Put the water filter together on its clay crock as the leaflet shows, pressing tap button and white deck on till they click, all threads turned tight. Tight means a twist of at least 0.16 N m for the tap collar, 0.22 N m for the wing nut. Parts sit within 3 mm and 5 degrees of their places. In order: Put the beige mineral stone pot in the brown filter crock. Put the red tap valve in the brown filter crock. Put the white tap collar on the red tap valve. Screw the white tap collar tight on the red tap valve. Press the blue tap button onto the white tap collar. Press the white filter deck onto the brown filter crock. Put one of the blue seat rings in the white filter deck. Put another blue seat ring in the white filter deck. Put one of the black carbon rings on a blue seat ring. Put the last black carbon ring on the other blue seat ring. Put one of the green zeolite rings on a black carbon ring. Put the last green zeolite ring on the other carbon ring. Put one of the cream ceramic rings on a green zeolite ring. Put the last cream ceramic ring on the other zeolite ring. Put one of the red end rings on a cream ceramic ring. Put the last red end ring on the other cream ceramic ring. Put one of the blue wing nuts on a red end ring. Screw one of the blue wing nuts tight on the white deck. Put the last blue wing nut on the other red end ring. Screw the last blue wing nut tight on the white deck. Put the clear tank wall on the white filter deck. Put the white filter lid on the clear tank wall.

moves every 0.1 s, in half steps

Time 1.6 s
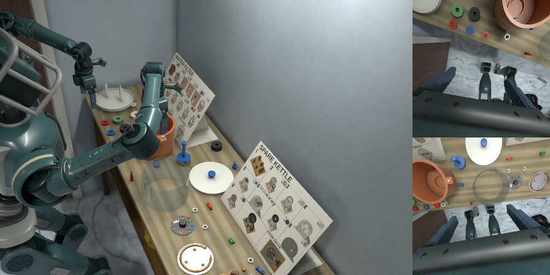C540 R469729542501600501554500416110e467685466 L395742593501600499554499416110e323673611

hold
L494498506
L485494513
L471500525500504500500
L455510537500510500500
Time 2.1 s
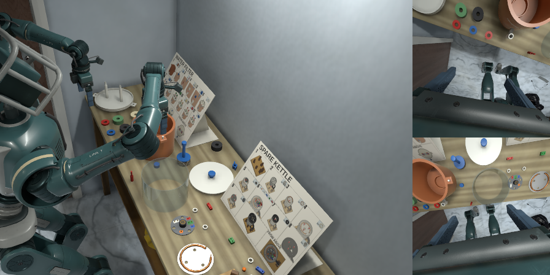C540 R469729542501600501554500416110e467685466 L390742597501600499552499415110e319676612

L444520549501514501500
L439528555501514501500
L439528552500514503500
L444526546500512503500
L458522535501510501500
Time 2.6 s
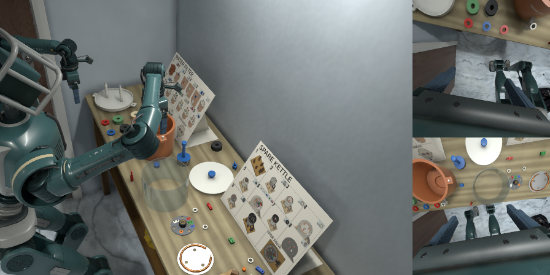C540 R469729542501600501554500416110e467685466 L375749610501600499541499409110e301700617

L471516525501506501500
L483508514
L493504507
hold
hold
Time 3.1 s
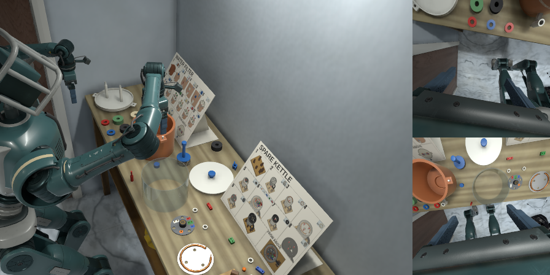C540 R469729542501600501554500416110e467685466 L372751613500600500539500408110e299713619

L500500500500502500500
B504502498
L500498500500500500500 B516508492
L501500501 B530516484
B540522478
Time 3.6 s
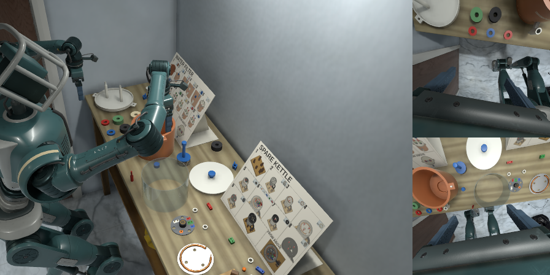C540 R475729547501600501551500414110e470685470 L381751621500600500536500407110e306713627

B545524476
B544522477
B536518481
B522512487
B508505495
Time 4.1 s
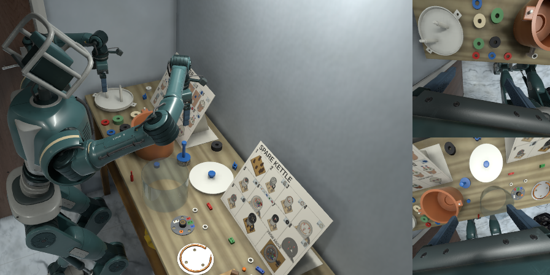C540 R490729557500600500545500411110e480685482 L400751638500600500529500404110e328713650

hold
hold
hold
hold
hold
R500502500
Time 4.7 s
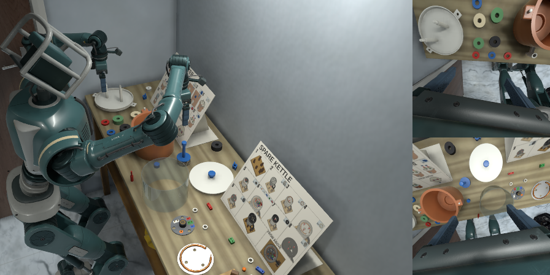C540 R489729556501600501545500411110e479685482 L400751637500600500529500404110e328713650

R501508508
R504518518500498500460
R506538525500492500460
R508556532500484500460
R509572537500482500460
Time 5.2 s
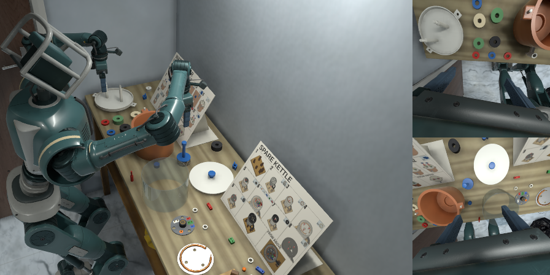C540 R491739563501600501553500415084e481689487 L400751637500600500529500404110e328713650

R508584542500482500460
R509588543500482500462
R511588544500482500500e504542547
R509588543500482500500e500540548
R508584542500484500500
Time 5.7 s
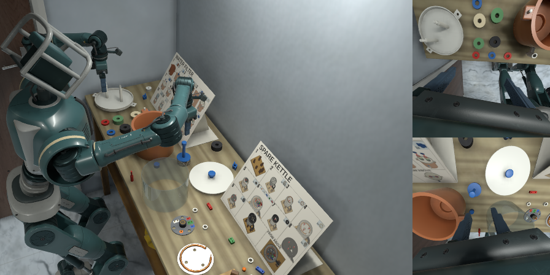C540 R493763575500600500567500425041e483701499 L400751637500600500529500404110e328713650

R509576537500486500500
R508566532500486500500
R506548525501490498500
R503532515501494498500
R502516507
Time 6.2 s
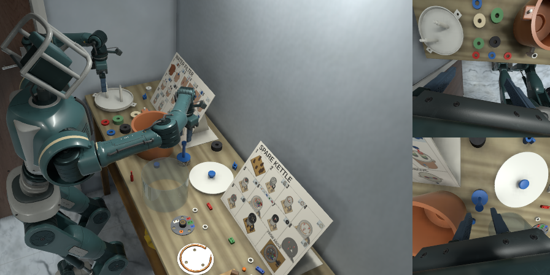C540 R494777582500600500573500432041e481711508 L400751637500600500529500404110e328713650

hold
hold
hold
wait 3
R498512503
R498526506
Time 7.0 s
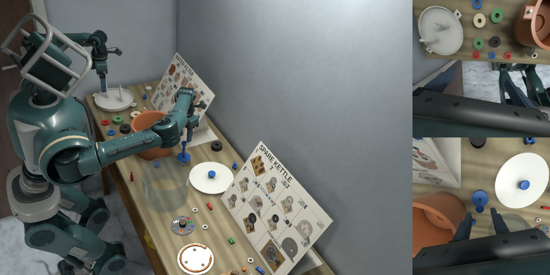C540 R494778582501600500573500432041e481712508 L400751637500600500529500404110e328713650

R499536504
R499538502
R499530502
R500522500
hold
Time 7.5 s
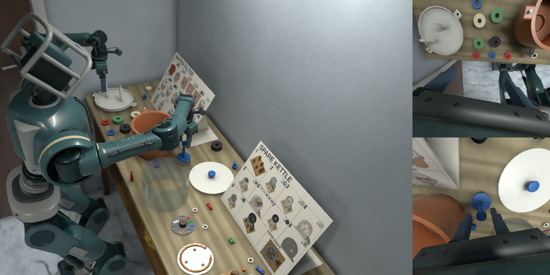C540 R494787583500600500573500432041e481716510 L400751637500600500529500404110e328713650

R500504500
hold
R500500500
R500500500499500502473
hold
hold
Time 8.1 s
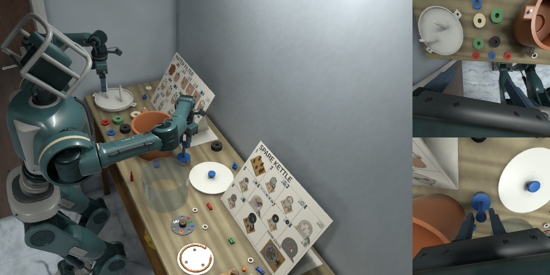C540 R494787583500600500573500432029e481717510 L400751637500600500529500404110e328713650

hold
hold
hold
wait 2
R500480500
R500460500
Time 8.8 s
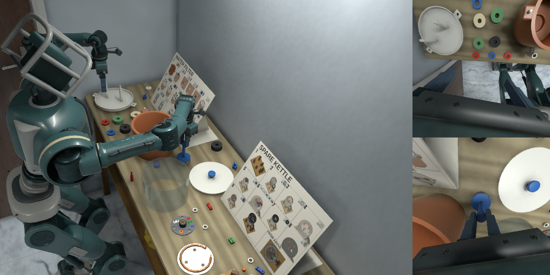C540 R494786583500600499573500432020e481716510 L400751637500600500529500404110e328713650

R500434500
R500414500
R500400500
R498392503
R482396514502498501500e483444509
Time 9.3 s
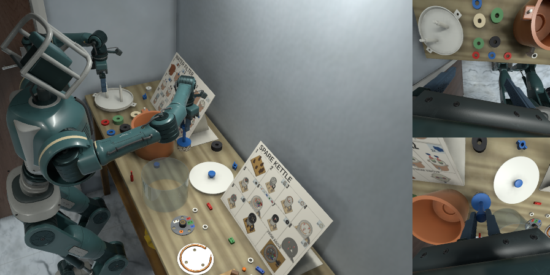C540 R494762583500600500573500432020e480705509 L400751637500600500529500404110e328713650

R463406524500496500500
R440430537500492500500
R422454548500488500500
R414476554501486498500
R411492558501486498500
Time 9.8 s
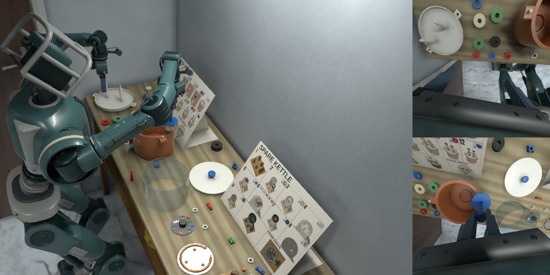C540 R476745594500600500579500439020e472695519 L400751637500600500529500404110e328713650

R414518554500486500500
R424544547500486500500
R448574533
R474594517
R489596507
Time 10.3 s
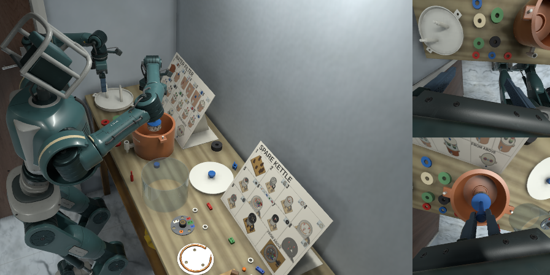C540 R459760605500600500584500446020e466703529 L400751637500600500529500404110e328713650

R499586502
R500564500
R500542500
R500520500
hold
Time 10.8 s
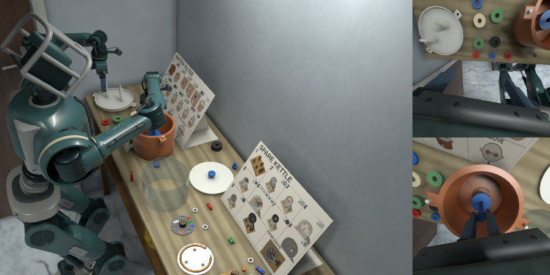C540 R459776605500600500584500446020e467711530 L400751637500600500529500404110e328713650

hold
hold
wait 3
R500514500
R498528499499500502500e498508503
R498530499
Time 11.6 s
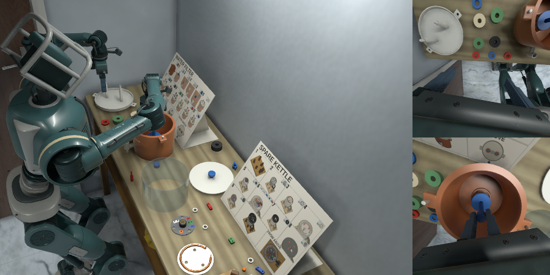C540 R459779605500600500584500446020e467712531 L400751637500600500529500404110e328713650

R500526500
R500524500
R500518500
R500508500
hold
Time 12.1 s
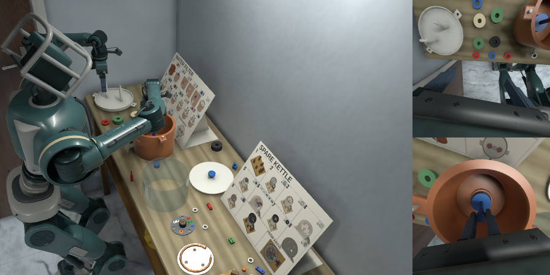C540 R459784605500600500584500446020e466715531 L400751637500600500529500404110e328713650

hold
R501502498500500500510
hold
hold
hold
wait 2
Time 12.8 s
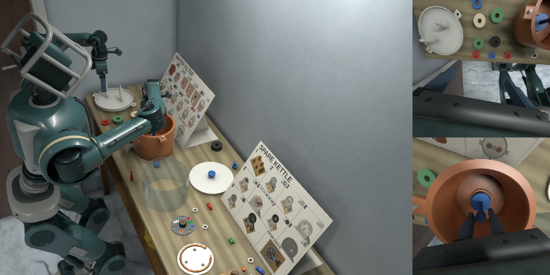C540 R459785605500600500584500446030e467715531 L400751637500600500529500404110e328713650

R498484499
R498466496
R496446489500498500500
R493432479500496500500
R488432460500494500500
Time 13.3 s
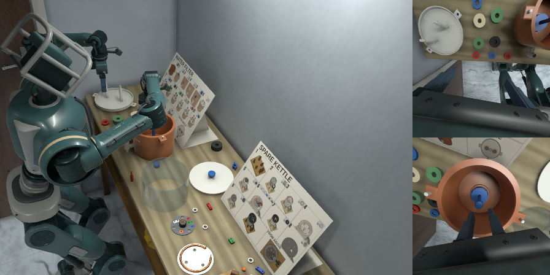C540 R457772601500600500585500448030e468708528 L400751637500600500529500404110e328713650

R481448440500492500494
R477482423500492500500
R473518415500492500500
R472538412500492500500
R474544413498494499500
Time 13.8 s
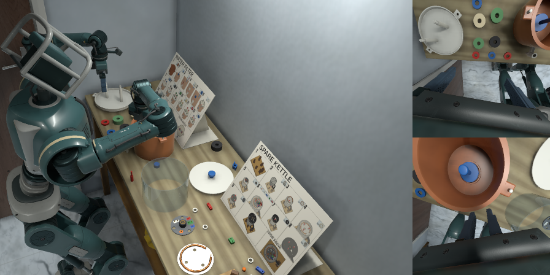C540 R451772579500600501589500454024e478702511 L400751637500600500529500404110e328713650

R473546415497494500500e524504450
R472548417499494502500e520502452
R473550418500492500500
R476550420500490500500
R479550433
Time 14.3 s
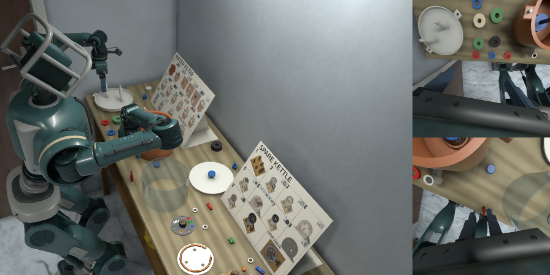C540 R443786556500600501592500461024e484704498 L400751637500600500529500404110e328713650

R484550449
R492542468
R495532483500500500500
hold
R500504500
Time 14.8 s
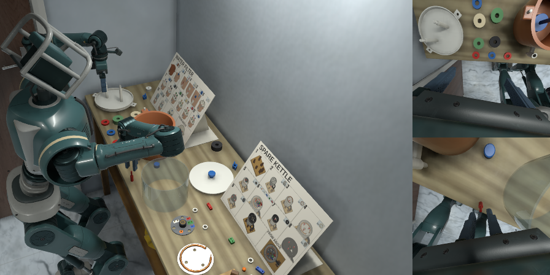C540 R441794550500600501592500461024e485709495 L400751637500600500529500404110e328713650

hold
hold
R500500500
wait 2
R498512499
R496524499
R497532500
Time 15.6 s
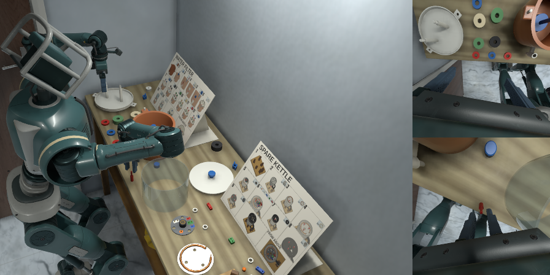C540 R441798550500600501592500461024e485711496 L400751637500600500529500404110e328713650

R500534500
R500528500
R500518500
R500508500
hold
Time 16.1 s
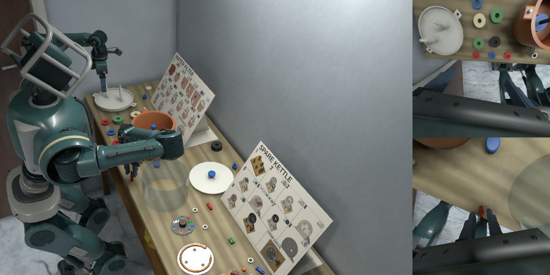C540 R441803550500600501592500461024e485715498 L400751637500600500529500404110e328713650

hold
R500500500500500500475
hold
hold
hold
hold
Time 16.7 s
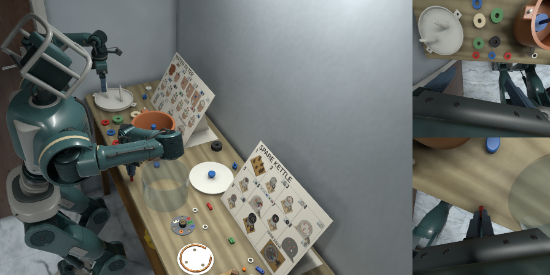C540 R441803550500600501592500461005e485715498 L400751637500600500529500404110e328713650

hold
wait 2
R500484500
R499466507
R491458531
R483458560
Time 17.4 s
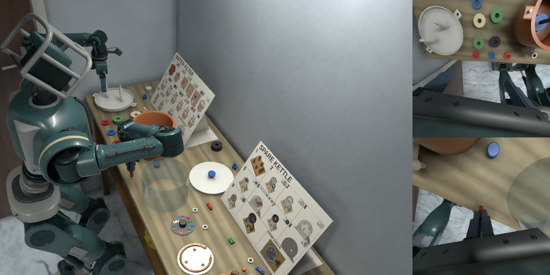C540 R440797553500600501592500461005e485712499 L400751637500600500529500404110e328713650

R478458580
R475456590e467480571
R475458593
R474460591
R477466584
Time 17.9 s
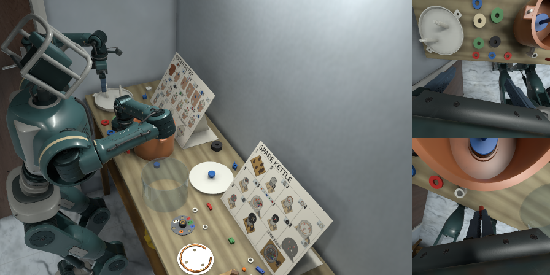C540 R433786577500600500592500461005e476708518 L400751637500600500529500404110e328713650

R480474574
R485488554
R490500535
R496504518
hold
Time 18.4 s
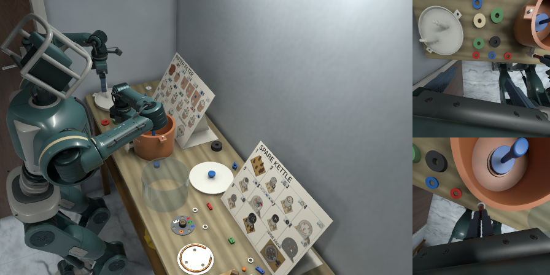C540 R430783590500600500592500461005e469709528 L400751637500600500529500404110e328713650

hold
hold
hold
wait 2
R500510500
R500520500
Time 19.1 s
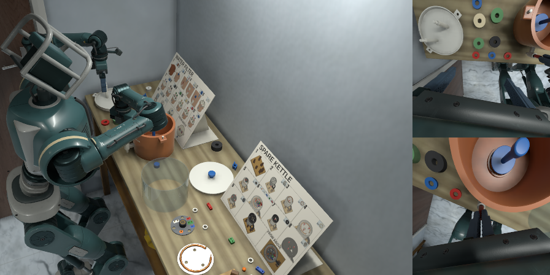C540 R430784590500600501592500461005e469710528 L400751637500600500529500404110e328713650

R500524500
R500522500
R500522500
R500524500
R500520500
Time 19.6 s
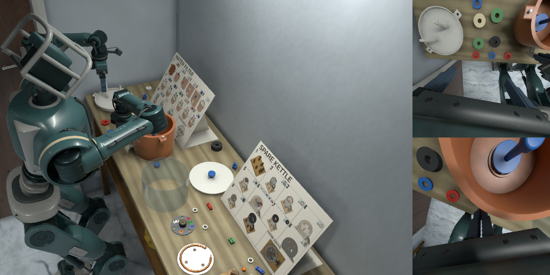C540 R430790590500600501592500461005e469713528 L400751637500600500529500404110e328713650

R500514500
R500508500
hold
hold
R500500500500500500511
hold
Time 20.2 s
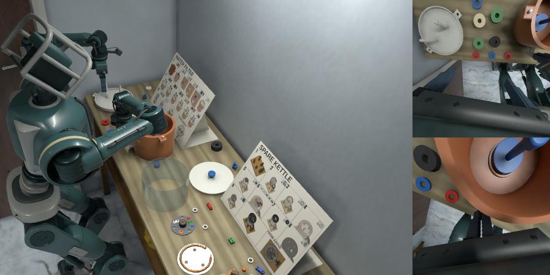C540 R430792590500600501592500461007e469715529 L400751637500600500529500404110e328713650

hold
hold
hold
hold
R500484500
R502466497
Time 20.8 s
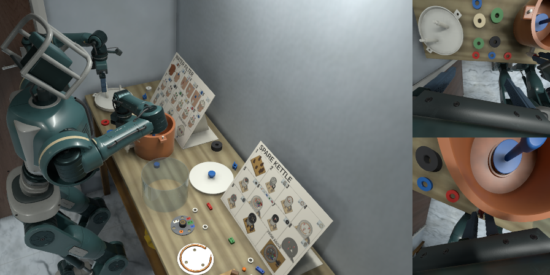C540 R430790590500600501592500461016e469714528 L400751637500600500529500404110e328713650

R506448489
R513436480
R526440464500506500500
R536454447499514502500
R546474432499522502500e537472430
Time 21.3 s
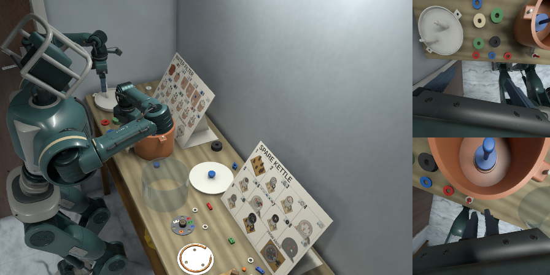C540 R437775580500600501589501454016e475705519 L400751637500600500529500404110e328713650

R551490426500526500500
R555498421498524499500
R556502419498522499500
R556504419500522500500
R556504419499524502500
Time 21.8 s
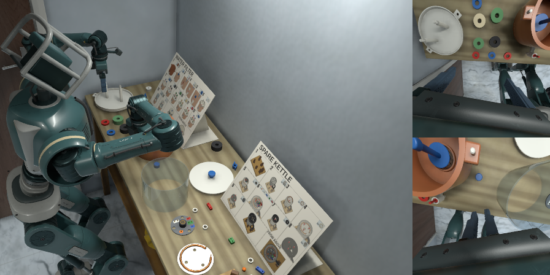C540 R452775558500600501576501435016e484702494 L400751637500600500529500404110e328713650

R555502421497522500500e513494406
R553502422498522499500e505494410
R548502429498520499500e501500414
R541502438497516500500e497504429
R532502456499512502500
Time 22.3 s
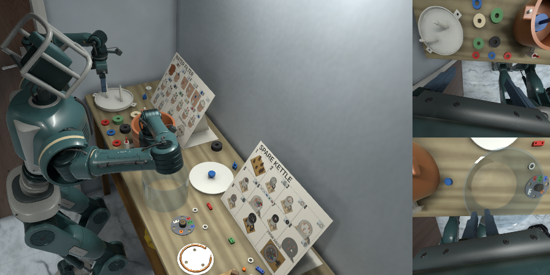C540 R466776539500600500563500422016e486702469 L400751637500600500529500404110e328713650

R522502472500508500500
R510500485
hold
hold
hold
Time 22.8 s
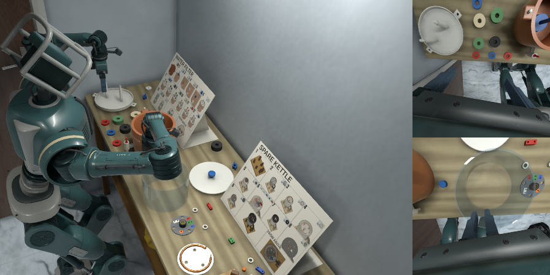C540 R468776536500600500561500421016e485703464 L400751637500600500529500404110e328713650

B499500497
B497501487
B495503473
R500500500 B493505459
B492507447
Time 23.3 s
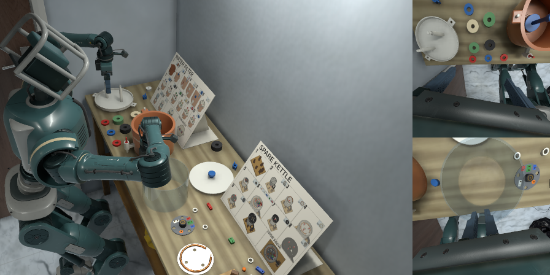C540 R466776527500600500553500415016e478703456 L408751635500600500520500402110e335713654

B490508438
B489509433
B488509430
B489509429
B489508432
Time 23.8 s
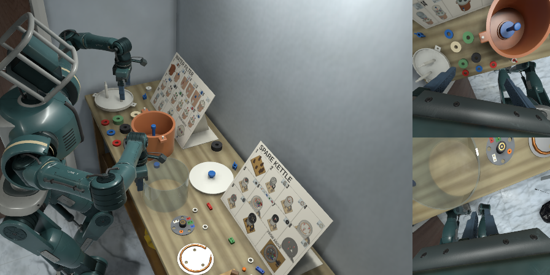C540 R456776505500600500528500404016e450703433 L428751624500600500493500400110e363713661

B490507439
B492506448
B494505459
B495504472
B497502486
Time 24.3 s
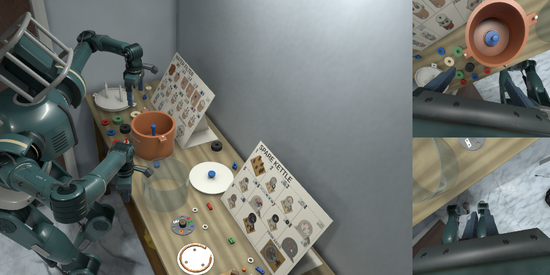C540 R447776492500600500512500401016e427703422 L439751614500600500477500403110e383713662

R500500500
hold
hold
hold
L500500502
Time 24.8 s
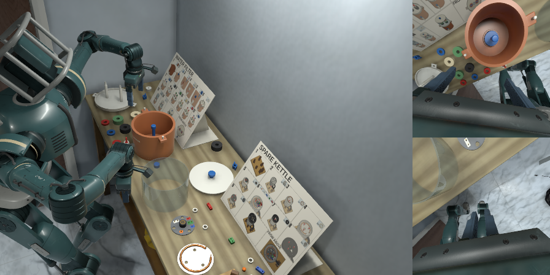C540 R447776492500600500512500401016e426703422 L439751614500600500477500403110e384713662

L500496516
L500496530
L501502538500494500500e500576498
L500508544502488498460e486554500
L497514548503478496460e472534500
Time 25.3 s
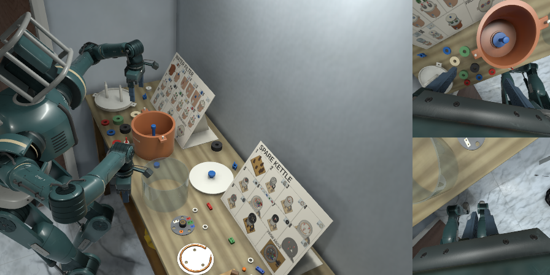C540 R447776492500600500512500401016e426703422 L439751624501600500484501401101e383728662

L499516552505470495460e468528500
L501522567505466493460e460528498
L500528585505464493460e454536496
L497534594505464495466e454532494
L498534599505464493500e454518494
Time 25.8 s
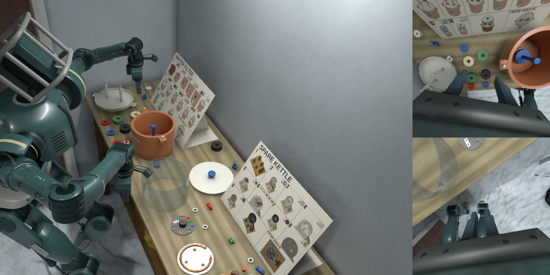C540 R447776492500600500512500401016e426703422 L439759646507600505518504402056e372737661

L498534599505464493500e456514494
L499534597505464493500
L500534599505464493500
L500534599505464493500
L499534597505464493500
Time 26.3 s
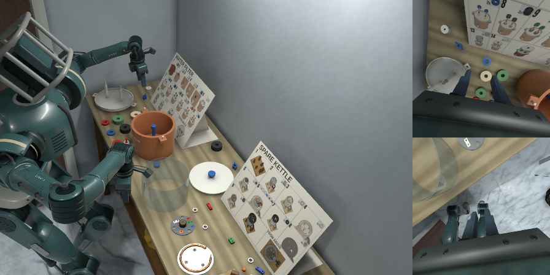C540 R447776492500600500512500401016e426703422 L439768674510599511552504414045e364741659

L499534597507464493500
L501532597507464493500
L500532599505464491500
L501532597505464491500
L501534595505464493500
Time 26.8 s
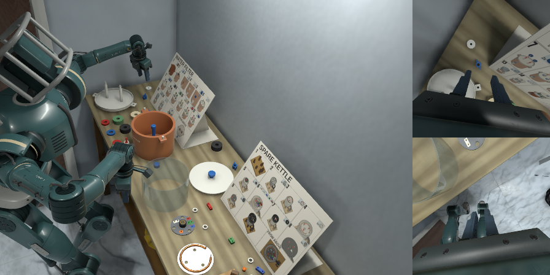C540 R447776492500600500512500401016e426703422 L438778701511598519578503438045e365741659

L501528581505464493500
L501524563507464491500
L502534555507470493500
L500550557503480496500
L501564549503490496500
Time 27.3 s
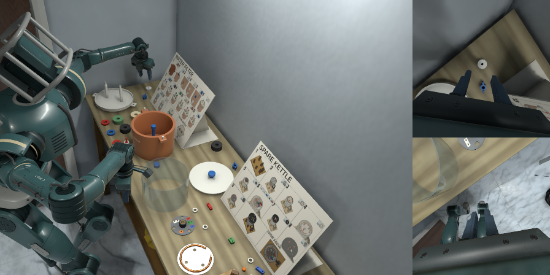C540 R447776492500600500512500401016e426703422 L437789719510596525592500461045e371738661

L501572535
L499564520
L501546510
L499526504
hold
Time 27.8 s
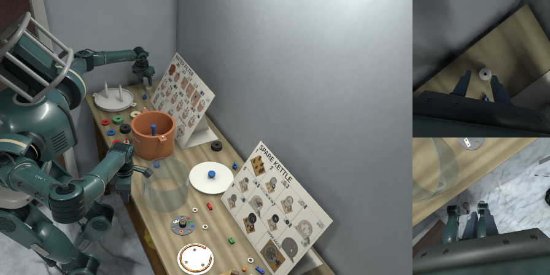C540 R447776492500600500512500401016e426703422 L437802722511596525592500462045e375737661

hold
hold
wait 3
L508512497
L514522498e520484503
L516526502e526488502
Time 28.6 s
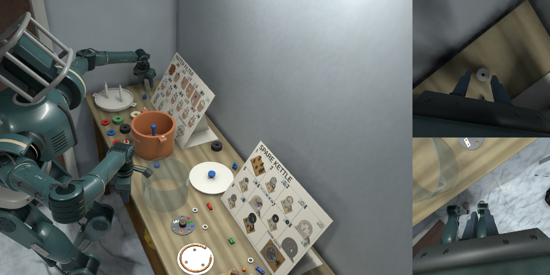C540 R447776492500600500512500401016e426703422 L440806722511596525592500461045e377736661

L511530506
L507526505
L503518505
L500510502
hold
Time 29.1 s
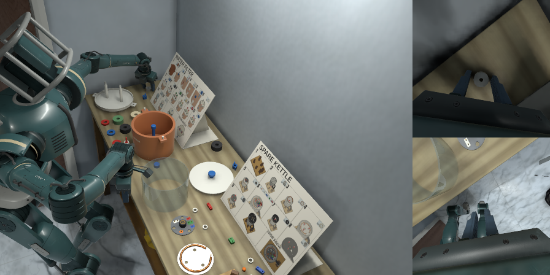C540 R447776492500600500512500401016e426703422 L441811723511596525592500461045e381738660

hold
hold
L500500500500500500480
hold
hold
hold
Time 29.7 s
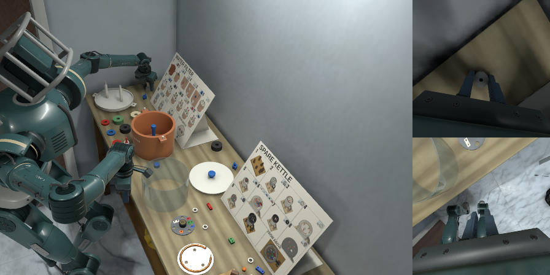C540 R447776492500600500512500401016e426703422 L441811723511596525592500461031e381738660

hold
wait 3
L500482498
L501464492
L504452486500502502500e483472506
L504450482500504502500
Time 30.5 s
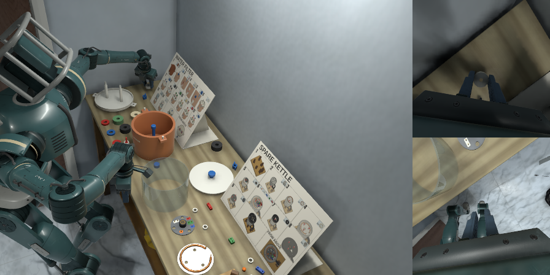C540 R447776492500600500512500401016e426703422 L441804721511596525592500461030e379733662

L502446482498506500500
L502434470498506500500
L503420452500506500500
L503426432500508500500
L502442413498510500500
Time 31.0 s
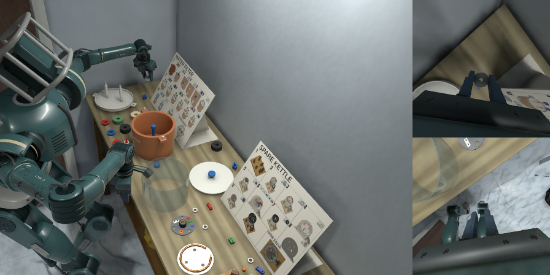C540 R447776492500600500512500401016e426703422 L441785710512596525589500455030e369738661

L504460400498510500500
L503474393500510500500
L503482391498510500500
L503484389498508500500
L505486390498508500500
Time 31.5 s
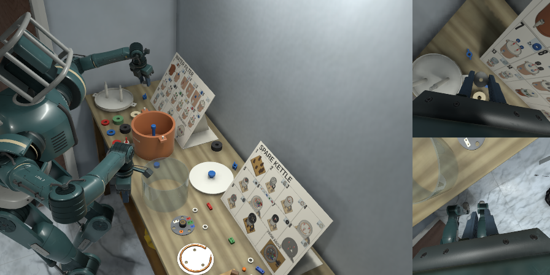C540 R447776492500600500512500401016e426703422 L441777682514596524585501447030e362744658

L506484388498508500500
L504484387496510499500
L503484389496510499500
L504484387498508500500
L504484387498508500500
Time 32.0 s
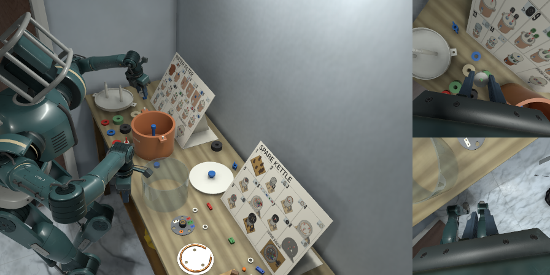C540 R447776492500600500512500401016e426703422 L442772652517596523580501441030e364743659

L504482387498510500500
L504482387498510502500
L504482387496508501500
L504482387496508499500
L501482389498510500500
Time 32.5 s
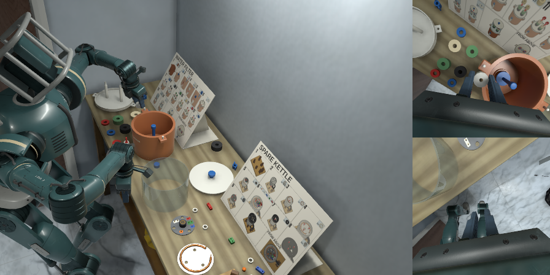C540 R447776492500600500512500401016e426703422 L442767621518596522575500434030e380726662

L501482389498508500500
L501482389498508500500e600370461
L501484389496508501500e601382441
L502484387496508501500e602396423
L502482387498508500500
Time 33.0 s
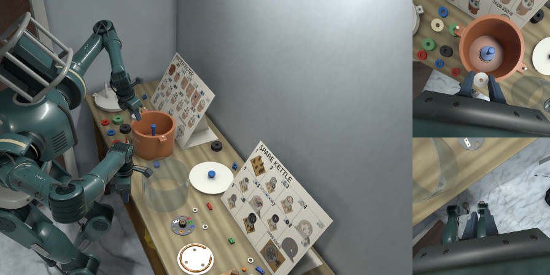C540 R447776492500600500512500401016e426703422 L442762591520596520569500428030e408693650

L501482389498508500500
L501482389498508502500e578448402
L502484395498508502500e568466406
L503486407498506502500e550472414
L500488427498504500500e546502442
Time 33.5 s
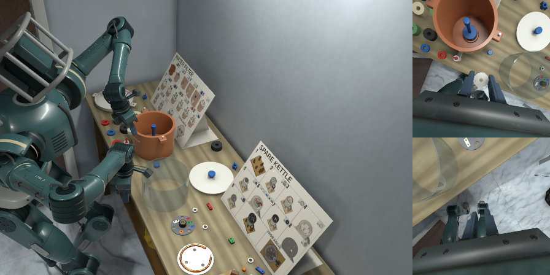C540 R447776492500600500512500401016e426703422 L442757563521596518563501423030e428678623

L499494449498504500500e556556475
L502498474e543560494
Le516528498
L500500498
hold
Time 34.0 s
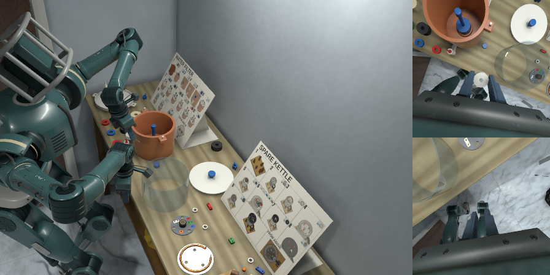C540 R447776492500600500512500401016e426703422 L442756556521596517562500422030e436687620

hold
B501499506
B503498518
B506497532
B508496545
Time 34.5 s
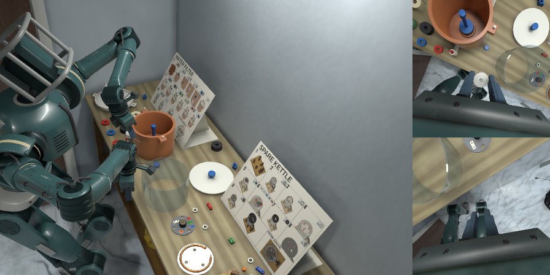C540 R450776496500600500518500402016e433703425 L442756560521596518566500425030e432687623

B510495555
B512494564
B513493569
B513493571
B513493570
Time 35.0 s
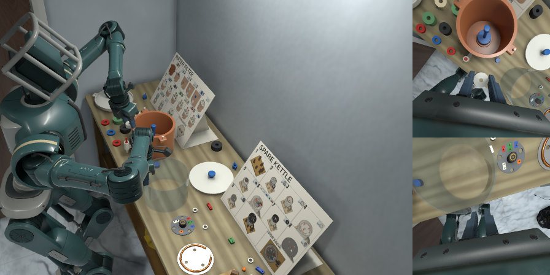C540 R462776516500600500541500409016e463703443 L438756576515596523582500443030e414687635

B512494566
B511494559
B509495550
B507496538
B504498525
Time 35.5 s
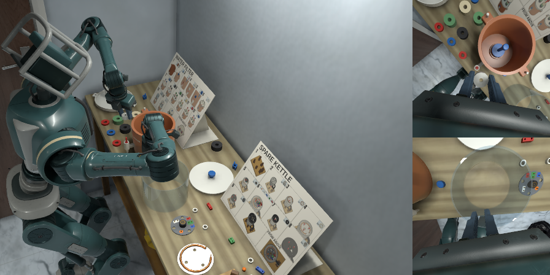C540 R468776535500600500560500420016e484703463 L432756588510596525593500462030e396687641

hold
hold
hold
hold
hold
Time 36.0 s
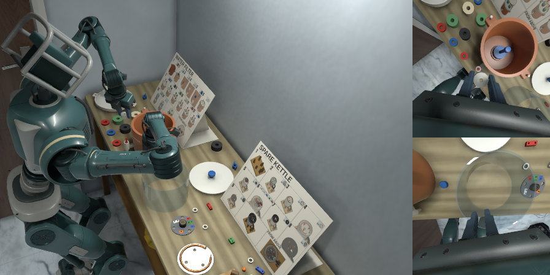C540 R468776537500600500561500421016e485703465 L432756589510596526593500464030e394687641

hold
L499512502
L499524502500504500500
L500532500500522500500e499502502
L500538500500544500500e490490500
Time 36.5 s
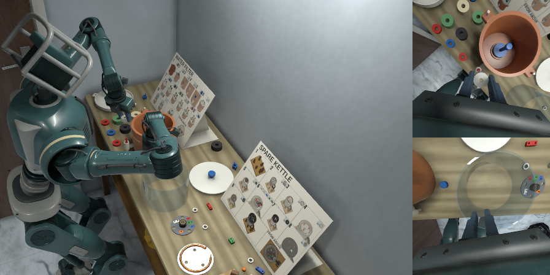C540 R468776537500600500561500421016e485703465 L432762589513596524588500453030e394688641

L502550501500556500500e491498505
L500566503500562500500
L499570502500558500500
L498566499498550499500
L498550499498536499500e501522508
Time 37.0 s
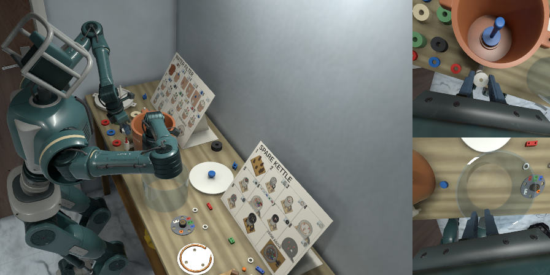C540 R468776537500600500561500421016e485703465 L432779590524596514553500415030e394694644

L500534500500524500500e504500498
L500516500500512500500e504492495
L500504500500504500500
hold
hold
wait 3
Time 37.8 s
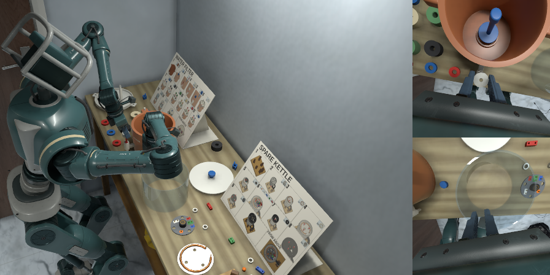C540 R468776537500600500561500421016e485703465 L432782590525596512546500411030e394694644

L500500503
L501500506 B499498500
L500500510 B498496500
L499500512 B498494500
L498500516 B497492500
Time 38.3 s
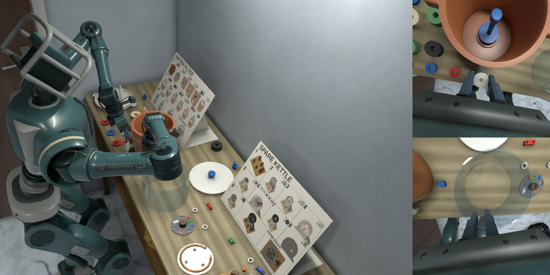C540 R468776535500600500561500421016e486703464 L432782590525596512546500411030e392694644

L498500519 B496491500
L498500522 B495489500
L497500526 B495488500
L498500529 B495487500
L498500529 B495486500
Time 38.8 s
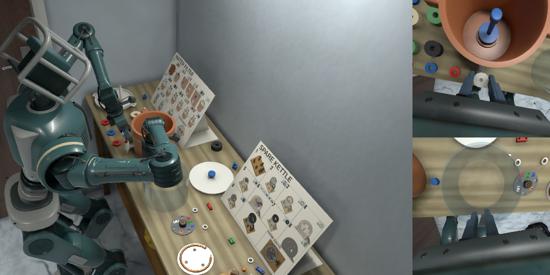C540 R469776528500600500561500421016e486703457 L432782590525596512546499411030e385694640

L498500529e469510514 B494486500
L498498529e467510512 B494486500
L496500530e466506511 B494486500
L498500529e471508508 B495486500
L497500526 B495487500
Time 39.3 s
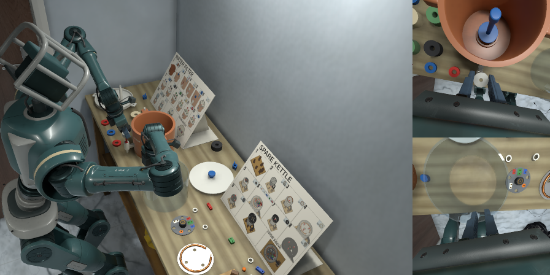C540 R470776519500600500561500421016e487703448 L432782589525596512546500411030e377696635

L497500526 B495488500
L497500523 B496490500
L499500517 B497492500
L500500516 B497493500
L499500512 B498494500
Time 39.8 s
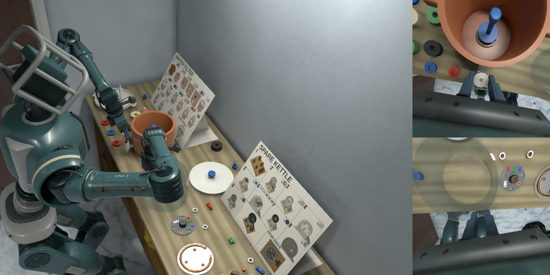C540 R470776514500600500561500421016e487703443 L432782589525596512546499411030e371697631

L498500506 B499496500
hold
hold
hold
hold
hold
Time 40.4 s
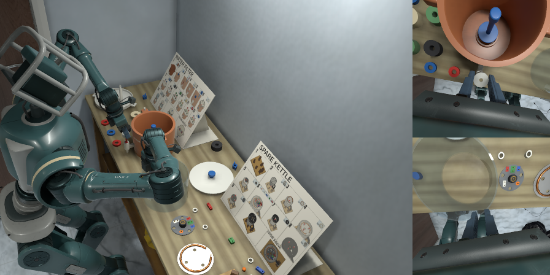C540 R470776513500600500561500421016e488703442 L432782589525596512546499411030e370698630

L500512500498500499500
L499524502496500499500e502502501
L499526502e510498497
L502524501e515496497
L500526500e521498496
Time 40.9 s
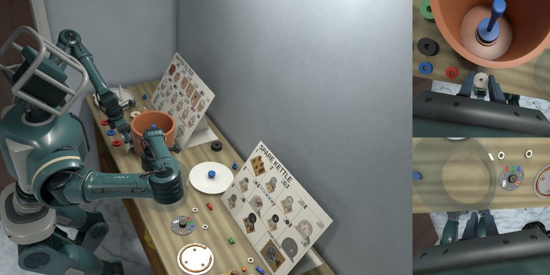C540 R470776513500600500561500421016e488703442 L432788589525596510546498411030e373698630

L500526500e520498498
L500522500e518498496
L500516500e514496496
L499508502e507496498
L500502500
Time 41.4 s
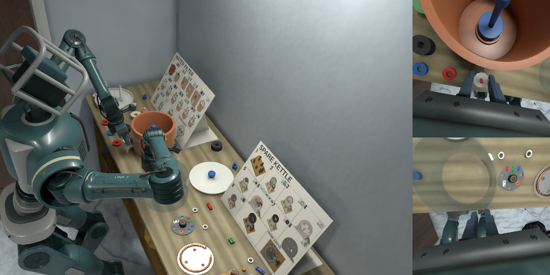C540 R470776513500600500561500421016e488703442 L432793589526596510546497411030e377697629

hold
hold
L500502500500500500510
L500502500500500500508
hold
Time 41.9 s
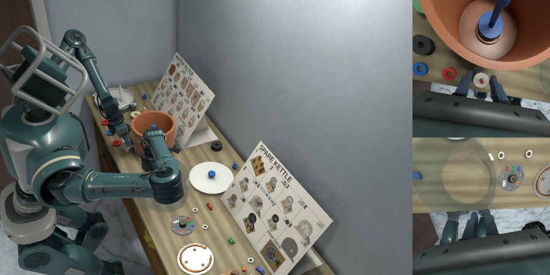C540 R470776513500600500561500421016e488703442 L432793589526596511546498411038e377697629

hold
L500498500499500502500
L499500502498500506500
L497500500494500513500
L497500498492500519500
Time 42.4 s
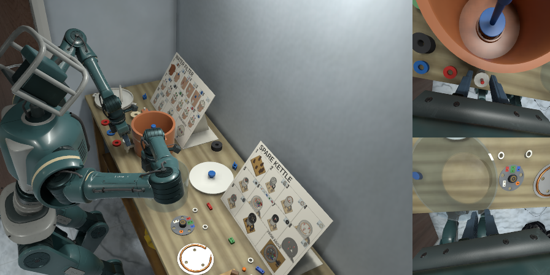C540 R470776513500600500561500421016e488703442 L432793589518598508546498411038e378696628

L498500499490500523500
L498500499490500523500
L498498499491500518500
L497498500494500513500
L497500500495500509500
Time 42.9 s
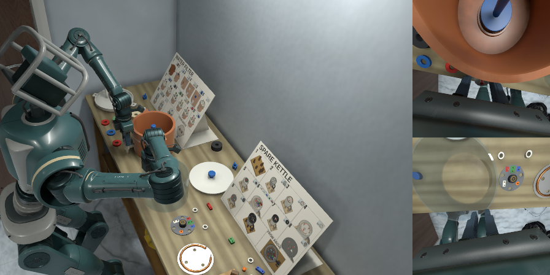C540 R470776513500600500561500421016e488703442 L431793589502600500546499411038e382694627

hold
hold
hold
L500500500500500500486
hold
hold
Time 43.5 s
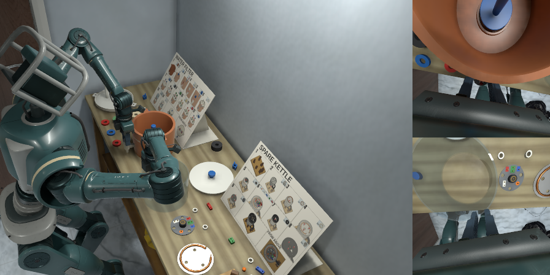C540 R470776513500600500561500421016e488703442 L431793589501600499546498411031e383694627

hold
hold
hold
L499500502507548495500
L499500502510598490500
L499500502509614492500e492498501
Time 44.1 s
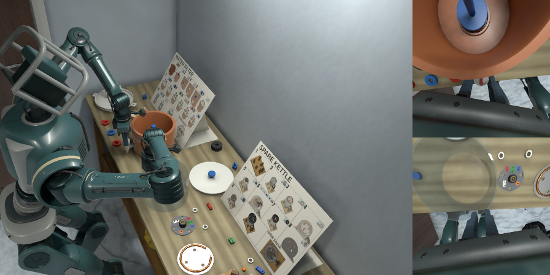C540 R470776513500600500561500421016e488703442 L431793589506600501500501400031e382694626

L499500502508598499510
L499500502507520495505
L502500501503436487500e492506504
L500500500498400483500
L500500500494394482500
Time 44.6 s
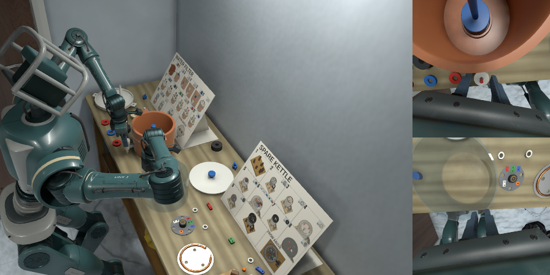C540 R470776513500600500561500421016e488703442 L431793589514599506525502403041e380695627

L502498501488392486500e497500500
L500500500485394490500
L501500498483394492500e504500498
L500500500483394492500e501498498
L500500500483394492500
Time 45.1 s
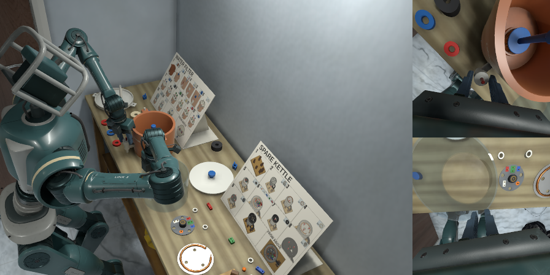C540 R470776513500600500561500421016e488703442 L431793589516598507595487471036e379695628

L500500500483394492500e500498500
L500500500483394492500
L500500500485394490500e499502502
L499500502485394490500e502494497
L500500500483396492500
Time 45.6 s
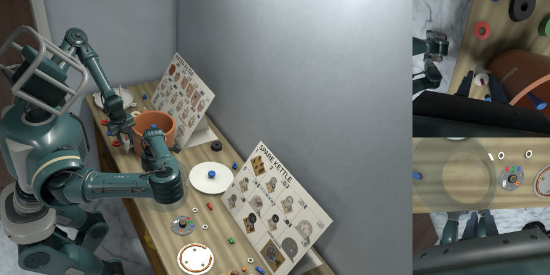C540 R470776513500600500561500421016e488703442 L431793589516598507572483567036e379695628

L501500498483394492500e500500500
L500500500483394492500e501496498
L500500500483396492500
L500500500485394490500e500498500
L500500500485394490500
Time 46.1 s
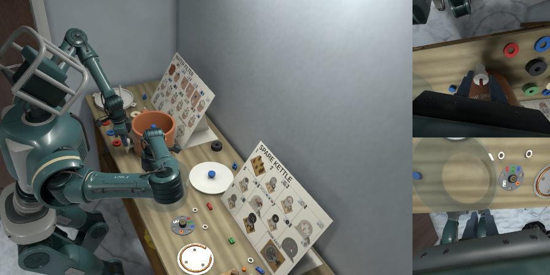C540 R470776513500600500561500421016e488703442 L431793589516598507480496598036e379695628

L500500500483394492500e498506503
L499500502481394498500e507494495
L500500500482394504500
L500500500482394506500
L500500500485408506489
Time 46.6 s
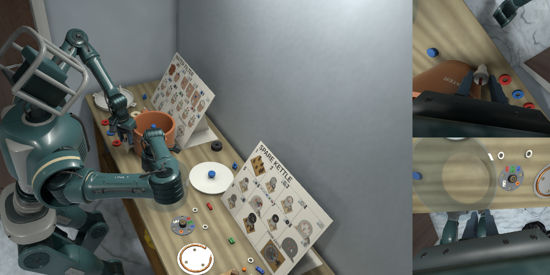C540 R470776513500600500561500421016e488703442 L431793589509600503407507535036e380696628

L498500499495484506500
L500500500503566505500
L500502500505600504500
L500502500506608502500
L499500502508608503500
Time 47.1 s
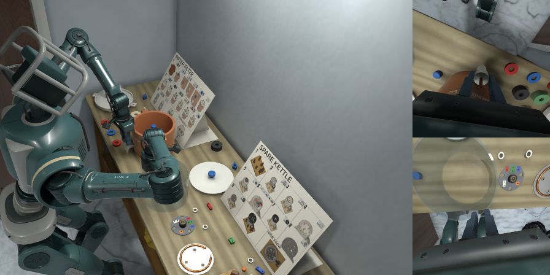C540 R470776513500600500561500421016e488703442 L431793589507600501448503585031e381695627

L499500502509608505500e504496498
L499500502509608505500
L499500502509608502500
L499500502510608503500
L499500502510608503500
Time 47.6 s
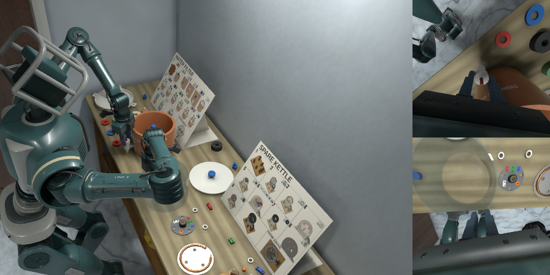C540 R470776513500600500561500421016e488703442 L431793588506600501546496589031e382693626

L499502502510606503500e507498498
L499500502509608502500
L499500504509608502500
L500500503510608500500
L500500503510608500500
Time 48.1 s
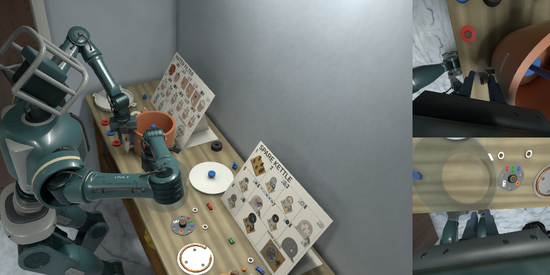C540 R470776513500600500561500421016e488703442 L431793588506600502600494506031e383692625

L500500503507608501500e497498500
L500500503506608502500
L500500503508608503500
L500500503509608502500
L500500503508606503500e501498498
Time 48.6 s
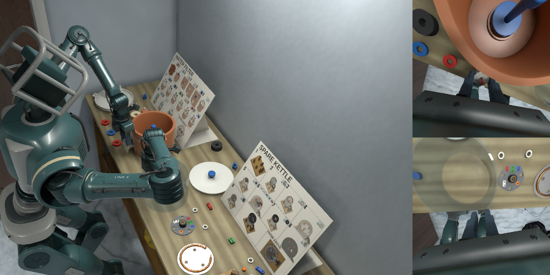C540 R470776513500600500561500421016e488703442 L431793588507600501556497417031e383691625

L500500503508606503500
L500500503509606505500
L500500503510608503500
L500500503510594500510
L502500501507518495505
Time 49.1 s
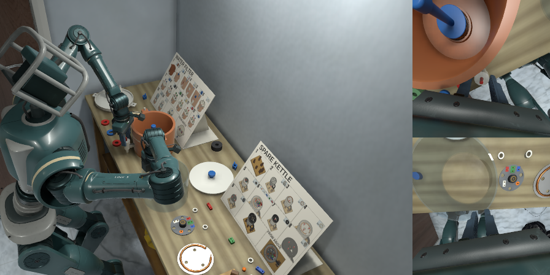C540 R470776513500600500561500421016e488703442 L431793589508600501472504404040e383690625

L502500501501436488500e498508503
L500500500498400483500
L500500500494394482500
L501500498488392486500
L500500500486392489500e489526511
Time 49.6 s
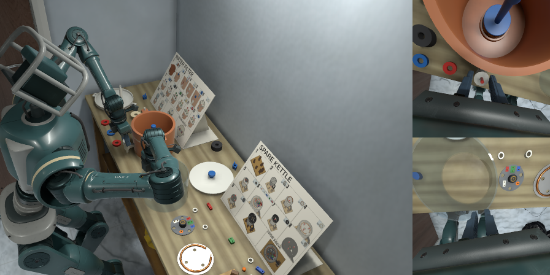C540 R470776513500600500561500421016e488703442 L431793589516598507561496421036e380693627

L500500500485394490500
L500500500483394492500e499502502
L500500500483394492500
L500500500483394492500e501498498
L500500500483394492500e501496498
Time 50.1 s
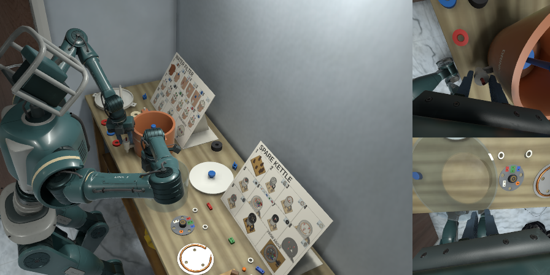C540 R470776513500600500561500421016e488703442 L431793589516598507598483512036e379695628

L500500500483396492500
L500500500483394492500e500498500
L500500500485394490500
L500500500485394490500e499502502
L500500500482394491500e498494499
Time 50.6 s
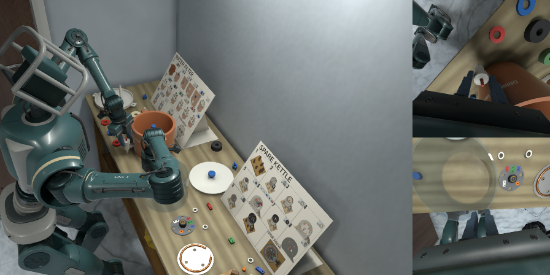C540 R470776513500600500561500421016e488703442 L431793589516598507539487591036e379696628

L500500500483394492500
L500500500483396492500e501500498
L500500500483396492500e501496498
L500500500485394493500
L500500500484394498500e506502499
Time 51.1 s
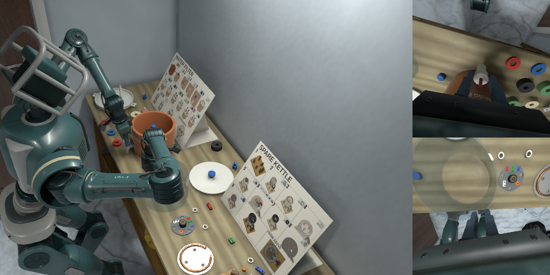C540 R470776513500600500561500421016e488703442 L431793589515599507443503582036e379696628

L500500500480394502500e509492495
L500500500482394506500
L499500502487402507500
L498500499492438504500
hold
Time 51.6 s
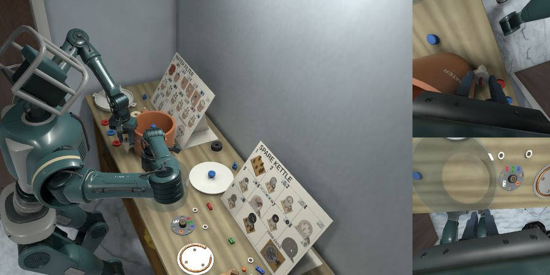C540 R470776513500600500561500421016e488703442 L431793589507600502402506517036e381695628

L500500500
L500502500500500500500
hold
L500500500
L500498500500508500489
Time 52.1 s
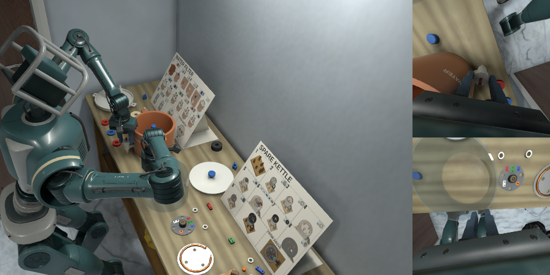C540 R470776513500600500561500421016e488703442 L431793589507600502402506518035e381696628

L500500500502546501500
L500500500505586504500
L500500500508604503500e502496497
L499500502508608503500
L499500502508608503500
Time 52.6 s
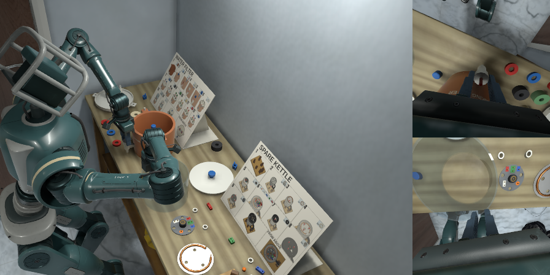C540 R470776513500600500561500421016e488703442 L431793589507600501448502586031e381695627

L499500502508608503500
L499500502509606505500e507496498
L499500502509606505500
L499500502510608503500
L499500502510608503500
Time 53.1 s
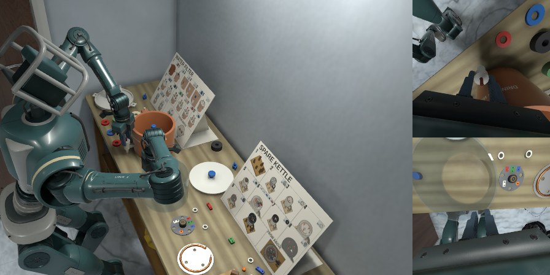C540 R470776513500600500561500421016e488703442 L431793588507600501537497593031e382693626

L499500502510608503500e505496497
L500500503509606502500
L500500503509608502500
L500500503510608500500
L500500503510608500500
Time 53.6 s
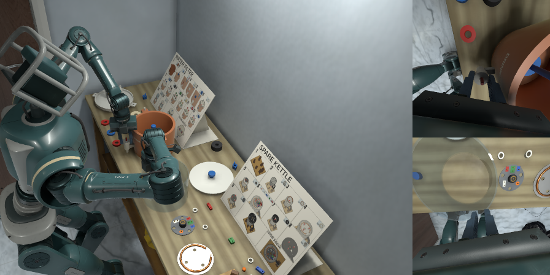C540 R470776513500600500561500421016e488703442 L431793588506600502600494506031e383692625

L500500503507606501500
L500500503506608502500e500502500
L500500503508608503500
L500500503509608502500
L500500503509608502500
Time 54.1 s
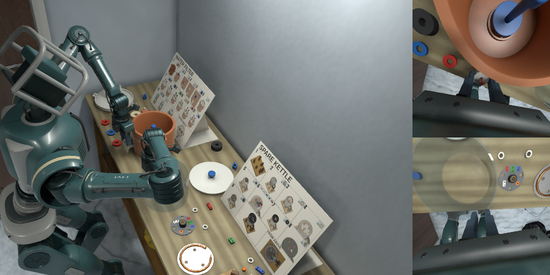C540 R470776513500600500561500421016e488703442 L431793588507600501556497417031e383691625

L500500503508608503500
L500500503509606505500e505498497
L500500503510608503500
L500500503509592502510
L500500503507516495505
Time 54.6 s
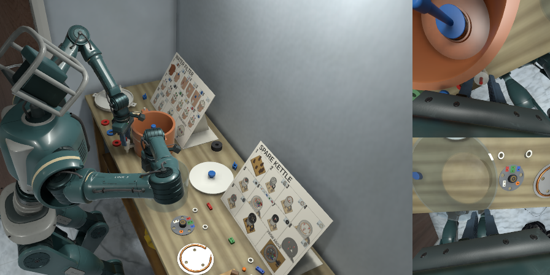C540 R470776513500600500561500421016e488703442 L431793589507600501472503404035e383690625

L500500503504436488500
L500500500498400483500e491512508
L501500498494392482500
L501500498490392487500
L500500500485394490500
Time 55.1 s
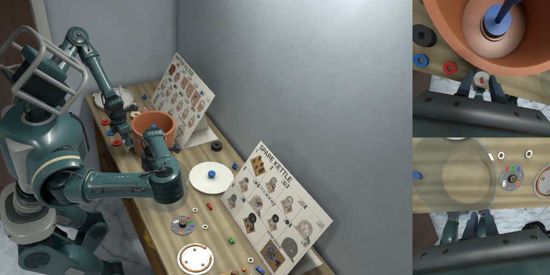C540 R470776513500600500561500421016e488703442 L431793589516599507561496421036e381693626

L500500500485394490500
L500500500483394492500e493508505
L500500500483394492500
L500500500483394492500e495506503
L500500500485394490500e505494497
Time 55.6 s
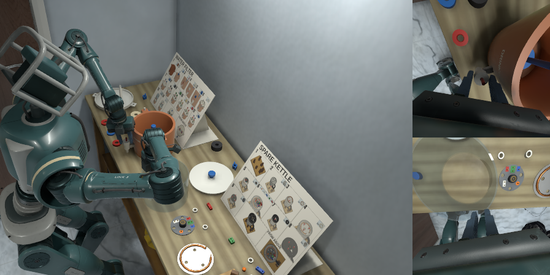C540 R470776513500600500561500421016e488703442 L431793589516598507598483512036e379696628

L500500500485394490500
L500500500483394492500e500500500
L500500500483394492500e501496498
L500500500483394492500
L500500500485394490500e500498500
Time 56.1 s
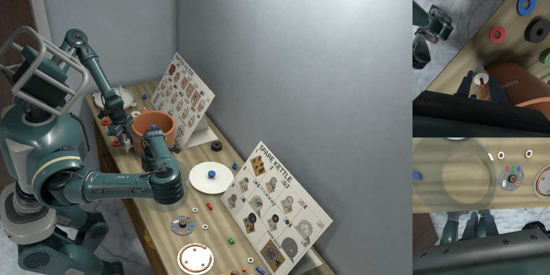C540 R470776513500600500561500421016e488703442 L431793589516599507539487591036e379696628

L500500500485394490500
L501500498483396492500e500496500
L500500500482394491500e502494497
L500500500483394492500
L500500500484394498500e507500498
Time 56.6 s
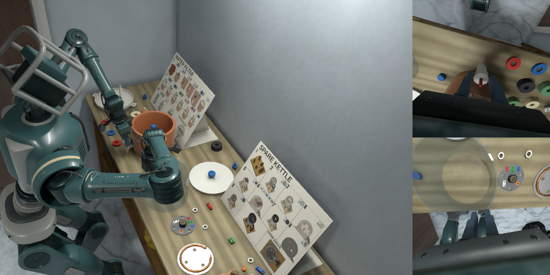C540 R470776513500600500561500421016e488703442 L431793589515599507443503582036e379696628

L499502502482392504500e509492495
L500500500482394506500
L500500500485408506489
L498500499495484506500
L500500500503566505500
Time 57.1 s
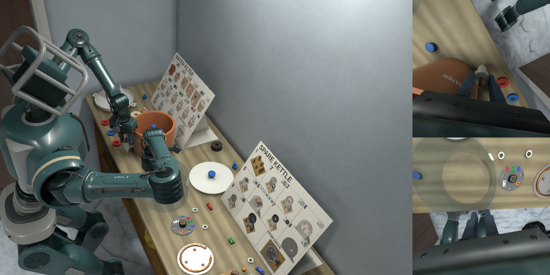C540 R470776513500600500561500421016e488703442 L431793589506600502409505540031e381695627

L500500500505602504500
L500500500506606502500
L499500502508608503500e500496500
L499500502508608503500
L499500502509608505500
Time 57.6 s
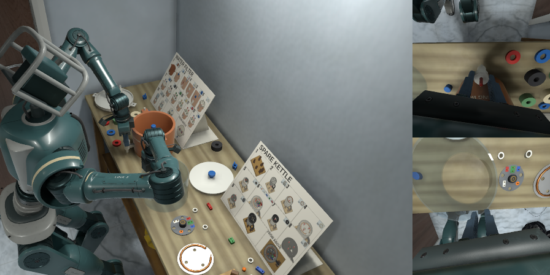C540 R470776513500600500561500421016e488703442 L431793589507600501486500599031e381694627

L499500502510608503500
L498500503510608503500e505494497
L498500503510606503500
L498500503510606503500
L498500503510608503500e507494495
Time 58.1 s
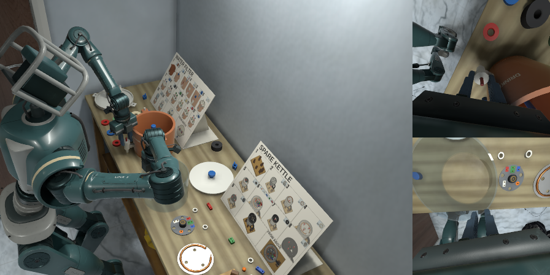C540 R470776513500600500561500421016e488703442 L431793588506600500578495563031e383692626

L499500504510608503500
L499500504510608500500
L499500504510608500500
L499500504509608502500e501498498
L499500504509608502500
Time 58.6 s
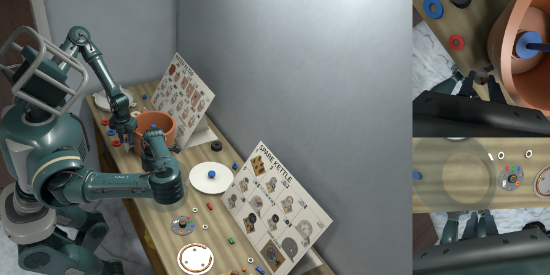C540 R470776513500600500561500421016e488703442 L431794588506600501594495465031e384691625

L500500503509608502500
L500500503508606503500
L502500504508608503500e501498498
L502500504509608505500
L502500504510608503500
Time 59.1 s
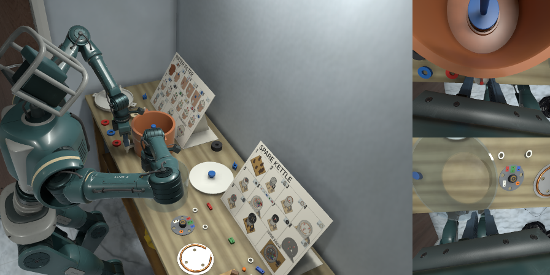C540 R470776513500600500561500421016e488703442 L431794588506600501519500402031e384690625

L502500504510608503500
L500500503509600502500
L500500503507560501500
L500500503506520499500e503502500
hold
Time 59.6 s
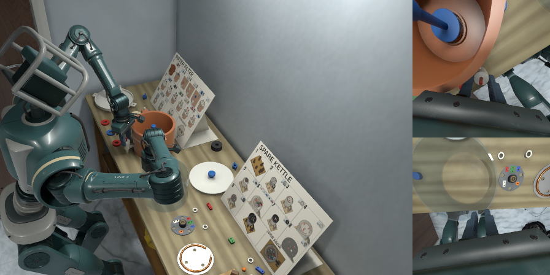C540 R470776513500600500561500421016e488703442 L431794589506600501462503408030e384690624

hold
L502500501502456494510
L502500501501410486505
L502500501499394482500
L502498501494392482500e480520515
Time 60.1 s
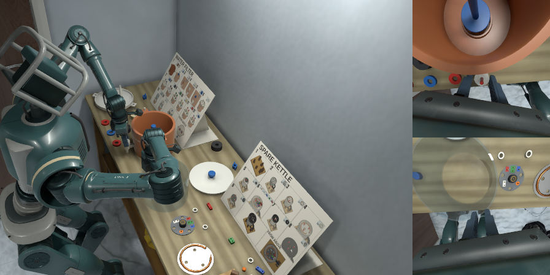C540 R470776513500600500561500421016e488703442 L431794589514599506525503403035e383690625

L500500500488392486500
L498500499486394489500
L501500498485394490500
L501500498483394492500e498506503
L500500500483394492500
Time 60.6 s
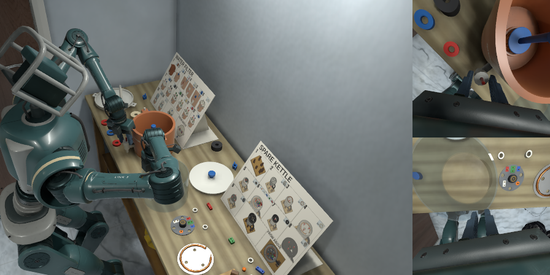C540 R470776513500600500561500421016e488703442 L431793589516598507595487471035e380695628

L500500500483394492500e498504503
L500500500483394492500e500494500
L500500500485396490500
L500500500485394490500e500500500
L500500500483394492500e500496500
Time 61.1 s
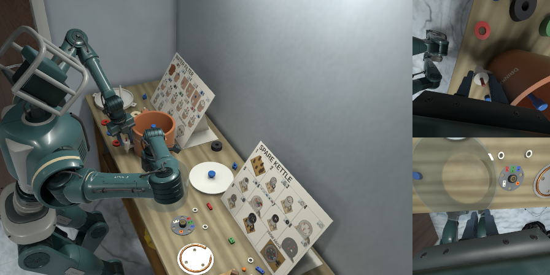C540 R470776513500600500561500421016e488703442 L431793589516598507572483567035e379696628

L500500500483396492500e500500500
L500500500483394492500e502494497
L500500500483394492500
L500500500485394490500e500500500
L500500500485392490500e504498498
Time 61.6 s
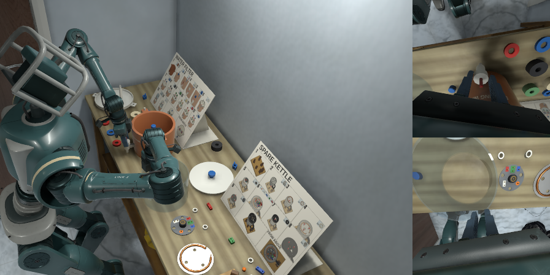C540 R470776513500600500561500421016e488703442 L431793589516598507480496598035e380696628

L500500500483394492500
L500500500481394498500e503502500
L499502502482394504500e513490493
L500500500483394505500
L500500500487408507489
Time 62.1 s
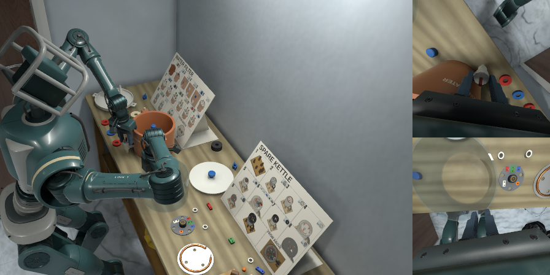C540 R470776513500600500561500421016e488703442 L431793589509600504407507535035e381695627

L497500500494486508500
L500500500502568504500
L498500499506604502500
L498500499508612503500e505496497
L497500500508610503500
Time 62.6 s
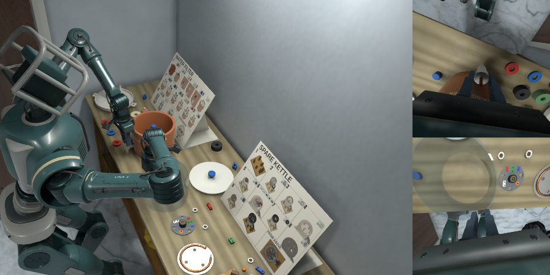C540 R470776513500600500561500421016e488703442 L431794589507600502450502587031e382695627

L497500500508610503500
L499500502509610505500e507494495
L499500502511610506500
L498500503509610505500
L498500503510610503500
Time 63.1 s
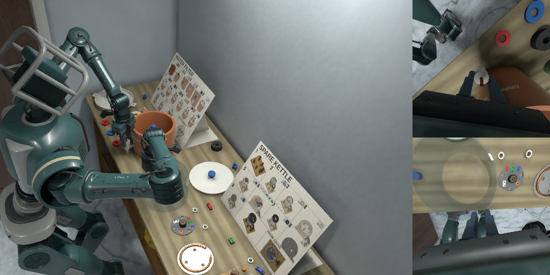C540 R470776513500600500561500421016e488703442 L431794588506600500550497587031e382693626

L498500503512610501500e505494497
L499500504510612503500
L499500504509610502500
L499500504510610500500
L499498504510610500500e501496498
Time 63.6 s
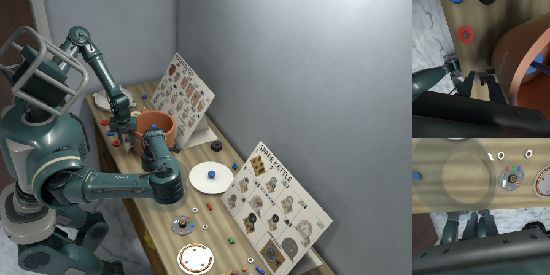C540 R470776513500600500561500421016e488703442 L431794588506600501600494499031e384692625

L499498504509610502500
L501498506509610502500
L501498506509610502500
L502498504509610502500e502496497
L502498504510612503500
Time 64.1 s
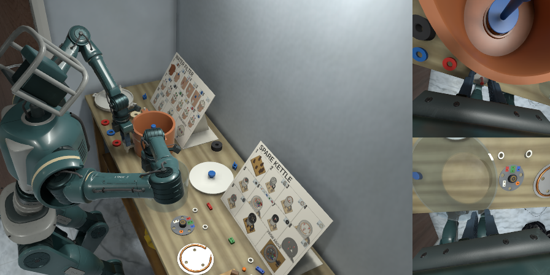C540 R470776513500600500561500421016e488703442 L431794588507600501549498413031e384691625

L502498504510610503500
L500500503508604503500e502496497
L499500502505568504500
L500500503504526501504
hold
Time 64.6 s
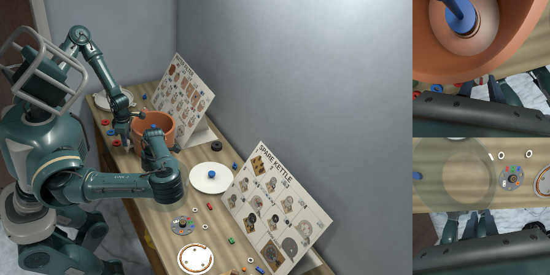C540 R470776513500600500561500421016e488703442 L431794589506600501491502400031e384690624

L500500503503502500504
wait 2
L500500503501502498510
L500500503501502498505
hold
L501500498502500501500
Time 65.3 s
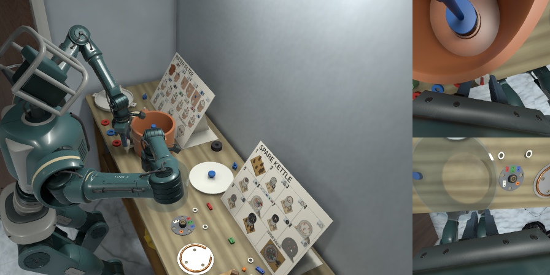C540 R470776513500600500561500421016e488703442 L431794589507600502491503400035e384690624

L500494500501500498500
L498482499503500492500
L497474500
L499474502499500504500
L501480498497500508500
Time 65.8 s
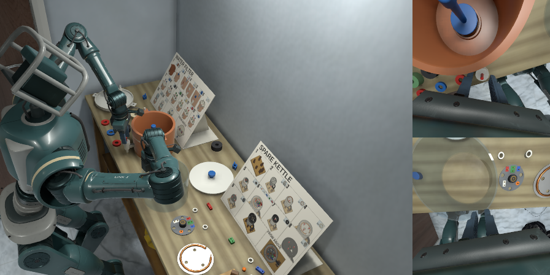C540 R470776513500600500561500421016e488703442 L431789589508600503491504401035e381687624

L501490498
hold
hold
L500486500
L498472506499498502500
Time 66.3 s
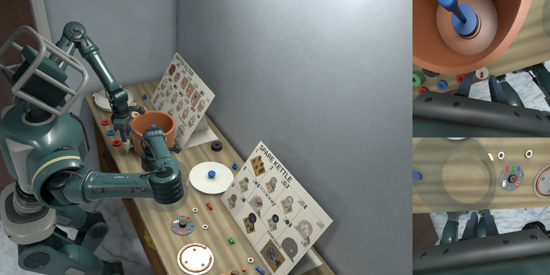C540 R470776513500600500561500421016e488703442 L431787589507600502490503401035e380686623

L490466523499492502500
L479468542499488502500
L471472559499480504500
L468474569499472504500
L465474577499470504500
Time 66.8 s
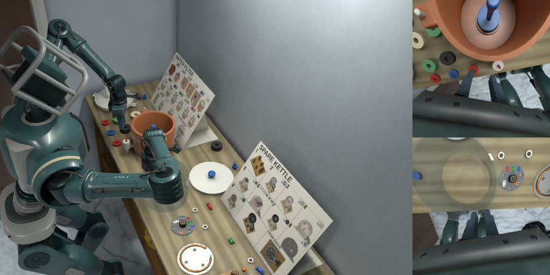C540 R470776513500600500561500421016e488703442 L425778601504600502506501400035e363686626

L461474579498472506500
L466476572498476506500
L472480562499480504500e448530505
L480486545500484503500
L486492530500488503500
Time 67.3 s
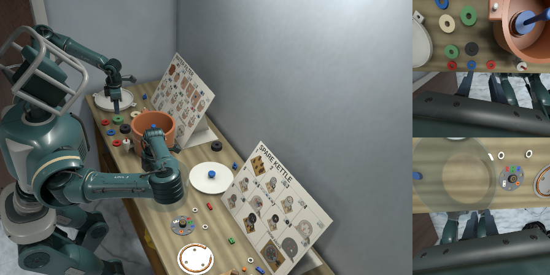C540 R470776513500600500561500421016e488703442 L417772619501600500527499404035e346694628

L492494517
hold
L500500500
hold
hold
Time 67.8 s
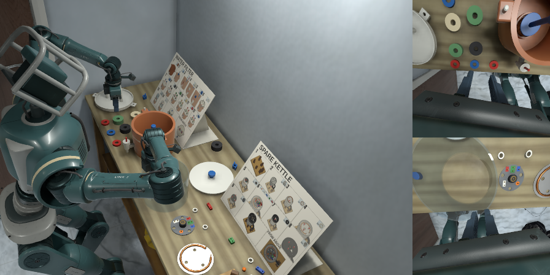C540 R470776513500600500561500421016e488703442 L416771621500600500529500404035e345694628

B502505500
B505512501
B508520501
B511526501
B512529501
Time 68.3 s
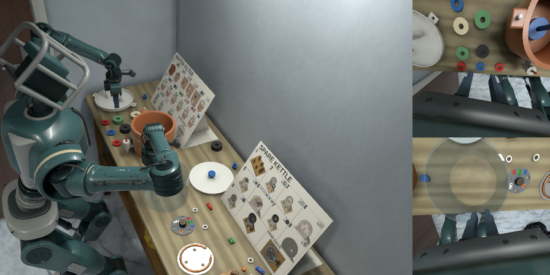C540 R470776522500600500561500421016e487703451 L415771630500600500529500404035e344694636

B512529501
B511527501
B509522501
B506515501
B503507500
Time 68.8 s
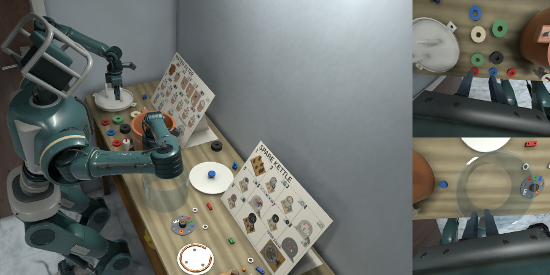C540 R468776537500600500561500421016e486703466 L413772645500600500530500405035e342694651

hold
hold
hold
hold
hold
hold
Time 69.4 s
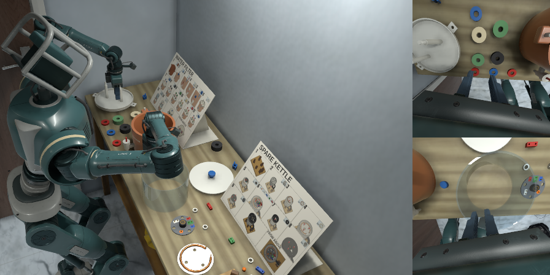C540 R468776537500600500561500421016e486703466 L413771645500600500530500405035e342694651

R494492513
R492484529502500497524
R493486548511500483500
R492492565523502468500
R488496585535502456500
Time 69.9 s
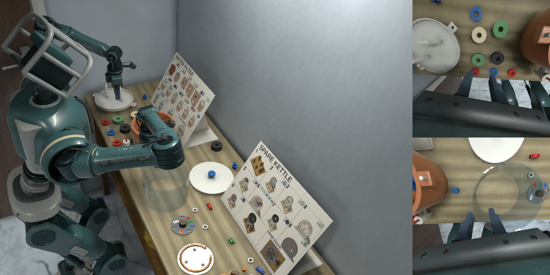C540 R466773547513599509561499421038e486700474 L413771645500600500530500405035e342694651

R485500598540500450500
R485520596536500452500
R486544581531502461500
R489574555520500478500
R493594528
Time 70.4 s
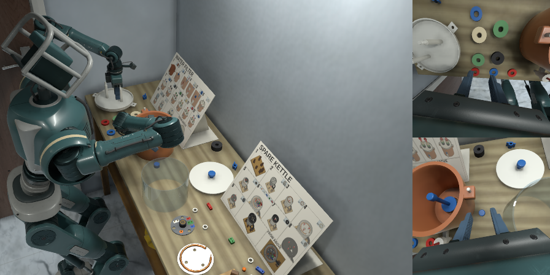C540 R462782570546581536561501420040e484705501 L413771645500600500530500405035e342694651

R498598509501500498500
R502586501
R501564498
R501544498
R498522499
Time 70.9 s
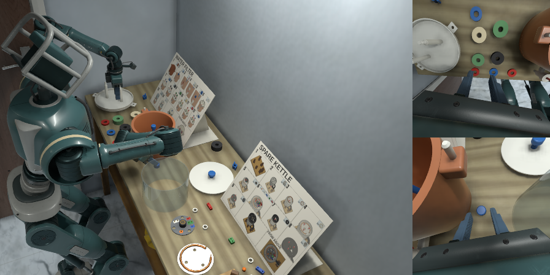C540 R462803571547581536561501420040e484720507 L413771645500600500530500405035e342694651

R500506500
hold
hold
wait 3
R503510502
R508520506
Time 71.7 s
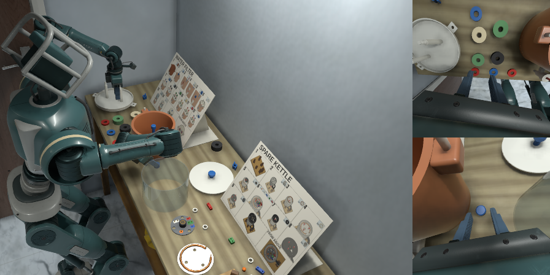C540 R462805571546581536561501421040e484721507 L413771645500600500530500405035e342694651

R510526510
R514526511
R512522510
R508514506
R503506502
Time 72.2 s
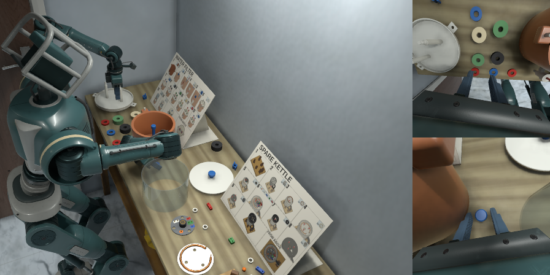C540 R465811574546581536561501421040e483725508 L413771645500600500530500405035e342694651

hold
hold
R500500500500500500473
hold
hold
hold
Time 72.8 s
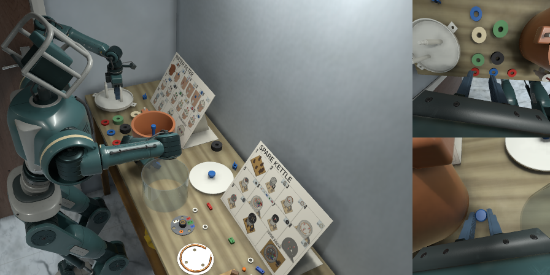C540 R465811574546581536561501421024e483725508 L413771645500600500530500405035e342694651

hold
hold
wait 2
R493488499
R483472496
R463462491500494500500
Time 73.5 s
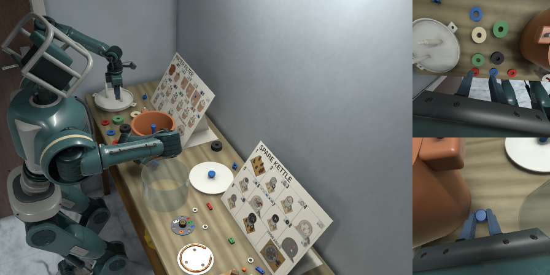C540 R462807573546581537561501421024e483723508 L413771645500600500530500405035e342694651

R448456489500488500500
R432450489501484498500
R423446494500480500500e485464529
R423442510498480499500e480464538
R428440529498480499500e473468543
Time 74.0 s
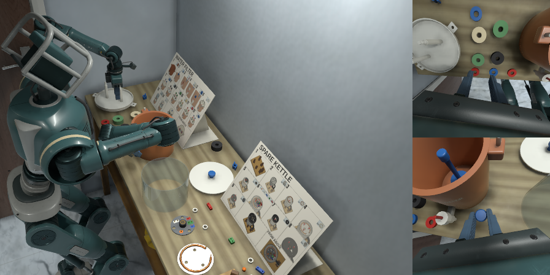C540 R442792573540580544574500433024e480715514 L413771645500600500530500405035e342694651

R440444549500480500500e473466540
R452446564502480501500e471468536
R462460567500482500500
R470476560500484500500
R480498541
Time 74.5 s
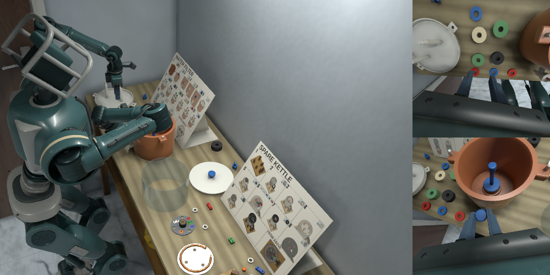C540 R431781589532580550584500445024e473708524 L413771645500600500530500405035e342694651

R489516520502496501500
R497514507
R500504503500500500500
hold
hold
R500500500
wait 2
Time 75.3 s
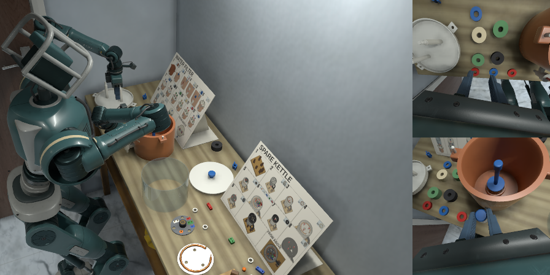C540 R430783591532580550584501446024e472710526 L413771645500600500530500405035e342694651

R498508499499500502500
R498514499
R500516500
R500514500
R500512500
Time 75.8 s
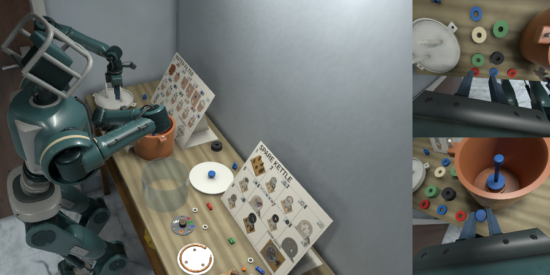C540 R430787591531581550584501446024e472712526 L413771645500600500530500405035e342694651

R500510500
R500506500
hold
hold
R500506500
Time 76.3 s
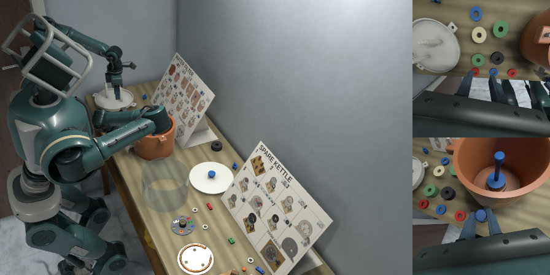C540 R430788591531581550584501446024e471712527 L413771645500600500530500405035e342694651

R500512500
R498516499
R500520500
R501520498
R500520497
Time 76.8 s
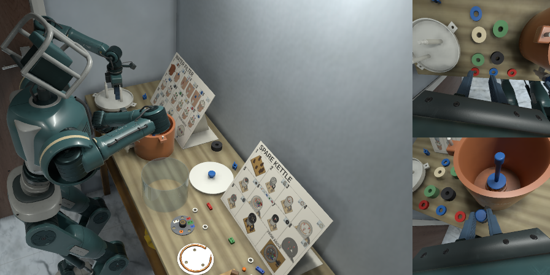C540 R430788591532580551584501446024e471713527 L413771644500600500530500405035e342694651

hold
hold
R500526497
R501532498
R500532497
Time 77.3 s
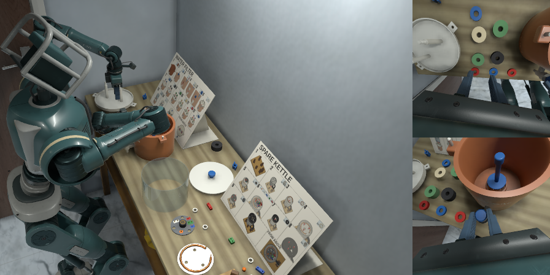C540 R430789591532579552584501446024e471713527 L413771644500600500530500405035e342694651

hold
hold
R500520497
R500510497
R500502497
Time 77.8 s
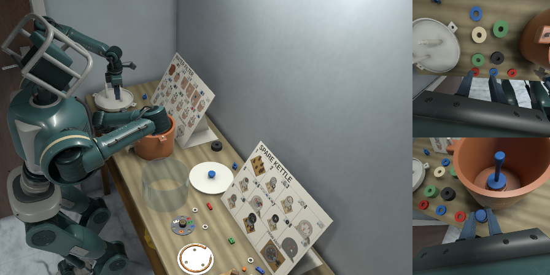C540 R430788591532580551584501446024e471713527 L413771645500600500530500405035e342695651

R500494497
hold
hold
R500496500498500499511
hold
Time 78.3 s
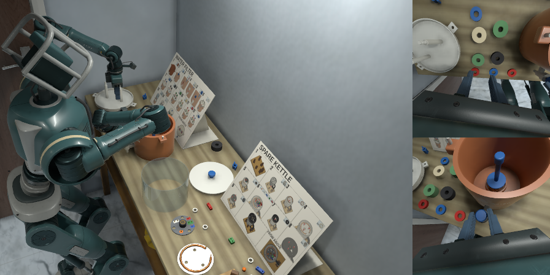C540 R430788591531581550584500446031e471712527 L413771645500600500530500405035e342694651

R498498499500500500500
hold
hold
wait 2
L499500504500498500500
L497498510501496498500
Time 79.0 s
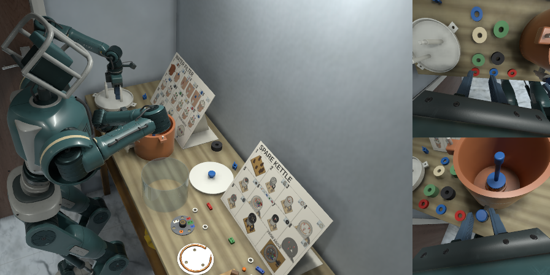C540 R430788591531581550584501446035e471712527 L413771645500600500531500405035e342695651

L495496516503492500500e488498498
R500500500 L490494522503490500500e488496496
L488492528504486498500e484498495
L485490534504484498500e477508497
L483490537504482498500e475508496
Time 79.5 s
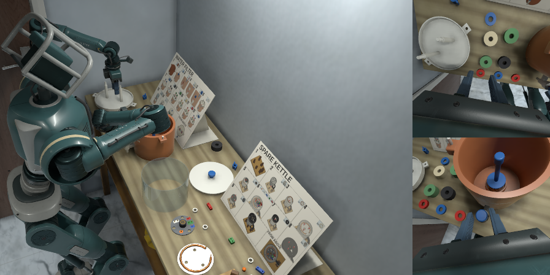C540 R430788591531581550584501446035e471712527 L410769653501600503542502409035e337695650

L479492539504480498500e474508494
L476490542502478497500e472510493
L475492544502476497500
L473494543501474498500
L473496540500474497500e475520496
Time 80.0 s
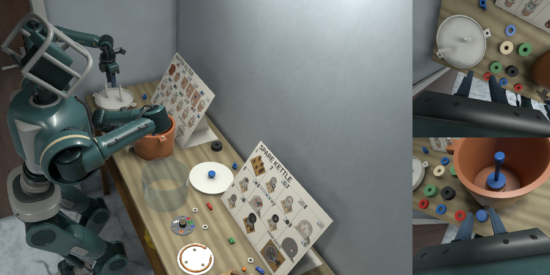C540 R430788591531581550584501446035e471712527 L403767665503600505562502421035e330699648

L473498540500474497500e473526496
L473502537500474497500e477530497
L475506534500474497500e481530498
L478508531498476499500e483532499
L480510528496478499500e489534501
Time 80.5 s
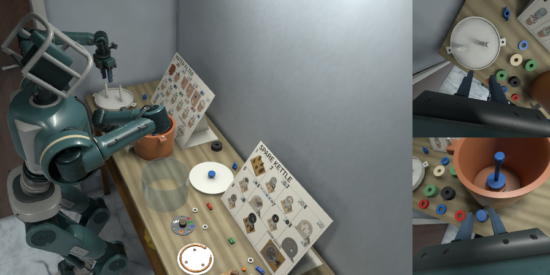C540 R430788591531581550584501446035e471712527 L397768674505600504579499438035e324707648

L486510524496478499500e495534503
L490512522496480499500e499532504
L495512519496482499500e499530504
L499512517497482500500e505530507
L503510515497484500500e510526510
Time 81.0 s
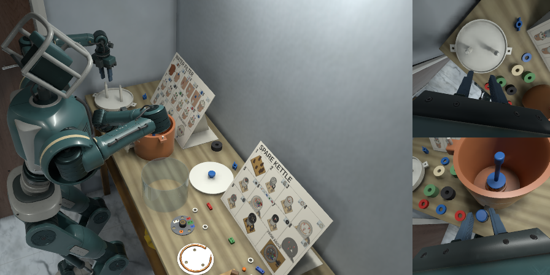C540 R430788591531581550584501446035e471712527 L395771680505600501589496454035e323715649

L504508514496486502500e512522507
L507504513499488502500e517516508
L508504512499490502500
L508502512499492502500
L510500510500492503500
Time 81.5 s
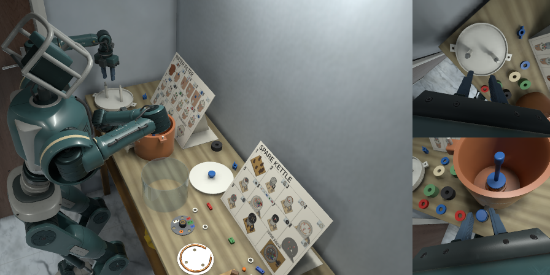C540 R429788591531581550584501446035e471712527 L397772683503600499593496463035e327720651

L510498510500492503500e517508508
L508498509500494503500e513506506
L507498508500494503500
L505496507500496503500
L506496505502496501500
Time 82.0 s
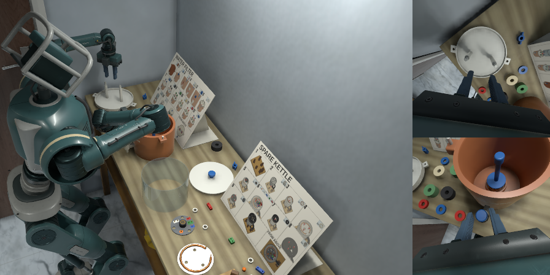C540 R430788591531581550584501446035e471712527 L400771686501600499595499468035e332723653

L505498504
L502498504502498501500
hold
hold
Le500496503
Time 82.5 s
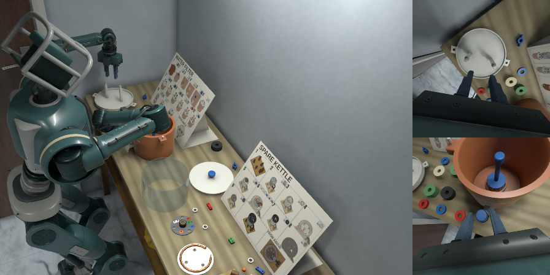C540 R429788591531581550584501446035e471712527 L400771686500600500595500470035e333724653

hold
R500494500 L499500502
R501478498 L496506505
R509460492498502503500 L495516509500500500540
R522448479492506507500 L494528511499500502540
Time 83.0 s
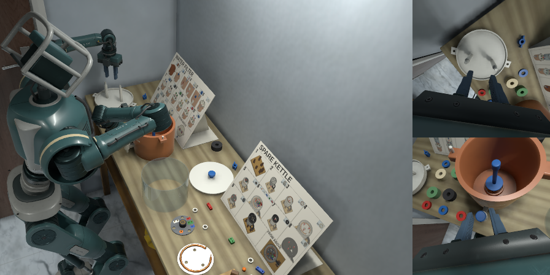C540 R431781589530582548584501445035e472709525 L399773688500600500595500470042e332723653

R537450463488510511500 L494534511497500500540
R552468447483512515500 L495532509498502499540
R564488436481512518500 L496522505500502500540
R571498427481514518500 L498508503500500500540
R576502425482514516500 L500502500500500500537
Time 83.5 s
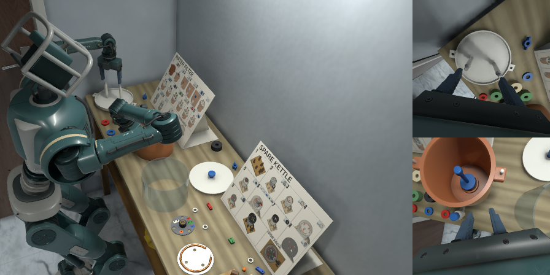C540 R448775573522593531576503435035e483703504 L398779689500600498595499469087e333724653

R576502425482512516500 L500500500
R576502425482512516500
R577502423482512516500
R576502425483512515500
R576500425483512515500
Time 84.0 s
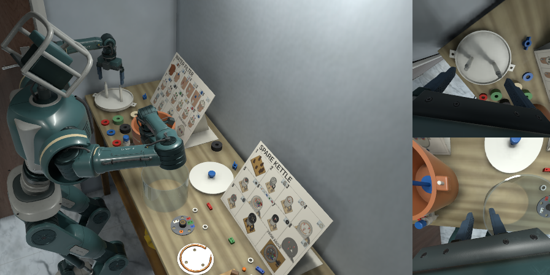C540 R470776552510599513568503426035e488704477 L398779689500600499595499469110e333724653

R572500429483512515500e496504435
R565502434484512513500e493500448
R554500446487510510500
R540500460489506507500
R524500476493504505500
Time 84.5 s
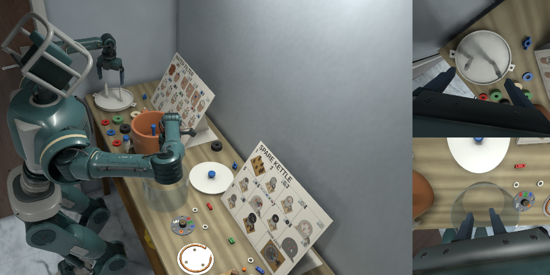C540 R485776537501600501561500421035e486706463 L398779689500600499595499469110e333724653

R512500489
hold
hold
hold
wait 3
L507512501
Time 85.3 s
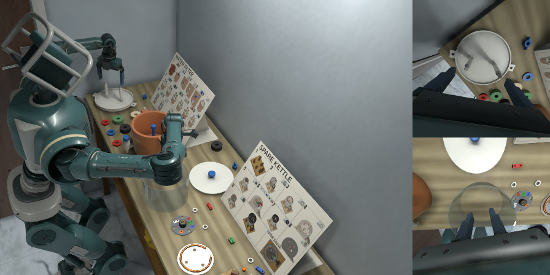C540 R486776536500600500560500420035e486706462 L398779689500600499595499469110e333724653

L512528502501500498500
L507544501
L502554501
L500558500502500501500
L500558500
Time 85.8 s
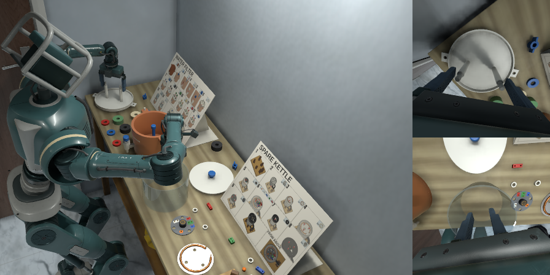C540 R485776536500600500560500420035e486706462 L400790690501600499595499469110e335727653

L500554500
L500546500
L500534500
L500522500
L500510500
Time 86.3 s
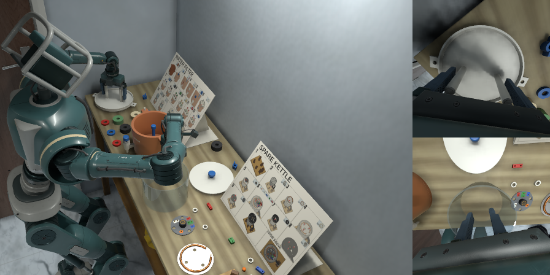C540 R485776536500600500560500420035e486706462 L400803690500600499595499469110e336731653

hold
hold
L500500500500500500475
hold
hold
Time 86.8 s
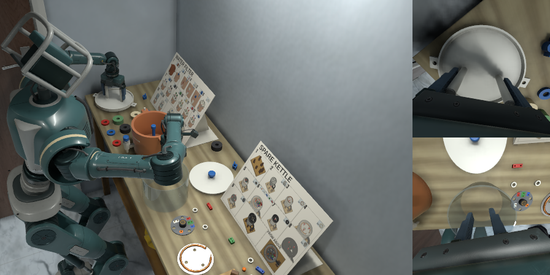C540 R485776536500600500560500420035e486706462 L400803690501600499595499469099e336731653

hold
hold
hold
L501482498
L505460494500502500500
R500500500 L510434488500510500500
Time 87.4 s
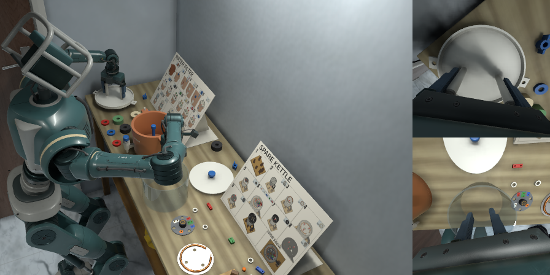C540 R486776536500600500560500420035e486706462 L401797689500600499595499468099e336729653

L513418480500516500500
L520404475500520500500
L525402469498522499500
L535410453498522499500
L544424438500522500500
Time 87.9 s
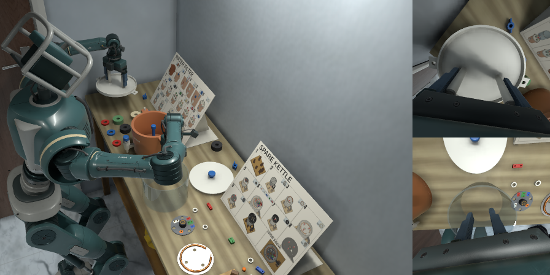C540 R485776536500600500560500420035e486706462 L408772679501600500586499449099e336726654

L553444427500524500500
L561462418498526499500
L564474413498526499500e557518509
L564480410498524499500e565514508
L563482412500522500500e569508507
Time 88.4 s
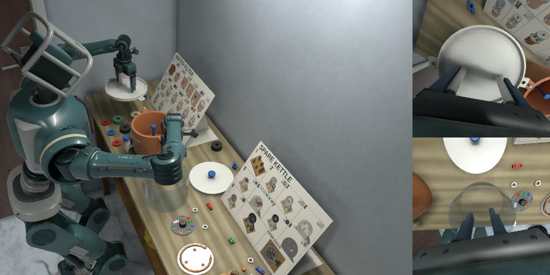C540 R486776536500600500560500420035e486706462 L424763655501600500572499430099e349730656

L563482412500522500500e570498505
L564482410498522499500e572482503
L561482411498522499500e571472501
L563482412498524499500e575472496
L560484415498526499500e580468490
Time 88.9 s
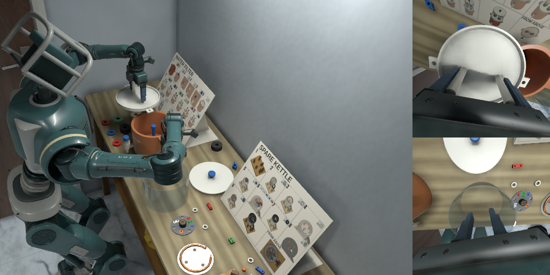C540 R486776536500600500560500420035e486706462 L441759630501600499554499416099e370726656

L553494424500522500500e572478486
L544504438500514500500e561486485
L530516460e536488490
L516522477498502499500
L506514489
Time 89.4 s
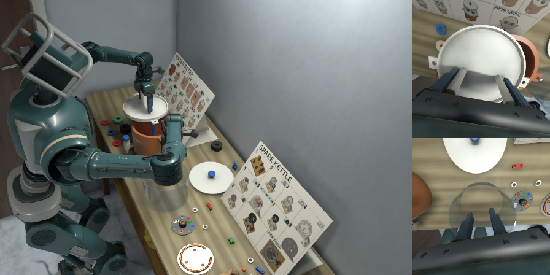C540 R485776536500600500560500420035e486706462 L450762618500600499546499411099e384722653

hold
hold
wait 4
L508500486
L521500471
L533500452502502501500
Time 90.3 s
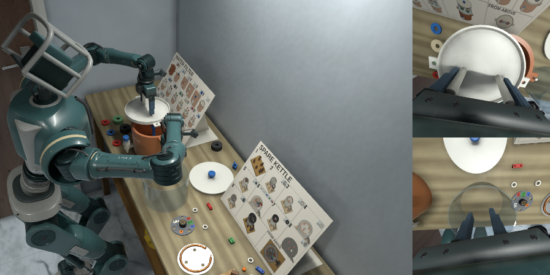C540 R486776536500600500560500420035e486706462 L453762613500600499546499411099e387722652

L539502442
L534506448
L526512462
L513520480
L502526494
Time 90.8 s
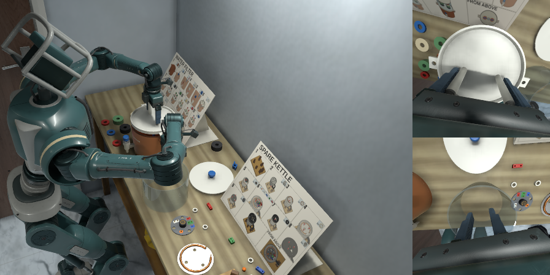C540 R486776536500600500560500420035e486706462 L460765603500600500545500411099e399724646

L498526499
L499520502
hold
L500502500
hold
hold
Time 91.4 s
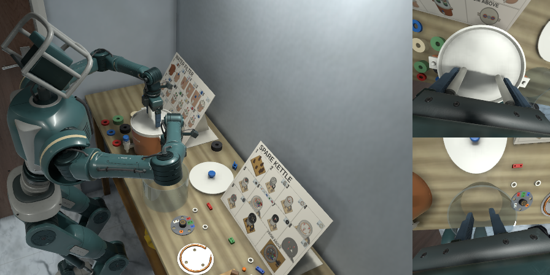C540 R485776536500600500560500420035e486706462 L460770603500600500545499411099e398726647

L500504500500502500500
L500510500
L500514500
L499520502
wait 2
L499526502
L499532502
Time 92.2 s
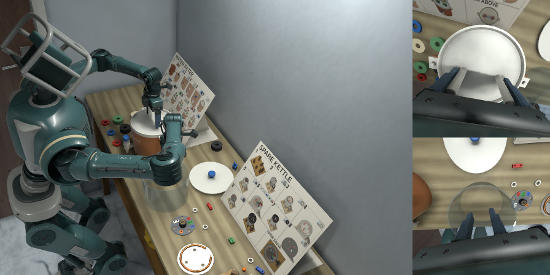C540 R485776536500600500560500420035e486706462 L459770603500600500545499411099e398726646

hold
hold
L499520502
L499512502
L499502502
L499494502
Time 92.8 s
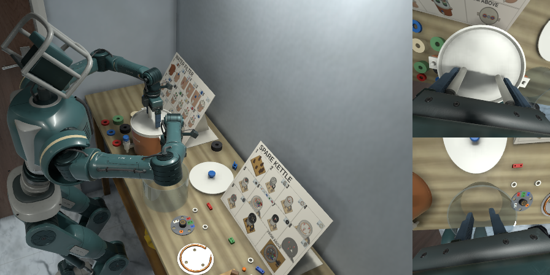C540 R485776536500600500560500420035e486706462 L459770603500600500545499411099e398726647

hold
L500492500
hold
hold
L500498500
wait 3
L500500500500500500510
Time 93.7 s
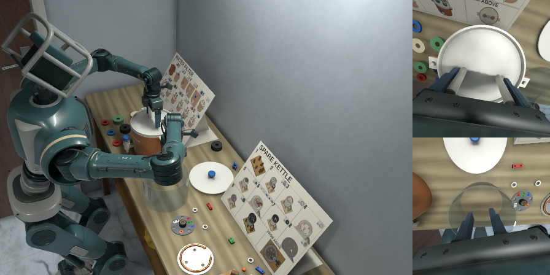C540 R486776536500600500560500420035e486706462 L459770603500600500545499411099e398726647

hold
hold
hold
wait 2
L500482500
L500460500
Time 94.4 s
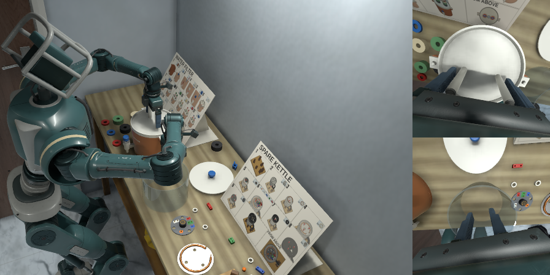C540 R486776536500600500560500420035e486706462 L459769603500600499545499411109e399725646

L500438500
Re500500500 L500424500e505452497
L499412502e500426497
L489410507499500502460e488418498
L462438518497500507460e467438509
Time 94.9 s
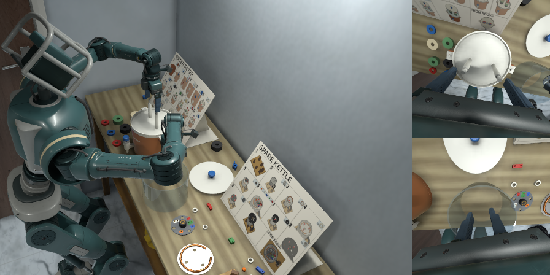C540 R486776536500600500560500420035e486706462 L458747603500600500545500411102e398710646

L435476527493500512460e450472521
L424520531492500517460e439508531
L423550533491500518500
L424564531491500518500
L425564533492500517500
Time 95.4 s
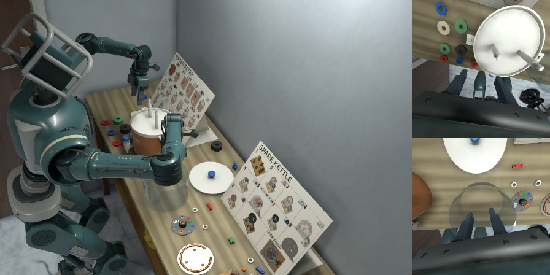C540 R486776536500600500560500420035e486706462 L439753612486599492545499411057e382712653

L425564533492500517500
L425564533492500517500
L425564533492500517500
L427566531492500517500
L433572526493502515500
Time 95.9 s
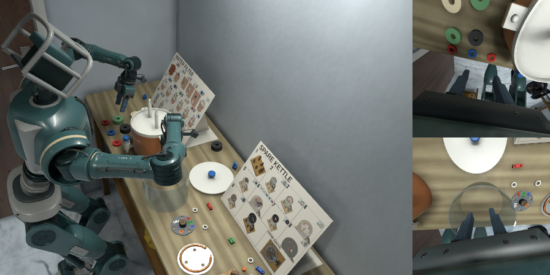C540 R485776536500600500560500420035e486706462 L418771621471594484545499411053e364721657

L443580523494502513500
L457588519495500509500e472516500
L472592513e486516499
L485586509e494528498
L492574504
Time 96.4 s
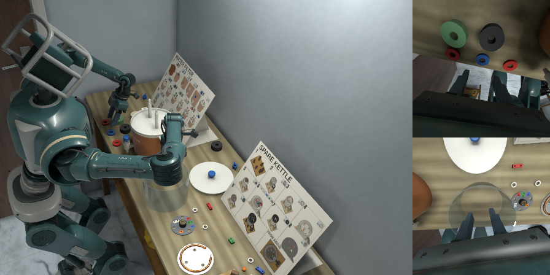C540 R486776536500600500560500420035e486706462 L408795625464591481545499411053e357727657

L499556502
L500538500
L500520500
hold
hold
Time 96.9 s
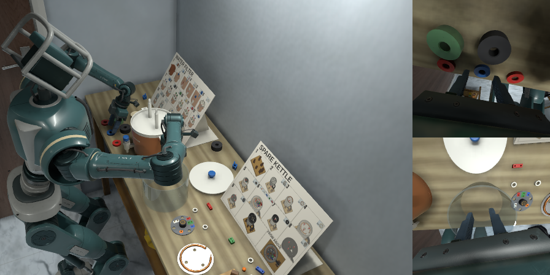C540 R485776536500600500560500420035e486706462 L408805626465592481545499411053e359731657

hold
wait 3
L495510496502500501500
L492522494502498501500
L491524493
L492518494
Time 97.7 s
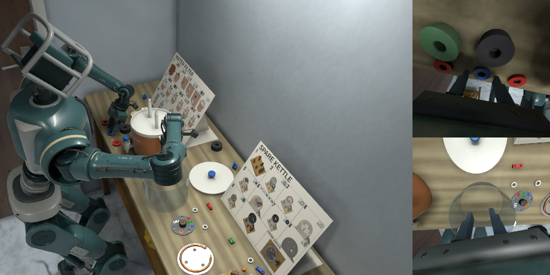C540 R485776536500600500560500420035e486706462 L406808624464592481546500411053e359732657

L497510498
hold
L500500500
hold
L500500500500500500478
hold
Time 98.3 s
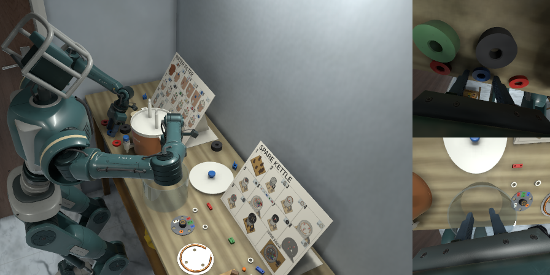C540 R485776536500600500560500420035e486706462 L406810624464592481546500411049e359732657

hold
hold
hold
hold
L503482500
L507460498
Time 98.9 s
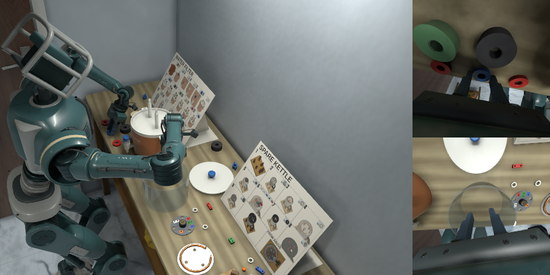C540 R486776536500600500560500420035e486706462 L406808624464592481545500411039e358732657

L515438497
L522422495
L527408491
L533400491
L539400490
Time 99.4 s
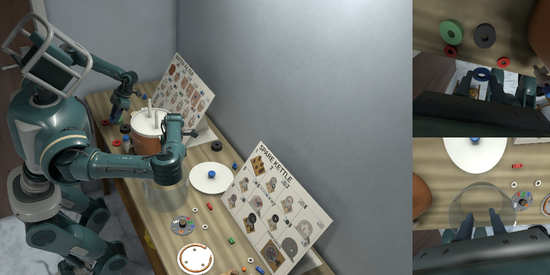C540 R485776536500600500560500420035e486706462 L412785622464592482545500411039e361726657

L544402489e541468500
L554410487e554466497
L565416483e567466490
L573424482498500499500e575450483
L579430481e576434476
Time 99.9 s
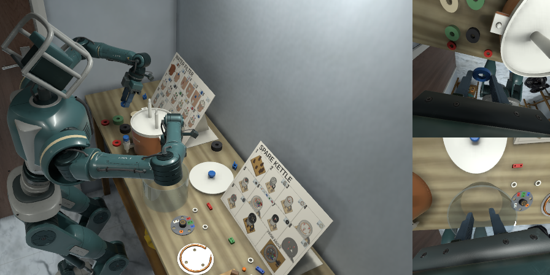C540 R485776536500600500560500420035e486706462 L428761618464591481545500411039e377716655

L583434479e576424466
L583438479e575426457
L579448481e569444455
L571462482501502498500e562456455
L550488489e545476467
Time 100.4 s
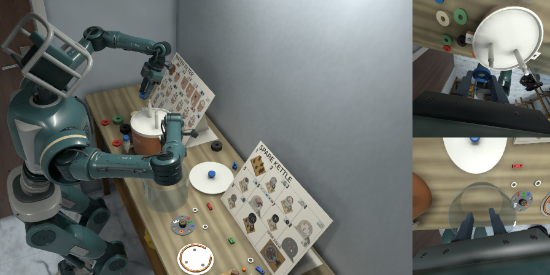C540 R486776536500600500560500420035e486706462 L450745613464591482544499410039e397699644

L531508494e525496482
L512512497
L503506500
hold
hold
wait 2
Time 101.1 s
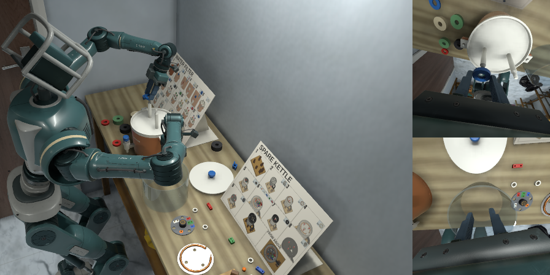C540 R486776536500600500560500420035e486706462 L454747612464592482544499410039e401698641

hold
L501512498
L501526498
L498532499500500503500
L500532500
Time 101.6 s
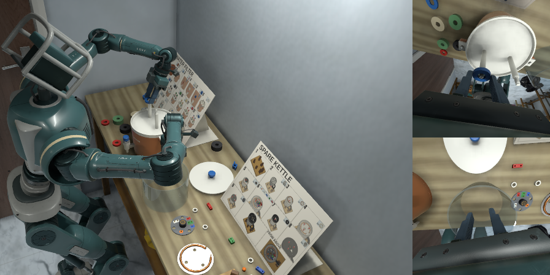C540 R486776536500600500560500420035e486706462 L454752611463591482544500410039e401700642

L500536500
L500540500
L500552500
L499562502
L497560500e502522504
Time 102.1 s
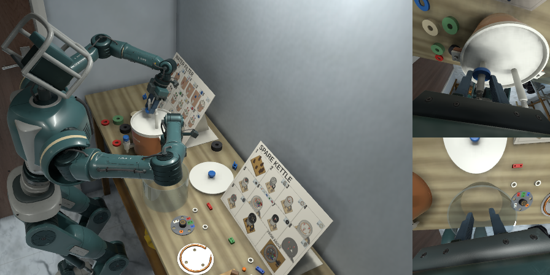C540 R486776536500600500560500420035e486706462 L454766611463591482544500410039e402707643

L500548500e502514501
L500534500
L500522500
L500510500
hold
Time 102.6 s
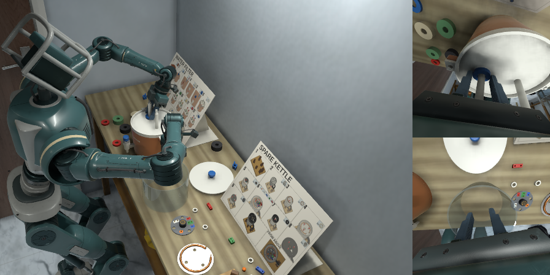C540 R485776536500600500560500420035e486706462 L454773611463591482544500410039e403710643

L500500500
hold
L500500500501500498510
hold
L500500500500500500500
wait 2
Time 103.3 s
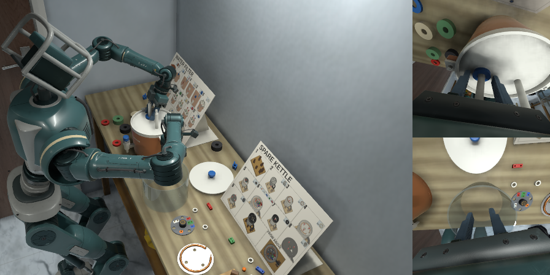C540 R486776536500600500560500420035e486706462 L454773611464591482544500410049e403710643

hold
L502484501
L506468502
L521458506500494500500
L536462516500486500504
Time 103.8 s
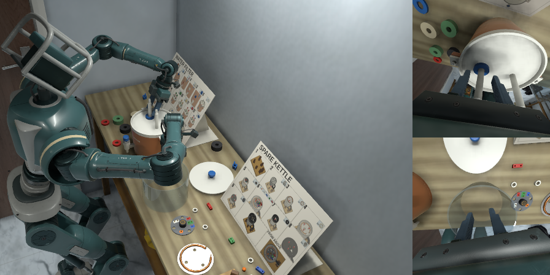C540 R485776536500600500560500420035e486706462 L457766612464591481547500412049e403708642

L546480539500478500500
L543498558500472500500
L521508563500468500500
L497510562500466500500
L478510569501466498500e462500528
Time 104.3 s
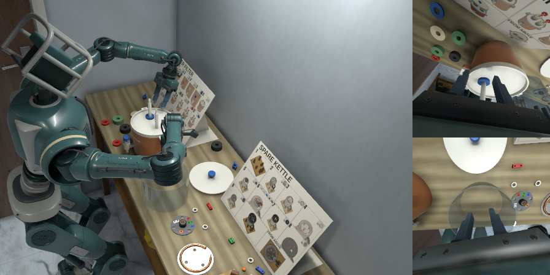C540 R485776536500600500560500420035e486706462 L463766628471591471570500429053e405710642

L468512579501466498500
L461514587500466500500
L460516588500466500500
L460514588502466501500
L460514586502466501500
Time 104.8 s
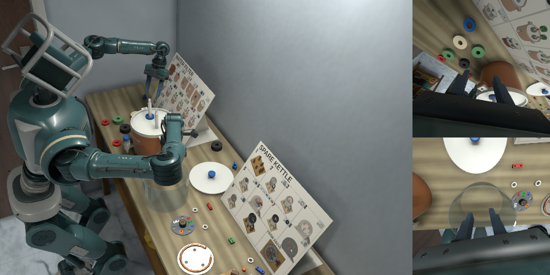C540 R485776536500600500560500420035e486706462 L453769652482591463590500456053e392712650

L466520575500466500500
L472530564500468500500
L476548555500478500500
L477566548502488501500
L485582532502494501500e511534496
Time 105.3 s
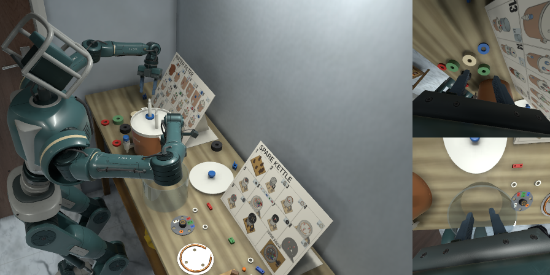C540 R485776536500600500560500420035e486706462 L446783668491591460597500477053e387719652

L492592517
L497588507
L499576502501502498500
L500556500
L500538500
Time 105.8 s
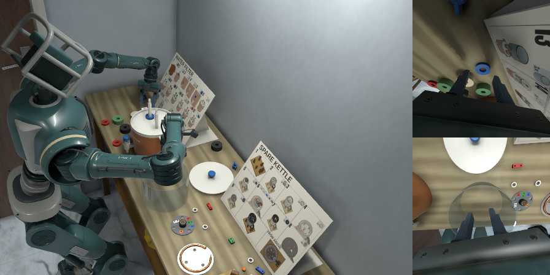C540 R485776536500600500560500420035e486706462 L445802670491591460597499476053e392730650

L500518500
hold
L500500500
hold
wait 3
L502512491500498500500
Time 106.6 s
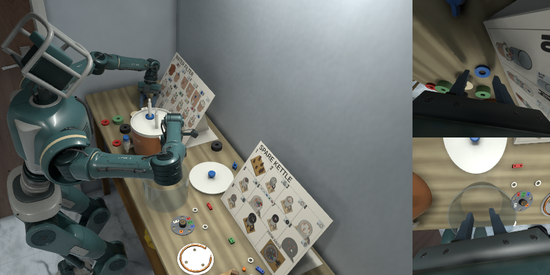C540 R485776536500600500560500420035e486706462 L445805670491591460597499477053e392731649

L502522484
L500524484
L499520489
hold
hold
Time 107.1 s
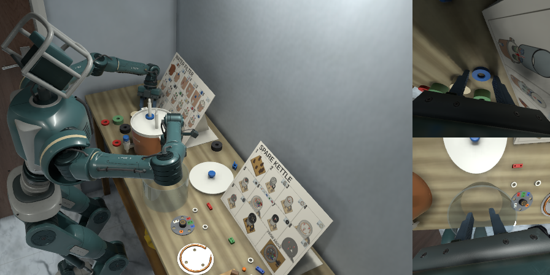C540 R485776536500600500560500420035e486706462 L445809666491591460597499477053e391733649

hold
L500500500500500500479
hold
hold
hold
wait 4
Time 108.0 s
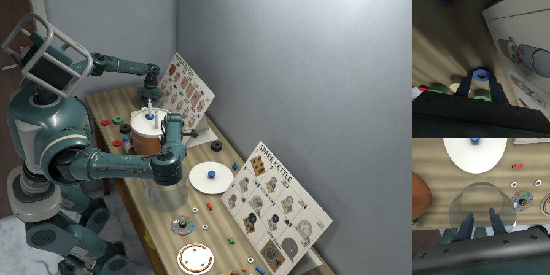C540 R485776536500600500560500420035e486706462 L445809666491591460597499477037e391733649

L501484498
L502464494
L503440487500504500500
L506422479500510500500
L507408475499516502500e487446507
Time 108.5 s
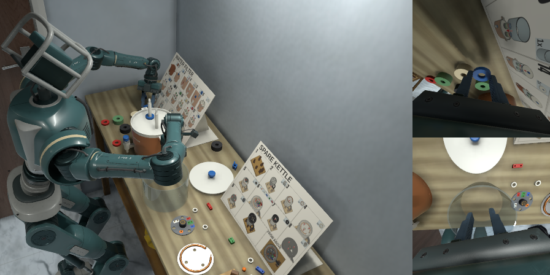C540 R485776536500600500560500420035e486706462 L446797664490591461596499474037e387726652

L507400472499520502500e495444503
L508398471499520502500e493450499
L508398471498518499500e496452499
L508400471498518499500
L509398469499518502500
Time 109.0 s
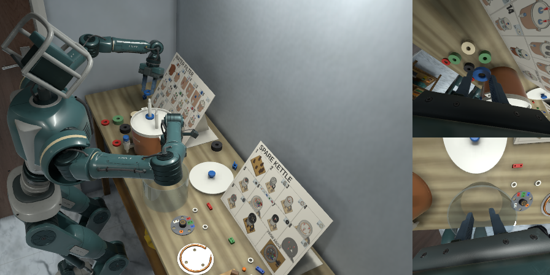C540 R485776536500600500560500420035e486706462 L448769656483592463590499456037e386711652

L510400462499518502500
L513408452499520502500
L517424437500520500500
L522442421498520499500
L525466408498520499500e525474482
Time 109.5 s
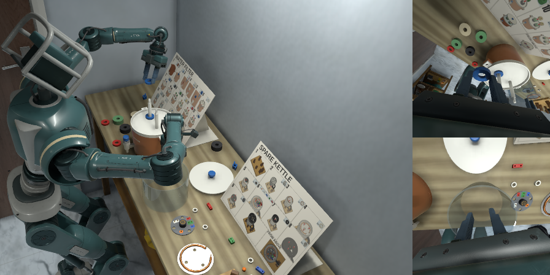C540 R485776536500600500560500420035e486706462 L451746640476592467580499440037e390702649

L526486400499518502500e530480478
L527496396499518502500e537488476
L528498397498518499500e541492474
L527500399498518499500e545492469
L526500400498518499500e546492465
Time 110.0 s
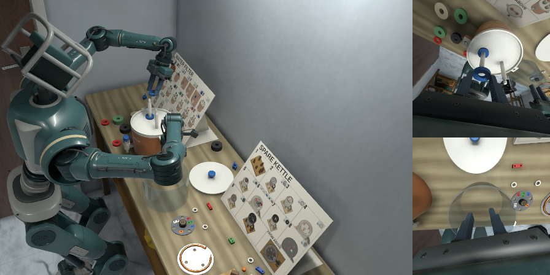C540 R485776536500600500560500420035e486706462 L458744612470591472568500427037e401698641

L524504409500518500500
L521508422500514500500
L515512446498508499500
L509514466
L504510485
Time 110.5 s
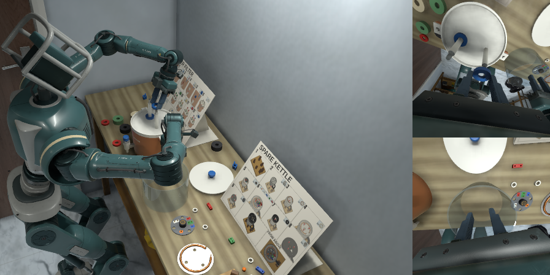C540 R485776536500600500560500420035e486706462 L463746593468591475559499420037e410698634

hold
hold
hold
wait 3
L500512497502500501500
L498524496
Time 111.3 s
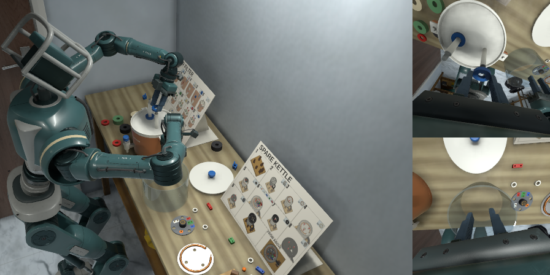C540 R485776536500600500560500420035e486706462 L463749592467591476559500420037e411699634

L500530497503500500500
L500532500
L498536499
L500542500e503514502
L500552500e503518502
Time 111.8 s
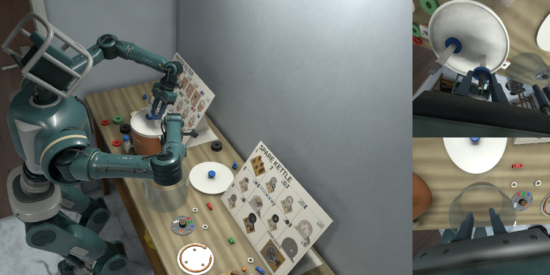C540 R486776536500600500560500420035e486706462 L463759592468592476560500420037e411703634

L500562500e505526504
L499558502e505526504
L499548502
L500534500
L500522500
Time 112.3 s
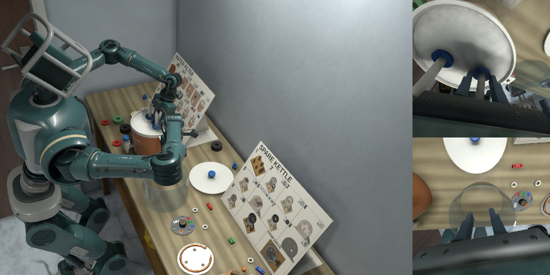C540 R486776536500600500560500420035e486706462 L463772592468592476560500420037e412709635

hold
L500502500
hold
hold
L498500499500500500511
hold
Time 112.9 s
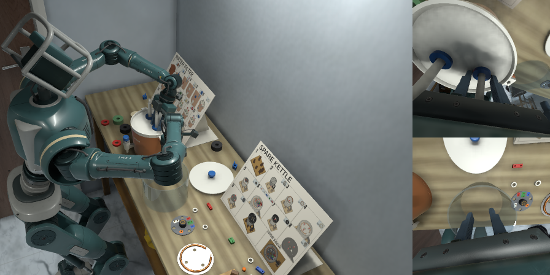C540 R485776536500600500560500420035e486706462 L463773592468592476560500420046e412709635

hold
hold
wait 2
L503482502
L507466503500500500516
L525458507503494500500
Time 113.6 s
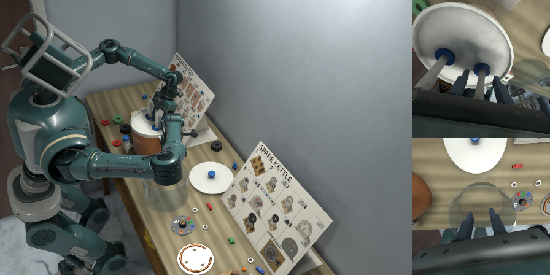C540 R485776536500600500560500420035e486706462 L464768593468592476560500420058e412708635

L543462517507488498500
L548476543511482496500
L540492568517476495500
L513500580518472494500
L488502582518472494500e462480531
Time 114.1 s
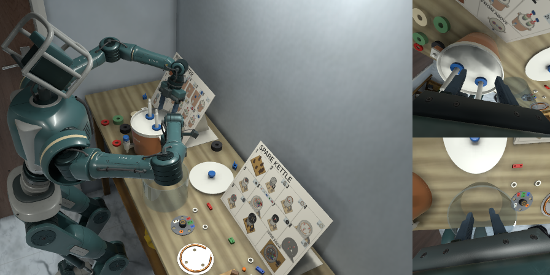C540 R486776536500600500560500420035e486706462 L473764608476596482576507435064e413705633

L469502590518472494500
L461500594515474494500
L457500599515474494500
L458500594517474495500
L463500585514478496500
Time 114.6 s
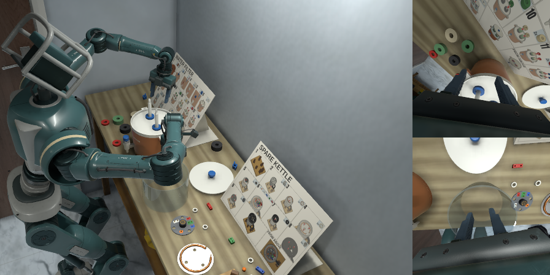C540 R485776536500600500560500420035e486706462 L462764634485599492590510458064e397702645

L466500575512480497500e457494522
L476500555510486497500e472494513
L484500536507490498500e481496508
L492500519
L498500506
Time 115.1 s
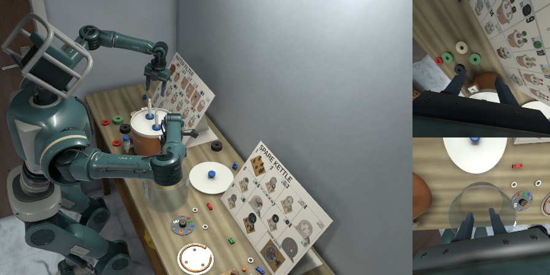C540 R485776536500600500560500420035e486706462 L457764646488599497594511469064e389701648

hold
hold
B499498495
B497492482
B494485464
B491478449
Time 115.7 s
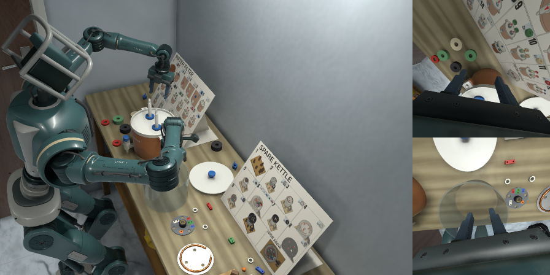C540 R486776527500600500556500417035e483706452 L464764638488599497592511463064e396701644

B489475442
B489475443
B491478449
B494484462
B497492480
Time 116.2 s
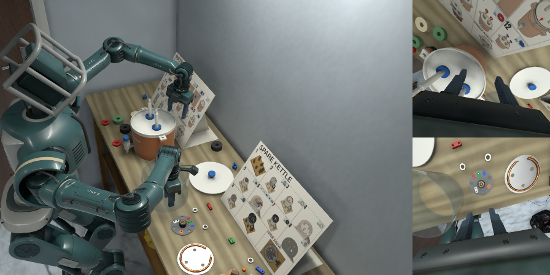C540 R485776490500600501538500408035e467706418 L486764603487599501583511446064e420701624

hold
B500500499
B501499496
B501497493
B501496491
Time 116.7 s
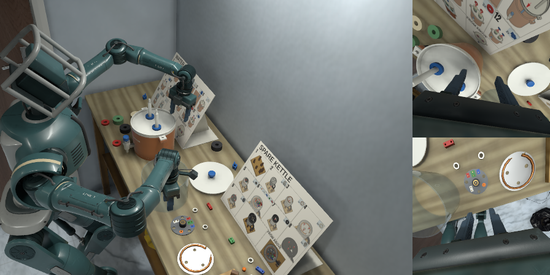C540 R485776487500600500536500407035e465706415 L488764600487599501582511444064e423701622

B501495489
B501494487
B501494486
B501494485
B501493484
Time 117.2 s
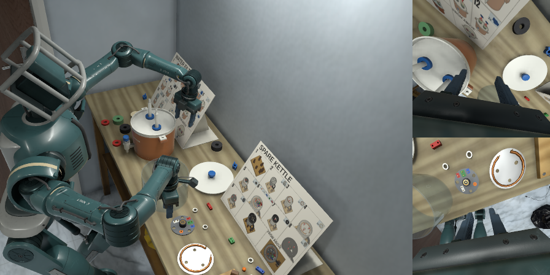C540 R485776479500600500531500405035e462706408 L494764591487599501579511440064e430701616

B501493483
B501493483
B501493484
B501493485
B501493485
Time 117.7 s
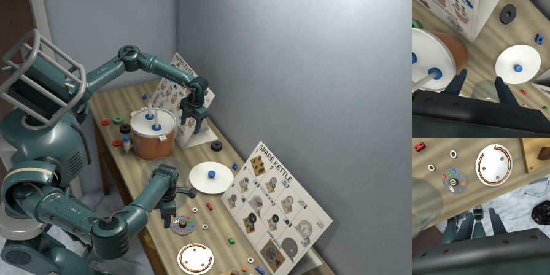C540 R485776468500600500525500403035e457706399 L500764580488599502575511435064e438701608

B502494486
B501495488
B501496490
B501497492
B501497494
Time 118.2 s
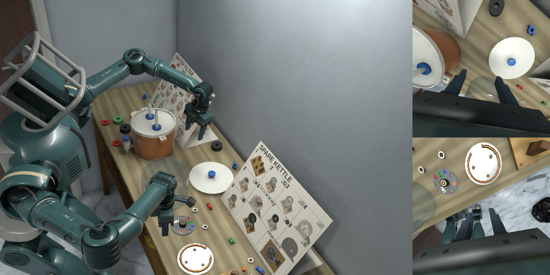C540 R484776461500600500521500402035e453706393 L504764572488599503572511432064e444701603

B500498496
hold
B500500499
B500499498
B500499497
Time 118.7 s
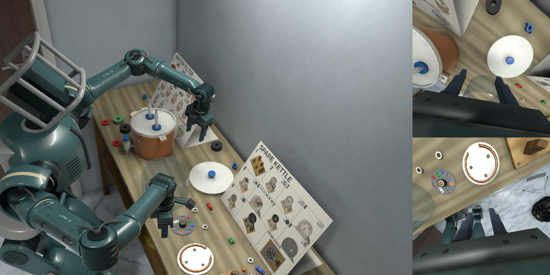C540 R484776459500600500520500402035e452706391 L505764570488599503571511431064e445701602

B500498496
B501497494
B501497493
B501497493
B501497493
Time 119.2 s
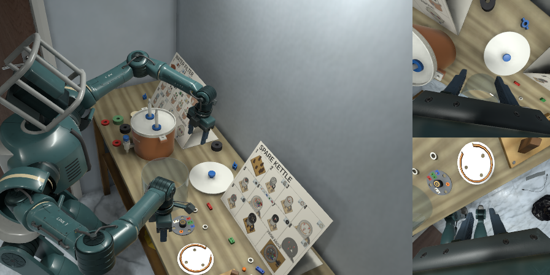C540 R483776455500600500518500402035e450706388 L507764566488599503570511429064e448701599

B500497492
B500497492
B501496492
B501496492
B501497493
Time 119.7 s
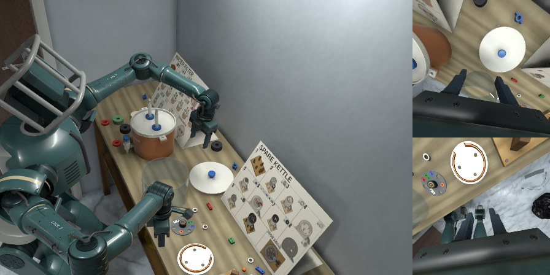C540 R482776450500600500515500401035e447706384 L510764560488599503568511427064e451701595

B500498494
B500498495
B500498496
hold
B500500499
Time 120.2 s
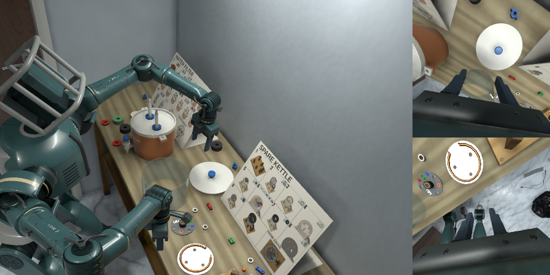C540 R482776447500600500513500401035e445706382 L511764556488599504566511426064e453701592

hold
hold
hold
L504502513
L510506526
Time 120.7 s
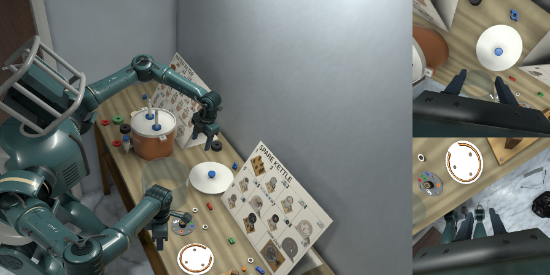C540 R482776447500600500513500401035e445706382 L512764558488599504567511426064e453701593

L514516537503494496500
L516526541507486493500
L520536550510478489500
L525546561510474487500
L529554571512474488500
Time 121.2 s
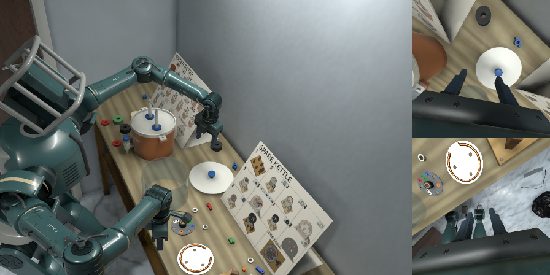C540 R482776447500600500513500401035e445706382 L518774572495599509579509440064e452705595

L530560576512474488500
L532562578512474486500
L532560578512474486500
L530560578510476487500e509526491
L528560575510476487500e516532486
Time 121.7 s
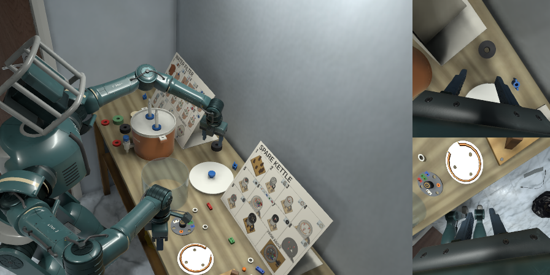C540 R482776447500600500513500401035e445706382 L526789592502598518592505460064e454713595

L527552569510478487500
L525544561510482489500
L519532544507486493500
L512522528505490495500
L506510513
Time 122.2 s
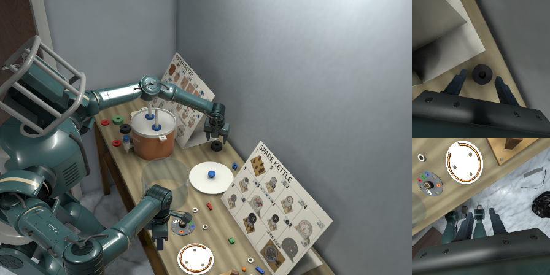C540 R482776447500600500513500401035e445706382 L532801606506596526597500477064e458722591

hold
L500500498
hold
hold
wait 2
L502510498
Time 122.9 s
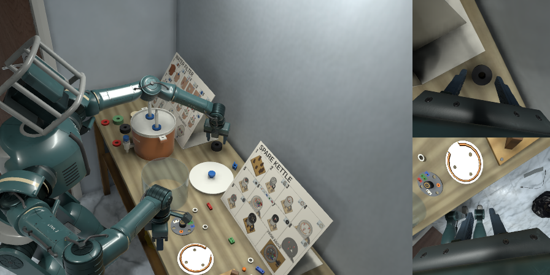C540 R482776447500600500513500401035e445706382 L532801606507596526597500477064e458723591

L504520499500498500500
L504526501
L504526503
L501522504
L501514504
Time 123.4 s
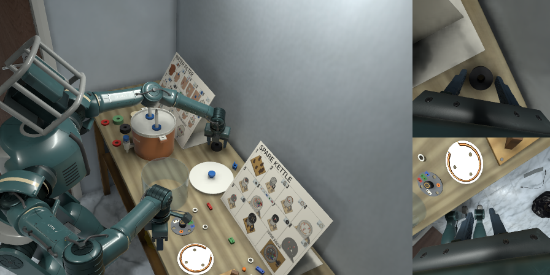C540 R482776447500600500513500401035e445706382 L533808607506596526597500478064e459728587

hold
hold
hold
L500500500500500498479
hold
hold
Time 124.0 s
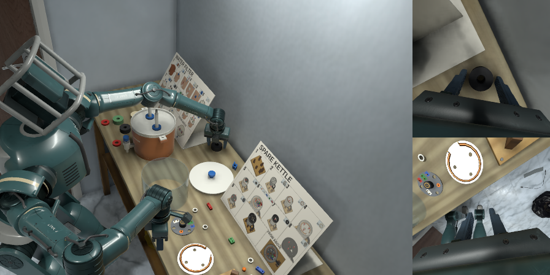C540 R482776447500600500513500401035e445706382 L533808607507596526597499478064e459728588

hold
hold
hold
hold
hold
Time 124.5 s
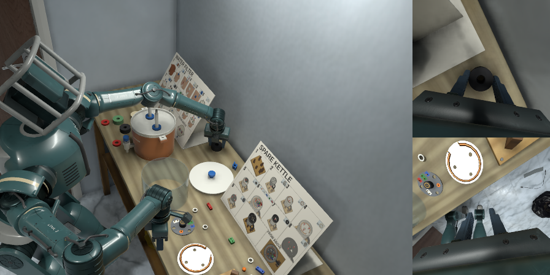C540 R482776447500600500513500401035e445706382 L533808607507596526597499478050e459728588

hold
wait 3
L496486497
L491470494
L477452490500500502500
L468440485500502502500e466456549
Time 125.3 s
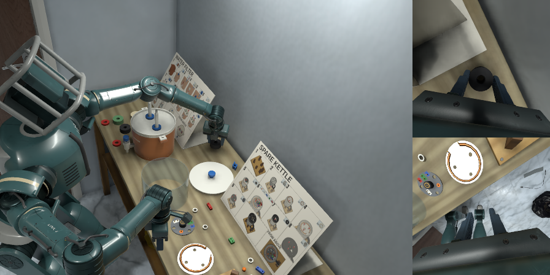C540 R482776447500600500513500401035e445706382 L531802606507596526597499477050e457722592

L460428482500504500500e457450554
L454420481498506500500
L451416478498508502500
L449418476500508502500
L451418476500506502500
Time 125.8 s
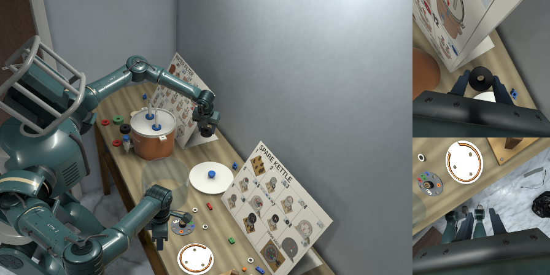C540 R482776447500600500513500401035e445706382 L518780600509596526596499471050e443709606

L451418476500504502500
L451418478500506502500
L451418478498506502500
L451418476498506502500
L453420476500506502500
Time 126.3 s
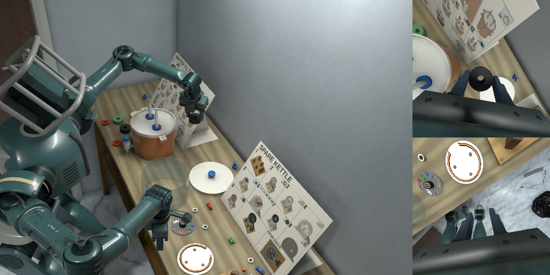C540 R482776447500600500513500401035e445706382 L504757594511596525594499465050e430703613

L459426479500504502500e472476508
L464438482500504502500
L474454488500504502500
L483470491
L491484494
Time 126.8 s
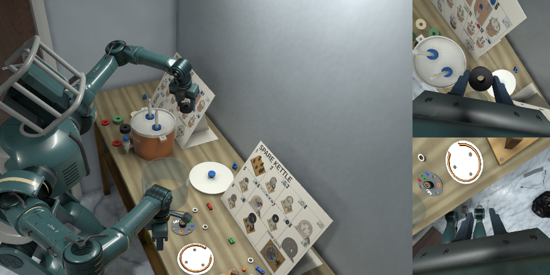C540 R482776447500600500513500401035e445706382 L495742590511596525592499462050e425699615

hold
hold
hold
B501499503
B503495514
B507489529
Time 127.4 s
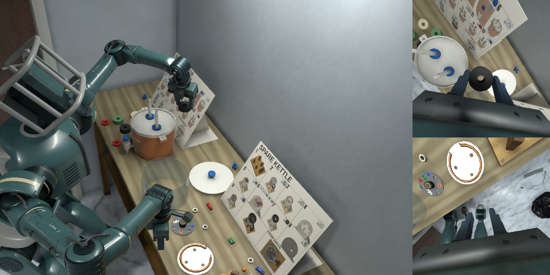C540 R483776448500600500515500401035e448706382 L493741591510596525593500463050e423698615

B511484543
B515480554
B517478562
B518476568
B519475570
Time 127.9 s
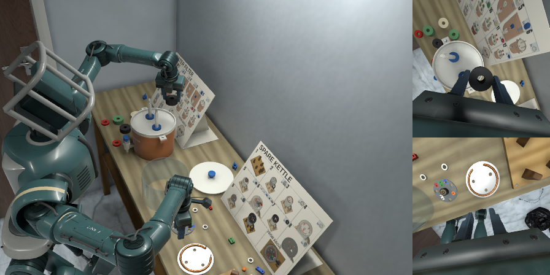C540 R498776460500600500536500407035e478706389 L478741602505596527599499484050e404699611

B519475568
B517477564
B515480557
B512484546
B508489532
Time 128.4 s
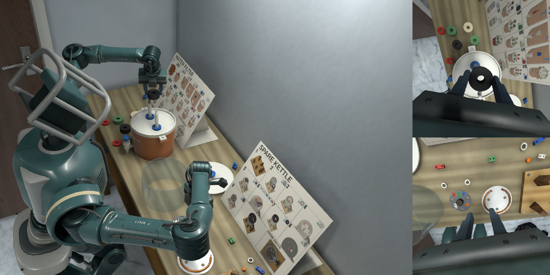C540 R511776477500600500556500417035e508706403 L459741610499596527600499507050e385699601

B504494518
hold
hold
hold
hold
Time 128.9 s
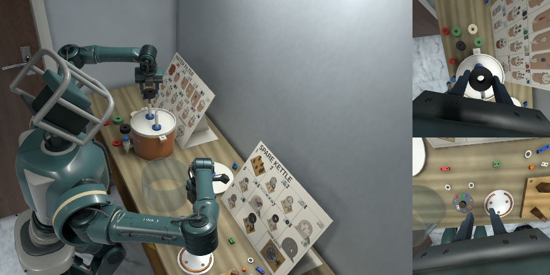C540 R512776480500600500559500419035e511706405 L456741611498596527599500510050e382698600

L498504503
L494508508
L493516510500498500500
L494520508
L498514503
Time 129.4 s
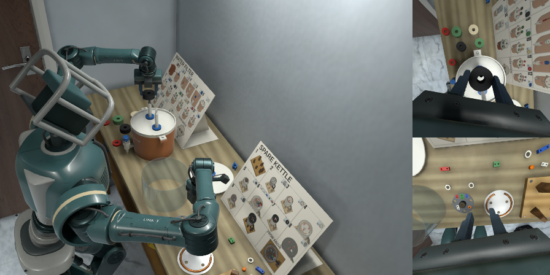C540 R512776480500600500559500419035e511706405 L454744613497596527599500511050e381700600

hold
hold
hold
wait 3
L503510500
L506522499503500500500
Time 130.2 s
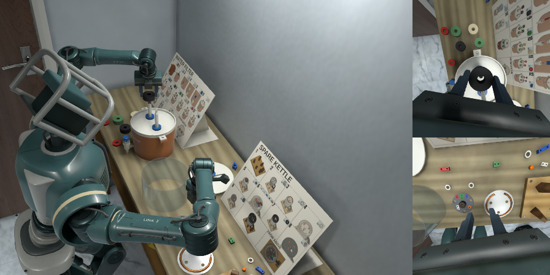C540 R512776479500600500559500419035e511706405 L455746613497596527599499511050e381701601

L503530500
L500530500
L500534500
L500538500
L497546500
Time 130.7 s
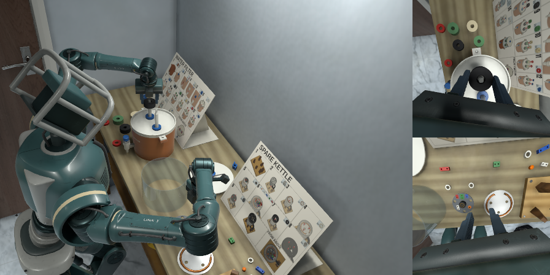C540 R512776480500600500559500419035e511706405 L455756613497596528599499511050e381703601

L497556500
L500554500
L500544500
L498530499
L498520499
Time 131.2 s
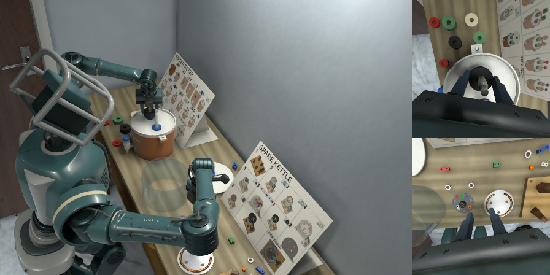C540 R512776480500600500559500419035e511706405 L455768613498596528599499511050e382707602

L498510499
hold
hold
L498500499499500502510
hold
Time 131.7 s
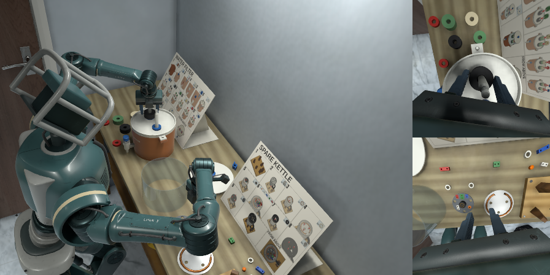C540 R512776480500600500559500419035e511706405 L455769613497596528599499512059e382708602

hold
hold
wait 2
L499482504
L497466510500502500505
L492466524497508500500
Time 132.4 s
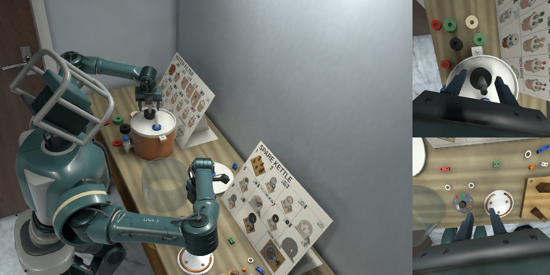C540 R512776479500600500559500419035e511706405 L455764615498596528600500510065e381707602

L487474540494516501500
L483490552489524501500
L476504557488532503500
L467512556486534505500
L459516550486534505500
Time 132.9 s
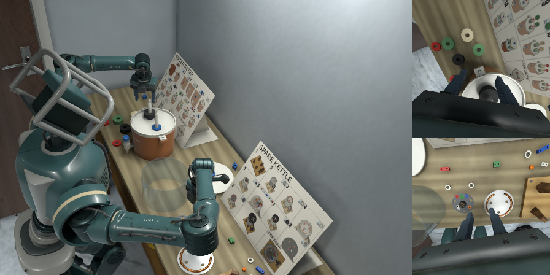C540 R512776480500600500559500419035e511706405 L448763629501599517599502483065e375710602

L450516535486536505500
L440516519486536502500
L431518505486534502500
L429524494486534505500
L437540490488532503500
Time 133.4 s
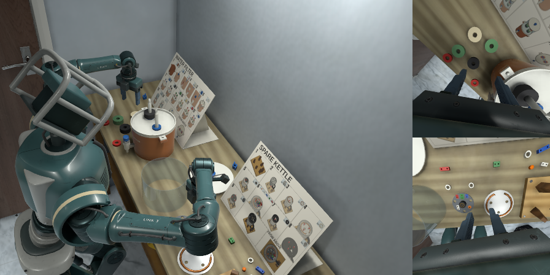C540 R512776480500600500559500419035e511706405 L431769632502600504587500451065e362717599

L446560491490526503500
L462584494493514502500
L478598496
L490596500
L496584499502500501500
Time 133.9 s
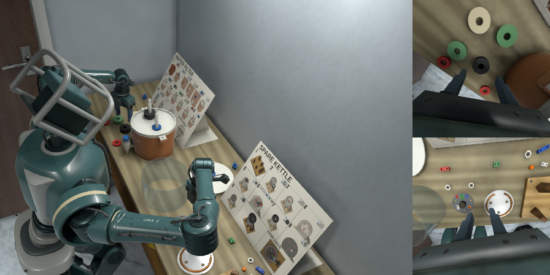C540 R512776480500600500559500419035e511706405 L423793631501600499583499444065e357722598

L498562499
L499542502
L500520500
L500506500
hold
hold
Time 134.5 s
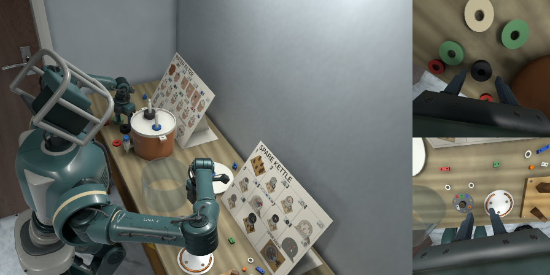C540 R512776480500600500559500419035e511706405 L423801631501600500583499444065e360722599

hold
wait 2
L502514501
L503528502
L502530504
L502522501
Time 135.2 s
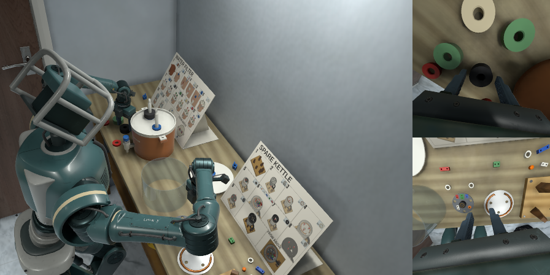C540 R512776480500600500559500419035e511706405 L424806632500600499583499444065e362722599

L500512500501498498500
hold
L498500499500500500500
hold
L500500500500500500479
hold
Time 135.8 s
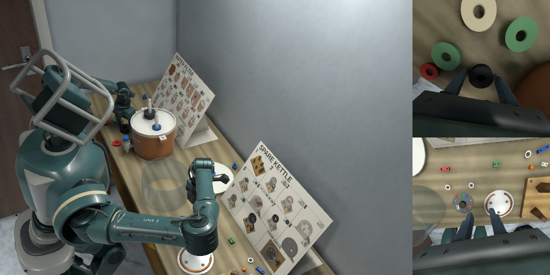C540 R512776480500600500559500419035e511706405 L424808631501600500583499444065e362722600

hold
hold
hold
hold
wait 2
L503484500
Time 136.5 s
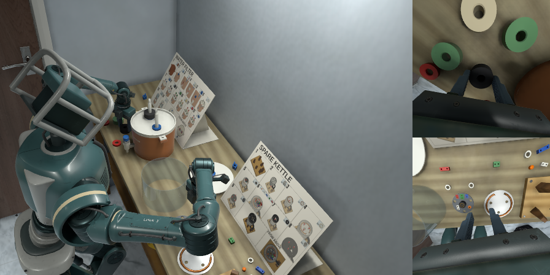C540 R512776480500600500559500419035e511706405 L424807631501600500583499444050e362722600

L505466496
L509446492
L513430490
L518416486
L521408483
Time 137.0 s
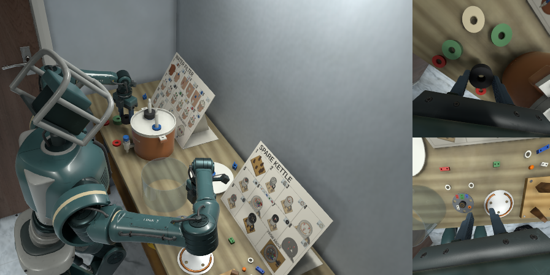C540 R512776480500600500559500419035e511706405 L426791629501600500583499444050e358721598

L521404483
L521404483
L521406483
L522404481
L523406480
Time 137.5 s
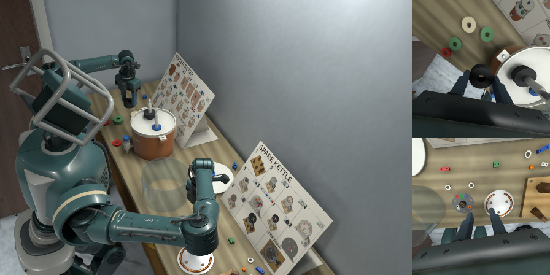C540 R512776480500600500559500419035e511706405 L432761624501600501583500444050e360719599

L527410478
L537418468498500499500
L550430455
L561450446
L569472440e554464506
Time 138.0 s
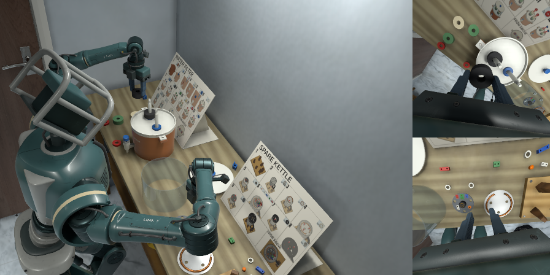C540 R512776480500600500559500419035e511706405 L445743612501600500583499444050e372711601

L573488435
L571496434
L563504440
L556508450
L540510465
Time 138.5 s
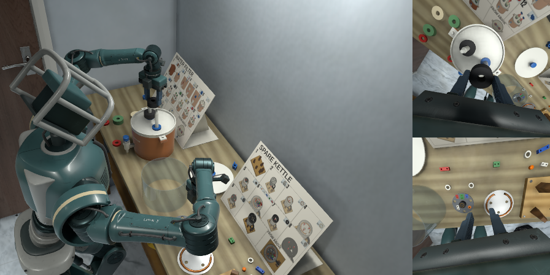C540 R512776480500600500559500419035e511706405 L462743595501600500583499444050e387704602

L524514478
L510510490
hold
hold
hold
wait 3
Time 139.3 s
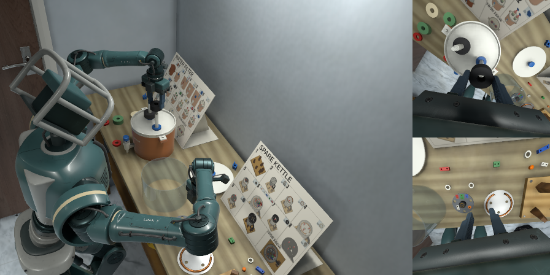C540 R512776480500600500559500419035e511706405 L464744593501600500583499444050e390704602

L500512500502500501500
L501524498
L501530498
L502532501
L500534500
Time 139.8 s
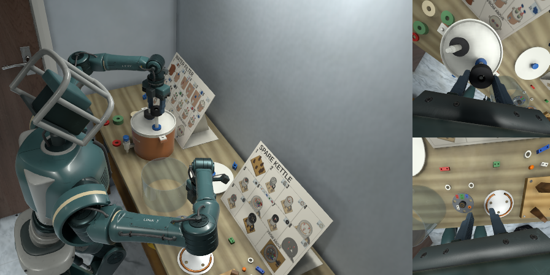C540 R512776480500600500559500419035e511706405 L465751593500600500583500444050e390706602

L500536500
L500546500e499508502
L500556500e499510502
L498554499
L497546500500502500500
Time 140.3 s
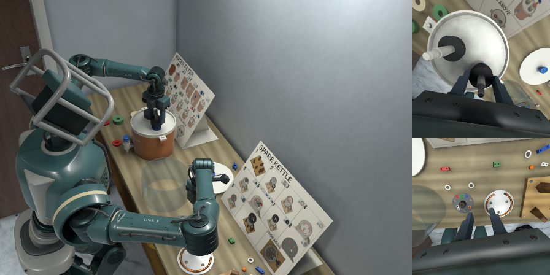C540 R512776480500600500559500419035e511706405 L465765593500600500583500444050e390710603

L499532502
L500520500
L500510500
hold
L500500500
hold
L500500500500500500510
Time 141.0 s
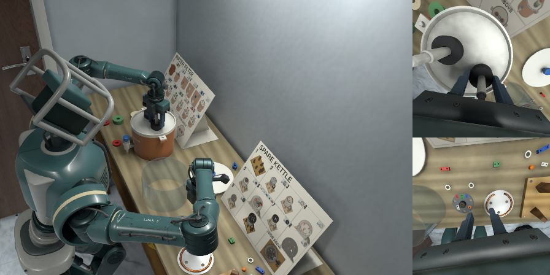C540 R512776480500600500559500419035e511706405 L465769593500600500582500443050e389711603

hold
hold
hold
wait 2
L499482502
L498462506500496500500
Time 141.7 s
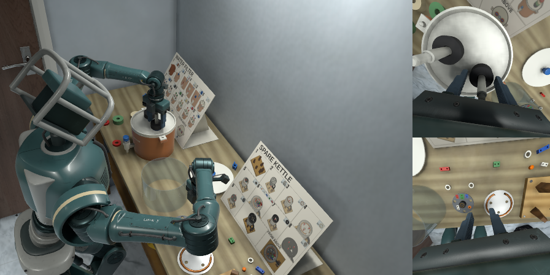C540 R512776480500600500559500419035e511706405 L465767593500600500582500443060e389711603

L497444510496478499500
L495434516491460498500
L490422530488446499500
L483422542488438499504
L477454556488434499500e474492498
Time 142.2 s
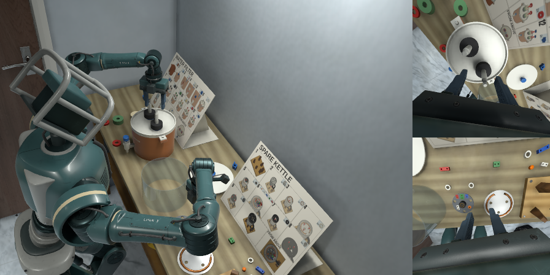C540 R512776480500600500559500419035e511706405 L462749600503600493598495480064e386708602

L473492568487432497500e466502499
L470524578488434496500
L465544584490436497500
L464554586488440499500
L466554587488440499500
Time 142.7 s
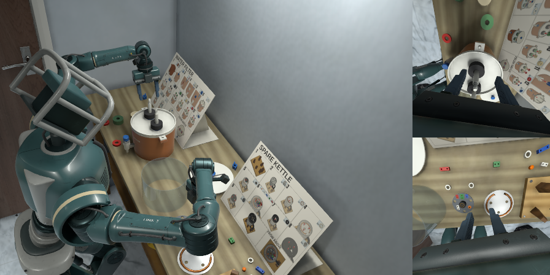C540 R512776480500600500559500419035e511706405 L454755622513598485591495542064e377712602

L468556584490438497500
L470560578491440498500
L473570565493450500500
L477582553494464498500
L485594536498482499500
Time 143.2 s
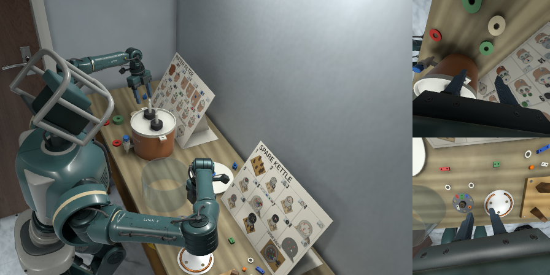C540 R512776479500600500559500419035e511706405 L446773642523596484559500581064e376717603

L491600521
L496598509e518520503
L499586502e519516502
L500564500
L500542500
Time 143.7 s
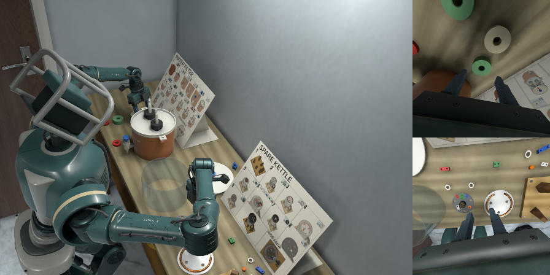C540 R512776480500600500559500419035e511706405 L446798645523596484557500582064e381723603

L498520499
L500506500
L500500500
hold
hold
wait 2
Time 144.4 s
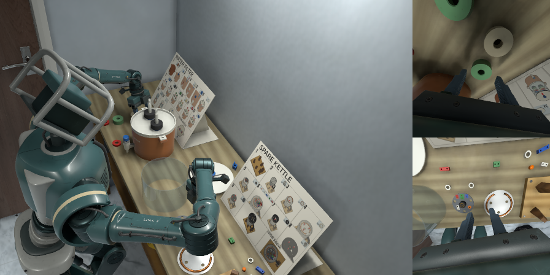C540 R512776480500600500559500419035e511706405 L446801645523596484557500582064e382724603

L501510498
L505520496500498500500
L506526495
L506528495
L505522496
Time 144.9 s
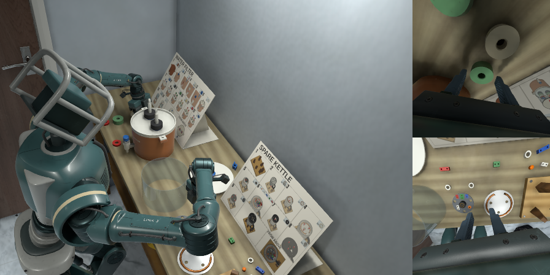C540 R512776480500600500559500419035e511706405 L447806644523596484556500583064e384726603

L504516498
hold
hold
hold
L500500500500500500479
hold
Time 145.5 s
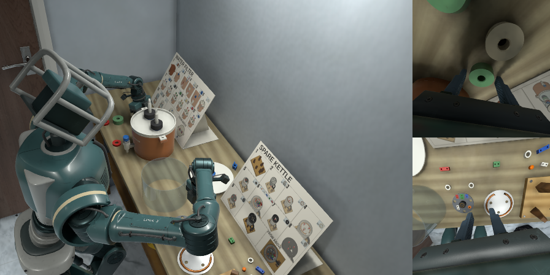C540 R512776480500600500559500419035e511706405 L447808643524596485556500583063e385727603

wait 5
L500500500500500500504
hold
hold
hold
hold
L500484500
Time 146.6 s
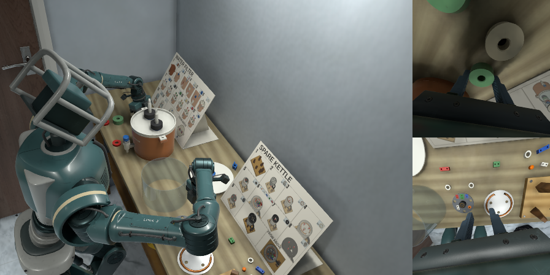C540 R512776480500600500559500419035e511706405 L447808643524596484556500583051e385727603

L500464500
L500442500
L500424500
L503408500
L503400500498498499500
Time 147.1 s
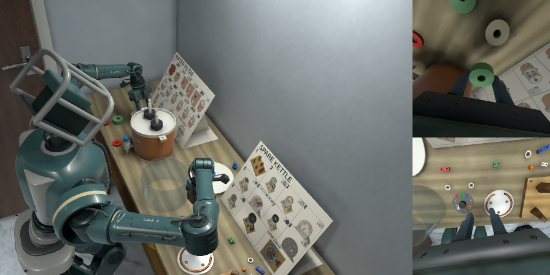C540 R512776480500600500559500419035e511706405 L447788644524596485556499583051e379721603

L501400498
L501400498e492468497
L505398494e498468499
L507400488500504500500
L507416478500520500500
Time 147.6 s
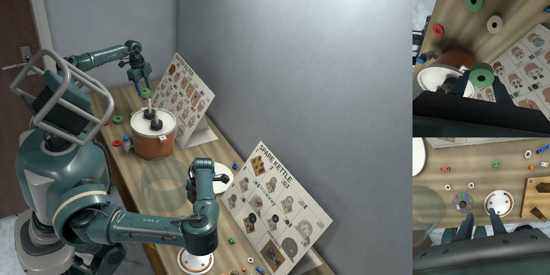C540 R512776480500600500559500419035e511706405 L448760641524596484558499581051e376714602

L510436467499538502500
L512452464499552502500
L511462463500562500500
L510468460500566500500
L510474457499566502500
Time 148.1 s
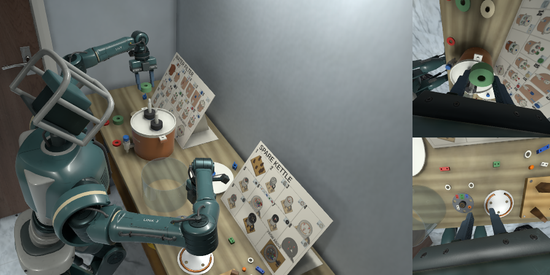C540 R512776480500600500559500419035e511706405 L450748631512596475592499539051e382710602

L510478457497566500500
L510480457498566499500
L508482460500566500500
L507486465500566500500e522484497
L506490469500566500500
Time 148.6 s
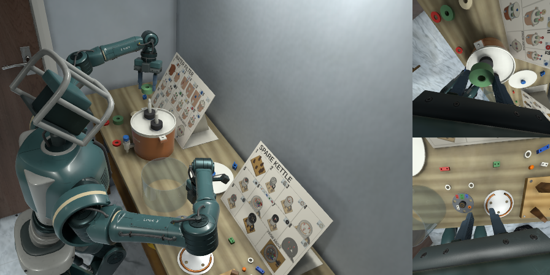C540 R512776480500600500559500419035e511706405 L452743620494596474597499475051e389707602

L505492474500562500500
L508496470499550502500
L510500467499536502500
L509510472500520500500
L506518479
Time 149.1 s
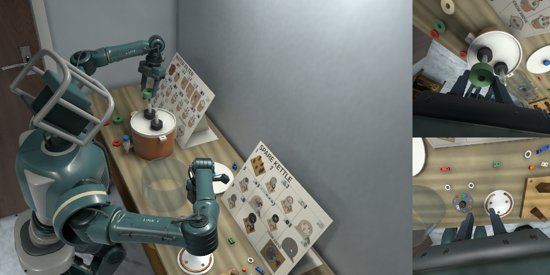C540 R512776479500600500559500419035e511706405 L454744612485596478582500443051e392706602

L503514490
hold
hold
hold
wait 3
L501512498501500498500
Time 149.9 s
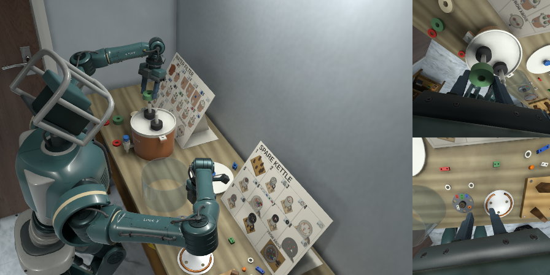C540 R512776480500600500559500419035e511706405 L455745611485596478583499444051e392706602

L503526500502502497500
L502534501
L500534500
L498536499
L500538500
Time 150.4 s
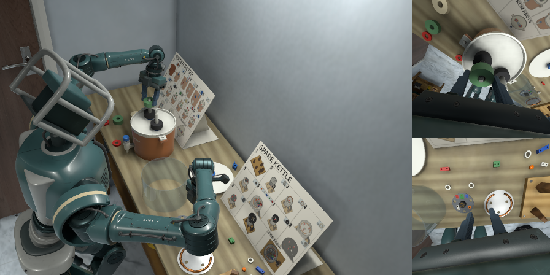C540 R512776480500600500559500419035e511706405 L455755611486597478582499443051e390710602

L500542500
L500544500
L500534500e493504500
L500520500
L500508500
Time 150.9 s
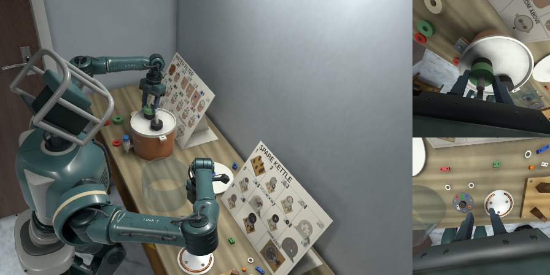C540 R512776480500600500559500419035e511706405 L455764611486597478582499443051e390712603

hold
hold
L499500502500500500510
L500500500500500500509
hold
L500500500
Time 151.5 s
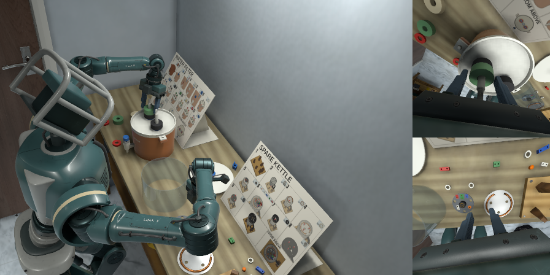C540 R512776480500600500559500419035e511706405 L455764611486597478582499443060e390712603

hold
hold
L502482501
L504466508501498498505
L517460531504496498500
L523466555505496496500
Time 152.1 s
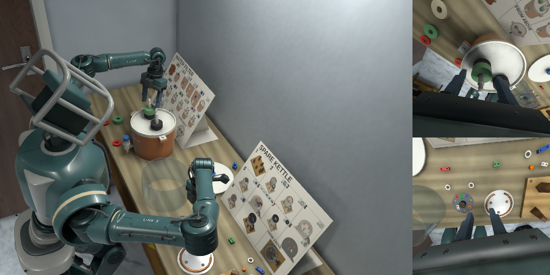C540 R512776479500600500559500419035e511706405 L457757616488597480583499444065e392710603

L498488572509494495500
L460514578512492494500
L429526569512490494500
L413528554512492494500
L408526545512492494500
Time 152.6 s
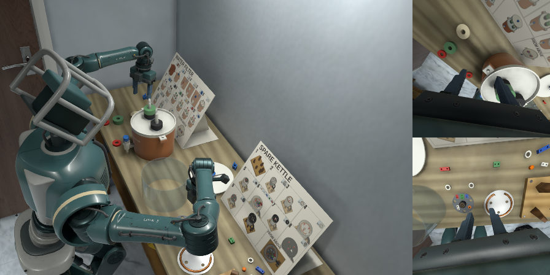C540 R512776480500600500559500419035e511706405 L445761633494599488587499450065e382713603

L404526543509492495500
L404528543509492495500
L408534541512492494500
L418552535511492496500
L432572529508494496500
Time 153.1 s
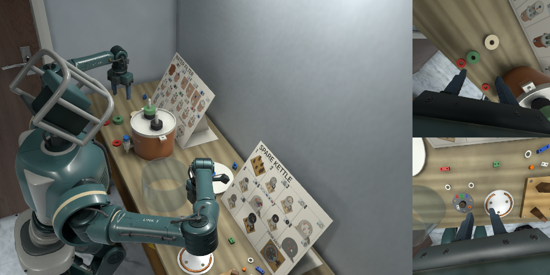C540 R512776479500600500559500419035e511706405 L418773645501600499591498458065e360720599

L454588520
L474598511
L489596504
L497584500
L498562499
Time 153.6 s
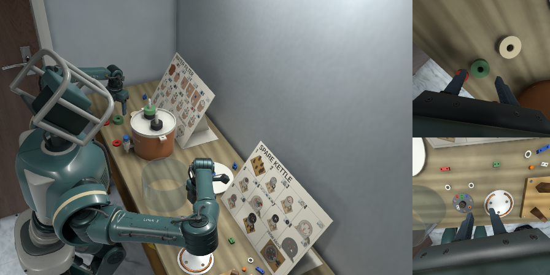C540 R512776480500600500559500419035e511706405 L413796648502600499591498459065e359722598

L500540500
L500520500
hold
hold
hold
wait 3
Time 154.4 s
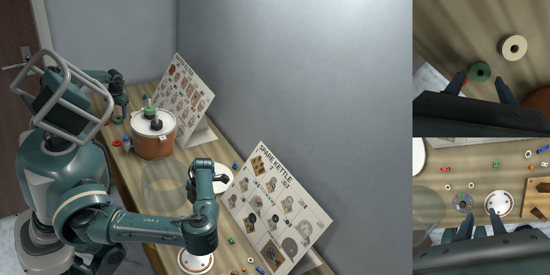C540 R512776480500600500559500419035e511706405 L413802648502600500591498459065e360723599

L499516502
L498532503
L499532502502498501500
L500524500
L498514499500500500500
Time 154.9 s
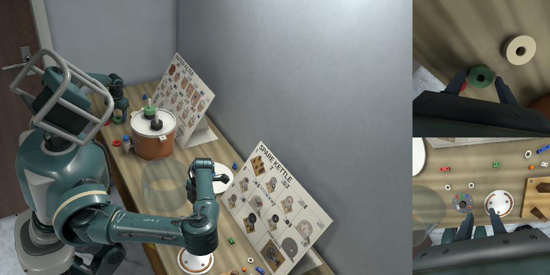C540 R512776480500600500559500419035e511706405 L413808648501600500592499460065e362723599

hold
hold
L500498500500500500479
hold
L500500500
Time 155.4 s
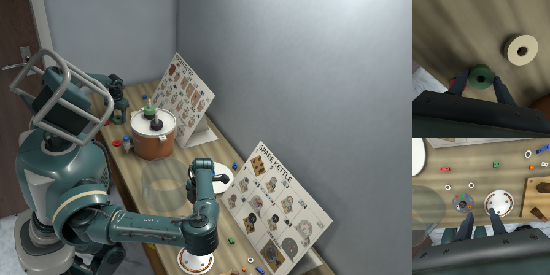C540 R512776480500600500559500419035e511706405 L413808648502600500591498459052e362723600

hold
hold
hold
hold
L500500500500500500504
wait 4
L503484500
L506464495
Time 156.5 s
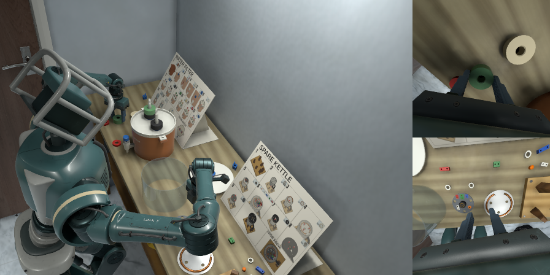C540 R512776480500600500559500419035e511706405 L413806648502600500591498459051e362723599

L511442489500502500500
L515424487
L519412482500504500500
L521404479498506499500
L523400477
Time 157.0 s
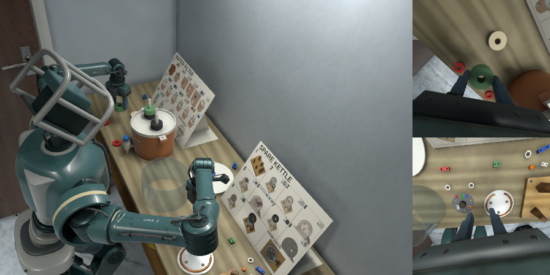C540 R512776480500600500559500419035e511706405 L418782643502600500590498456051e356722597

L524402478499504502500
L523402480499504502500
L524402478500504500500
L528404473500506500500
L533408467500506500500
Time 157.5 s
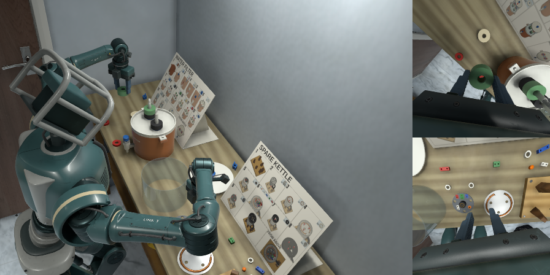C540 R512776480500600500559500419035e511706405 L424755636502600500588499452051e359719598

L546422457498504499500
L558438444498506499500e538478509
L566462434500506500500e538476509
L570482428500504500500
L573494425500504500500
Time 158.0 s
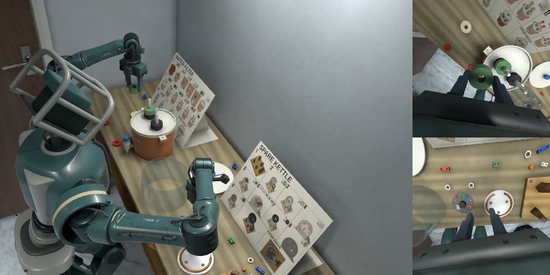C540 R512776480500600500559500419035e511706405 L441743618502600501585499448051e369714601

L574498423500504500500
L574500423498506499500
L572500426498506499500
L564502433498504499500e553480500
L557506443500504500500
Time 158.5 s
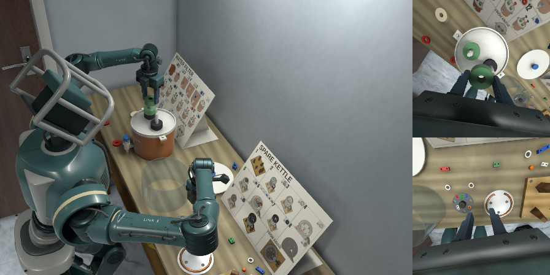C540 R512776480500600500559500419035e511706405 L460743598501600500583499444051e385709603

L542510459
L525516474
L510510490
hold
L500500500
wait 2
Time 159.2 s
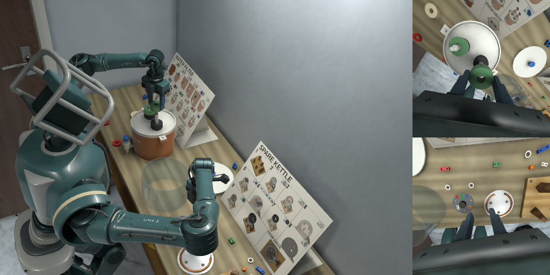C540 R512776480500600500559500419035e511706405 L464746593501600500582499443051e391709602

hold
hold
L500512500
L502524501
L500532503
L499534502
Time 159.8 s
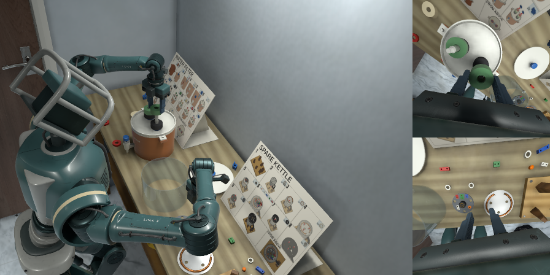C540 R512776480500600500559500419035e511706405 L465751593501600500582499443051e390710603

L498536499
L498538499
L500542500
L500544500
L500534500
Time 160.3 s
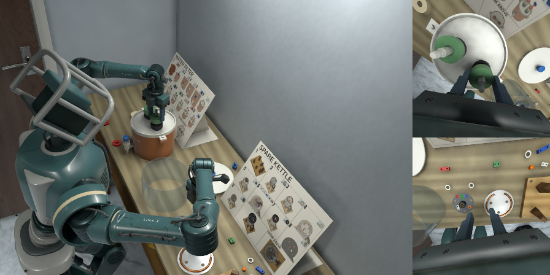C540 R512776480500600500559500419035e511706405 L465762593501600500582499443051e389714603

L500520500
L498510499
hold
L500500500
hold
L500500500500500500510
L500500500500500500509
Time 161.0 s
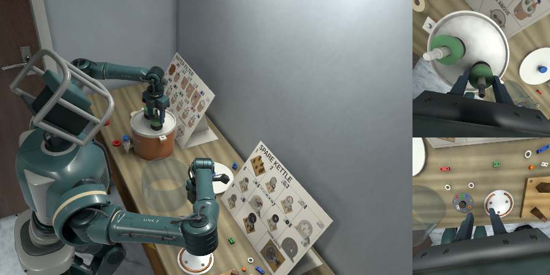C540 R512776480500600500559500419035e511706405 L465764593501600500582499443054e389715603

hold
hold
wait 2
R510494490 L502484501500502500500
R521490479 L504468508500506500500
R533494467500506500500 L513464523500520500500
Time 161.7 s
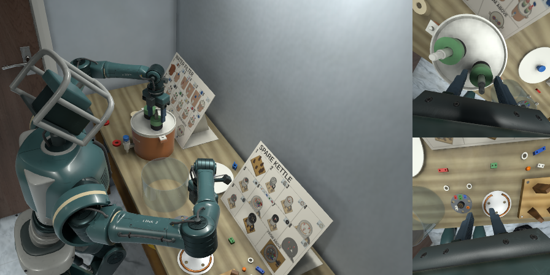C540 R515775477500600500559500419035e511706403 L465761594501600500581499442060e389714603

R543504457500512500529 L524472544499534502500
R554512446500520500500 L534492567500546503500e534488496
R564516436499526502500 L540510579502554501500
R568518431499524502500 L537518574502550501500
R569518430500522500500e483510459 L531524559502540501500
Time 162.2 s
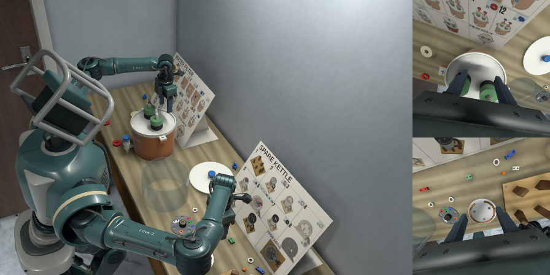C540 R530778462499600500543500410064e507710391 L474759611500600499550499414060e399712602

R569520430500522500500e484508465 L521524541502524501500
R569520430500522500500e486508472 L513524525
R569520430500522500500 L506514512
R572518429500522500500
R572518429500520500500
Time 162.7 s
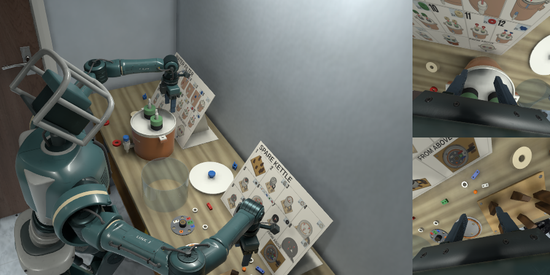C540 R550783442499600500522501403064e504713384 L478763617500600500541500409060e404713601

R571518431500520500500
R571518431500522500500
R570520432498524499500
R563526437498524499500
R556532447500524500500
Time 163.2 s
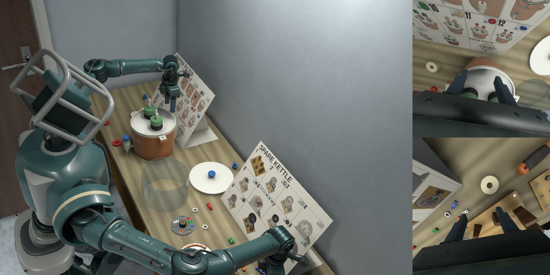C540 R569789423498600500501500400064e506718387 L477763617500600500541500409060e404713601

R546542457
R536550467500504497500
R520548480
R509536492
R504518498
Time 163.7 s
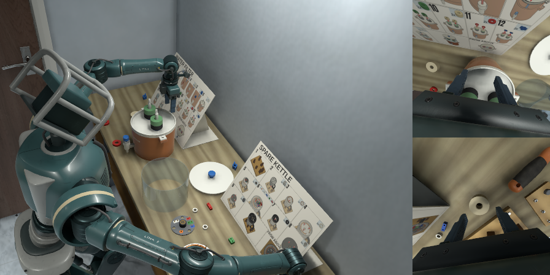C540 R577801415499600500495500400064e509725393 L478763617500600500541500409060e404713601

hold
hold
hold
hold
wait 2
R503512502500502500500
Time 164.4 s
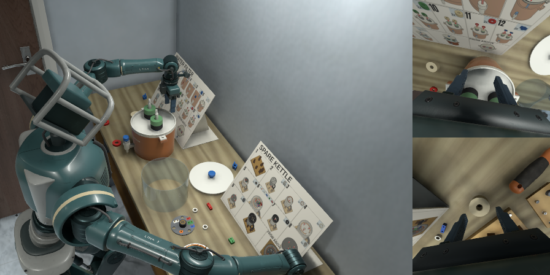C540 R578801415499600500495500400064e509725393 L477763617500600500541500409060e404713601

R508524503
R508532503
R506532502500502500500
R503526502
R502518501
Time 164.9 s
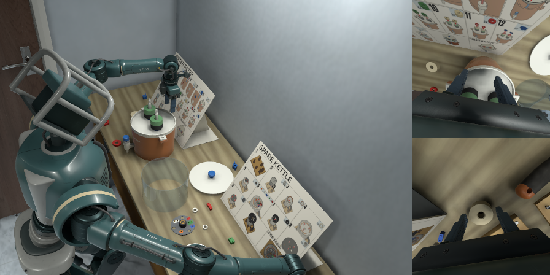C540 R579809416499600500493500400064e510730399 L478763617500600500541500409060e404713601

R500510500
hold
hold
R500500497500500500479
hold
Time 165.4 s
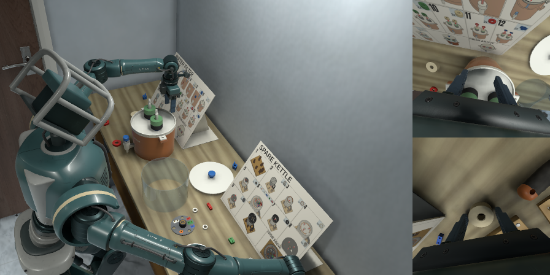C540 R579810415499600500493500400056e510731399 L478763617500600500541500409060e404713601

R500500500
hold
hold
hold
R496484505
R490468513
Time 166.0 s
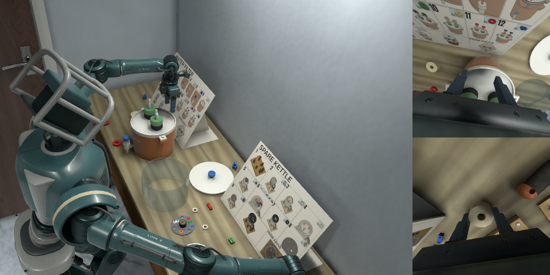C540 R579809416499600500493500400051e510730398 L478763617500600500541500409060e404713601

R477458530e497462475
R465454549499498502500
R454452566499496502500
R448456574500496500500
R445460579500496500500
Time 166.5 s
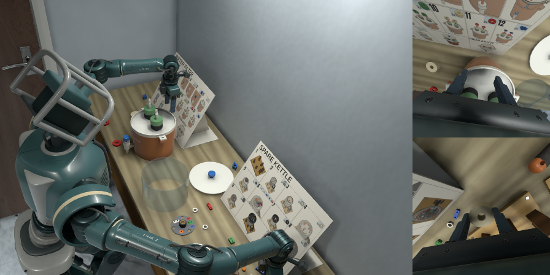C540 R570798428499600500495500400051e508720391 L478763617500600500541500409060e404714601

R443460577500496503500
R444460580500496503500
R445460579500496500500e505476514
R445460579500496500500e505472519
R445460579e508474526
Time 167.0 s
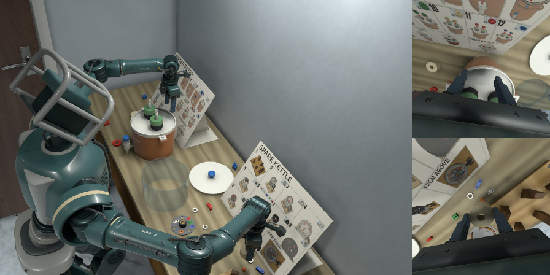C540 R553786452499600500499500400051e509713394 L478763617500600500541500409060e404713601

R445462579500496500500
R446460580
R448460578502496501500
R445460579
R445460579500496500500
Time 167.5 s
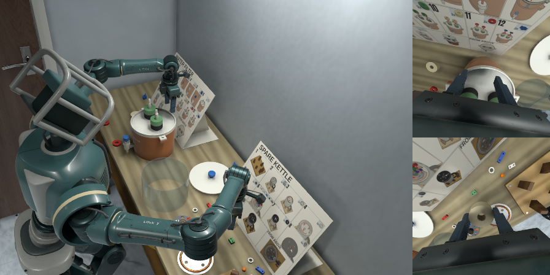C540 R537775474499600501502501400051e511707404 L478763617500600500541500409060e404713601

R445460579e505468556
R445462579500496500500
R445462579500496500500
R445460579502496501500
R446460580
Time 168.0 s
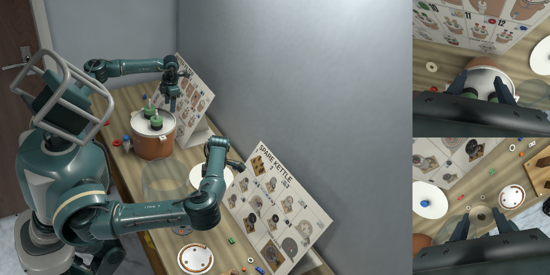C540 R522764496499600500505500400051e512700422 L478763617500600500541500409060e404713601

R445460579500496500500
R446460577
R445460579500496500500e479474577
R445460579e473474578
R445460579500496500500e470480575
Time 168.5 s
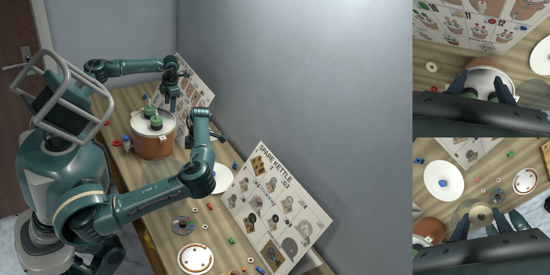C540 R506753519499600500508500400051e507694443 L478763617500600500541500409060e404714601

R449462577
R451466571502496501500
R457470560
R468476546501498498500
R478484531
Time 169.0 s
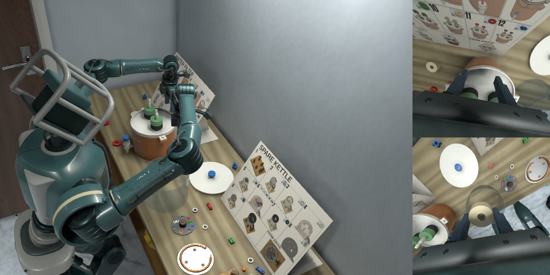C540 R493744536499600500511500401051e498691461 L477763617500600500541500409060e404713601

R491494515
R498498503
hold
hold
hold
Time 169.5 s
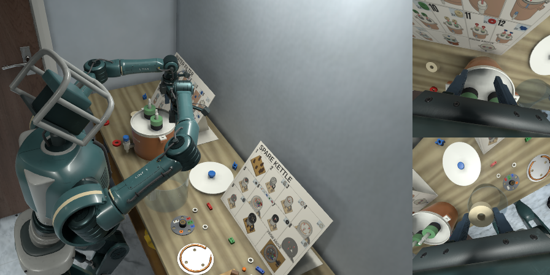C540 R492743538499600500512500401051e497691462 L478763617500600500541500409060e404713601

B500503500
B500507500
B500511500
B500516501
B500521501
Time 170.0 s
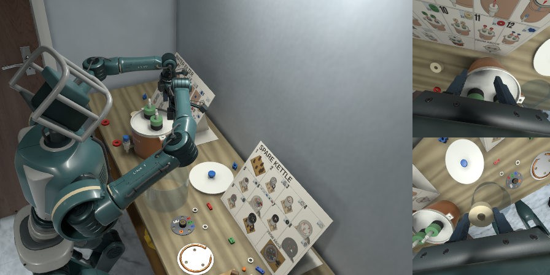C540 R489743543499600500512501401051e495691467 L475763622500600500541500409060e402713605

B501524501
B501527501
B501530501
B500533501
B500535501
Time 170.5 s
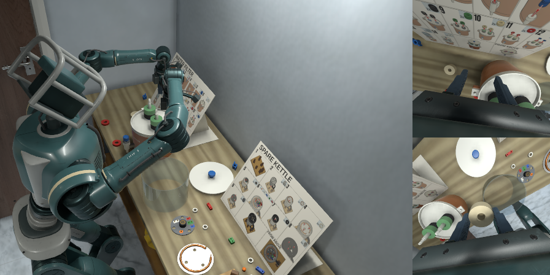C540 R483743557499600500512500401051e488691481 L468763636500600500542500409060e395713620

B501536501
B501536501
B500536501
L500500500 B500536501
B501534501
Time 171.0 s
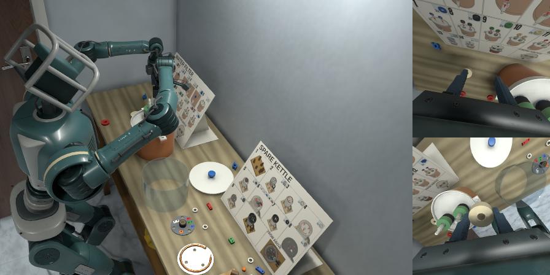C540 R473743578499600500512500401051e479691500 L458763657500600500542500409060e385713638

B501532501
B500530501
B500527501
B501523501
B501519501
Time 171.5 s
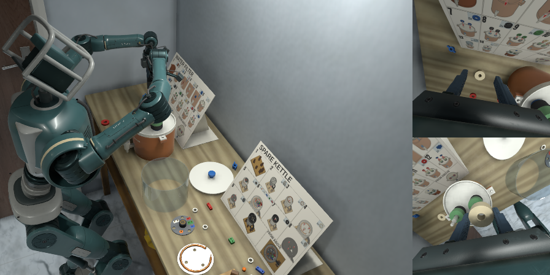C540 R466743592499600500513500401051e472691515 L451764671500600500542500409060e378713652

B500516501
B500511501
B500506500
hold
hold
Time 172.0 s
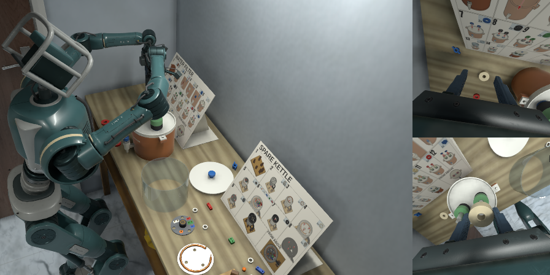C540 R464743595499600500513500401051e470691520 L449764674500600500542500409060e375713657

hold
hold
R497504500
R496508499
R496516499500498500500
R496520499
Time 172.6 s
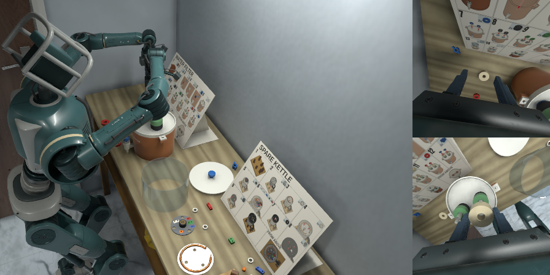C540 R463745595499600500514500401051e471692520 L449763674500600500542500409060e375713657

R497512500
hold
hold
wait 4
R502514501502500501500
R505530504
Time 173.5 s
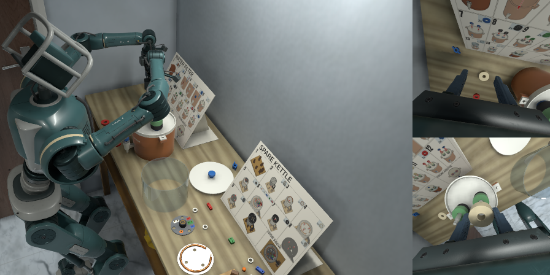C540 R463748595498600501514501401051e471693520 L449763674500600500542500409060e375713657

R506536502502500501500
R502536501
R500536500
R500536500
R500532500
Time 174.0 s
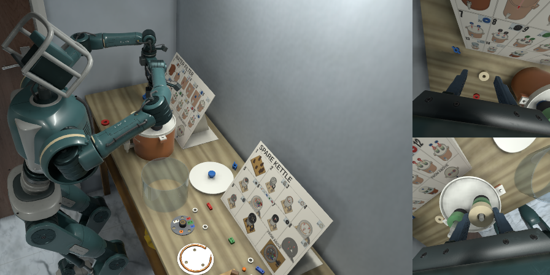C540 R464758596498600501514502401051e473698520 L449763674500600500542500409060e375713657

R500524500
R500510500
hold
hold
R500502500500500500510
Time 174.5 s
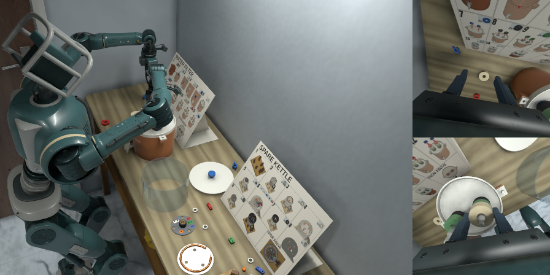C540 R464761596498600502514502401051e474700520 L449764674500600500542500409060e375713657

R500502500500500500509
hold
hold
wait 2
R501482498 L493508492
R504462495 L487518484500500500505
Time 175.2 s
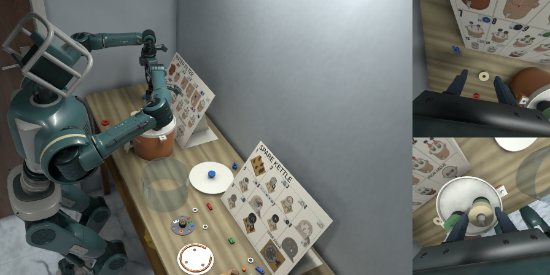C540 R464760596498600502514502401060e474699520 L448764674500600500542500409060e375714657

R508440486500492500500 L479538481
R517432472500482500500 L476558476
R535454446498478499500 L471574469498498499500
R551486423498476499500e531488428 L468582467
R557512415500476500500 L469584465
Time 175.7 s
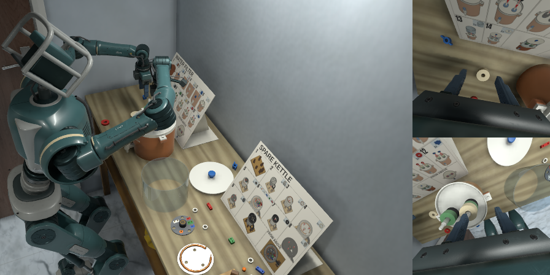C540 R471747584499600501529501404060e478693508 L441781666500600500543500410065e366720659

R557528415500478500500 L470582466500500497500
R556536417498480499500 L470576471
R554536418498480499500 L474562475
R554536415498480499500 L482546481
R554536415498480499500e511520422 L490532487500498500500
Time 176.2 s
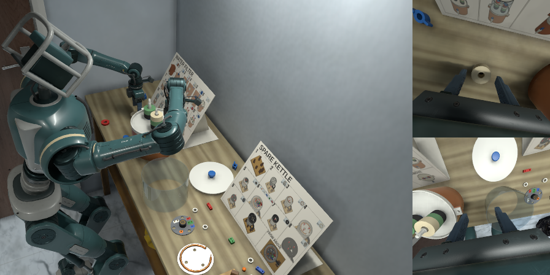C540 R487756560500600501548501412060e485699484 L434800659501600500543499410065e360725659

R550532424500482500500e505516430 L494516495
R544526435500484500500e502516443
R534522450498488499500
R522514466498492499500
R510506485
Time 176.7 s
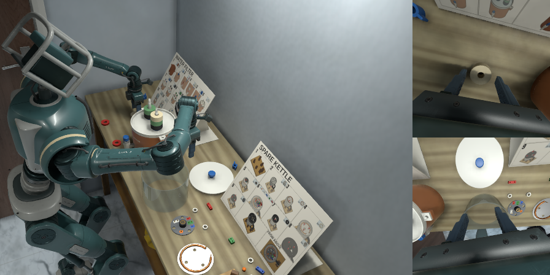C540 R498763544500600500560500420060e486703470 L433802658501600500544499410065e360726659

R504502495 L500500500
hold
hold
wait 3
L497514498
L494528495500498500500
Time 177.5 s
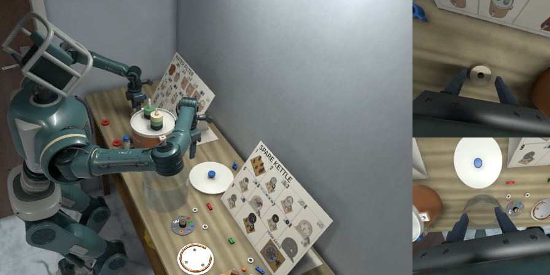C540 R498763544500600500560500420060e486704469 L433803658502600500544499410065e360726659

L494530495
L498524499
hold
hold
L500500500
hold
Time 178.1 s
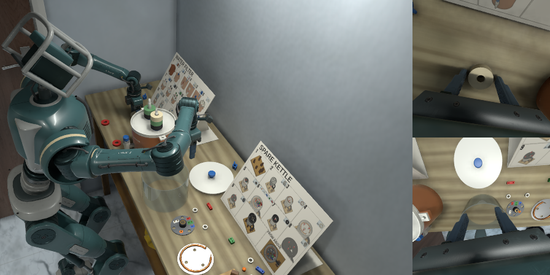C540 R498763544500600500560500420060e486704469 L432808657501600500545499411065e360728659

L500500500500500500479
hold
hold
hold
hold
hold
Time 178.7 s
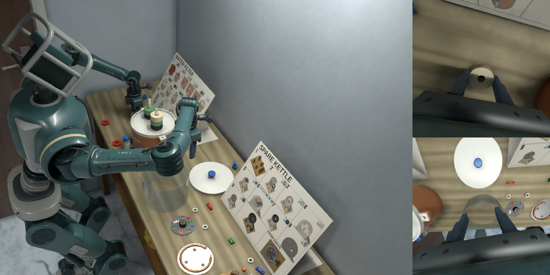C540 R498763544500600500560500420060e486704469 L432808657501600500545499411051e360728659

L501484498
L504466495
L506446489500502500500e496478502
L508430483e499474502
L512416479500504500500e499472502
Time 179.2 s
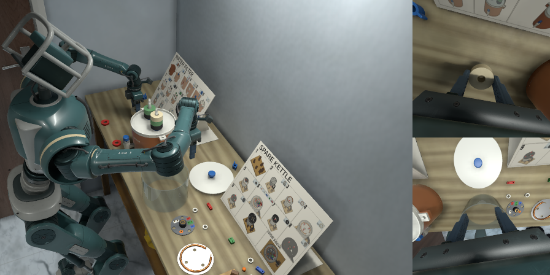C540 R498763544500600500560500420060e486704469 L433797655502600500544499410051e359724659

L514408476500508500500
L514406473497508500500
L515406471497506500500
L518408468500506500500
L523410462500506500500
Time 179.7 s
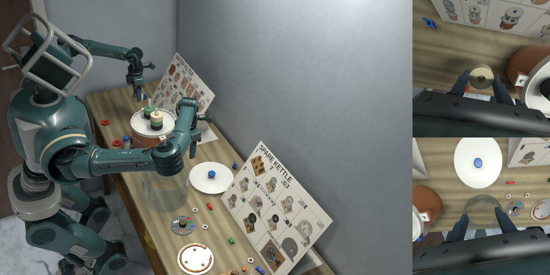C540 R498763544500600500560500420060e486704469 L437771647502600500538499407051e361717659

L526418451500506500500
L530426442500506500500
L535434433500506500500e551466490
L537442427500506500500e561464484
L538448426500506500500e560468482
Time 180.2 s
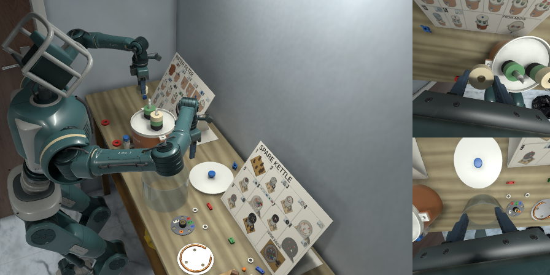C540 R498763544500600500560500420060e486704469 L445751630502600500532500405051e374708656

L538454426500506500500e560470479
L536466429498506499500
L532478436498506499500
L522498459
L510514477
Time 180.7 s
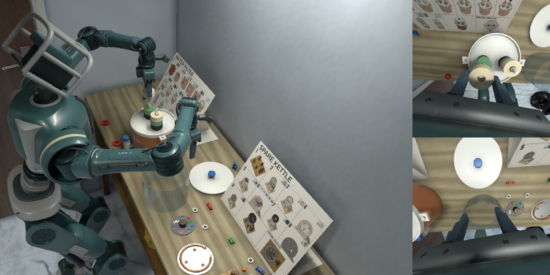C540 R498763544500600500560500420060e486704469 L454744613502600500528499404051e389703651

L503514492
hold
hold
L500500500
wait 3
L500514500502500501500
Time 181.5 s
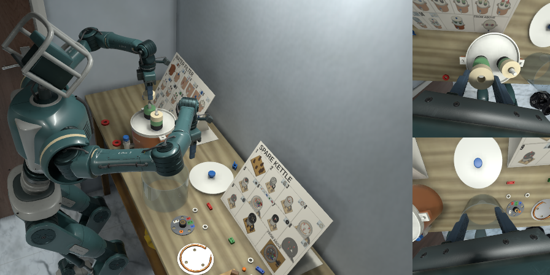C540 R498763544500600500560500420060e486704469 L454745612502600499528499404051e389703651

L501526498502500504500
L501532498
L500534500
L497536500
L499534502
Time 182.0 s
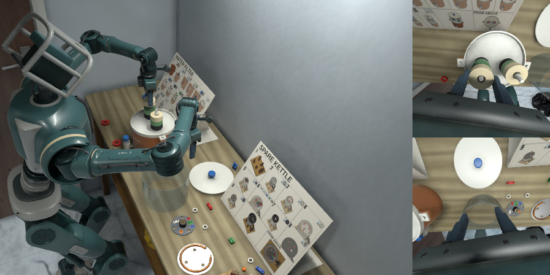C540 R498763544500600500560500420060e486704469 L454754612500600500528500404051e390707651

L500530500
L500522500
L498510499
hold
hold
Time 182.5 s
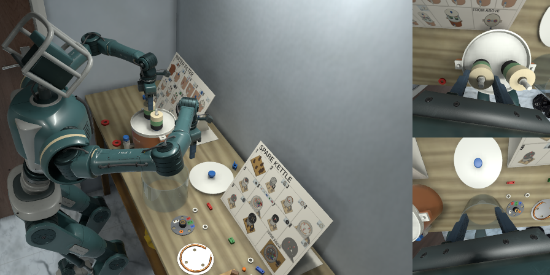C540 R498763544500600500560500420060e486704469 L454759612500600500528500404051e390709652

L500500500500500500510
L500500500500500500509
hold
hold
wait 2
L498484499
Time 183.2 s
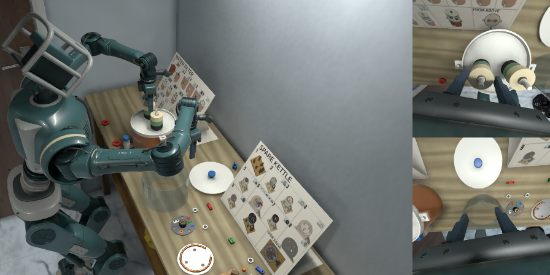C540 R498763544500600500560500420060e486704469 L454759612500600500528500404060e390709652

L494468498
L480460497e482476504
L462464496500500500493
L442502490
L429542487
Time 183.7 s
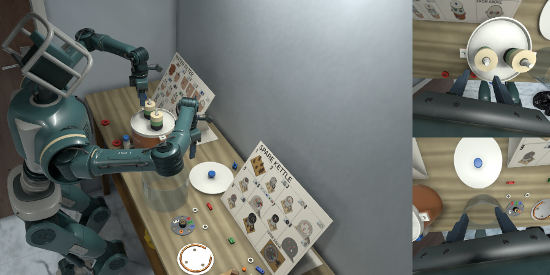C540 R498763544500600500560500420060e486704469 L444754610501600501528500404053e384706653

L423562488
L427568489
L430570488
L432572489499500502500
L439578490
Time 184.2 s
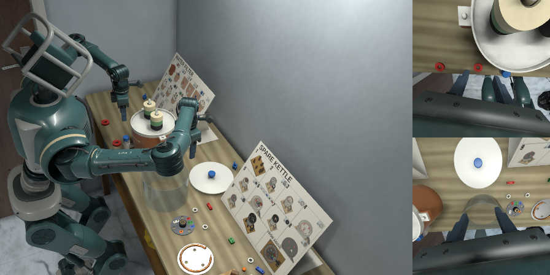C540 R498763544500600500560500420060e486704469 L424774607500600500528500404053e370715658

L448584492e464530507
L461588495e476528504
L472592496
L484586498
L493574499
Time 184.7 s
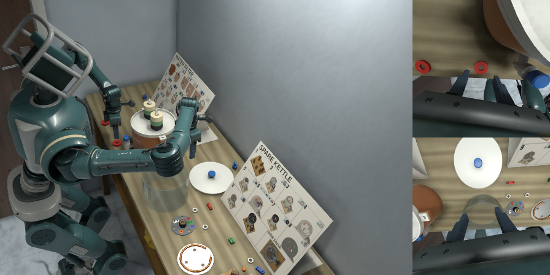C540 R498763544500600500560500420060e486704469 L416798606500600500528500404053e365725659

L497556500
L500536500
L502518501
hold
hold
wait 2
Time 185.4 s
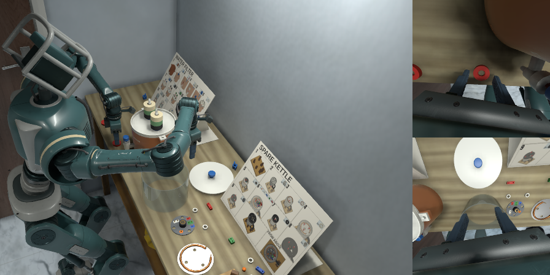C540 R498763544500600500560500420060e486704469 L416805606500600500528500404053e366729658

hold
hold
L498512499
L498524499500498500500
L498526499
L500520500
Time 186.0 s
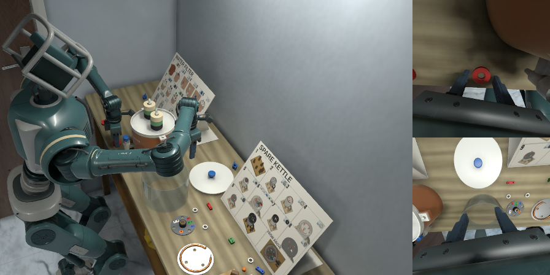C540 R498763544500600500560500420060e486704469 L416809606500600500529500404053e367731658

L500512500
L500504500
hold
hold
L500500500500500500479
hold
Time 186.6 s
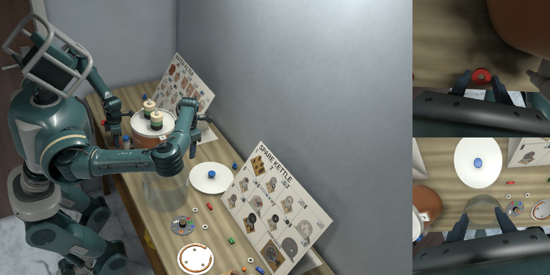C540 R498763544500600500560500420060e486704469 L416810606500600500529500404045e367731658

hold
hold
hold
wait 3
L503482500
L507462501
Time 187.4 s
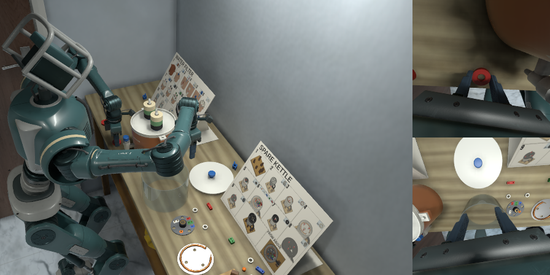C540 R498763544500600500560500420060e486704469 L417808606500600500529500404038e367731658

L512440501
L516422502e500462503
L520410503e503458502
Re500498500 L523402503e504458501
L523398503e504456501
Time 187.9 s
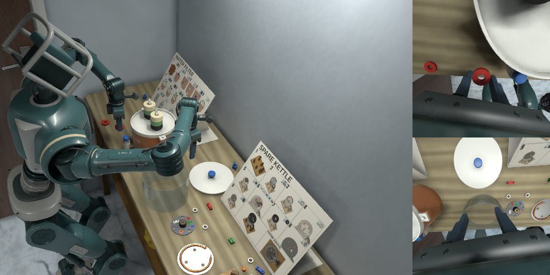C540 R498763544500600500560500420060e486704469 L421784607500600500529500404038e367721659

L525398504498500499500
L529400505
L535402504
L546408506
L558416510
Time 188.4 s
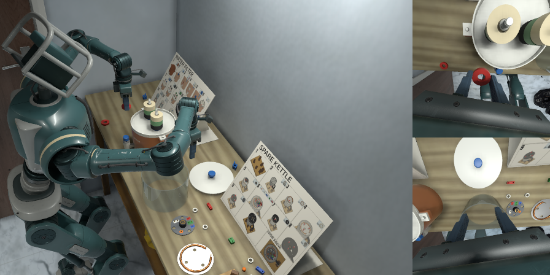C540 R498763544500600500560500420060e486704469 L431757608501600499528499404038e372710657

L573430514e553462481
L583442514
L583460514
L574480513
L551502510
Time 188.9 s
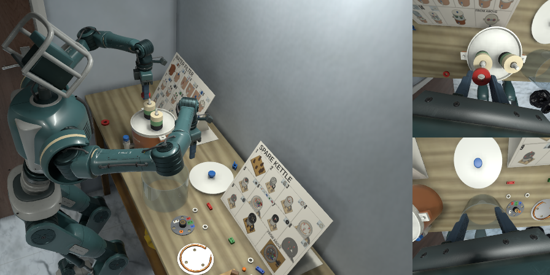C540 R498763544500600500560500420060e486704469 L452745611500600499528499404038e387703651

L529518505
L510516503
L502506501
hold
hold
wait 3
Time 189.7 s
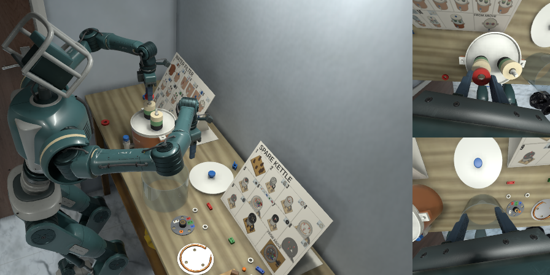C540 R498763544500600500560500420060e486704469 L454747612501600499528499404038e390704651

L500512500502500501500
L498524499503500502500
L498530499
L500528500
L500524500
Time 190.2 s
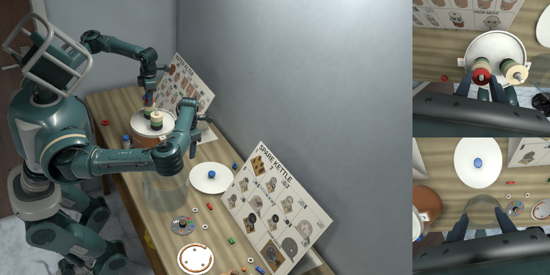C540 R498763544500600500560500420060e486704469 L454754612500600500528501404038e390707651

L500518500
L500510500
L500504500
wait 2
L500502500500502500510
hold
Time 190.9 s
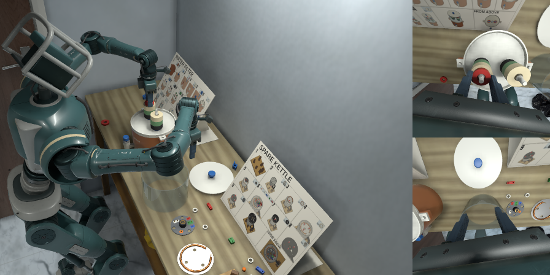C540 R498763544500600500560500420060e486704469 L454755612500600500528500404040e390708651

hold
hold
hold
hold
L497482500
L493464502500498500500
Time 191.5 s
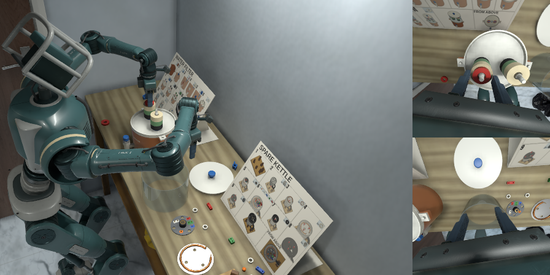C540 R498763544500600500560500420060e486704469 L454753612500600500528500404048e390707651

L476458514500496500500e475478506
L455468525500496500505
L434502535500494500500
L424540542500492500500
L421558542500492500500
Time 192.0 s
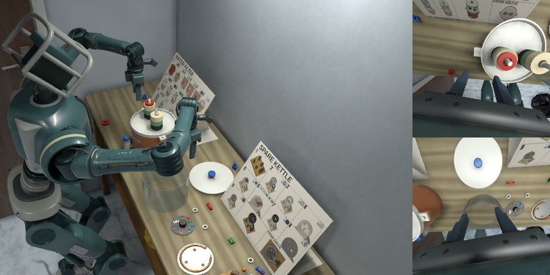C540 R498763544500600500560500420060e486704469 L438754621500600501533500406053e375708656

L421562542499494502500
L421562542499494502500
L421562542500494500500
L422562540500494500500
L422562540500494500500
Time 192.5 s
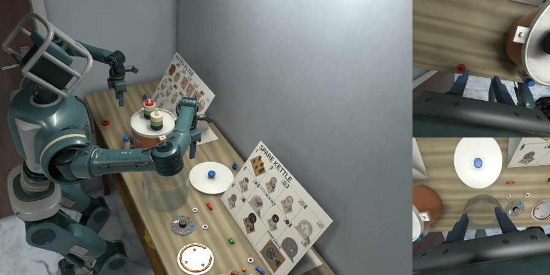C540 R498763544500600500560500420060e486704469 L417771632501600500539500408053e348718658

L424564542500494500500
L425568540500494500500
L431576535502494501500
L444582529502494501500
L461584520
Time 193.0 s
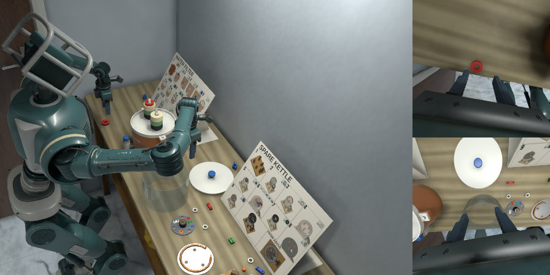C540 R498763544500600500560500420060e486704469 L399792642501600500544500410053e326722652

L476580514
L488562506
L496540502
L500520500
L500506500
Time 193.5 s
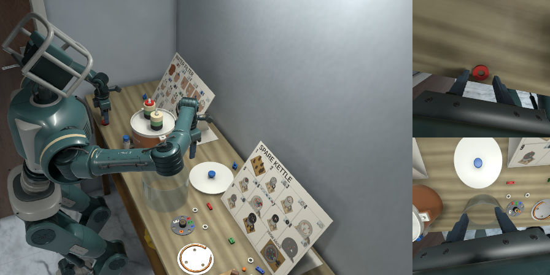C540 R498763544500600500560500420060e486704469 L397805643501600500544500410053e326723652

hold
hold
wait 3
L500514500
L497526500499498502500
L497526500
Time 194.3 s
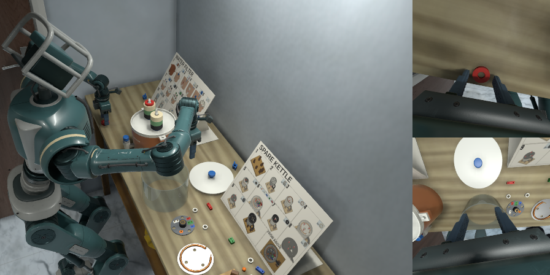C540 R498763544500600500560500420060e486704469 L396808644500600500545500411053e327723652

L500520500500500500500
L500512500
hold
hold
hold
L500500500500500500478
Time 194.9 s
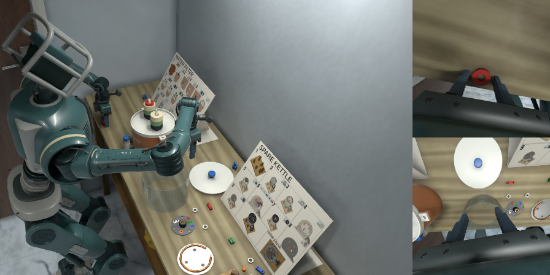C540 R498763544500600500560500420060e486704469 L397811644500600500545500411053e329724653

hold
hold
hold
hold
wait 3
L504482498
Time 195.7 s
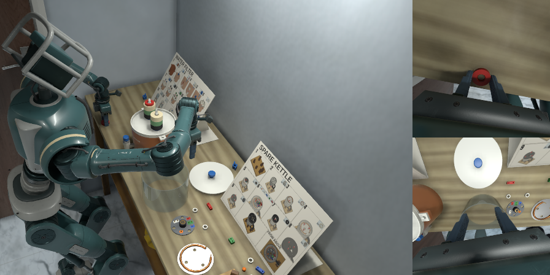C540 R498763544500600500560500420060e486704469 L397811644500600500545500411039e329724653

L507462495
L512440491500502500500
L519422489
L522408485500504500500
L526400483500504500500
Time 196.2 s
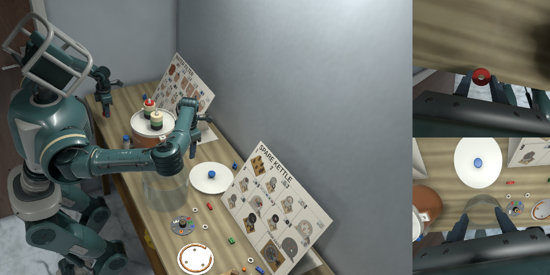C540 R498763544500600500560500420060e486704469 L400792641501600500543500410039e327722652

L528398481500504500500
L528398481499506502500
L532400479499506502500
Re500500500 L538404474e552474518
L551416464500504500500
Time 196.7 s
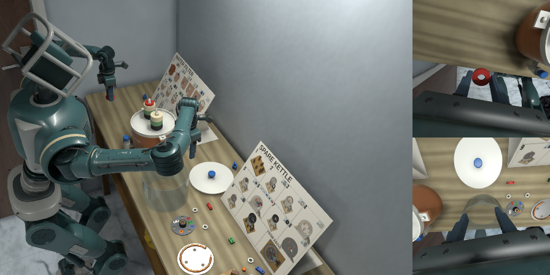C540 R498763544500600500560500420060e486704469 L408765635500600500539500408039e336719656

L564428454500506500500
L576448446500506500500
L583466440498504499500
L584478439498504499500
L585484437500504500500e607468487
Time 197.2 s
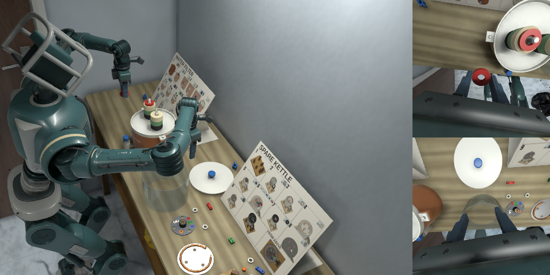C540 R498763544500600500560499420060e486704469 L428751620500600500534500406039e365709658

L585486437500506500500e604468478
L586484436500506497500
L586484436500504497500
L584486439501504498500
L576490446500504500500
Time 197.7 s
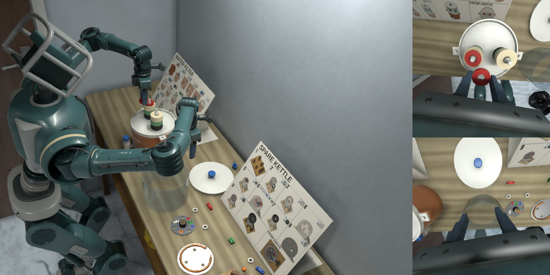C540 R498763544500600500560499420060e486704469 L450747603500600500530500405039e394703648

L567496451498504499500
L549504464500504497500e543490468
L530510478e526496480
L515508491
hold
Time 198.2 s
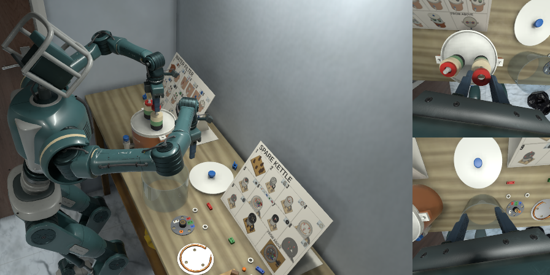C540 R498763544500600500560500420060e486704469 L464748593500600500527500404039e405702641

hold
hold
hold
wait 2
L498510499
L497522500502500501500
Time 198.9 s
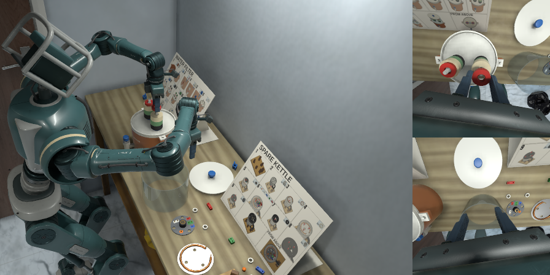C540 R498763544500600500560500420060e486704469 L463748593501600500527500404039e405702641

L499528502
L500526500
L500522500
L500518500
L500510500
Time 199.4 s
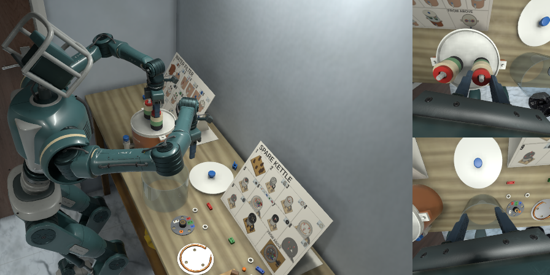C540 R498763544500600500560500420060e486704469 L463755593500600501527501404039e406705641

L500504500
hold
hold
L500500500500500500510
L500500500500500500509
hold
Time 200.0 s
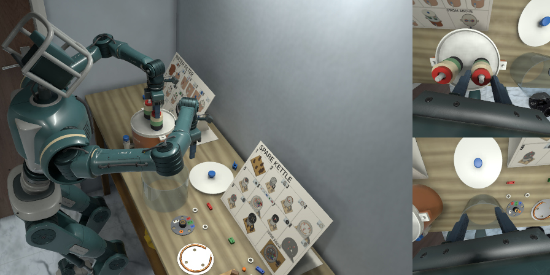C540 R498763544500600500560500420060e486704469 L463755593500600501527501404048e406705641

hold
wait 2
L499482502
L498462506500498500500
L497442513500490500500
L496430525500482500500
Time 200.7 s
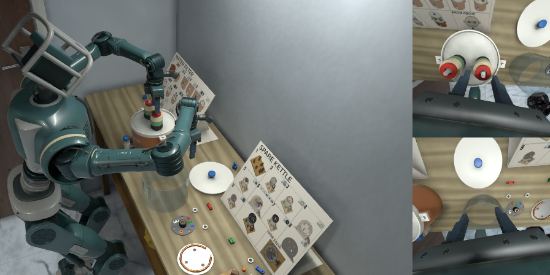C540 R498763544500600500560500420060e486704469 L463748594500600500531500405048e405702641

L490440548500476500500
L484462569499474502490
L481496579500472500500e454500530
L479528578500470500500e452512531
L478548579500470500500e451526533
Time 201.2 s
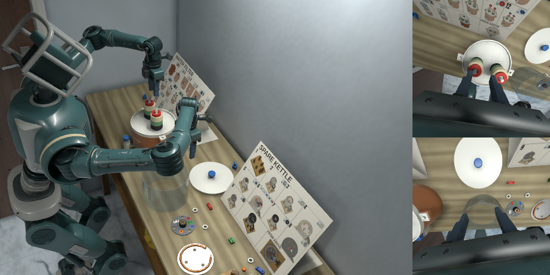C540 R498763544500600500560500420060e486704469 L460740610500600500551500414038e394700648

L479558585500474500500e452534531
L479560585500476500500e453530527
L479560585502476501500
L479560585502476501500
L477560587500476500500
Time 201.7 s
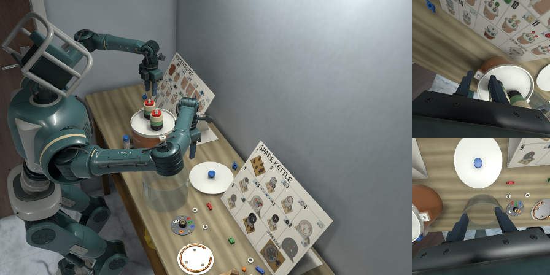C540 R498763544500600500560500420060e486704469 L454758636500600500573500431038e381709655

L477558587501476498500
L479558585501476498500
L479560585500476500500
L479560585502476501500
L477558587503474500500
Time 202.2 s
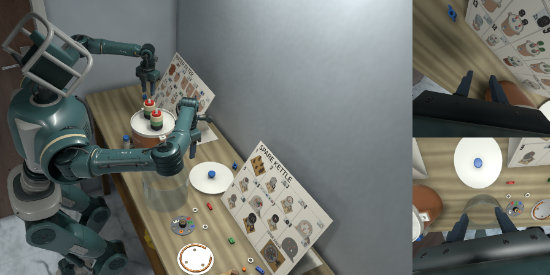C540 R498763544500600500560500420060e486704469 L448775660500600499587500451038e373717658

L477556584501476498500
L476558585500476500500
L477558587500476500500e506518499
L479558585503476500500e514516498
L480556584503476500500
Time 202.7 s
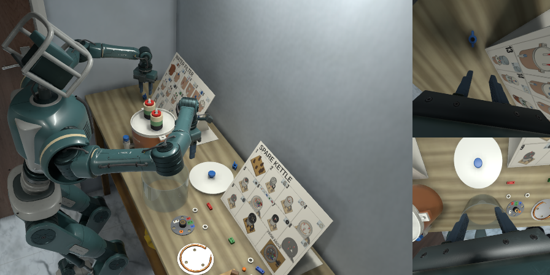C540 R498763544500600500560500420060e486704469 L442791684500600499596500473038e373723658

L482550578501478498500
L484544566501482498500
L486534550502486501500
L491522534502490501500
L498510516
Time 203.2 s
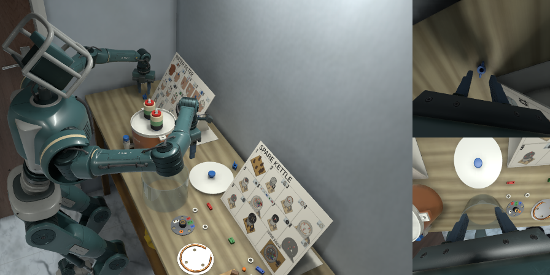C540 R498763544500600500560500420060e486704469 L438802701500600500599500489038e380729656

hold
L500500500
hold
hold
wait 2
L502510501
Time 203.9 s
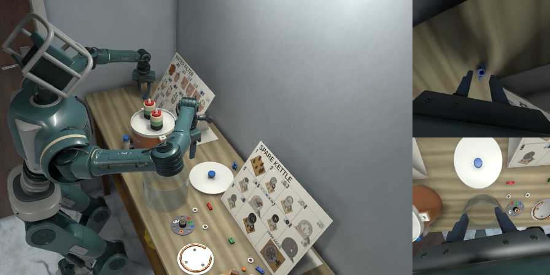C540 R498763544500600500560500420060e486704469 L438803701500600500599500489038e381730655

L503520502498498499500
L503526500
L501528498
L500522500
L499516502
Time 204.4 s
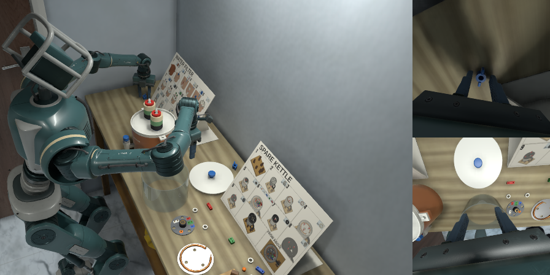C540 R498763544500600500560500420060e486704469 L439809701501600499599499490038e384733654

hold
hold
hold
L500500500502500501477
hold
hold
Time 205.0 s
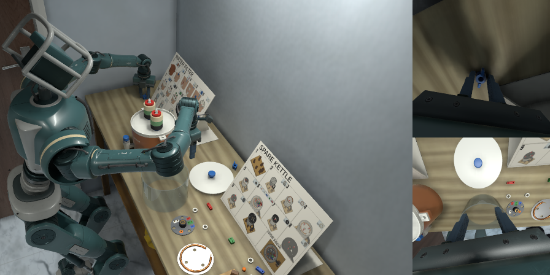C540 R498763544500600500560500420060e486704469 L439810701500600500599500490023e384734654

hold
hold
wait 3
L502488491
L505472481
L507460465
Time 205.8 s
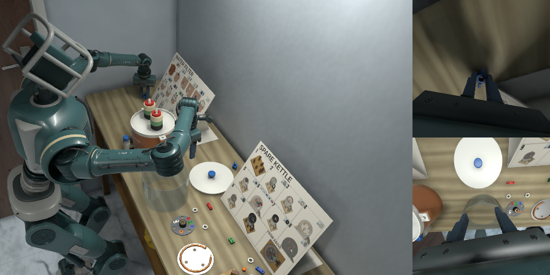C540 R498763544500600500560500420060e486704469 L439807699500600500599500490021e381732655

L511452447498500499500
L513446432
L514442424498498499500
L518442420
L518442420
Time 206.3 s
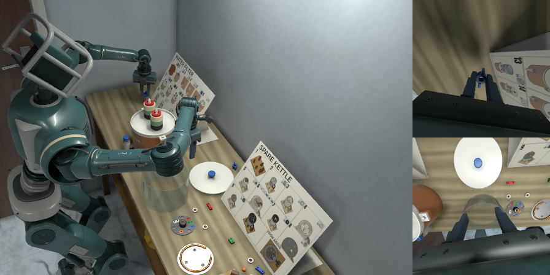C540 R498763544500600500560500420060e486704469 L442793683501600500600499491021e371723658

L518442420
L516440418e500470500
L516440418499498502500
L516442421
L516442421498498499500
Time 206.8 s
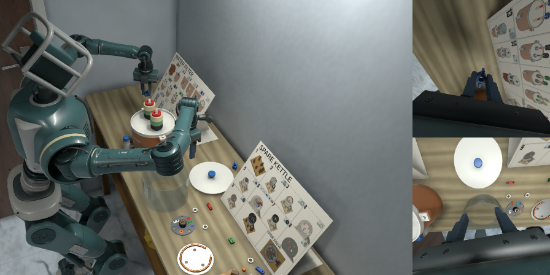C540 R498763544500600500560500420060e486703469 L446775659500600500600500491021e371716658

L518440420
L518442420
L516442421
L516442421
L516442421500498500500e534466486
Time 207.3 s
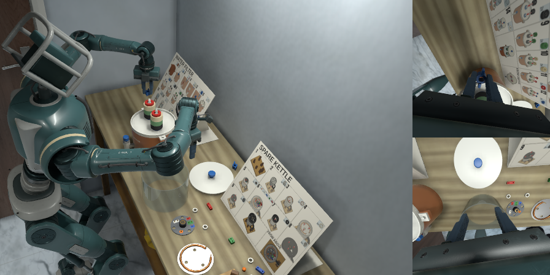C540 R498763544500600500560500420060e486703469 L450759636501600500600499492021e377710656

L516442418
L515442420497498500500
L515454426
L514470434
L510492455500500500500
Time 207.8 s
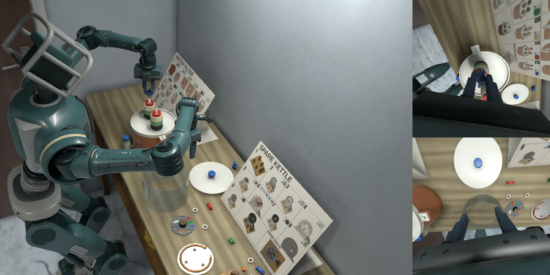C540 R498763544500600500560500420060e486704469 L454745615501600500600499493021e388702651

L504510475
L502512491
L501506498
hold
L500500500
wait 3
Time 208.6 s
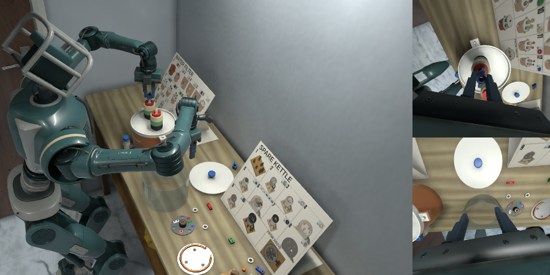C540 R498763544500600500560500420060e486704469 L455747612501600500600499493021e390702650

L498508499503500500500
L497518500
L497520500
L499518502502500501500
hold
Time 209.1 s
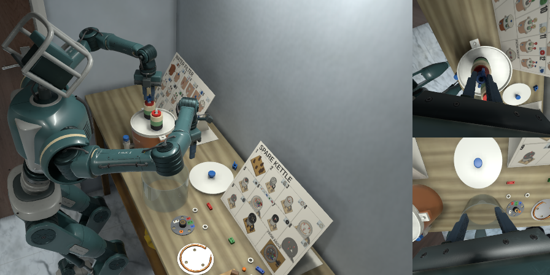C540 R498763544500600500560500420060e486704469 L454751612501600501600499493021e390704651

hold
hold
L498502499500500500519
hold
hold
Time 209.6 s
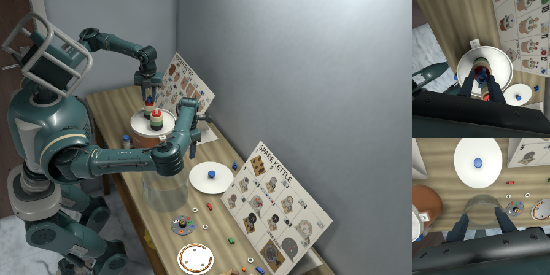C540 R498763544500600500560500420060e486704469 L454751612501600501600499493034e390704651

hold
L500500503
L506502512498500499500
L511504524497502498500
L519502528e500500500
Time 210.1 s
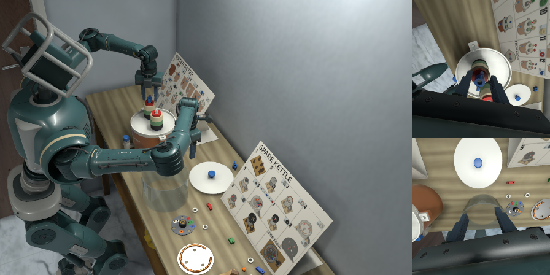C540 R498763544500600500560500420060e486704469 L455752614502600500600498493040e389705651

L525500523e509494495
L533500510
L536500500
L533500488
L527500475
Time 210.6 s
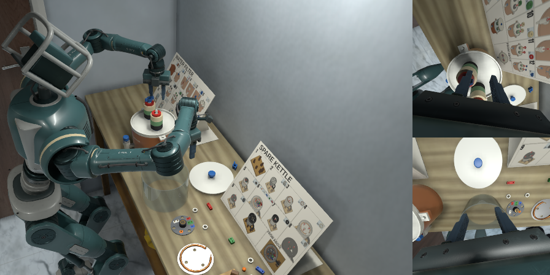C540 R498763544500600500560500420060e486704469 L464752616501600500600499492040e395704648

L515500458
L501500447
L487500452
L476500469
L467500487
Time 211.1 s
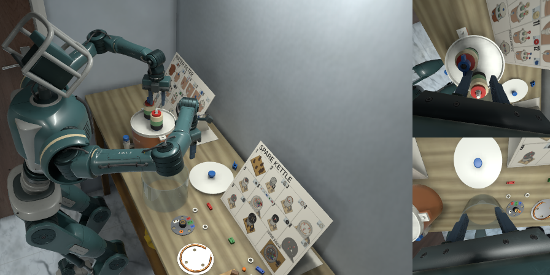C540 R498763544500600500560500420060e486704469 L463752606502600500600498492040e398703646

L463500499
L466500511
L475500526
L487500543
L498500554
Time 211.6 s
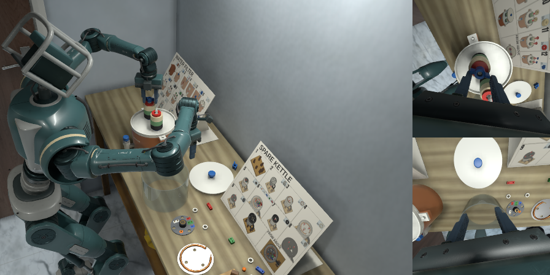C540 R498763544500600500560500420060e486704469 L456752610502600500600498492040e391704650

L513502548
L524502531
L533500513
L537500501e528490484
L536500487
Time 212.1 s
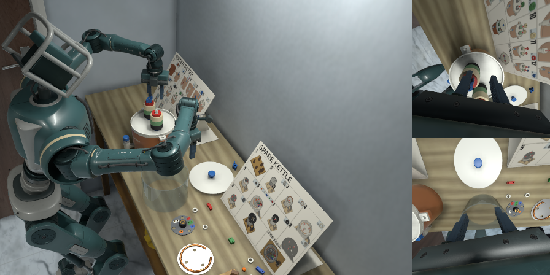C540 R498763544500600500560500420060e486704469 L462752617501600500600499493040e393704649

L527498475
L513498457
L499500446
L487500452
L476500469
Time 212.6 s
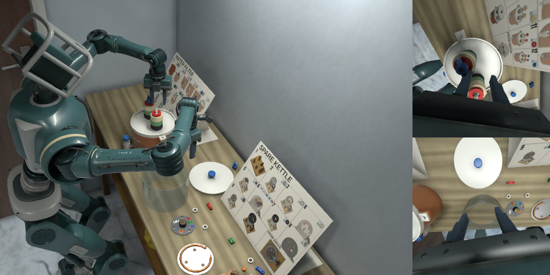C540 R498763544500600500560500420060e486704469 L464752607502600500600498492040e399703646

L467500487
L463500499
L466500511
L473500525
L487500543
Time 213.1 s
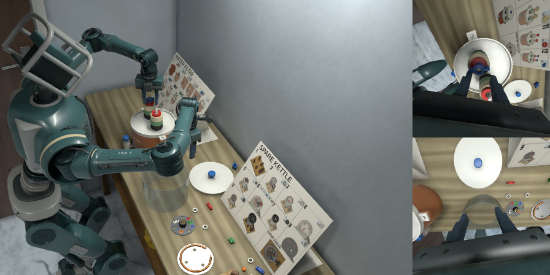C540 R498763544500600500560500420060e486704469 L456752608502600500600498492040e392704650

L501502554
L513502548
L524500531
L533500513
L537500501
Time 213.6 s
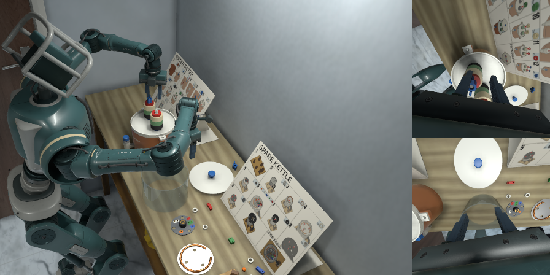C540 R498763544500600500560500420060e486704469 L460752617502600500600498492040e391705650

L534500489
L525500474
L513500457
L501500447e518488486
L489500453
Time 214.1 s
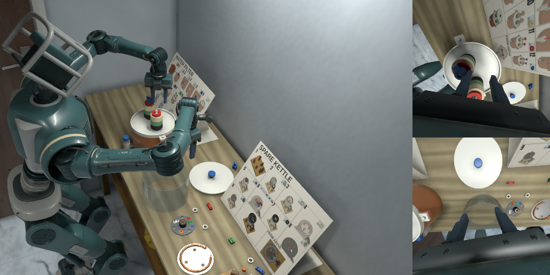C540 R498763544500600500560500420060e486704469 L465752609502600500600498492040e399704646

L476500469
L467500487
L463500499
L466500511
L473500525
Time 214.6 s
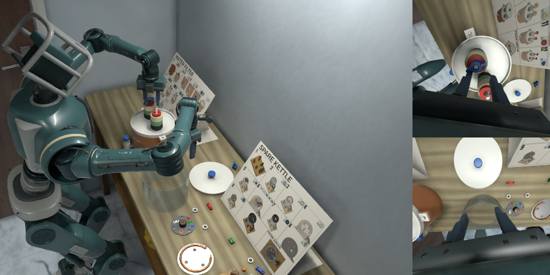C540 R498763544500600500560500420060e486704469 L457752606502600500600498492040e394703649

L487500543
L501500554
L513500548
L524502531
L533502513
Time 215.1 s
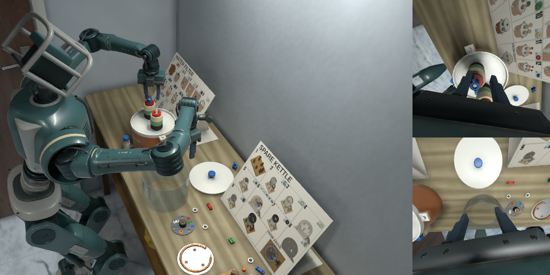C540 R498763544500600500560500420060e486704469 L458752617502600500600498493040e390705651

L537500501
L533500488
L525500474
L513500457
L502500446
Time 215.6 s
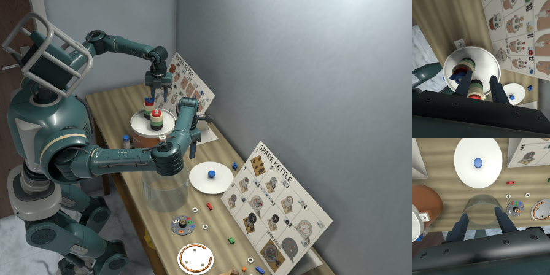C540 R498763544500600500560500420060e486704469 L465752612502600500600498493040e398705647

L489500453e509490492
L476500469e494490501
L467500487
L463500499
L466500511
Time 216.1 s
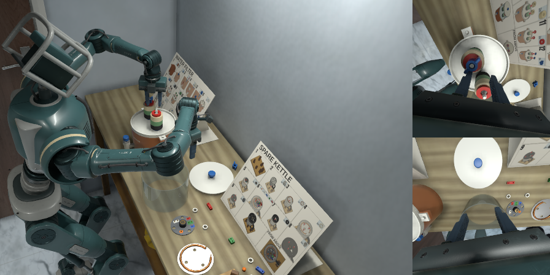C540 R498763544500600500560500420060e486704469 L459753605502600500600498492040e395703648

L474500523
L486500530
L495500529499500502489
L495500519
L491500508
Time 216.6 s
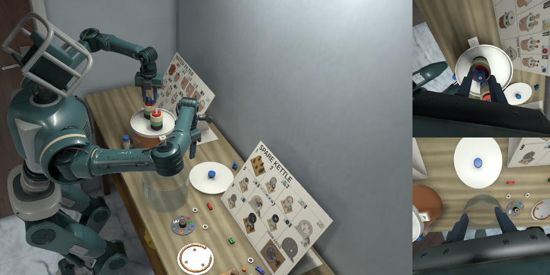C540 R498763544500600500560500420060e486704469 L455753612501600499600498493030e390705651

hold
hold
hold
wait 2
L498500499500500500486
hold
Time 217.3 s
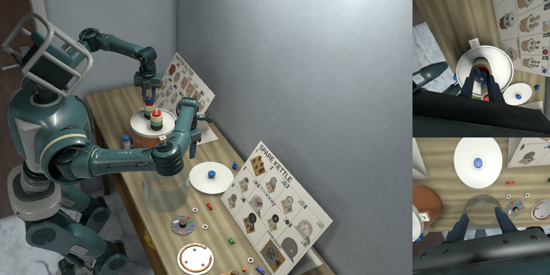C540 R498763544500600500560500420060e486704469 L454753612502600499600498493023e389705651

hold
hold
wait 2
L497500500502516501500
L497500500502546501500
L497500500502568501500
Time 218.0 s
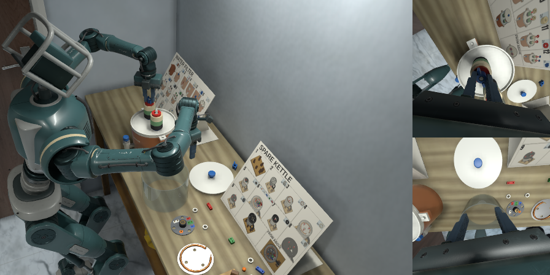C540 R498763544500600500560500420060e486704469 L454753612502600500597498477020e389705651

L499500502502574501500
L499500502500574500500e500502500
L499500502500572500500
L499500502500556500500
L499500502500528500500
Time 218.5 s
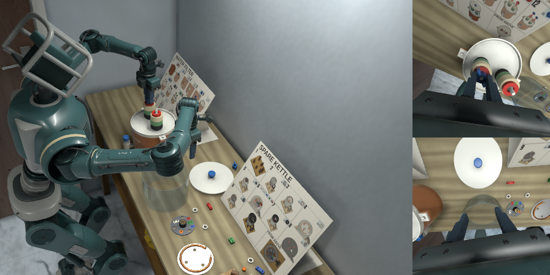C540 R498763544500600500560500420060e486704469 L454753612502600499564499423020e389706651

hold
hold
L500500500501502498511
hold
L497500500500502500500
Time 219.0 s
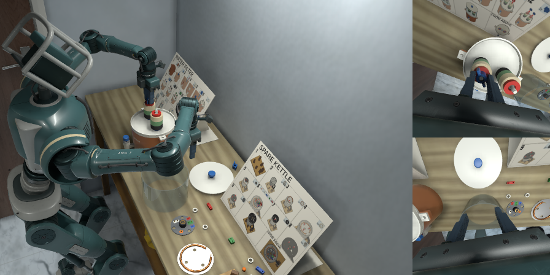C540 R498763544500600500560500420060e486704469 L454753612502600500562499421030e389707651

L500500500
hold
hold
hold
L500484503
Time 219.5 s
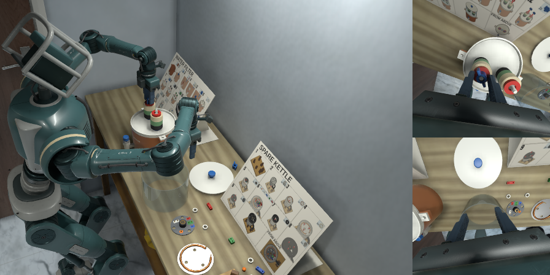C540 R498763544500600500560500420060e486704469 L454752612502600500561499421031e389707651

L502466507
L508456522504500495500
L518462542506502492525
L524494567509502489500
L531532583511502486500
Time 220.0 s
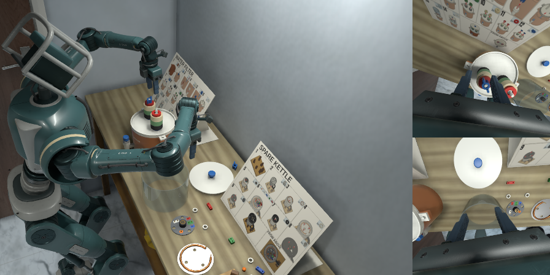C540 R498763544500600500560500420060e486704469 L459746623509600505560499420047e387704652

L533552587510502487500
L531554583509502489500
L526550574510502490500e489518507
L522544566509502492500e491514505
L518532548506502492500
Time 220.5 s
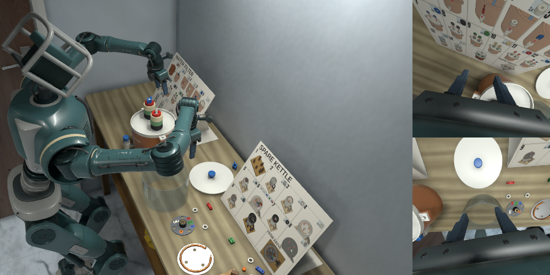C540 R498763544500600500560500420060e486704469 L467759644518598512559499419056e384711654

L511522531
L506510515
L502504504501500498500
hold
hold
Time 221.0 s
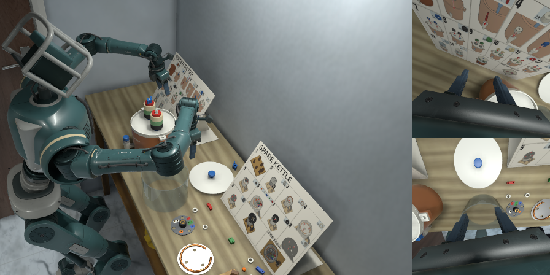C540 R498763544500600500560500420060e486704469 L468761647520597513559499419056e383712655

B500499499
B498495490
B495488473
B492480455
R501500496502500501500 B490475444
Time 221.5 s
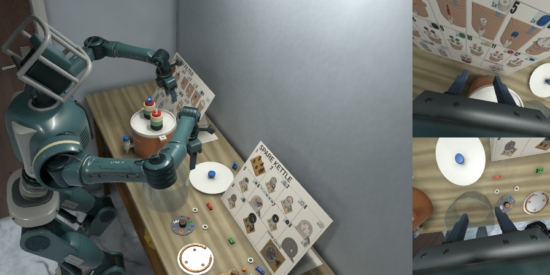C540 R500763525500600500552499414060e482704456 L480761630521597511550499413056e393712648

B489473441
B490475445
B492480456
B495488473
B498496490
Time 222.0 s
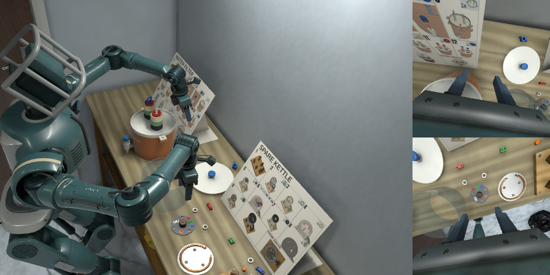C540 R499763492500600501537501407060e468704424 L496761600523597508536499407056e416712630

B500500498
B501500498
B501498495
B501496491
B501495489
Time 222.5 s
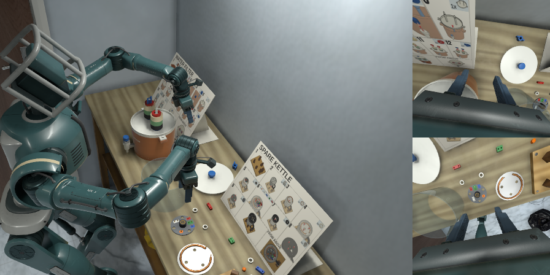C540 R499763489500600500535500406060e467704421 L499761596523597507534499406056e419712628

B501494488
B501494486
B501493485
B501493484
B501493484
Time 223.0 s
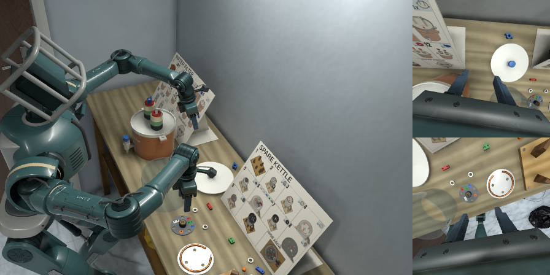C540 R499763479500600500530500405060e463704413 L505761586523597506528499404056e427712622

B501493483
B502493483
B502493484
B501494485
B501494486
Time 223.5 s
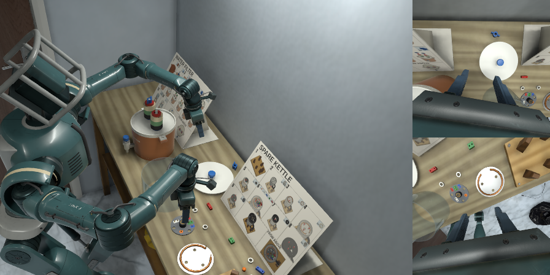C540 R499763467500600500524500403060e459704404 L511761574524597504522499403056e435712615

B501495488
B501495490
B501496492
R500500500 B501498494
B500499496
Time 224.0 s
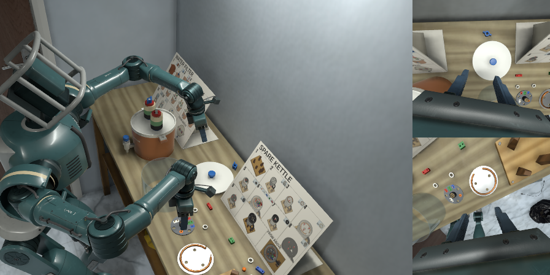C540 R499763461500600500521500402060e456704399 L514761567524597504519499402056e440712611

hold
B500499499
B500499498
B500499497
B501498496
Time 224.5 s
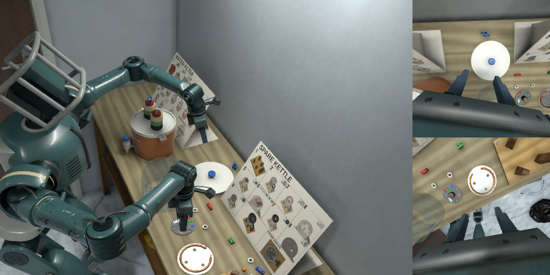C540 R498763460500600500520500402060e455704398 L515761566524597503518499402056e441712610

B501498495
B501497494
B500497493
B500497492
B501497492
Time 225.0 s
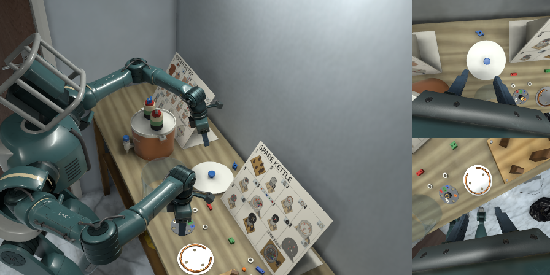C540 R497763455500600500517500402060e453704394 L517761561524597503516499401056e444712607

B501496492
B501496492
B501497492
B501497492
B500497493
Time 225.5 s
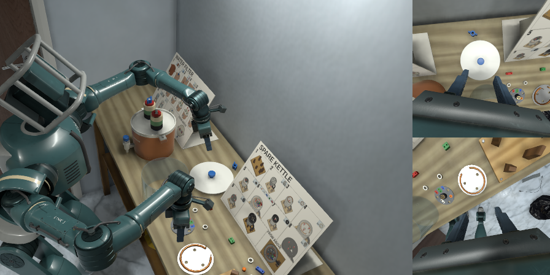C540 R497763449500600500514500401060e450704390 L520761554524597502513499401056e448712602

B500497494
B500498495
B501499496
hold
B500499499
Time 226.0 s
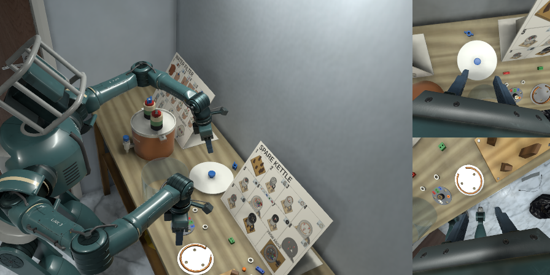C540 R496763447500600500513500401060e449704388 L521761551524597502511499401056e451712600

hold
hold
hold
hold
L509504507
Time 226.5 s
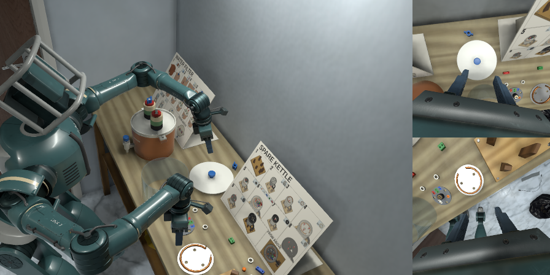C540 R496763447500600500513500401060e449704388 L521761551524597502511499401056e451712600

L518512515
L529532525501502494500
L538550532502502490500
L543564537502502488500
L547570538502502486500
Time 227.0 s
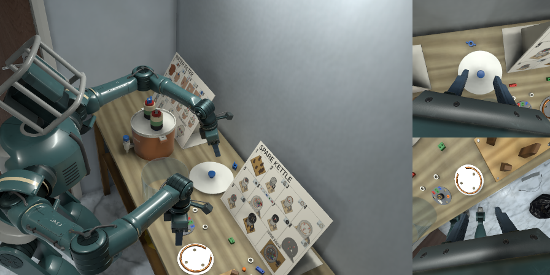C540 R496763447500600500513500401060e449704388 L531774559531595502510499400056e451717600

L548574540502502488500
L548574540502502488500
L548576542502502488500
L546572540502502488500
L541564533502502490500
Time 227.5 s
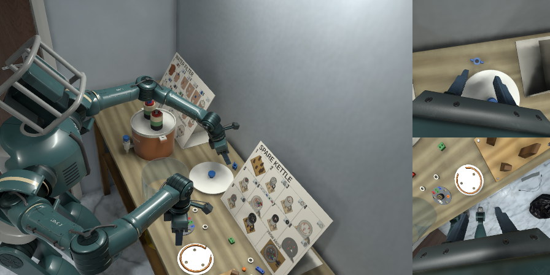C540 R496763447500600500513500401060e449704388 L544794570541591503508499400056e453727597

L536554528502502490500
L527540520501502492500
L518526515
L509512507500500498500
hold
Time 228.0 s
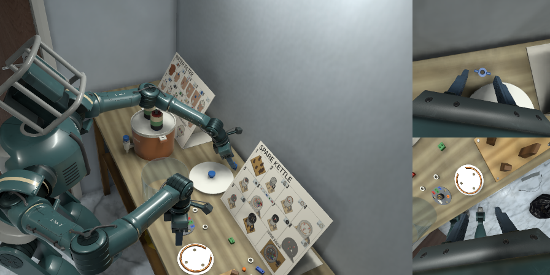C540 R496763447500600500513500401060e449704388 L550802574545589503507500400056e455733593

L500500500
hold
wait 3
L505508495500502500500
L511516494
L515524496500502500500
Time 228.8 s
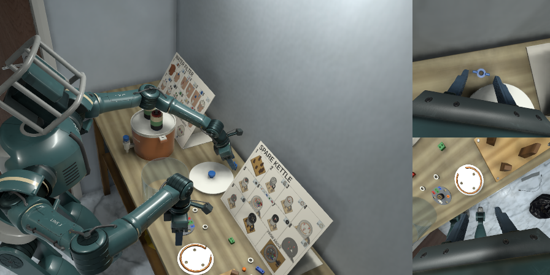C540 R496763447500600500513500401060e449704388 L551804574545589503506500400056e456734591

L514526500
L510520500
L506512499500500498500
L504508501
hold
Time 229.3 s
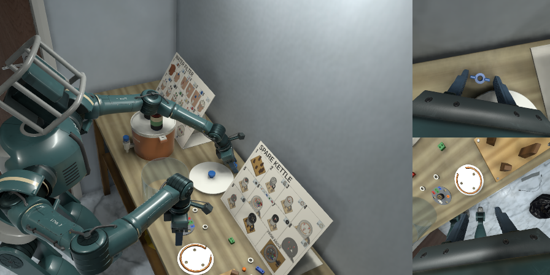C540 R496763447500600500513500401060e449704388 L553809573545589502506500400056e458738587

L500500500
hold
L500498500500500500481
L500500500
hold
hold
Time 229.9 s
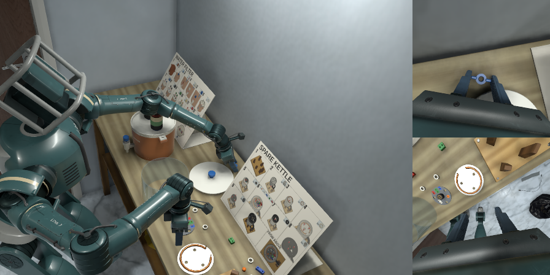C540 R496763447500600500513500401060e449704388 L554809573545589502506500400042e458738587

hold
hold
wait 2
L498484502
L494466501
L483448503
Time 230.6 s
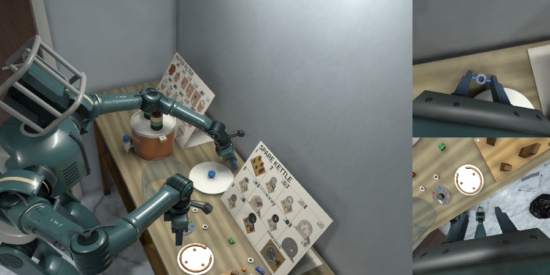C540 R496763447500600500513500401060e449704388 L552804574546589502506500400041e457735590

L471436506
L450434510500498502500
L431438514
L421444516498498500500
L416448517
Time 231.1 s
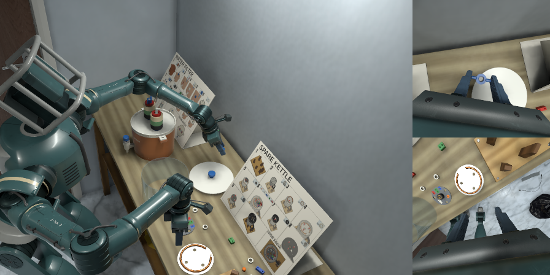C540 R496763447500600500513500401060e449704388 L535787577546589503507500400041e445726606

L416448517500498502500e433470554
L416448517500498502500
L416450517
L414448517
L416448517500498502500
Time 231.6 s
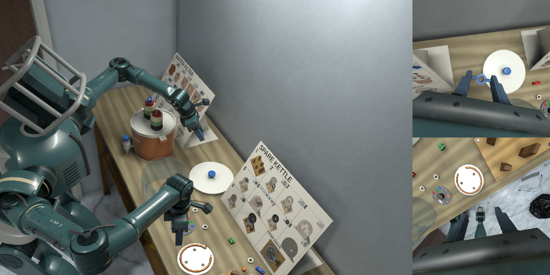C540 R496763447500600500513500401060e449704388 L512772583546589504508500400041e424720619

L416448517
L416450517498498502500
L416448517
L418448518
L416448517500498502500
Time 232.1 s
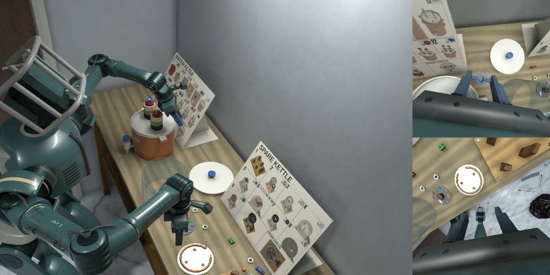C540 R496763447500600500513500401060e449704388 L488758588545589504510499400041e402720625

L416448517
L419450516
L425456515
L435464514500498500500
L452482511e457518493
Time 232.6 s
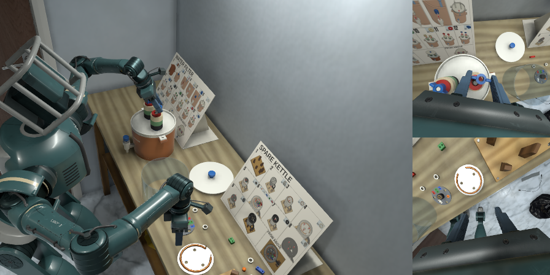C540 R496763447500600500513500401060e449704388 L467746592546589505511500401041e383724625

L469496507e468516495
L485500504e484508498
hold
L500500500
hold
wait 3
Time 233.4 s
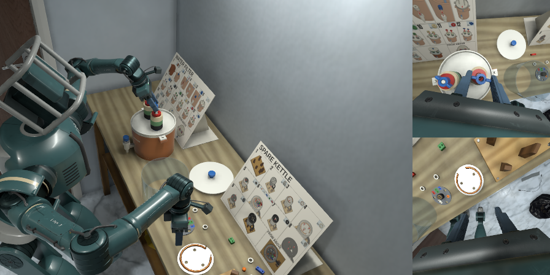C540 R496763447500600500513500401060e449704388 L464746593545589505511500401041e379726624

L502508502
L503514505500500498500
L503516505
L502514502
L500512500
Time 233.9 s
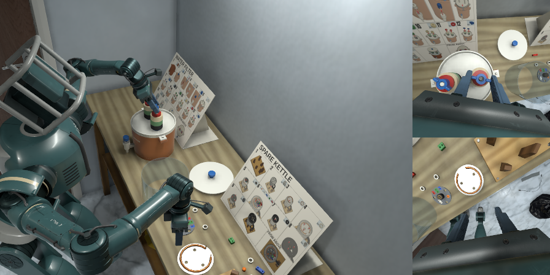C540 R496763447500600500513500401060e449704388 L465749594546589505511500401041e377726624

L500512500
hold
hold
L498502500500500500512
hold
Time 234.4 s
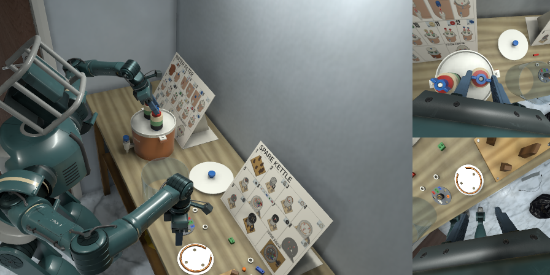C540 R496763447500600500513500401060e449704388 L465751594546588505511500401043e376726624

hold
hold
L502500500500498502500
L502500500495490503500
L500500502493478503500
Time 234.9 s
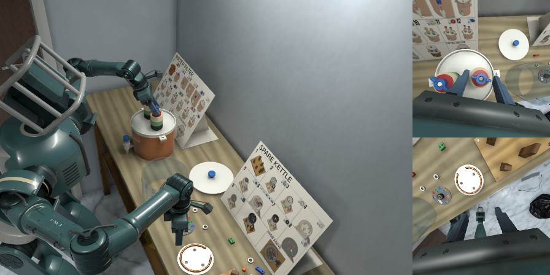C540 R496763447500600500513500401060e449704388 L465751594545589505515499401053e377726624

L500500502491466507500
L500502502488454510500
L498502502486444512500
L498502502484438514500
L498502502482438513500
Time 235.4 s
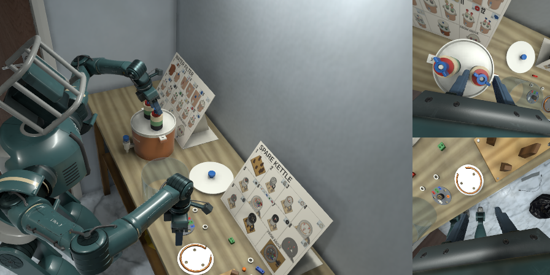C540 R496763447500600500513500401060e449704388 L465751594532594512558491419053e386723625

L498502502482436511500
L498502500484436514500
L498502498484436514500
L498502498484436514500
L498500498484438512500
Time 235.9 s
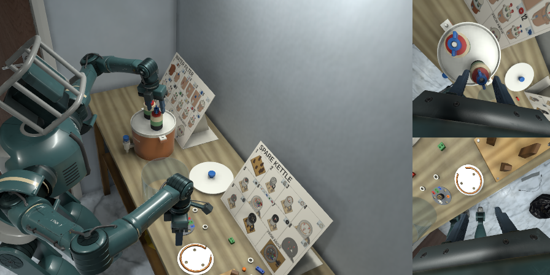C540 R496763447500600500513500401060e449704388 L464752594512599509595491469053e395720626

L498500498484444512500
L498500498486452510500
L500500498491462507500
L500500498493474505487
hold
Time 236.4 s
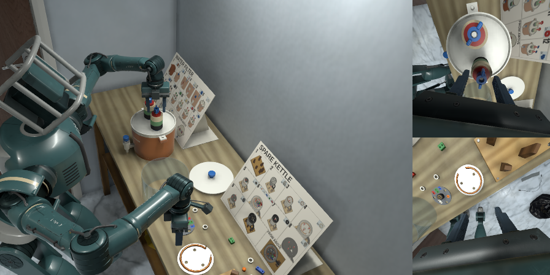C540 R496763447500600500513500401060e449704388 L464752593501600500599499510053e399720625

hold
L500502500500500500500
L498502498
L496500487
L492500474
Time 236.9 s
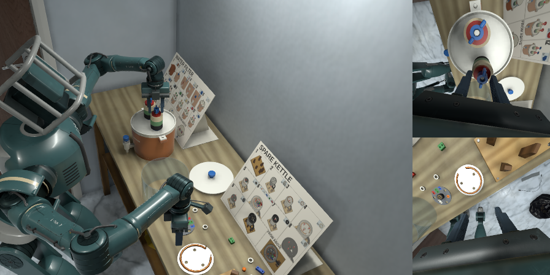C540 R496763447500600500513500401060e449704388 L464752592501600499599499512040e399720625

L486500470
L480500473
L472500484
L465500493
L465500505
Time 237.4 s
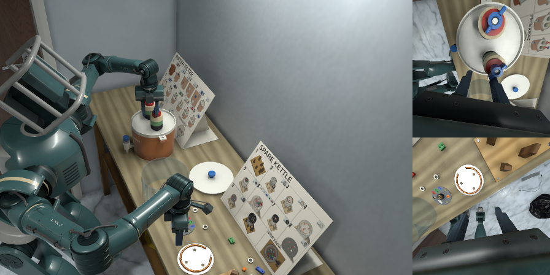C540 R496763447500600500513500401060e449704388 L457752587501600500599499512040e396720626

Re500498500 L471500520e464514500
L480500539e464518498
L490500553
L503500547
L517500535
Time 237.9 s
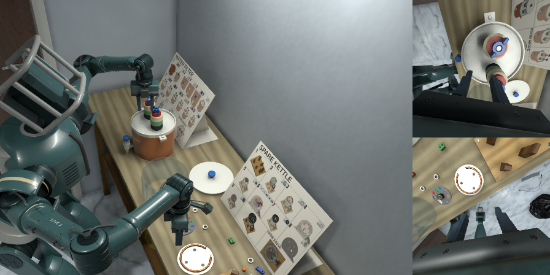C540 R496763447500600500513500401060e449704388 L453752596501600499599499512040e387723625

L529500519
L537502508
L537502496
L531500481
L520500461
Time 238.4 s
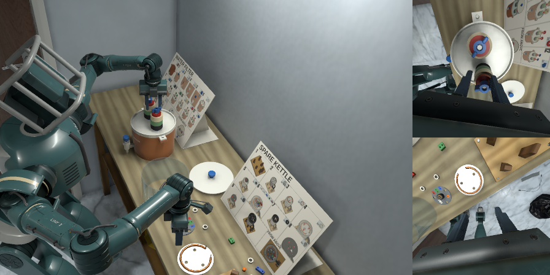C540 R496763447500600500513500401060e449704388 L462752597501600499599499512040e395721626

L510500447
L495498451
L483498465
L471500481
L462500494
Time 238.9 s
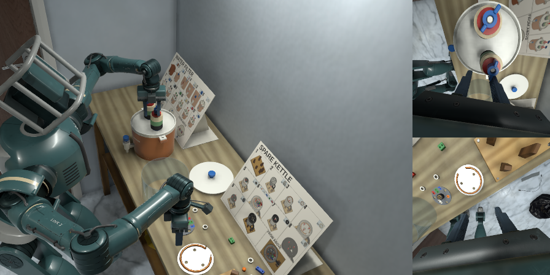C540 R496763447500600500513500401060e449704388 L460752587501600500599499512040e398720626

L463500506
L469500519
L480502537
L490502551
L505502549
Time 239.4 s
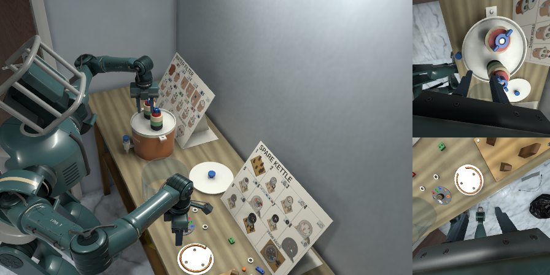C540 R496763446500600500513500401060e449704388 L453753594501600500599499511040e388722625

L519500535
L529500519
L535500507
L535500495
L531500481
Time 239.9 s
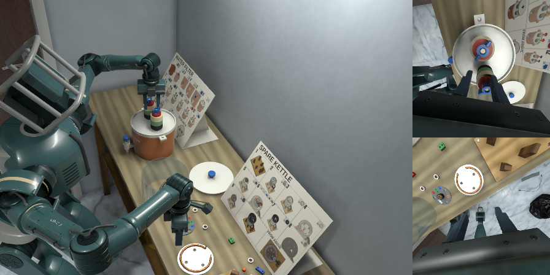C540 R496763447500600500513500401060e449704388 L460753598501600499599499512040e393721626

L522500461
L512500447
L497498451
L481498465
L469500481
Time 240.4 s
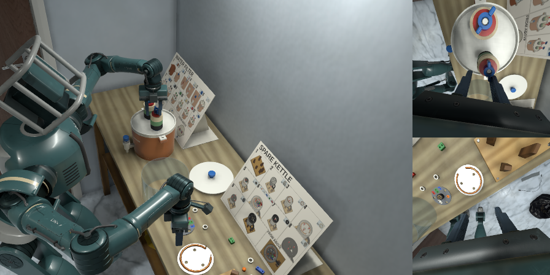C540 R496763447500600500513500401060e449704388 L461752587501600500599499512040e399720625

L463502492
L465500505
L471500520e462512500
L480500539e462516498
L490500553e466512497
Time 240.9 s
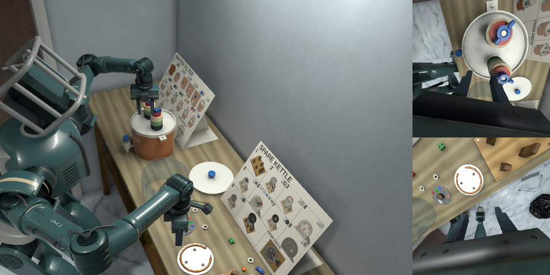C540 R496764446500600500513500401060e449704388 L453753591501600499599499511040e390722626

L503500549e482504497
L517502535e500500500
L529502519
L537500508
L537500496
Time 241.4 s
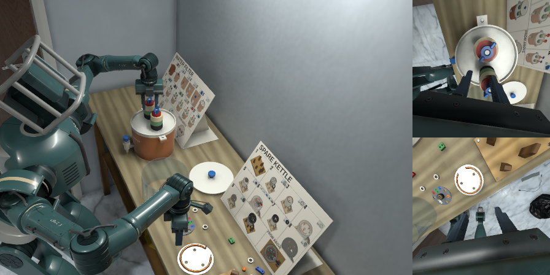C540 R496763447500600500513500401060e449704388 L458753599501600499599499511040e391722626

L531500481
L520500461
L510500447
L497500451
L483500465
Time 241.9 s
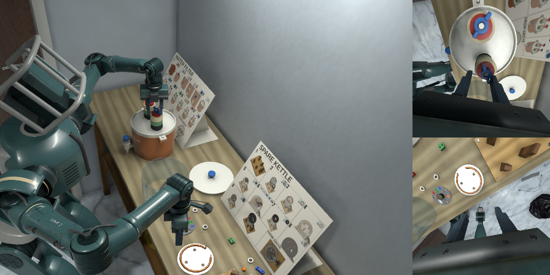C540 R496763447500600500513500401060e449704388 L462753589501600500599499512040e399720625

L469500481
L463500492
L465500505
L471500520
L478500539
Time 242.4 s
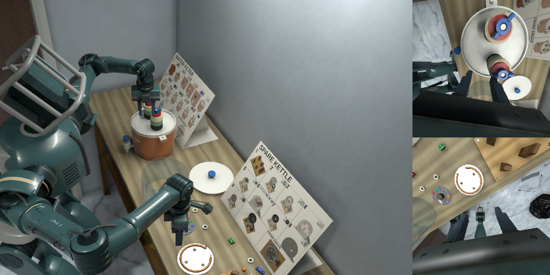C540 R496763447500600500513500401060e449704388 L454753588501600500599499512040e392721626

L488500553
L503502549
L515502535
L514500516
hold
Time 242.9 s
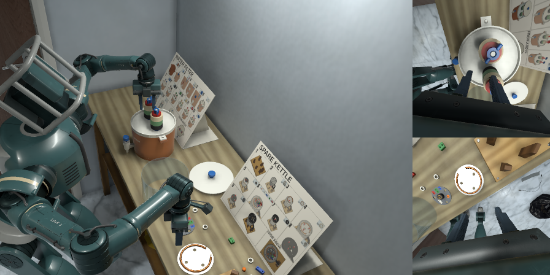C540 R496763447500600500513500401060e449704388 L455753598501600499599499511040e387722625

hold
L502500500
hold
hold
L518500503
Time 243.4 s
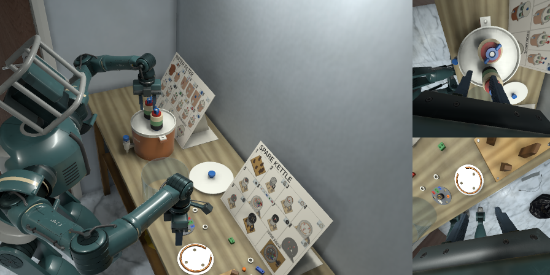C540 R496763447500600500513500401060e449704388 L455753599501600500599499512040e388722625

L534500503
L537500494
L531500483
L518500474
L508500473500500498489
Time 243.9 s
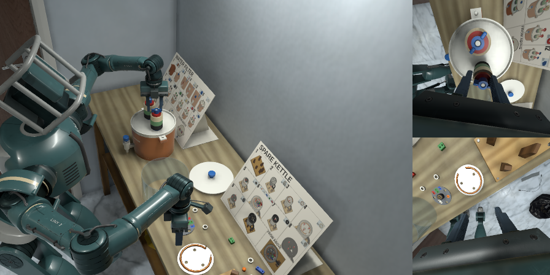C540 R496763447500600500513500401060e449704388 L462753596501600500599499512040e396720626

L509500481
L509500493
hold
hold
L500500500
hold
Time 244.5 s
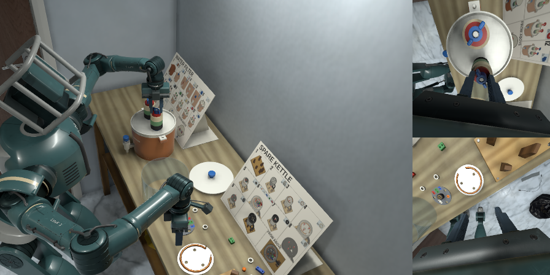C540 R496763447500600500513500401060e449704388 L464753593502600500599498512029e398720626

L500500500500500500486
hold
hold
hold
L498500500500506500500
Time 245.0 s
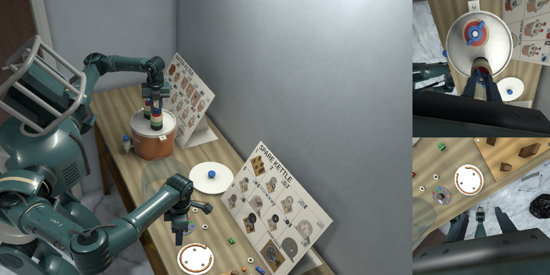C540 R496763447500600500513500401060e449704388 L464753593502600500599498511021e398720626

L498500500500532500494
L498500500500558500500
L498500500500570500500
L498500500500574500500
L498500500500574500500
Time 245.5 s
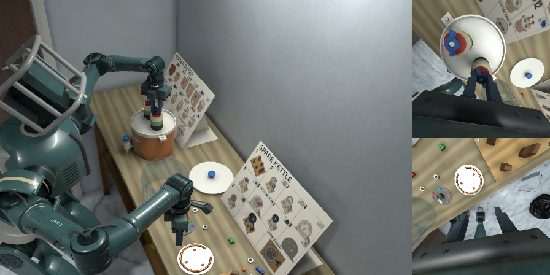C540 R496763447500600500513500401060e449704388 L464753593502600499590498456021e398720626

L498500500500568500500
L498498500500544500500
hold
L498498500500506500500
hold
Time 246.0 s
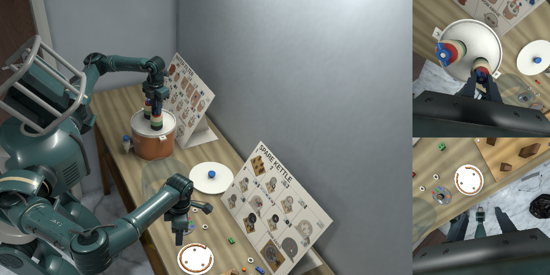C540 R496763447500600500513500401060e449704388 L464753593502600499576498435021e398720626

hold
L498498500500502500511
hold
hold
L500500500
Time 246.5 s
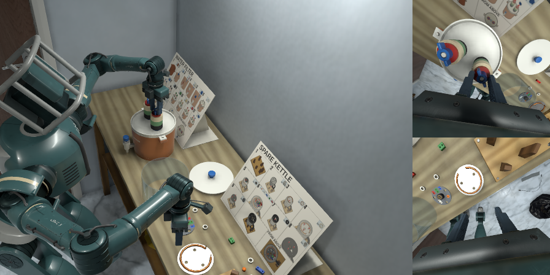C540 R496763447500600500513500401060e449704388 L464753593502600499575498434032e398720626

hold
hold
L500482498
L503464492500502500500
L509456471500506500500
L514458448500512500494
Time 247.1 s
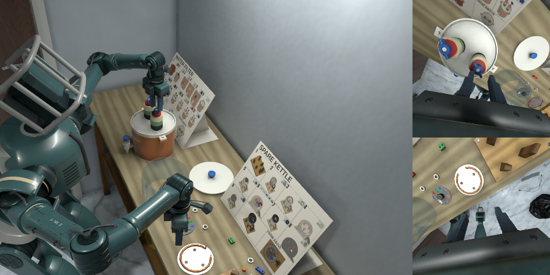C540 R496763447500600500513500401060e449704388 L465745589502600499573498432031e402719625

L522486424502518500500
L525520407502522500500
L525538401500522500500
L525542401498520500500
L525542403498518500500e576498469
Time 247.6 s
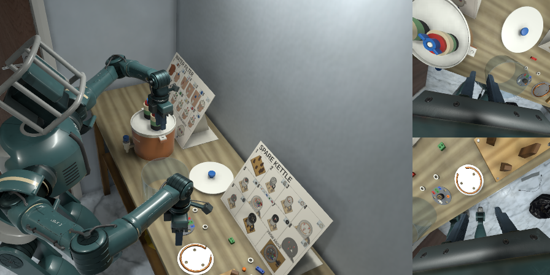C540 R496763447500600500513500401060e449704388 L472752563501600500558499419026e422717620

L525542403500516500500e581496460
L525542403500516500500e582502454
L525542403500516500500e579506449
L525544403498518498500
L525542403498518498500
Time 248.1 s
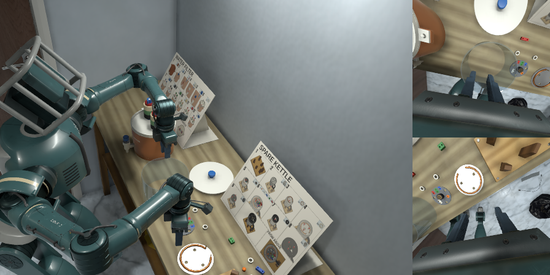C540 R496763447500600500513500401060e449704388 L478764536501600500544499410026e445718606

L525542405500516500500
L525542405500516500500
L524538413500516498500
L520534422498514498500
L515526442498510500500
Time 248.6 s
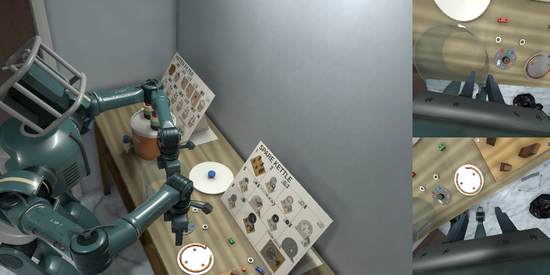C540 R496763447500600500513500401060e449704388 L484774512501600500531499405026e461723586

L510516463500508500500
L505506483
L501502494
hold
hold
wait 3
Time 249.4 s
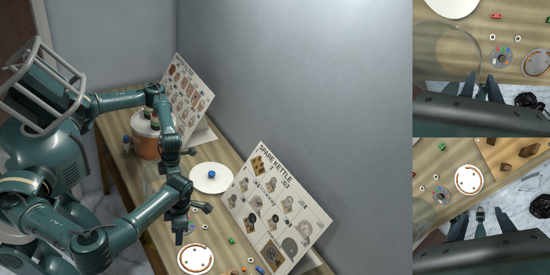C540 R496763447500600500513500401060e449704388 L485776508501600500529499404026e464724581

L500516502500498500500
L498534502
L498548502500498500500
L498552502
L500542502
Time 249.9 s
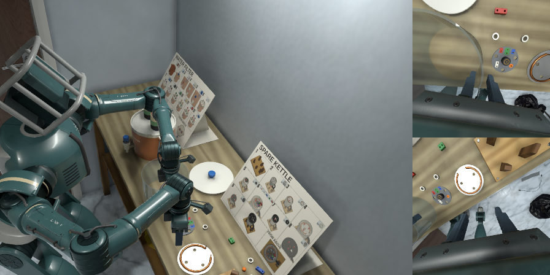C540 R496763447500600500513500401060e449704388 L485786508501600500530499405026e463729581

L500526500
L500512500
L500504500
hold
hold
L500500500500500500475
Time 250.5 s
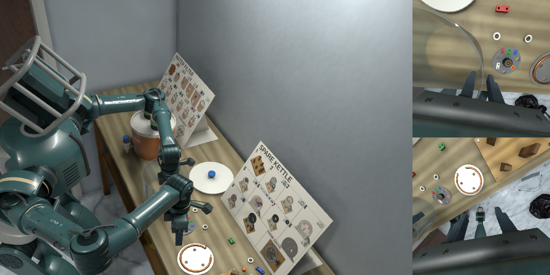C540 R496763447500600500513500401060e449704388 L485789509501600500530499405026e463731581

hold
hold
hold
hold
hold
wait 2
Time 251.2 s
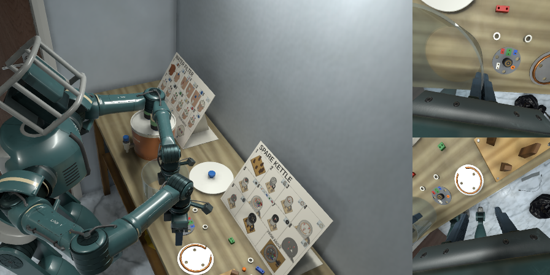C540 R496763447500600500513500401060e449704388 L485789509501600499530499405004e463731581

L500482502
L499462506
L498438514
L495418519
L494404523e493448521
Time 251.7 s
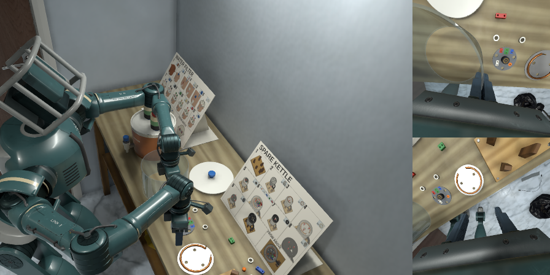C540 R496763447500600500513500401060e449704388 L484776511502600499530499405004e462725584

L492400527e489444521
L491398529
L493396529
L493396529500500500500
L493396531e477432517
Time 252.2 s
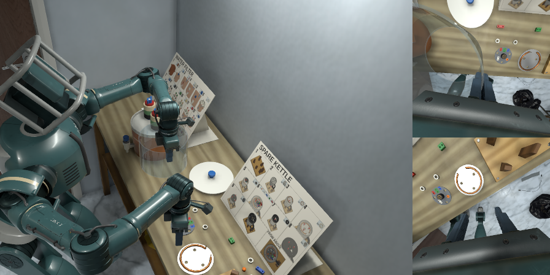C540 R496763447500600500513500401060e449704388 L482748520502600499530499405004e458711590

L493400535e466416521
L489404545e458422524
L485418560e450444535
L480432574e440458545
L476450589e431474554
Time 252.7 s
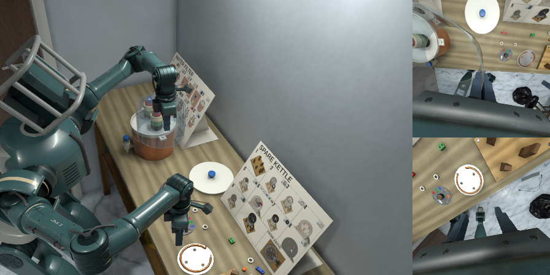C540 R496763447500600500513500401060e449704388 L478724534502600499530499405004e445693599

L473466597e428492558
L472478601502502502500e435512555
L472482601e435518551
L472486601e434520546
L472490601e433520540
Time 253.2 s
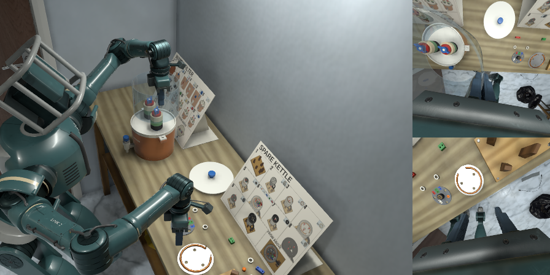C540 R496763447500600500513500401060e449703388 L471718562502600499529498404004e426696614

L475512595e431530538
L479540586e436540535
L485572558e449550529
L491592531e464554521
L496594510e478544513
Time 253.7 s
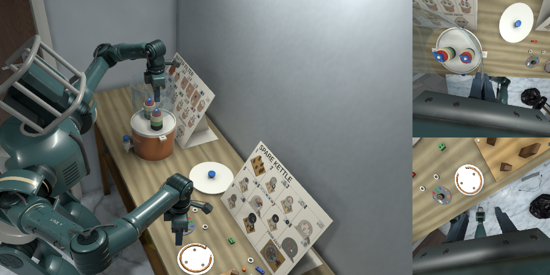C540 R496763447500600500513500401060e449704388 L466732581502600499529498404004e410708623

L498582502e483530507
L498560500
L500538500
L500518500
hold
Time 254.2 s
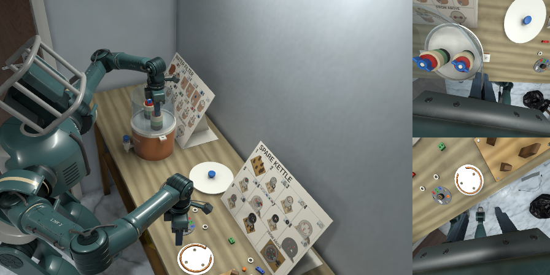C540 R496763447500600500513500401060e449704388 L466747581502600499529499404004e407714624

hold
hold
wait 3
L500512502504500501500
L500524502
L498526502504500501500
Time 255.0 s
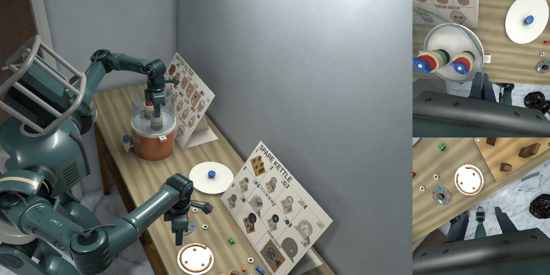C540 R496763447500600500513500401060e449704388 L466750581502600500529500404004e406715624

L498518502
L500508500
L500502500
hold
hold
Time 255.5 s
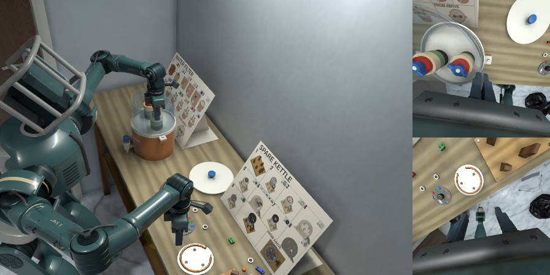C540 R496763447500600500513500401060e449704388 L466753581502600501529500404004e406716624

L500500500500500500510
L500500500500500500509
hold
hold
hold
hold
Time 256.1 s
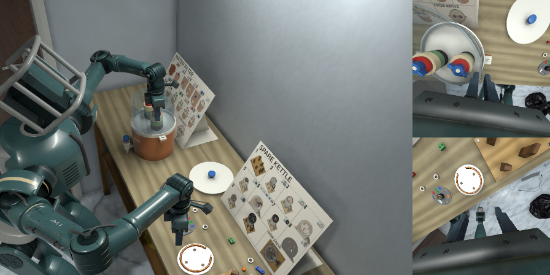C540 R496763447500600500513500401060e449704388 L466753581502600501529500404013e406716625

L500482500
L502460500
L507438497
L517428493500500500538
L547450481
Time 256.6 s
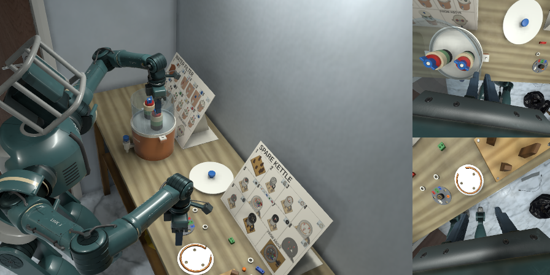C540 R496763447500600500513500401060e449704388 L468740581502600501529500404016e410711623

L576486469e563442471
L586524465
L584548464
L582562466
L582564466
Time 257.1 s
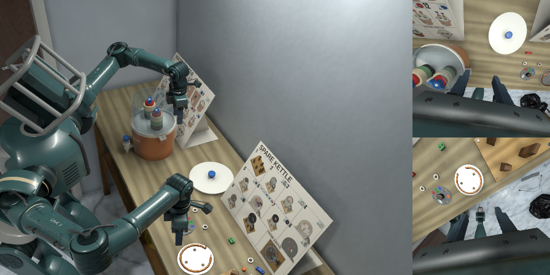C540 R496763447500600500513500401060e449704388 L487745572501600500529500404051e428701614

L582562466
L584560466502500498500e570500450
L584562466e569502444
L582564466
L576570469
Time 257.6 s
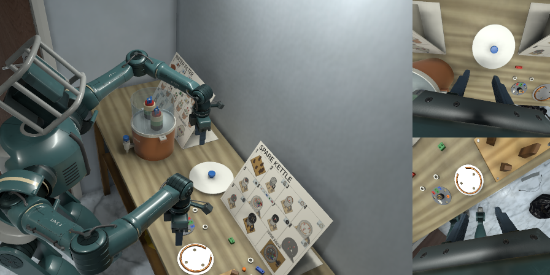C540 R496763447500600500513500401060e449704388 L511761562501600501529501404051e448702600

L569578472
L554590480500502498500
L539598486
L521596493
L508586499
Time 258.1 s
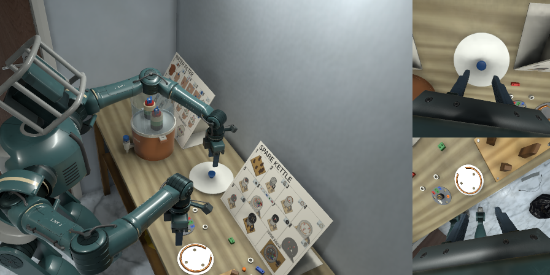C540 R496763447500600500513500401060e449704388 L526787555501600500529500404051e460714587

L502566502e510528489
L500544500e505516493
L500522500e503506496
Le500502500
hold
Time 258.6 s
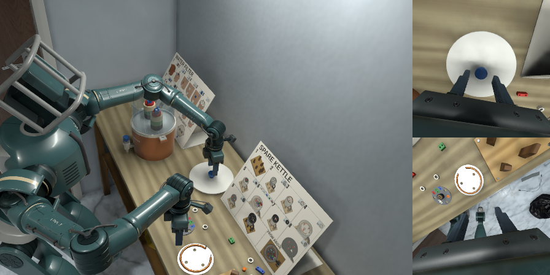C540 R496763447500600500513500401060e449703388 L526798555501600500529500404051e461718586

hold
hold
hold
hold
L498510500
L496522499500498500500
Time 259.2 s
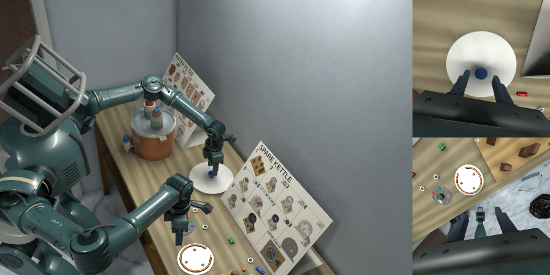C540 R496763447500600500513500401060e449704388 L526798555501600500529500404051e461719586

L496528499
L500528498
L500524498
L500518500
hold
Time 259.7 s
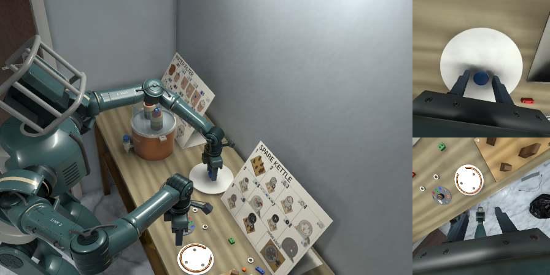C540 R496763447500600500513500401060e449704388 L526805555501600500530500405051e462722585

L500502500
hold
hold
L500500500500500500473
hold
hold
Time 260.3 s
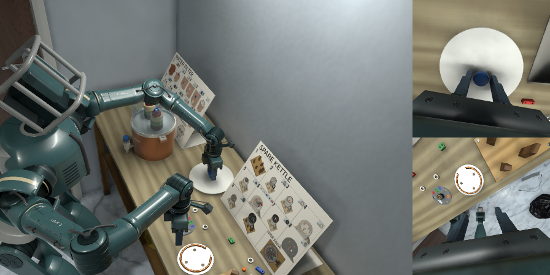C540 R496763447500600500513500401060e449704388 L526806555501600500530500405036e462722585

hold
hold
hold
L500500500500500500493
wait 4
R500496500 L500496500
R500484500e500484500 L500484500e500484498
R500468500e500468500 L500466500e500466498
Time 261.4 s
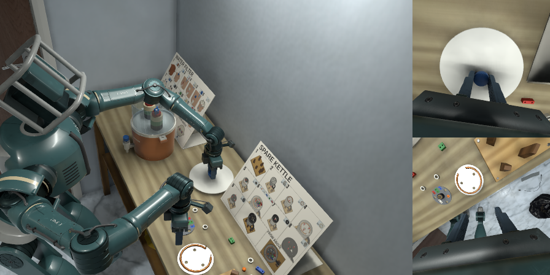C540 R496762447500600500513500401060e449702388 L526804555501600500530500405031e462721585

R500456500e500458500 L500454500e500456500
R500448500e500454500 L498446500e500452502
R500448500e500452500 L500446500e500450502
R500456500e500456500 L500454500e500456498
R500458500e500456500 L500456500e500458498
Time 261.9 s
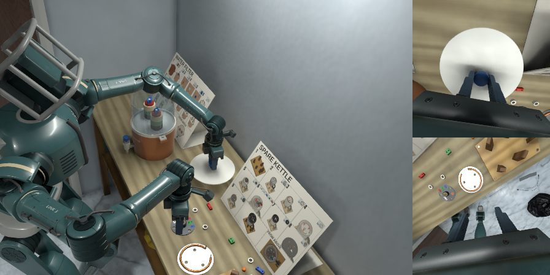C540 R496748447500600500513500401060e449690388 L526791555501600500530500405031e462708585

R500458500e500456500 L500456498e500458498
R500464500e500460500 L500464500e503460496
R500480500e500472500 L500480500e503474496
R500494500
hold
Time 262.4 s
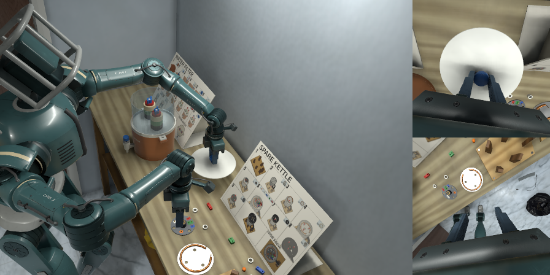C540 R496741447500600500513500401060e449681388 L526783555501600500530500405031e462700584

hold
hold
hold
L498482502
L493462503500498500500
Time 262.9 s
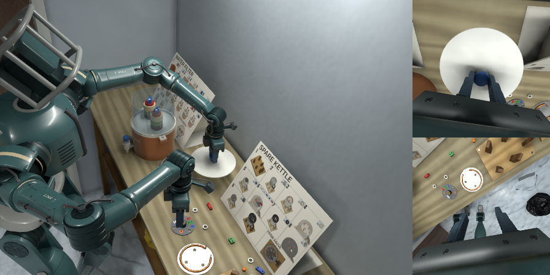C540 R496741447500600500513500401060e449681388 L526781555501600500530500405031e462699585

L489444506500492500500
L486430510500484500500
L482416513500476502500
L477406515500472502500
L475400516498470500500e471446530
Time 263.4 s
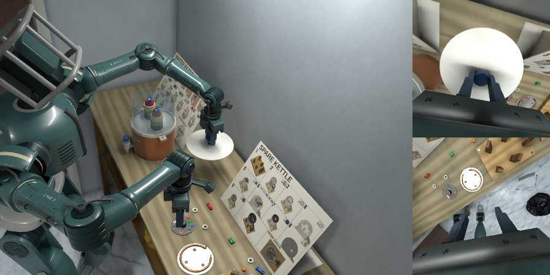C540 R496741447500600500513500401060e449681388 L520758559501600500548500412031e456688593

L473400518498470500500
L464406525500472500500
L452416533500472500500
L439434543500470500500
L427452551500468502500
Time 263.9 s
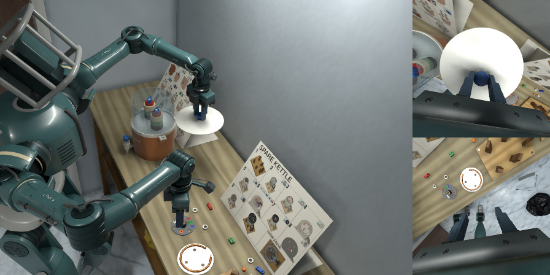C540 R496741447500600500513500401060e449681388 L507736568502600501571499430031e443678604

L418472556500468502500
L414486560500470502500
L414490560500472502500
L412492559498472500500
L414492560500474500500
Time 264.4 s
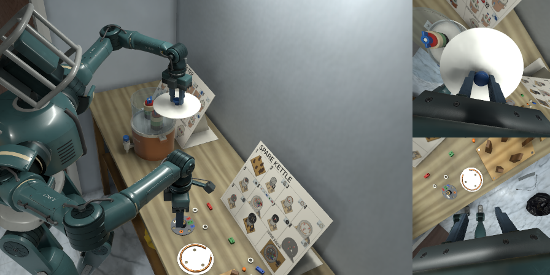C540 R496741447500600500513500401060e449681388 L483732585502600500588498453031e419685620

L414492562500474502500
L418494556500470502500
L425498553500468502500
L434506546500476502500
L443514540500486502500e445558500
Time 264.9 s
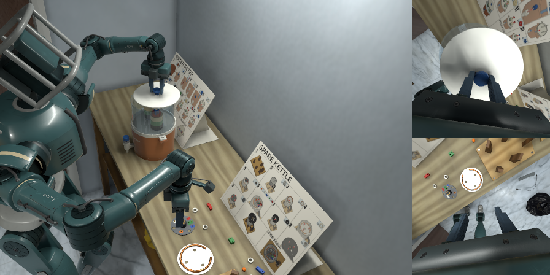C540 R496741447500600500513500401060e449681388 L463732600501600500597499476031e397700626

L462522526e462544498
L480524513500498500500e474522498
L491516507
hold
hold
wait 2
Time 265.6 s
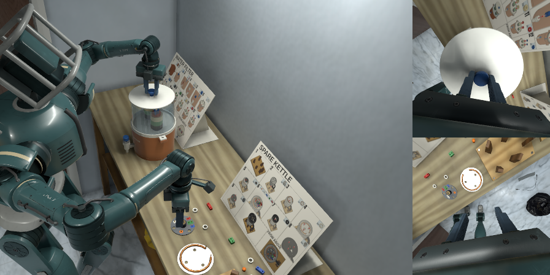C540 R496741447500600500513500401060e449681388 L459736603501600500598499478031e391707625

hold
hold
L504508501502500502500
L506518503504500503500
L504518503
L500514502
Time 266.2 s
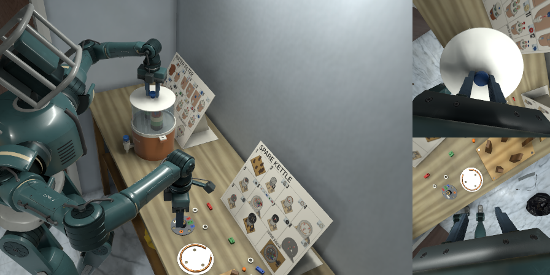C540 R496741447500600500513500401060e449681388 L460739603500600502598500478031e391706625

L498508500
hold
hold
hold
L500500500500500500511
hold
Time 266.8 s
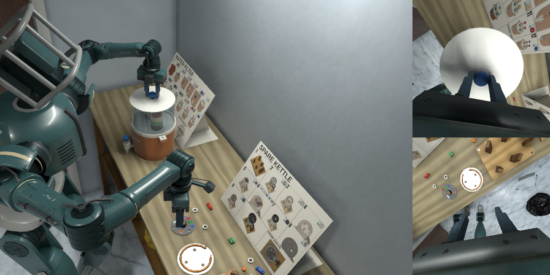C540 R496741447500600500513500401060e449681388 L459740603500600502598500478038e391706625

hold
hold
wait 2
L502486498500502500500
L505470495500504500500
L512468476500506500500
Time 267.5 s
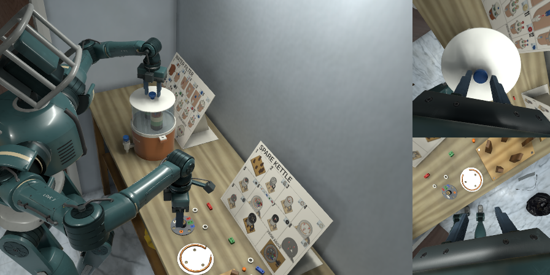C540 R496741447500600500513500401060e449681388 L460737602500600502597500476042e392705625

L520472452500512500530
L526478439498522500500
L529484432498528502500
L532486422500532500500
L536484412498532500500
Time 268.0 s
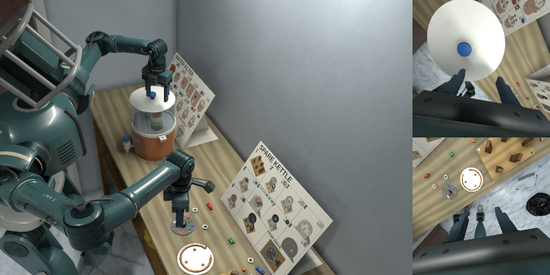C540 R496741447500600500513500401060e449681388 L466731588500600501591501459069e406694625

L536482410498530500500e570434476
L538484413498530500500
L532488424498532500500
L527494433498532500500
L525500441498524500500
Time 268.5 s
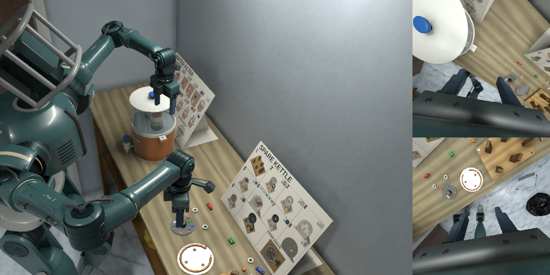C540 R496741447500600500513500401060e449681388 L476727563499600501572501431072e424679617

L522508449498514500500
L516518464
L509522481
L503514492500500498500
hold
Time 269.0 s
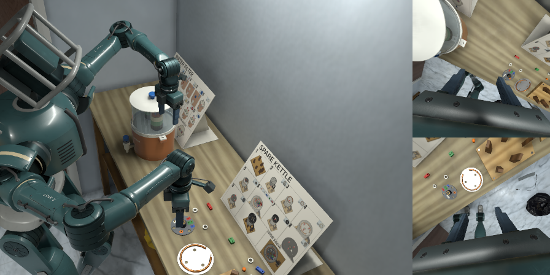C540 R496741447500600500513500401060e449681388 L479731554500600500568500427072e432677612

L500500500
hold
hold
hold
hold
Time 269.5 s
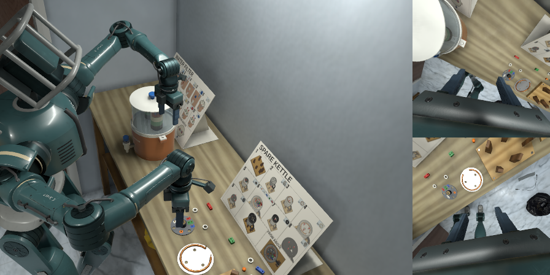C540 R496741447500600500513500401060e449681388 L479731554500600500568500427072e431677612

hold
hold
hold
hold
hold
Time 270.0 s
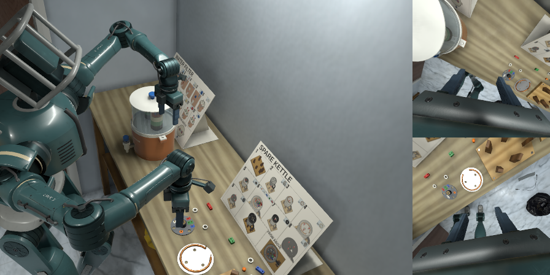C540 R496741447500600500513500401060e449681388 L479731554500600500568500427072e431677612

done
